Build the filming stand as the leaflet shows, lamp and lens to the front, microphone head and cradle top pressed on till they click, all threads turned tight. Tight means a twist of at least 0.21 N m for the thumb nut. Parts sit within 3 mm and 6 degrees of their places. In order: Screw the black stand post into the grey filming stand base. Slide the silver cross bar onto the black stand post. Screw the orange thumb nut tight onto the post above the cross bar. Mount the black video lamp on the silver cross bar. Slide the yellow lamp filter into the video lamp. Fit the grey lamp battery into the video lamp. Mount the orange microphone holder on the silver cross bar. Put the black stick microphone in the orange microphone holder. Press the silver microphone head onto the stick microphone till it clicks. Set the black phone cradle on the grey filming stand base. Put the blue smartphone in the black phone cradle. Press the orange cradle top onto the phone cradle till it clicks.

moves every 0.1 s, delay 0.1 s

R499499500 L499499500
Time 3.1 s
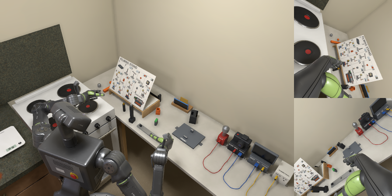C541 R517762463458530586588536531096t515488623i521606624m504606625r487607622l472604602e503801371 L421752548592522533539457419096t515512623i521394624m504394625r487393622l472396602e322766521

R499497500 L499497500
R499490500e500491500 L499490500e500491500
R500482500e499482500 L499482500e500482500
R500475500e501477500 L499475500e500477500
R499473500e504475501 L499473500e501476501
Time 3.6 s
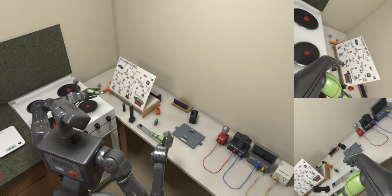C541 R517756463458530586588536531096t515488623i521606624m504606625r487607622l472604602e504797371 L421746548592522533539457419096t515512623i521394624m504394625r487393622l472396602e322762521

R499475500e503476501 L499475500e501477501
R499477500e501478500 L500478500e500478500
R499478500e500479500 L500480500e500480500
R499480500e498481500 L499481500e499481499
R499487500e493486499 L499487500e497485498
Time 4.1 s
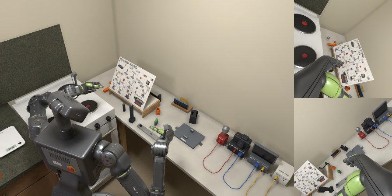C541 R517743463458530585588536531096t515488623i521606624m504606625r487607622l472604602e505784371 L421733548592522533539457419096t515512623i521394624m504394625r487393622l472396602e323750521

hold
hold
hold
hold
R499498499
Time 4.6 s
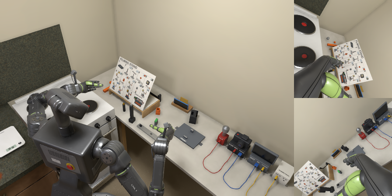C541 R517742463458530585588536531096t515488623i521606624m504606625r487607622l472604602e503781371 L421732548592522533539457419096t515512623i521394624m504394625r487393622l472396602e322746521

hold
Lr500504501
Li501500500m501500500r500524499l501512505
Li502500500m502500500r501557481l505543504
Li502500500r502559455l507562480
Lr502537451l505549456
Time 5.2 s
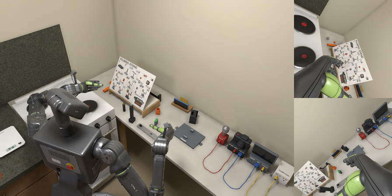C541 R517741463458530586588536531096t515488623i521606624m504606625r487607622l472604602e503780371 L421731548592522533539457419096t515512623i522395624m505394625r488438612l475426609e322746521

Ll503521459
Lr501501489l501502478
Ll500499492
Lr500500498
Rr500497501 Lr500500498l500499497
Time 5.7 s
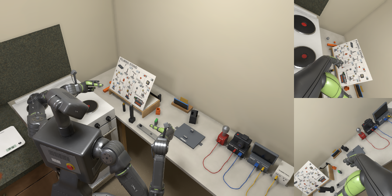C541 R517741463458530586588536531096t515488623i521606624m504606625r487607622l472604602e503780371 L421731548592522533539457419096t515512623i523394624m506394625r490460570l479461562e322746521

Ri501500500m501500500r500476499l501488505 Lr500500498
Ri502500500m502500500r501442481l505457504 Lr500500498
Ri502500500r502441455l507438480 Lr500500498
Rr503463450l505451456
Rl503479458
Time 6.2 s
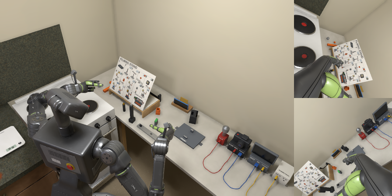C541 R517741463458530586588536531096t515488623i523605624m506606625r489543590l477547595e503780371 L421731548592522533539457419096t515512623i523394624m506394625r490460567l479460559e322746521

Rr501499489
Rl500501492
Rr500500498l500501497
Rr500501496l500500497 L499499499499500499500
L500501497498501498500
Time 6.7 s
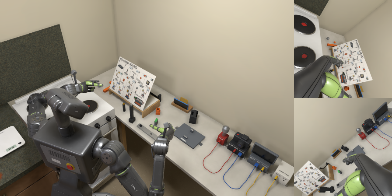C541 R517741463458530586588536531096t515488623i523606624m506606625r490540569l479539561e503780371 L421731548592522533539457419096t515512623i523394624m506394625r490460567l479460559e322746521

Rr500500498 L502502495496503497500
L504504494493504496500e497500498
L506505492490505494500e496500498
L507505489488506492500e495502497
L508506486485506491500e495503497
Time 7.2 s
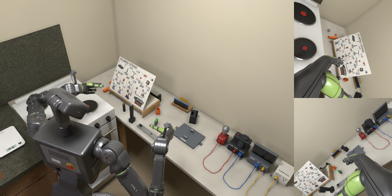C541 R517742463458530586588536531096t515488623i523606624m506606625r490540566l479539559e503780371 L424733544595518524530444423096t515512623i523394624m506394625r490460567l479460559e321747520

L508504484483507489500e494502496
L508503482480507487500e493503495
L508501480477507486500e492504495
L508497478475507484500e492503495
L507494477471507483500e492504495
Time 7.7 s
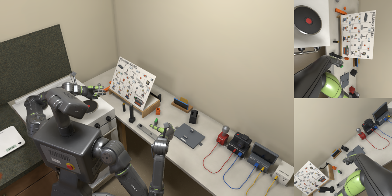C541 R517741463458530586588536531096t515488623i523606624m506606625r490540566l479539559e503780371 L429734535600500509505415447096t515512623i523394624m506394625r490460567l479460559e318748518

L505490477468507482500e489504493
L502484479466506480500e488504491
L500480482463505479500e488504491
L497475486460504479500e490504492
L495470491458503479500e491504493
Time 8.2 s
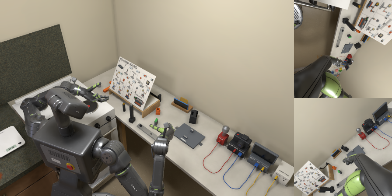C541 R517741463458530586588536531096t515488623i523606624m506606625r490540566l479539559e503780371 L431725524594468510467406509096t515512623i523394624m506394625r490460567l479460559e312750514

L491467497456502478500e489503491
L487465504454501477500e488503490
L484465512453501477500e488504490
L481466520451500477500e490503491
L477469528450499477500e488502490
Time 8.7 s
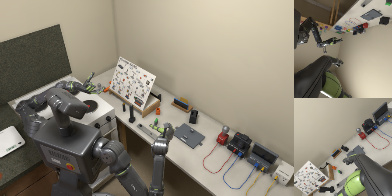C541 R517741463458530586588536531096t515488623i523606624m506606625r490540566l479539559e503780371 L424707528576453545438464570096t515512623i523394624m506394625r490460567l479460559e307752510

L474475534449498476500e489502490
L471482540449498476500e490502490
L470489544450497476500e492502491
L468497546450496477500e492499491
L467505545451495477500e492499491
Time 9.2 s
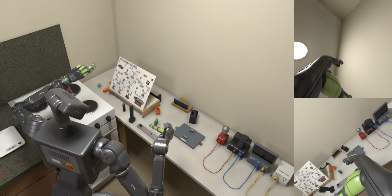C541 R517741463458530586588536531096t515488623i523606624m506606625r490540566l479539559e503780371 L407699551558485580440559554096t515512623i523394624m506394625r490460567l479460559e301752504

L467515543452494478500
L469522539453494478500
L469528535454493479500
L471532529457492481500e492497492
L473536523459491482500e494499493
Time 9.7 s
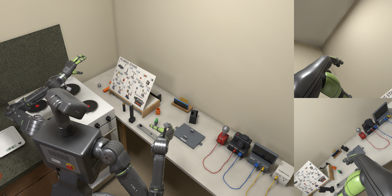C541 R517741463458530586588536531096t515488623i523606624m506606625r490540566l479539559e503780371 L389713572552535578474593476096t515512623i523394624m506394625r490460567l479460559e295750499

L475537516461491484500e494499493
L477537510463491486500
L480537505466491487500
L482535500468490489500
L484532496471491491500
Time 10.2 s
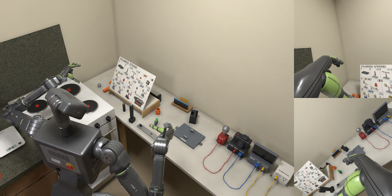C541 R517741463458530586588536531096t515488623i523606624m506606625r490540566l479539559e503780371 L377735577555565552508559419096t515512623i523394624m506394625r490460567l479460559e292748495

L486528494474492492500e496497496
L488525492477493493500e498500497
L491521491480494495500
L492518491482494496500
L493514491485495497500
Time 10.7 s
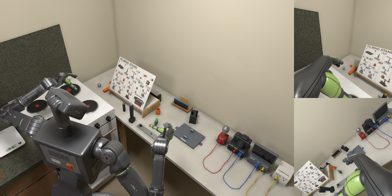C541 R517741463458530586588536531096t515488623i523606624m506606625r490540566l479539559e503780371 L370749572559575530526517405096t515512623i523394624m506394625r490460567l479460559e290747493

L495511492489496498500
L496507494492498499500
L498504496495499499500
hold
hold
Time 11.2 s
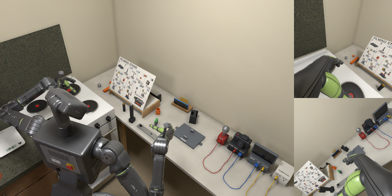C541 R517741463458530586588536531096t515488623i523606624m506606625r490540566l479539559e503780371 L368754568561577521532500405096t515512623i523394624m506394625r490460567l479460559e289745492

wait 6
R498499501500499500500
R494498505501497501500
R489496509502494503500
R484494513503492504500e506495502
R479493516504489506500e508493501
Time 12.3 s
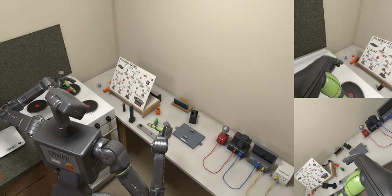C541 R513740466452527583585537537096t515488623i523606624m506606625r490540566l479539559e504780372 L368754568561577521532500405096t515512623i523394624m506394625r490460567l479460559e289745492

R473492518505487508500e510492503
R468491519505485510500e512491505
R464490519504483512500e514489506
R461489518504482515500e515487506
R459488516503482518500e515486507
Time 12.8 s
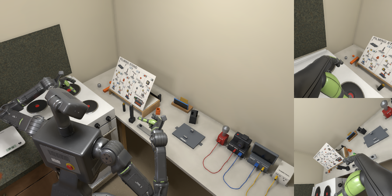C541 R495735475427510568564547561096t515488623i523606624m506606625r490540566l479539559e510775374 L368754568561577521532500405096t515512623i523394624m506394625r490460567l479460559e289745492

R458488514501482522500e516485508
R460486512499483526500e517483508
R465484511497485531500e516481509
R471480512493487537500e516481510
R482476515489490544500e515483512
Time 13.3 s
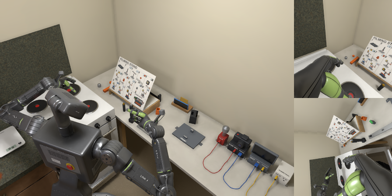C541 R474726482415471544514568572096t515488623i523606624m506606625r490540566l479539559e519766378 L368754568561577521532500405096t515512623i523394624m506394625r490460567l479460559e289745492

R496472519486494551500e513486513
R512470523482497556500e511490513
R527471525479498559500e509492513
R538475528477499562500e507496514
R544482529476499564500e505499515
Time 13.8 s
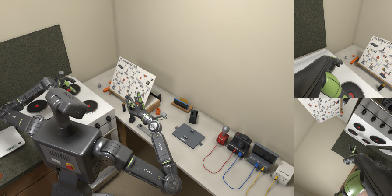C541 R480710494470424557437561548096t515488623i523606624m506606625r490540566l479539559e526759385 L368754569561577521532500405096t515512623i523394624m506394625r490460567l479460559e289745492

R546491530476498565500e505500516 Le501503501
R546500530477497566500
R542509528477496566500
R536518526477495565500
R528525524478496564500
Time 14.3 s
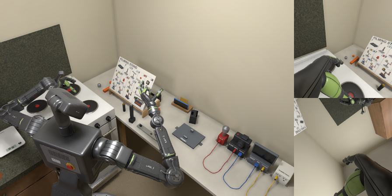C541 R507711512540470587409475533096t515488623i523606624m506606625r490540566l479539559e529757394 L368754569561577520532500405096t515512623i523394624m506394625r490460567l479460559e289746492

R520530522478497562500
R513533518478498559500
R506534514478500556500e503496515
R499533510478501553500e504494514
R494531506479502549500e504492512
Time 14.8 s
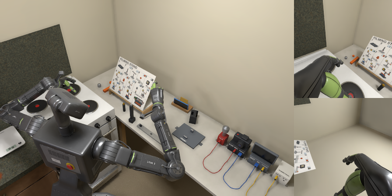C541 R514732523524552582474422557096t515488623i523606624m506606625r490540566l479539559e531755402 L368754569561577521532500405096t515512623i523394624m506394625r490460567l479460559e289746492

R492528502479503544500e503493511
R489525499479504540500e503492511
R487522496480505536500e503492509
R487518494481506532500e502494510
R488514493483506528500e502494507
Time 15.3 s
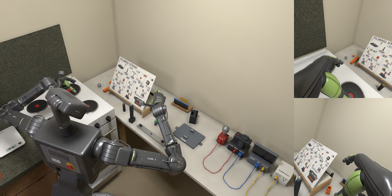C541 R507748523476580555531453582096t515488623i523606624m506606625r490540566l479539559e533751408 L368754569561577521532500405096t515512623i523394624m506394625r490460567l479460559e289745492

R488512493484505524500e502494507
R489509493486504519500e502494505
R491506493488504515500e501496505
R493504494491503512500e501496503
R495503495493502509500
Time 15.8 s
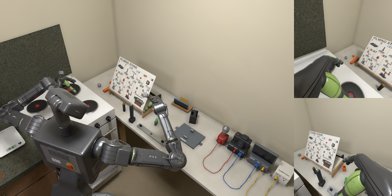C541 R500754519449578537550492586096t515488623i523606624m506606625r490540566l479539559e534748411 L368754569561577520532500405096t515512623i523394624m506394625r490460567l479460559e289745492

R497501496496502505500
R498500498498501502500
hold
R500499499
hold
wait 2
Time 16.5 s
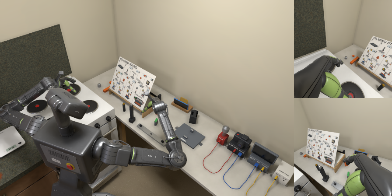C541 R499754518445577533552500585096t515488623i523606624m506606625r490540566l479539559e534748412 L368754569561577520532500405096t515512623i523394624m506394625r490460567l479460559e289746492

hold
R500498498
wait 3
R502485489502504503500
R505470480505508506500
R507459473507511508500
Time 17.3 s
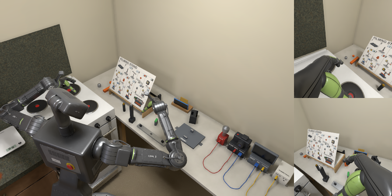C541 R499752516444575535554500584096t515488623i523606624m506606625r490540566l479539559e534746410 L368754569561577520532500405096t515512623i523394624m506394625r490460567l479460559e289746492

R507454470508512509500
R507453469508513510500
R507453471509513509500
R507453471510512509500
R507453471510512509500
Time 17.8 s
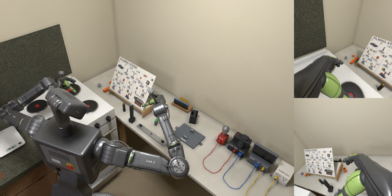C541 R504728502445559558572500569096t515488623i523606624m506606625r490540566l479539559e533730389 L368754568561577520532500405096t515512623i523394624m506394625r490460567l479460559e289746492

R506453471511512508500e476466456
R505454472511512508500e476476463
R505462476510510507500e480486472
R504471482508507505500
R502484491504504502500
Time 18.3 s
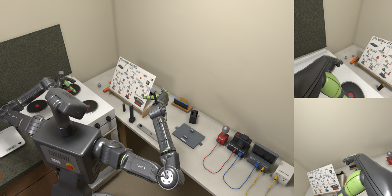C541 R508704488453538579586500551096t515488623i523606624m506606625r490540566l479539559e521713367 L368754568561577520532500405096t515512623i523394624m506394625r490460567l479460559e289746492

hold
R501500501500500500500
R501500500
R500499499
hold
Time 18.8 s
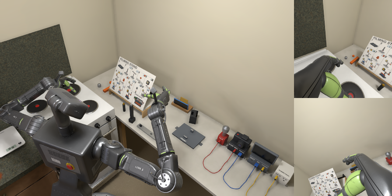C541 R509700487455534582588500548096t515488623i523606624m506606625r490540566l479539559e519713365 L368754568561577520532500405096t515512623i523394624m506394625r490460567l479460559e289745492

B501497499
B502491498
B504483498
B505476497
B506470495
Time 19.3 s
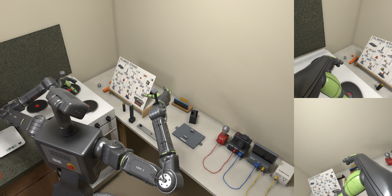C541 R511699486455535582588499548096t515488623i523606624m506606625r490540566l479539559e523713364 L371754568561576520532500405096t515512623i523394624m506394625r490460567l479460559e293745492

B508464494
B509459493
B510453493
B511449492
R502500499 B512445491
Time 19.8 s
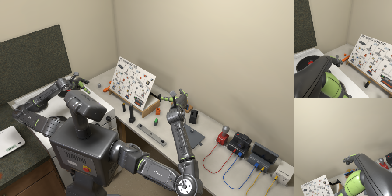C541 R534699480457535583589500546096t515488623i523606624m506606625r490540566l479539559e542712357 L396754565562577519529500404096t515512623i523394624m506394625r490460567l479460559e315745491

B513442490
B513439490
B514436490
B514435489
B514434489
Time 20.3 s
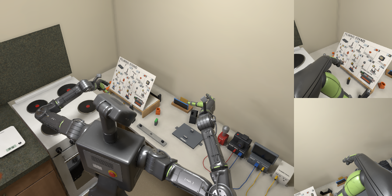C541 R569700469460534585590500543096t515488623i523606624m506606625r490540566l479539559e572713347 L434754560562577517526500403096t515512623i523394624m506394625r490460567l479460559e350745489

B514434489
B514435490
B514437490
B513439490
B513441490
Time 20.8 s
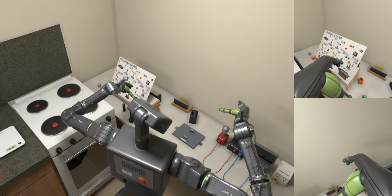C541 R607700456463534586592500539096t515488623i523606624m506606625r490540566l479539559e605713334 L475754552563577514522500402096t515512623i523394624m506394625r490460567l479460559e388745485

B512445491
B511449492
B510454492
B509459493
B508465494
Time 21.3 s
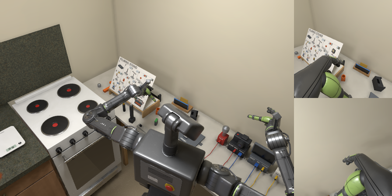C541 R638700444466534588593500536096t515488623i523606624m506606625r490540566l479539559e631713323 L510754545563577512519500402096t515512623i523394624m506394625r490460567l479460559e420745480

B506471496
B505477496
B504483497
B502490498
hold
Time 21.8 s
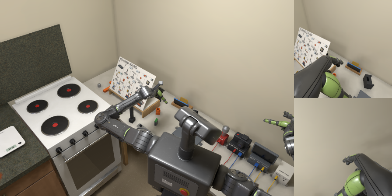C541 R653700438468534588594500534096t515488623i523606624m506606625r490540566l479539559e644713316 L527754541563577511517500401096t515512623i523394624m506394625r490460567l479460559e436745477

hold
hold
hold
hold
L487508499500495501500t500498501i500503501m500502500
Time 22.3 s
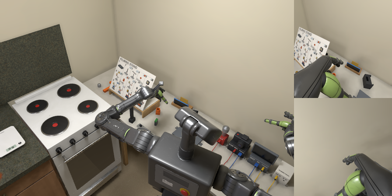C541 R652700438468534588594500534096t515488623i523606624m506606625r490540566l479539559e645713316 L526754541563577511517500401096t515512623i523394624m506394625r490460567l479460559e437745477

L474517499499490501500t500488501i500515501m500512500e472450476
L469520497499490501500t500489501e474423472
L469519497499490501500t500487500i501511500m500512500
L467520498498489501500t500488500i501510500m500512500
L462523499498487501500t500487500i500511500m500512500
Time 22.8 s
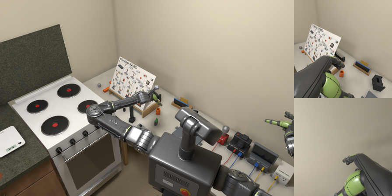C541 R653699437468534588594500534096t515488623i523606624m506606625r490540566l479539559e645712316 L514762540560578520531501405077t515500624i523410625m506406625r490460567l479460559e428720467

L457526500499485501500t500486500i500511500m500512500
L455528500499484501500t500494500i500505500
L455528501498484501500t500491499i500504499m500505499r500499498l500500499
L455528503498484502500t500498500i500504500m500505500r500499499l500501500
L456529505498484502500t500497500
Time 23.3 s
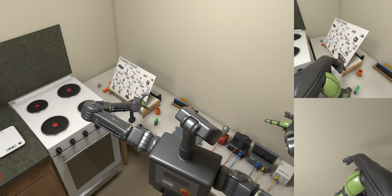C541 R653700437468534588594500534096t515488623i523606624m506606625r490540566l479539559e645713316 L491776540551579534555500417047t515484624i524422625m506422625r490460566l479460559e426708459

L458530508499484501500t500491499i499506499m500505499r500500499l501500500
L460531512499484501500t502477495i499512498m500511497r500500497l501500497
L462531516498484501500t500501500i500499500m501500500r500500501l501500500
L466530519498486501500l500500501
L473526518499488501500m500494502r500500502
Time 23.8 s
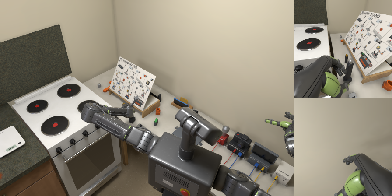C541 R653700437468534588594500534096t515488623i523606624m506606625r490540566l479539559e645712316 L468792546538581545577500436021t516468622i523432624m506432624r490460564l479461558e426713461

L482519515499491501500
L491509509
hold
hold
hold
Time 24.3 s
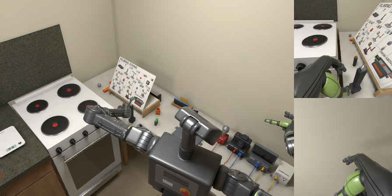C541 R653700438468534588594500534096t515488623i523606624m506606625r490540566l479539559e645712316 L458801552531582548585500447040t515480624i524426625m506426625r490460566l479461559e426720464

hold
L501501501
L503509506
L505518513501499500500
L507525519
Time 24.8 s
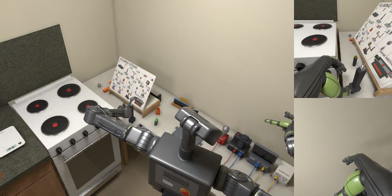C541 R653700437468534588594500534096t515488623i523606624m506606625r490540566l479539559e645712316 L459802553531582548585500447040t515480624i524426625m506426625r490460566l479461559e427723465

L508528521500499501500t500496500i500504500m500504500
L509524519t500495500i500502500m500503499
L508518515t500497500i500503500m500503500
L507514512t500495499i500503499m500503499r500500499
L506511510t500501500i500499500m500499500r500501500
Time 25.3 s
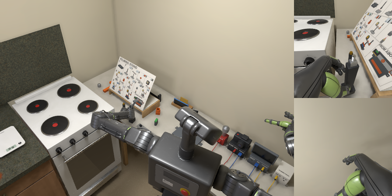C541 R653700438468534588594500534096t515488623i523606624m506606625r490540566l479539559e645712316 L463816563530582549585500448033t515476624i524428625m506429625r490460566l479461559e432739472

L504506506t500495499i500502499m500502499r500500499l500500499
Lt501489498i499505499m500505499r500500497l500500497
Lt501486497i499507499m500506498l501500497
Lt500493499i500504500m500503500r500500497l501499497
Lt500491498i500505500m500505499r500500497l501499498
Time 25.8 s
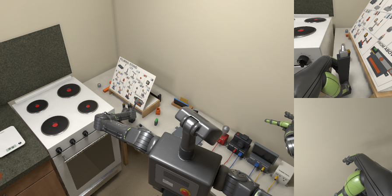C541 R653700438468534588594500534096t515488623i523606624m506606625r490540566l479539559e645712316 L465819565529582549585500448018t516467622i523434624m506434624r490460563l479461557e434744474

L500497499t501491497i500506499m500506499l500500498
L500490499t501489496i499508498m500507498r500500497l500500498
L500481499t501488496m500507498l500500498
L500475499501500500500i499508498r500499497l500499498
L501475499l500499498
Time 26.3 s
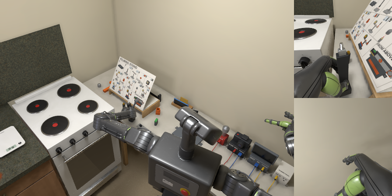C541 R653700438468534588594500534096t515488623i523606624m506606625r490540566l479539559e645712316 L464816565529582549585501448014t516465622i523436624m506436624r490460559l479460554e433742473

L500483499t502487496m500507498
Lr499499499l500499499
hold
hold
L512496496500506500500t502486495i499508498m499507497r500499499
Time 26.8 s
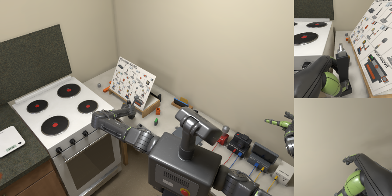C541 R653700438468534588594500534096t515488623i523606624m506606625r490540566l479539559e645712316 L464809565530582549585501448013t516465623i523437625m507437625r490459557l478459551e431738472

L525493492501512500500
L533490489501515501500
L538490488501517501500
L540490488501518501500
L540491488501519500500
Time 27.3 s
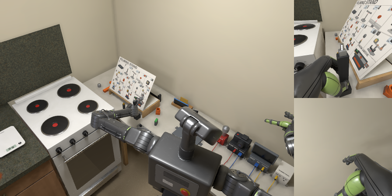C541 R653700438468534588594500534096t515488623i523606624m506606625r490540566l479539559e645712316 L478806561539582543573502431013t516465623i523437625m506437624r490458556l478458551e431737472

L540491488501519500500
L540492489502518500500
L540492489502518500500
L541493489501519500500
L541494489501518500500
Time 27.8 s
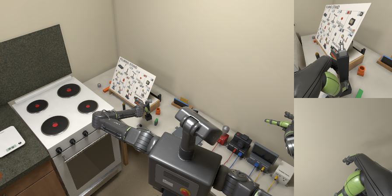C541 R653700438468534588594500534096t515488623i523606624m506606625r490540566l479539559e645712316 L500803555550582528545503411013t516465623i523437625m506437624r490458556l478458551e432739473

L541495489502518500500
L540495489502518500500
L540496490501518500500
L540497490501518500500
L541497490502518500500
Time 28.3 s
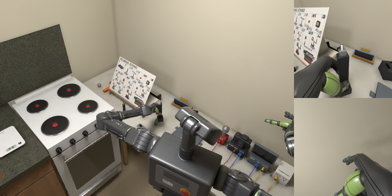C541 R653700438468534588594500534096t515488623i523606624m506606625r490540566l479539559e645712316 L523801549557582511512504401013t516465623i523437625m506437624r490458556l478458551e437746477

L541498490502518500500
L541498490502518500500
L541499491502518500500e522505517
L541499491502518500500e525505518
L541499491502518500500
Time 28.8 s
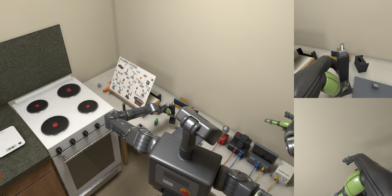C541 R653700438468534588594500534096t515488623i523606624m506606625r490540566l479539559e645713316 L546802544557582492478506403013t516465623i523437625m506437624r490458556l478458551e448752485

L540501490502518500500
L541501490502518500500
L541501491502517500500
L540501491502517500500
L536503491501516500500
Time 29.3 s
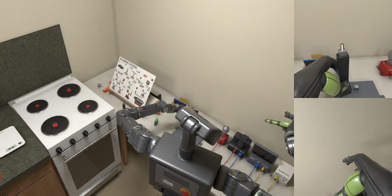C541 R653700438468534588594500534096t515488623i523606624m506606625r490540566l479539559e645713316 L569803538551582475446508416013t516465623i523437625m506437624r490458556l478458551e464756494

L526509494501511500500
L514514496501506500500
L504511498t503485495i499509497r500499499
hold
hold
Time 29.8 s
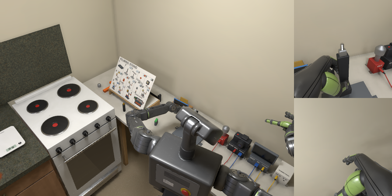C541 R653700438468534588594500534096t515488623i523606624m506606625r490540566l479539559e645713316 L581808535546582466432508427013t516465623i523437625m506437624r490458556l478458551e477761496

hold
hold
hold
L498498500
hold
L498498499
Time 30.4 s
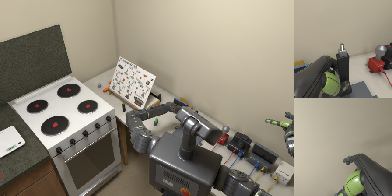C541 R653700438468534588594500534096t515488623i523606624m506606625r490540566l479539559e645713316 L581808535546582467432509427013t516465623i523437625m506437624r490457556l478458551e476761496

hold
hold
hold
L499502498500502499500
L499505496500503499500
L499507495499503499500
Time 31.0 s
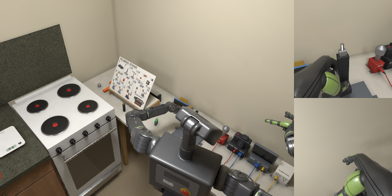C541 R653700438468534588594500534096t515488623i523606624m506606625r490540566l479539559e645713316 L581809534546582466431509428013t517465623i523437625m506437624r490457556l478458551e476761496

L500506496499503499500
L500505498
L499504499
L498504500
L499504500
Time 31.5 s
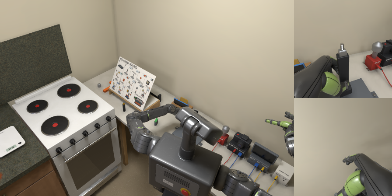C541 R653700438468534588594500534096t515488623i523606624m506606625r490540566l479539559e645713316 L581812533546581463428509431013t517465623i523437625m506437624r490457556l478458551e477764495

hold
hold
hold
L499502499
L499505499
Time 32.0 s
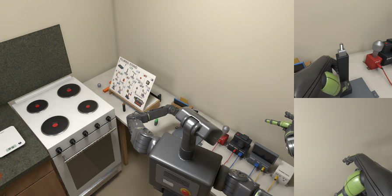C541 R653700438468534588594500534096t515488623i523606624m506606625r490540566l479539559e645713316 L581814533546581463428509431013t517465623i523437625m506437624r490457556l478458551e478765495

L499506500
L499506500
L499506500
L499506500t501488496i499507498m500505498
L498504500t500496499i500502500m500502500
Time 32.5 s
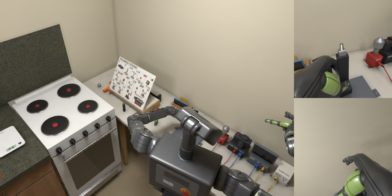C541 R653700438468534588594500534096t515488623i523606624m506606625r490540566l479539559e645713316 L581818533546581463428509431013t517465623i523437625m506437624r490457556l478458551e479767494

Lt500501500i500499500m500499500
Lt499503500i500497500m500497500
Lt499505500i500495500m500495500
Lt498510501i500493500m500493500r500502504l500501502
Li500496500l501502506
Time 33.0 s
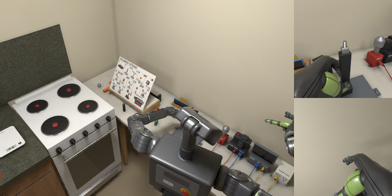C541 R653700438468534588594500534096t515488623i523606624m506606625r490540566l479539559e645713316 L581819533546581463428509431022t517469623i524432625m506433625r490457556l478458551e479767493

Lr500502507l500501504
L498497500
L493491504r500500504l500500502e496492503
L488483510t499501500r500500502
L483478514r500500502
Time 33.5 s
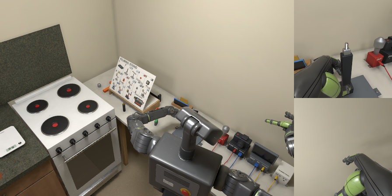C541 R653700438468534588594500534096t515488623i523606624m506606625r490540566l479539559e645713316 L579816534546581463428509431033t515477624i524429625m506429625r490459564l478460557e478766494

L482478514500500501500r500500502l500500502
L488485509
L495493503
Ll501501501
hold
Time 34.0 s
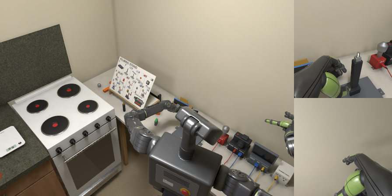C541 R653700438468534588594500534096t515488623i523606624m506606625r490540566l479539559e645712316 L573809539545581463428508431034t515477624i524429625m506429625r490459566l478460559e475762495

hold
hold
L486502498503500502500t500513500i500487500m500488500
L471504497505500505500m500487500
L459505496506500507500m500490500
L455506495506500508500
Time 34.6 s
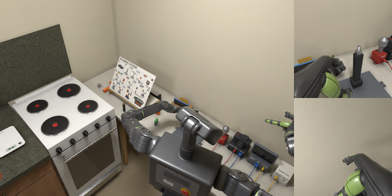C541 R653700438468534588594500534096t515488623i523606624m506606625r490540566l479539559e645712316 L565811539541585467428508431056t515488624i524418625m506418625r490460566l479461560e470760494

L453507494506499509500
L453507493507499509500
L453507492507500509500
L453507492507500509500
L454507492507500508500
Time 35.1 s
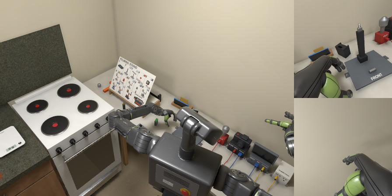C541 R653700438468534588594500534096t515488623i523606624m506606625r490540566l479539559e645712316 L539815536526594479428505431059t515490624i524416625m506416625r490460566l479461560e451753487

L454507492507500508500
L453507492507499509500
L453507492507499509500
L455507492507499509500
L457507493507499509500
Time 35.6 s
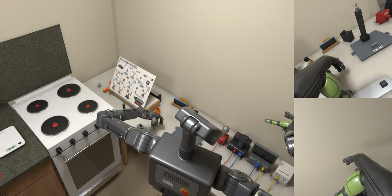C541 R653700438468534588594500534096t515488623i523606624m506606625r490540566l479539559e645712316 L513819532510599492428502431059t515490624i524416625m506416625r490460566l479461560e437743478

L464506494505500507500
L472504495504500505500
L485502498502500503500
hold
hold
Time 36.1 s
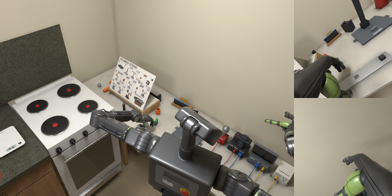C541 R653700437468534588594500534096t515488623i523606624m506606625r490540566l479539559e645712316 L498822530501600500428501431059t515490624i524416625m506416625r490460566l479461560e430735471

L501499500
hold
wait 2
L501500500
hold
hold
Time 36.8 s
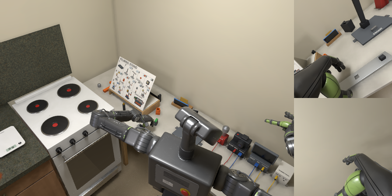C541 R653700438468534588594500534096t515488623i523606624m506606625r490540566l479539559e645712316 L498822530501600500428500431059t515490624i524416625m506416625r490460566l479461560e431735472

hold
L508510498
L515522497t500496500i500504500m500503500
L515527497500501501500t501493500i500503500m500502500l500500499
L510526498t500497500i500503500m500503500l500499500
L506523497t500494500i500503500m500503500r500500499l500500499
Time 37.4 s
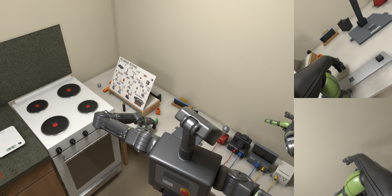C541 R653700438468534588594500534096t515488623i523606624m506606625r490540566l479539559e645712316 L503830530500600500428500431054t515487624i524419625m506418625r490460566l479461560e434741474

L503519497t500501500i500501500m500501500r500501500l500500501e506508505
L501510498e504505503
L499505499t500502500i500499500e501501501
Lt500496500i500505500m500504500e501503500
Li500505500r500499500
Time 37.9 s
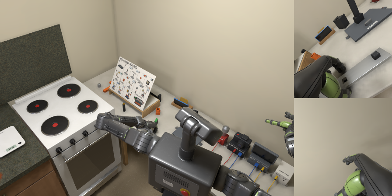C541 R653700437468534588594500534096t515488623i523606624m506606625r490540566l479539559e645713316 L505837529500600501427500431050t514485624i524420625m506420625r490460566l479461560e436745476

Li500505500m500504500
Lt501496500i500505500m500504500
Lm500504500l500500499
Lt501501500i500504500m500504500
Li500505500m500504500
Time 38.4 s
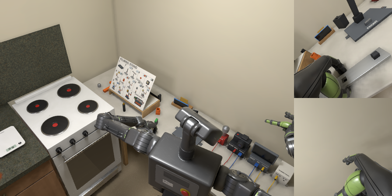C541 R653700437468534588594500534096t515488623i523606624m506606625r490540566l479539559e645712316 L505837529499600500427499431041t514483624i524428625m506426625r490460566l479461560e436746476

Lm500504500
Lt501500501i500504500m500504500
Li500505500m500504500
Li500499500m500504501
Li500499500m500504501
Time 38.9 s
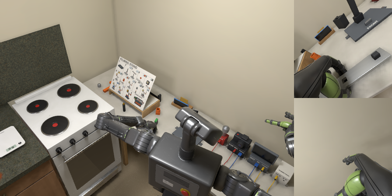C541 R653700437468534588594500534096t515488623i523606624m506606625r490540566l479539559e645712316 L505837529499600500427500431037t514485624i524434626m506432625r490460566l478461559e436746476

Lm500505500
Lm500506499
Lt501492499i500504499m500503498r500500499
Lt502484498i499507498m500505497r500500497l501500498
Lt502478496i499509497m500508496
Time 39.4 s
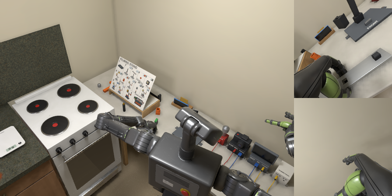C541 R653700437468534588594500534096t515488623i523606624m506606625r490540566l479539559e645712316 L505837529499600500427499431034t514484624i524435625m506436625r490460566l478461559e436746476

Li499507498r500500497l501499497
L500499500t502479496i499507498m499509497r500500497
L500491501t502479496r500500497l500500498
L500481501i499508498m499510496r500500497l500500498
L500473500r500500497l500500498
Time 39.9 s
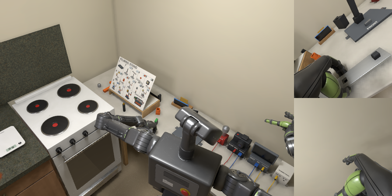C541 R653700438468534588594500534096t515488623i523606624m506606625r490540566l479539559e645713316 L505835529499600500427499431031t515482624i523435625m506436625r490460561l479460555e436745476

L500477499
L500487499r500499497l500499498
hold
L500499500
Lr499499499l500499498
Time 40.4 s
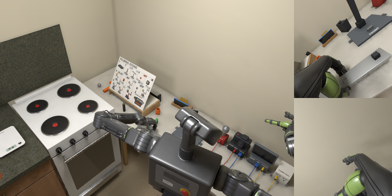C541 R653700438468534588594500534096t515488623i523606624m506606625r490540566l479539559e645712316 L505828529500600500428500431031t515482624i523435625m506436625r490459557l478459552e434741475

hold
L502497499
L512490500t501480496r500499499
L524481501
L533474501499501500500
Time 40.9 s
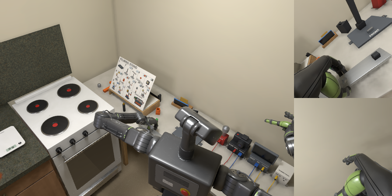C541 R653700438468534588594500534096t515488623i523606624m506606625r490540566l479539559e645712316 L508825529500600500428500431031t514482624i523435625m506436625r490458556l478458551e434741475

L538470500
L540468501
L540468500500501500500
L540468501e522506519
L540468501500501500500
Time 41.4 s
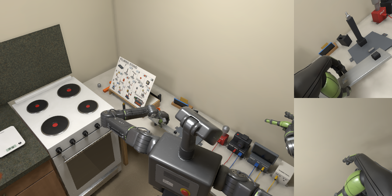C541 R653700438468534588594500534096t515488623i523606624m506606625r490540566l479539559e645712316 L529810530500600499427499432031t514481624i523435625m506436625r490457556l478458550e442746482

L539469501499501500500
L539469500
L539468501
L539468501500501500500
L539469501
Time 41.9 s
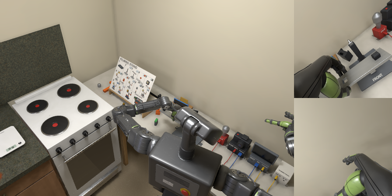C541 R653700438468534588594500534096t515488623i523606624m506606625r490540566l479539559e645713316 L551794531500600498426499433031t514481624i523435625m506436625r490457556l478458550e457749493

L540470501
L541471501500501500500
L542474502500501501500
L542480503
L540486503
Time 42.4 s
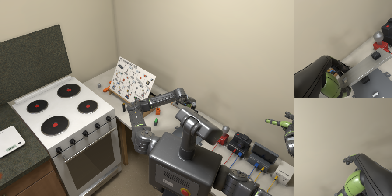C541 R653700438468534588594500534096t515488623i523606624m506606625r490540566l479539559e645713316 L574780533498600498425497434031t514481624i523435625m506436625r490457556l478458550e480747502

L526500502
L511511501501500500500e512503500
L501511500e503502500
hold
L498499500
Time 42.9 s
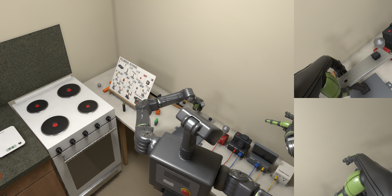C541 R653700438468534588594500534096t515488623i523606624m506606625r490540566l479539559e645713316 L584782534498600498425497434031t514481624i524435625m506436625r490457556l478458550e492746503

L499498499500500500500
L499500500
L498503501500499501500
L497506503500498501500
L497507502500498501500
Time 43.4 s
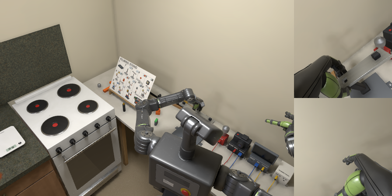C541 R654700438468534588594500534096t515488623i523606624m506606625r490540566l479539559e645713316 L584783534497600498426496433031t514481624i524435625m506436625r490457556l478458550e492747503

L497508501
L498507499
L498507499
L499507500
L499507500
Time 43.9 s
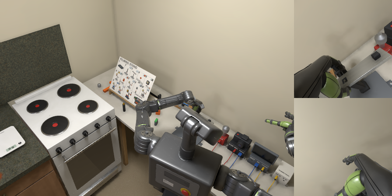C541 R653700438468534588594500534096t515488623i523606624m506606625r490540566l479539559e645713316 L583788534496600498427496432031t514481624i524435625m506436625r490457556l478458550e492749503

hold
hold
hold
hold
hold
L497498499
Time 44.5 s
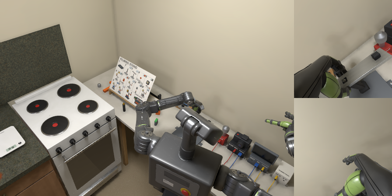C541 R653700438468534588594500534096t515488623i523606624m506606625r490540566l479539559e645713316 L583790535496600498427496432031t514481624i524435625m506436625r490457556l478458550e492750502

hold
hold
Lt500480496m500509497
hold
hold
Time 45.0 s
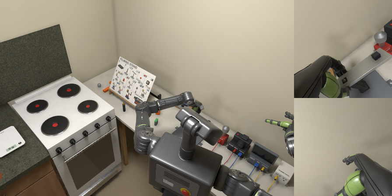C541 R653700438468534588594500534096t515488623i523606624m506606625r490540566l479539559e645713316 L583789534496600498427496432031t514481624i524435625m506436626r490457556l478458550e492750502

L498501500
L498505500t502486497i499507498m500508497
Lt501495499i500502499m500503499
Lt500501500i500499500m500499500
Lt499503500i500497500m500496500
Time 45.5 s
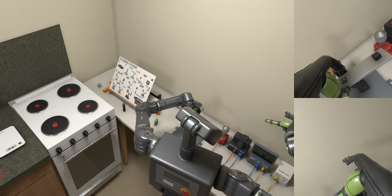C541 R653700438468534588594500534096t515488623i523606624m506606625r490540566l479539559e645713316 L582791535496600498427496432032t514482624i524435625m507435626r490457556l478458550e492751502

Lt499505500i500495500m500495500
Lt500511500i500484500m499482499r500500503l500501504
Lt501506500i500487500m500486499r500501503l500501503
Lt502500500m500491499r500502507l501502506
Li500498500r500501504l500501502
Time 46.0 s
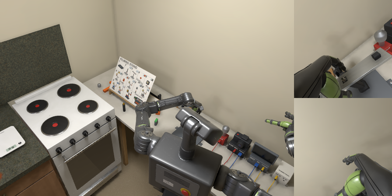C541 R653700438468534588594500534096t515488623i523606624m506606625r490540566l479539559e645713316 L582791535496600498427496432057t514491624i524420625m506419625r490458559l478459553e492751502

Lr500500504l501502503
L499498499r500500502l501501503
L498488501r500500502l501500503
L497477502r500500502l500500502
L495470504
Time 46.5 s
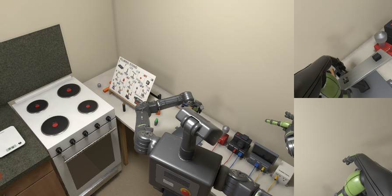C541 R653700438468534588594500534096t515488623i523606624m506606625r490540566l479539559e645713316 L582788535496600498427496432054t515488624i524419625m507418625r490459564l479461559e492750502

L495469505l500500501
L496479503r500501501
hold
L499499500
hold
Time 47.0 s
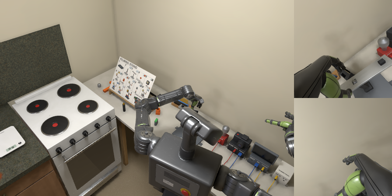C541 R653700438468534588594500534096t515488623i523606624m506606625r490540566l479539559e645713316 L581778536496600498427496432054t515488624i524419625m507418625r490460566l478461560e492745504

L496498500
L484493501499497499500
L469487503499494499500e474492499
L457482504499492499500
L451479504499491498500
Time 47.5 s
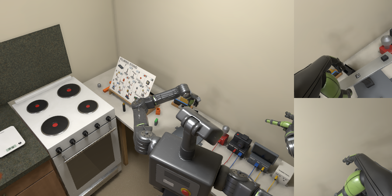C541 R654700438468534588594500534096t515488623i523606624m506606625r490540566l479539559e645713316 L573774538497600497431496428054t515488624i524419625m507418625r490460566l479461560e486743503

L450479504499490498500
L450478504499490499500
L450478505499490500500
L451478505499491500500
L451478505500491500500
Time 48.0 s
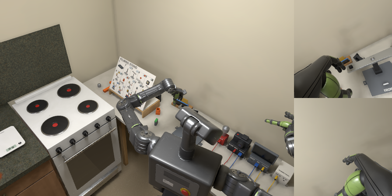C541 R653700438468534588594500534096t515488623i523606624m506606625r490540566l479539559e645712316 L546763540500600496445497416054t515488624i524419625m507418625r490460566l479461560e465739499

L450478504500490500500
L450478504500490500500
L451479505501490501500
L451479505501490501500
L451478505501490501500
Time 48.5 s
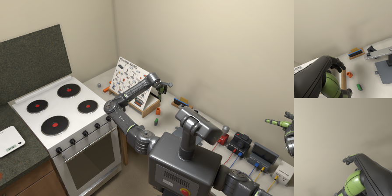C541 R653700438468534588594500534096t515488623i523606624m506606625r490540566l479539559e645712316 L520752543501600497462498408054t515488624i524419625m507418625r490460566l479461560e449733490

L452478505500490502500
L454479505501491502500
L461482504501492502500
L470486503500494502500
L484492502500497501500
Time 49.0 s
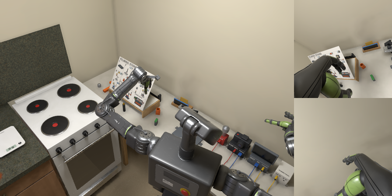C541 R653700438468534588594500534096t515488623i523606624m506606625r490540566l479539559e645712316 L496741545499600498478498403054t515488624i524419625m507418625r490460566l479461560e439729481

hold
hold
hold
hold
L500499499
L501499499
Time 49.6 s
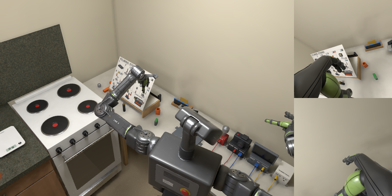C541 R653700438468534588594500534096t515488623i523606624m506606625r490540566l479539559e645712316 L494740546499600498479498402054t515488624i524419625m507418625r490460566l479461560e438729480

hold
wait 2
B501502499
B504507498
B507514496
B511522493
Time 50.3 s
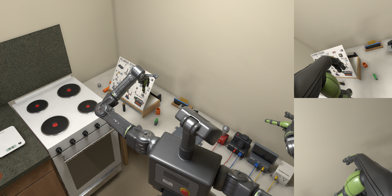C541 R653700438468534588594500534096t515488623i523606624m506606625r490540566l479539559e644712316 L494739546498600498479498402054t515488624i524419625m507418625r490460566l479461560e437729482

B516529490
B520536488
B523542487
B525547485
B528551483
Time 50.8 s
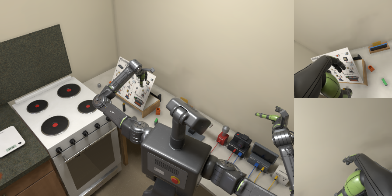C541 R644700450471534589595500530096t515488623i523606624m506606625r490540566l479539559e632712329 L490740564498600498475498403054t515488624i524419625m507418625r490460566l479461560e431729502

B530555482
B532558481
B533560480
B534562480
B534562480
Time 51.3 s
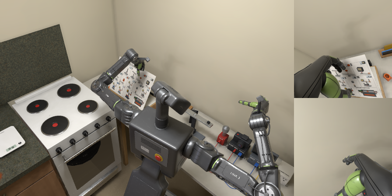C541 R631700472478534591597500524096t515488623i523606624m506606625r490540566l479539559e610712352 L485740597498600499468498405054t515488624i524419625m507418625r490460566l479461560e422729539

B534562480
B533560480
B532557481
B530554482
B528551484
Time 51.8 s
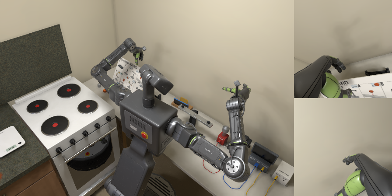C541 R618700498485535593599500516096t515488623i523606624m506606625r490540566l479539559e588712379 L481740633498600498462498408054t515488624i524419625m507418625r490460566l479461560e415729579

B525546485
B522540487
B518533489
B515528491
B511521493
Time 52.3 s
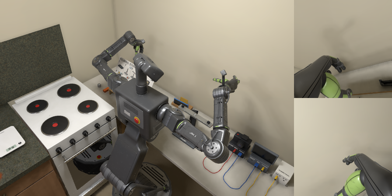C541 R610700518490535593599500511096t515488623i523606624m506606625r490540566l479539559e574712400 L481740660498600498457498410054t515488624i524419625m507418625r490460566l479461560e412729609

B507513496
hold
hold
hold
hold
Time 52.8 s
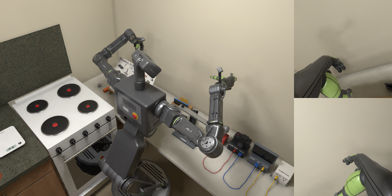C541 R609700522491534593600500510096t515488623i523606624m506606625r490540566l479539559e570712405 L481740666498600498455498411054t515488624i524419625m507418625r490460566l479461560e411729617

hold
hold
hold
hold
hold
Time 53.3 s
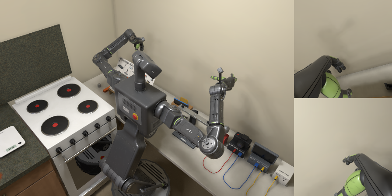C541 R609700522491534593600500510096t515488623i523606624m506606625r490540566l479539559e571712405 L481740666498600499455498411054t515488624i524419625m507418625r490460566l479461560e411729617

hold
L484501502500499499500t500505500i500495500m500495500
L467504506499497498500
L453506508499496498500
L448508510499496497500
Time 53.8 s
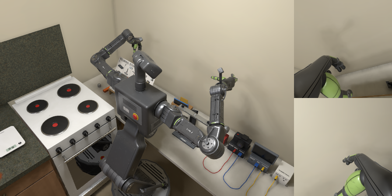C541 R609700522491534593600500510096t515488623i523606624m506606625r490540566l479539559e571712405 L475741667499600498457498410061t515491624i524415625m507415625r490460566l479461560e405728613

L448511512499495497500i500499500
L450514513499495497500
L452517515499495498500
L453520517500494498500
L456524519500494498500
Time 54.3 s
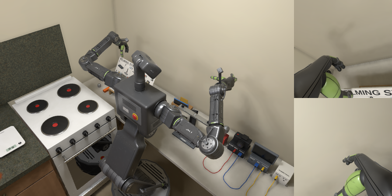C541 R608700521491534593600500510096t515488623i523606624m506606625r490540566l479539559e571712405 L447748673505600496465498406065t515493624i524413625m507413625r490460566l479461560e390722597

L458526519500494498500e492499488
L460530520500493499500e496501494
L463532520500493499500e498502497
L466536520500493499500e500503500
L469537520501492500500
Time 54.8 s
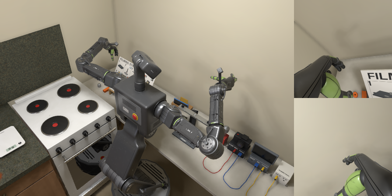C541 R608700521491534593600500510096t515488623i523606624m506606625r490540566l479539559e571713405 L425764683508600496476498403065t515493624i524413625m507413625r490460566l479461560e386721591

L472540519501492500500
L474542517500492500500
L476544516500491501500
L479547514501491502500
L482548510501490502500
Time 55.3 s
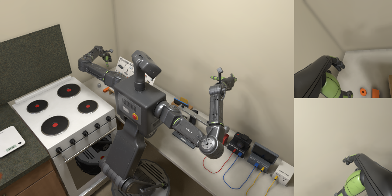C541 R608700521491534593600500510096t515488623i523606624m506606625r490540566l479539559e570712405 L409786693509600498490499400065t515493624i524413625m507413625r490460566l479461560e389724596

L484549507500490503500
L487550502500490503500
L491549498500490504500
L494542495500491504500
L497532494500493503500
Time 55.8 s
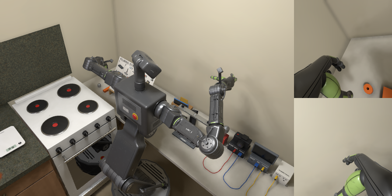C541 R608699522491534593600500510096t515488623i523606624m506606625r490540566l479539559e570712405 L400813695504600500508499400065t515493624i524413625m507413625r490460566l479461560e396729604

L499517495500496502500
hold
hold
hold
hold
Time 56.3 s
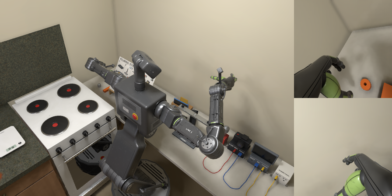C541 R608700522491534593600500510096t515488623i523606624m506606625r490540566l479539559e570712405 L399822694500600500515500401065t515493624i524413625m507413625r490460566l479461560e398731607

hold
hold
L501498500
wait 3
L512507494t500495500i500506500m500505500
L522516489
L524523488499500500500t500497500i500501500m500501500
L520525490t500492500i500503500m500503500r500500499l500500499
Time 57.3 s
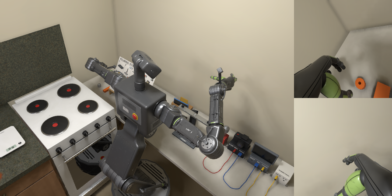C541 R608700522491534593600500510096t515488623i523606624m506606625r490540566l479539559e570712405 L403825692500600500515500401057t515489624i524418625m507417625r490460566l479461560e399732607

L514523494t500497500i500502500m500502500r500499500
L506519498500499500500t500493500i500505500m500505500r500500498l500500498
L501510499t500503500i500499500m499500500r500500501l501500501
L501503499m500499500
Lt500496500i500505500m500504500
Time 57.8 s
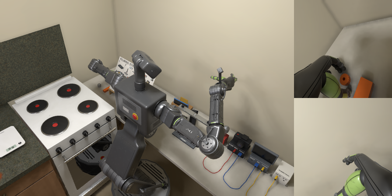C541 R609700521491534593600500510096t515488623i523606624m506606625r490540566l479539559e570712405 L409835690500600500516500401048t515484624i524421625m506420625r490460565l478461559e402736610

Li500505500
L500502500i500505500
Li500505500m500504500
Lt500496500m500504500
Li500505500m500504500
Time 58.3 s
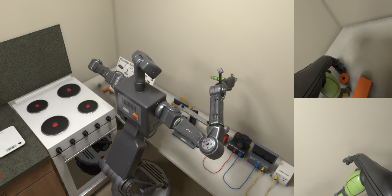C541 R609700521491534593600500510096t515488623i523606624m506606625r490540566l479539559e570712405 L409835689500600500516500401043t515483624i524426625m506424625r490460566l479461560e403736610

Lt500501500i500505500m500504500
Lt500501500i500505500m500504500
Li500505500m500504501
Li500505500m500504501
Li500505500m500504500
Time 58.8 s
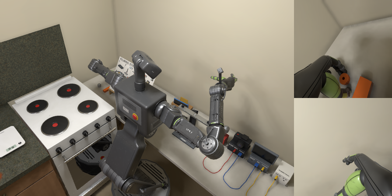C541 R609700521491534593600500510096t515488623i523606624m506606625r490540566l479539559e570712405 L409835690500600500516500401037t515484624i524433625m506431625r490460566l479461560e403736610

Li500505500m500505500
Li500505500m500505500
Li500505500m500504500
Li500506500m500504500
Li500506500m500504500
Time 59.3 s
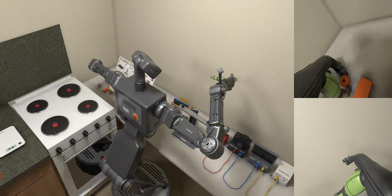C541 R609700521491534593600500510096t515488623i523606624m506606625r490540566l479539559e570712405 L409835690500600500516500401031t515484624i524440626m506437625r490460566l479461560e403736610

Li499507499m500504500
Li499502499m500504500
Lm500504500
Lm500505500
Lt501490499i499505499m500501499r500500499l500500499
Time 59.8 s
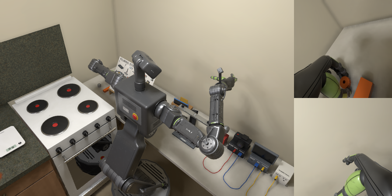C541 R609700521491534593600500510096t515488623i523606624m506606625r490540566l479539559e570712405 L409835690500600501516501401027t514485624i524444626m506442625r490460566l479461560e403736610

Lt501484498i499508498m500503498r500500497l500500498
Lt502478497i498510497m499506497l501500497
Lm499507497r500500497
L500498500i498511496m499509496r500500497l501500497
L499492503r500500497
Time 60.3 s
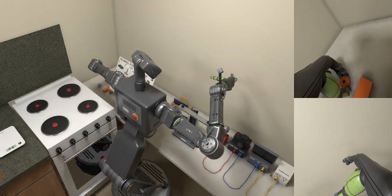C541 R609700521491534593600500510096t515488623i523606624m506606625r490540566l479539559e570712405 L409835690500600501516501401024t514483624i524445626m506442625r490460563l479461557e403736610

L496483511
L493478520t502480496m500508497r500500497l500500498
L493478523501500500500
L494481520r500499497l500500498
L495487513
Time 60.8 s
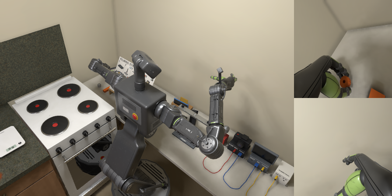C541 R608700522491534593600500510096t515488623i523606624m506606625r490540566l479539559e570712405 L406828697500600500516500401024t514483625i525445626m506443625r491460559l479461554e403736611

L498494506
Li496511496r499499499l500499499
hold
hold
L499485500r500499499l500499499
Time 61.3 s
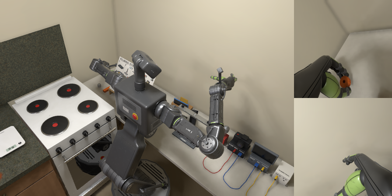C541 R608700522491534593600500510096t515488623i523606624m506606625r490540566l479539559e570712405 L405825700500600500516500401024t514482624i524445626m506443625r490459557l479460552e405737612

L498471501
L498461501501500499500
L499457501501500498500
L498454501
L500454500
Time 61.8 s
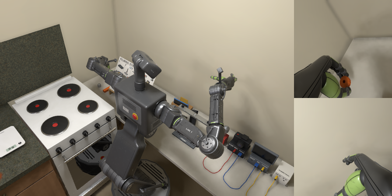C541 R608700522491534593600500510096t515488623i523606624m506606625r490540566l479539559e571712405 L404811701502600501516500401024t514482624i524445626m506443625r490458556l478459551e399731608

L502455498
L503458497500501501500t504480497r500499499l500499500e489495490
L503464497500501502500e493498494
L503473497e495500496
L502485498500500501500
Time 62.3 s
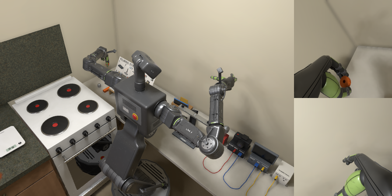C541 R608700521491534593600500510096t515488623i523606624m506606625r490540566l479539559e571713405 L405788701501600501516500401024t515483625i524445626m506443625r490457556l478458551e394727602

L501495499
hold
hold
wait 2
L502500499t502480496
hold
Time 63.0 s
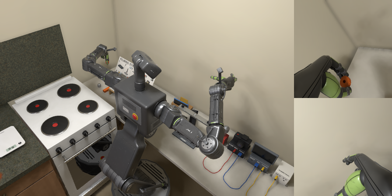C541 R608700522491534593600500510096t515488623i523606624m506606625r490540566l479539559e571712405 L405785700500600500516500401024t515483625i524445626m506443625r490457556l478458551e393727602

hold
hold
B499497502
B498487510
B496474520
L503494495500500501500 B495461530
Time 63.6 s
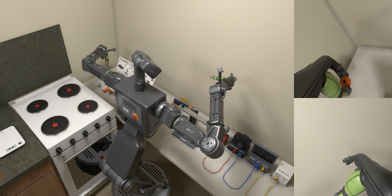C541 R609699522490535593599499511096t515488623i523606624m506606625r490540566l479539559e573712404 L404786699500600500517500401024t515483625i524445626m506443625r490457556l478458551e393727599

L504493494 B493451537
B493444542
B492441544
B493443543
B493447540
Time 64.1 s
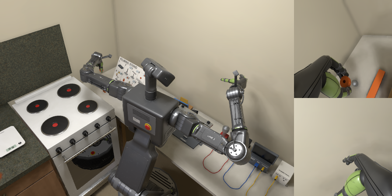C541 R623699517477534591597500524096t515488623i523606624m506606625r490540566l479539559e602712397 L396784663499600500531500405024t515483625i524445626m506443625r490457556l478458551e398727565

Lt501480496 B494455535
B495466527
B497479516
hold
hold
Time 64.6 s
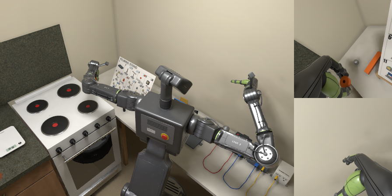C541 R635700515467534588593500536096t515488623i523606624m506606625r490540566l479539559e628712395 L392784635499600500541501409024t514482625i524445626m506443625r490457556l478458551e406727538

hold
hold
hold
hold
hold
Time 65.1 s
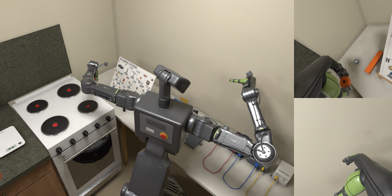C541 R633699517467535588593500536096t515488623i523606624m506606625r490540566l479539559e628712395 L391786636500600500541500409024t514482625i524445626m506443625r490457556l478458551e405727538

hold
hold
hold
L515494494500501501500
L532488487499502502500
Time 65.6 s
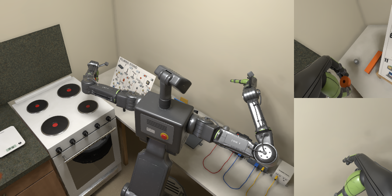C541 R634699517467534588593500536096t515488623i523606624m506606625r490540566l479539559e628712395 L391785636500600500541500409024t514482625i524445626m506443625r490457556l478458551e406727538

L543483482499502502500
L548482480499502502500
L549483479498502502500
L549484480498503502500t504480496
L549484480498503502500
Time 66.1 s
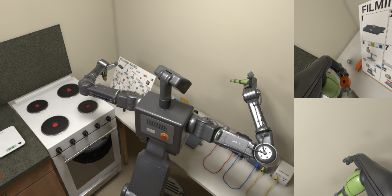C541 R634699516467534588593500536096t515488623i523606624m506606625r490540566l479539559e628712395 L412778627495600499538501408024t514482625i524445626m506443625r490457556l478458551e403725531

L550484479498503502500
L550485479498503502500
L550486479498503502500
L550486479498503502500
L549487479498503502500
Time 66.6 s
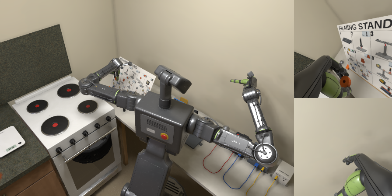C541 R634700517467534588593500536096t515488623i523606624m506606625r490540566l479539559e628712395 L439769617491600497533500406024t515482625i524445626m506443625r490457556l478458551e404725534

L548488478498504502500
L549488478499504502500
L549489477499504501500
L549490477499504501500
Re500500500 L549491477498504501500t501480496e528504536
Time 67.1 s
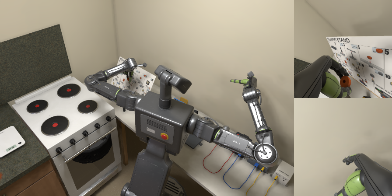C541 R634700517467534588593500536096t515488623i523606624m506606625r490540566l479539559e628712395 L465763605487599497527500404024t515482625i524445626m506443625r490457556l478458551e411728547

L548493477498504501500e532502536
L546493477499504501500e534498534
Re498497499 L545496477499504501500e535486530
L545496476499505501500e536474526
L545497474499505501500e540472524
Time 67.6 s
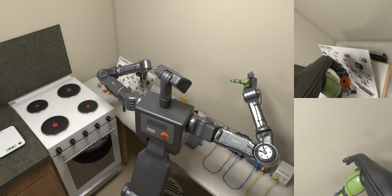C541 R634700517467534588593500536096t515488623i523606624m506606625r490540566l479539559e628712394 L491759593485599497520500402024t514482625i524445626m506443626r490457556l478458551e429727566

L546498473499505500500e544474522
Re501502501 L546499472499505499500e547472518
L546501472499506499500e549468512
L546502472499506499500e551463506
L545503472499506499500e552463501
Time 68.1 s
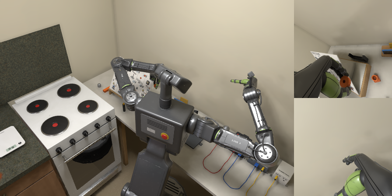C541 R635700517467534588593500536096t515488623i523606624m506606625r490540566l479539559e628712395 L517759580484599498510500400024t514482625i524445626m506443626r490457556l478458551e453711576

L544504471499506499500e551469498
L543506471499506498500t503481496e552482497
L542508471499507498500e551493497
L542509471499507498500
L542510470499507497500
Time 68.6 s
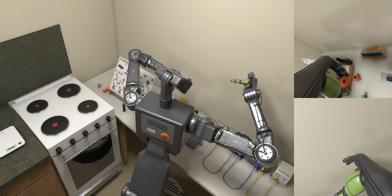C541 R635700516467534588593500536096t515488623i523606624m506606625r490540566l479539559e628712395 L542762565486599500498499400024t514482625i524445626m506443626r490457556l478458551e482698575

L541511470499507497500
L541512470500508497500
L541513470500508497500
L540514469499508496500e542508483
L538514470499508496500
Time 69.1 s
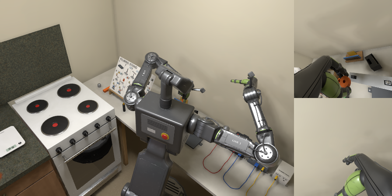C541 R635700517467534588593500536096t515488623i523606624m506606625r490540566l479539559e628712395 L566769549490600501484499401024t514482625i524445626m506443626r490457556l478458551e508702570

L535515472499507496500e535523486
L524518480499505497500e525533494
L511521490e515535499
L503514497500501499500e507522500
Le502510501
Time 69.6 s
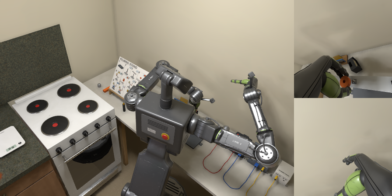C541 R635700516467534588593500536096t515488623i523606624m506606625r490540566l479539559e628712395 L582778536495600500474499403024t514482625i524445626m506443625r490457556l478458551e524714565

hold
L498499499
hold
L501502500501500499500
L503504501502500498500e503508499
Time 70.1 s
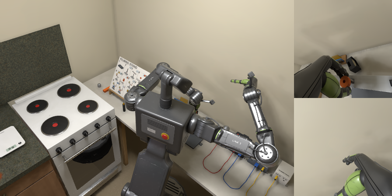C541 R635700516467534588593500536096t515488623i523606624m506606625r490540566l479539559e628712395 L582780536495600500473499404024t514482625i524445626m506443625r490457556l478458551e524717565

L502505501502500498500e503514500
L500505501e502512500
L499505500500500499500e501512501
L499505500e501512500
Re499501499 L499506500e502513501
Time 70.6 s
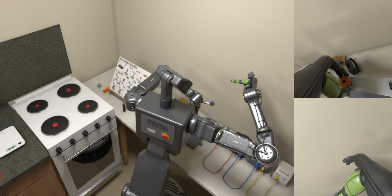C541 R635700517467534588593500536096t515488623i523606624m506606625r490540566l479539559e628712395 L584783537498600502474502404024t514483625i524445626m506443625r490457556l478458551e525722565

L499508500e501514500
L499504500e501509500
Lt503480496i498508497m500508496
hold
hold
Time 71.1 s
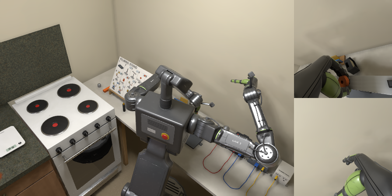C541 R635700517467534588593500536096t515488623i523606624m506606625r490540566l479539559e628712395 L584785537497600502473501404019t515480624i523448625m506446624r490457556l478458551e525727566

hold
Lt500483497m499505498
hold
L497498500
L496498500
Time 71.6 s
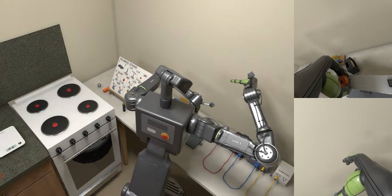C541 R635700516467534588593500536096t515488623i523606624m506606625r490540566l479539559e628712395 L584785537497600502473501404018t515479624i523447625m506445624r490457556l478458551e525727566

hold
hold
hold
L499495499
L499492499
hold
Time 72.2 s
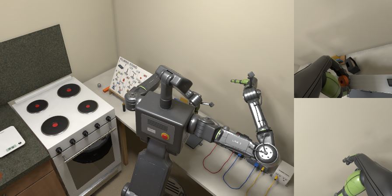C541 R635700517467534588593500536096t515488623i523606624m506606625r490540566l479539559e628712395 L583784537497600502474501404018t515479624i523447625m506445624r490457556l478458551e524727566

L498498500
hold
hold
hold
Lt500484496
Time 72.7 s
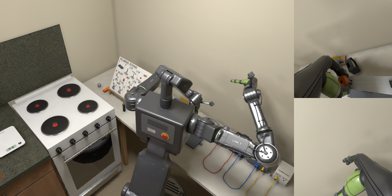C541 R635700517467534588593500536096t515488623i523606624m506606625r490540566l479539559e628712395 L583783537497600502474501404018t515479624i523447625m506445624r490457556l478458551e524726566

L499499499
hold
hold
hold
L494497504
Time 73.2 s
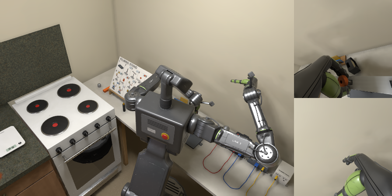C541 R635700517467534588593500536096t515488623i523606624m506606625r490540566l479539559e628712395 L583783537497600502474501404018t514479624i523448625m506445625r490457556l478458551e524726566

L489495509e490490507
Re500502500 L485495513e486482509
L484498514500500499500e484486509
L488504509
L494507504
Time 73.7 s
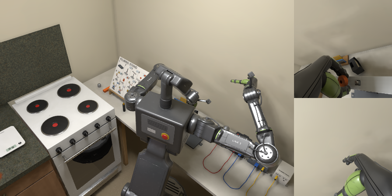C541 R635700517467534588593500536096t515488623i523606624m506606625r490540566l479539559e628713395 L578782542498600502473501404018t514479624i523448625m506444625r490457556l478458551e518721570

L498506501
hold
hold
hold
L498500500
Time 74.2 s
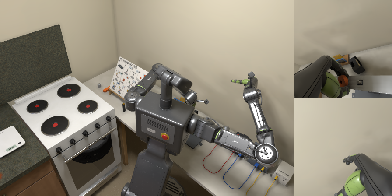C541 R635700517467534588593500536096t515488623i523606624m506606625r490540566l479539559e628712395 L577785543498600502473501404018t514479624i523448625m506444625r490457556l478458551e517723571

L498502500
L498503500
L499502500t500488498i499505498m500505498
Lt500496499i500502499m500502499
Lt500501500i500499500m500499500
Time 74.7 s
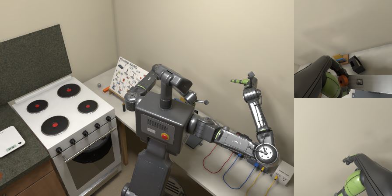C541 R635700517467534588593500536096t515488623i523606624m506606625r490540566l479539559e628712395 L577786543498600502473501404018t514479624i523448625m506444625r490457556l478458551e517723571

Lt500503500i500497500m500497500
Lt500504500i500495500m500495500
Lt501504500i499487500m500486500r500502504l501502502
Lt501502500i500485500m500489500r500501504l501503503
Lt501498500i500489500r500502507l501502506
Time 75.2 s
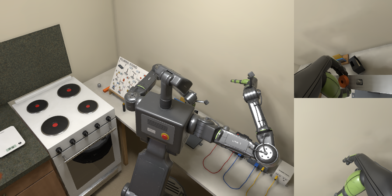C541 R635700517467534588593500536096t515488623i523606624m506606625r490540566l479539559e628712395 L577786543498600502473501404033t514484624i523438625m506434625r490458558l478460552e517723571

Lt501501500i501490500m500493500
Lt501503500i500490500m500491500r500500504l500500503
Lt500502500r500500502l500500502
Li500496500r500500502l500500502
hold
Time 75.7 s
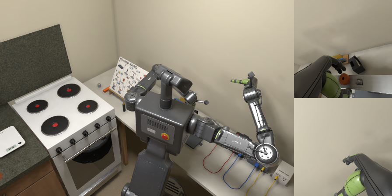C541 R635700517467534588593500536096t515488623i523606624m506606625r490540566l479539559e628712395 L577786543498600502473501404049t515485624i523422625m506422625r490459565l479461558e517723571

Lr500500501
Lr500500501
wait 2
L498498499t501497500i500502500m500501500
L498497499t501492500i500504500m500503500r500500498l500500499
Lt500495500i500505500m500504500r500501500l500500501
Lt500496500i500505500m500504500r500500501l500500501
Lt500497500i500505500m500504500r500500501
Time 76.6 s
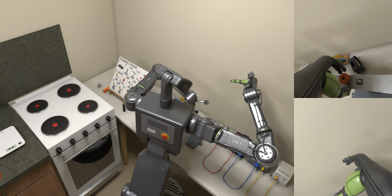C541 R635700517467534588593500536096t515488623i523606624m506606625r490540566l479539559e628712395 L577785543498600502473501404039t515480624i524426625m506425625r490460565l478461559e517723571

Li500505500m500504500
Lt500497500i500505500m500504500
Lt500497500i500505500m500504500
Lt500497500i500505500m500504500
Lt500497500i500505500m500504500
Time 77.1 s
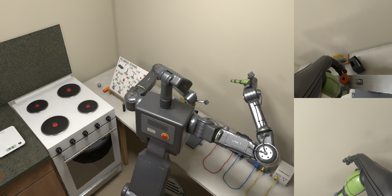C541 R635700517467534588593500536096t515488623i523606624m506606625r490540566l479539559e628712395 L577785543498600502473501404029t515476624i524433626m506431625r490460566l478461560e517723571

Lt500501500i500500499m500504500
Lm500504500
Lt500497500i500503500m501500500
Lt501490498i499506499m500502499r500500498l501500498
Lt501488498i499507499r500500497
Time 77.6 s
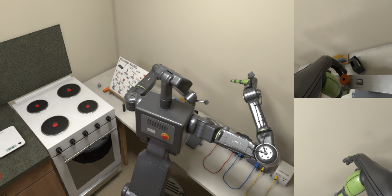C541 R635700517467534588593500536096t515488623i523606624m506606625r490540566l479539559e628712395 L577785543498600502473501404027t515477624i524435625m507434625r490460566l478461560e517723571

L499498499t501488497m499504498l501500497
L499492499i499507498r500500497l501500497
L499486499t501488497i499508498m500505498r500500497
L502486495r500500497l500500498
L505490490r500500497l500500498e510487492
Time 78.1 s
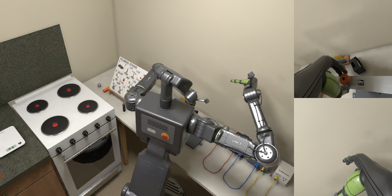C541 R635700517467534588593500536096t515488623i523606624m506606625r490540566l479539559e628712395 L577782543498600502473502404025t515475624i524436626m506434625r491460561l479461556e517722571

L508495487t501487498l500500498e514490490
L509499486t501487497r500499497l500499498e516498489
L510501486i498509498l500499498e516501489
L509501487t501486496m500506498
L505500492r499499499l500499499
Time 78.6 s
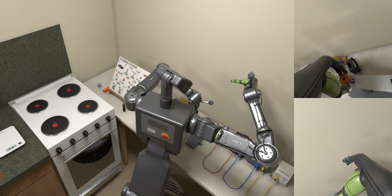C541 R635700516467534588593500536096t515488623i523606624m506606625r490540566l479539559e628712395 L583781536498600502473502404024t515475624i524436626m506434625r491459558l479460552e524719566

L500499497i499509497r499499499l500499499
L498499499t502485496
hold
Lt502484496i498509497r500498499l500499499
L499500500500500499500
L499501501500500498500i498510497
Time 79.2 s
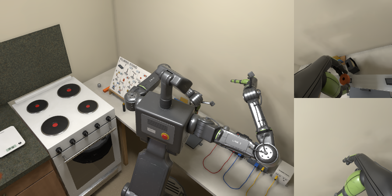C541 R635700517467534588593500536096t515488623i523606624m506606625r490540566l479539559e628712395 L584781534498600502473502404024t515475624i524436626m506435625r490458556l478459551e526719564

L498501501500500498500
L498500501501500498500e499508502
hold
hold
hold
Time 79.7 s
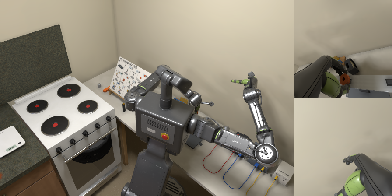C541 R635700517467534588593500536096t515488623i523606624m506606625r490540566l479539559e628712395 L584782535501600503473503404024t515475624i524436626m506435625r490457556l478458551e525721565

hold
L499501500
L499503500
L498504499
L498503499
hold
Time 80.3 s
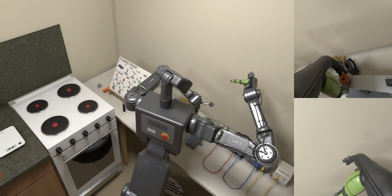C541 R635700517467534588593500536096t515488623i523606624m506606625r490540566l479539559e628712395 L584783535501600503474503404024t515475624i524436626m506435625r490457556l478458551e525722565

hold
hold
L499500500t503484496
L499502500500500501500e503509498
L500503500500500502500e502513500
Re500501499 L500502500500500502500e502512497
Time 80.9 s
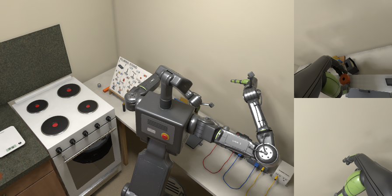C541 R635700516467534588593500536096t515488623i523606624m506606625r490540566l479539559e628712395 L584784535500600503474503404024t515475624i524436626m506435625r490457556l478458551e525724565

Le502507499
L498500499
hold
hold
L499499499500524500500
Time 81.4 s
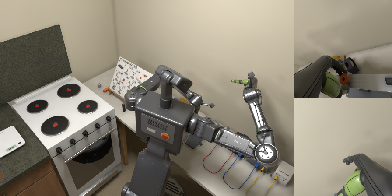C541 R635700517467534588593500536096t515488623i523606624m506606625r490540566l479539559e628712394 L584785535498600503474502404024t515475624i524436626m506435625r490457556l478458551e526727565

L498499498500548500500e465500524
L496499498500557499500
L495498498500558499500
L496497498500556499500
L497497499500553498500e459494514
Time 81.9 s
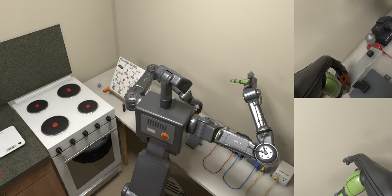C541 R635700517467534588593500536096t515488623i523606624m506606625r490540566l479539559e628712395 L583785535499600503410501457024t517475624i524436626m506435625r490457556l478458551e508727575

L498497499500547498500
L498496500500541498500
L499496501500537498500t500484496m500505499
L500496502500535498500
L500496502500534498500e501514500
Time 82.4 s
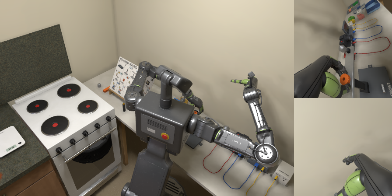C541 R635700517467534588593500536096t515488623i523606624m506606625r490540566l479539559e628712395 L583785535501600502407500536024t516475624i524436626m506435625r490457556l478458551e494724580

L500496501501534498500e505534499
L500497501502537499500e514543495
L499498502502544499500
L499498501501551499500
L500498500501555499500
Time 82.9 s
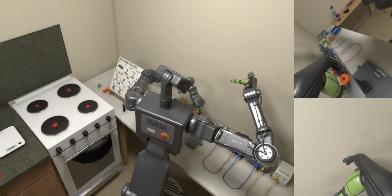C541 R635700517467534588593500536096t515488623i523606624m506606625r490540566l479539559e628713395 L583785535502600500454501589024t516475624i524436626m506435625r490457556l478458551e499739578

L500499500502557499500
L500500500502558499500t499484496e552487473
L500499500502557500500e549478470
L499499500503557500500e547474467
L499500500503552499500t500489498i499508498m500504499e536478470
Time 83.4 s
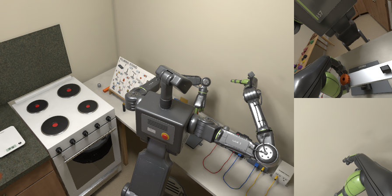C541 R635700517467534588593500536096t515488623i523606624m506606625r490540566l479539559e628712395 L584785535501600496554503584024t516475624i524436626m506435625r490457556l478458551e524737566

L499500501502532500500t500497499i500502499m500501499
L498499502501512500500t500501500i500499500m500499500
Lt500503500i500496500m500496500
Lt500505500i500493500m500493500
Lt500507500i499490500m500491500r500501502l500501501
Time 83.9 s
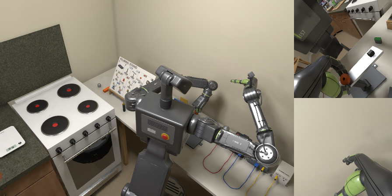C541 R635700517467534588593500536096t515488623i523606624m506606625r490540566l479539559e629713395 L584785535500600496583502556030t516477624i524433626m506432625r490457556l478458551e533731558

Lt500503500i500493500m500495500r500502506l501502505
L499499499501500500500t499500500i500497500m500498500r500502504l500502504
L499499499501494500500i500501500r500502506l501502506
L498499500500474500500m500501500r500501505
L497499500499454500500r500501505l501500504e471505526
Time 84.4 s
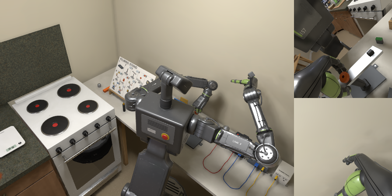C541 R635700516467534588593500536096t515488623i523606624m506606625r490540566l479539559e628713395 L584785535500600498578501563040t515481624i524426626m506425625r490460562l478461557e533731558

L496498501499444500500r500500502l500500502
L496497500499442500500r500500501e453503532
L497497498498442500500e452501528
L498497498498443500500
L498498498498445500500e455487519
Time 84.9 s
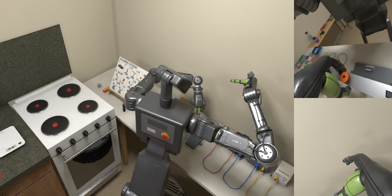C541 R635700517467534588593500536096t515488623i523606624m506606625r490540566l479539559e628712395 L583785535502600500487500599039t515481624i524426626m506426625r490460566l478461559e512733573

L498499497498448499500e466474512
L498498497498457499500e476465506
L498498497498466499500
L498499498499470500500
L497499498499472501500e500477496
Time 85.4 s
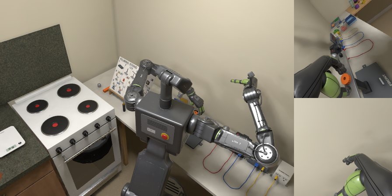C541 R635700516467534588593500536096t515488623i523606624m506606625r490540566l479539559e628713395 L583785535503600501418501558039t515481624i524426626m506426625r490460566l478461559e496720579

L497500497499472501500e499497500
L498500498499471501500e500517503
L499499500499470501500e502531504
L499499500500467500500e507538502
L500500500500459500500
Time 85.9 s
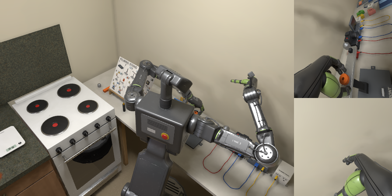C541 R635700517467534588593500536096t515488623i523606624m506606625r490540566l479539559e628712395 L583785535501600502400501507039t515481624i524426626m506426625r490460566l478461559e496721579

L501501499500451501500
L502499499500446501500
L501500499500443502500e551503477
L500501501500443502500e551501473
L500500501500443501500
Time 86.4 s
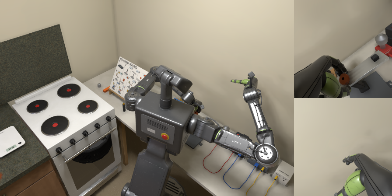C541 R635700516467534588593500536096t515488623i523606624m506606625r490540566l479539559e628713395 L584785534499600501437501422039t515481624i524426626m506426625r490460566l478461559e513730573

L500500501500443502500e542505469
L499500500500446502500t500495500i500506500m500505500e536486469
L499499500500465501500e522482480
Lt500495500i500506500m500506500
Lt500495500i500507500m500506500
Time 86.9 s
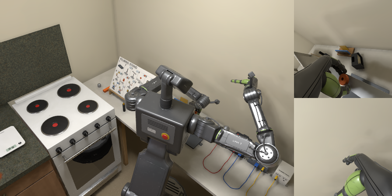C541 R635700516467534588593500536096t515488623i523606624m506606625r490540566l479539559e628712395 L584785534498600501515501401031t515477624i524432626m506430626r490460566l478461559e532727559

L497499500500500500500t500496500i500506500m500501500
Lt500501500i500507500
L499500499t500496499i500503499m500503499
Lt501489498i499505498m500507498r500500498l501500499
L499500499500504500500t501488497r500500497l501500497
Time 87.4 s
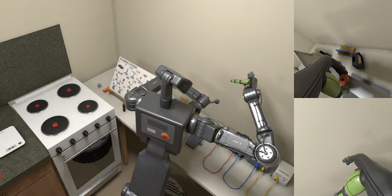C541 R635700517467534588593500536096t515488623i523606624m506606625r490540566l479539559e628712395 L584785535498600501515501401026t515476625i524437626m506433626r490460566l478461559e532727559

L498499499500524500500t501487497i499505498
L497499499500545500500t501487497i499506498m499507498r500500497l501500497e477493520
L496499498500556499500t500488497i499507498r500500497e466503527
L496498498501557498500t499487497l501499498e459509529
Re498498498 L496498499501557498500t499485496i499508497r500500497l500500498
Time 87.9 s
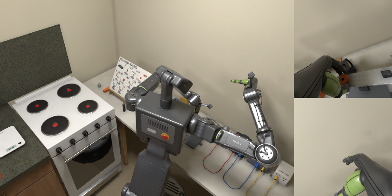C541 R635700516467534588593500536096t515488623i523606624m506606625r490540566l479539559e629713395 L584785534498600502451501413024t517474624i524437625m506434625r490460561l479461555e523726567

L497497499500557499500t499484495i499509497m500508497l500500498
L497497499500555499500t499483496r500499497l500500498
L498497500500551498500m500509497l500499498
L498496500500546497500
L499496501500539498500r499499499l500499499
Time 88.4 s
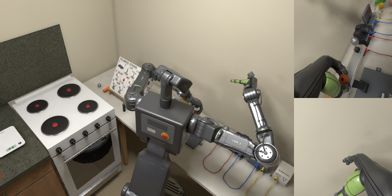C541 R635700517467534588593500536096t515488623i523606624m506606625r490540566l479539559e628712395 L583786534500600503400500494023t516473625i524437625m506433626r490459558l479460552e499726579

L500496501500536498500
L501496502500535498500t498484495i498508498r500499499l500499499
L501496502500534498500
L501496502500534498500e505530499
L500496501501536499500m500510496r499499499l500499500e514544495
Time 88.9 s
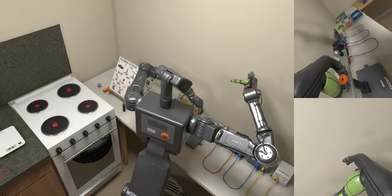C541 R635700517467534588593500536096t515488623i523606624m506606625r490540566l479539559e628712395 L583785535502600501418501557022t516473624i524438625m506433626r490458556l478459551e494726580

L499498502502543499500e523536491
L499499502502550499500
L500499501502554499500
L500499500502556499500
L500500500502558500500e552488473
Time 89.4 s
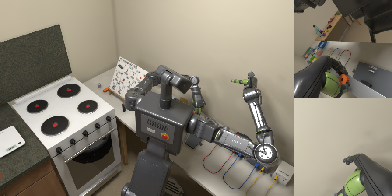C541 R635700517467534588593500536096t515488623i523606624m506606625r490540566l479539559e628712395 L583785535503600499492502600022t516473624i524438625m506433626r489458556l478458551e508741575

L500500500502558500500e551478470
L500501500502558499500e548477467
L499500501502554499500e538478469
L498500501503534500500
L498500501503513500500t498484495i499506498r500499500
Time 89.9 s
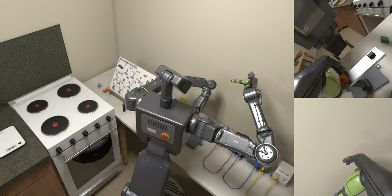C541 R635700516467534588593500536096t515488623i523606624m506606625r490540566l479539559e628712395 L584785535500600495580502560022t516473624i524439625m506433626r489458556l478458551e532733560

Lt497486496i499505499m501508497
L499499501501500500500t497489497i499504499m501507497
L499499500
hold
Lt499494499i500502500m500504499
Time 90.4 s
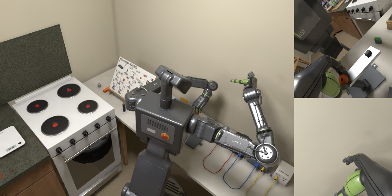C541 R635700517467534588593500536096t515488623i523606624m506606625r490540566l479539559e628713395 L584785535500600497582502557023t514474624i524439625m507433625r490457556l478458551e534731558

Lt501500500i501500500m500500501
Lt500502500i500498500m500498500
Lt500504500i500495500m500496500
Lt500507500i500488500m500492500r500501502l500501501
Lt500505500i500487500m500493500r500500504l501502505
Lt501502500i499491500r500501504l500501503
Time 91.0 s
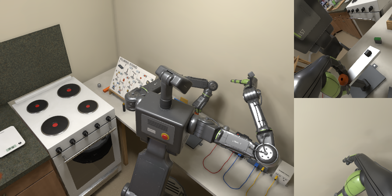C541 R635700517467534588593500536096t515488623i523606624m506606625r490540566l479539559e628713395 L584785535500600497582502557033t514478625i524433626m507428626r490457556l478458551e534731558

Li499498500m500501499r501503504l501502505
L498499500500487500500r500502504l501501504
L498499500499465500500i500502500r500501505e479504519
L497498500499449500500
L496497500499443500500l500500502e458505532
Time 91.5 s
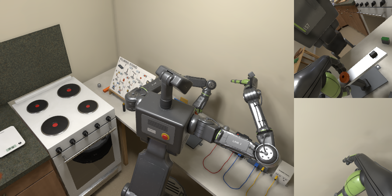C541 R635700516467534588593500536096t515488623i523606624m506606625r490540566l479539559e628713395 L584785535501600498567501574040t515480625i523426626m507426625r490460564l479461558e530732562

L496497499498442500500r500500501e452501531
L497497498498442500500e451496527
L498498498498444500500
L498497497498446500500
L498498497498451500500e471469509
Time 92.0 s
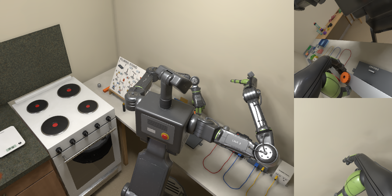C541 R635700517467534588593500536096t515488623i523606624m506606625r490540566l479539559e628713395 L583785535502600500468501595040t515480625i523426626m507426625r490460566l478461560e505732577

L498499497499460499500
L498499498499468500500
L498499498498470501500
L498499498499471501500e501474495
L497500497499472501500e501496499
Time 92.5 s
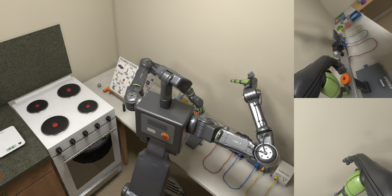C541 R635700517467534588593500536096t515488623i523606624m506606625r490540566l479539559e628712395 L583785535502600501413501549040t515480625i523426626m507426625r490460566l478461560e496715578

L498500497499472501500e500519504
L499499500500471500500e503531504
L500499501500466500500e510529501
L500500500500458501500
L500500499500452501500
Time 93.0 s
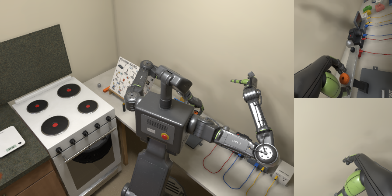C541 R635700517467534588593500536096t515488623i523606624m506606625r490540566l479539559e628713395 L583785535501600502400501495040t515480625i523426626m507426625r490460566l478461560e498722579

L501500499500447501500
L501500499500444501500
L501500500500442501500e552508470
L500500501500442502500e546506470
L500500501500442502500e541505470
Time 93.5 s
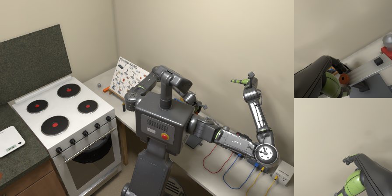C541 R635700516467534588593500535096t515488623i523606624m506606625r490540566l479539559e628713395 L584785534499600501449501414040t515480625i523426626m507426625r490460566l478461560e520728569

L499500501500450502500t500495500i500505500m500505500e531496473
L498500500500471501500
Lt500495500i500506500m500505500
Lt500495500i500506500m500505500
L499499500500500500500t500495500i500506500m500505500
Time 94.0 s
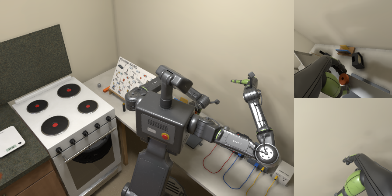C541 R635700516467534588593500536096t515488623i523606624m506606625r490540566l479539559e628712395 L584785534498600501515501401030t515476625i523431626m507430625r490460566l478461560e532728559

Lt500500499i500506500m499500500
L499499499t500496499i500502499m499501499
Lt501489497i500503498m500504498r500500498l500500498
Lt501485497i499505498m500506498r500500497l501500497
Lt501487497
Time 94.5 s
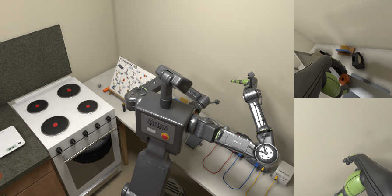C541 R635700517467534588593500536096t515488623i523606624m506606625r490540566l479539559e628712395 L584785534498600501515501401026t515474624i524435625m506432625r490460566l478461559e532728559

L498499500500507500500m500507498r500500497l501499497
L498499499500528500500i499507498r500500497e487487512
L497499498500548499500l500500498e474492522
L496498498500556499500t500487497r500500497l500500498e464503528
Re499501499 L496498499501557499500t500486496l500500498e458510531
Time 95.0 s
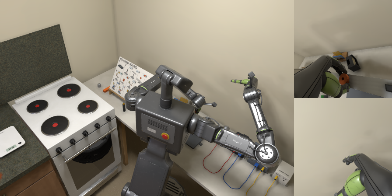C541 R635700516467534588593500536096t515488623i523606624m506606625r490540566l479539559e628712395 L584785534498600501477501403024t516473624i524435625m507433625r490460561l479460555e527725564

L497498499501557498500t500484496i499508498m499508498r500499497l500499498e453506528
Re498497498 L497497499500557498500l500499498
L497497499500555498500r500499498l500499498
L498496499500552498500m500508497r500499499e463493512
L499496500500545498500
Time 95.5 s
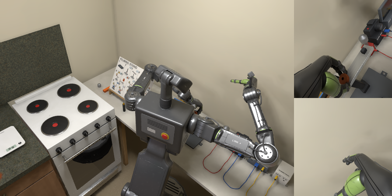C541 R635700517467534588593500536096t515488623i523606624m506606625r490540566l479539559e628712395 L583786534500600503404500472024t516473624i524435625m506432626r490459557l478459552e502727578

L500496501500539498500
L500496501500535498500r499499499
L501496502500534498500
L500496502500534499500
L500497501501534499500e508515498
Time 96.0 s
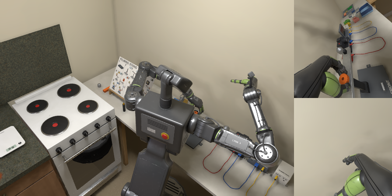C541 R635700517467534588593500536096t515488623i523606624m506606625r490540566l479539559e628712394 L583786535502600502410501544024t516473624i524435625m506433626r490458556l478459551e494724580

Re501502501 L499498501501538499500
L499498501501543499500
L499498500501547499500t499484496r500499500e531518489
L500498500501552499500
L500499500501556499500e549503477
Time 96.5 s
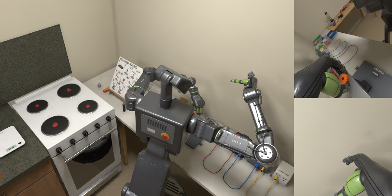C541 R635700517467534588593500535096t515488623i523606624m506606625r490540566l479539559e628712395 L583786535502600500464501593024t516473624i524435625m506433626r490458556l478459551e504734577

L500499500502558499500
L499500500502558499500e550493468
L499500500502558500500
L499499500502552500500
L498499500502532500500
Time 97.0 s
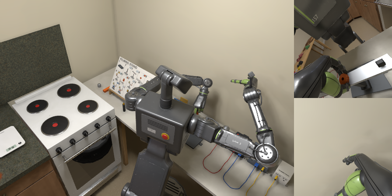C541 R635700517467534588593500536096t515488623i523606624m506606625r490540566l479539559e628713395 L584785535501600496564502577024t516473625i524435625m506433626r490457556l478459551e529734562

hold
hold
hold
hold
hold
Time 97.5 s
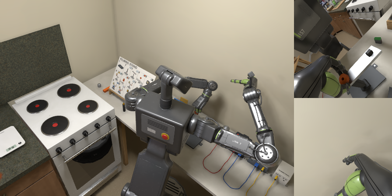C541 R635700517467534588593500536096t515488623i523606624m506606625r490540566l479539559e628713395 L583785535500600497582502557024t516473625i524435625m506433626r490457556l478459551e533733558

Lt498484495
L499498499
hold
hold
Lt500485496
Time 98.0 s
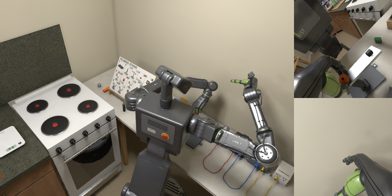C541 R635700516467534588593500536096t515488623i523606624m506606625r490540566l479539559e628713395 L584785535500600497582502557024t515473624i524435625m506432626r490457556l478459551e534733558

Lt500493498i499504499m500504498
Lt500501500i500499500m500499500
Lt500502500i500497500m500498500
Lt500504500i500496500m500496500
Lt500507500i500492500m500493500r500501502l500501501
Lt500506500r500503504l501503503
Lt500503500i500495500m500498500r500502507l501502505
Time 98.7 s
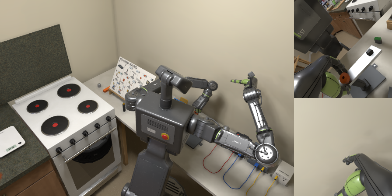C541 R635700517467534588593500536096t515488623i523606624m506606625r490540566l479539559e628713395 L584785535500600497582502557037t515479625i524428626m506426626r490458557l478459552e534733558

Li500499500m500501500l501501503
L499499499500485500500r500500504l500500502e494499506
L498499499500463500500i500501500l500500502
L497498501499448500500r500500502e464505530
L496497501498443500500r500500502l501500502
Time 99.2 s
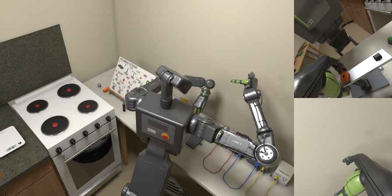C541 R635700516467534588593500536096t515488623i523606624m506606625r490540566l479539559e628713395 L584785535501600498558501582040t515481625i524426626m506426626r490460564l478461557e529733562

L496497500498442500500l501500502
L497498498498442500500e452500526
L498498497498444500500
L498498497498446500500e460483516
L498498497498451500500e471472510
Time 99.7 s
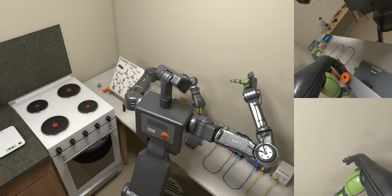C541 R635700517467534588593500536096t515488623i523606624m506606625r490540566l479539559e628712394 L583785535502600500458500591040t515481625i524426626m506426626r490460566l479461559e505734577

L498498498498461500500
L498498498499468500500e490470501
L497500497499469500500
L497500497499469500500e499484498
L497499498499470501500e500510501
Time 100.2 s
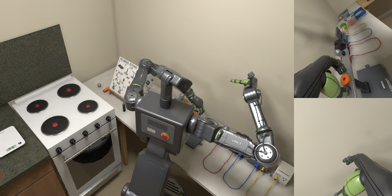C541 R635700517467534588593500536096t515488623i523606624m506606625r490540566l479539559e628712394 L583785534502600502409501542040t515481625i524426626m506426626r490460566l479461559e495718579

L499499499499469501500e502530503
L500499500500466500500e508535501
L500500500500459501500
L500500500500452501500
L501500499500446501500
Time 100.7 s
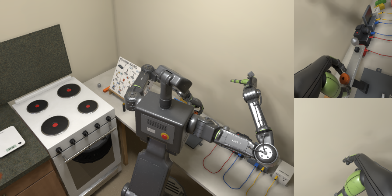C541 R635700517467534588593500536096t515488623i523606624m506606625r490540566l479539559e628713395 L583785535500600502403501476040t515481625i524426626m506426626r490460566l479461559e499729579

L501501499500443501500e551500478
L501500500500442501500
L501500501500443501500e547507470
L500500501499443502500e542500469
Re499499499 L499500501500445502500t500495500i500506500m500505500e537483470
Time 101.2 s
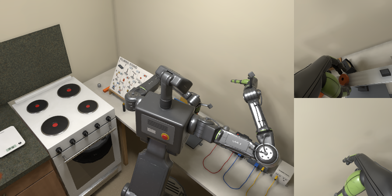C541 R635700516467534588593500536096t515488623i523606624m506606625r490540566l479539559e628713395 L584785534499600501472501404040t515481625i524426626m506426626r490460566l479461559e523733567

L499499500501463502500t500494500e524482479
Li500506500m500506500
L498499500500498500500t500495500i500506500m500506500
Lt500495500i500506500m500501500
Lt500500499i500506500
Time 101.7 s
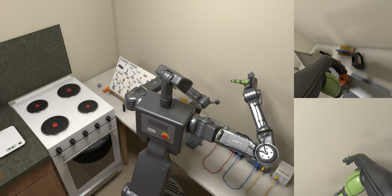C541 R635700517467534588593500536096t515488623i523606624m506606625r490540566l479539559e628712394 L584785534497600501515502401027t515475625i524435626m506432626r490460566l479461559e533728559

Lt500497499i499502499m500503499
Lt501490498i499504499m500507498r500500498l500500499
Lt501486497i499505498m500508498r500500497l500500497
Li499506498l501500497
L498499499500502500500r500500497
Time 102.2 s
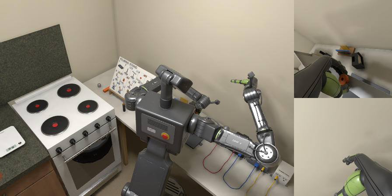C541 R635700517467534588593500536096t515488623i523606624m506606625r490540566l479539559e628712394 L584785534497600501515502401024t515473624i524436626m506432626r490460564l479461557e533728559

L498499499500521500500t501487497m500508497r500500497l501499498
L497499499500544499500i499507498l500499498
L496498499500555499500r500500497l500500498e465501529
L496498498500557499500t500485496l500500498e459510530
L497498499500557499500t499483495i499508497m499508497r500499497l500499498
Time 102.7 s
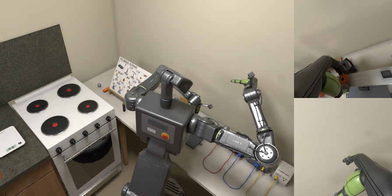C541 R635700516467534588593500536096t515488623i523606624m506606625r490540566l479539559e628712395 L584785534498600502453501412024t516474624i524436625m507433626r490460560l479461554e524726566

L497497499501557498500l500499498
L497497499500555498500m500509497r500499498
L498496499500553498500i499507498r500499498l500499499e460493514
L499496500500547498500
L499496501500540498500
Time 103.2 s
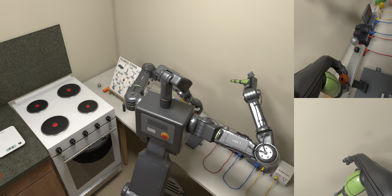C541 R635700517467534588593500536096t515488623i523606624m506606625r490540566l479539559e628712394 L583786534500600503400500494023t516473624i524437625m506433626r490458557l478459551e500726578

L500496502500536498500r499499499
L501495502500535498500
L501496502500534498500
Re500501500 L500497502501534498500e506513499
L499498501501536499500
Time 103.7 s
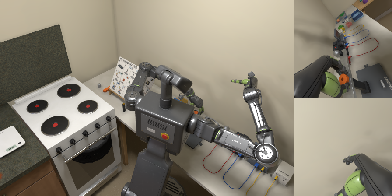C541 R635700517467534588593500536096t515488623i523606624m506606625r490540566l479539559e628712394 L583786535502600501418501557023t516472624i524437625m506433626r489457556l478459551e495725580

L499498501501541499500
L499498501501546499500e530519490
L500499500501551499500
L500499500502555499500e547505479
L500499500502557499500
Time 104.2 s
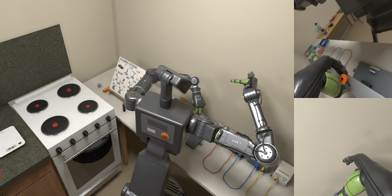C541 R635700517467534588593500536096t515488623i523606624m506606625r490540566l479539559e628712394 L583786535503600498488502599023t516472624i524437625m507433626r489457556l478459551e507735576

L499500500502558500500e551496468
L499500500502558500500
L499500500503557499500t498487497i499506499m500509497e541490466
L498500500502539500500t499494499i499502500m500504499
Lt500501500i500499500m500499500
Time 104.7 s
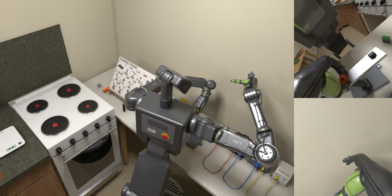C541 R635700517467534588593500536096t515488623i523606624m506606625r490540566l479539559e628712395 L584785535501600496579502562023t516473624i525438625m507433626r489457556l478459551e531733560

L498499501502503500500t500502500i500497500m500497500
Lt500504500i500495500m500495500
Lt499507500i500490500m500493500r500500503l500501502
Lt499505500i499490500m500496499r500501504l501502505
Li499491500r500502507l500501504
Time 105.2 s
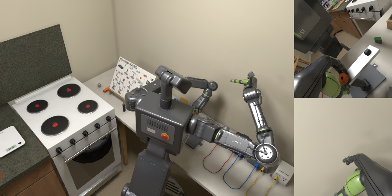C541 R635700517467534588593500536096t515488623i523606624m506606625r490540566l479539559e628713395 L584785535500600497582502557037t516479625i524429625m507426626r490458558l478459552e534733558

Li499498500
Li500501500m500501500r500499503l500500502
Li500503500r500500502
Lr500500502l501500502
Li500501500r500501502l501500502
hold
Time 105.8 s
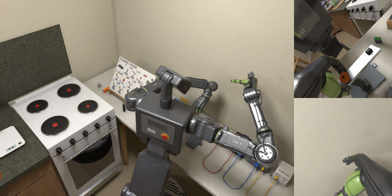C541 R635700517467534588593500536096t515488623i523606624m506606625r490540566l479539559e628713395 L584785535500600497582502557039t515481624i524426625m507426625r490459565l478460558e534732558

hold
Ll500501501
L498500500
hold
L498499500
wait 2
L497499499499477500500
L496498498499453500500e469507527
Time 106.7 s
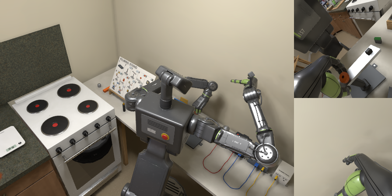C541 R635700517467534588593500536096t515488623i523606624m506606625r490540566l479539559e628713395 L584786535500600497582502557039t515481624i524426625m507426625r490460566l478461559e534733558

L496497499499443500500e458504533
L497497499498442500500e456502531
L497498499498442500500
L498497498498442500500
L498497497498444500500e456490519
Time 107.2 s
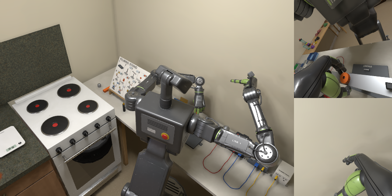C541 R635700517467534588593500536096t515488623i523606624m506606625r490540566l479539559e628712395 L583786535502600500500500600039t515481624i524426625m507426625r490460566l478461559e512735573

L499497497498447500500e463476514
L498498497498455499500
L498498498498464499500e485471503
L498499498498468500500
L498499498498469501500
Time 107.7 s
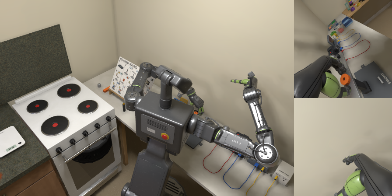C541 R635700517467534588593500536096t515488623i523606624m506606625r490540566l479539559e628712394 L583786534502600501422501563039t515481624i524426625m507426625r490460566l478461559e496724579

L497500497499470501500e501497499
L498500498500469501500e500522503
L499499500500467500500e504537502
Re501502501 L500499501500462500500e513532498
L501500500499454501500
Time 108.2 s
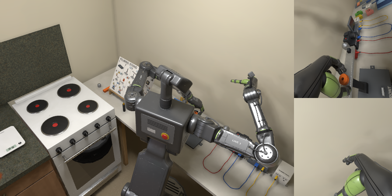C541 R635700517467534588593500536096t515488623i523606624m506606625r490540566l479539559e628712394 L583786534501600502400501509039t515481624i524426625m507426625r490460566l478461559e495726580

L502499499499448501500
L501500499500445501500e549502480
L501501500500443501500e552498475
Re500500500 L501501502500443502500
L500500502500443502500
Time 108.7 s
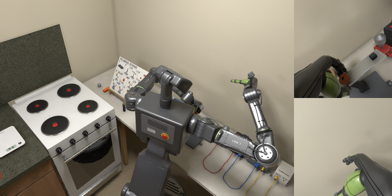C541 R635700516467534588593500535096t515488623i523606624m506606625r490540566l479539559e628713395 L584786534500600501435501424039t515481624i524426625m507426625r490460566l478461559e516731572

L499500501500442502500e541492469
L499500500500453502500t500495500i500505500m500505500e532478473
L499498500501475501500
Lt500495500i500505500m500505500
Lt500495500i500505500m500505500e502498498
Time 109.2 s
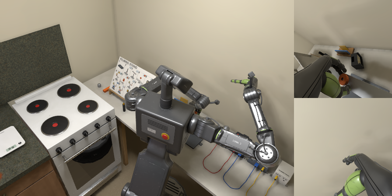C541 R635700516467534588593500536096t515488623i523606624m506606625r490540566l479539559e628712395 L584785534498600501514502401032t515477625i524430625m507430625r490460566l478461559e532728559

Lt500495500i500505500m499500500
Lt499500500i500505500m500499500
L499499499i500503500
Lt500489497i499504498m500507498
Lt502478493i499508497m499511496r500500497l501499498
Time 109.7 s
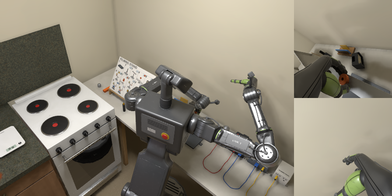C541 R635700517467534588593500536096t515488623i523606624m506606625r490540566l479539559e628712395 L584786535498600501515501401027t515475625i524435626m506431626r490460566l478461559e533728559

Lt503478493i499509497m499511496l501499497
L498499499500510500500r500500497
L498499499500531500500t502480494m500511496r500500497l501499498
L497498499500547499500i498509497l501499498e475496521
L496498499500552499500t499479493i498510497m500512496r500500497l500500498e466504527
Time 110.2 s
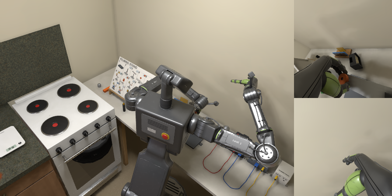C541 R635700516467534588593500536096t515488623i523606624m506606625r490540566l479539559e628712395 L584786534497600501494501400022t517472624i524436625m505433625r490460562l479460556e530726561

L496497498500553499500t500476492i498511496m500513495l500500498e460507528
L497497498500554499500t500474491i498513496m500514495r500499497l500500498
L497497498500554498500l500499498
L497497499500553498500i498512496r500499498l500499498e456495518
L498496499500550498500
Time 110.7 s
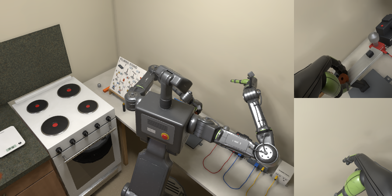C541 R635700517467534588593500536096t515488623i523606624m506606625r490540566l479539559e628713395 L583786534499600502414500449022t517471624i524437625m505433625r490459558l478459553e508727575

L498496500500545498500t499474490m500515494r500499498l500499499
L499496500500541498500
L500496501500537498500
L500495502500535498500
L500496502500534498500
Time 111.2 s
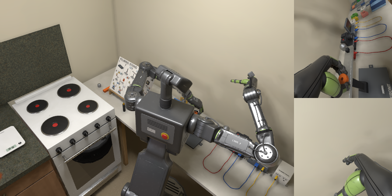C541 R635700517467534588593500536096t515488623i523606624m506606625r490540566l479539559e628712394 L583786534501600502404500529021t516471624i524437625m505432625r490458556l478458551e495724580

L500497501501535498500
L500497500501537499500e514536496
L500497500501539499500
L499499501501545499500
L499499501501550499500t499475491r500499500
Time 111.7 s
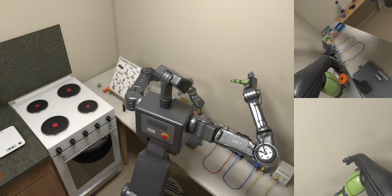C541 R635700517467534588593500536096t515488623i523606624m506606625r490540566l479539559e628712395 L583786535502600500444501583021t516471624i524437625m505432626r490458556l478458551e499736578

L499499500501553499500
L499499499501551499500e547497477
L499499499501534500500
L498499500501514500500
hold
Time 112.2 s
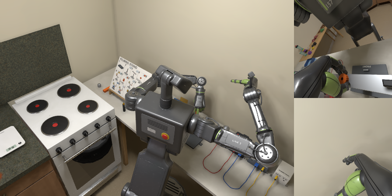C541 R635700516467534588593500536096t515488623i523606624m506606625r490540566l479539559e628712395 L583786534502600497524502597021t518471624i524437625m505433626r490457556l478458551e518738569

Lt496475491
hold
Lt497486496i499507498m501509497
Lt500499500i500501500m500501500
Lt500502500i500498500m500498500
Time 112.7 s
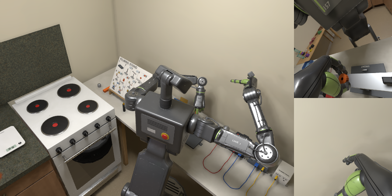C541 R635700517467534588593500536096t515488623i523606624m506606625r490540566l479539559e628712395 L583786535502600497527502596021t518471624i524437625m505433626r490457556l478458551e519738569

Lt500503500i500496500m500496500
Lt499508499i500491500m500492499r500501502l500501501
Lt498508500i500492500l501502503
Lt497505500i499494500m501498500r500502506l501502506
Lm501501500r500501504l500501504
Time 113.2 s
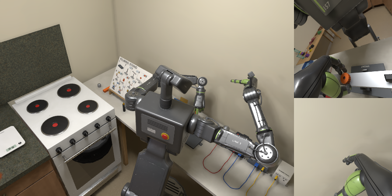C541 R635700517467534588593500536096t515488623i523606624m506606625r490540566l479539559e628712395 L583786535502600497527502596037t518479624i524428625m505425625r490458558l478459552e519738569

Li500499500l500500502
Lr500500502l500500502
hold
Lr500500502
Lr500500502l501500501
Lr500500502
Ll500500501
L498499501t500495500i500504500m500505500r500501501l500501501
hold
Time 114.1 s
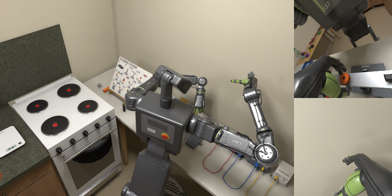C541 R635700517467534588593500536096t515488623i523606624m506606625r490540566l479539559e628712395 L583786535502600498527502596040t515481624i524426625m506426625r490459565l479460559e519738569

Li500504500m500505500
Lt500496500i500504500m500505500
Li500504500m500505500
Lt499497500i500504500m500500499
Lt499500500i499500500m500501499
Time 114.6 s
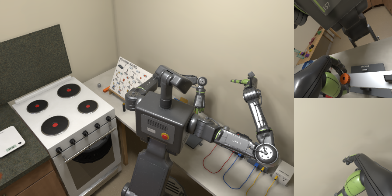C541 R635700517467534588593500536096t515488623i523606624m506606625r490540566l479539559e628712395 L583786535502600497527502596028t515475624i524432625m506433626r490460566l479461560e519738569

Lt501491498i499503499m500506498l500500499
Lt502482495i499508498m500511497r500500497l501500497
Lt502481495i499509498
L499499499501510500500t502481495i499509498m499510497r500500497l501499497
L500500499501531500500r500500497l501499497e529488481
L500500499501537500500r500500497e531485478
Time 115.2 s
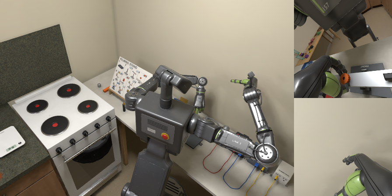C541 R635700517467534588593500536096t515488623i523606624m506606625r490540566l479539559e628712395 L583786535502600498532502595024t516473624i524433625m506434625r490460563l479461557e520738568

L500500499501522500500t498481494i498510497m500510496r500500497l500500498
Lt495479493i498512497m501510496r500500497l500500498
Lt494477492i498514496m501511496l500500498
Lt493477491r499499498l500499498
L498500500500501500500
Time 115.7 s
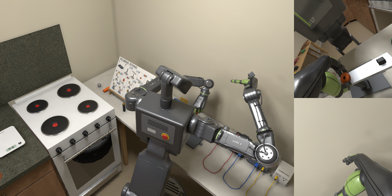C541 R635700516467534588593500536096t515488623i523606624m506606625r490540566l479539559e628712395 L583786535501600497562502579023t521471624i523433625m505435625r491460558l479460553e528734563

L499500500500507500500t492477491m500512495
L499500500500514499500r500499499l500499499
L499500499501512499500
hold
Lt491477492r500498499
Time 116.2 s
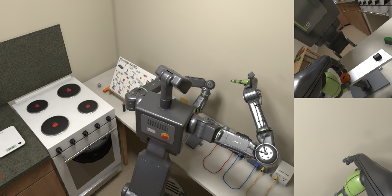C541 R635700516467534588593500536096t515488623i523606624m506606625r490540566l479539559e628712395 L583785534501600497572502570022t520471624i523432625m505435625r490459557l478459551e530734561

L498500501500501500500
hold
L499500500t490477492i499514496
L499500500500502500500
L499500500500506500500
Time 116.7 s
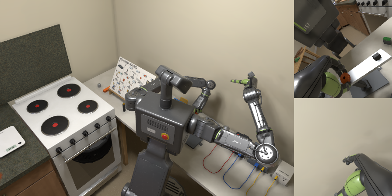C541 R635700516467534588593500536096t515488623i523606624m506606625r490540566l479539559e628712395 L583785535500600497572502569023t518472624i523433625m505435625r490457556l478459551e531734560

L499500500500507500500e507496494
hold
L499500500501502499500
hold
hold
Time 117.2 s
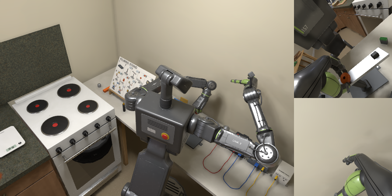C541 R635700516467534588593500536096t515488623i523606624m506606625r490540566l479539559e628712395 L583785535500600497577502564023t517472624i524433625m505435625r490457556l478459551e532733559

L499500500500501500500t495485496i499508498m501507498
Lt499497500i500501500m500501500
Lt500502500i500498500m500498500
Lt499504500i500496500m500496500
Lt499508500i500493500m500492500r500501501l500501501
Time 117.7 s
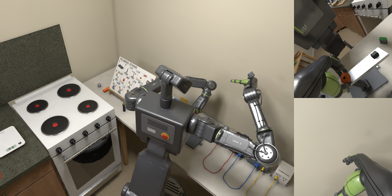C541 R635700516467534588593500536096t515488623i523606624m506606625r490540566l479539559e628712395 L583785535500600497577502564026t518473625i524431626m505434625r490457556l478459551e532733559

Lt499512500i500488500m501486500r500503503l501503503
L498499499t499509500i500493500r500502506l500502505
Lm501495500r500501504
Lr500500503l500500502
Lr500500502l501500502
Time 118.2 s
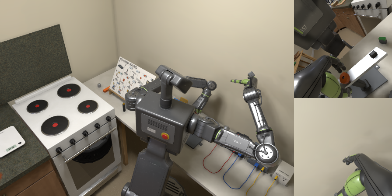C541 R635700517467534588593500536096t515488623i523606624m506606625r490540566l479539559e628712395 L583786535500600497577502564050t516485625i524420626m506420625r490460561l478461555e532733559

L499495499t499500500i500501500r500500502
L500485498r500500502
L501475497r500500502l500500502e504485498
L501468496r500500502e506474495
L501471495r500500502l500500502e506476494
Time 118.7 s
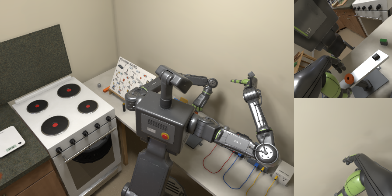C541 R635700517467534588593500536096t515488623i523606624m506606625r490540566l479539559e628712395 L584778534500600497577502564049t515485625i524421626m506421625r490460564l479461558e533730559

L501483497
L499495499
hold
hold
R495506503498495499500t500509501i500487501m500491500 L495498501501495501500
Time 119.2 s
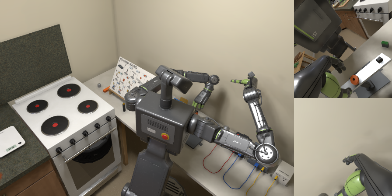C541 R635700517467534588593500536096t515488623i523606624m506606625r490540566l479539559e628712395 L585773533500600497577502564049t515485625i524421626m506421625r490460566l479461560e533723558

R493514507495490498500t500512501i500485501m500488500 L491496503502489502500
R491519511493486496500t500513501i501487500m500488500 L488495506502484502500
R490522513492484495500t500511500i501496500m500489500 L487495507502482503500
R489523513493483495500t500506500i500497500m500495500 L486495507502481503500e481496515
R489523513493483495500t500504500m500495500 L486495507502482503500e481496514
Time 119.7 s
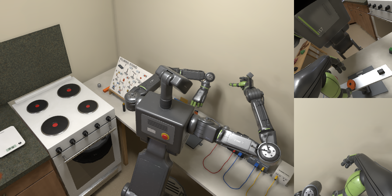C541 R631710521451545574583500556071t515504624i524590625m506590625r490540566l479539559e633716399 L580771536496600501559501581049t515485625i524421626m506421625r490460566l479461560e527723563

R489523512493484494500t500506500i500495500r500500499 L486494507501482504500e483495512
R489524512493484494500t500501500i500499500m501500500r499500500 L487495507501482504500
R488523513494483494500m501500500 L487494508501481504500
R488523513495483493500 L487494508501481504500
R488524513495483493500m500499500 L487494508501482504500
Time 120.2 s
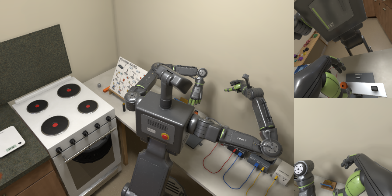C541 R625724527436559550561500579065t515507624i524587625m507588625r490540566l479539559e643725412 L573769540489599502528502596049t515485625i524421626m506421625r490460566l479461560e517721571

R488524513495484493500 L487494508500482504500
R488523513496484492500r501500500 L487494509500482504500e481493508
R488523513497483492500 L487494509500482504500
R487524513497483492500 L487494509500482504500
R487524513498484492500 L488494509499482504500
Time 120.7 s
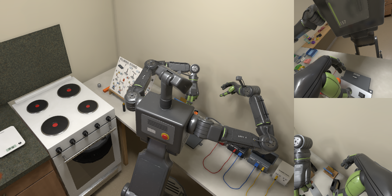C541 R619738533433571524534500594065t515507624i524587625m507587625r490540566l479539559e649737428 L567766545481598498494501600049t515485625i524421626m506421625r490460566l479461560e505718576

R487524513498484492500 L488494510499482504500
R487524513498483492500 L487494510499481504500
R487524513499483491500 L487493510498481504500e477495505
R486523513500483491500 L487493510498482504500
R486524512500483492500 L487493510498482504500
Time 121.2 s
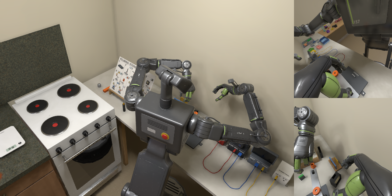C541 R613752540441581502502500600065t515507624i524587625m507587625r491540566l479539559e650746445 L560763550476596488460501591049t515485625i524421626m506421625r490460566l479461560e492717579

R487525512501484492500 L487494511497482504500
R487524512502484492500 L488494511497482504500
R486524512502483492500 L488493511497482503500e476494500
R486524512502483492500 L487493510497482503500e476496500
R486524512502484491500 L487493511497482503500e474497499
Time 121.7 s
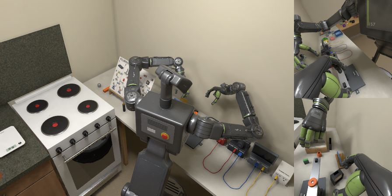C541 R606766546455589487471499596065t515507624i524587625m507587625r491540566l479539559e648752459 L554760556476594475431501573049t515485625i524421626m506421625r490460566l479461560e478715580

R486524511503484492500 L487493511497482503500
R486524511504483492500 L487493511496482503500
R486524511505483493500 L487493511496482502500
R487524511505484493500 L487493511496482502500
R487525510505484493500 L487493511496482502500
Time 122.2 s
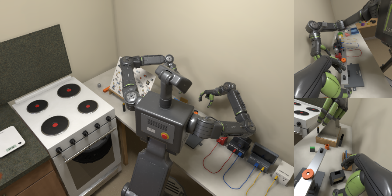C541 R600780552474595482442499582065t515507624i524587625m507587625r491540566l479539559e643757471 L548757562482591462411501545049t515485625i524421626m506421625r490460566l479461560e464714579

R487525510506483493500 L487493511496482501500
R487524510506483494500 L487493511496482501500e474498492
R487524510506484494500e490505516 L487492511496482501500e475497491
R487524509507484495500 L487492510495482501500e476499491
R488523509508483495500 L487493510495482500500
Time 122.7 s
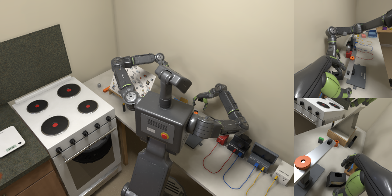C541 R594794558490599486420500560065t515507624i524587625m507587625r491540566l479539559e638761480 L542753568495587451401501512049t515485625i524421626m506421625r490460566l479461560e449713575

R488524509508483495500 L487493511496482500500
R489523509508485496500 L487493510496482500500
R491519507507487497500 L488492510495482500500
R493515504505490498500 L488492510496482499500
R496507502503495499500 L488492509496482499500
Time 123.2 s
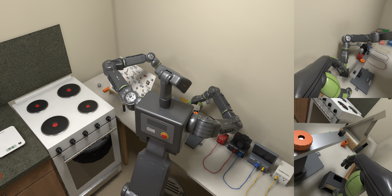C541 R588806564499600498406500535065t515507624i524587625m507587625r491540566l479539559e632766487 L535749574513582445403501477049t515485625i524421626m506421625r490460566l479461560e436715569

R499501500 L487493509496482499500
L487493509496482498500
R501499499500500500500 L488492509496482498500
L488492509496482498500
L488493509496482498500
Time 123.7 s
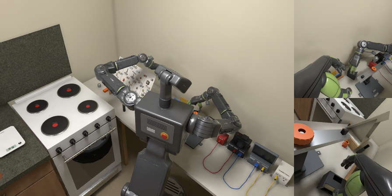C541 R588807564500600500405500532065t515507624i524587625m507587625r491540566l479539559e630766488 L529746580535578447416500445049t515485625i524421626m506421625r490460566l479461560e424718561

L488492509497482497500
L488492508497482497500
L488492507497483497500
L488493507497483497500
L488493508497482496500
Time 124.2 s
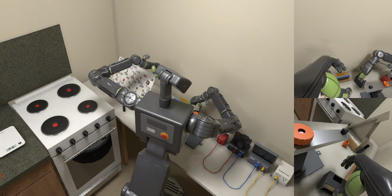C541 R588807564500600500405500532065t515507624i524587625m507587625r491540566l479539559e630766488 L523742586555572458440500420049t515485625i524421626m506421625r490460566l479461560e415723552

L488493508497482496500
L488492507498482496500
L488492507498482496500
L489493507498482496500
L489493507498482496500
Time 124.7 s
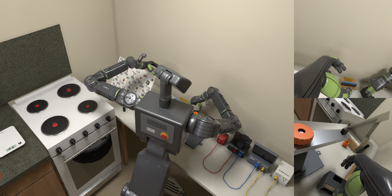C541 R588807564500600500405500532065t515507624i524587625m507587625r491540566l479539559e630766488 L517739592572566478471500404049t515485625i524421626m506421625r490460566l479461560e409728545

L489493507499482496500
L489493506499482496500
L490494506499483496500
L490494506499483496500e499505498
Re499502501 L492494505500485497500e500505500
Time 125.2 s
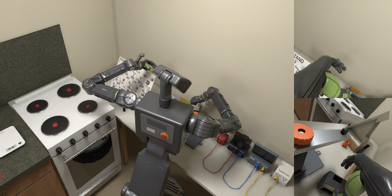C541 R588807564500600500405500532065t515507624i524587625m507587625r491540566l479539559e630766488 L511735597580560503504500400049t515485625i524421626m506421625r490460566l479461560e407731540

L494495504500489497500
L497496502500494498500
hold
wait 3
L501499498
L502499497
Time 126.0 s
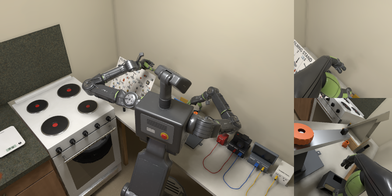C541 R588807564500600500405500532065t515507624i524587625m507587625r491540566l479539559e630767488 L508734600581557515518500402049t515485625i524421626m506421625r490460566l479461560e407732540

L503499497
hold
hold
hold
R503511500500499500500
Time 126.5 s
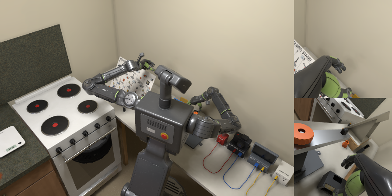C541 R588807564500600500405500532065t515507624i524587625m507587625r491540566l479539559e630767488 L509734599581557515518500402049t515485625i524421626m506421625r490460566l479461560e407732541

R505523502500498500500t500504500i500496500m500496500
R504527503500498500500t500505500i500497500m500497500
R503524503t500503500i500497500m500497500
R502521502t500507500i500496500m500496500r500500499l500501500
R501517501t500499500i500499500m500499500r499500500
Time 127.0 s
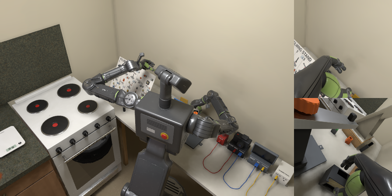C541 R590819566500600499405500530058t515511624i524584625m507584625r491540566l479539559e627770489 L509734600581557515518500402049t515485625i524421626m506421625r490460566l479461560e407732540

R500509500t500499500
R501502499
hold
Rt500505500i500495500m500495500
hold
Ri500495500m500495500
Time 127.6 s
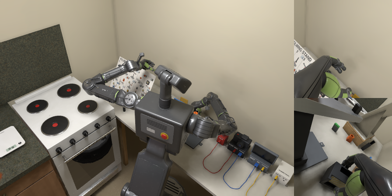C541 R590823567500600500405500530053t515513624i524580625m507581625r490540566l478539559e626772489 L509734599581557515518500402049t515485625i524421626m506421625r490460566l479461560e407732540

Rt500504500i500495500m500495500
Rt500504500i500495500m500495500
Rt500504500i500495500m500495500
Rt500504500i500495500m500495500
Rt500504500i500495500m500494500
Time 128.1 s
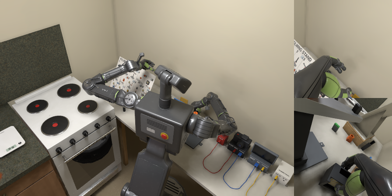C541 R590823567500600500405500530040t515518625i524573626m507574626r490540566l478539559e626772489 L509734599581557515518500402049t515485625i524421626m506421625r490460566l479461560e407732540

Rt500504499i500498499m500498499
Rt501512498i499496499m500496498r500501498l501500498
Rt501520496i499493498m499493497r501500497
Ri499491498m499491497l501500497
R500497499t501520495i499489498m499490497r500500497e502496501
R500489499r500500497l501500498
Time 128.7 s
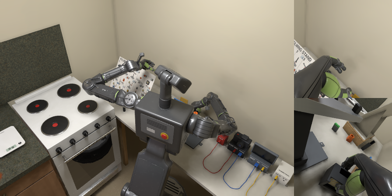C541 R590823567500600500405500530037t515520624i523572625m506572625r491540563l479540557e626772489 L509734599581557515518500402049t515485625i524421626m506421625r490460566l479461560e407732540

R500481499m500490497r500500497l500500498
R499476499r500500497l500500498
R500475499
R500483499r500501497l500501498
R501494498
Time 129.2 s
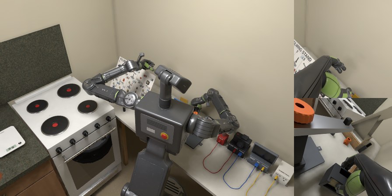C541 R590813567500600500405500530036t515521624i523572625m506572625r491540559l479540554e628768489 L509734599581557515518500402049t515485625i524421626m506421625r490460566l479461560e407732540

hold
Rr499501499l500501498
R500498499
R499492499501505500500
R499484500501511500500r500501499
R499479499500515500500
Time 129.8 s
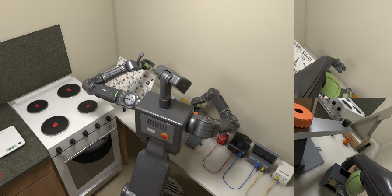C541 R590811567500600500405500533036t515521624i523572625m506572625r490541557l478541551e629768489 L509734600581557515518500402049t515485625i524421626m506421625r490460566l479461560e407732540

R498477500500517501500
R498476500501518501500
R499476500500518500500
R498476500500519500500
R498476500500519500500
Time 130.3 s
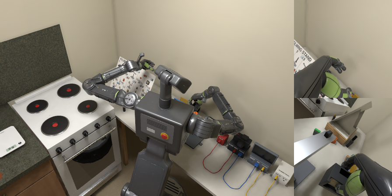C541 R589800567500600500420499560036t515521624i523572625m506572625r490542556l478541551e633765485 L509734599581557515518500402049t515485625i524421626m506421625r490460566l479461560e407732540

R498476499500518501500
R497476499501518501500
R497477499501518500500
R497477499500519500500
R497478498500519500500
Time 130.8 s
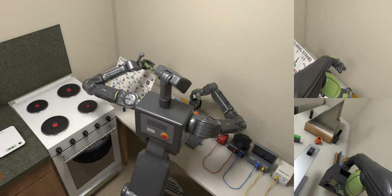C541 R587788568499600502445498584036t515521624i523572625m506572625r490542556l478541551e636762484 L509734599581557515518500402049t515485625i524421626m506421625r490460566l479461560e407732540

R496479498500518500500
R495479498500518501500e500490508
R494479497500518501500
R494480496500518500500
R494481495500519500500
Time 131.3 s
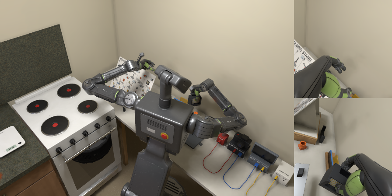C541 R585777567499600502477498597036t515521624i523572625m506572625r490542556l478541551e636757487 L509734600581557515518500402049t515485625i524421626m506421625r490460566l479461560e407732540

R493482495500519500500
R491482494500518500500
R491484493500518500500
R490485492500518500500
R489486491500518500500e491486518
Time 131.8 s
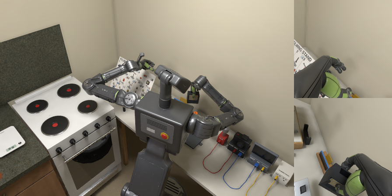C541 R581768565500600502512498599036t515521624i523572625m506572625r490542556l478541551e632753495 L509734600581557515518500402049t515485625i524421626m506421625r490460566l479461560e407732540

R488488490500518500500e493480517
R487489489501518500500e490478518
R485490487500519501500e488477519
R483492486500518501500e489471518
R481494485500518500500e489459517
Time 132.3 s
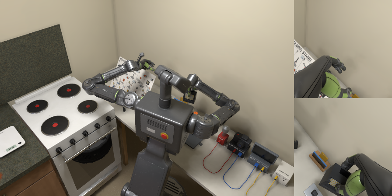C541 R574762560501600503545497589036t515521624i523572625m506572625r490542556l478541551e627744505 L509734599581557515518500402049t515485625i524421626m506421625r490460566l479461560e407732541

R481496484500518500500e488450514 Le500498500
R483498485500516500500e486451512
R489508489500511501500e489471507
R495515494500506501500e494486503
R499512497e498495501
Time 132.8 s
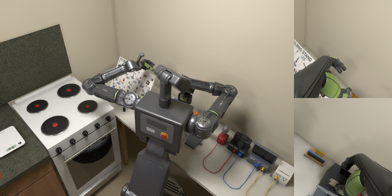C541 R565763553502600503568496573036t515521624i523572625m506572625r490542556l478541551e621723511 L509734599581557515518500402049t515485625i524421626m506421625r490460566l479461560e407731540

R501503498500501500500
hold
hold
R498501500499500502500e500499500
R497504502e498498501
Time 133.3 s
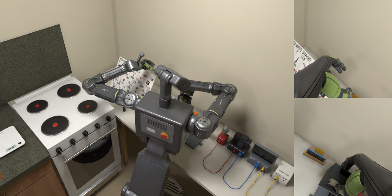C541 R565766553502600503570497571036t515521624i523572625m506572625r490542556l478541551e620721512 L509734600581557515518500402049t515485625i524421626m506421625r490460566l479461560e407731540

R499503501499500502500e499497500
R500500499500500501500e500499500
hold
hold
R499501500500500499500e497497502
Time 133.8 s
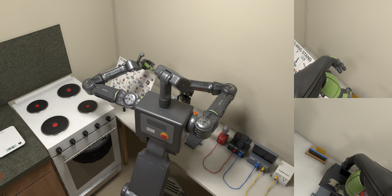C541 R564768553499600502570499571036t515521624i523572625m506572625r490542556l478541551e620721511 L509734600581557515518500402049t515485625i524421626m506421625r490460566l479461560e407731541

R498504501e494493503
R499504500499500499500e496494502
R500503499e499492500
R501504498e500492499
R501503498e498494500
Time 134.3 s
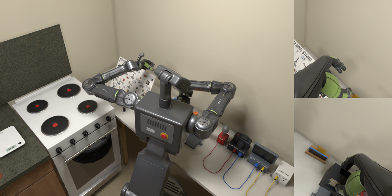C541 R564770554501600501570499571036t515521624i523572625m506572625r490542556l478541551e619718512 L509734600581557515518500402049t515485625i524421626m506421625r490460566l479461560e407731541

Re499496500
R500499499
hold
hold
hold
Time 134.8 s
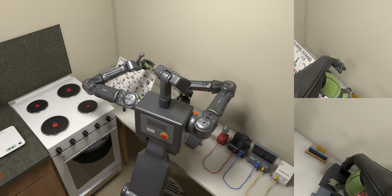C541 R564771554501600501570499571036t515521624i523572625m506572625r490542556l478541551e619716512 L509734599581557515518500402049t515485625i524421626m506421625r490460566l479461560e407731541

R501502498
R500505498e500496500
R500506499e499493500
R500505499501500500500t501515497i499492498m500493498r500501500e498493500
Rt500505499i500497499m500497499
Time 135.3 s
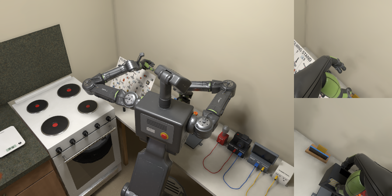C541 R564774554501600501570499571036t515521624i523572625m506572625r490542556l478541551e618715512 L509734600581557515518500402049t515485625i524421626m506421625r490460566l479461560e407731541

Rt500499500i500501500m500501500r500499500
Rt500497500i500503500m500503500r500499500
Rt500496500i500505500m500505500
Rt500489500i500512500m500512500r500500503l500500503
Rt500491500i500510500m500509500r500499504l500499503
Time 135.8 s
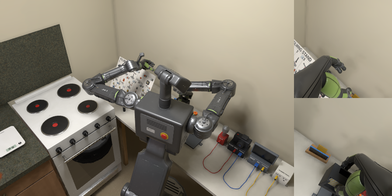C541 R564774554501600501570499571045t515516624i524576625m506577625r490542556l478541551e618714512 L509734599581557515518500402049t515485625i524421626m506421625r490460566l479461560e407732541

Rt500495500i500506500r500499507l501498506
Rl500499504
Rr500500504l500500503
R501498498l500500502
R502488497r500500502
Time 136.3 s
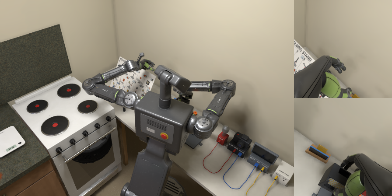C541 R564774554501600501570499571060t515509624i524584625m506584625r490541564l478540557e618714512 L509734599581557515518500402049t515485625i524421626m506421625r490460566l479461560e407732541

R503477496e500479494
R504470494l500500501e500468490
R504468493e502471488
R503479495e501486493
R501492497
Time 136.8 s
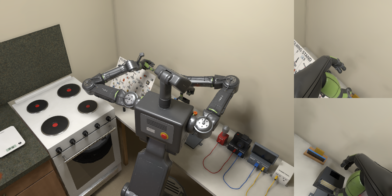C541 R565761552501600502570498571060t515509624i524584625m506584625r490541566l478540559e619703508 L509734599581557515518500402049t515485625i524421626m506421625r490460566l479461560e407731540

Rl501499501
hold
R503498498501500501500
R513488494504501504500
R525477491507503507500
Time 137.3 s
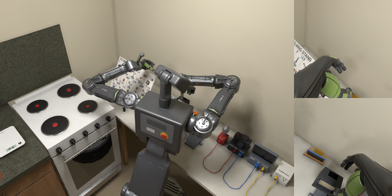C541 R566760552499600502571499571060t515509624i524584625m506584625r490541566l479539560e620702507 L509734600581557515518500402049t515485625i524421626m506421625r490460566l479461560e407731541

R535469488510505509500
R540464486512505511500
R541463485513505511500
R541463484513505511500
R540464483513506511500e526508440
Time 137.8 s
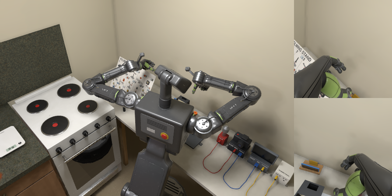C541 R585743547482596523577499564060t515509624i524584625m506584625r490541566l479539560e639703483 L509734599581557515518500402049t515485625i524421626m506421625r490460566l479461560e407731541

R539465482513506510500e520510440
R539466481514506510500e515514440
R539467480514506510500
R538467479515506510500
R536470478515506510500
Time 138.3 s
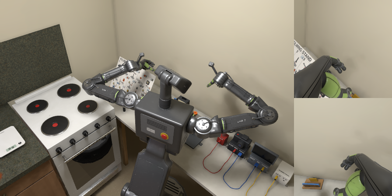C541 R606724538468581549584499555060t515509624i524584625m506584625r490541566l479539560e649710451 L509734599581557515518500402049t515485625i524421626m506421625r490460566l479461560e407732540

R534472477515506509500
R532474476515507508500
R530476475516507508500
R528477475516506508500
R526478475516506508500
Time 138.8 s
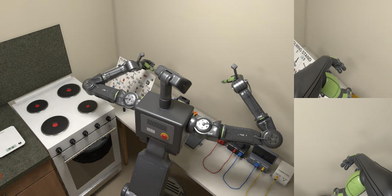C541 R623709527464558573590499544060t515509624i524584625m506584625r490541566l479539560e647721424 L509734599581557515518500402049t515485625i524421626m506421625r490460566l479461560e407732541

R524480475515506507500
R520484479513506505500
R515488484510505504500
R508493492506502503500
hold
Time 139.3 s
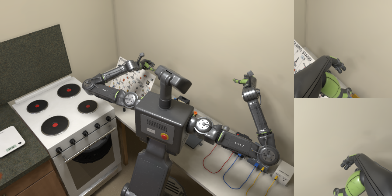C541 R634699517467535588594500535060t515509624i524584625m506584625r490541566l479539560e639728406 L509734599581557515518500402049t515485625i524421626m506421625r490460566l479461560e407732541

R500499500500500500500
hold
B500499500
B500494500
L500499499 B499483500
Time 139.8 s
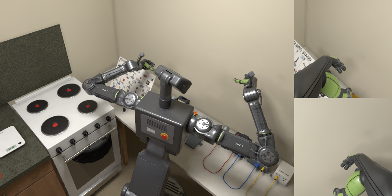C541 R634699517467534588594500535060t515509624i524584625m506584625r490541566l479539560e639729405 L509734599581557515518500402049t515485625i524421626m506421625r490460566l479461560e407732540

B498470500
B498460500
B498452500
B498445500
B497443500
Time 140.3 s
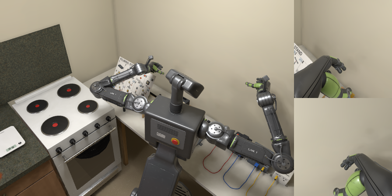C541 R651699506467534588594500535060t515509624i524584625m506584625r490541566l479539560e653729396 L526734588580557515518500402049t515485625i524421626m506421625r490460566l479461560e422731532

B497444500
B498448500
B498454500
R498499502 B498463500
B499473500
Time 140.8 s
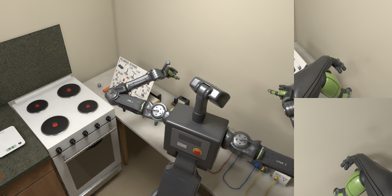C541 R676699491466534588594501535060t515509624i524584625m506584625r490541566l479539560e678729381 L550734573580558515518500402049t515485625i524421626m506421625r490460566l479461560e446732516

B500485500
hold
hold
hold
hold
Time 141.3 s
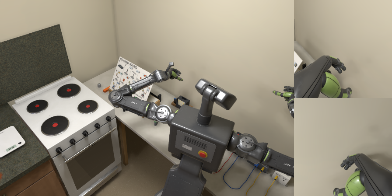C541 R679699489467534588593500536060t515509624i524584625m506584625r490541566l479539560e685728378 L554734571581557515518500402049t515485625i524421626m506421625r490460566l479461560e452732512

hold
hold
hold
hold
hold
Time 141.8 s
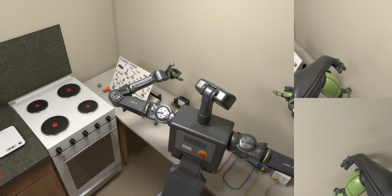C541 R680699489467534588594500535060t515509624i524584625m506584625r490541566l479539560e684729377 L555734571580558515518500402049t515485625i524421626m506421625r490460566l479461560e452732512

L500510507500504504500t500495500i500505500m500505500
L501521514499507508500i500506500m500510500
L502529519499510510500t500495500i500506500m500505500
L503533522500511512500t500495500i500506500m500505500
L503535523500512513500t500496500m500503500
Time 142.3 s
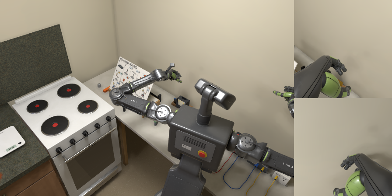C541 R680699489467534588594500535060t515509624i524584625m506584625r490541566l479539560e684729377 L555744576574567504506500400038t515480625i524428626m506428625r490460566l479461560e454730514

L503535522501512513500t500499500i500501500m500501500
L503535521502512513500t500493499i499504499m500504499l500500499
L503535521502512513500t500499500i500501500m500501500l501500500
L504535521503512513500t500494499i499503499m500503499r500500499l500500499
L504535521504511512500t500501500i500499500m500499500r500500501l500500501e520490521
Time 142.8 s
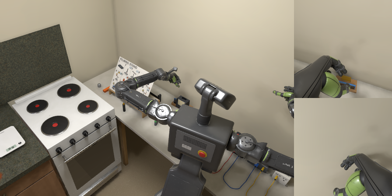C541 R680699489467534588594500535060t515509624i524584625m506584625r490541566l479539560e684729377 L555765588555583490482499402028t515475624i524432625m506432625r490460566l479461559e460725524

L503536521504511512500
L503535521505512513500r500500501
L503536520506512513500
L504536520506512512500
L503536520506512512500
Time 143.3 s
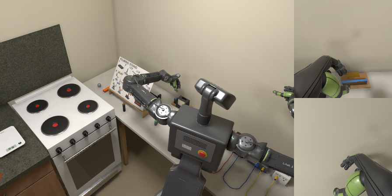C541 R680699489467534588594500535060t515509624i524584625m506584625r490541566l479539560e684729377 L557785599531594486460500408029t515475624i524432625m506431625r490460566l479461560e472722535

L502536520507512511500
L502535520508511510500e526506516
L502534519508511510500
L501528517507510509500
L500521513506507506500
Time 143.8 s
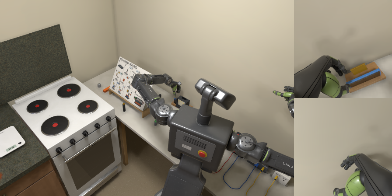C541 R680699489467534588594500535060t515509624i524584625m506584625r490541566l479539560e684729377 L557805610509599493440499420029t515475624i524432625m506431625r490460566l479461560e486725545

L499510507504504503500
hold
L499499499
hold
hold
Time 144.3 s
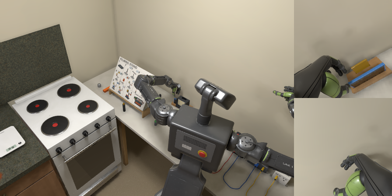C541 R680699489467534588594500535060t515509624i524584625m506584625r490541566l479539560e684729377 L557809612504600497436500423029t515475624i524432625m506431625r490460566l479461560e490729547

L500499499
L499507500
L498520501500501500500
L497530501500502500500t500498500r500500499l500500499
L497532501t501492498i500503499m500503499r500500498l500500498
L498529501501501500500t500497500i500501500m500501500r500500499l501500500e510514502
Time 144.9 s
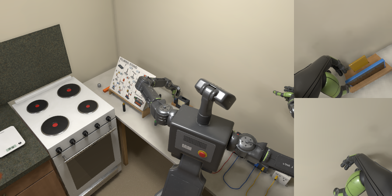C541 R680699489467534588594500535060t515509624i524584625m506584625r490541566l479539560e684729377 L556817613504600496435500424029t515475624i524432625m506431625r490460566l478461560e492733548

L500524499t500493498i500504499m500503499r500500499l501500499e510512502
L500515499t499502501i500500501m500501501r500500501l500500501
L500507499t500498500i500501500m500502500r499500500l500499500
Lt500504501i500498501m500498501r500500501l500500501
Li500500501m500499500
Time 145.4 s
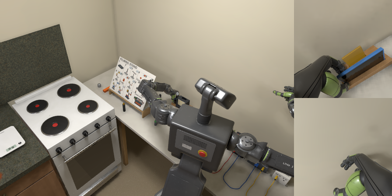C541 R680699489467534588593500535060t515509624i524584625m506584625r490541566l479539560e684729377 L556828613504600496434500425021t515470624i524434625m506434625r490460565l479461559e496739548

Lt500498500i500504500m500504500
Lt500497501i500506500
Li500507499
Lt500497500i500505500m500504500
Lt500495500i500505500m500504501
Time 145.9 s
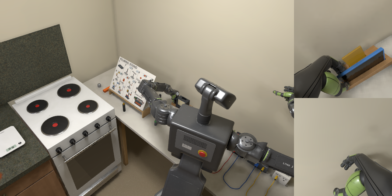C541 R680699489467534588594500535060t515509624i524584625m506584625r490541566l479539560e684729377 L556828613504600497434500425015t515469625i524440625m506438625r490460566l479461560e496739548

Lt500495500i500505500m500504500
Lt500495500i500506500m500505500
Lt500499500i500501500m500505500
L499499499m500505500
Lt500494498i499504498m500501499
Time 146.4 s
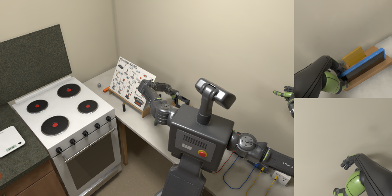C541 R680699489467534588594500535060t515509624i524584625m506584625r490541566l479539560e684729377 L556828613504600497434500425007t515466625i524444626m506444626r490460566l479461560e496739548

Lt501487496i499508498m500503498r500500498l500500498
Lt501481494i498510497m500506496r500500497
Lt501481493i497511496m500508496l501500497
Lr500500497l501499497
Lr500500497
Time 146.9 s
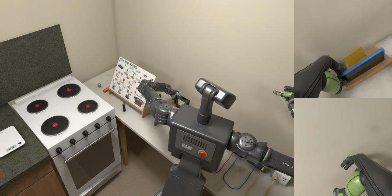C541 R680699489467534588593500535060t515509624i524584625m506584625r490541566l479539560e684729377 L556828613504600497434500425004t515464625i524445626m507445625r491460563l479461557e496739548

Ll500500498
Lr500500497l500500498
hold
Lr500500497l500499498
L498499500
hold
Lr499499499l500499498
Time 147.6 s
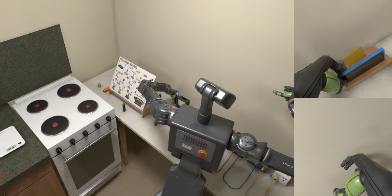C541 R680699489467534588594500535060t515509624i524584625m506584625r490541566l479539560e684729377 L556828613504600497434500425004t515464624i523445626m507445625r491460558l479460553e496740548

L499499500
hold
L499499499i498510496r500498499
L498499497500498500500
L496499494500496500500
L494499491500495500500
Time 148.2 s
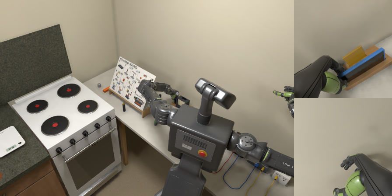C541 R680699489467534588594500535060t515509624i524584625m506584625r490541566l479539560e684729377 L556828613504600497435500424004t515463624i524445626m507445625r490458556l478459551e496739548

L493499488499494500500e494489499
L493499485498493500500e490495497
L493500484499492500500e487500495
L493500484499492500500e486504494
L493500486499492500500e484506492
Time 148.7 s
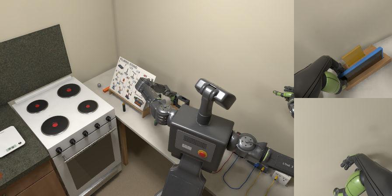C541 R680699489467534588593500535060t515509624i524584625m506584625r490541566l479539560e684729377 L552828608504600497445500417004t515463624i524444626m507445625r490458556l478459551e491735547

L494500489500494500500
L496499492500496500500
hold
L499499498500499500500
hold
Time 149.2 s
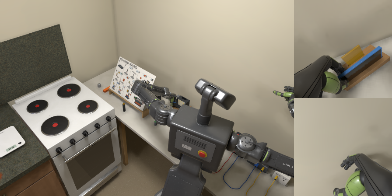C541 R680699489467534588594500535060t515509624i524584625m506584625r490541566l479539560e684729377 L550828603505600498454500411004t516463624i524444626m507445625r490458556l478459551e486737544

hold
Lt501487496i499508497m499506497
Lt500496499i500503499m500502499
Lt500501500i500499500m500499500
Lt500503500i500497500m500497500
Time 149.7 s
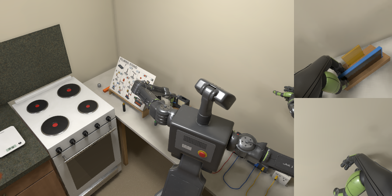C541 R680699489467534588593500535060t515509624i524584625m506584625r490541566l479539560e684729377 L550828603505600498454501411005t516464625i524444626m507445625r490458556l478459551e485737544

Lt500505500i500495500m500495500
Lt499510500i501487500m500489500r500500503l500500503
Lt499507499i499490499r500501504l500501503
Li499495499m499494500r500502507l501502506
Li499501500l500501504
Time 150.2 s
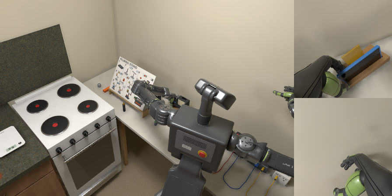C541 R680699489467534588594500535060t515509624i524584625m506584625r490541566l479539560e684729377 L550828603504600498454500411025t515473625i524432626m507434625r490458559l478459553e485737544

Lr500499503l500500503
L500497499t500500501i500501500r500500502l500500502
L499488500r500500502
L497477501
L497469502499500499500r500501501l500500501
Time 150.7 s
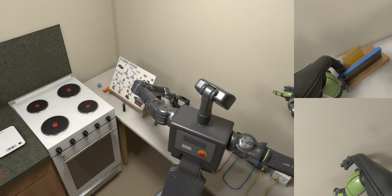C541 R680699489467534588594500535060t515509624i524584625m506584625r490541566l479539560e684729377 L550826603505600498454500411026t515474624i523433626m506433625r490459565l478460558e485736544

L501466503499500498500t500503500i500497500m500498500
L510468510497498493500
L519472515494496489500m500498500
L520479516494496488500e513493508
L516485513496497490500e511496506
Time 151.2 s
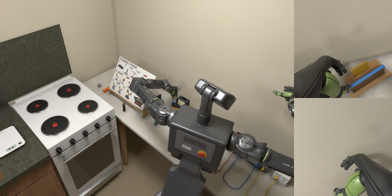C541 R680699489467534588594500535060t515509624i524584625m506584625r490541566l479539560e684729377 L554810607514599493457500410031t515476625i524430625m506431625r490460566l478460559e484731544

L508491507498498494500e506501503
L502496501
hold
hold
hold
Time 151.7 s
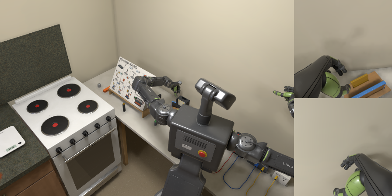C541 R680699489467534588594500535060t515509624i524584625m506584625r490541566l479539560e684729377 L559807611524597490460500408031t515477625i524430626m506430625r490460566l478460559e486730545

hold
L500500500
hold
hold
L499499499
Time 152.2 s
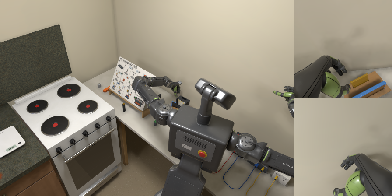C541 R680699489467534588594500535060t515509624i524584625m506584625r490541566l479539560e684729377 L559807611524597490460500408031t515477625i524430626m506430625r490460566l478460559e487730545

hold
hold
hold
hold
L508510496
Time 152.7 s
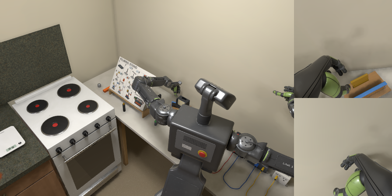C541 R680699489467534588594500535060t515509624i524584625m506584625r490541566l479539560e684729377 L559807611524597490460500408031t515477625i524430626m506430625r490460566l478460559e487730545

L517522493t500496500i500504500m500504500
L519528492t501493499i500503500m500502500
L516527493t500496500i500503500m500503500
L512523494499500500500t500494498i500503499m500502499
L508517495t500501500i500501500m500499500
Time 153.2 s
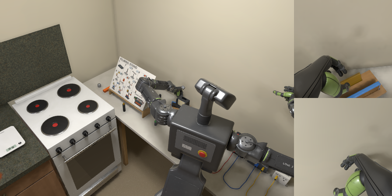C541 R680699489467534588594500535060t515509624i524584625m506584625r490541566l479539560e684729377 L566818608524597490460500409024t515471624i524433626m506433625r490460566l478460559e493735548

L504509497m500500501
Lm500500501
hold
Lt500496500i500505500m500506500
hold
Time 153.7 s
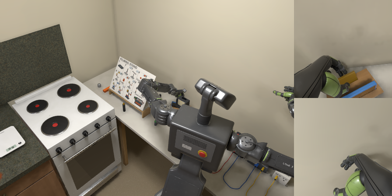C541 R680699489467534588594500535060t515509624i524584625m506584625r490541566l479539560e684729377 L569823607524597489460500409023t515472624i524434625m506434626r490460566l478460559e496737549

Lt500496500i500506500m500506500
Lt500496500i500506500m500506500
Li500506500m500506500
Lt500496500i500506499m500506499
Lt499496500i500506499m500506499
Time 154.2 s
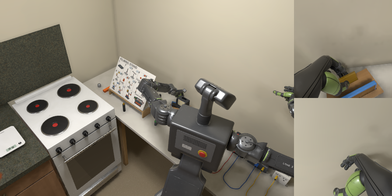C541 R680699489467534588594500535060t515509624i524584625m506584625r490541566l479539560e684729377 L569823607524597489460500408008t516466624i524443626m506443626r490460566l478460559e496737549

Lt499500500i500504500m500503500
Lt500494498i499502499m500502499
Lt501487495i498504498m500504497r500500497l501500498
L499498499t502482493i498506497m499506496
L499490499t502484494m499507496r500500497l501499497
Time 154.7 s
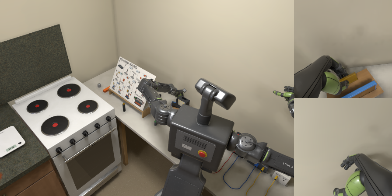C541 R680699489467534588594500535060t515509624i524584625m506584625r490541566l479539560e684729377 L569823607524597489460500408003t515465624i523446625m506446625r490460565l478460559e496737549

L499481499i498509497m499508496r500500497
L500475499r500500497l500500498e496486500
L500476499r500500497l500500498
L499484499r500500497l500500498
hold
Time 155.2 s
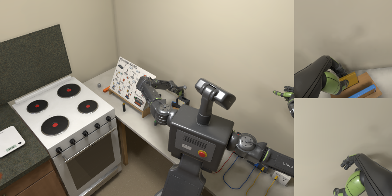C541 R680699489467534588593500535060t515509624i524584625m506584625r490541566l479539560e684729377 L569814607524597489460500408002t515463623i523446626m506446625r490460560l479460555e494732548

Li499509496r500499498l500499498
L500499500
L500496499
L498484496r499499499l500499498
L497469492500499499500
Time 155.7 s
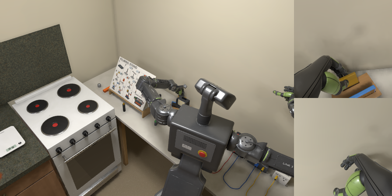C541 R680699489467534588594500535060t515509624i524584625m506584625r490541566l479539560e684729377 L569813607524597489460499408002t515463624i524447625m506446625r491459558l478459552e493732548

L498458487500499498500
L501453482500500497500r500498499
L506453477499501498500e486483492
L511455474499502499500e491483494
L514458472500503499500e494484495
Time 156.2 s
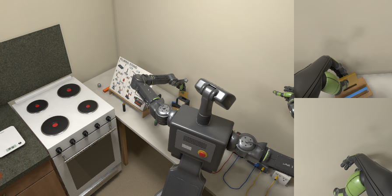C541 R680699489467534588593500535060t515509624i524584625m506584625r490541566l479539560e684729377 L570792600527596489461501408002t515463624i524447625m506446625r490457556l478458551e484724544

L517460471500504499500
L519462470500504500500
L520462469500504500500
L521463469500505500500
L522464469500505500500
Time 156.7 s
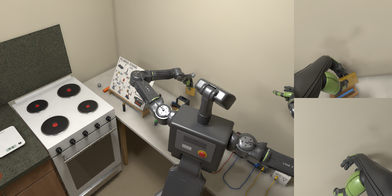C541 R680699489467534588593500535060t515509624i524584625m506584625r490541566l479539560e684729377 L580770585528595488455502411002t515463624i524447625m506446625r490457556l478458550e483717542

L523464469500505500500
L522463470500505500500e514480502
L521463471500505500500e515478501
L520464472500505499500e515480501
L516470477500504499500
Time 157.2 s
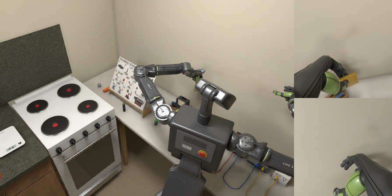C541 R680699489467534588594500535060t515509624i524584625m506584625r490541566l479539560e684729377 L592751569527595486448502415002t515463624i524447625m506446625r490457556l478458550e490707543

L512476483500503500500
L506487491
L501494497
L498499499
L498499499500500499500
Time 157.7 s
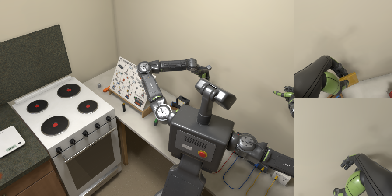C541 R680699489467534588594500535060t515509624i524584625m506584625r490541566l479539560e684729377 L599741562526595485444502417002t515463624i524447625m506446625r490457556l478458550e495702544

hold
hold
B497505500
B493514500
B488524499
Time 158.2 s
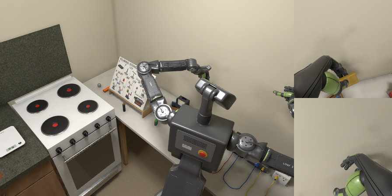C541 R680700489466534588593501535060t515509624i524584625m506584625r490541566l479539560e683729377 L598741562527595485444503417002t515463624i524447625m506446625r490457556l478458550e493702543

B483533499
B479541500
B475548500
L498499500 B473553499
B471556499
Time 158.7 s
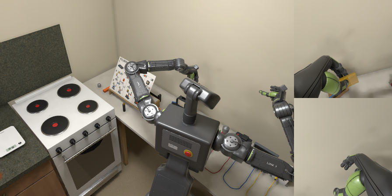C541 R658699490467534588593500536060t515509624i524584625m506584625r490541566l479539560e662728378 L576741563527595485444503417002t515463624i524447625m506446625r490457556l478458550e472702544

B470559499
B469559499
B470558499
B472556499
B474552499
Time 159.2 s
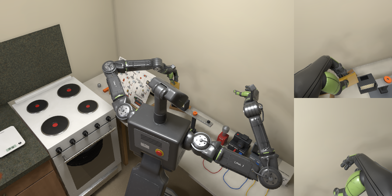C541 R623699490467534588594500535060t515509624i524584625m506584625r490541566l479539560e627729378 L542741564527595485444503417002t515463624i524447625m506446625r490457556l478458550e438702546

Lt502485495i497509496m500507497 B477545499
B480538500
B485530500
B489520499
B494510499
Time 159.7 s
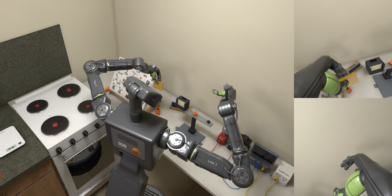C541 R596699492467534588594500535060t515509624i524584625m506584625r490541566l479539560e600729379 L515741565527595485443503418002t515464624i523447625m506446625r490457556l478458550e412702548

hold
hold
hold
hold
hold
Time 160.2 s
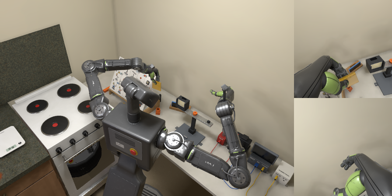C541 R595700491467534588594501535060t515509624i524584625m506584625r490541566l479539560e598729379 L514741565527595485443503418002t515464624i523447625m506446625r490457556l478458550e409702548

hold
hold
hold
hold
hold
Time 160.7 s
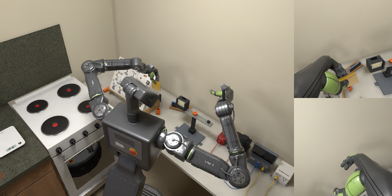C541 R594699491467534588594500535060t515509624i524584625m506584625r490541566l479539560e597729379 L513741565527595485443503418002t515464624i523447625m506446625r490457556l478458550e409702548

L511501495500501499500
L524503490500503499500
L535505486500504499500
L541506485500505498500
L543506484500505498500e539496506
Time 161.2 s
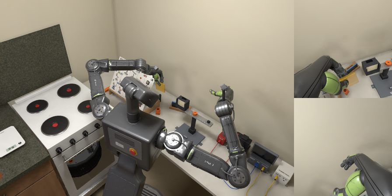C541 R594699491467534588594500535060t515509624i524584625m506584625r490541566l479539560e597729379 L523742562527595484440503420002t515464624i523447625m506446625r490457556l478458550e418701550

L543506485500505498500e540497504
L542506484500505497500e540499502
L541506485500505497500e540502501
L539506486500504498500e538504500
L534507487500504498500e534506499
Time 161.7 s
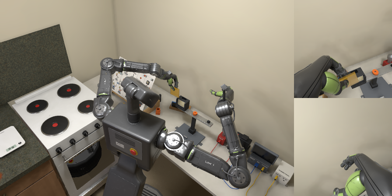C541 R595699491467534588594500535060t515509624i524584625m506584625r490541566l479539560e597729379 L547746554529594481433505426002t515464624i523447625m506446625r490457556l478458550e439700552

L521513492e523506499
L508516497
L500511499500500499500
hold
hold
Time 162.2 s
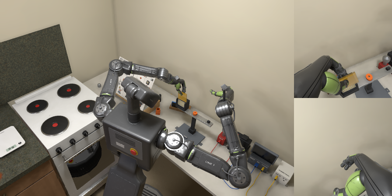C541 R595699491467534588594500535060t515509624i524584625m506584625r490541566l479539560e598729379 L558753550529593480430506429002t515464624i523447625m506446625r490457556l478458550e449704552

hold
hold
hold
hold
L497498500
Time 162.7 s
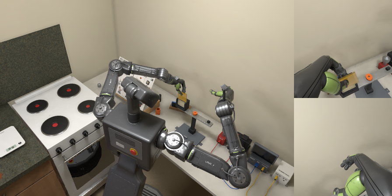C541 R595699491467534588594500535060t515509624i524584625m506584625r490541566l479539560e597729379 L558753550530593480430507429002t515464624i523447625m506446625r490457556l478458550e449704552

hold
hold
hold
L500500503501500502500
L500502507501500504500
L500505507501500504500
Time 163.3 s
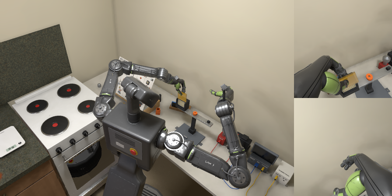C541 R594699491467534588594500535060t515509624i524584625m506584625r490541566l479539560e597729379 L558753551529594480430506429002t515464624i523447625m506446625r490457556l478458550e450703552

L500507505
L499504502501500501500
hold
L498499500i499508497m499508496
hold
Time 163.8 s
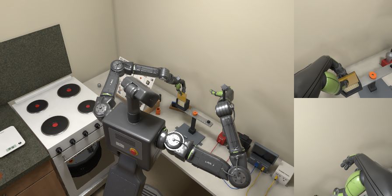C541 R595699491467534588594500535060t515509624i524584625m506584625r490541566l479539560e597729379 L558756553524595481430504429002t515464624i523447625m506446625r490457556l478458550e452704552

hold
hold
L499500499501499500500
L499502498
L499503498501499500500
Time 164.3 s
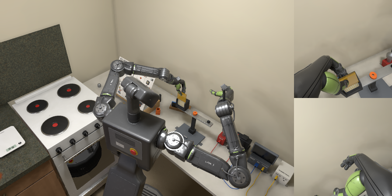C541 R594699491467534588594500535060t515509624i524584625m506584625r490541566l479539560e597729379 L558756553525595482431505428002t515463624i523446625m506447625r490457556l478458550e452704552

L498505500
L496505502500500499500
L495506503499500498500
L494508504498500498500
L494509504498500499500
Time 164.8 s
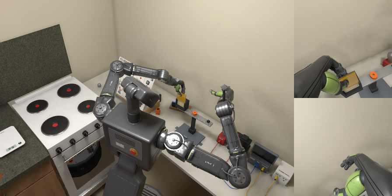C541 R594699491467534588594500535060t515509624i524584625m506584625r490541566l479539560e597729379 L558758554527595482431506428002t516463624i523446625m506447625r490457556l478458550e451706553

L494509504498500499500
L494510504
L495509503499500500500
L497507501
hold
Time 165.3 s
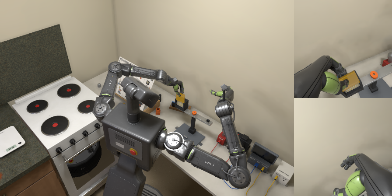C541 R594699491467534588594500535060t515509624i524584625m506584625r490541566l479539560e598729379 L556760556529594480431506428002t516463624i524446625m506447625r490457556l478458550e448708554

Lt500486495i498509496
hold
L498506499501500500500
L498506498502500500500
L498506498502500501500
L498506498502500501500e503498499
L498506498503500500500e502498499
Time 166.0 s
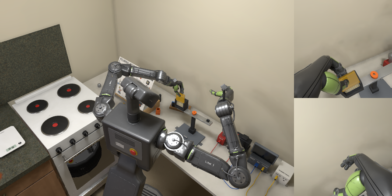C541 R594699491467534588594500535060t515509624i524584625m506584625r490541566l479539560e598729379 L556761556529594482431508428002t516463623i524446625m506447625r490457556l478458550e448708554

L498506498t499486496m500507497
L498507498502500500500
L498507498502500500500
L498507498503500501500
L498507498503499501500
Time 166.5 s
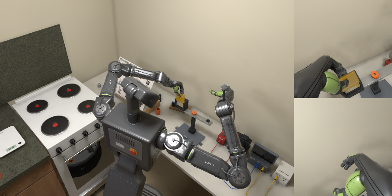C541 R594699491467534588594500535060t515509624i524584625m506584625r490541566l479539560e598729379 L556761555531594486431512428002t516463624i524446625m506447625r490457556l478458550e448707554

L499506497
L499506497502500500500
L498506498
hold
hold
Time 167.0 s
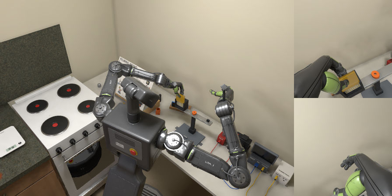C541 R594699491467534588594500535060t515509624i524584625m506584625r490541566l479539560e598729379 L556761554531595491432515428002t516463624i524446625m506447625r490457556l478458550e448707553

L499512500500499500500t499484494i498510496m499508496
L500518500500498500500t499482493i498511496m499509495
L499523499
L499523499500499501500
hold
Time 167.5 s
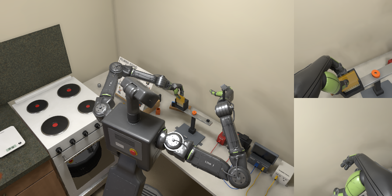C541 R594699491467534588594500535060t515509624i524584625m506584625r490541566l479539560e598729379 L556766554532594491433516427002t516463624i524446625m506447625r490457556l478458550e449710554

L498508500t499486495i498508497m499507497
Lt500495499i499503499m500502499
Lt500501500i500499500m500499500
Lt500503500i500497500m500497500
Lt500505500i500495500m500495500
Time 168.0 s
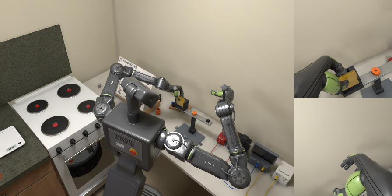C541 R595699491467534588594500535060t515509624i524584625m506584625r490541566l479539560e598729379 L556769554531595491433515427005t516465624i525445626m506445625r490457556l478458550e450712554

Lt499506500i500492500m500491500r500502503l500502504
Lt499504500m500490501r500502506l500501503
Lt499501500i499497500m500491501r500501504l501502506
L499498499t500499500r500500502l500501502
L499493499500500502500r500500502l500500502e504490497
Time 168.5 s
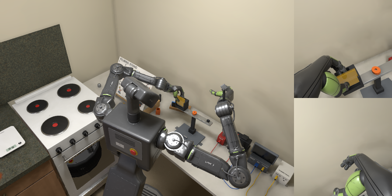C541 R594699491467534588594500535060t515509624i524584625m506584625r490541566l479539560e598729379 L556769554531595492433515427019t515470624i524437625m506435625r490459561l478460555e450712554

L500487499501500504500l500500502
L500486499501500506500m500503500r500500502
L500488499500499508500r500500502
L499490499500499508500m500503500r500500502l501500502
L499491499501500508500r500500502
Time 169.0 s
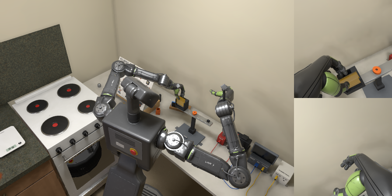C541 R595699491467534588594500535060t515509624i524584625m506584625r490541566l479539560e597729379 L556764554521597492433508426018t515469624i523437625m506436625r490459564l478460558e453706552

L500490500501500508500m500501500
L500491499501500507500r500501501l500501501
L499494499500500504500r500501501
hold
L498499499500500500500
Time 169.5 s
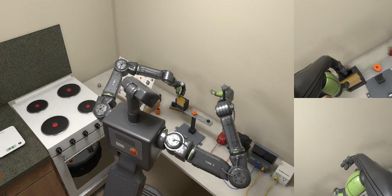C541 R595699491467534588594500535060t515509624i524584625m506584625r490541566l479539560e597729379 L556761554510599493432501427017t515469624i523437625m506437625r490460566l479461560e458701549

Lt500495500i500505500m500505500
hold
Li500506500m500505500
Lt500496500i500506500m500505500
Lt500496500i500506500m500505500
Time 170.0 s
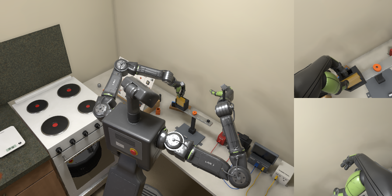C541 R594699491467534588594500535060t515509624i524584625m506584625r490541566l479539560e598729379 L556761554510599493432501427007t515464624i524443626m506442625r490460566l478461560e458701549

L498499500t500496500i500506500m500505500
Lt500496500m500505500
L498503500t500496500m500503500
L499507499t500495498i499504498m500503498l500500499
L499509499t500492497i499506498m500503498r500500498l501499498
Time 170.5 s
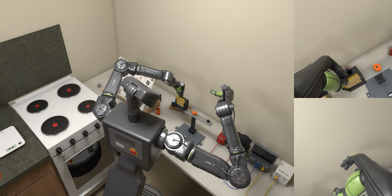C541 R594699491467534588594500535060t515509624i524584625m506584625r490541566l479539560e597729379 L556762554510599493432501426000t515459625i524449626m506449625r490460566l478461560e458702549

L499512499r500500497e504503500
L499515499l501499498
L500515499r500499498l500500498
L500516498
L499515498
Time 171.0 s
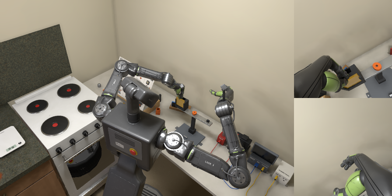C541 R594699491467534588594500535060t515509624i524584625m506584625r490541566l479539560e597729379 L556765554510599493432502426000t515459624i524451625m507449625r490459563l479460557e459703550

L499514498
L499512498
L499512498
hold
hold
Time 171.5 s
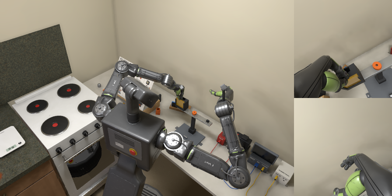C541 R594699491467534588594500535060t515509624i524584625m506584625r490541566l479539560e597729379 L556767554511599493432503426000t514459624i524451625m507449625r490459562l479460556e459704550

L499504498
L499496498r500500499
L499487499t501499499i500498500m500499499r499500500
L497478499t501508501i500491501m500490501r500500502l500500502e497487496
L496474500t500514501i500483501m501485501
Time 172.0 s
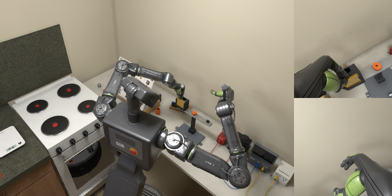C541 R595700491467534588594501535060t515509624i524584625m506584625r490541566l479539560e597729379 L557764554509599493432501427000t515459624i524451625m507448624r490459562l479461556e459703550

L496477500t500513501i501487500m500486501r500500502
L497486500i500488499r500500502l500500502
Li500493499m499497500
Lr500501501
hold
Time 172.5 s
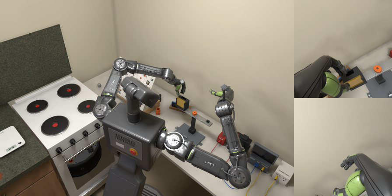C541 R594699491467534588594500535060t515509624i524584625m506584625r490541566l479539560e598729379 L556757554510599493432501427025t515473625i524434626m506433626r490459566l478461560e457699549

L497499499500501500500t500504500i500496500m500496500
L487501498500505500500t500507500i500493500m500493500
L476503498501511500500
L468508499501515500500
L467512501501517500500
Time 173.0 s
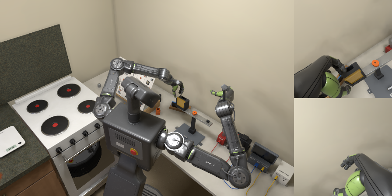C541 R595699491467534588594500535060t515509624i524584625m506584625r490541566l479539560e598729379 L549758553508599492424501435038t515479625i524426625m506426626r490460566l478461560e452700550

L470517501501518500500e469514508
L474521501501518500500e473515506
L477524502501518501500
L479525503501518501500
L481526504502518500500
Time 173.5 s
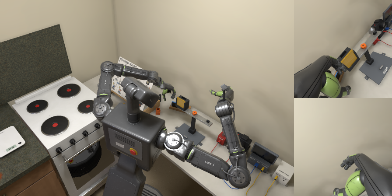C541 R595699491467534588594500535060t515509624i524584625m506584625r490541566l479539560e597729379 L535770554504600491407501463039t515480625i524426625m506426626r490460566l478461560e435708555

L481529505502518500500
L482530505503517500500
L484530505503517500500
L485531504503518500500e493521501
Re500499500 L486531504503518500500e495521501
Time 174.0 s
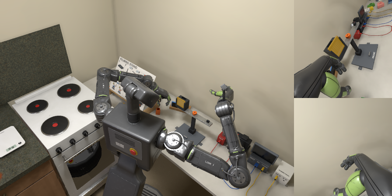C541 R594699491467534588594500535060t515509624i524584625m506584625r490541566l479539560e598729379 L526786557501600494400500496039t515480625i524426625m506426626r490460566l478461560e427721557

L485532505503518500500e496524501
L486531506503518499500
L485534505503518500500
L487530505504517499500
L489525504503514499500
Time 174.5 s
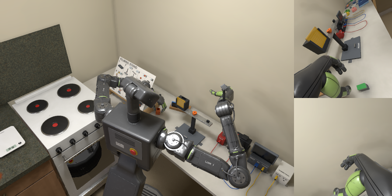C541 R594699491467534588594500535060t515509624i524584625m506584625r490541566l479539560e597729379 L518804559499600498405500530040t515480625i524426625m506426626r490460566l478461560e425734556

L491519502502511499500
L495510501
L497503500501502500500
hold
hold
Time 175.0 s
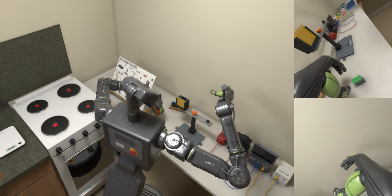C541 R594699491467534588594500535060t515509624i524584625m506584625r490541566l479539560e597729379 L515811560500600500409500543040t515480625i524426625m506426626r490460566l478461560e425741556

L500512497e504503500
L500525494500501500500t500497500i500501500m500501500
L499531494t501492499i500503500m500503499l501500499
L498528495t500497500i500504500m500504500l501500500
L498524496t500494499m500503500l500500499
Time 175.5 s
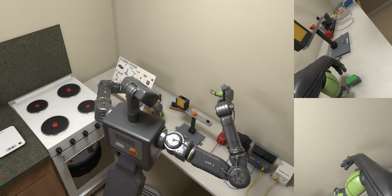C541 R595699491467534588594500535060t515509624i524584625m506584625r490541566l479539560e597729379 L516822558500600500410500544033t515476624i524428625m506427625r490460566l479461559e427745555

L498518497t500502500l500501500
L498510498
Ll500500501
hold
Lt500495500i500505500m500505500
Lt500495500
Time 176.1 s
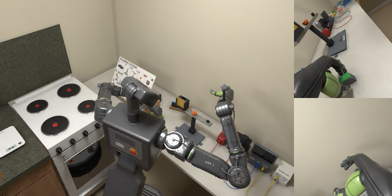C541 R594699491467534588594500535060t515509624i524584625m506584625r490541566l479539560e597729379 L515829557500600500410500544032t515477624i524430625m506430625r490460566l478461560e428750554

Lt500495500i500505500m500505500
Lt500496500i500506500m500505500
Lt500496500i500505500m500505500
Lt500496500i500506500m500505500
Lt500496500i500506500m500505500
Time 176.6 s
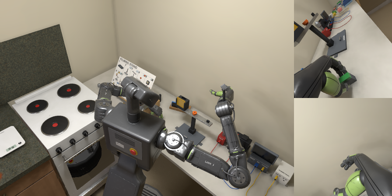C541 R594699491467534588594500535060t515509624i524584625m506584625r490541566l479539560e597729379 L515828557500600500410500544017t515470624i524438626m506438625r490460566l478461560e428750554

Lt500501500i500504500m500505500
Lt500496499i499502499m500502499l501500499
Lt501489497i499504498m500503498r500499498l501500498
Lt502482495i499505498m500504497r500500497l501500497
Li499507498m499506497r500500497
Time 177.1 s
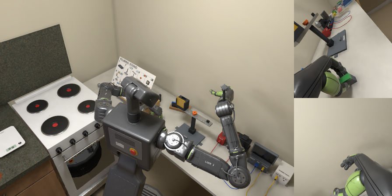C541 R595699491467534588594500535060t515509624i524584625m506584625r490541566l479539560e597729379 L515828557500600500410500544013t515469625i524442626m506441625r490460565l479461559e428750554

L499498500t501484495i498508497m499508497r500500497l501500497
L499490499i498509497r500500497
L499481499r500500497l500500498e498487503
L499476499r500500497l500500498
L498476500
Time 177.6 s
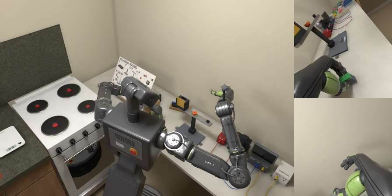C541 R594699491467534588594500535060t515509624i524584625m506584625r490541566l479539560e597729379 L515825557500600500410500544011t515467624i524441626m506441626r490460561l479461555e427747555

L498485499r500499498l500499498
L499494499
L499499500
Lr499499499l500499498
hold
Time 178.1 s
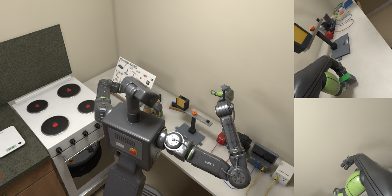C541 R594699491467534588594500535060t515509624i524584625m506584625r490541566l479539560e597729379 L515818557500600500410500543011t515467624i524441626m506441626r491459558l479460553e426744555

hold
L505485502500495500500r500499499l500499499
L511471505499489500500
L516460508499485500500e505474504
L517456508500483500500e508469504
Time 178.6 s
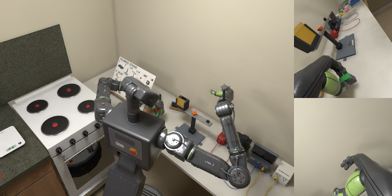C541 R594699491467534588594500535060t515509624i524584625m506584625r490541566l479539560e597729379 L519811558500600500406500533011t515467624i524441626m506441626r490458556l478458551e426740556

L519453509500482499500e508468503
L519453509499482499500e509469501
L519453510499482500500
L519453510500482500500
L520454510500482500500
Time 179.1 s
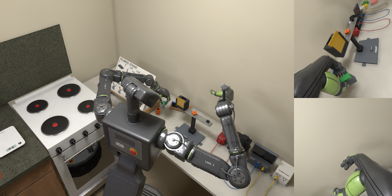C541 R594699491467534588594500535060t515509624i524584625m506584625r490541566l479539560e597729379 L530786565500600500400500500011t515467624i524441626m506441626r490458556l478458550e431723557

L520454509500482500500
L521455508499482500500e523470494
L522457507499482500500e526470492
L524461504500481500500e527472490
L525466500500481500500e530475488
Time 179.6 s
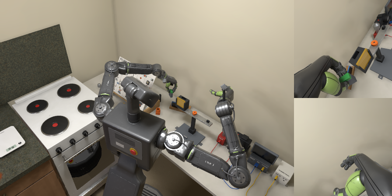C541 R594699491467534588594500535060t515509624i524584625m506584625r490541566l479539560e597729379 L542762570500600500406500466011t515467624i524441626m506441626r490458556l478458550e442708554

L528472494499482499500e533478486
L530481488499482499500
L532491481499483499500
L531501476499484499500
L521512482499489499500
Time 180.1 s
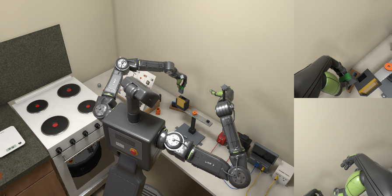C541 R595699491467534588594500535060t515509624i524584625m506584625r490541566l479539560e597729379 L559752564501600500423501437011t515467624i524441626m506441626r490458556l478458550e460697547

L509518491500495500500
L501513497500498500500
L498504499
hold
hold
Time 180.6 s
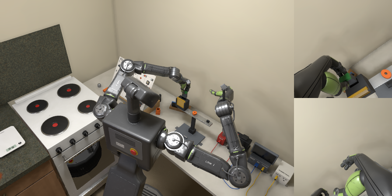C541 R594699492467534588594500535060t515509624i524584625m506584625r490541566l479539560e598729380 L564758560502600500428501431011t515467624i524441626m506441626r490458556l478458550e468698544

hold
hold
L498503500e504498498
L497507500500499500500e503499498
L498507499e503501499
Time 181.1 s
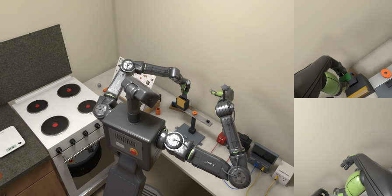C541 R595699491467534588594500535060t515509624i524584625m506584625r490541566l479539560e598729379 L564759560502600500428501431011t515467624i524441626m506441626r490458556l478458550e468698544

L498505499e503504501
L498504500
L498504500
hold
hold
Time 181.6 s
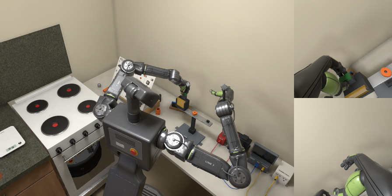C541 R594699491467534588594500535060t515509624i524584625m506584625r490541566l479539560e597729379 L564763560502600500429501430011t515467624i524441626m506441626r490458556l478458550e468699544

hold
L499502499
L499506500500501500500
L499509500
L498509500500501500500
L498510499
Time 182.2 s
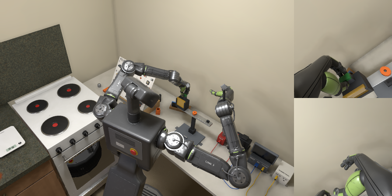C541 R595699491467534588594500535060t515509624i524584625m506584625r490541566l479539560e597729379 L564765560501600500428501431011t515467624i524441626m506441626r490458556l478458550e469700545

L498509499t501488497i499506498m500506498r500499500
L499505499t500496499i500502499m500502499
Lt500501500i500499500m500499500r500501500
Lt500503500i500497500m500497500r500501500
Lt500505500i500495500m500495500
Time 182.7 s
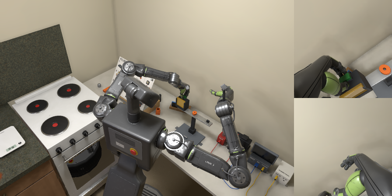C541 R594699491467534588594500535060t515509624i524584625m506584625r490541566l479539560e598729379 L564769560501600500428501431013t515468625i524440626m506440626r490458556l478458550e469702545

L498500500t500507500i500492500m500492500r500501504l500502504
L498500500t500508500i500494500m500494500l500501503
Lr500501507l501502506
Lt500505500l501501502
Lt500504500r500500504l500500502
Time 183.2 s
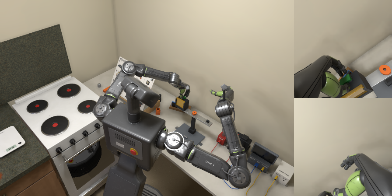C541 R595699491467534588594500535060t515509624i524584625m506584625r490541566l479539560e597729379 L564769560501600500427501431027t515474624i524432626m506432626r490460561l478460554e469702545

L498498499r500500502l500500502
L497489501m500501500r500500502
L496477502
L494468504t500498501l500500502e493486497
L493468504500500499500t500496501e493486497
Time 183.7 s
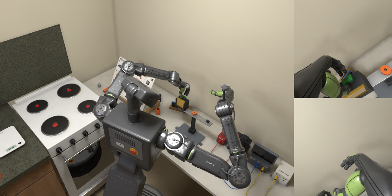C541 R595699491467534588594500535060t515509624i524584625m506584625r490541566l479539560e597729379 L563765561501600500428501431030t515478624i524432626m506433626r490460566l478461558e468701545

L495479503t500496500e496492498
hold
L499498500
hold
R497500501t500502500i500499500m500499500 L497498500
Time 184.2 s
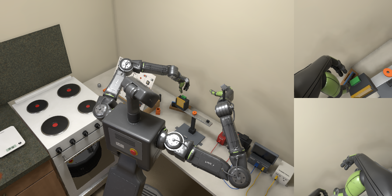C541 R594699491467534588594500535060t515509624i524584625m506584625r490541566l479539560e598729379 L562756562502600500428501431026t515474624i524432626m506433626r490460566l478460559e466697544

R490504512498498499500t500501500 L486496501497497497500
R483510525495496498500 L473493503495493495500
R477515536493495497500 L462491506493489493500
R474518541492495496500 L456489507492488491500e454493508
R472519541492495496500 L455489507492488490500e450495506
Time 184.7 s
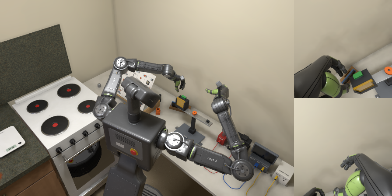C541 R589704500464540584592500539058t515510624i524584625m506583625r490541566l479539560e603725388 L553754563509599494435501424026t515474624i524432626m506433626r490460566l478460559e455695548

R471519538492496497500 L455489505492488490500e450499504
R470520536493496497500 L455489504492488490500e450502502
R469521536494496496500 L455489505493487490500
R467522536494496496500 L455490506494487490500
R466523535494497497500e500490553 L455491506494488490500
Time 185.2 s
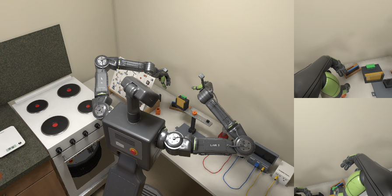C541 R573716521460554574588500547058t515510624i524584625m506583625r490541566l479539560e610719414 L530748566531594486455501411026t515474624i524432626m506433626r490460566l478460559e426695549

R467523533494497497500 L456490505495488490500
R467523532494496496500 L456489505496488489500
R467525531494496496500 L456489504496488489500e451517483
R467526531495497497500 L456490504497487489500
R468528530496497497500 L457490504498487488500
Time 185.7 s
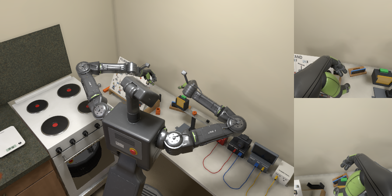C541 R555730539459565564585500553058t515510624i524584625m506583625r490541566l479539560e607716442 L507743570553584488477501403026t515474624i524432626m506433626r490460566l478460559e398703543

R469529530496497497500e483505544 L457491504498488488500
R470530529496497497500e481505541 L458490504498488488500
R471531528495496497500e480508538 L458489504499488488500
R474533526496496497500e479513535 L459490504500488489500
R476536526496496497500e480515531 L461491503501488489500
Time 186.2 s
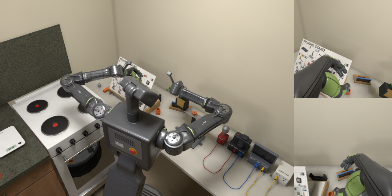C541 R538747555459572556581500559058t515510624i524584625m506583625r490541566l479539560e598719466 L484737573572569501501500400026t515474624i524432626m506433626r490460566l478460559e376719529

R478538525497496497500e478516529 L468492502501490491500
R480539524497496497500e478518526 L477494501501493493500
R484542523497495498500e481520521 L488496500500496496500
R487543522498495498500
R490545520498495498500
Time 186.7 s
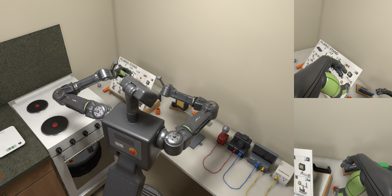C541 R526768569459578547576500565058t515510624i524584625m506583625r490541566l479539560e586728481 L468734575581557514517500402026t515474624i524432626m506433626r490460566l478460559e367733517

R493547518498495498500e484523512
R497547517499495498500e485523509
R501548515499495498500e486524507 L500498498
R505548513499495499500e488527503
R507547511500495499500e488525503
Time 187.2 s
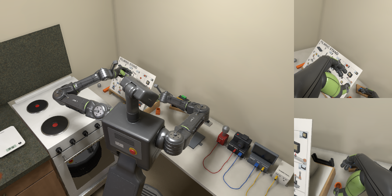C541 R523794580458581540569500573058t515510624i524584625m506583625r490541566l479539560e578741487 L468734575581558514517500402026t515474624i524432626m506433626r490460566l478460559e367732517

R507538509500496500500
R506529506500497500500
R504516503
hold
hold
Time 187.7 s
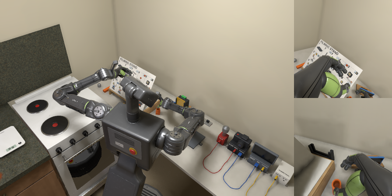C541 R525813584456582536563500577058t515510624i524584625m506583625r490541566l479539560e573751487 L469734575581558514517500402026t515474624i524432626m506433626r490460566l478460559e367732517

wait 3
L501499498
R502498499 L502499497
hold
L501498498
hold
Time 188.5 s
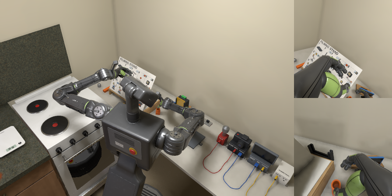C541 R525813585456582537564500577058t515510624i524584625m506583625r490541566l479539560e573751487 L469734575581558514517500402026t515474624i524432626m506433626r490460566l478460559e367732517

hold
R496511496500498500500
R492522495500497500500t500504500i500496500m500496500
R491526497t500505500i500498500m500498500l500500499
R492524500500499500500t500503500i500497500m500497500e485514503
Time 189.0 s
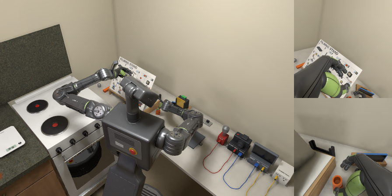C541 R523819584455582535562500579054t515512624i524582625m506581625r490541566l479539560e572754487 L469734575581558514517500402026t515474624i524432626m506433626r490460566l478460559e367732517

R493520501t500505500i500497500m500497500e485511504
R495516502t500499500i500499500m500499500e487509503
R497508501t500499500i500499500l500500501
hold
hold
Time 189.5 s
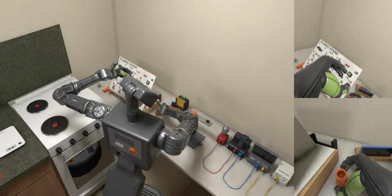C541 R520828585455582535561500579050t515514624i524579625m506580625r490541566l479539560e566760488 L469734575581558514517500402026t515474624i524432626m506433626r490460566l478460559e367732517

Rt500505500i500495500m500495500
hold
Ri500495500m500495500
Rt500504500i500495500m500495500
Rt500504500i500495500m500495500
Rt500504500i500495500m500495500
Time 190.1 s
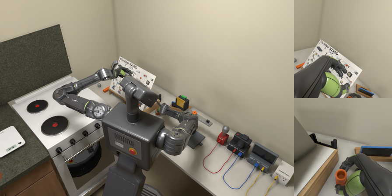C541 R520828585455582535561500579039t515519624i524573625m506574625r490541566l479539560e566760488 L469734575581558514517500402026t515474624i524432626m506433626r490460566l478460559e367732517

Rt500504500i500495500m500495500
Rt500504500i500495500m500495500
Rt500499500i500495500m500499500
Rt500504499i500499499m500498499l500500499
Rt501511498i499497499m500496498r500500498l500501498
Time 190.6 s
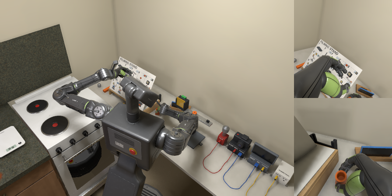C541 R520828585455582535561500579031t515522625i524566626m506568626r490541566l479539560e566760488 L469734575581558514517500402026t515474624i524432626m506433626r490460566l478460559e367732517

Rt501517496i499495498m500493497r500500497l501500497
R500497499t501516496i499493498m499492497l501501497
R500490499i499492498m499491497r500500497
R501481499r500500497l501500498
R501476499l500500498
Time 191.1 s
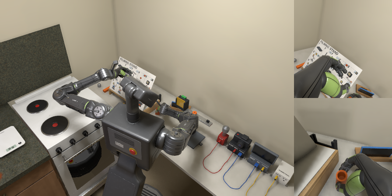C541 R520827585455582535561500579028t515525624i523567625m506568626r490541562l479540556e566759488 L469734575581558514517500402026t515474624i524432626m506433626r490460566l478460559e367732517

R500475499m500491497r500500497l500500498
R500484498
Rr500501497l500501498
hold
hold
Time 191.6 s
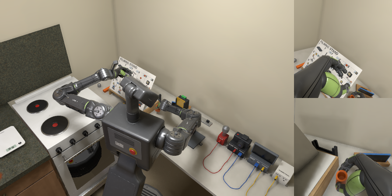C541 R520818585455582535561500579028t515524624i523566625m506568626r491541558l479540553e569755488 L469734575581558514517500402026t515474624i524432626m506433626r490460566l478460559e367732517

Rr499501498l500501498
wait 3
R502482498500497499500e506484502
R506464497499494499500e513469503
R510451497499492498500e518461499
R511447495498491498500e517458498 L501499498
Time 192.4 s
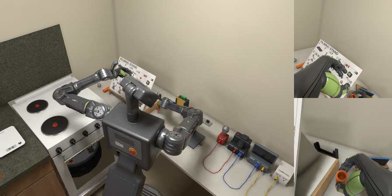C541 R521811584454583532558500582028t515524624i523566625m506568625r490542556l478542551e572748489 L469734575581558514517500402026t515474624i524432626m506433626r490460566l478460559e367732517

R512444494498490498500e516456496
R514446493498489498500e516458492
R516446491499489498500e515463489
R518447489499489498500e515466486
R521450487499489498500e515473484
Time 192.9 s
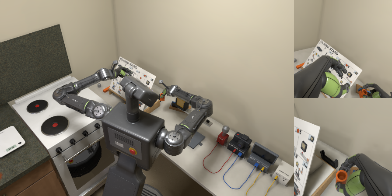C541 R529783581453586521542500591028t515524624i523566625m506568625r490542556l478542551e582726484 L469734575581558514517500402026t515474624i524432626m506433626r490460566l478460559e367732517

R524451485499489499500t499514497r500501500e517480480
R527455481499488499500e518488479
R530459477500487499500e519492477
R534466474500487500500
R536471471499487500500
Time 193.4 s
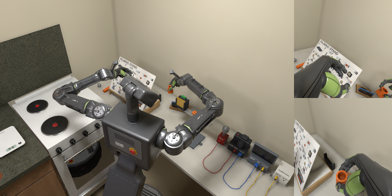C541 R542759573452587510523501597028t514524624i523566625m506568626r490543556l478542551e592716473 L469734575581558514517500402026t515474624i524432626m506433626r490460566l478460559e367732517

R539479467499487500500
R540486465500487501500
R541494464500487501500t502515497e516510473
R541500463499487501500e513510475
R539506462499488501500e512512476
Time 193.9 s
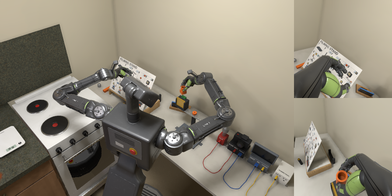C541 R563749556450587498499502600028t514524624i523566625m506568626r490543556l478542551e602720458 L469734575581558514517500402026t515474624i524432626m506433626r490460566l478460559e367732517

R539510462500489500500e511512476
R538513463500489500500
R537517463499490501500
R536518463499490501500
R535519463499490500500
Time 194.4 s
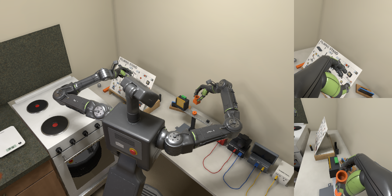C541 R584755536450586487479503598028t515524624i523566625m506568626r490543556l478542551e608726444 L469734575581558514517500402026t515474624i524432626m506433626r490460566l478460559e367732517

R533520465499490500500
R529521468500491500500e503506491
R519522479500494500500
R510522489500497500500
R502514496
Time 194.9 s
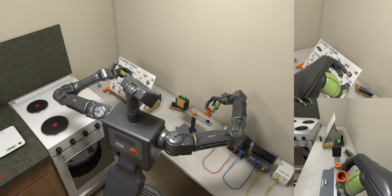C541 R600766519452585479464503593028t515524624i523566625m506568626r490543556l478542551e610732437 L469734575581558514517500402026t515474624i524432626m506433626r490460566l478460559e367732517

hold
hold
R499499499
hold
hold
R500501496
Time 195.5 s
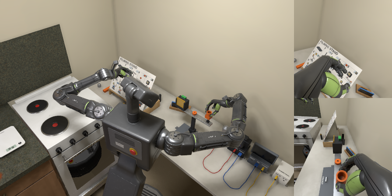C541 R601770518453585478463503593028t515524624i523566625m506568626r490543556l478542551e610733437 L469734575581558514517500402026t515474624i524432626m506433626r490460566l478460559e367732517

R500503493500500501500
R499504492500500502500
R499504492500499502500
hold
R500500498
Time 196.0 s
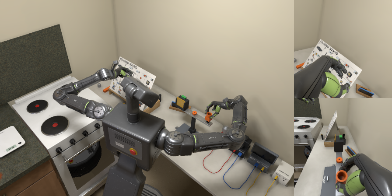C541 R601772515451584478462502593028t515524624i523566625m506568626r490543556l478542551e610734434 L469734575581558514517500402026t515474624i524432626m506433626r490460566l478460559e367732517

hold
hold
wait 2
R500499498500502501500
R500498498499504502500
R500498498499505503500
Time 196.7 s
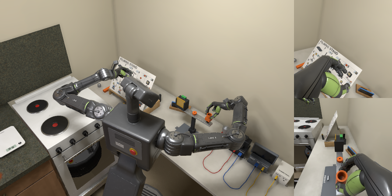C541 R601773515450584478463502593028t515524624i523566625m506568626r490543556l478542551e610735434 L469734575581558514517500402026t515474624i524432626m506433626r490460566l478460559e367732517

R500498498499505503500
R501499498499504503500
R501498498499504502500
R500498498499504502500
R500499498499504502500
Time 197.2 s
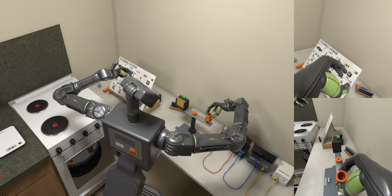C541 R601772514444581480471503596028t515524624i523566625m506568626r490543556l478542551e610735432 L469734575581558514517500402026t515474624i524432626m506433626r490460566l478460559e367732517

R500502499499503502500
R500504499
R500505499500501501500
R499505499
hold
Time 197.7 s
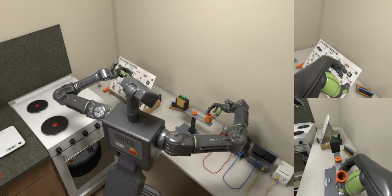C541 R601774514441579482475503597028t515524624i523566625m506568625r490543556l478542551e610736430 L469734575581558514517500402026t515474624i524432626m506433626r490460566l478460559e367732517

hold
R500500499
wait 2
R499499499
R499496499500501500500
R499491499500503500500
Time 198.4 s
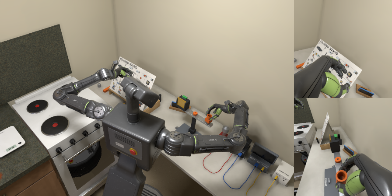C541 R601775514441579482475503597028t515524624i523566625m506568625r490543556l478542551e610737430 L469734575581558514517500402026t515474624i524432626m506433626r490460566l478460559e367732517

R499490498501506500500t499515497i500494499
R500493497501511500500
R500497497501515500500
R500498497500517500500e500493475
R500498497500518500500
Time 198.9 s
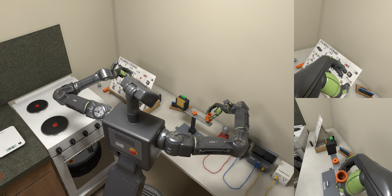C541 R601772514439579492491502600028t514524624i524566625m506568626r490543556l478542551e611735422 L469734575581558514517500402026t515474624i524432626m506433626r490460566l478460559e367732517

R500498497501518499500
R500500497501518499500t501515496i499494498m499490496
R500499497500518500500
R500498497500518500500
R499498497500517499500
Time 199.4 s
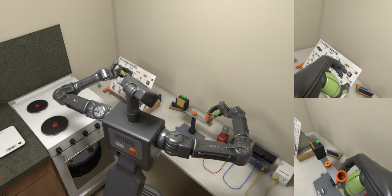C541 R601772514440579513524502597027t514524624i524566625m506568626r490543556l478542551e609732409 L469734575581558514517500402026t515474624i524432626m506433626r490460566l478460559e367732517

R499498497500517499500
R499498498500518499500
R499498498500518500500
R499499498501518500500
R499499497500518499500
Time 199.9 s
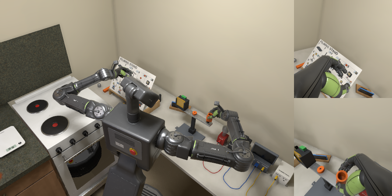C541 R601771514449580532554501584027t514524624i524566625m506568626r490543556l478542551e608731401 L469734575581558514517500402026t515474624i524432626m506433626r490460566l478460559e367732517

R498498497500518499500
R499498498500518499500t502515496
R499498499500518500500
R499498499500518500500
R499499498500518499500
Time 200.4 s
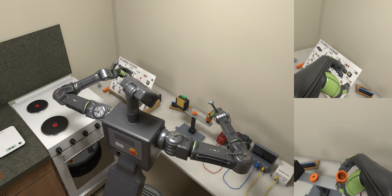C541 R601771513463580547579500562027t515524624i524566625m506568626r490543556l478542551e607730399 L469734575581558514517500402026t515474624i524432626m506433626r490460566l478460559e367732517

R498499498500518499500
R498498499500518500500
R498498500500516500500
R499499499500513500500
R499499499500509500500e503498509
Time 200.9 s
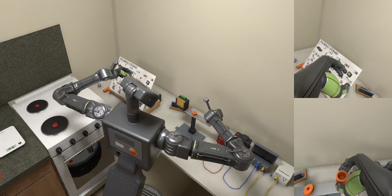C541 R601771513481581556594499533027t515524624i524566625m506568625r490543556l478542551e608732404 L469734575581558514517500402026t515474624i524432626m506433626r490460566l478460559e367732517

hold
hold
hold
hold
R498499500499498500500
R497500501497496500500
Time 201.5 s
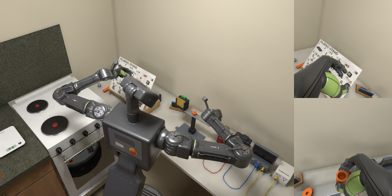C541 R602771513486581557597499526027t515524624i524566625m506568625r490543556l478542551e609731406 L469734575581558514517500402026t515474624i524432626m506433626r490460566l478460559e367732517

R496500502497495500500
R496500501497496501500
R498500500498497501500
hold
hold
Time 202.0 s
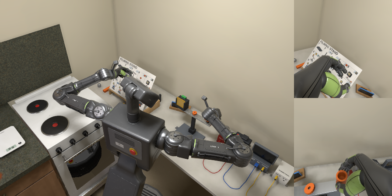C541 R600771514481583552595501533027t515524624i524566625m506568625r490543556l478542551e609731407 L469734575581558514517500402026t515474624i524432626m506433626r490460566l478460559e367732517

Rt500514497
hold
R499499499500499500500
R500499500499497499500
R500499500498496499500
R500499500498495499500
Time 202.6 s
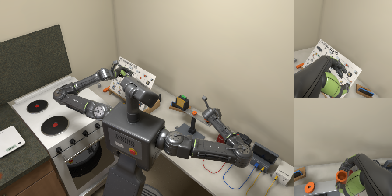C541 R600772514480584551594501535027t515524624i524566625m506568625r490543556l478542551e609731407 L469734575581558514517500402026t515474624i524432626m506433626r490460566l478460559e367732517

R500499500498495499500
R500500499498496499500
R500502499499497500500
R500504499
R500506499
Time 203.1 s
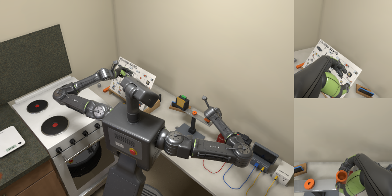C541 R600772514477586546591501542027t515524624i524566625m506568625r490543556l478542551e609731407 L469734575581558514517500402026t515474624i524432626m506433626r490460566l478460559e367732517

R499505499
R499503499
hold
hold
hold
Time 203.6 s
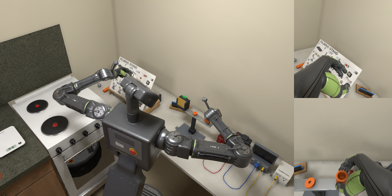C541 R600775514477586546591501542027t515524624i524566625m506568625r490543556l478542551e609731407 L469734575581558514517500402026t515474624i524432626m506433626r490460566l478460559e367732517

R499494499
R499489499
R499490499
hold
hold
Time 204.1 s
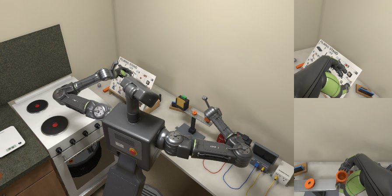C541 R600772514477586546591502542027t515524624i524566625m506568625r490543556l478542551e609731407 L469734575581558514517500402026t515474624i524432626m506433626r490460566l478460559e367732517

hold
R501499500500499500500
R502500500500497500500t499515497m501491497
R501503499500497500500
R500505499
R500506499
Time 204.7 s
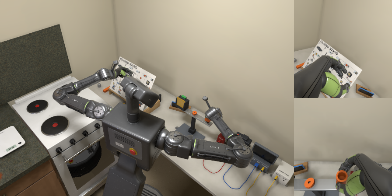C541 R600773514476586545589502545027t514524624i524565625m507568626r490543556l478542551e609731406 L469734575581558514517500402026t515474624i524432626m506433626r490460566l478460559e367732517

R500505499
hold
R500501499
Rt502515496i498493498
hold
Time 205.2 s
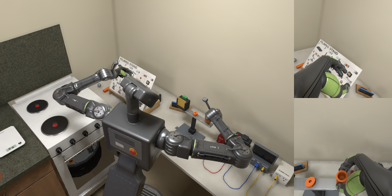C541 R601775514476586545589502545027t514524624i524565625m507568626r490543556l478542551e609731406 L469734575581558514517500402026t515474624i524432626m506433626r490460566l478460559e367732517

R499499499
R499497499500499500500
R500491500501498500500
R501489500501495500500
R501493500500490500500
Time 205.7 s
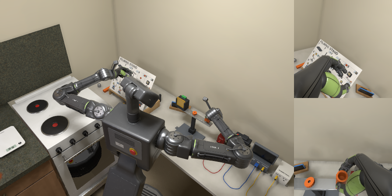C541 R601773515475586545588501547027t514524624i523566625m507568625r490543556l478542551e609731406 L469734575581558514517500402026t515474624i524432626m506433626r490460566l478460559e367732517

R501497500500486500500
R500498500500484501500
R500498500500482501500
R501498500500482501500
R501498500500482500500
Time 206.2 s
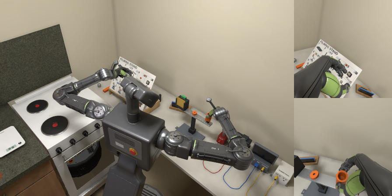C541 R600772515462585535572503570027t514524624i523565625m507568625r490543556l478542551e608730403 L469734575581558514517500402026t515474624i524432626m506433626r490460566l478460559e367732517

R500498500500482500500t503515497
R499499500501482501500
R500499500500482501500e502498508 Le499500500
R500498501500482500500
R499497501500482500500
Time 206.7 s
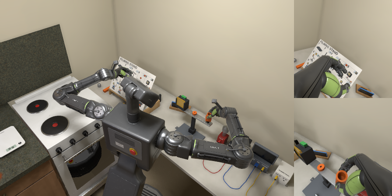C541 R601772515451585521545504589027t516524624i523566625m507567625r490543556l478542551e609730405 L469734575581558514517500402026t515474624i524432626m506433626r490460566l478460559e367732517

R499499501500482500500
R499499501500482500500
R499498501500482501500
R498498500499482501500
R498498500499482500500
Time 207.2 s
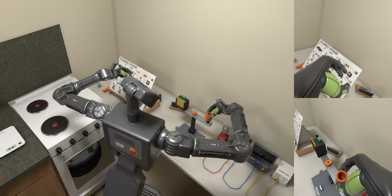C541 R600771515446584503513505599027t516524624i523566625m507567625r490543556l478542551e610732414 L469734575580558514517500402026t515474624i524432626m506433626r490460566l478460559e367732517

R498498501500482500500
R499498501500482500500
R499499501499482500500e500500527
R498499501499482500500
R498498500499482500500t500515496i499494498m499492497
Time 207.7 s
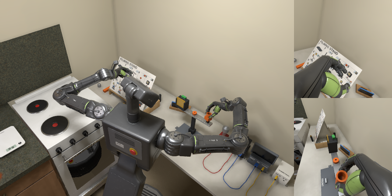C541 R600771515448584484479506598027t516524624i523566625m507567625r490543556l478542551e611733426 L469734575581558514517500402026t515474624i524432626m506433626r490460566l478460559e367732517

R498498500499484500500
R498498500500487500500
R499499500500491500500
hold
hold
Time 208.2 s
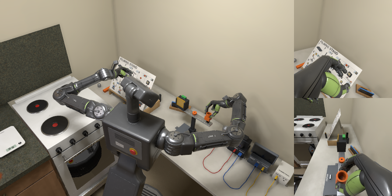C541 R600771515453583471457507590027t515524624i523566625m506567625r490543556l478542551e609733438 L469734575581558514517500402026t515474624i524432626m506433626r490460566l478460559e367732517

hold
R500500498502500499500
R501501498504501499500
R502502497505501499500
R502502497505501499500
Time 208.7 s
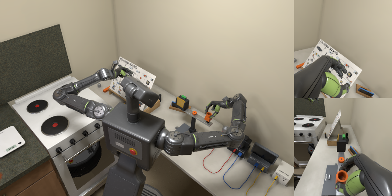C541 R600771515454585474457504590027t515524624i523566625m506567625r490543556l478542551e610734437 L469734575581558514517500402026t515474624i524432626m506433626r490460566l478460559e367732517

hold
hold
hold
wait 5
R499502500500499501500
R499504500
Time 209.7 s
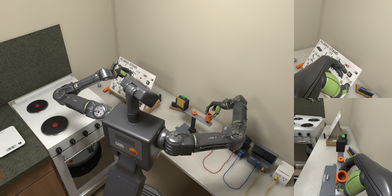C541 R601772515454586477458501591027t515524624i523566625m506567625r490543556l478542551e610734434 L469734575581558514517500402026t515474624i524432626m506433626r490460566l478460559e367732517

R499505499
R500504499
R500504498
R500503499
R500502499
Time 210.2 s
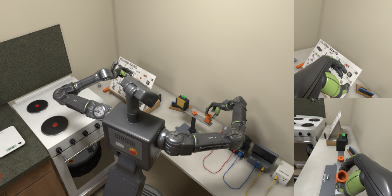C541 R601775515453585477457501590027t515524624i523566625m506567625r490543556l478542551e610736435 L469734575581558514517500402026t515474624i524432626m506433626r490460566l478460559e367732517

R499500499
hold
hold
hold
hold
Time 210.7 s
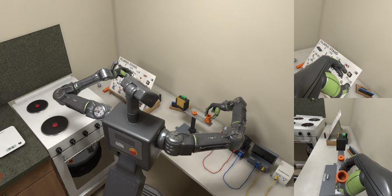C541 R600776515454585477457501590027t515524624i523566625m506567625r490543556l478542551e610736435 L469734575581558514517500402026t515474624i524432626m506433626r490460566l478460559e367732517

hold
R500502499
R500505499e500499501
R500506499
R500505499t500511498i500496500m500494498
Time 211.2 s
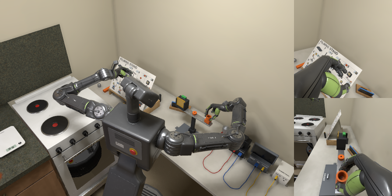C541 R601777515454585477457501590027t515524624i523566625m506567625r490543556l478542551e610736435 L469734575581558514517500402026t515474624i524432626m506433626r490460566l478460559e367732517

Rt500504499i500499500m500498499
Rt500499500i500501500m500501500
R499500499t500497500i500503500m500503500
Rt500495500i500505500m500505500
Rt500488500i500513500m500514500r500500503l500499504
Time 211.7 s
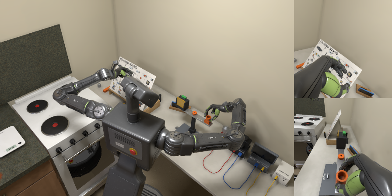C541 R600779515454585477457501590032t515522624i524568625m507570625r490543556l478542551e610736435 L469734575581558514517500402026t515474624i524432626m506433626r490460566l478460559e367732517

Rt500492500i500511500m500511500r500499504l500499503
Rm500506500r500498507l501498506
Rr500499504l500499503
Rr500501503l500500503
R501498499r500500502l500500502
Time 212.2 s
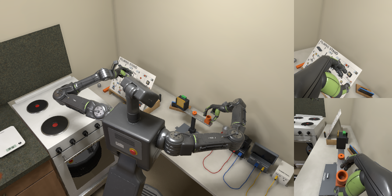C541 R601779515454585477457501590052t515513624i524580625m507581625r490541562l478539557e610736435 L469734575581558514517500402026t515474624i524432626m506433626r490460566l478460559e367732517

R506491502r500500502l501499502
R512482505l501500501
R517477508r500499501l501500501
R518476508r500499501
R511484505
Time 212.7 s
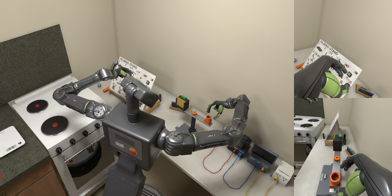C541 R607771518453585477457501590052t515513624i524580625m507580625r490541565l479539559e609734440 L469734575581558514517500402026t515474624i524432626m506433626r490460566l478460559e367732517

Rr500500501
hold
hold
R501496497500505501500
R503492495500511503500
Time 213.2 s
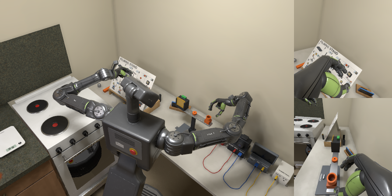C541 R609769519453585477458501591052t515513624i524580625m507580625r490540566l479539559e608732444 L469734575581558514517500402026t515474624i524432626m506433626r490460566l478460559e367732517

R505489493499515504500
R505487492499517504500
R505487492499518504500e504495472
R505488492499518504500e503493472
R504487493500518504500
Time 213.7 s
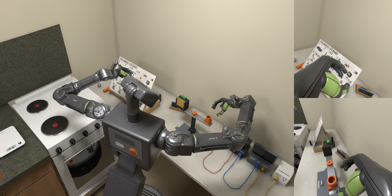C541 R611763516443582491486501599052t515513624i524580625m507580625r490540566l479539559e610731431 L469734575581558514517500402026t515474624i524432626m506433626r490460566l478460559e367732517

R504487493500518504500
R504487492501518505500
R504487492501518505500
R504487492501518504500
R504487492501518504500
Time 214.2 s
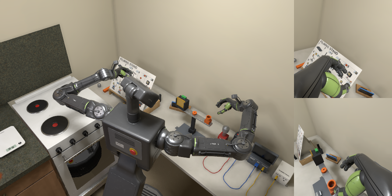C541 R613756513437577513520501598052t515513624i524580625m507580625r490540566l479539559e610730416 L469734575581558514517500402026t515474624i524432626m506433626r490460566l478460559e367732517

R503487492502518504500
R503487493502518504500
R503488493502518504500
R503488492502518504500
R503487492502518504500
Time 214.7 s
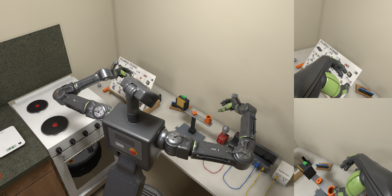C541 R616750511440571536552500585052t515513624i524580625m507580625r490540566l479539559e608728402 L469734575581558514517500402026t515474624i524432626m506433626r490460566l478460559e367732517

R503487492503518504500
R502487492503518504500
R502487493503518503500
R502487493504518503500
R502488493504518503500
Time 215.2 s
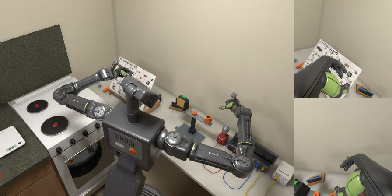C541 R618743508452565559577500563052t515513624i524580625m507580625r490540566l479539559e604728392 L469734575581558514517500402026t515474624i524432626m506433626r490460566l478460559e367732517

R501488493504518503500
R502488494505517503500
R501490495504514503500
R501492496503511502500
R500495498502506501500
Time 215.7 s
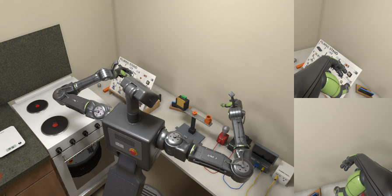C541 R619737505469558575592500538052t515513624i524580625m507580625r490540566l479539559e601728386 L469734575581558514517500402026t515474624i524432626m506433626r490460566l478460559e367732517

R500498499501502500500
hold
hold
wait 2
B502500495
B509498482
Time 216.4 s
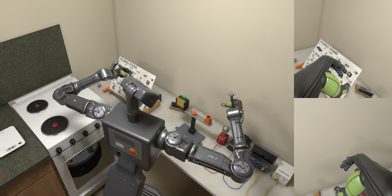C541 R620737505472557577594500535052t515513624i524580625m507580625r490540566l479539559e601728385 L469734575581558514517500402026t515474624i524432626m506433626r490460566l478460559e367732517

B518497463
B525495448
B528494441
B528494443
B524495452
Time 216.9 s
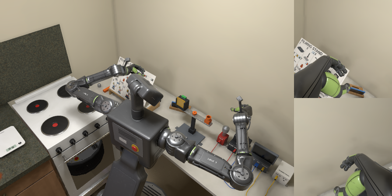C541 R634736492483557580598500521052t515513624i524580625m507580625r490540566l479539559e599728376 L495734582582558502503500400026t515474624i524432626m506433626r490460566l478460559e386732540

B516497467
B506499486
hold
hold
hold
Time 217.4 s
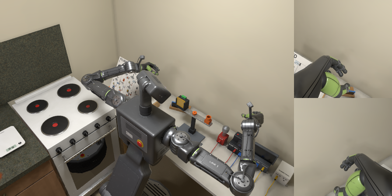C541 R644737481491557582599500511052t515513624i524580625m507580625r490540566l479539559e595728369 L514734585581558494493500400026t515474624i524432626m506433626r490460566l478460559e401733554

hold
hold
hold
hold
hold
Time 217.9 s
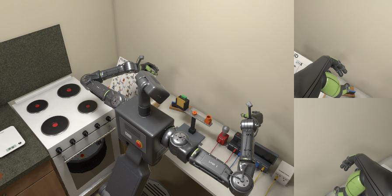C541 R643737481491557582599500511052t515513624i524580625m507580625r490540566l479539559e596728369 L514734585581558494493500400026t515474624i524432626m506433626r490460566l478460559e401732554

L492504499501505502500t500506500i500495500m500494500
L486510499501509505500t500510500i500491500m500490500
L481514499502512507500
L479516499503515508500i500495500
L478517499503516508500
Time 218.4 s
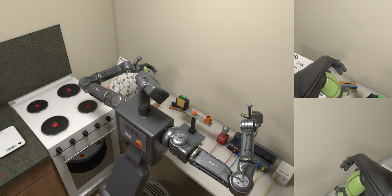C541 R643737481491557582599500511052t515513624i524580625m507580625r490540566l479539559e596728369 L509738584576563485481500402042t515482624i524425626m506424626r490460566l478460559e398736550

L479517499503516508500
L480518500504516508500
L480519500505516508500
L479519500505515508500e497510493
L480518500506515508500
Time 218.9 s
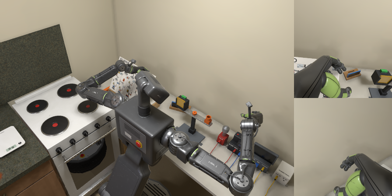C541 R643737481491557582599500511052t515513624i524580625m507580625r490540566l479539559e596728369 L497749583559574468452500412046t515484624i524423626m506423626r490460566l478460559e394742543

L480519501506516507500
L481520502506516507500
L481519502507516506500
L481519502507516506500
L481520503507516506500
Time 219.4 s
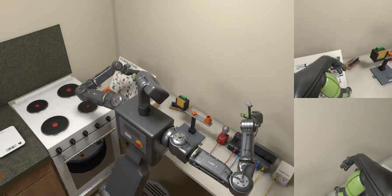C541 R643736481491557582599500511052t515513624i524580625m507580625r490540566l479539559e596728369 L486760583538584461429500430046t515484624i524423626m506423626r490460566l478460559e393745541

L482520503507516505500e501503500
L482520504508516505500e501504500
L482520504508516505500
L482521504508516504500
L483521505508516503500
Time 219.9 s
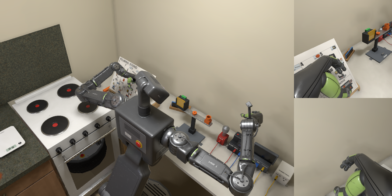C541 R643737481491557582599500511052t515513624i524580625m507580625r490540566l479539559e596728369 L475771584518591464411500455046t515484624i524423626m506423626r490460566l478460559e393746541

L483521506508516503500
L483521506509516503500
L483521506509516502500
L483522507509516502500e501504500
L484522508509516501500
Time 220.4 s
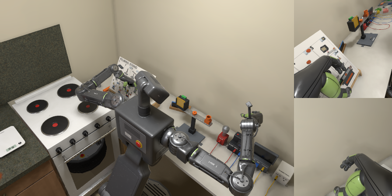C541 R643737481491557582599500511052t515513624i524580625m507580625r490540566l479539559e596728369 L465783588505596474401500484046t515484624i524423626m506423626r490460566l478460559e393745541

L484522508509516500500
L484522508509516500500
L484523508509516500500e500491503
L484522509509516499500e500485505
L485521509509515499500e501483507
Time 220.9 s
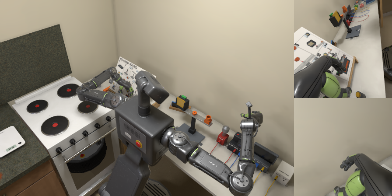C541 R643736481491557582599500511052t515513624i524580625m507580625r490540566l479539559e596728369 L455796592499599489401500515046t515484624i524423626m506423626r490460566l478460559e394745542

L487518508507512499500e502489506
L490514506506510499500e502491505
L495507503
L498502500501502500500
L500499500
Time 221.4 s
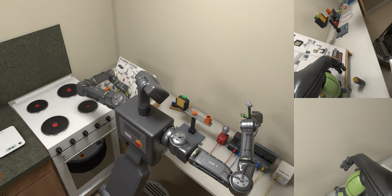C541 R643737481491557582599500511052t515513624i524580625m507580625r490540566l479539559e596728369 L449804596500600500406500535046t515484624i524423626m506423626r490460566l478460559e394739545

hold
L500501499
L501514497e501496502
L502527495t500499500i500501499m500501499e504488508
L502533495t500495499i500503499m500503499l501500500e507487511
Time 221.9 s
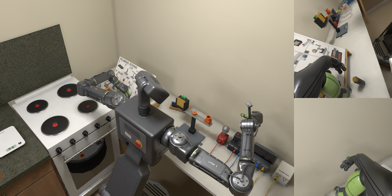C541 R643736481491557582599500511052t515513624i524580625m507580625r490540566l479539559e596728369 L449807596500600500406500535046t515484624i524423626m506423626r490460566l478460559e395738546

L501532495500499500500t500496500i500504500m500503500e508490512
L500527496t500496500i500502500m500502500e509493512
L499521497t501492499i499504500m500504499r500500497l500500498e508495510
L499511498t500499500i500501500m500501500r499500500l500501500
Lt500502500r500500501
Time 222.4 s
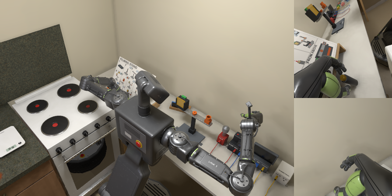C541 R643736481491557582599500511052t515513624i524580625m507580625r490540566l479539559e596728369 L450823594500600500406500535036t515478624i524427625m506427625r490460565l479460559e399733552

Li500499500
Lt500497500i500504500m500504500
Lt500497500
Lt500496500i500504500m500505500
Lt500497500i500504500m500504500
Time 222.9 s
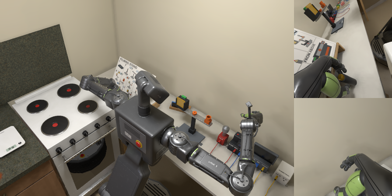C541 R643737481491557582599500511052t515513624i524580625m507580625r490540566l479539559e596728369 L450824594500600500406500535031t515476624i524431625m506430625r490460566l479461559e400733552

Li500504500m500504500
Lt500497500i500504500m500505500
Li500504500m500505500
Lt500497500i500504500m500505500
Lt500497500i500504500m500505500
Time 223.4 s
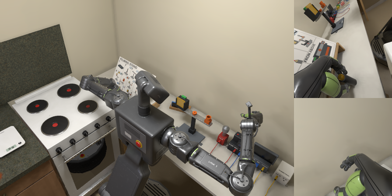C541 R643737481491557582599500511052t515513624i524580625m507580625r490540566l479539559e596728369 L450824594500600500406500535021t515473624i524436625m506437625r490460566l479461559e400733552

Lt500497500i500505500m500505500
Lt500502500i500499500m500505500
Li500499500m500505500
Lt500495499i499503499m500501499
Lt501490498i499506499m500502498r500500497l500499498
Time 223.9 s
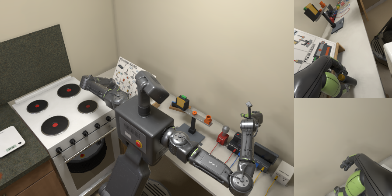C541 R643737481491557582599500511052t515513624i524580625m507580625r490540566l479539559e596728369 L450823594500600500406500535017t515473624i524438626m506444626r490460566l479461559e400733552

L500498499t500493499i499505499m500500499l501500497
L500490499t501494499r500500497l501500497
L500481499t501493498i499506498m500501499r500500497l501500498
L500476500t501492498m500502499r500500497l500500498
L500476499t501491498i499507498r500500497l500500498
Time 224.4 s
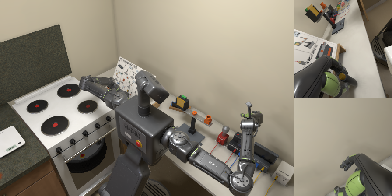C541 R643737481491557582599500511052t515513624i524580625m507580625r490540566l479539559e596728369 L450820594500600500406500535014t515471624i524439626m506445624r490460562l479461556e398733550

L500484499t501490498m500502499r500500497l500499498
Lt501489497i499508497m500503498l500499498
Lt502489497m500503499r500499498l500499498
Lt502489497i498509497r500499498l500499498
hold
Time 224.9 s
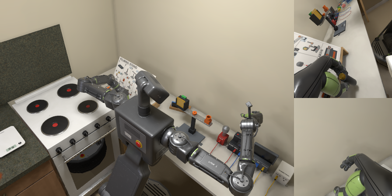C541 R643737481491557582599500511052t515513624i524580625m507580625r490540566l479539559e596728369 L450814594500600500406500535012t515470624i524439626m506446624r491460559l479460553e396733547

hold
Lr499499499l500499499
L500499500
hold
Lr500498499
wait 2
L512492491
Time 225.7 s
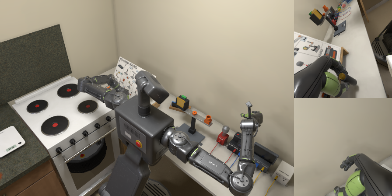C541 R643737481491557582599500511052t515513624i524580625m507580625r490540566l479539559e596728369 L450814594500600500406500535012t515470624i524439626m506446624r490457556l478458551e396733548

L525485482
L534480475499500500500
L538478472
L539478471499500499500
L540478471
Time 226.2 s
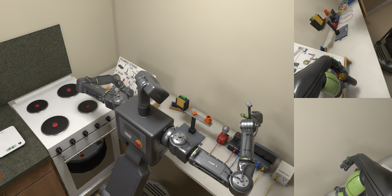C541 R643736481491557582599500511052t515513624i524580625m507580625r490540566l479539559e596728369 L463807585500600499406500535012t515470624i524439626m506446624r490457556l478458551e394733546

L540478472499500499500m500501500
L541479473
L541479473498499499500
L541479473
L541480474
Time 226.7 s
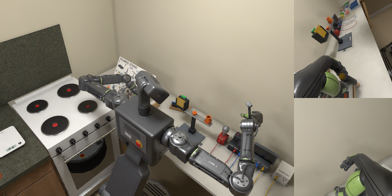C541 R643737481491557582599500511052t515513624i524580625m507580625r490540566l479539559e596728369 L485796570500600498406501534013t515470624i524439626m506446624r490457556l478458551e398731551

L542480474499500499500
L542480475
L541481476499500499500
L542481476498499499500
L542480476e541487524
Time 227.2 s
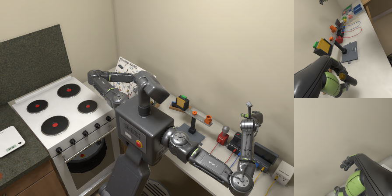C541 R643737481491557582599500511052t515513624i524580625m507580625r490540566l479539559e596728369 L509786558501600498406502533013t515470624i524439626m506446624r490457556l478458551e412729563

L543481476
L543481477
L542481477
L542481477499499499500
L542482478e551484508
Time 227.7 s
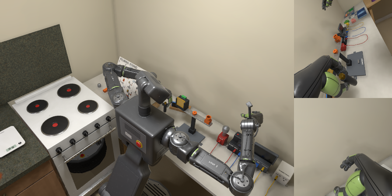C541 R643737481491557582599500511052t515513624i524580625m507580625r490540566l479539559e596728369 L533776546502600497405502532013t515470624i524439626m506446624r490457556l478458551e437721575

L543482478e552483504
L543482479499499499500e551485500
L543483479e550486496
L543483479e549486493
L543483479e549487489
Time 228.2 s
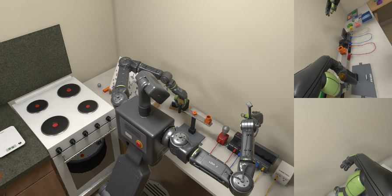C541 R643737481491557582599500511052t515513624i524580625m507580625r490540566l479539559e596728369 L558767534502600496405504530013t515470624i524439626m506446624r490457556l478458551e465713577

L543484479499499499500
L544485479
L544485479499499499500
L544486479499499498500e543494478
L543488479499499498500
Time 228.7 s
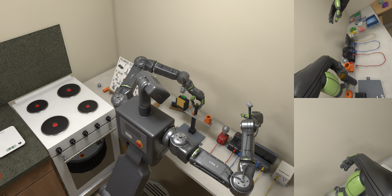C541 R643737481491557582599500511052t515513624i524580625m507580625r490540566l479539559e596728369 L583759523503600495404504529012t515470624i524439626m506446624r490457556l478458551e491708569

L539491481499499499500
L526502486
L512512493
L502510499
hold
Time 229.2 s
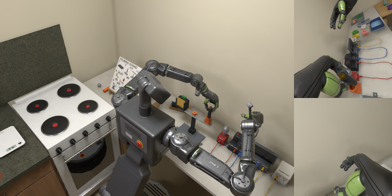C541 R644737481491557582599500511052t515513624i524580625m507580625r490540566l479539559e596728369 L601759514504600493404505528012t515470624i524439626m506446624r490457556l478458551e507709559

L498499501
hold
L499499500
L499499503501499499500
L500499507502499499500
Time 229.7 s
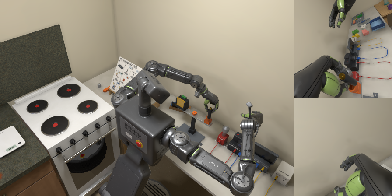C541 R643737481491557582599500511052t515513624i524580625m507580625r490540566l479539559e596728369 L601760514504600493404506528012t515470624i524439626m506446624r490457556l478458551e507710559

L500499510502500499500
L500500509502500500500
L500500505
L499499501
hold
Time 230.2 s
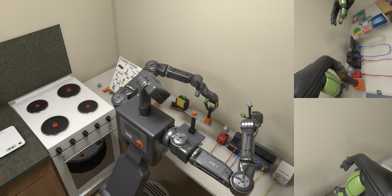C541 R643737481491557582599500511052t515513624i524580625m507580625r490540566l479539559e596728369 L601760518505600497404506527012t515470624i524439626m506446624r490457556l478458551e507710560

hold
hold
Lt502489497i499510497m499500500
L498498501
L497498501
hold
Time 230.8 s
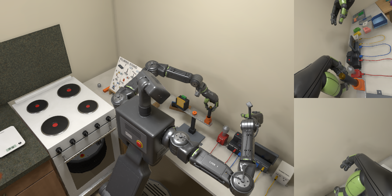C541 R643737481491557582599500511052t515513624i524580625m507580625r490540566l479539559e596728369 L601760518505600497404506527012t515469624i525439626m505445625r490457556l478458551e506710560

hold
L498498500
hold
L499497500
L500495500499500502500
L500496499498500503500
L499500499
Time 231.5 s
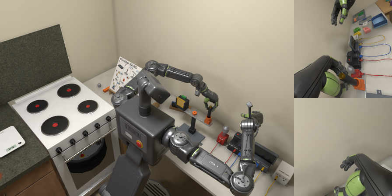C541 R643737481491557582599500511052t515513624i524580625m507580625r490540566l479539559e596728369 L601759519504600496404505527012t515469624i525439626m505445625r490457556l478458551e507710560

L499503500t503489497i497511496m501500500
L499505501500500500500e502500498
L498504500
L498501500
hold
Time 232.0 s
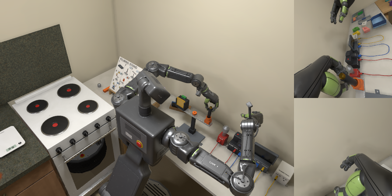C541 R643737481491557582599500511052t515513624i524580625m507580625r490540566l479539559e596728369 L602761518502600495404503527012t515469624i524439626m506445625r490457556l478458551e507710559

hold
L498494500
L498489500
L498491500
hold
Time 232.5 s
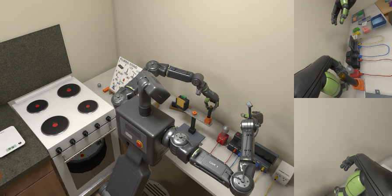C541 R643737481491557582599500511052t515513624i524580625m507580625r490540566l479539559e596728369 L602759518502600495404503527012t515470624i524439626m506445625r490457556l478458551e507710559

hold
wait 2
L498499499501500497500
L497499499503500495500
L496499499503500495500
L496499499503500495500
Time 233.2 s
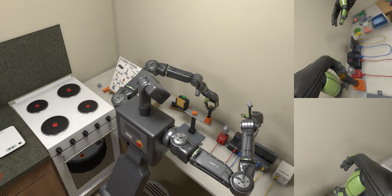C541 R643737481491557582599500511052t515513624i524580625m507580625r490540566l479539559e596728369 L601759518506600498404507527012t515470624i524439626m506445625r490457556l478458551e506709559

L496499499503500495500
L497499499502500495500
hold
L498499500500500499500
hold
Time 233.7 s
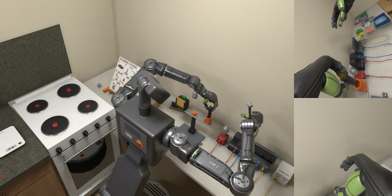C541 R643737481491557582599500511052t515513624i524580625m507580625r490540566l479539559e596728369 L601759518514599501405513528012t515470624i524439626m506445625r490457556l478458551e504707561

hold
L498499500499500501500
L499500500499500503500
L499500500498500503500
L499500499498500503500
L499500501498500503500
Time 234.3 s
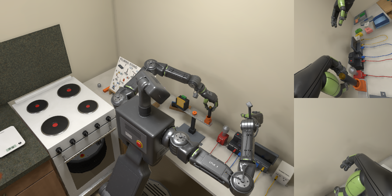C541 R643737481491557582599500511052t515513624i524580625m507580625r490540566l479539559e596728369 L601760518510599499404510528012t515470624i524439626m506445625r490457556l478458551e505708560

L499502500499500503500
L499503500499499502500
L499504500
L499505500500500500500
L498504500
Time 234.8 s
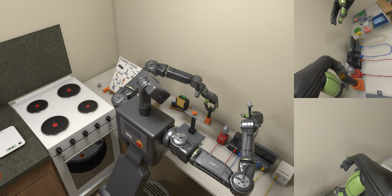C541 R643737481491557582599500511052t515513624i524580625m507580625r490540566l479539559e596728369 L601762518506600497404507526012t515470624i524439626m506445625r490457556l478458551e506710560

L498502500
hold
hold
hold
hold
L498502500499500499500
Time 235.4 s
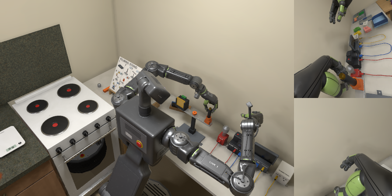C541 R643737481491557582599500511052t515513624i524580625m507580625r490540566l479539559e596728369 L601763518506600497404507527012t515470624i524439626m506445625r490457556l478458551e506711560

L498507500e501502500
L498511500
L499510500500500499500t502492498i499508497
L499507500t501497499i500503499
Lt500501500i500499500m500499500
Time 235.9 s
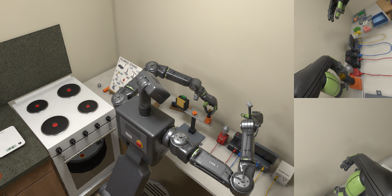C541 R643737481491557582599500511052t515513624i524580625m507580625r490540566l479539559e596728369 L601768518507600496404508527013t515470624i524439626m506445625r490457556l478458551e506712561

Lt500503500i499497500m500497500
Lt500505500i499495500m500494500
Lt500514500i500486499m500481500r500502504l500502504
Lt500509500i500489499r500501503l500501503
Lt500505501i500494500m500489501r500502507l501502506
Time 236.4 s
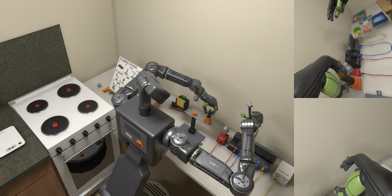C541 R643737481491557582599500511052t515513624i524580625m507580625r490540566l479539559e596728369 L601768518507600496404508527027t515476624i524432626m506437625r490457557l478459552e506713561

Lr500501504
Lt500499500r500500504l500500503
L498497500r500500502l500500502
L498488502r500500502l500500502
L498477505
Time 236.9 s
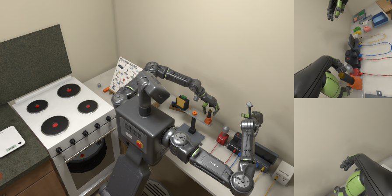C541 R643737481491557582599500511052t515513624i524580625m507580625r490540566l479539559e596728369 L601768518507600496404508527040t515481624i524426626m506426626r490459564l478460558e506713561

L498469507r500500502
L497469507r500501501
L497479504r500501501
L498492502
hold
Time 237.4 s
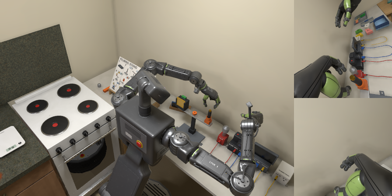C541 R643737481491557582599500511052t515513624i524580625m507580625r490540566l479539559e596728369 L601755521507600496404508527040t515481624i524426626m506426626r490460566l478461559e504708561

hold
hold
L498499499
L498493499e502495497
L499483499e501491496
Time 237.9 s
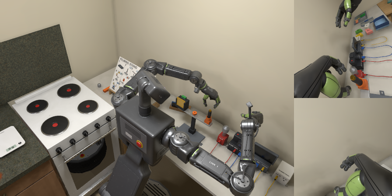C541 R643737481491557582599500511052t515513624i524580625m507580625r490540566l479539559e596728369 L601755521507600496404508527040t515481624i524426626m506426626r490460566l478461559e504708561

L499476500e500490496
L498477500e500491496
L498482500
hold
hold
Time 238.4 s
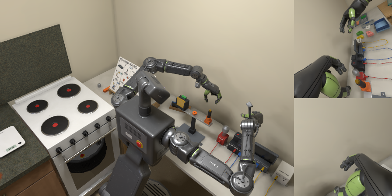C541 R643737481491557582599500511052t515513624i524580625m507580625r490540566l479539559e596728369 L601745521507600496404508527040t515481624i524426626m506426626r490460566l478461559e504704559

hold
hold
B500501500
B503508500
B509520499
B515534498
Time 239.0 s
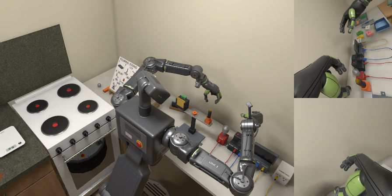C541 R643737482491557582599500511052t515513624i524580625m507580625r490540566l479539559e595728370 L601745522507600497404508527040t515481624i524426626m506426626r490460566l478461559e503703560

B519545498
B522552499
B522554498
B521550498
B517541498
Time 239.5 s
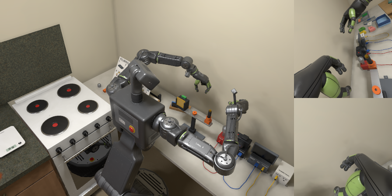C541 R631736509492557581599500510052t515513624i524580625m507580625r490540566l479539559e585728394 L589746550507600495404508527040t515481624i524426626m506426626r490460566l478461559e493704585

L501498493 B512528499
B506514499
hold
hold
hold
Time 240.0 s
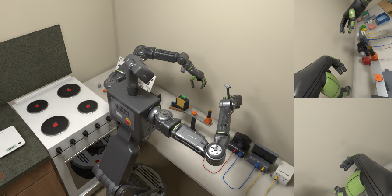C541 R627737518492557582600500510052t515513624i524580625m507580625r490540566l479539559e578728406 L585745558507600496404508528040t515481624i524426626m506426626r490460566l478461559e489703597

hold
hold
hold
hold
hold
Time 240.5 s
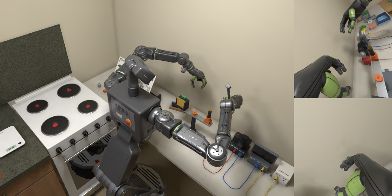C541 R627737518492557582600500510052t515513624i524580625m507580625r490540566l479539559e579728406 L586745559507600496404508528040t515481624i524426626m506426626r490460566l478461559e489703597

hold
L496498501500499500500t500501500i500499500m500499500
L484497509499496500500t500509500i500491500m500491500
R497498502 L469495517499492501500
L458493523498490501500
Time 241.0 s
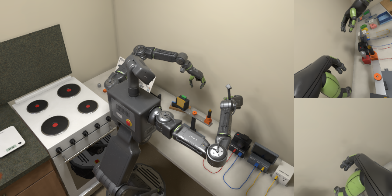C541 R628737517492557582600500510052t515513624i524580625m507580625r490540566l479539559e579728406 L582745560507600496403508524049t515485624i524421626m506421626r490460566l478461559e486703599

L453493525498488501500e456489518
L451493526498487501500e453488515
L452493525498487501500e452492513
L453494525498487501500e452496511
L453495526498486501500e452499508
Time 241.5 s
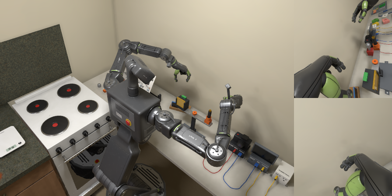C541 R627736518492557582600500510052t515513624i524580625m507580625r490540566l479539559e579728406 L557741574508599494400508500058t515490624i524417626m506417626r490460566l478461559e461698608

L452496527498486502500e451502506
L452496527499487502500e451505503
L452496526499486501500e452507500
L452498526499486501500e451511498
L452498527500486501500e452514496
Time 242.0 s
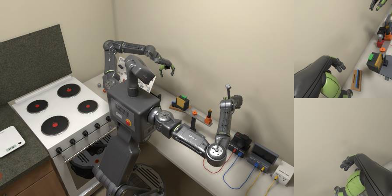C541 R627737518492557582600500510052t515513624i524580625m507580625r490540566l479539559e579728406 L532739588509599493404507473058t515490624i524417626m506417626r490460566l478461559e434699611

L452500527500486501500e454517493
L452501527500485501500e455520491
L453502527500485501500e458522489
L453503527500485501500
L453504527500485501500
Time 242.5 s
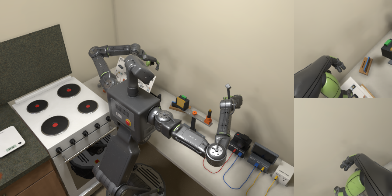C541 R627736518492557582600500510052t515513624i524580625m507580625r490540566l479539559e579728406 L506740602510599495415506448058t515490624i524417626m506417626r490460566l478461559e408710606

L454506526500484501500
L454507526500484501500
L454509527500484501500
L454511527500484501500
L455512526501484502500
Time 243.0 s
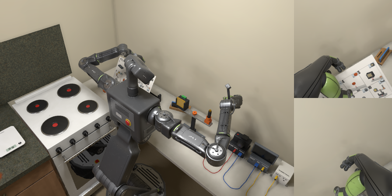C541 R627737518492557582600500510052t515513624i524580625m507580625r490540566l479539559e579728406 L481745617510599497434504425058t515490624i524417626m506417626r490460566l478461559e390726597

L456514526501484502500e483526479
L457516526500484502500e484526479
L457517526500483501500e486524478
L457519525500483501500e487521477
L457521525501484502500e488518477
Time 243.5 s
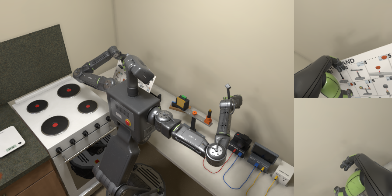C541 R627736518492557582600500510052t515513624i524580625m507580625r490540566l479539559e579728406 L456753630508600500460503408058t515490624i524417626m506417626r490460566l478461559e380740585

L458522525500484502500e491515480
L459523525500483502500e491513481
L460525524500483501500e493511482
L461527523500484501500e494509484
L461528523500484501500e495506486
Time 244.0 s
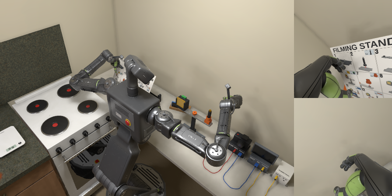C541 R627736518492557582600500510052t515513624i524580625m507580625r490540566l479539559e579728406 L433767643505600501489502401058t515490624i524417626m506417626r490460566l478461559e375748573

L461529523500484502500e496505489
L462530522500484501500e498504492
L463532521499485501500e498503494
L464532521499485501500e499502497
L464533521500485501500e501502500
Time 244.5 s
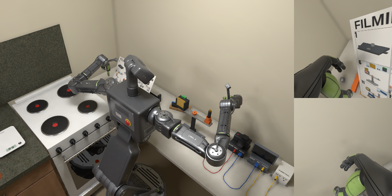C541 R627736518492557582600500510052t515513624i524580625m507580625r490540566l479539559e579728406 L412784655502600501518501402058t515490624i524417626m506417626r490460566l478461559e373751568

L465534520500485501500e502502503
L465535519500485500500e503501506
L466536519500485500500e504500509
L467537518499486500500e506500512
L468537518499486500500e508500515
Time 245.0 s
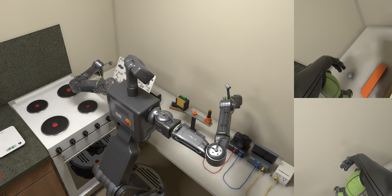C541 R627736518492557582600500510052t515513624i524580625m507580625r490540566l479539559e579728406 L393803665501600500545500411058t515490624i524417626m506417626r490460566l478461559e374752570

L469535517500486500500e509499518
L474530515500488500500e510499518
L480522511500491500500
L490511506
L497503501
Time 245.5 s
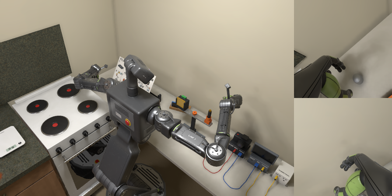C541 R627736518492557582600500510052t515513624i524580625m507580625r490540566l479539559e579728406 L378819672500600499562499422058t515490624i524417626m506417626r490460566l478461559e379751579

hold
hold
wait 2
L501499499
L502499499
hold
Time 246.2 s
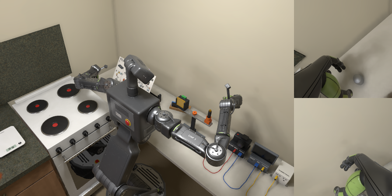C541 R627736518492557582600500510052t515513624i524580625m507580625r490540566l479539559e579728406 L378820672500600500562500422058t515490624i524417626m506417626r490460566l478461559e379751580

hold
hold
L498499502501499501500e507527493
L501504503e518552491
L506510502e520544496
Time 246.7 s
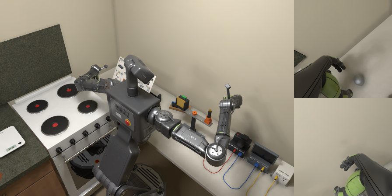C541 R627736518492557582600500510052t515513624i524580625m507580625r490540566l479539559e579728406 L378820672500600500563501422058t515490624i524417626m506417626r490460566l478461559e380755579

L506511503e514522501
L504509503e511513502
L503509502t500496500i500503500m500504500e513516501
L504514503t500495500i500502500m500502499e519522501
L505521504501500500500t500497500i500502500m500503500e523525502
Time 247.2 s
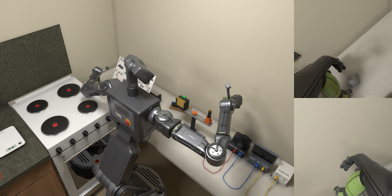C541 R627736518492557582600500510052t515513624i524580625m507580625r490540566l479539559e579728406 L381826674500600500563500422054t515488624i524418626m506419626r490460566l478461559e389770578

L504517502t500494500i500503500m500503500e516517501
L502507501t499500500i500502500m500501500
Lt500501500
hold
L500498499
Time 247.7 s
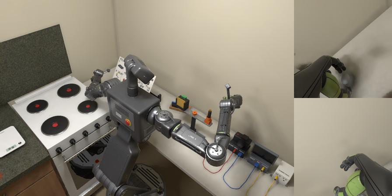C541 R627736518492557582600500510052t515513624i524580625m507580625r490540566l479539559e579728406 L382832675500600500563500422049t515485624i524421626m506421625r490460566l478461559e395777579

hold
hold
R500503499e500504500 L500502499e500503500
R500509499e500510500 L500508499e500509500
R500512499e500513500 L500512499e500513500
R500510499e500511500 L500509500e499511500
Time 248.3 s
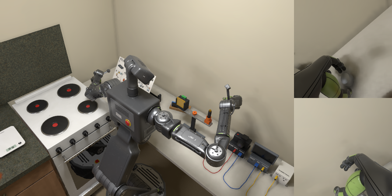C541 R627738518492557582600500510052t515513624i524580625m507580625r490540566l479539559e579730406 L382834675500600500563500422050t515486624i524421626m506421625r490460566l478461559e395779579

L500503500
hold
hold
hold
Lt500499500
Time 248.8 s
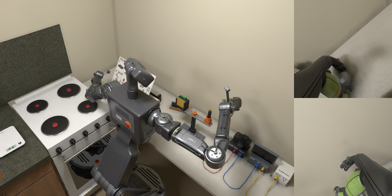C541 R627741517492557582600500510052t515513624i524580625m507580625r490540566l479539559e579732406 L382836675500600500563500422051t515486624i524421626m506421625r490460566l478461559e395781579

hold
L502501498
L503501498t500495500i500505500m500505500
Lt500495500
Li500506500m500505500
Lt501496500i500506500m500505500
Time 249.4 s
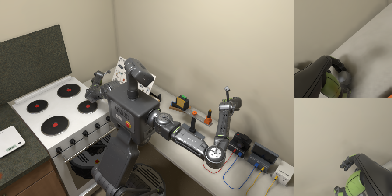C541 R627741517492557582600500510052t515513624i524580625m507580625r490540566l479539559e579732406 L383836674500600500563500422043t514483624i524425626m506425625r490460566l478461559e395782579

L501502500500500500500t501496500i500506500m500505500
Lt501500500i500506500m500505500
Li500506500m500505500
Li500506500m500505500
Li500506499m500505500
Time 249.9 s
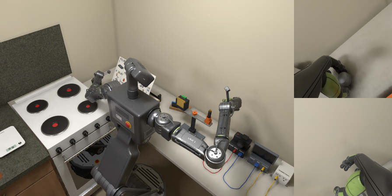C541 R627741517492557582600500510052t515513624i524580625m507580625r490540566l479539559e579732406 L383836674500600500563500422033t514482624i524434626m506432625r490460566l478461559e395782579

Li500506499m500505500
Li500501500m500504500
Lm500504500
Lm500504500
Lm500504500
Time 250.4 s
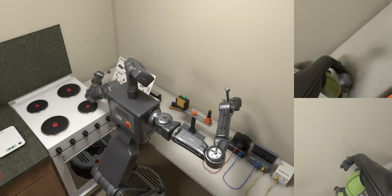C541 R627741517492557582600500510052t515513624i524580625m507580625r490540566l479539559e579732406 L383836674500600500563500422029t514482624i524437626m506439625r490460566l478461559e395782579

Lt501497500i500502499m501500500
Lt501489499i499505499m500502499r500500499l501500499
Lt501481497i499508498m499505498r500500497l501500497
Lt502478495i498509497m499508496
L499498500i498510496r500500497
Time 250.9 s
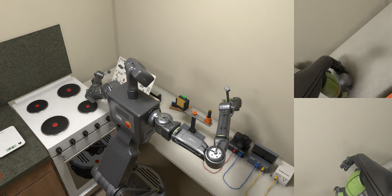C541 R627741517492557582600500510052t515513624i524580625m507580625r490540566l479539559e579732406 L383836674500600500563500422026t514480624i524438626m506441625r490460564l479461557e395782579

L499490501t502479495i498512496m500509496r500500497l500500498
L500481501t502482496m500508497r500500497l500500498
L500476500t501486498i498510498m500506498r500500497l500499498
L501477499r500500497l501499498
L501486499l500499498
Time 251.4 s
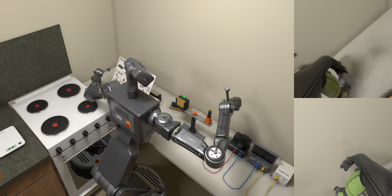C541 R627741518492557582600500510052t515513624i524580625m507580625r490540566l479539559e579732406 L383829675500600500563500422025t514480624i524438626m506441625r490460560l479460554e393780579

Lr500499498l500499498
hold
hold
L506485498500503500500i499509497r499499499l500499499e490490499
L512469495500507500500e480478496
L517458492500509500500t501483497e474469495
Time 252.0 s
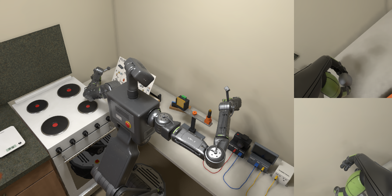C541 R627741518492557582600500510052t515513624i524580625m507580625r490540566l479539559e579732406 L384825675500600500562500421025t514480625i524439626m506441625r490459557l478459552e391778578

L521454490500510499500t502481496i498510496m499507497r500499499e478471496
L525453488500511500500t502479495i498511496m499508497
L526453487500512500500i498512496r500498499
L527457485500512500500
L529458483500512500500e498497499
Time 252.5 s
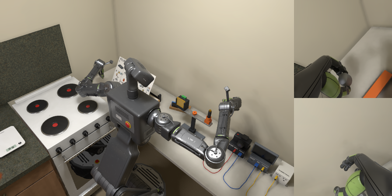C541 R627741518492557582600500510052t515513624i524580625m507580625r490540566l479539559e579732406 L396801670501600501545501411024t514479624i525439626m505442625r490458556l478458551e381766576

L531460481500513500500e500497502
L532462480500513500500e500495503
L533464479500513501500e500493505
L535465478500513500500e500491507
L536468477500513500500e499487508
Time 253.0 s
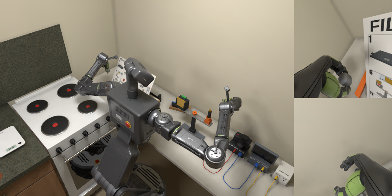C541 R627741518492557582600500510052t515513624i524580625m507580625r490540566l479539559e579732406 L413780660500600501523501403024t514479624i525439626m505442625r490457556l478458551e380763577

L537470476500514500500e498483508
L539472475500514500500e500483510
L539473475499514500500e503485513
L540476475499514500500e505485515
L540477474500514500500
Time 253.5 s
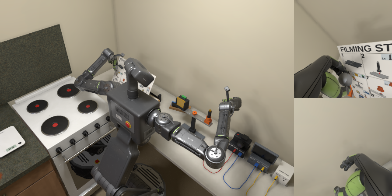C541 R627741518492557582600500510052t515513624i524580625m507580625r490540566l479539559e579732406 L433765648500600501498501400024t514479624i525439626m505442625r490457556l478458551e380755582

L541479473500514499500
L542480474500514499500
L542482474499515499500
L543484473499515499500
L543485474499515499500i497513495
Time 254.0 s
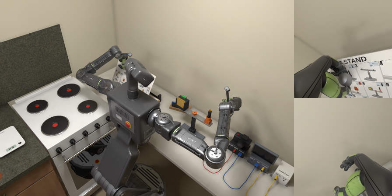C541 R627741518492557582600500510052t515513624i524580625m507580625r490540566l479539559e579732406 L456754634501600501472502404024t514479624i525439626m505442625r490457556l478458551e384743590

L544486474500515499500
L544488475500515498500
L544489475499515498500
L545490475499515499500
L545492476499515499500e525465512
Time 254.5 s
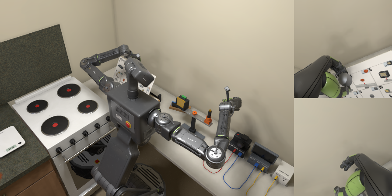C541 R627741518492557582600500510052t515513624i524580625m507580625r490540566l479539559e579732406 L480747621503600500446502416024t514479624i525439626m505442625r490457556l478458551e393726599

L546493477499515498500
L546493477499515497500
L546495478498515498500
L546496479498515498500
L546497480499515498500e537479507
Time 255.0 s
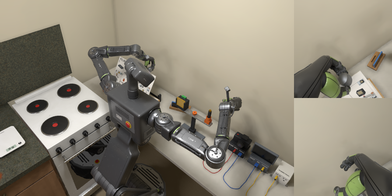C541 R627741518492557582600500510052t515513624i524580625m507580625r490540566l479539559e579732406 L506744609505600497425502434024t514479624i525439626m505442625r490457556l478458551e410708605

L547498481499515497500e539481505
L547499482499515497500
L547500482498515498500
L547501483498514498500
L545501485498514497500
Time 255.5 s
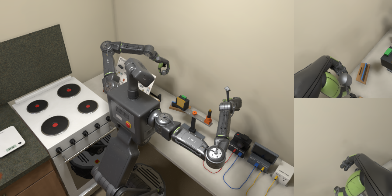C541 R627741518492557582600500510052t515513624i524580625m507580625r490540566l479539559e579732406 L533744598506600492409502458024t514479624i525439626m505442625r490457556l478458551e432699609

L538501488499512498500e536499500
L529500491499509498500t503479495
L514499496
L503499500500501499500t503482496i497512496m501505498
Lt503485497i497511496m501504498
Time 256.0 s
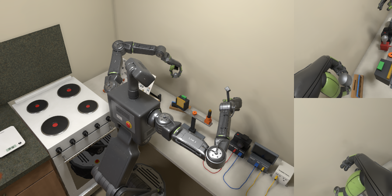C541 R628741517492557582600500510052t515513624i524580625m507580625r490540566l479539559e579732406 L552745591506599488403503476024t514479624i525439626m505442625r490457556l478458551e449699609

hold
L498499500t502485497
Lt501485497i498511497
B500498500
B499493500
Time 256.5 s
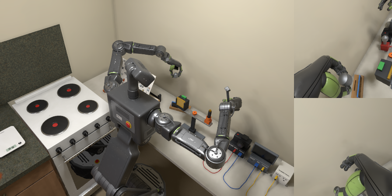C541 R627741517492557582600500510052t515513624i524580625m507580625r490540566l479539559e579732406 L552745592506599488403503476025t515479624i524438626m507442625r490457556l478458551e450699609

B497484500
B495475500
B494467501
B493461501
B492455500
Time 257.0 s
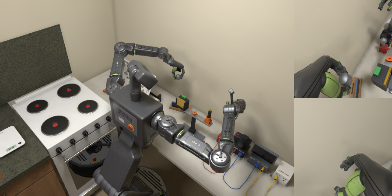C541 R632741510492557582600500510052t515513624i524580625m507580625r490540566l479539559e584732398 L557745584507599488403503475025t515479624i524438626m507442625r490457556l478458551e455699601

B491449500
B490445501
B490443501
B489442500
B489441500
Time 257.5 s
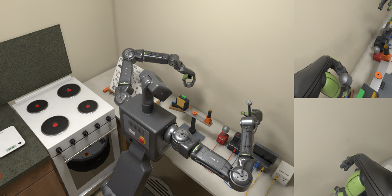C541 R649741487492557582599500510052t515513624i524580625m507580625r490540566l479539559e601732375 L573745561506599488403503475025t515479624i524438626m507442625r490457556l478458551e471699578

Lt500485497i498511496m500504499 B490442501
B490443501
B491447501
B491452500
B492458500
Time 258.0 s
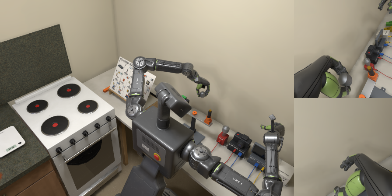C541 R668741461491557582599500510052t515513624i524580625m507580625r490540566l479539559e620732350 L592745535506599489403503475025t514479624i524439626m507441626r490457556l478458551e489699552

B493464500
B495471501
B497479501
B498487500
hold
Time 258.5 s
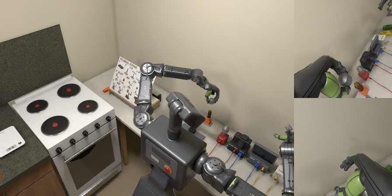C541 R678741446491557582599500511052t515513624i524580625m507580625r490540566l479539559e631732335 L602745520506599489403503475025t514479624i524439626m507441626r490457556l478458551e499700537

hold
hold
hold
hold
R500499498 L500501498
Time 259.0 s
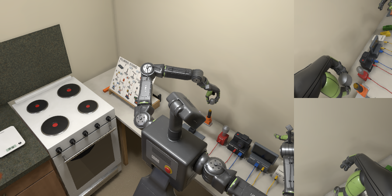C541 R678741446492557582599500511052t515513624i524580625m507580625r490540566l479539559e631732334 L602745520506599488403503475025t514479624i524439626m507441626r490457556l478458551e500699536

L498511499
L497521499
L497524500
L498520501
L498512500
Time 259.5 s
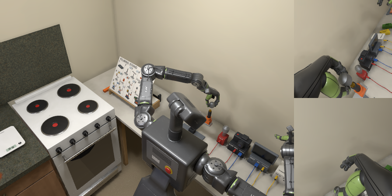C541 R679741446491557582599500510052t515513624i524580625m507580625r490540566l479539559e631732334 L602752519506599489403503475025t514479624i524439626m507441626r490457556l478458551e501702537

hold
R499499499
Lt503485497m499505497
hold
hold
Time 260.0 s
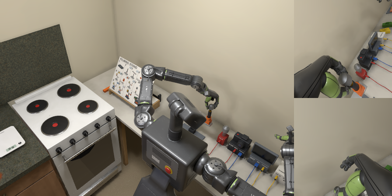C541 R679741446491557582599500510052t515513624i524580625m507580625r490540566l479539559e631732334 L602756519506599489403503475024t514479624i524439626m507441625r490457556l478458551e501704538

L498499501
L497499502
hold
hold
hold
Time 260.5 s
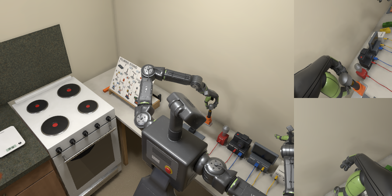C541 R679741446491557582599500510052t515513624i524580625m507580625r490540566l479539559e631732334 L602756520506599489403503475024t515479624i524439626m506442625r490457556l478458551e500704538

L498499498503500500500
L498500496505500500500t500485497m500504499
L498501496506500500500
L498502497505500500500
L498501498
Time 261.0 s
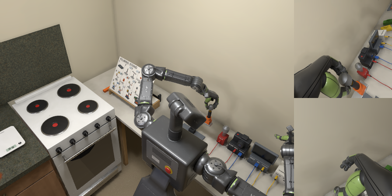C541 R679741446491557582599500510052t515513624i524580625m507580625r490540566l479539559e631732334 L602756519506600495403505475024t514479624i524439626m506441625r490457556l478458551e501702537

L498499499501500500500e501496498
Le501496498
hold
hold
L499500500501500500500
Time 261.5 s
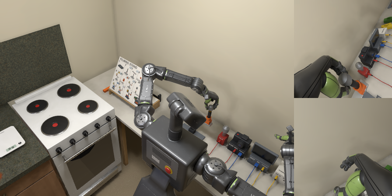C541 R679741446491557582599500510052t515513624i524580625m507580625r490540566l479539559e631733334 L602757518506600497403505475024t514479624i524439626m506441625r490457556l478458551e501701536

L500501500503500501500
L499502500
L499503500
L498505500
L498505500
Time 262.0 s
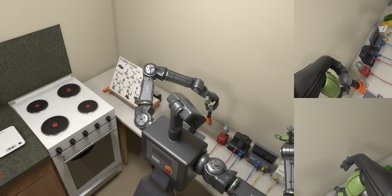C541 R679741446491557582599500510052t515513624i524580625m507580625r490540566l479539559e631733334 L602758518505600500403505475024t514479624i524439626m506441625r490457556l478458551e503700536

hold
hold
hold
Lt503485497
hold
L498501499501500499500t503484497i498511496m500505498
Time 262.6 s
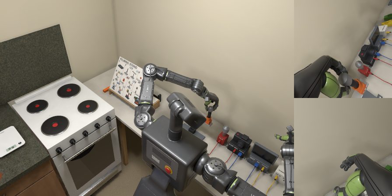C541 R679741446491557582599500510052t515513624i524580625m507580625r490540566l479539559e631733334 L602759518505600500403505475024t514479624i524439626m506441625r490457556l478458551e503701537

L498504498
L499504498501500500500
L500503498t501487497i498509497m500504498
L500502498501500500500t500496499i499503499m500501499
Lt500501500i500499500m500499500
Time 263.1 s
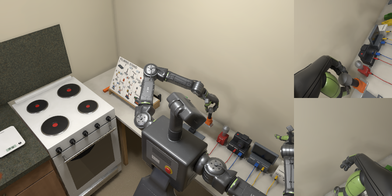C541 R679741446491557582599500510052t515513624i524580625m507580625r490540566l479539559e631733334 L602761517505600502403506476025t515480624i524438626m506442625r490457556l478458551e504701537

Lt500503500i500497500m500497500
Lt500505500i500495500m500495500
Lt500510500i500484499m500482500r500502504l501502503
Lt500504500i500487499m500485500r500501503l500501503
Lt500498500i500493500r500502507l501502505
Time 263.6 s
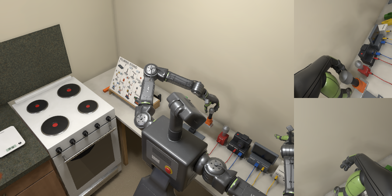C541 R679741446491557582599500510052t515513624i524580625m507580625r490540566l479539559e631733334 L602761517505600502403506476044t514487624i524427626m506429625r490458558l479459553e504701536

Lr500501504l500501503
Lr500500504
L498497500t500498500r500500502l500500502
L497489499500500501500r500500502
L496480499499500502500r500500502
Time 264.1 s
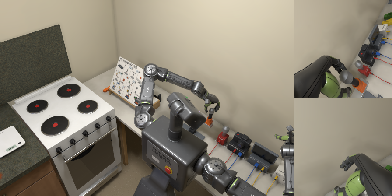C541 R679741446491557582599500510052t515513624i524580625m507580625r490540566l479539559e631733334 L602761517505600502403505476045t515483624i524424626m506424625r490459564l478460557e504701536

L496475498499500503500r500500502l500500502
L496476497499500504500r500501501e501487493
L497485497
L498494499500500501500
L498499501
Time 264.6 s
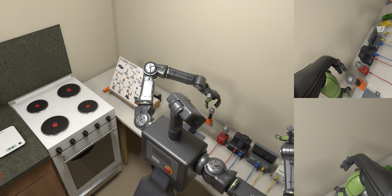C541 R679741446491557582599500510052t515513624i524580625m507580625r490540566l479539559e631733334 L601751516500600500403500476045t515483624i524424626m506424625r490460566l478460559e504696534

Lt500494500i500507500m500506500
Lt500488500i500513500m500512500
Lt500488500i499514500m500512500
Lt500489500i499507500m500510500
Lt500496500i500505499
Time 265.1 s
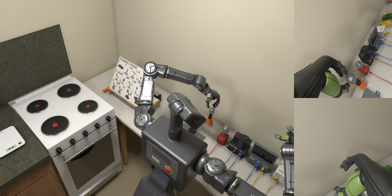C541 R679741446491557582599500510052t515513624i524580625m507580625r490540566l479539559e631733334 L601751516500600500403500476021t515472624i524437626m506435625r490460566l478460559e504696534

Lt500497500
Lt500498499i500504499m500502499
Lt501492498i499505499m500504498r500500498l501500498
Lt500497499i499500500m500501499r500499500l501501500
L499503499t501494499i500501500m500503500r500500499l501500499
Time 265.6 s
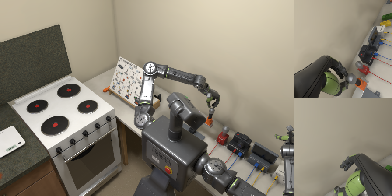C541 R679741446491557582599500510052t515513624i524580625m507580625r490540566l479539559e631733334 L601751516500600500403500476007t515464623i523443625m506441624r490460565l479460559e504696534

L500507498501500501500t500503501i501497501m500498501r500500501l500500501
L502507496r500500501l500500501
L503506495502500502500
L503508495
L502510497501500502500i500498500
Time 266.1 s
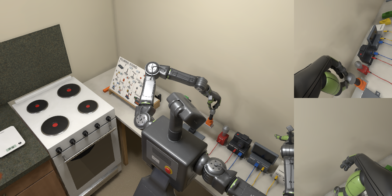C541 R679741446492557582599500510052t515513624i524580625m507580625r490540566l479539559e631733334 L603753514498600503403499476010t515466624i524441625m506440625r490460566l479461560e506696533

L499513499
L497516501i500496501
L496519502
L495522502i501493503
L494522503i501491504
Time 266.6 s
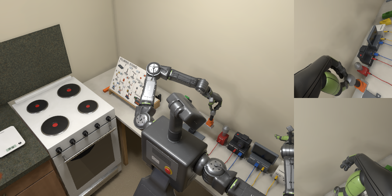C541 R679741445492557582599500510052t515513624i524580625m507580625r490540566l479539559e631733334 L604755513500600504403501476009t515466624i523445622m506440625r490460566l479461560e508697533

Li502489505
Lt500498500i501490504
Lt500494498i501493503m500502499r500500499l500500499
Lt501490497i501495502m500504498r500500497l500500497
L495522503t500494498i501494503m500503499l501500497
L495523503r500500497
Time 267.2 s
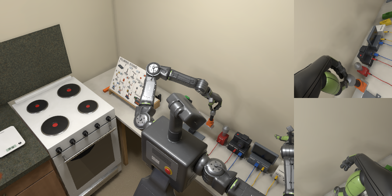C541 R679741445492557582599500510052t515513624i524580625m507580625r490540566l479539559e631733334 L604755513501600503403502476004t515462623i523445621m506442624r490460564l479461558e508697534

Lr500500497l500500498
hold
Lr500499498l500499499
Ll500499499
L494522504
L494517504
L494512503
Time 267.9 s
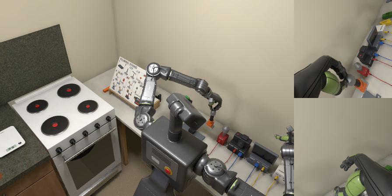C541 R678741445492557582599500510052t515513624i524580625m507580625r490540566l479539559e631733334 L604755513501600503403502476004t515462623i523445621m506442624r490459560l478460555e508697534

L496507503e504496498
L496502502i500495503
L496499503t500498500i500496502m500501500r499499499l500500499
L495496503500500501500t500507502i501497502m500497501r500501503l500501502
L493494504499499499500i501497502r500501503
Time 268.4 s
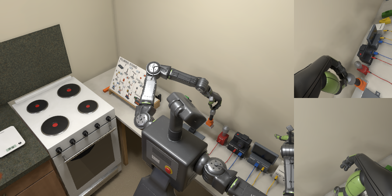C541 R679741446491557582599500510052t515513624i524580625m507580625r490540566l479539559e631732334 L603754514498600503403498476001t515459622i523442623m506443624r490459560l478460554e508696533

L492492505498500498500t500513502i501490503m500491502
L494488504t500510501i501488502m500492501r500500502l501500502
L496483503499500499500i500492500r500500502
L497478501i500499499r500500502l500500502
L498477500r500500502l500500502
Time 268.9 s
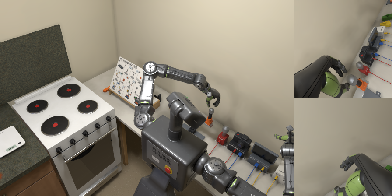C541 R679741446491557582599500510052t515513624i524580625m507580625r490540566l479539559e631732334 L601748516500600501403500476026t515473624i524431626m506433626r490460564l479461558e504696534

L499484500
Li500501500
hold
L498500500
hold
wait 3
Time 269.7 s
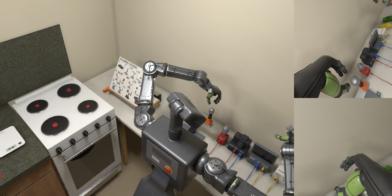C541 R679741446491557582599500510052t515513624i524580625m507580625r490540566l479539559e631732334 L601743516500600500403500476026t515474624i524433625m506433626r490460566l479461560e503694533

hold
L492497506497496499500
L486495514493492498500e482503503
L481492519490489497500e476505504
L479491522489487496500e473508505
L479491522489487495500e472510505
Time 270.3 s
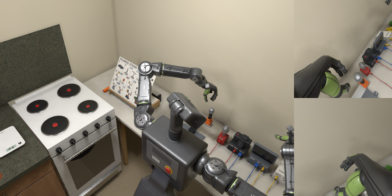C541 R679741446491557582599500510052t515513624i524580625m507580625r490540566l479539559e631732334 L595741522504599490407500463026t515474624i524433625m506433626r490460566l479461560e496696534

L479492522490487495500e472510503
L479492522490487494500
L478492522490486494500
L478492522490486494500
L478492522491487493500
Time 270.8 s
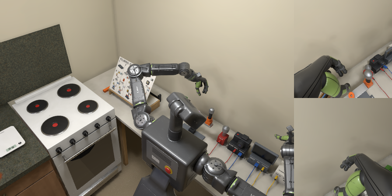C541 R679741446491557582599500510052t515513624i524580625m507580625r490540566l479539559e631733334 L585737533519595474419500441026t515474624i524433625m506433626r490460566l479461560e480702536

L478492522491487492500
L477492521491487492500
L477492521492487492500e473513495
L478493521493487491500e474514494
L479493521493486491500e475514493
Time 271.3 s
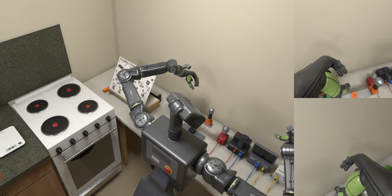C541 R679741446491557582599500510052t515513624i524580625m507580625r490540566l479539559e631732334 L574733545541585467437500423026t515474624i524433625m506433626r490460566l479461560e465710535

L478493521493486491500
L478492520493487490500
L478492519494487490500
L478493519495487490500
L478493519496487489500
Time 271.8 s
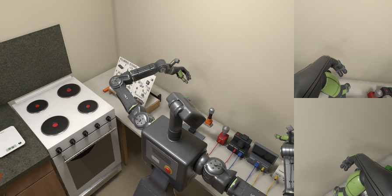C541 R679741446491557582599500510052t515513624i524580625m507580625r490540566l479539559e631732334 L564729556563572471459500409026t515474624i524433625m506433626r490460566l479461560e453719531

L478493519496487489500
L479492519496487489500
L479493518497487489500
L480493517498487489500
L483494515498489490500
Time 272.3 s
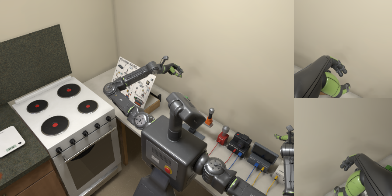C541 R679741446491557582599500510052t515513624i524580625m507580625r490540566l479539559e631732334 L553725567582555486483500402026t515474624i524433625m506433626r490460566l479461560e443728525

L488496511499492492500
L493498506
L498498501500499499500
L500499500
hold
hold
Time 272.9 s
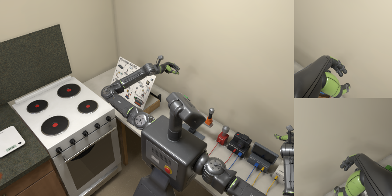C541 R679741446492557582599500510052t515513624i524580625m507580625r490540566l479539559e631732334 L549723572588547493493500400026t515474624i524433625m506433626r490460566l479461560e440732522

hold
hold
L500499499
hold
L500499499
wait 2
B500502502
B501508507
B501517514
B501527521
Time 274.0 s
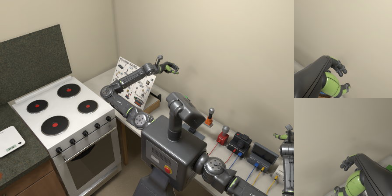C541 R678741449490557582599500512052t515513624i524580625m507580625r490540566l479539559e631732336 L547723572588547495494500400026t515474624i524433625m506433626r490460566l479461560e438732523

B501536528
B502543535
B502549540
B501554544
B501558548
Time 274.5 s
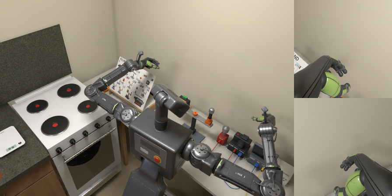C541 R656741484480557580597500524052t515513624i524580625m507580625r490540566l479539559e626732362 L511724590588547506506500400026t515474624i524433625m506433626r490460566l479461560e413733526

B501561551
B501563552
B501564551
B501562550
B501559549
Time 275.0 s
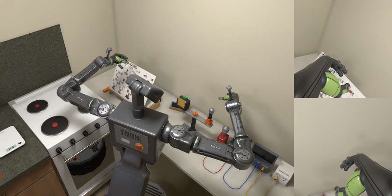C541 R617741530466557574591500542052t515513624i524580625m507580625r490540566l479539559e610732404 L454723607585547522525500403026t515474624i524433625m506433626r490460566l479461560e371732525

B502555546
B502550541
B501544536
B501537530
B501529524
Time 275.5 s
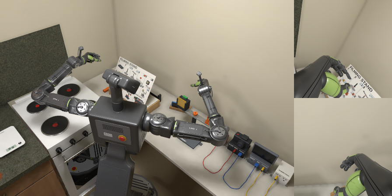C541 R578741562454557568583500556052t515513624i524580625m507580625r490540566l479539559e590732438 L405724612581547535540500408026t515474624i524433625m506433626r490460566l479461560e334732518

B501520516
B501511509
hold
hold
hold
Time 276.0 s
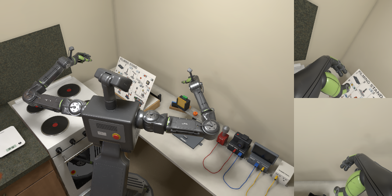C541 R567741569452557566581500559052t515513624i524580625m507580625r490540566l479539559e583732448 L392723612579547539544500410026t515474624i524433625m506433626r490460566l479461560e323732515

hold
hold
hold
hold
hold
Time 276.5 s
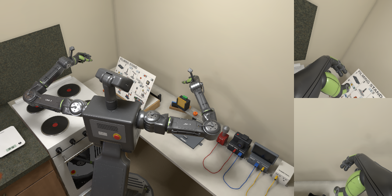C541 R567741569452557566581500559052t515513624i524580625m507580625r490540566l479539559e583732448 L392723612579547539544500410026t515474624i524433625m506433626r490460566l479461560e323732514

hold
R495503503497496498500t500505500i500495500m500495500
R489506508494492495500
R484509511492489493500t500505500i500495500m500495500
R482510513491488492500t500502500i500499500m500499500
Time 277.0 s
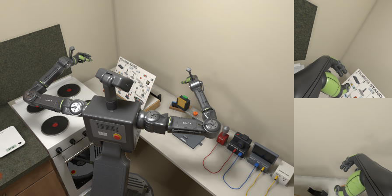C541 R564743571449563559576500565044t515517624i524576625m507576625r490540566l479539559e584732451 L393723612579547539544500410026t515474624i524433625m506433626r490460566l479461560e323732514

R482510513491488491500t500507499i500497499m500497499r500500499l500500499
R482510513491487490500t500502500i500499500m500498500r500499500l500500501
R482511513492487490500t501507499i500496500m500495499r500500498l500500499
R482511513492487489500t500498500i500501500m500501500r500500501l500500501
R482512512493488489500i500501500
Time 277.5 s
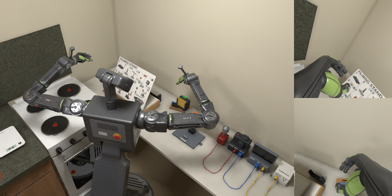C541 R555750577451580535558500581034t515523624i524572625m506572625r490540565l479539559e585732466 L392723612579547539544500410026t515474624i524433625m506433626r490460566l479461560e323732515

R482512513494487489500r500500501
R483512513494487489500
R483513513494487489500
R484513512496487489500
R484514512496487489500e494496523
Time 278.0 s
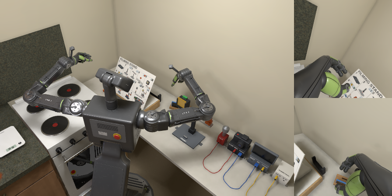C541 R546758584463592514536500593039t515520624i524574625m507574625r490540566l479539560e583731482 L392723612579547539544500410026t515474624i524433625m506433626r490460566l479461560e323732514

R485515513497487489500
R485515513498486488500
R486517513498486488500
R486517513499486489500
R486517513499486489500
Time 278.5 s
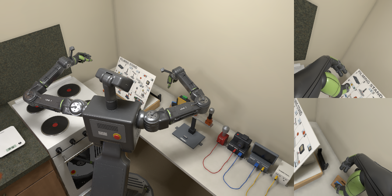C541 R539767591482598502511500599039t515520624i524574625m507574625r490540566l479539560e579730495 L392723612579547539544500410026t515474624i524433625m506433626r490460566l479461560e323732514

R488517513500487489500
R490514511501489491500
R492511508501492493500
R496505503500496496500
R499501500500498499500
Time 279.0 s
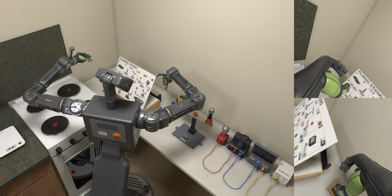C541 R533775597498600500490500600039t515520624i524574625m507574625r490540566l479539560e574732505 L392723612579547539544500410026t515474624i524433625m506433626r490460566l479461560e323732514

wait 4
R501499499
hold
hold
hold
Re500505501
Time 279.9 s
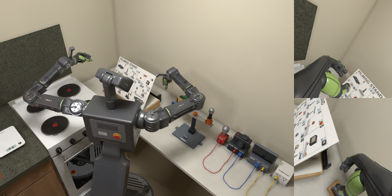C541 R533775597499600500490500599039t515520624i524574625m507574625r490540566l479539560e574732506 L392723612579547539544500410026t515474624i524433625m506433626r490460566l479461560e323732514

R501499498e499516501 Le500499501
Re498524502
Re496528503
Re493529506
Re492529505
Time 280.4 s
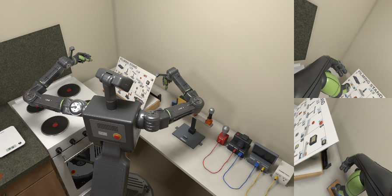C541 R534775597498600500490500599039t515520624i524574625m507574625r490540566l479539560e573741506 L392723612579547539544500410026t515474624i524433625m506433626r490460566l479461560e323732514

R501500499e490529506
Re488528507
R501500498e486529507
Re483529508
Re481528509
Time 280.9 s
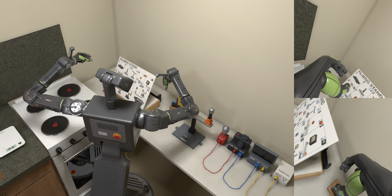C541 R534775597498600500490500599039t515520624i524574625m507574625r490540566l479539560e568757509 L392723612579547539544500410026t515474624i524433625m506433626r490460566l479461560e323732514

Re478527510
R500500499e476526511
Re473524512
Re471522512
R500500498e470519513
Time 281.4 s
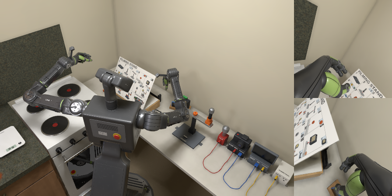C541 R534775597498600500490499599039t515520624i524574625m507574625r490540566l479539560e555771514 L392723612579547539544500410026t515474624i524433625m506433626r490460566l479461560e323733514

Re468517513
Re466514514
Re474508510
R500500499499500500500
hold
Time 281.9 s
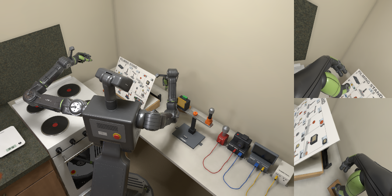C541 R533775597498600500490499599039t515520624i524574625m507574625r490540566l479539560e539780520 L392723612579547539544500410026t515474624i524433625m506433626r490460566l479461560e323732514

hold
hold
R497504503501496497500
R493511507502491493500
R491517511502488491500
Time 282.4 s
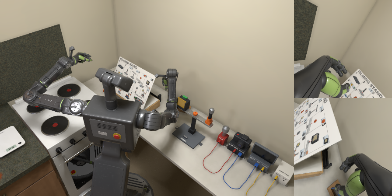C541 R533777598501600500486500599039t515520624i524574625m507574625r490540566l479539560e539780521 L392723612579547539544500410026t515474624i524433625m506433626r490460566l479461560e323732514

R491519513502487491500
R490520514503486491500
R490521514504486491500
R490522514504486491500
R490522515504485491500
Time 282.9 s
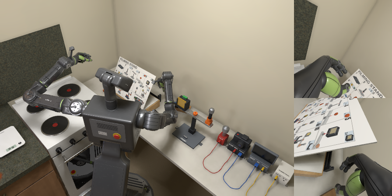C541 R528788606518598508461500592039t515520624i524574625m507574625r490540566l479539560e537782520 L392724612579547539544500410026t515474624i524433625m506433626r490460566l479461560e323732514

R491522516505485492500
R491523516506486492500
R491523515506486493500
R492522514505486494500
R494519512505489495500
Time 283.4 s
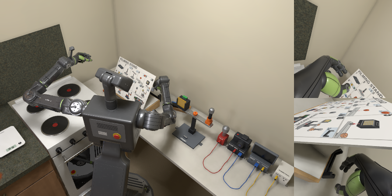C541 R522801616528593522438500578039t515520624i524574625m507574625r490540566l479539560e535783519 L392723612579547539544500410026t515474624i524433625m506433626r490460566l479461560e323732514

R495514509505492496500
R497507505503495498500
hold
R501498499500500500500
hold
R501500499
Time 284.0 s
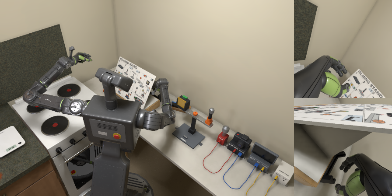C541 R521806620530590530430500571039t515520624i524574625m507574625r490540566l479539560e534784520 L392723612579547539544500410026t515474624i524433625m506433626r490460566l479461560e323732514

R504510500500501500500
R508520501t500504500i500496500m500496500
R509524501500501500500i500498500m500499500l500500499
R507522502i500497500m500497500
R505519502t500505500i500498500m500498500r500500499
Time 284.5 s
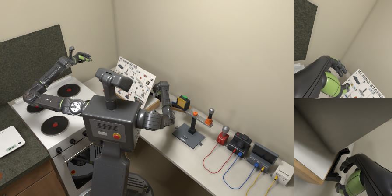C541 R523814621531591529431500572034t515523624i524571625m507572625r490540566l479539560e534785519 L392723612579547539544500410026t515474624i524433625m506433626r490460566l479461560e323732514

R504515502t500500501i500499500r499500500e504498500
R503508501t500505499i500497499m500498499r500500499e506497500
Rt500498500i500500501m500500501r500500501l500500501
Ri500501500
Rt500502501i500497501m500496501
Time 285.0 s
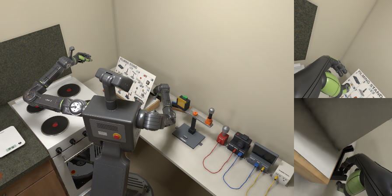C541 R525820622531590529431500572029t515525624i524569625m506570625r490540566l478539560e535785518 L392723612579547539544500410026t515474624i524433625m506433626r490460566l479461560e323732514

Ri500495500m500494500
Ri500495500m500494499l501500500
Rt500505500i500494500m500494500
Rt500505500i500494500m500495500
Rt500505500i500494500m500495500
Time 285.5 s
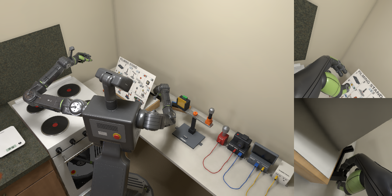C541 R525820622531590529431500572018t515530625i524563626m507563626r490540567l479539560e535785518 L392723612579547539544500410026t515474624i524433625m506433626r490460566l479461560e323732514

Rt500505500i500494500m500494500
Rt500502499i500498499m500499499
Rt500509497i499496498m500497498r500500498l500500499
Rt501517494i498493497m499494496r500500497l500500497
R500498499t502521493i498490497m499491496
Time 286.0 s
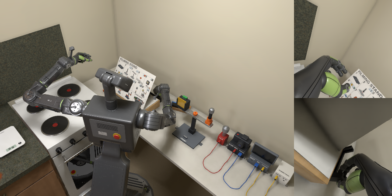C541 R525820622531590529431500572012t515532624i524559625m507560625r490540566l479539559e535785518 L392723612579547539544500410026t515474624i524433625m506433626r490460566l479461560e323732514

R500490499r500500497l501500497
R500481499i499490496r500500497
R501475499r500500497l501501498
R501476499t502518494r500500497l500500498
R501483499
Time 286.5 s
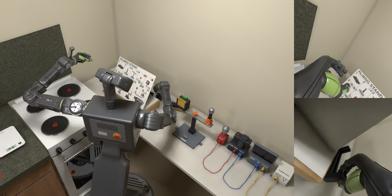C541 R525813622531590529431500572011t514534624i524559625m506560626r490540561l479540555e536784519 L392723612579547539544500410026t515474624i524433625m506433626r490460566l479461560e323732514

Rt503518494r500501497l500500498
hold
hold
R504492492503503497500m499490495r500501498l500501498
R507485483507506494500
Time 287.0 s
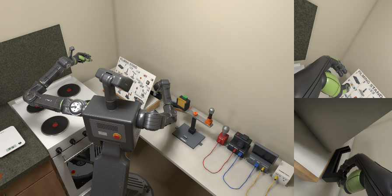C541 R525810622532590529431501573011t514534624i524559625m506560626r490541558l479540553e537782520 L392724612579547539544500410026t515474624i524433625m506433626r490460566l479461560e323732514

R511478473508508493500
R514473465507508493500t504518494r499501499l500501499
R514473460505506495500
R512476457503504498500
R511480454501502501500
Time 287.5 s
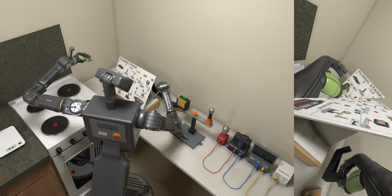C541 R531797605545582535441498580011t515534624i524559625m506560625r490542556l478542551e544789507 L392723612579547539544500410026t515474624i524433625m506433626r490460566l479461560e323732514

R509484451499500503500
R508489450497498505500
R507493449497497506500
R505498448497496506500e516503459
R504503448496495505500e513502456
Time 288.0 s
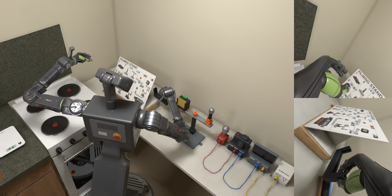C541 R535791579538586534439495579011t515534624i524559625m506560625r490542556l478542551e555791489 L392723612579547539544500410026t515474624i524433625m506433626r490460566l479461560e323732514

R503509450497494505500
R502512453497494504500
R500513461498495503500
R499510471499496503500
R500506484
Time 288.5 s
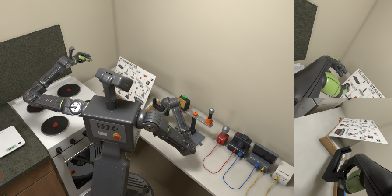C541 R535797555529590534432494573011t515534624i524559625m506560625r490542556l478542551e560791464 L392723612579547539544500410026t515474624i524433625m506433626r490460566l479461560e323732514

hold
R501500499499500500500
R500499500
hold
B499499500
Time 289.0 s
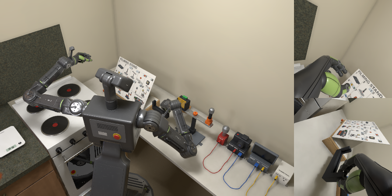C541 R535798553528590533431494572011t515534624i524559625m506560625r490542556l478542551e561790459 L392723612579547539544500410026t515474624i524433625m506433626r490460566l479461560e323732514

B494495500
B483488501
B471479501
B462471501
B456466501
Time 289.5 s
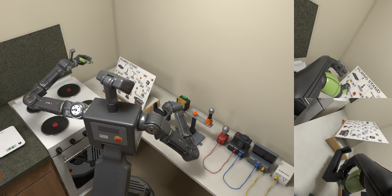C541 R539798544528590533431495572011t515534624i524559625m506560625r490542556l478542551e564790451 L395724603579547539544499410026t515474624i524433625m506433626r490460566l479461560e326732506

B453464502
B454465502
B458469501
B467475501
Ri497489496r500501500 B477483501
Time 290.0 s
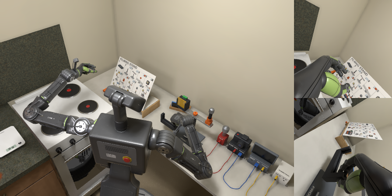C541 R551798515527590534431494572011t515534624i524559625m506560625r490542556l478542551e576790425 L408723573579547539544500410026t515474624i524433625m506433626r490460566l479461560e338732478

B489492500
hold
hold
hold
hold
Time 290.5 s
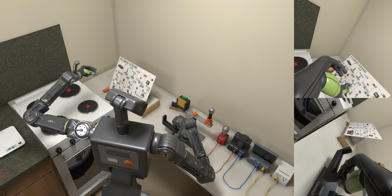C541 R552798512527590533431495572011t515534624i523559625m506560625r490543556l478542551e579790418 L409724570579547539545500410026t515474624i524433625m506433626r490460566l479461560e341732471

hold
hold
hold
hold
R515501500501500501500
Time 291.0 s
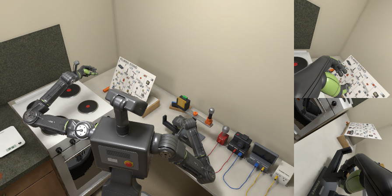C541 R553798511527590533431494572011t515534624i523559625m506560625r490543556l478542551e579790417 L410723569579547539544500410026t515474624i524433625m506433626r490460566l479461560e341732471

R531503499502500501500
R542505498502500501500
R547505498503500502500e504492484
R546505499503500502500e502495488
R539506499503500501500
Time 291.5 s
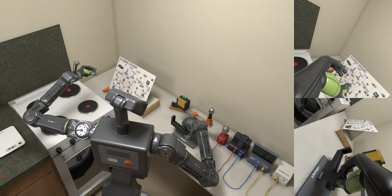C541 R571801511525590536431490572011t515534624i523559625m506560625r490543556l478542551e581786410 L410723569579547539544500410026t515474624i524433625m506433626r490460566l479461560e341732471

R524512500
R509517499
R501512499500500500500
hold
hold
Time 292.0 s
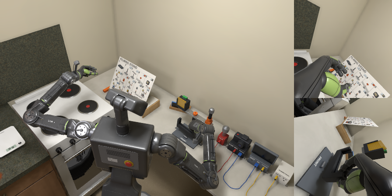C541 R580807511524589538431489571011t515534624i523559625m506560625r490543556l478542551e580787407 L409723569579547539544500410026t515474624i524433625m506433626r490460566l479461560e341732471

hold
hold
hold
R499499500
hold
hold
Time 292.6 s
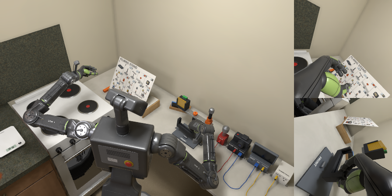C541 R580807511525589538431489571011t515534624i523559625m506560625r490543556l478542551e580787407 L410723569579547539544500410026t515474624i524433625m506433626r490460566l479461560e341732471

hold
R501501494499499500500
R501502489498498500500
R501504487497497500500
R501506488498497499500t502518493
R501509492498498499500
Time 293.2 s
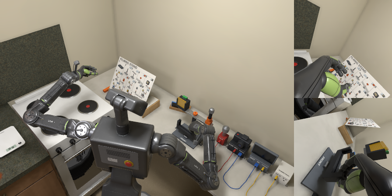C541 R580808508524590536429491570011t515534624i523559625m506560625r490543556l478542551e581786405 L410723569579547539544500410026t515474624i524433625m506433626r490460566l479461560e341732471

R500511496
R500507499
hold
R500499500
hold
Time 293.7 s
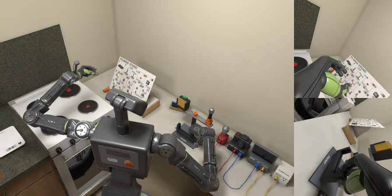C541 R580812506524591535428493569011t514534624i523559625m506560625r490543556l478542551e580786403 L410723569579547539544500410026t515474624i524433625m506433626r490460566l479461560e341732471

hold
R501500499502501502500
R501502498503501503500
R500504498
R500505499
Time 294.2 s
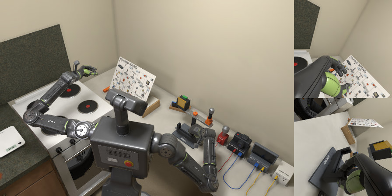C541 R580813506522591536428490569011t514534624i523559625m506560625r490543556l478542551e578787402 L410723569579547539544500410026t515474624i524433625m506433626r490460566l479461560e341732471

R500505500
R500505500
hold
hold
R500499499
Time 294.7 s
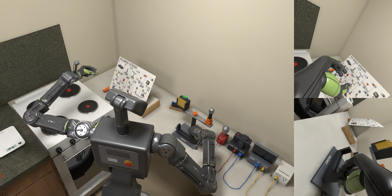C541 R580816506522590537428490569011t514534624i523559625m506560625r490543556l478542551e577788402 L409723569579547539544500410026t515474624i524433625m506433626r490460566l479461560e341732471

hold
hold
R500501499
R500504499
R500505499
R500505500t502513496i499492497m500492496
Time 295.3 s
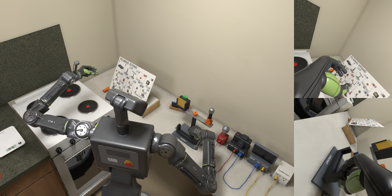C541 R580817506522590537428489569011t514534624i523559625m506560625r490543556l478542551e577788401 L409723569579547539544500410026t515474624i524433625m506433626r490460566l479461560e341732471

Rt501504499i500497499m500497499
Rt500499500i500501500m500501500
Rt500497500i500503500m500503500
Rt500495500i499505500m500505500
Rt501489500i500511500m500511500r500498504l500499504
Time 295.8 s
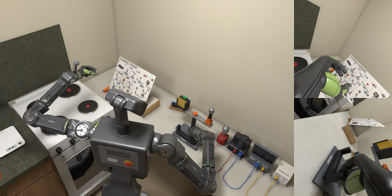C541 R580818506522590537428489569015t514532624i523561626m506562625r490543556l478542551e577789402 L409723569579547539544500410026t515474624i524433625m506433626r490460566l479461560e341732471

Rt501492500m500509500r500499504l500499503
Ri501505500m500505500r500498507l501498505
Rl500500503
Rr500499505l500501503
R500498499r500500502l500500502
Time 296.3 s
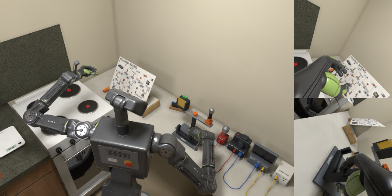C541 R580818506522590537428489569034t515523624i523571626m506571625r490540563l478540556e577789401 L409723569579547539544500410026t515474624i524433625m506433626r490460566l479461560e341732471

R499489496t500500501r500500502
R498478494
R497470492l501500501
R497469492
R498480495
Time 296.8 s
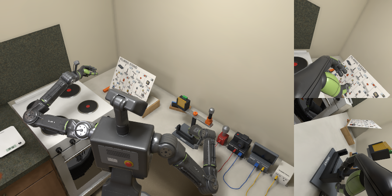C541 R579810504522590537428489569034t515522625i524571626m506571625r490540566l478540558e579786400 L409723569579547539544500410026t515474624i524433625m506433626r490460566l479461560e341732471

R500493498l500499501
hold
hold
hold
hold
R503486499498496500500
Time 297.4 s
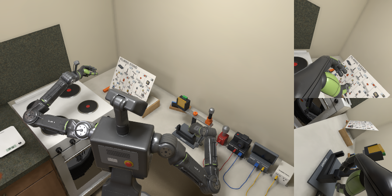C541 R579805502522590537428489569034t515522625i524571626m506571625r490540566l478539559e580784399 L410723569579547539544500410026t515474624i524433625m506433626r490460566l479461560e341732471

R506473499495491500500
R508464498493488500500e527473519
R508460498492486500500e528467522
R508457498491485499500e528460523
R508456498491485499500
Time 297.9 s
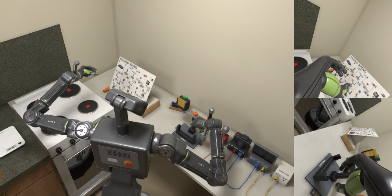C541 R582792501517594531418496557034t515522625i524571626m506571625r490540566l478539559e590773407 L410723569579547539544500410026t515474624i524433625m506433626r490460566l479461560e341732471

R508458497492486499500
R507461497493487498500
R507464497494488497500e512461515
R507468497495490498500e507477519
R506470497495490498500e502496527
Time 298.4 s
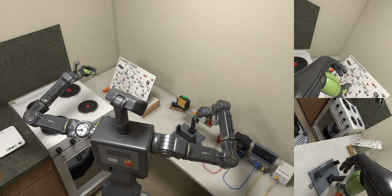C541 R586771500514597521406506534034t515522625i524571626m506571625r490540566l478539559e601750417 L410723569579547539544500410026t515474624i524433625m506433626r490460566l479461560e341732471

R505468498495489497500e500501536
R506462499495487496500e500491538
R506464498495488496500e500484532
R504469498496490496500e501475519
R502481498498494497500e502476506
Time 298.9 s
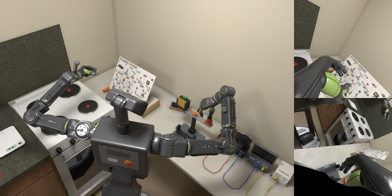C541 R590753499515598514402514512034t515522625i524571626m506571625r490540566l478539559e602745434 L410723569579547539545500410026t515474624i524433625m506433626r490460566l479461560e341732471

R502492498e501489499
R501498498500500500500e500498501
Re500500501
hold
hold
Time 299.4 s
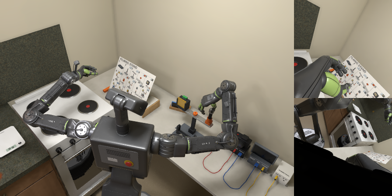C541 R591748499517598513402516506034t515522625i524571626m506571625r490540566l478539559e602739435 L410723569579547539544500410026t515474624i524433625m506433626r490460566l479461560e341732471

hold
R499499499
hold
hold
R499499498
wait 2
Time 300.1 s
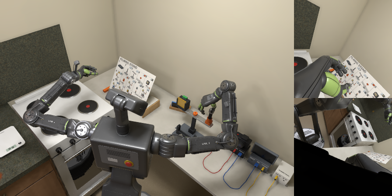C541 R591748499517598513402516507034t515522625i524571626m506571625r490540566l478539559e602739435 L410723569579547539544500410026t515474624i524433625m506433626r490460566l479461560e341732471

hold
B503500505
B509499516
B518497531
B526496544
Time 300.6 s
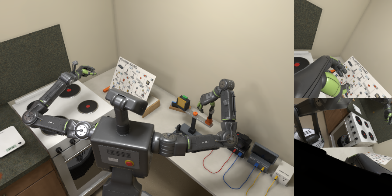C541 R589748504517598514401516504034t515522625i524571626m506571625r490540566l478539559e602739439 L406723568578547542547500412026t515474624i524433625m506433626r490460566l479461560e340732470

B533496556
B538496565
B541496571
B542496573
B542496571
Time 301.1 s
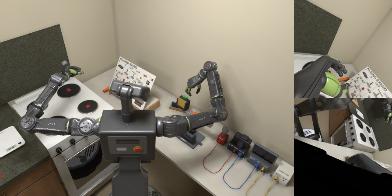C541 R574749549513598517403516481034t515522625i524571626m506571625r490540566l478539559e602739485 L381723570566547558566500425026t515474624i524433625m506433626r490460566l479461560e339732459

B540496568
B536497562
B498501495
hold
hold
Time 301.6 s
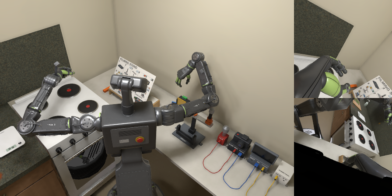C541 R562748568511598519406516470034t515522625i524571626m506571625r490540566l478539559e597739512 L368723567559547566574500433026t515474624i524433625m506433626r490460566l479461560e340733452

hold
hold
hold
hold
hold
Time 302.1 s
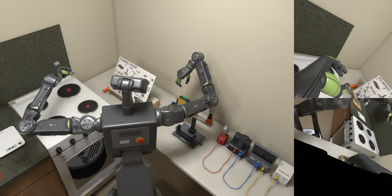C541 R562749570511598518406516470034t515522625i524571626m506571625r490540566l478539559e596739514 L368724570559547565574500433026t515474624i524433625m506433626r490460566l479461560e340732452

hold
hold
hold
hold
hold
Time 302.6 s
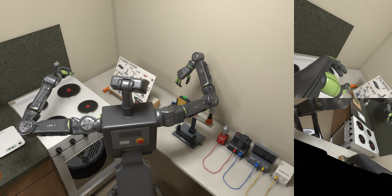C541 R562748569511598518406516470034t515522625i524571626m506571625r490540566l478539559e596739514 L368723569559547565574500433026t515474624i524433625m506433626r490460566l479461560e340732452

hold
hold
hold
hold
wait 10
R500499499e514447471 Le500500501
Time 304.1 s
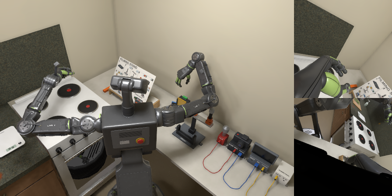C541 R562748569511598518406516470034t515522625i524571626m506571625r490540566l478539559e596739514 L368723569559547565574500433026t515474624i524433625m506433626r490460566l479461560e340732452

Re514438468
Re513445467
R507504496e510458471
Re508469474
Re505476480
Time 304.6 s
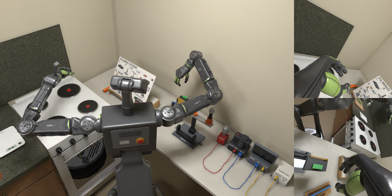C541 R561747570513597519407518468034t515522625i524571626m506571625r490540566l478539559e599725509 L368723568559547565574500433026t515474624i524433625m506433626r490460566l479461560e340732452

R505503497500502502500e502482488
R501501498e500487493
Re499488496
Re498486497
Re498486496
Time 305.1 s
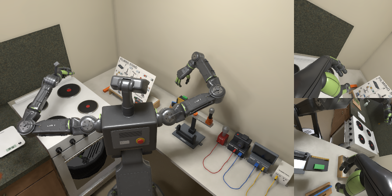C541 R562748569511598518406516470034t515522625i524571626m506571625r490540566l478539559e600716503 L368723569559547565574500433026t515474624i524433625m506433626r490460566l479461560e340732452

hold
hold
hold
hold
R502487488499500500500
R503474477498500500500e505507491
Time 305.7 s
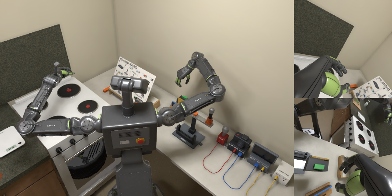C541 R562748569511598518406516470034t515522625i524571626m506571625r490540566l478539559e599713502 L368723569559547565574500433026t515474624i524433625m506433626r490460566l479461560e340732452

R504465469e506512491
R505463466e506512490
R505467470501500500500
R503474477
R502486487
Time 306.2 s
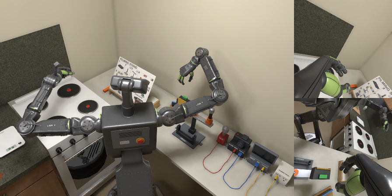C541 R565732555511598518406516470034t515522625i524571626m506571625r490540566l478539559e602717497 L368723568559547565574500433026t515474624i524433625m506433626r490460566l479461560e340732452

hold
R500498499500500500500
hold
B501499501
B504491508
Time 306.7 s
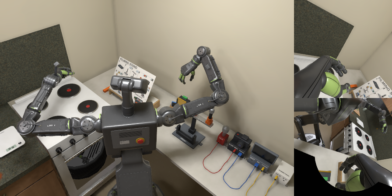C541 R565728551511598518406516470034t515522625i524571626m506571625r490540566l478539559e602718496 L368723569559547565574500433026t515474624i524433625m506433626r490460566l479461560e340732452

R500500500 B509478520
B515464533
B519457539
B520456539
B516463533
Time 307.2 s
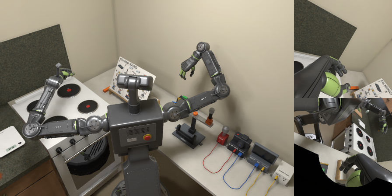C541 R568728566510598520409517462034t515522625i524571626m506571625r490540566l478539559e611718515 L371723566553547570580500440026t515474624i524433625m506433626r490460566l479461560e353732449

B511475522
hold
hold
hold
hold
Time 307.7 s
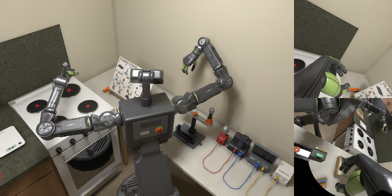C541 R571728580508598520412516456034t515522625i524571626m506571625r490540566l478539559e617717530 L374724566548547574584500445026t515474624i524433625m506433626r490460566l479461560e364733446

hold
hold
hold
hold
hold
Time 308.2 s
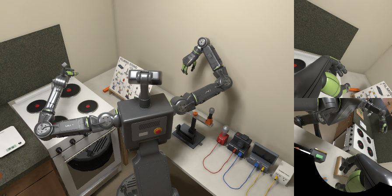C541 R572729580508598520411516456034t515522625i524571626m506571625r490540566l478539559e617718530 L375723566549547574583500445026t515474624i524433625m506433626r490460566l479461560e364732447

hold
R495514500499497500500
R492530504498494499500
R490542507497492498500
R489547508497490497500 L501499500
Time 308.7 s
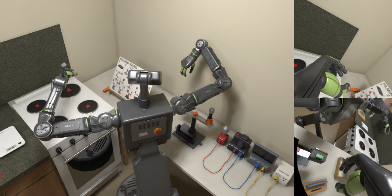C541 R569735580508598519414516452034t515522625i524571626m506571625r490540566l478539559e617719530 L374723566549547574583500445026t515474624i524433625m506433626r490460566l479461560e364732447

R489550509495489497500
R489549510494488496500e492493513
R491549512494488495500e488493519
R492549513495487494500e484496525
R493550513495487493500e481498528
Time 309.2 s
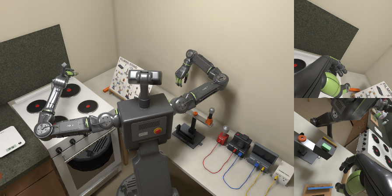C541 R564762585512599511427516434034t515522625i524571626m506571625r490540566l478539559e613719537 L374723566549547574584500445026t515474624i524433625m506433626r490460566l479461560e364732447

R493549513495486493500e477500531
R493549513495486493500e475507532
R493548513496487493500
R494548513497487493500
R494546512497487494500
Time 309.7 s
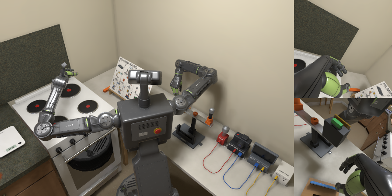C541 R560789592523597505448517416034t515522625i524571626m506571625r490540566l478539559e600721554 L374723566549547574584500445026t515474624i524433625m506433626r490460566l479461560e364732447

R495539510498488495500
R496529507499491496500e481516515
R498515503e491511507
R500504500e498506502
hold
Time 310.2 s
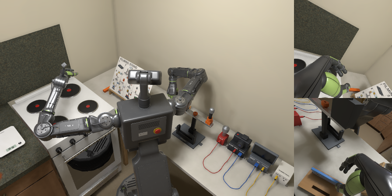C541 R558808597531595506466517407034t515522625i524571626m506571625r490540566l478539559e588728564 L374724566549547574584500445026t515474624i524433625m506433626r490460566l479461560e364733447

R501499499
hold
R500499500500499500500
R505505499
R514515497
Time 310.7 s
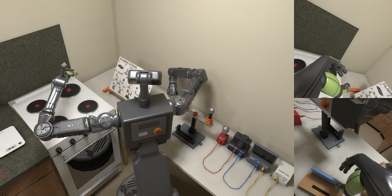C541 R558808597530595506466517407034t515522625i524571626m506571625r490540566l478539559e589729564 L374723566549547574583500445026t515474624i524433625m506433626r490460566l479461560e364732447

R519522496t500504500i500498500m501499500
R518524497t501508498i500496499m500497499r500500499l501500499
R515522498t500503500i500498500m500499500r500500501l501500500
R512519499501499500500t500506498i500497499m500497499r500500499l500500499
R507513499t500499500i500501500m500499500r500500501l500500501e498503502
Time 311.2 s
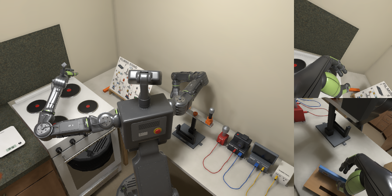C541 R566819596530595506467517407026t516528624i524568625m506569625r490540566l479539559e591734563 L374723566549547574583500445026t515474624i524433625m506433626r490460566l479461560e364732447

R503505499t500505499i500497500m500497500r500500499l500500499
Rt501508498i499496499m500496499r500500497l501500497
Rt501510498i499495499m500495499l501500497
Rt499499502i500497501m500496501r500500501l500500502
Rt499496502i501499501
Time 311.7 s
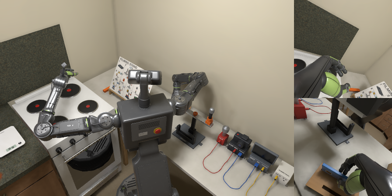C541 R568822596530595507468517407013t516536622i523564624m506565624r490540563l479539557e590735563 L374723566549547574583500445026t515474624i524433625m506433626r490460566l479461560e364732447

Rt499498502i501498501m500497501
Rt500503500i500495500m500495500
Rt500504500i500495500m500495500
Rt500504500i500494500m500495500
R501500499t500499500i500495500
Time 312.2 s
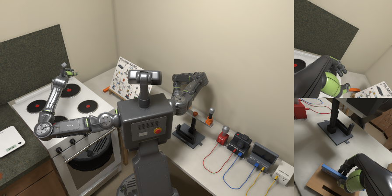C541 R568822596530595507468517407009t515535624i524559626m506559626r490540566l479539560e590735563 L374723566549547574583500445026t515474624i524433625m506433626r490460566l479461560e364732447

Rt500502499i500499499m500498499
Rt501508497i499498498m500497498r500500499l500500499
Rt501514496i499497498m500496498r500500497l501500497
R501494499i499495498m500495497
R500485499t501512496r500500497l501501497
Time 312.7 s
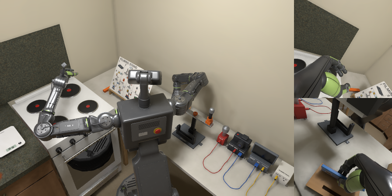C541 R568822596530595507467517407006t515536624i524557625m506557625r490540565l479539559e590735563 L374723566549547574583500445026t515474624i524433625m506433626r490460566l479461560e364732447

R500478500i499494498m499494497r500500497l501500497
R500474499l500500498
R501479498r500500497l500500498
R500489499
Rt501510497r500501497l500501498
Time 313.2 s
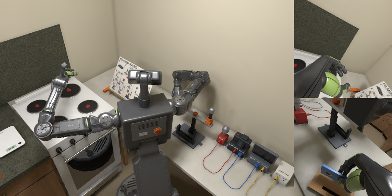C541 R568813596530595507467517407005t515538624i524558625m506558625r490540560l479539555e593731561 L374723566549547574583500445026t515474624i524433625m506433626r490460566l479461560e364732447

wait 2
Rr500501499l500501498
hold
R501499499
Rr499501499
hold
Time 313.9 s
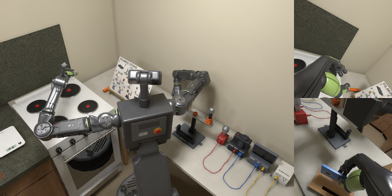C541 R568812596530595507468517407005t515538624i524558625m506558625r490541557l478541551e593731561 L374723566549547574583500445026t515474624i524433625m506433626r490460566l479461560e364732447

hold
R494485496500506501500t501512496i498493498m500493497r500501499
R486471493500511502500
R480460491500515502500i499492498m500492497e507484493
R478456490500517502500i499492497e507484493
R478454489500518502500e508484491
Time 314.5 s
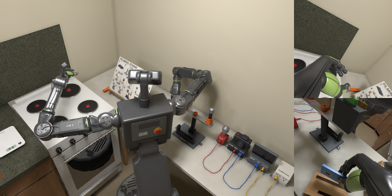C541 R563802594529596503454517413005t515538624i523557626m506557625r490543556l478541551e596727559 L374723566549547574583500445026t515474624i524433625m506433626r490460566l479461560e364732447

R479454489500518501500
R480454489500518501500
R481454488500518502500
R482454487500518502500
R484454486500518501500e508486488
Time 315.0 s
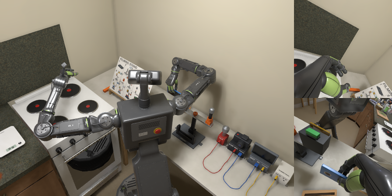C541 R551778588526596494428516433004t515537624i523557625m506557626r490543556l478541551e601720553 L374723566549547574583500445026t515474624i524433625m506433626r490460566l479461560e364732447

R486454484500518501500
R488454482499518501500
R491455479499518501500
R494455478500518501500
R497455475499518501500e511493482
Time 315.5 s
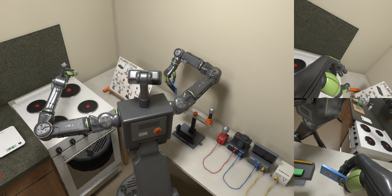C541 R543754579521597486409515461004t515537624i523557625m506557626r490543556l478541551e606715546 L374723566549547574583500445026t515474624i524433625m506433626r490460566l479461560e364732447

R499456472499518500500
R501458470499518500500
R503461470499517500500
R504468474499515501500
R504475479499511501500
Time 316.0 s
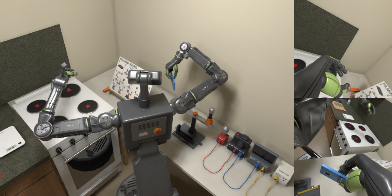C541 R542731565515597480401514493004t515537624i523557625m506557626r490543556l478541551e612713537 L374723566549547574583500445026t515474624i524433625m506433626r490460566l479461560e364732447

R503486488499506500500
R501495496
hold
R500499500
hold
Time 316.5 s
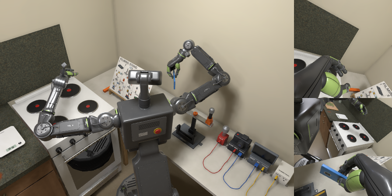C541 R543725559512597478401513503004t515537624i523557625m506557626r490543556l478541551e613713534 L374723566549547574583500445026t515474624i524433625m506433626r490460566l479461560e364732447

B499501495
B498502487
B497504476
B495506467
B494508459
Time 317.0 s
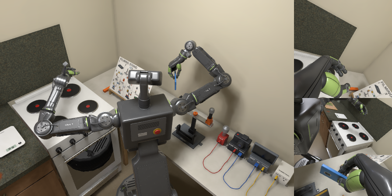C541 R546725556512597477401514507004t515537624i523557625m506557626r490543556l478541551e615713529 L377723570551547572581500442026t515474624i524433625m506433626r490460566l479461560e363732451

B493510451
B492511443
B491512436
B490514431
B489515426
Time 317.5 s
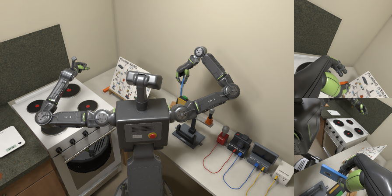C541 R557725540507597475404514526004t515537624i523557625m506557626r490543556l478541551e620713500 L394723586564547561569500427026t515474624i524433625m506433626r490460566l479461560e357732472

B489515422
B489515420
B489516419
B489516418
B489516419
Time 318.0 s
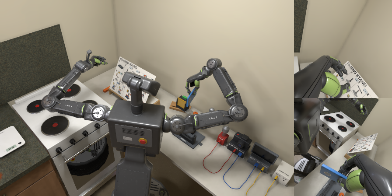C541 R567725512500597475416513552004t515537624i523557625m506557626r490543556l478541551e615713456 L425723603579547539545500411026t515474624i524433625m506433626r490460566l479461560e356732505

Rt502513496m499492496 B489516421
B489515425
B490514429
B491513435
B492511441
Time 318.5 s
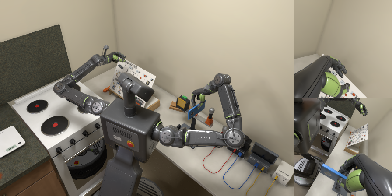C541 R569725482492597476434513574004t515537624i523557625m506557625r490543556l478541551e599713415 L458723610587547515517500401026t515474624i524433625m506433626r490460566l479461560e364732537

B493510448
B494508456
B495507465
B496505474
B497503484
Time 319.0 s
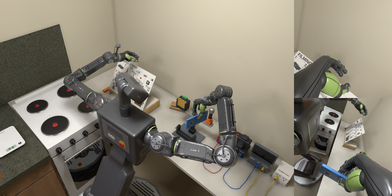C541 R565725464488597478449513585004t515537624i523557625m506557625r490543556l478541551e582713392 L480723610588547499499500400026t515474624i524433625m506433626r490460566l479461560e374732555

B499501493
hold
hold
hold
hold
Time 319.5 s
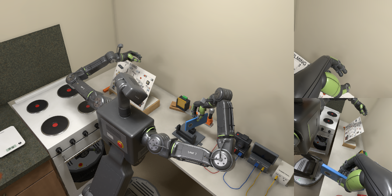C541 R565725461487597478452514587004t515537624i523557625m506557625r490543556l478541551e579713388 L484723610588547496495500400026t515474624i524433625m506433626r490460566l479461560e376732558

hold
R500509506500505500500
R501520515501511500500
R502528521501516500500
R502531523501518500500
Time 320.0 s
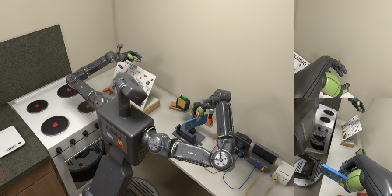C541 R565729464486597479459513590004t515537624i523557625m506557625r490543556l478541551e580715388 L484723610588547496496500400026t515474624i524433625m506433626r490460566l479461560e376732558

R501534524501519500500
R501534524501519500500
R501533524501518500500
R502533525501518500500e503501504
R502533525502519500500e503499507
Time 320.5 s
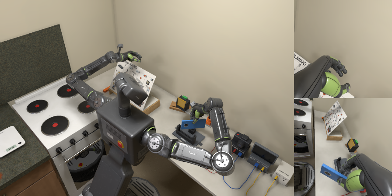C541 R565747478479597486491512599004t515537624i523557625m506557625r490543556l478541551e581719388 L484723610588547496496500400026t515474624i524433625m506433626r490460566l479461560e376732558

R501532525502519500500e504497508
R501533524501519500500e506496513
R501533524501519499500e507494517
R501533524501519499500e508492521
R501533524501519500500
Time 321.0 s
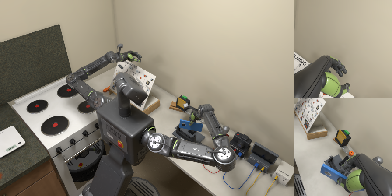C541 R566766492476597495525511596004t515537624i523557625m506557625r490543556l478541551e584717395 L484723610588547496496500400026t515474624i524433625m506433626r490460566l479461560e376732558

R502532524502519500500e510499530
R501533524502519500500e512506532
R501532524502519500500e511506537
R501530523501518499500
R500525520501515499500
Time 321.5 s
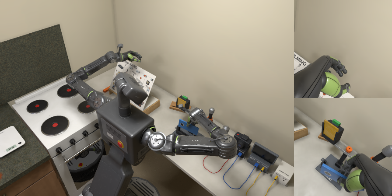C541 R566784505475597505556510582004t515537624i523557625m506557625r490543556l478541551e589717411 L484723610588547496496500400026t515474624i524433625m506433626r490460566l479461560e376732558

R500518515502511500500
R500509507502507500500
R500502501t501513495m500493496
hold
hold
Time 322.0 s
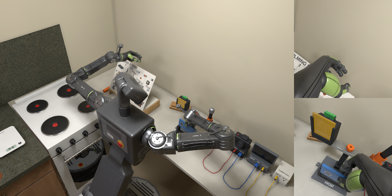C541 R566793512477597511569508572004t515537624i523557625m506557625r490543556l478541551e591720422 L484723610588547496496500400026t515474624i524433625m506433626r490460566l479461560e376732558

hold
hold
R501499498
hold
R501499498
hold
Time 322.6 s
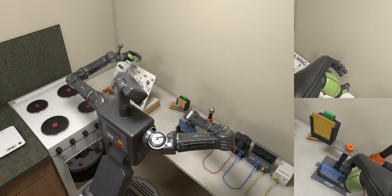C541 R567793512477597511569508572004t515537624i523557625m506557625r490543556l478541551e591720422 L484723610588547496495500400026t515474624i524433625m506433626r490460566l479461560e376732558

hold
hold
R501501503501499500500
R502504506502499501500
R503505507503499502500
R503505507504499502500
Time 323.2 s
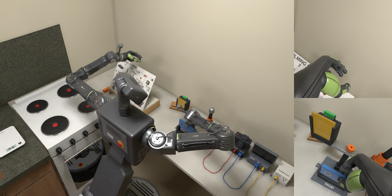C541 R567795514476596512568508572004t515537624i523557625m506557625r490543556l478541551e592721423 L484723610588547496496500400026t515474624i524433625m506433626r490460566l479461560e376732558

R504505508504499501500
R503505507503499501500
R502502504502500501500
hold
hold
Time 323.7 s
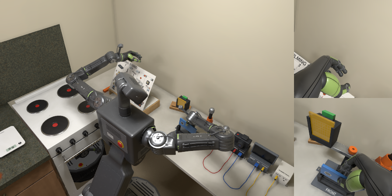C541 R569797518474595517567506574004t515537624i523557625m506557625r490543556l478541551e592724424 L484723610588547496496500400026t515474624i524433625m506433626r490460566l479461560e376732558

hold
hold
hold
R499498499
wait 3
R500500499
R500502499
R500504499
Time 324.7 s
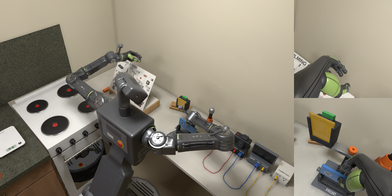C541 R568797518474595517568505574004t515537624i523557625m506557625r490543556l478541551e592724424 L484723610588547496496500400026t515474624i524433625m506433626r490460566l479461560e376732558

R500504499
R500505498
R500505498
hold
hold
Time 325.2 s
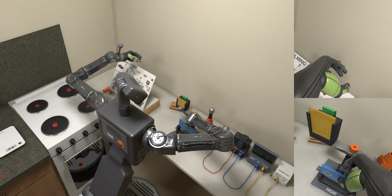C541 R568800518474595517567506574004t515537624i523557625m506557625r490543556l478541551e592726425 L484723610588547496496500400026t515474624i524433625m506433626r490460566l479461560e376732558

hold
R500498498
R501497497499501499500
R501498497498501499500
R500499498499500499500
R499501499498500498500e500496506
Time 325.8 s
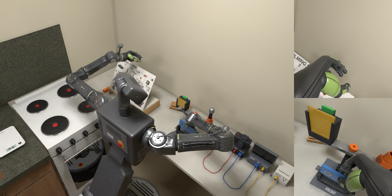C541 R569800518475595516568506573004t515537624i523557625m506557625r490543556l478541551e592725425 L484723610588547496495500400026t515474624i524433625m506433626r490460566l479461560e376732558

R498502500497500497500e500496510
R498504502497500497500
R497505502497500497500
R498503500
hold
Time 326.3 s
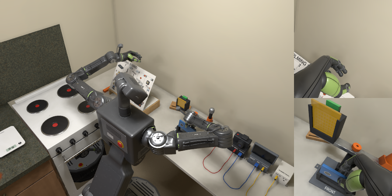C541 R568802518479597511568506573004t515537624i523557625m506557625r490543556l478541551e592725430 L484723610588547496496500400026t515474624i524433625m506433626r490460566l479461560e376732558

hold
hold
hold
R500500499
hold
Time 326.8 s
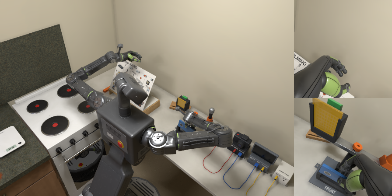C541 R568803518480597511568506573004t515537624i523556625m506557625r490543556l478541551e592725430 L484723610588547496495500400026t515474624i524433625m506433626r490460566l479461560e376732558

R500500498
hold
hold
hold
R500496498499501499500
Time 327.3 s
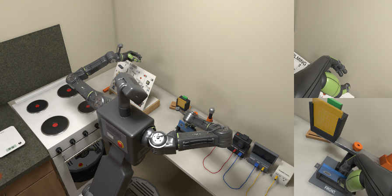C541 R568803518479597511568506573004t515537624i523556625m506557625r490543556l478541551e592725430 L484723610588547496496500400026t515474624i524433625m506433626r490460566l479461560e376732558

R501493497498502497500
R501492498497502496500
R500492499496502496500
R500494499497501497500
R500497499498500498500
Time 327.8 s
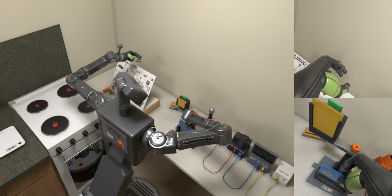C541 R568800518485599507571506570004t515537624i523556625m506557625r490543556l478541551e592723433 L484723610588547496496500400026t515474624i524433625m506433626r490460566l479461560e376732558

hold
hold
hold
hold
R501499498499502500500e499496504
R502500499498503501500
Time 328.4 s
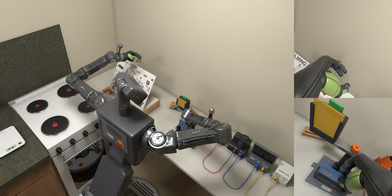C541 R568800518486599506571506570004t515537624i523556625m506557625r490543556l478541551e592722434 L484723610588547496496500400026t515474624i524433625m506433626r490460566l479461560e376732558

R502500499498502501500
hold
hold
R499499499499500499500
R498500500497500497500
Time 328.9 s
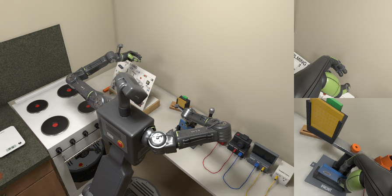C541 R569801518485599504573508568004t515537624i523556625m506557625r490543556l478541551e591721435 L484723610588547496496500400026t515474624i524433625m506433626r490460566l479461560e376732558

R498501501497500497500
R497502501497500497500
R497503501496500497500
R497503501497500497500
R498502500498500498500
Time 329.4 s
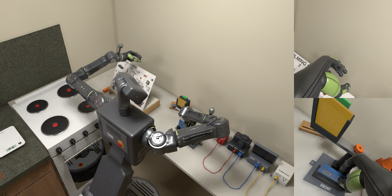C541 R568802519491600498573508568004t514537624i523556625m506557625r490543556l478541551e590720441 L484723610588547496496500400026t515474624i524433625m506433626r490460566l479461560e376732558

hold
Ri499495498m499493497
hold
Rt503516494i499493497m500492496
R501498498499500499500t504519493i499492497m500490496
R501496497498500499500m500490495
R501495498497501498500
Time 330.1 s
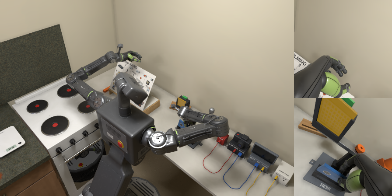C541 R568803519493600496573508568004t515537624i524556625m506557625r490543556l478541551e590720443 L484723610588547496496500400026t515474624i524433625m506433626r490460566l479461560e376732558

R501495499497502497500
R500496499498502498500
R500497499499501498500
R500498499499501499500
hold
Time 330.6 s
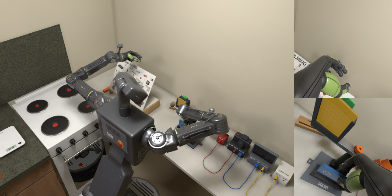C541 R568801519497600492575508566004t515538624i524556625m507557625r490543556l478541551e589718446 L484723610588547496496500400026t515474624i524433625m506433626r490460566l479461560e376732558

hold
hold
R500500498
R501500498501501499500
R501500498
R500500498500501500500
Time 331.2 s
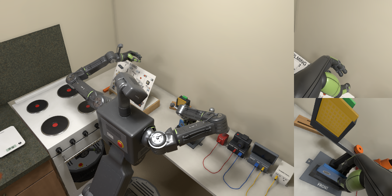C541 R569801519497600492576507565004t515538624i524556625m507557625r490543556l478541551e589718447 L484723610588547496496500400026t515474624i524433625m506433626r490460566l479461560e376732558

R500500498500502500500
R500500499
R501500499
hold
Rt504519492m498489494
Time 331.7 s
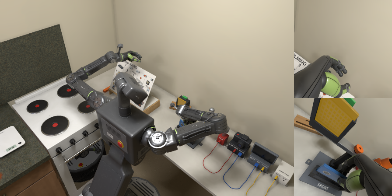C541 R569802519497600492577507564004t515538624i524556625m507557625r490543556l478541551e589719447 L484723610588547496496500400026t515474624i524433625m506433626r490460566l479461560e376732558

R500499498
hold
hold
R500500498m500490495
R499501498499500500500
R499502499499500499500
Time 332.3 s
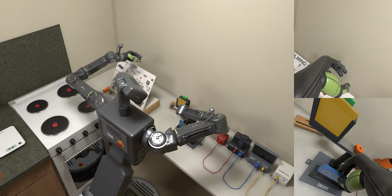C541 R569802519497600493577507564004t515538624i524556625m505557625r490543556l478541551e589719447 L484723610588547496496500400026t515474624i524433625m506433626r490460566l479461560e376732558

R499502499499500499500
R499503499498500499500e498499507
R499503499498500498500e497497509
hold
hold
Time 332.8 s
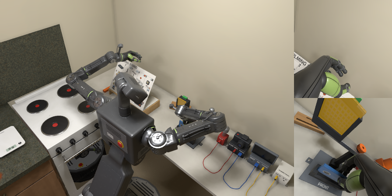C541 R568804519499599490577507564004t515538624i524556625m505557625r490543556l478541551e588719450 L484723610588547496496500400026t515474624i524433625m506433626r490460566l479461560e376732558

hold
hold
R500500499
R500503499
R500507498
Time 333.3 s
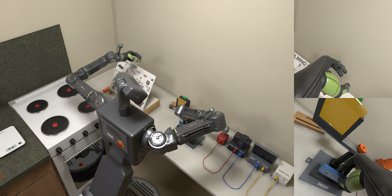C541 R568805519500599490577507564004t515538624i524556625m505557625r490543556l478541551e588719451 L484723610588547496496500400026t515474624i524433625m506433626r490460566l479461560e376732558

R500511498
R500512498
R500513498499500500500
R501513499
R501513499
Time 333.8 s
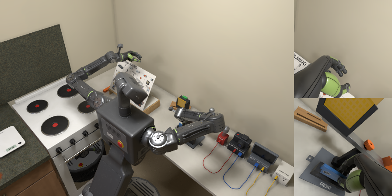C541 R568811519500599489576507564004t515538624i524556625m505557625r490543556l478541551e588723452 L484723610588547496496500400026t515474624i524433625m506433626r490460566l479461560e376732558

R500511498t503515495i498494498m500492496
R500506498t501505499i499498500m500497499
Rt500499500i500501500m500501500
R500501498t500497500i501503500m500503500
Rt500495500i501505500m500505500
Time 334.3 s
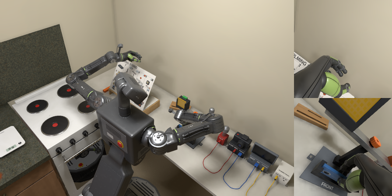C541 R568815519500599489576507564007t515536624i524557625m505559625r490543556l478541551e588726453 L484723610588547496495500400026t515474624i524433625m506433626r490460566l479461560e376732558

Rt500491500i500510500m500509500r500498504l500500503
Ri500507500r500499504l500499503
Rm501504500r500498507l501498506
Rl500499504
Rr500500504l500500503
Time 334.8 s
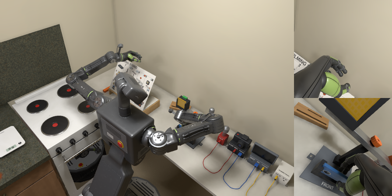C541 R568815519500599489577507564025t515527624i524566625m506568625r490541562l478540556e588727454 L484723610588547496495500400026t515474624i524433625m506433626r490460566l479461560e376732558

R500497499r500500502l500500502
R501488499r500500502e500490498
R503477498r500500502e500483494
R504469497i499500500l501500501e500480490
R503468497r500500501e500481489
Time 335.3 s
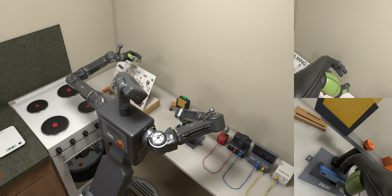C541 R569809519500599489577507564025t515527624i524566625m506567625r490540566l478539558e588723452 L484724610588547496495500400026t515474624i524433625m506433626r490460566l479461560e376732558

R502479498
R501492498
hold
hold
R504491489504502503500
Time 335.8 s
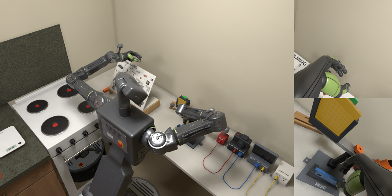C541 R570802518500599489577507564025t515527624i523566625m506567625r490540566l479539559e588717449 L484723610588547496496500400026t515474624i524433625m506433626r490460566l479461560e376732558

R509481479508505505500
R514474471510508507500
R516471469512509507500
R518470470513509507500e499501436
R519470473513508507500e494504437
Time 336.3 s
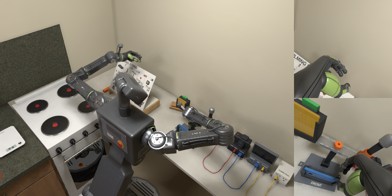C541 R575791507489599506583506555025t515527624i523566625m506567625r490540566l479539559e591717427 L484723610588547496495500400026t515474624i524433625m506433626r490460566l479461560e376732558

R521470476513508507500e490509440
R523470478513509507500e487513444
R524470480514509506500e485516450
R525469482514509505500e484516458
R526469484514509505500
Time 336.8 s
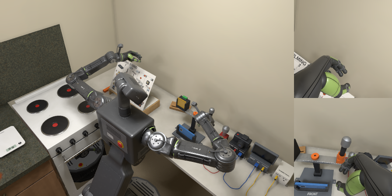C541 R587774497480592534591504542025t515527624i523566625m506567625r490540566l479540559e585722396 L484723610588547496495500400026t515474624i524433625m506433626r490460566l479461560e376732558

R527470486514508505500
R528470487514508504500
R528470489515509503500
R528469490515509503500
R527469491515508503500
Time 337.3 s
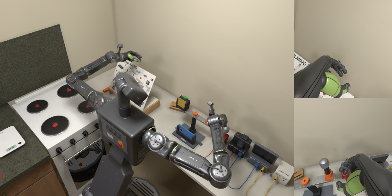C541 R602758492481578560596502528025t515527624i523566625m506567625r490540566l479540559e577730381 L484723610588547496495500400026t515474624i524433625m506433626r490460566l479461560e376732558

R526471491515508502500
R525472492514508502500
R521476493512507501500
R516482495509505501500
R508490497505503500500
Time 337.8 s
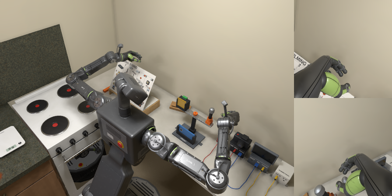C541 R616743489488560579599501515025t515527624i523566625m506567625r490540566l479539559e574733376 L484723610588547496495500400026t515474624i524433625m506433626r490460566l479461560e376732558

R502496499
hold
hold
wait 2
R499499501
hold
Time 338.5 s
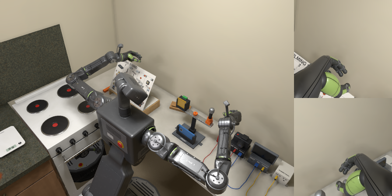C541 R617741488489558581599500513025t515527624i523566625m506567625r490540566l479540559e574734376 L484723610588547496496500400026t515474624i524433625m506433626r490460566l479461560e376732558

R499499500
hold
hold
B504501499
B515504496
B528507493
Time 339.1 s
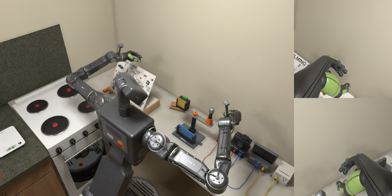C541 R617741489489558581599500513025t515527624i523566625m506567625r490540566l479540559e574734376 L484723610588547496495500400026t515474624i524433625m506433626r490460566l479461560e377732558

B536509491
B535508491
B525506494
R497497495501500500500
R494495490
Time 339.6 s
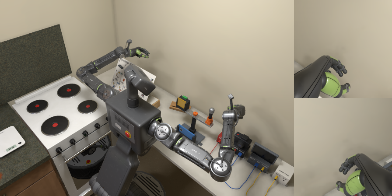C541 R628742502491559581599501510025t515527624i523566625m506567625r490540566l479540559e580733388 L499725627588548493493499400026t515474624i524433625m506433626r490460566l479461560e388732575

hold
hold
hold
hold
hold
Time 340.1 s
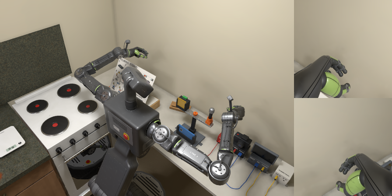C541 R626741498491557581599500510025t515527624i523566625m506567625r490540566l479540559e579734387 L496723623588547494493500400026t515474624i524433625m506433626r490460566l479461560e387732575

hold
hold
hold
L487506502500498502500t500508500i500492500m500492500
L475515507500495505500t500520500i500480500m500480500
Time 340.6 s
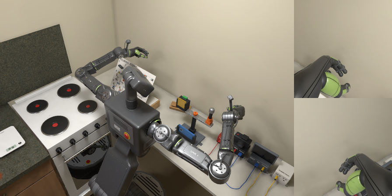C541 R626741499491557581599500510025t515527624i523566625m506567625r490540566l479540559e579734388 L496723624588547494493500400026t515474625i524433625m506433626r490460566l479461560e387732575

L465521510501494507500t500522500i500478500m500478500
R499499500 L459523511501493508500
L457524512500493508500
L458524512500493508500
L458524513500493508500e491520483
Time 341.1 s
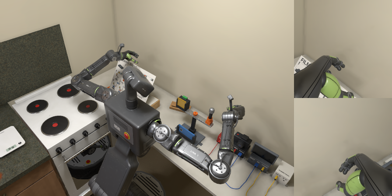C541 R626741499491558581599500510025t515527624i523566625m506567625r490540566l479540559e580734388 L475736630581559504505500400072t515497625i524409626m506410626r490460566l479461560e380742567

L459524513499493508500e492519484
L459524514499493508500e493516484
L459525514499493508500
L461525515499493508500
L461526516499493508500
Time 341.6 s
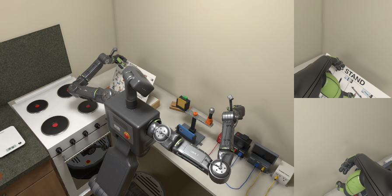C541 R626741499491558581599500510025t515527624i523566625m506567625r490540566l479540559e580733388 L452750637570570512517500402073t515497625i524409625m506409626r490460566l479461560e376751557

L462527516499493508500e496508489
L463529516499493507500
L464530517498493507500
L465530517498494507500
L466532517498494506500e499503496
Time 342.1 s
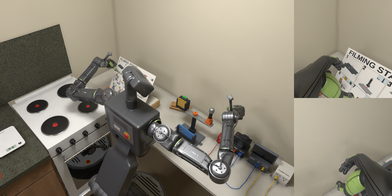C541 R626741499491558581599500510025t515527624i523566625m506567625r490540566l479540559e579734388 L431767646558579518529500404073t515497625i524409625m506409626r490460566l479461560e373754551

L468533518498493506500e500503498
L470535518499494505500e500501500
L471536517499494505500e500499501
L472538517498494505500e502500504
L474538517498494504500
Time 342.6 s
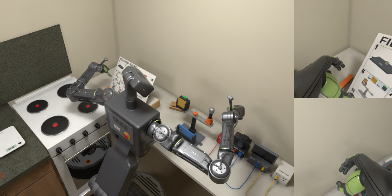C541 R626741499491558581599500510025t515527624i523566625m506567625r490540566l479540559e580734388 L413786655548585520539500408073t515497625i524409625m506409626r490460566l479461560e373755550

L475541516499495503500
L477542515499495503500
L480542514499495502500e507499513
L482540513499495502500e509501515
L487529509
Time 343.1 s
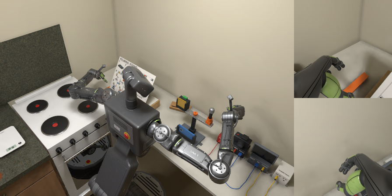C541 R626741499491558581599500510025t515527624i523566625m506567625r490540566l479540559e580734388 L400809663542588522547500412073t515497625i524409625m506409626r490460566l479461560e375754556

L493515505500498501500e504495508
L496510502e503487510
L495508501500499500500e503473514
L496509501500499500500e507465520
L499507500
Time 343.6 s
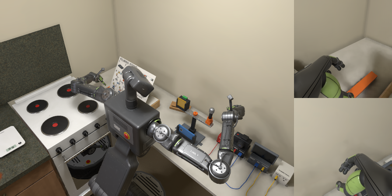C541 R626741499491558581599500510025t515527624i523566625m506567625r490540566l479540559e580733388 L396817665540589523550500413073t515497625i524409625m506409626r490460566l479461560e378748562

L501502500
hold
hold
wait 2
L501498500
L502498499
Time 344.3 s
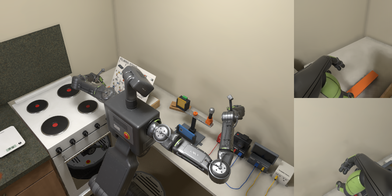C541 R626741499491558581599500510025t515527624i523566625m506567625r490540566l479540559e579733387 L396819666540589523550500413073t515497625i524409625m506409626r490460566l479461560e380742566

hold
hold
hold
L506512503499499500500
L512526505
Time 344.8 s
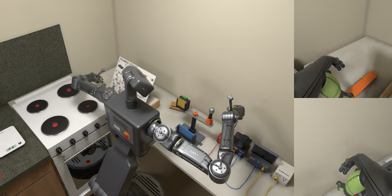C541 R626741499491558581599500510025t515527624i523566625m506567625r490540566l479540559e579733388 L396819666540589523550500414073t515497625i524409625m506409626r490460566l479461560e380742566

L516529506499501500500
L514524504498501500500e525504521
L512520503e516513511
L509518503
L509517503
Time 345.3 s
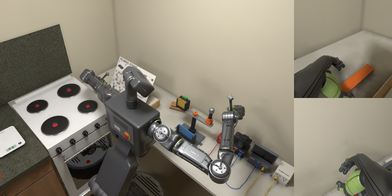C541 R626741500491558581599500510025t515527624i523566625m506567625r490540566l479540559e580734388 L403832669539589522549500413073t515497625i524409625m506409626r490460566l479461560e393739580

R500500499 L507513502
L505509500499500500500t500495500i500505500m500505501
hold
hold
Lt500496500i500505500m499505501
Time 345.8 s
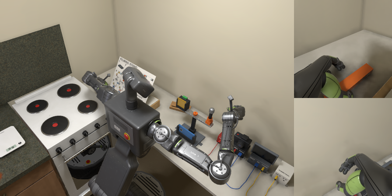C541 R626741499491557581599500510025t515527624i523566625m506567625r490540566l479540559e580734388 L405835671538589524551502414065t515493625i524414625m508413624r490460566l479461560e396744581

Lt500496500m498505501
Lt500496500i500505500
Lt500496500i500505500
Lt500496500i500505500
Lt500496500i500505500
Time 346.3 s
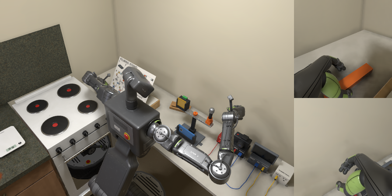C541 R626741499491557581599500510025t515527624i523566625m506567625r490540566l479540559e580734388 L405835671538589524551502414056t515488625i524421626m508414624r490460566l479461560e396744581

Lt500496500i500505500
Lt500496500i500505500m499500501
Lt500496500i500505500
Lt500496500i500505500
Lt500496500i500506500
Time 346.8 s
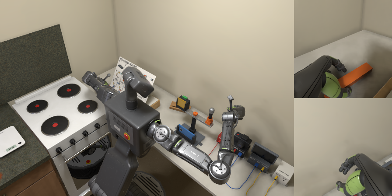C541 R626741499491557581599500510025t515527624i523566625m506567625r490540566l479540559e580734388 L405835671538589524551502414047t515483625i524428626m508413624r490460566l479461560e396744581

Lt500496500i500506500
Lt500496500i500506500
Lt499496500i500506500m499500502
Lt499496500i500506500
Lt500497499i499502499m499502501
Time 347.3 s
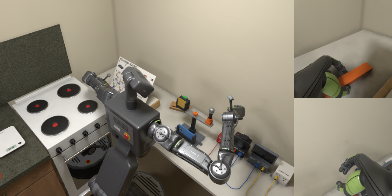C541 R626741499491557581599500510025t515527624i523566625m506567625r490540566l479540559e580734388 L405835671538589524551502414039t515478625i524436626m508413624r490460566l479461560e396744581

Lt501490498i499505498m498505501r500500498l500500498
Lt502484496i498507497m498508500r500500497l501500497
Li499509497m498508500
Lt503486497i498511497m498509500r500500497l501499497
Lt503488497i498513496r500500497
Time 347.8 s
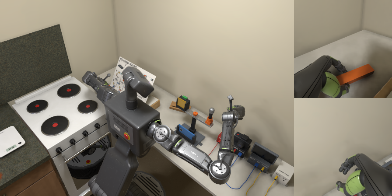C541 R626741499491557581599500510025t515527624i523566625m506567625r490540566l479540559e580734388 L405835672538589524551502414033t514473624i524435626m508415623r490460563l479461557e396744581

Lm499508501l500500498
Lt504488497i498514496r500500497l500500498
Ll500500498
hold
Lt504487497i498514496r500499498l500499498
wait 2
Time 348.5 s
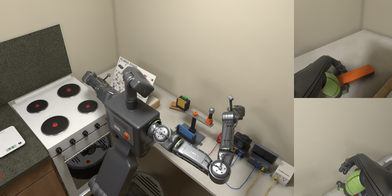C541 R626741499491557581599500510025t515527624i523566625m506567625r490540566l479540559e580734388 L405835672538589524551502414031t514473624i525435626m508418624r491460558l479460553e396744581

L503505496t505487497r499499499l500499499
L503503496
hold
Li497515495r500499499
hold
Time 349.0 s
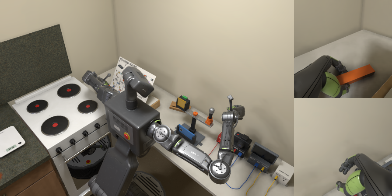C541 R626741499491558581599500510025t515527624i523566625m506567625r490540566l479540559e580734388 L405835671538589524550501414030t515473624i525435626m507421624r490458557l478458551e396743581

L501503496
L502496497
L501489497
L500483499t505490498i497513496r500499500
L499482498t505495499i497510497m500497500
Re500498500 L499487498t504496499i498509497
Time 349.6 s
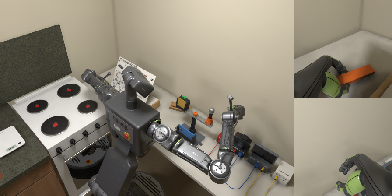C541 R626741500491558581599500510025t515527624i523566625m506567625r490540566l479540559e580734388 L406831671539589522550500413029t515474624i525436626m507423624r490457556l478458551e395739581

hold
Lt501494499i499508498
Lt501492499r500500501l500500501
hold
hold
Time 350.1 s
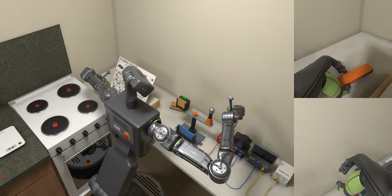C541 R626741499491558581599500510025t515527624i523566625m506567625r490540566l479540559e580734388 L406828671539589522550499413033t516477624i524437626m507420624r490457556l478458551e395737581

L493503498
L486507497
L483509496
L484508497
L486509497
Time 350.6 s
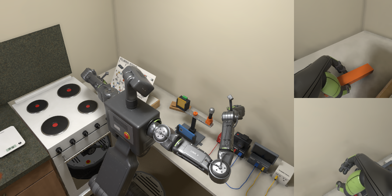C541 R626741499491558581599500510025t515527624i523566625m506567625r490540566l479540559e580734388 L401831670539589522550499413033t516476625i524436626m507420624r490457557l478458552e395738581

L490509498e501511499
L495508499
L498506499t501495499i499506498
L499506498500500500500t500498500i500502500
Lt500501500i500499500m499497501
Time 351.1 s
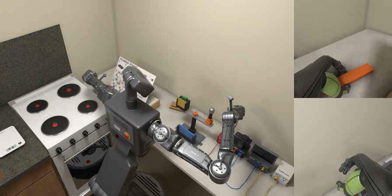C541 R626741499491557581599500510025t515527624i523566625m506567625r490540566l479540559e580734388 L397835669539589523550500413032t516476625i524436626m508422623r490457557l478458552e396743581

Lt500503500i500497500m499495501
Lt500505500i500495500m499493502
Lt500508499i500484499m499488502r500501502l500501501
Lt500506500i500487500m498485503r500503504l501503503
Lm498483503r500501503l500501503
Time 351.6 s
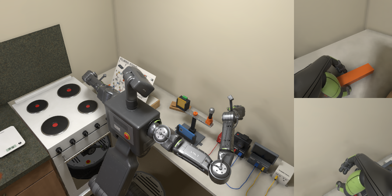C541 R626741499491557581599500510025t515527624i523566625m506567625r490540566l479540559e580734388 L397835669539589523550501413042t516482624i524429626m508421623r490457558l478458552e396743581

Lt499501500i500499500m497484503r500500502l501502503
Lm496485503r500500502l501501505
Lm496487502
Lr500500502
Lm496489501r500500502
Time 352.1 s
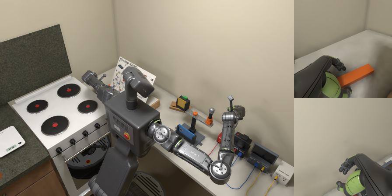C541 R626741499491557581599500510025t515527624i523566625m506567625r490540566l479540559e580734388 L397834669539589524550501413054t515485624i524421626m507410625r490459562l479462559e396743581

L501508498
L504508499496498502500r500500502
L507506501494496504500m496491501
L508504502494495505500m496492502
L507505501495497504500m497493502r500501501
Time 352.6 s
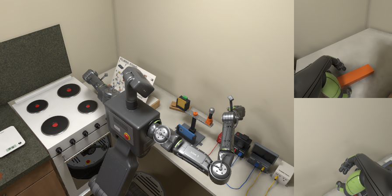C541 R626741498491557581599500510025t515527624i523566625m506567625r490540566l479540559e580734388 L398834670534591522553501415056t515485624i524421626m505407625r490459565l479461559e397742582

hold
Lm499497501
L502506497m500498501
Lm500499501
Lm500500501
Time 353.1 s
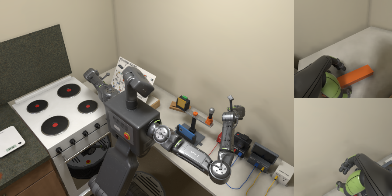C541 R626741499491557581599500510025t515527624i523566625m506567625r490540566l479540559e580734388 L398834671530593522555502417057t515485624i524421626m504406626r490460566l479461559e399740584

Lm501501501
Lm501502501
hold
Lm500503500
Lm500504500
hold
Lm500505501
Lm499505501
Lm499506501
Lm499507501
hold
Lm498507501
hold
Lm498507500
hold
Lm498507500
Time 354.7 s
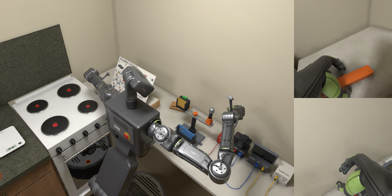C541 R626741499491558581599500510025t515527624i523566625m506567625r490540566l479540559e580734388 L398834671530593522555501417055t515485624i524421626m507410625r490460566l479461559e399740584

hold
hold
L502502496497500500500
L503500497496500502500t500497500i500503499m499509500
L503500497496500502500i500503500m500513500
L503500497497500502500m501501500
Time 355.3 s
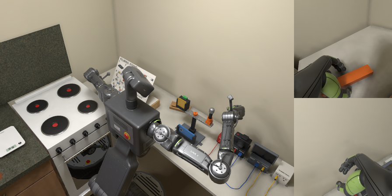C541 R626741499491558581599500510025t515527624i523566625m506567625r490540566l479540559e580734388 L399834671529594519555500417049t515484624i524423625m505417625r490460566l479461559e399739584

L502501497t501492499i499505500m501501500r500500498l500499498e499502499
L501502498t501485498i499509499m500503499r500500497l500500497e499503499
Re500500500 L500503498499500500500t501484497i499510498m500506499l501500497e499504499
L500503498t501487497i499508498m499507499r500500497l501499497
L500503498t499509502i501495501m500505502r500500502l500500502
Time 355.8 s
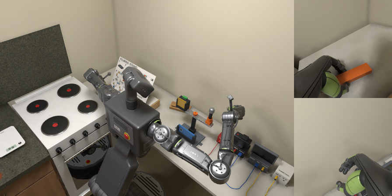C541 R626741499491558581599500510025t515527624i523566625m506567625r490540566l479540559e580734388 L399835670527595517555499417028t516471623i523431625m507423624r491460563l479461556e399740584

Lt499512502i501494501m500504502r500500502l499500503
Lt499513502i501494501
Lt500502500i500499500m499504501r499500502l500500502
hold
Lt500498500m499504501r500500501
Lm500504501
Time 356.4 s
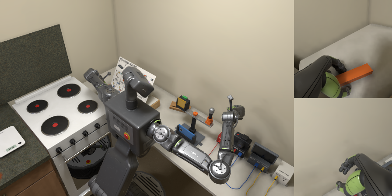C541 R626741499491558581599500510025t515527624i523566625m506567625r490540566l479540559e580734388 L399834671527595518555500417038t515480624i524426625m507427625r490460566l478461560e399740584

Lm500504500
Lm500505500
hold
Lm499504501
Lm499504501
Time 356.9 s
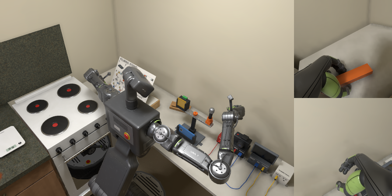C541 R626741499491558581599500510025t515527624i523566625m506567625r490540566l479540559e580734388 L399834671527595518555500417036t515480625i524426625m507432624r490460566l479461560e399740584

hold
Lm500504501
Lm500504500
Lm500504500
Lm499504500
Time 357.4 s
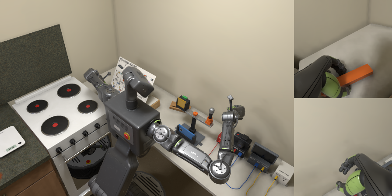C541 R626741499491558581599500510025t515527624i523566625m506567625r490540566l479540559e580734388 L399834671527595517555500417034t515480625i524426625m507435625r490460566l479461560e399740584

Lm499504501
hold
Lm500503501
Lt500498500m500499501
Lt501491499i499503500m500502500r500500499l500500499
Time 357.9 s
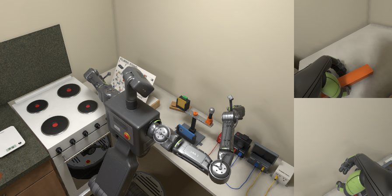C541 R626741499491558581599500510025t515527624i523566625m506567625r490540566l479540559e580734388 L399834671527595517555500417033t515480625i524426625m507439625r490460566l479461560e399740584

Lt501485497i499506499m499504498r500500497l501500497
Lt501482496i499508498m499507497
Lt501485497r500500497l501499497
Lt500486497i500504499m500509498r500500497l501500497
Lr500500497l500500498
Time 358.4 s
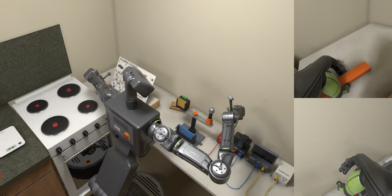C541 R626741499491558581599500510025t515527624i523566625m506567625r490540566l479540559e580734388 L399835670527595517555499417024t516475624i523434624m506438624r490460562l479461556e399740584

Lr500500497l500500498
Lr500500497l500500498
hold
L501499498t498486496r500499498l500499498
L501491498
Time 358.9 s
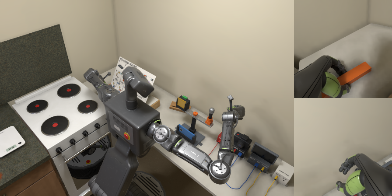C541 R626741499491558581599500510025t515527624i523566625m506567625r490540566l479540559e580734388 L399834670527595517555499417024t516475624i523435624m507438625r491460558l479461553e399740584

L501483499m499512496
L500477500t499492498i500500501m499511495r499499499l500499499
L500481499
L501489499m499510496r499499499l500499499
Lt498494499i500499500m499508497r500498499
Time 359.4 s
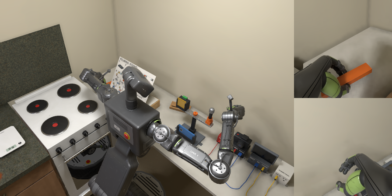C541 R626741499491558581599500510025t515527624i523566625m506567625r490540566l479540559e580734388 L399827670527595516556498417025t515475624i523434625m507438625r490459557l478459551e393737580

Lt498496499i500498500m500506498
L500499499r500499500
Ll500500501
Lt499494499r500500501
L498490501501503501500
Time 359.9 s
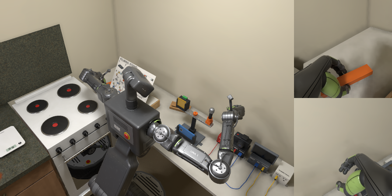C541 R626741499491558581599500510025t515527624i523566625m506567625r490540566l479540559e580734388 L399827670527595516556498417027t514477624i523432625m507438625r490457556l478458551e393737579

L493474504500508503500
L489459506500512504500
L487450507500514504500
L487446506500516505500
L488445506499518505500t500492499m499507497
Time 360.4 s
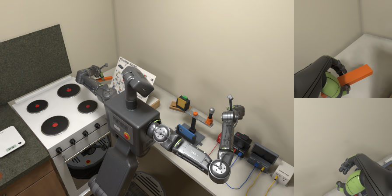C541 R626741499491558581599500510025t515527624i523566625m506567625r490540566l479540559e580734388 L395809673525596510540499408027t514477624i523432625m507438625r490457557l478458552e387737574

L491447504500518505500t500490499i500501500m499508497r500500499l501500499
L496449500500519504500t501489498i500502499m499509496
L500452496500519504500t500488497i500503499m500510496
L505454493501519503500t500487496i500503499m500511495
L508457491501519503500t499486496
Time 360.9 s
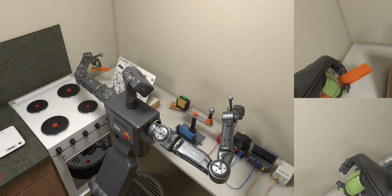C541 R626741499491558581599500510025t515527624i523566625m506567625r490540566l479540559e580734388 L393783673521598500506499400024t515475624i523434624m506438625r490457556l478458551e385736573

L510459488501519502500t499485497i500504500m499513495
L514462486501519501500t499485497
L518465482500518501500
L522467479500519500500
L524470477500519500500
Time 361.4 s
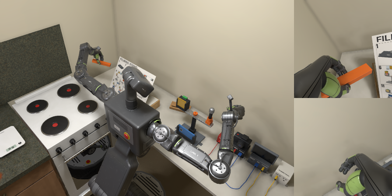C541 R626741499491558581599500510025t515527624i523566625m506567625r490540566l479540559e580734388 L400763665519598494471500404024t515476625i523436625m506439626r490457556l478458551e386734573

L526472474500519499500
L529474471499519499500
L532477468499518498500
L536480465498518498500
L537483463498518498500
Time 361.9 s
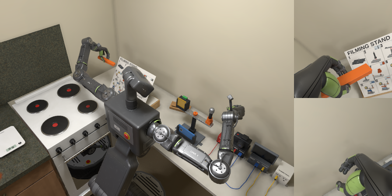C541 R626741499491558581599500510025t515527624i523566625m506567625r490540566l479540559e580734388 L415749650518598487440500420024t515476625i523436625m506439626r490457556l478458551e385734572

L538484463498518498500
L538487462497516498500
L540491461497515497500
L539494461497514497500
L539495461496513498500
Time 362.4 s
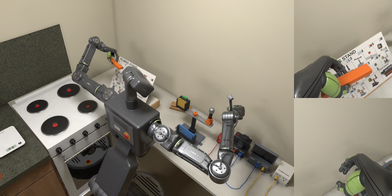C541 R626741499491558581599500510025t515527624i523566625m506567625r490540566l479540559e580734388 L436742631516596479418501442024t515476625i523436625m506439626r490457556l478458551e383735570

L539496461496513498500
L540497461496512498500
L540499460496511498500
L539501460496510498500
L538503460496509498500
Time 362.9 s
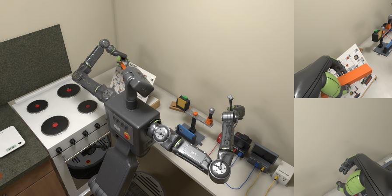C541 R626741499491558581599500510025t515527624i523566625m506567625r490540566l479540559e580734388 L457741610513595470408500462024t515476625i523436625m506439626r490457556l478458551e383735571

L537504460497509498500
L537504460497508499500
L537505461496508499500
L537506461496507499500
L536508460497506499500
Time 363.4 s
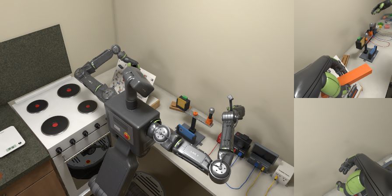C541 R626741499491558581599500510025t515527624i523566625m506567625r490540566l479540559e580734388 L477744589509592463403500477024t515476625i523436625m506439626r490457556l478458551e386733574

L536509460497505499500
L535510461497504499500e517490512
L535511461497504499500e518487513
L535511461497504498500e524487515
L534513461497503499500t499484496i499502499m499513494e527488516
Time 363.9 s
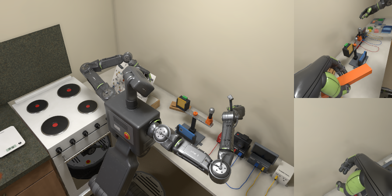C541 R626741499491558581599500510025t515527624i523566625m506567625r490540566l479540559e580734388 L497749567506591458401500486024t515476625i523436625m506439626r490457556l478458551e395727581

L534514462e531488517
L534515463498500499500e535486516
L533517463
L532518463498498499500
L533519463
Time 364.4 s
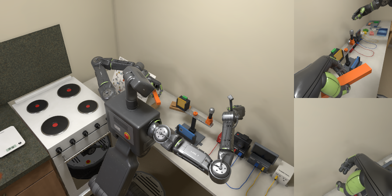C541 R626741499491558581599500510025t515527624i523566625m506567625r490540566l479540559e580734388 L516758547506589455401501488024t515476625i523436624m506439626r490457556l478458551e414720590

L533520464499497499500
L532523466499495500500
L531525467500493500500
L531528469501491500500e565507498
L531529471501489500500e565516494
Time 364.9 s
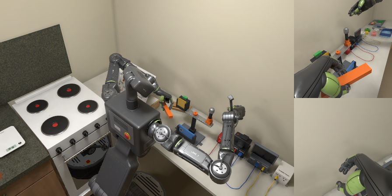C541 R626741499491558581599500510025t515527624i523566625m506567625r490540566l479540559e580734388 L534771528510589455402501480024t515476625i523436624m506439626r490457556l478458551e444716594

L532531473501487500500e565525490
L531532477502485499500e562531484
L528533482503482500500t498484496
L525534488503481501500
L523532491504481501500
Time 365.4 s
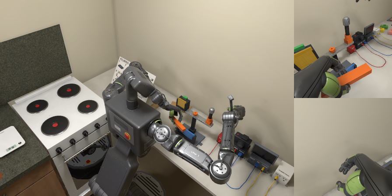C541 R627741499491558581599500510025t515527624i523566625m506567625r490540566l479540559e580734388 L551789515521590462411501454024t514476624i523436624m506439626r490457556l478458551e477729588

L519529493504483501500e537525474
L515523494503486501500e529517477
L510515497502490500500t498487497i500501500
L504506499t499490498i501499500m500511495
L499500500500499500500
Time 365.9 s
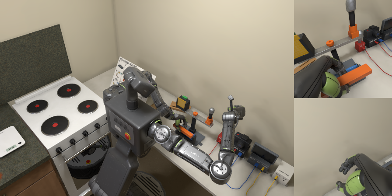C541 R627741499491558581599500510025t515527624i523566625m506567625r490540566l479540559e580734388 L560801512528592473425503434024t514476624i523435624m506439626r490457556l478458551e494741577

Lt499489498
Lt500493499i500498501m500508497
L502500504
L507503510501500499500i500499500l500500501
L510505514r500500501
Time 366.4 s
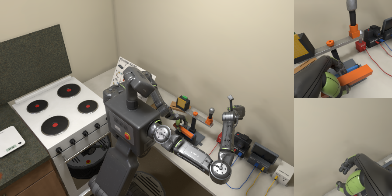C541 R626741499491558581599500510025t515527624i523566625m506567625r490540566l479540559e580734388 L561802514528592473425503434026t514477625i523433625m507439626r490457556l478458551e494742577

L511506515
L510505514501501500500e497499503
L509505512501501499500e499498501
L508504511
L507504510
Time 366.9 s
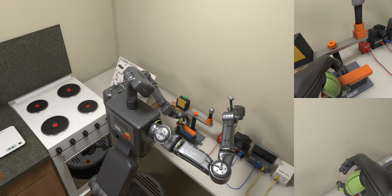C541 R626741499491558581599500510025t515527624i523566625m506567625r490540566l479540559e580734388 L567805521528592474424504435026t514477625i524433625m507439626r490457557l478458552e492742578

L504503507
L501501502
hold
hold
hold
hold
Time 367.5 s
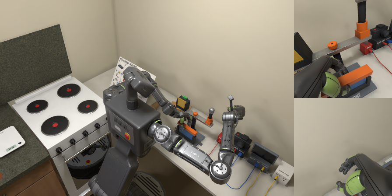C541 R626741499491558581599500510025t515527624i523566625m506567625r490540566l479540559e580734388 L569807523528592474424505435026t514477625i524433625m507439626r490457557l478458552e491743579

hold
L497499501
hold
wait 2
L500501500499499500500
L500504499499499501500t501492498
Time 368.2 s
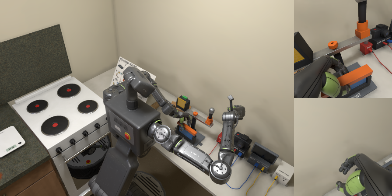C541 R626741499491558581599500510025t515527624i523566625m506567625r490540566l479540559e580734388 L569807524528592474425505435026t514477625i524433625m507439626r490457557l478458552e491743579

L500505499
L499504500
L499503501
L498503501
L498503500t499491498
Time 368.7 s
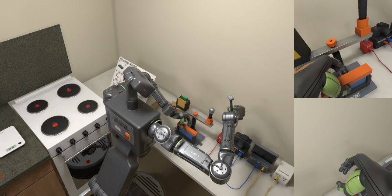C541 R626741499491558581599500510025t515527624i523566625m506567625r490540566l479540559e580734388 L569809523528592473425504434026t516477624i524433625m507439625r490457557l478458552e491745578

L498503500t498490498i500501500m499509496r499500499
Lt498488498i500502500l500500499
Lt498486497i499503499m499510495r500499499
L498501500t499484497i499503499m499511495
L498496500t499484496m499512495
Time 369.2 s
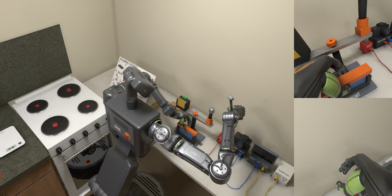C541 R626741499491558581599500510025t515527624i523566625m506567625r490540566l479540559e580734388 L569809523528592473425504434024t516476624i523436624m507439625r490457556l478458551e491745578

L498490500t499483496e502490500
L499490500t498486497i500501500m499511495e502493499
L499495499t498489498i500500501m499510496e502496499
Le501501499
hold
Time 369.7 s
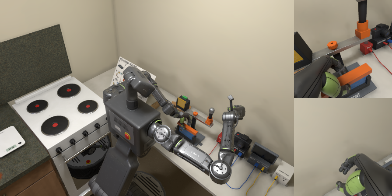C541 R626741499491558581599500510025t515527624i523566625m506567625r490540566l479540559e580734388 L569807523527592474425503434024t515476625i523435625m507439625r490457556l478458551e491742579

Lt498491498i500499499m499509496
Lt499493499i501498500m499508497
L498499500500501499500
L498499500500502498500r500500501l501500501
L497500500501503497500
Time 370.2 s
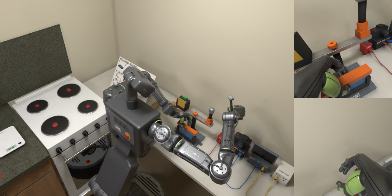C541 R626741499491558581599500510025t515527624i523566625m506567625r490540566l479540559e580734388 L569807523528592473424504435026t515477625i524433625m506439625r490457556l478458551e491743579

L497500501501503497500
hold
hold
hold
L501501500499500499500
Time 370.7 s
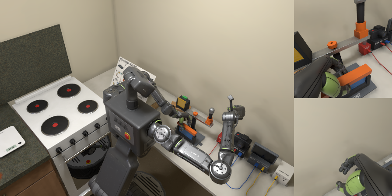C541 R626741499491558581599500510025t515527624i523566625m506567625r490540566l479540559e580734388 L569807523530592473422507437026t515477625i524433625m506439625r490457557l479458552e490744580

L502502501498501499500
L501504502
L499504501499500500500
L498504500
L498504500
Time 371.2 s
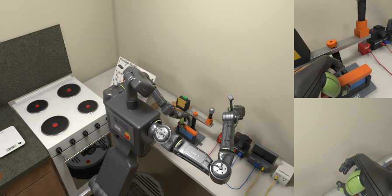C541 R626741499491558581599500510025t515527624i523566625m506567625r490540566l479540559e580734388 L570809524530591471422506438026t515477625i524433625m506439625r490457557l479458552e489746580

Lt498490498i499501500
Lt498489497i499502499m500509496r499500499l500500499
Lt498490498i500501500m500508497
Lt498492498i500499500m500507497
L499499500t498491498i500499500m499508497
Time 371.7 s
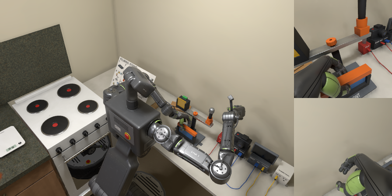C541 R626741499491558581599500510025t515527624i523566625m506567625r490540566l479540559e580734388 L569811524530591471422506438025t515477625i523434625m507439625r490457556l478458551e489747580

L499500499500500499500t498490498
L498501499501500498500t499489498i500501500e502499499
L498501500502500497500e501502499
L498501500502500497500e501504498
L497501500
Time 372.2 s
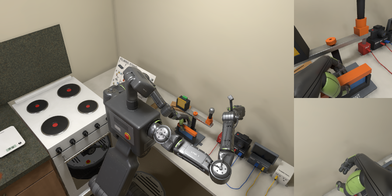C541 R626741499491558581599500510025t515527624i523566625m506567625r490540566l479540559e580734388 L569811524533590473422509438025t514477625i523435625m506439625r489457556l478458551e489747580

L497501499501500498500
L497502499501500497500
L498502499501500498500t499492499m500506498
L498501500501499499500t500497500m500502499
Lt500501500i500499500m500499500
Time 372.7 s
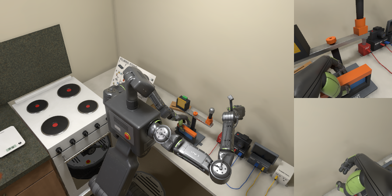C541 R626741499491558581599500510025t515527624i523566625m506567625r490540566l479540559e580734388 L569812523536590475423514438025t514477625i523435625m506439625r489457556l478458551e488749579

L499501500500500500500t500503500i500496500m500497500
Lt500505499i500494500m500495500
Lt500505500m500487500r500502503l500502504
Lt500501500i500496501m500490500r500501503l500501503
Lt500498500r500502507l501502506
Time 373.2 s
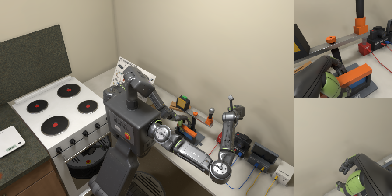C541 R626741499491558581599500510025t515527624i523566625m506567625r490540566l479540559e580734388 L569813523536590475423514438039t515483625i523429625m506429625r490458558l478460553e489750579

L499497500r500500504
L499494500501499502500i501500500r500500504l500500503
L500491499502498504500r500500502l500500502
L500491498503498505500r500500502
L500494498504498506500
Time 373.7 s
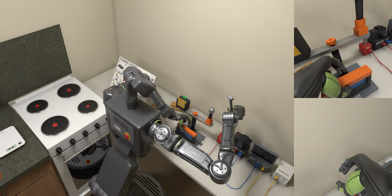C541 R626741499491558581599500510025t515527624i523566625m506567625r490540566l479540559e580734388 L569810523533592477424512436038t515480624i524427626m506426625r490459564l478461558e490748579

L500496498504497506500r500501501l501500501
L500496498504497506500i500499500
L500496498504498507500r500501501
L501496498504498507500e514489488
L500496498504497507500
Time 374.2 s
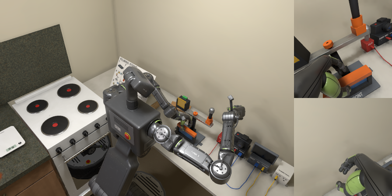C541 R626741499491558581599500510025t515527624i523566625m506567625r490540566l479540559e580734388 L569809522522596485426507434039t515480624i524427626m506426625r490460566l479461559e496743574

L500496498504498507500
L501496498504498506500
L501496498504498506500e510502488
L500496498504498507500e508505490
L500497498503498506500e508503490
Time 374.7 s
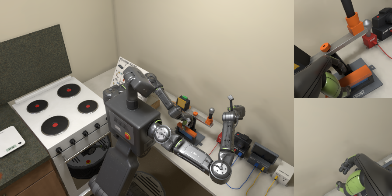C541 R626741499491558581599500510025t515527624i523566625m506567625r490540566l479540559e580734388 L570807521510599493428503431039t515480624i524426626m506426625r490460566l479461560e502740569

L500498499502499504500
L499498499
hold
Lt500494500i500507500m500506500
Lt500487500i500513500m500512500
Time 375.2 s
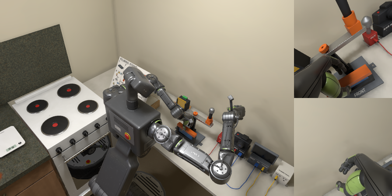C541 R626741499491558581599500510025t515527624i523566625m506567625r490540566l479540559e580734388 L570807521505600496429501430039t515480624i524427626m506426625r490460566l479461560e504740566

Lt500488500i500513500m500512500
Lt500489500i499507500m500511500
Lt500496500i499506500m500506500
Lt500496500m500501500
Lt501497499i500503499m500502499
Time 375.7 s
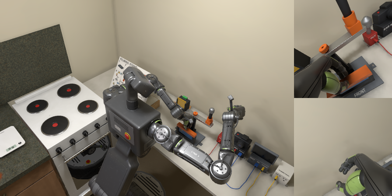C541 R626741499491558581599500510025t515527624i523566625m506567625r490540566l479540559e580734388 L570807521505600496429501430009t515466625i523441626m506441626r490460566l479461560e504740566

Lt501491496i499504497m500505497r500500497l500500498
Lt500499500i501500500m500503500r501500500l501500500
L498502500i501499501r500500501l500500501e499509500
L498506500l500500501e498515500
L498509500e499516498
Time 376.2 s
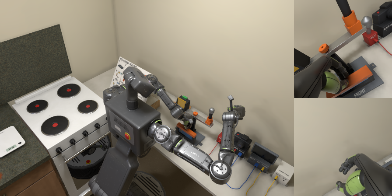C541 R626741499491558581599500510025t515527624i523566625m506567625r490540566l479540559e580734388 L570807521506600496429501430003t515462624i524443625m506444625r490460566l479461560e504742566

L498513500500500500500e498516499
L498516499t500503501e498518498
L497519498e498520497
L496521498m501502500e498519497
L496523499t500505502e498518497
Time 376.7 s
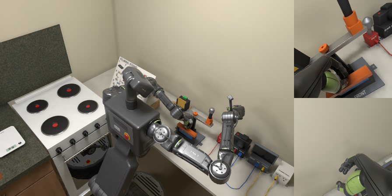C541 R626741499491558581599500510025t515527624i523566625m506567625r490540566l479540559e580734388 L570808522507600496429502430002t515460623i524443626m506442625r490460566l478461560e502748567

L497524499t499506502e498517497
Lt499507502
Lt499508502m500503500
Lt499509503
Lm500504500
L497519498t499510503
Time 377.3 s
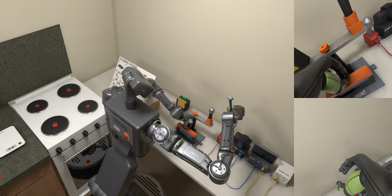C541 R626741499491557581599500510025t515527624i523566625m506567625r490540566l479540559e580734388 L570808522507600496429503430003t516460623i524443626m507442625r490460566l478461560e502750566

L497511498e497515498
L495502496t498523502i500489500m500492499e496518498
L491494492t498525501m500489499e497517497
L487487489t499523500m499489500e499511497
L484481487t501502499m499496500
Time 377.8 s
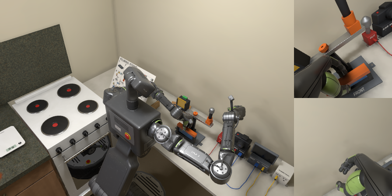C541 R627742499491558581599501510025t515527624i523566625m506567625r490540566l479540559e580734388 L569806519505600495429500430032t514481625i524434625m507434625r490460566l478461560e501755566

L486484489t501492500
L492492495t501489500
hold
hold
hold
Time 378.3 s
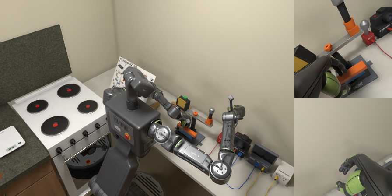C541 R626741499491558581599500510025t515527624i523566625m506567625r490540566l479540559e580734388 L564801516505600495429501430027t515475625i524433626m506432625r490460566l478461560e501755565

hold
L496485498498500497500t500505500i500494500m500494501
L493470495496500495500t500517500i500483500m500483501
L490459494494500494500
L489454494493501494500e499477508
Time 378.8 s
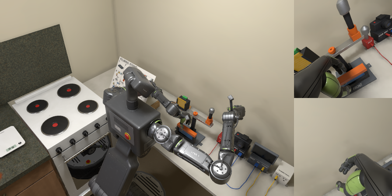C541 R626741499491558581599500510025t515527624i523566625m506567625r490540566l479540559e580734388 L563793514510599491429501430048t515484625i524422626m506421626r490460566l478461560e501754567

L489452493493501494500m500497499e499460512
L489452493493500493500e499455509
L489452492493500493500e496456509
L488452493493500494500e493455507
L489451493493500494500e491458507
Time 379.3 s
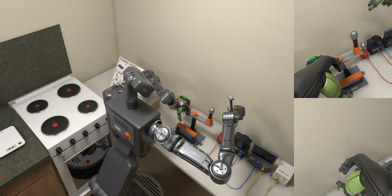C541 R626741499491557581599500510025t515527624i523566625m506567625r490540566l479540559e580734388 L559767510523595479429501430061t515491625i524416626m506416625r490460566l478461560e499735572

L488453493493501494500e490463503
L489452493493501494500e488464503
L490455494493500494500e490473502
L491462495495500495500e493481500
L493471496496500497500e494483499
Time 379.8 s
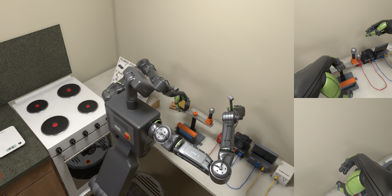C541 R626741499491558581599500510025t515527624i523566625m506567625r490540566l479540559e580734388 L554742506534588467429501430061t515491625i524416626m506416625r490460566l478461560e493715575

L495484498e495488500
L497494499499500499500
hold
hold
hold
hold
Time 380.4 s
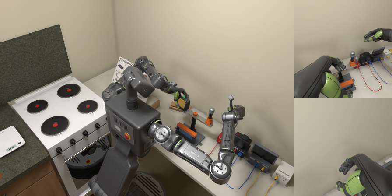C541 R626741499491558581599500510025t515527624i523566625m506567625r490540566l479540559e580734388 L553736505535586464429500430061t515491625i524416626m506416625r490460566l478461560e491710575

L499500501
hold
hold
L498499500
hold
hold
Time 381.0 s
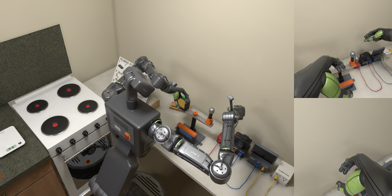C541 R626741499491558581599500510025t515527624i523566625m506567625r490540566l479540559e580734388 L554737506535587465429500430061t515491625i524416626m506416625r490460566l478461560e491711575

hold
hold
hold
hold
hold
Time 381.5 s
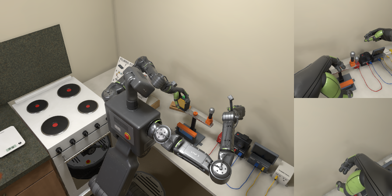C541 R626741499491558581599500510025t515527624i523566625m506567625r490540566l479540559e580734388 L554737506535587465429500430061t515491625i524416626m506416625r490460566l478461560e491711575

done
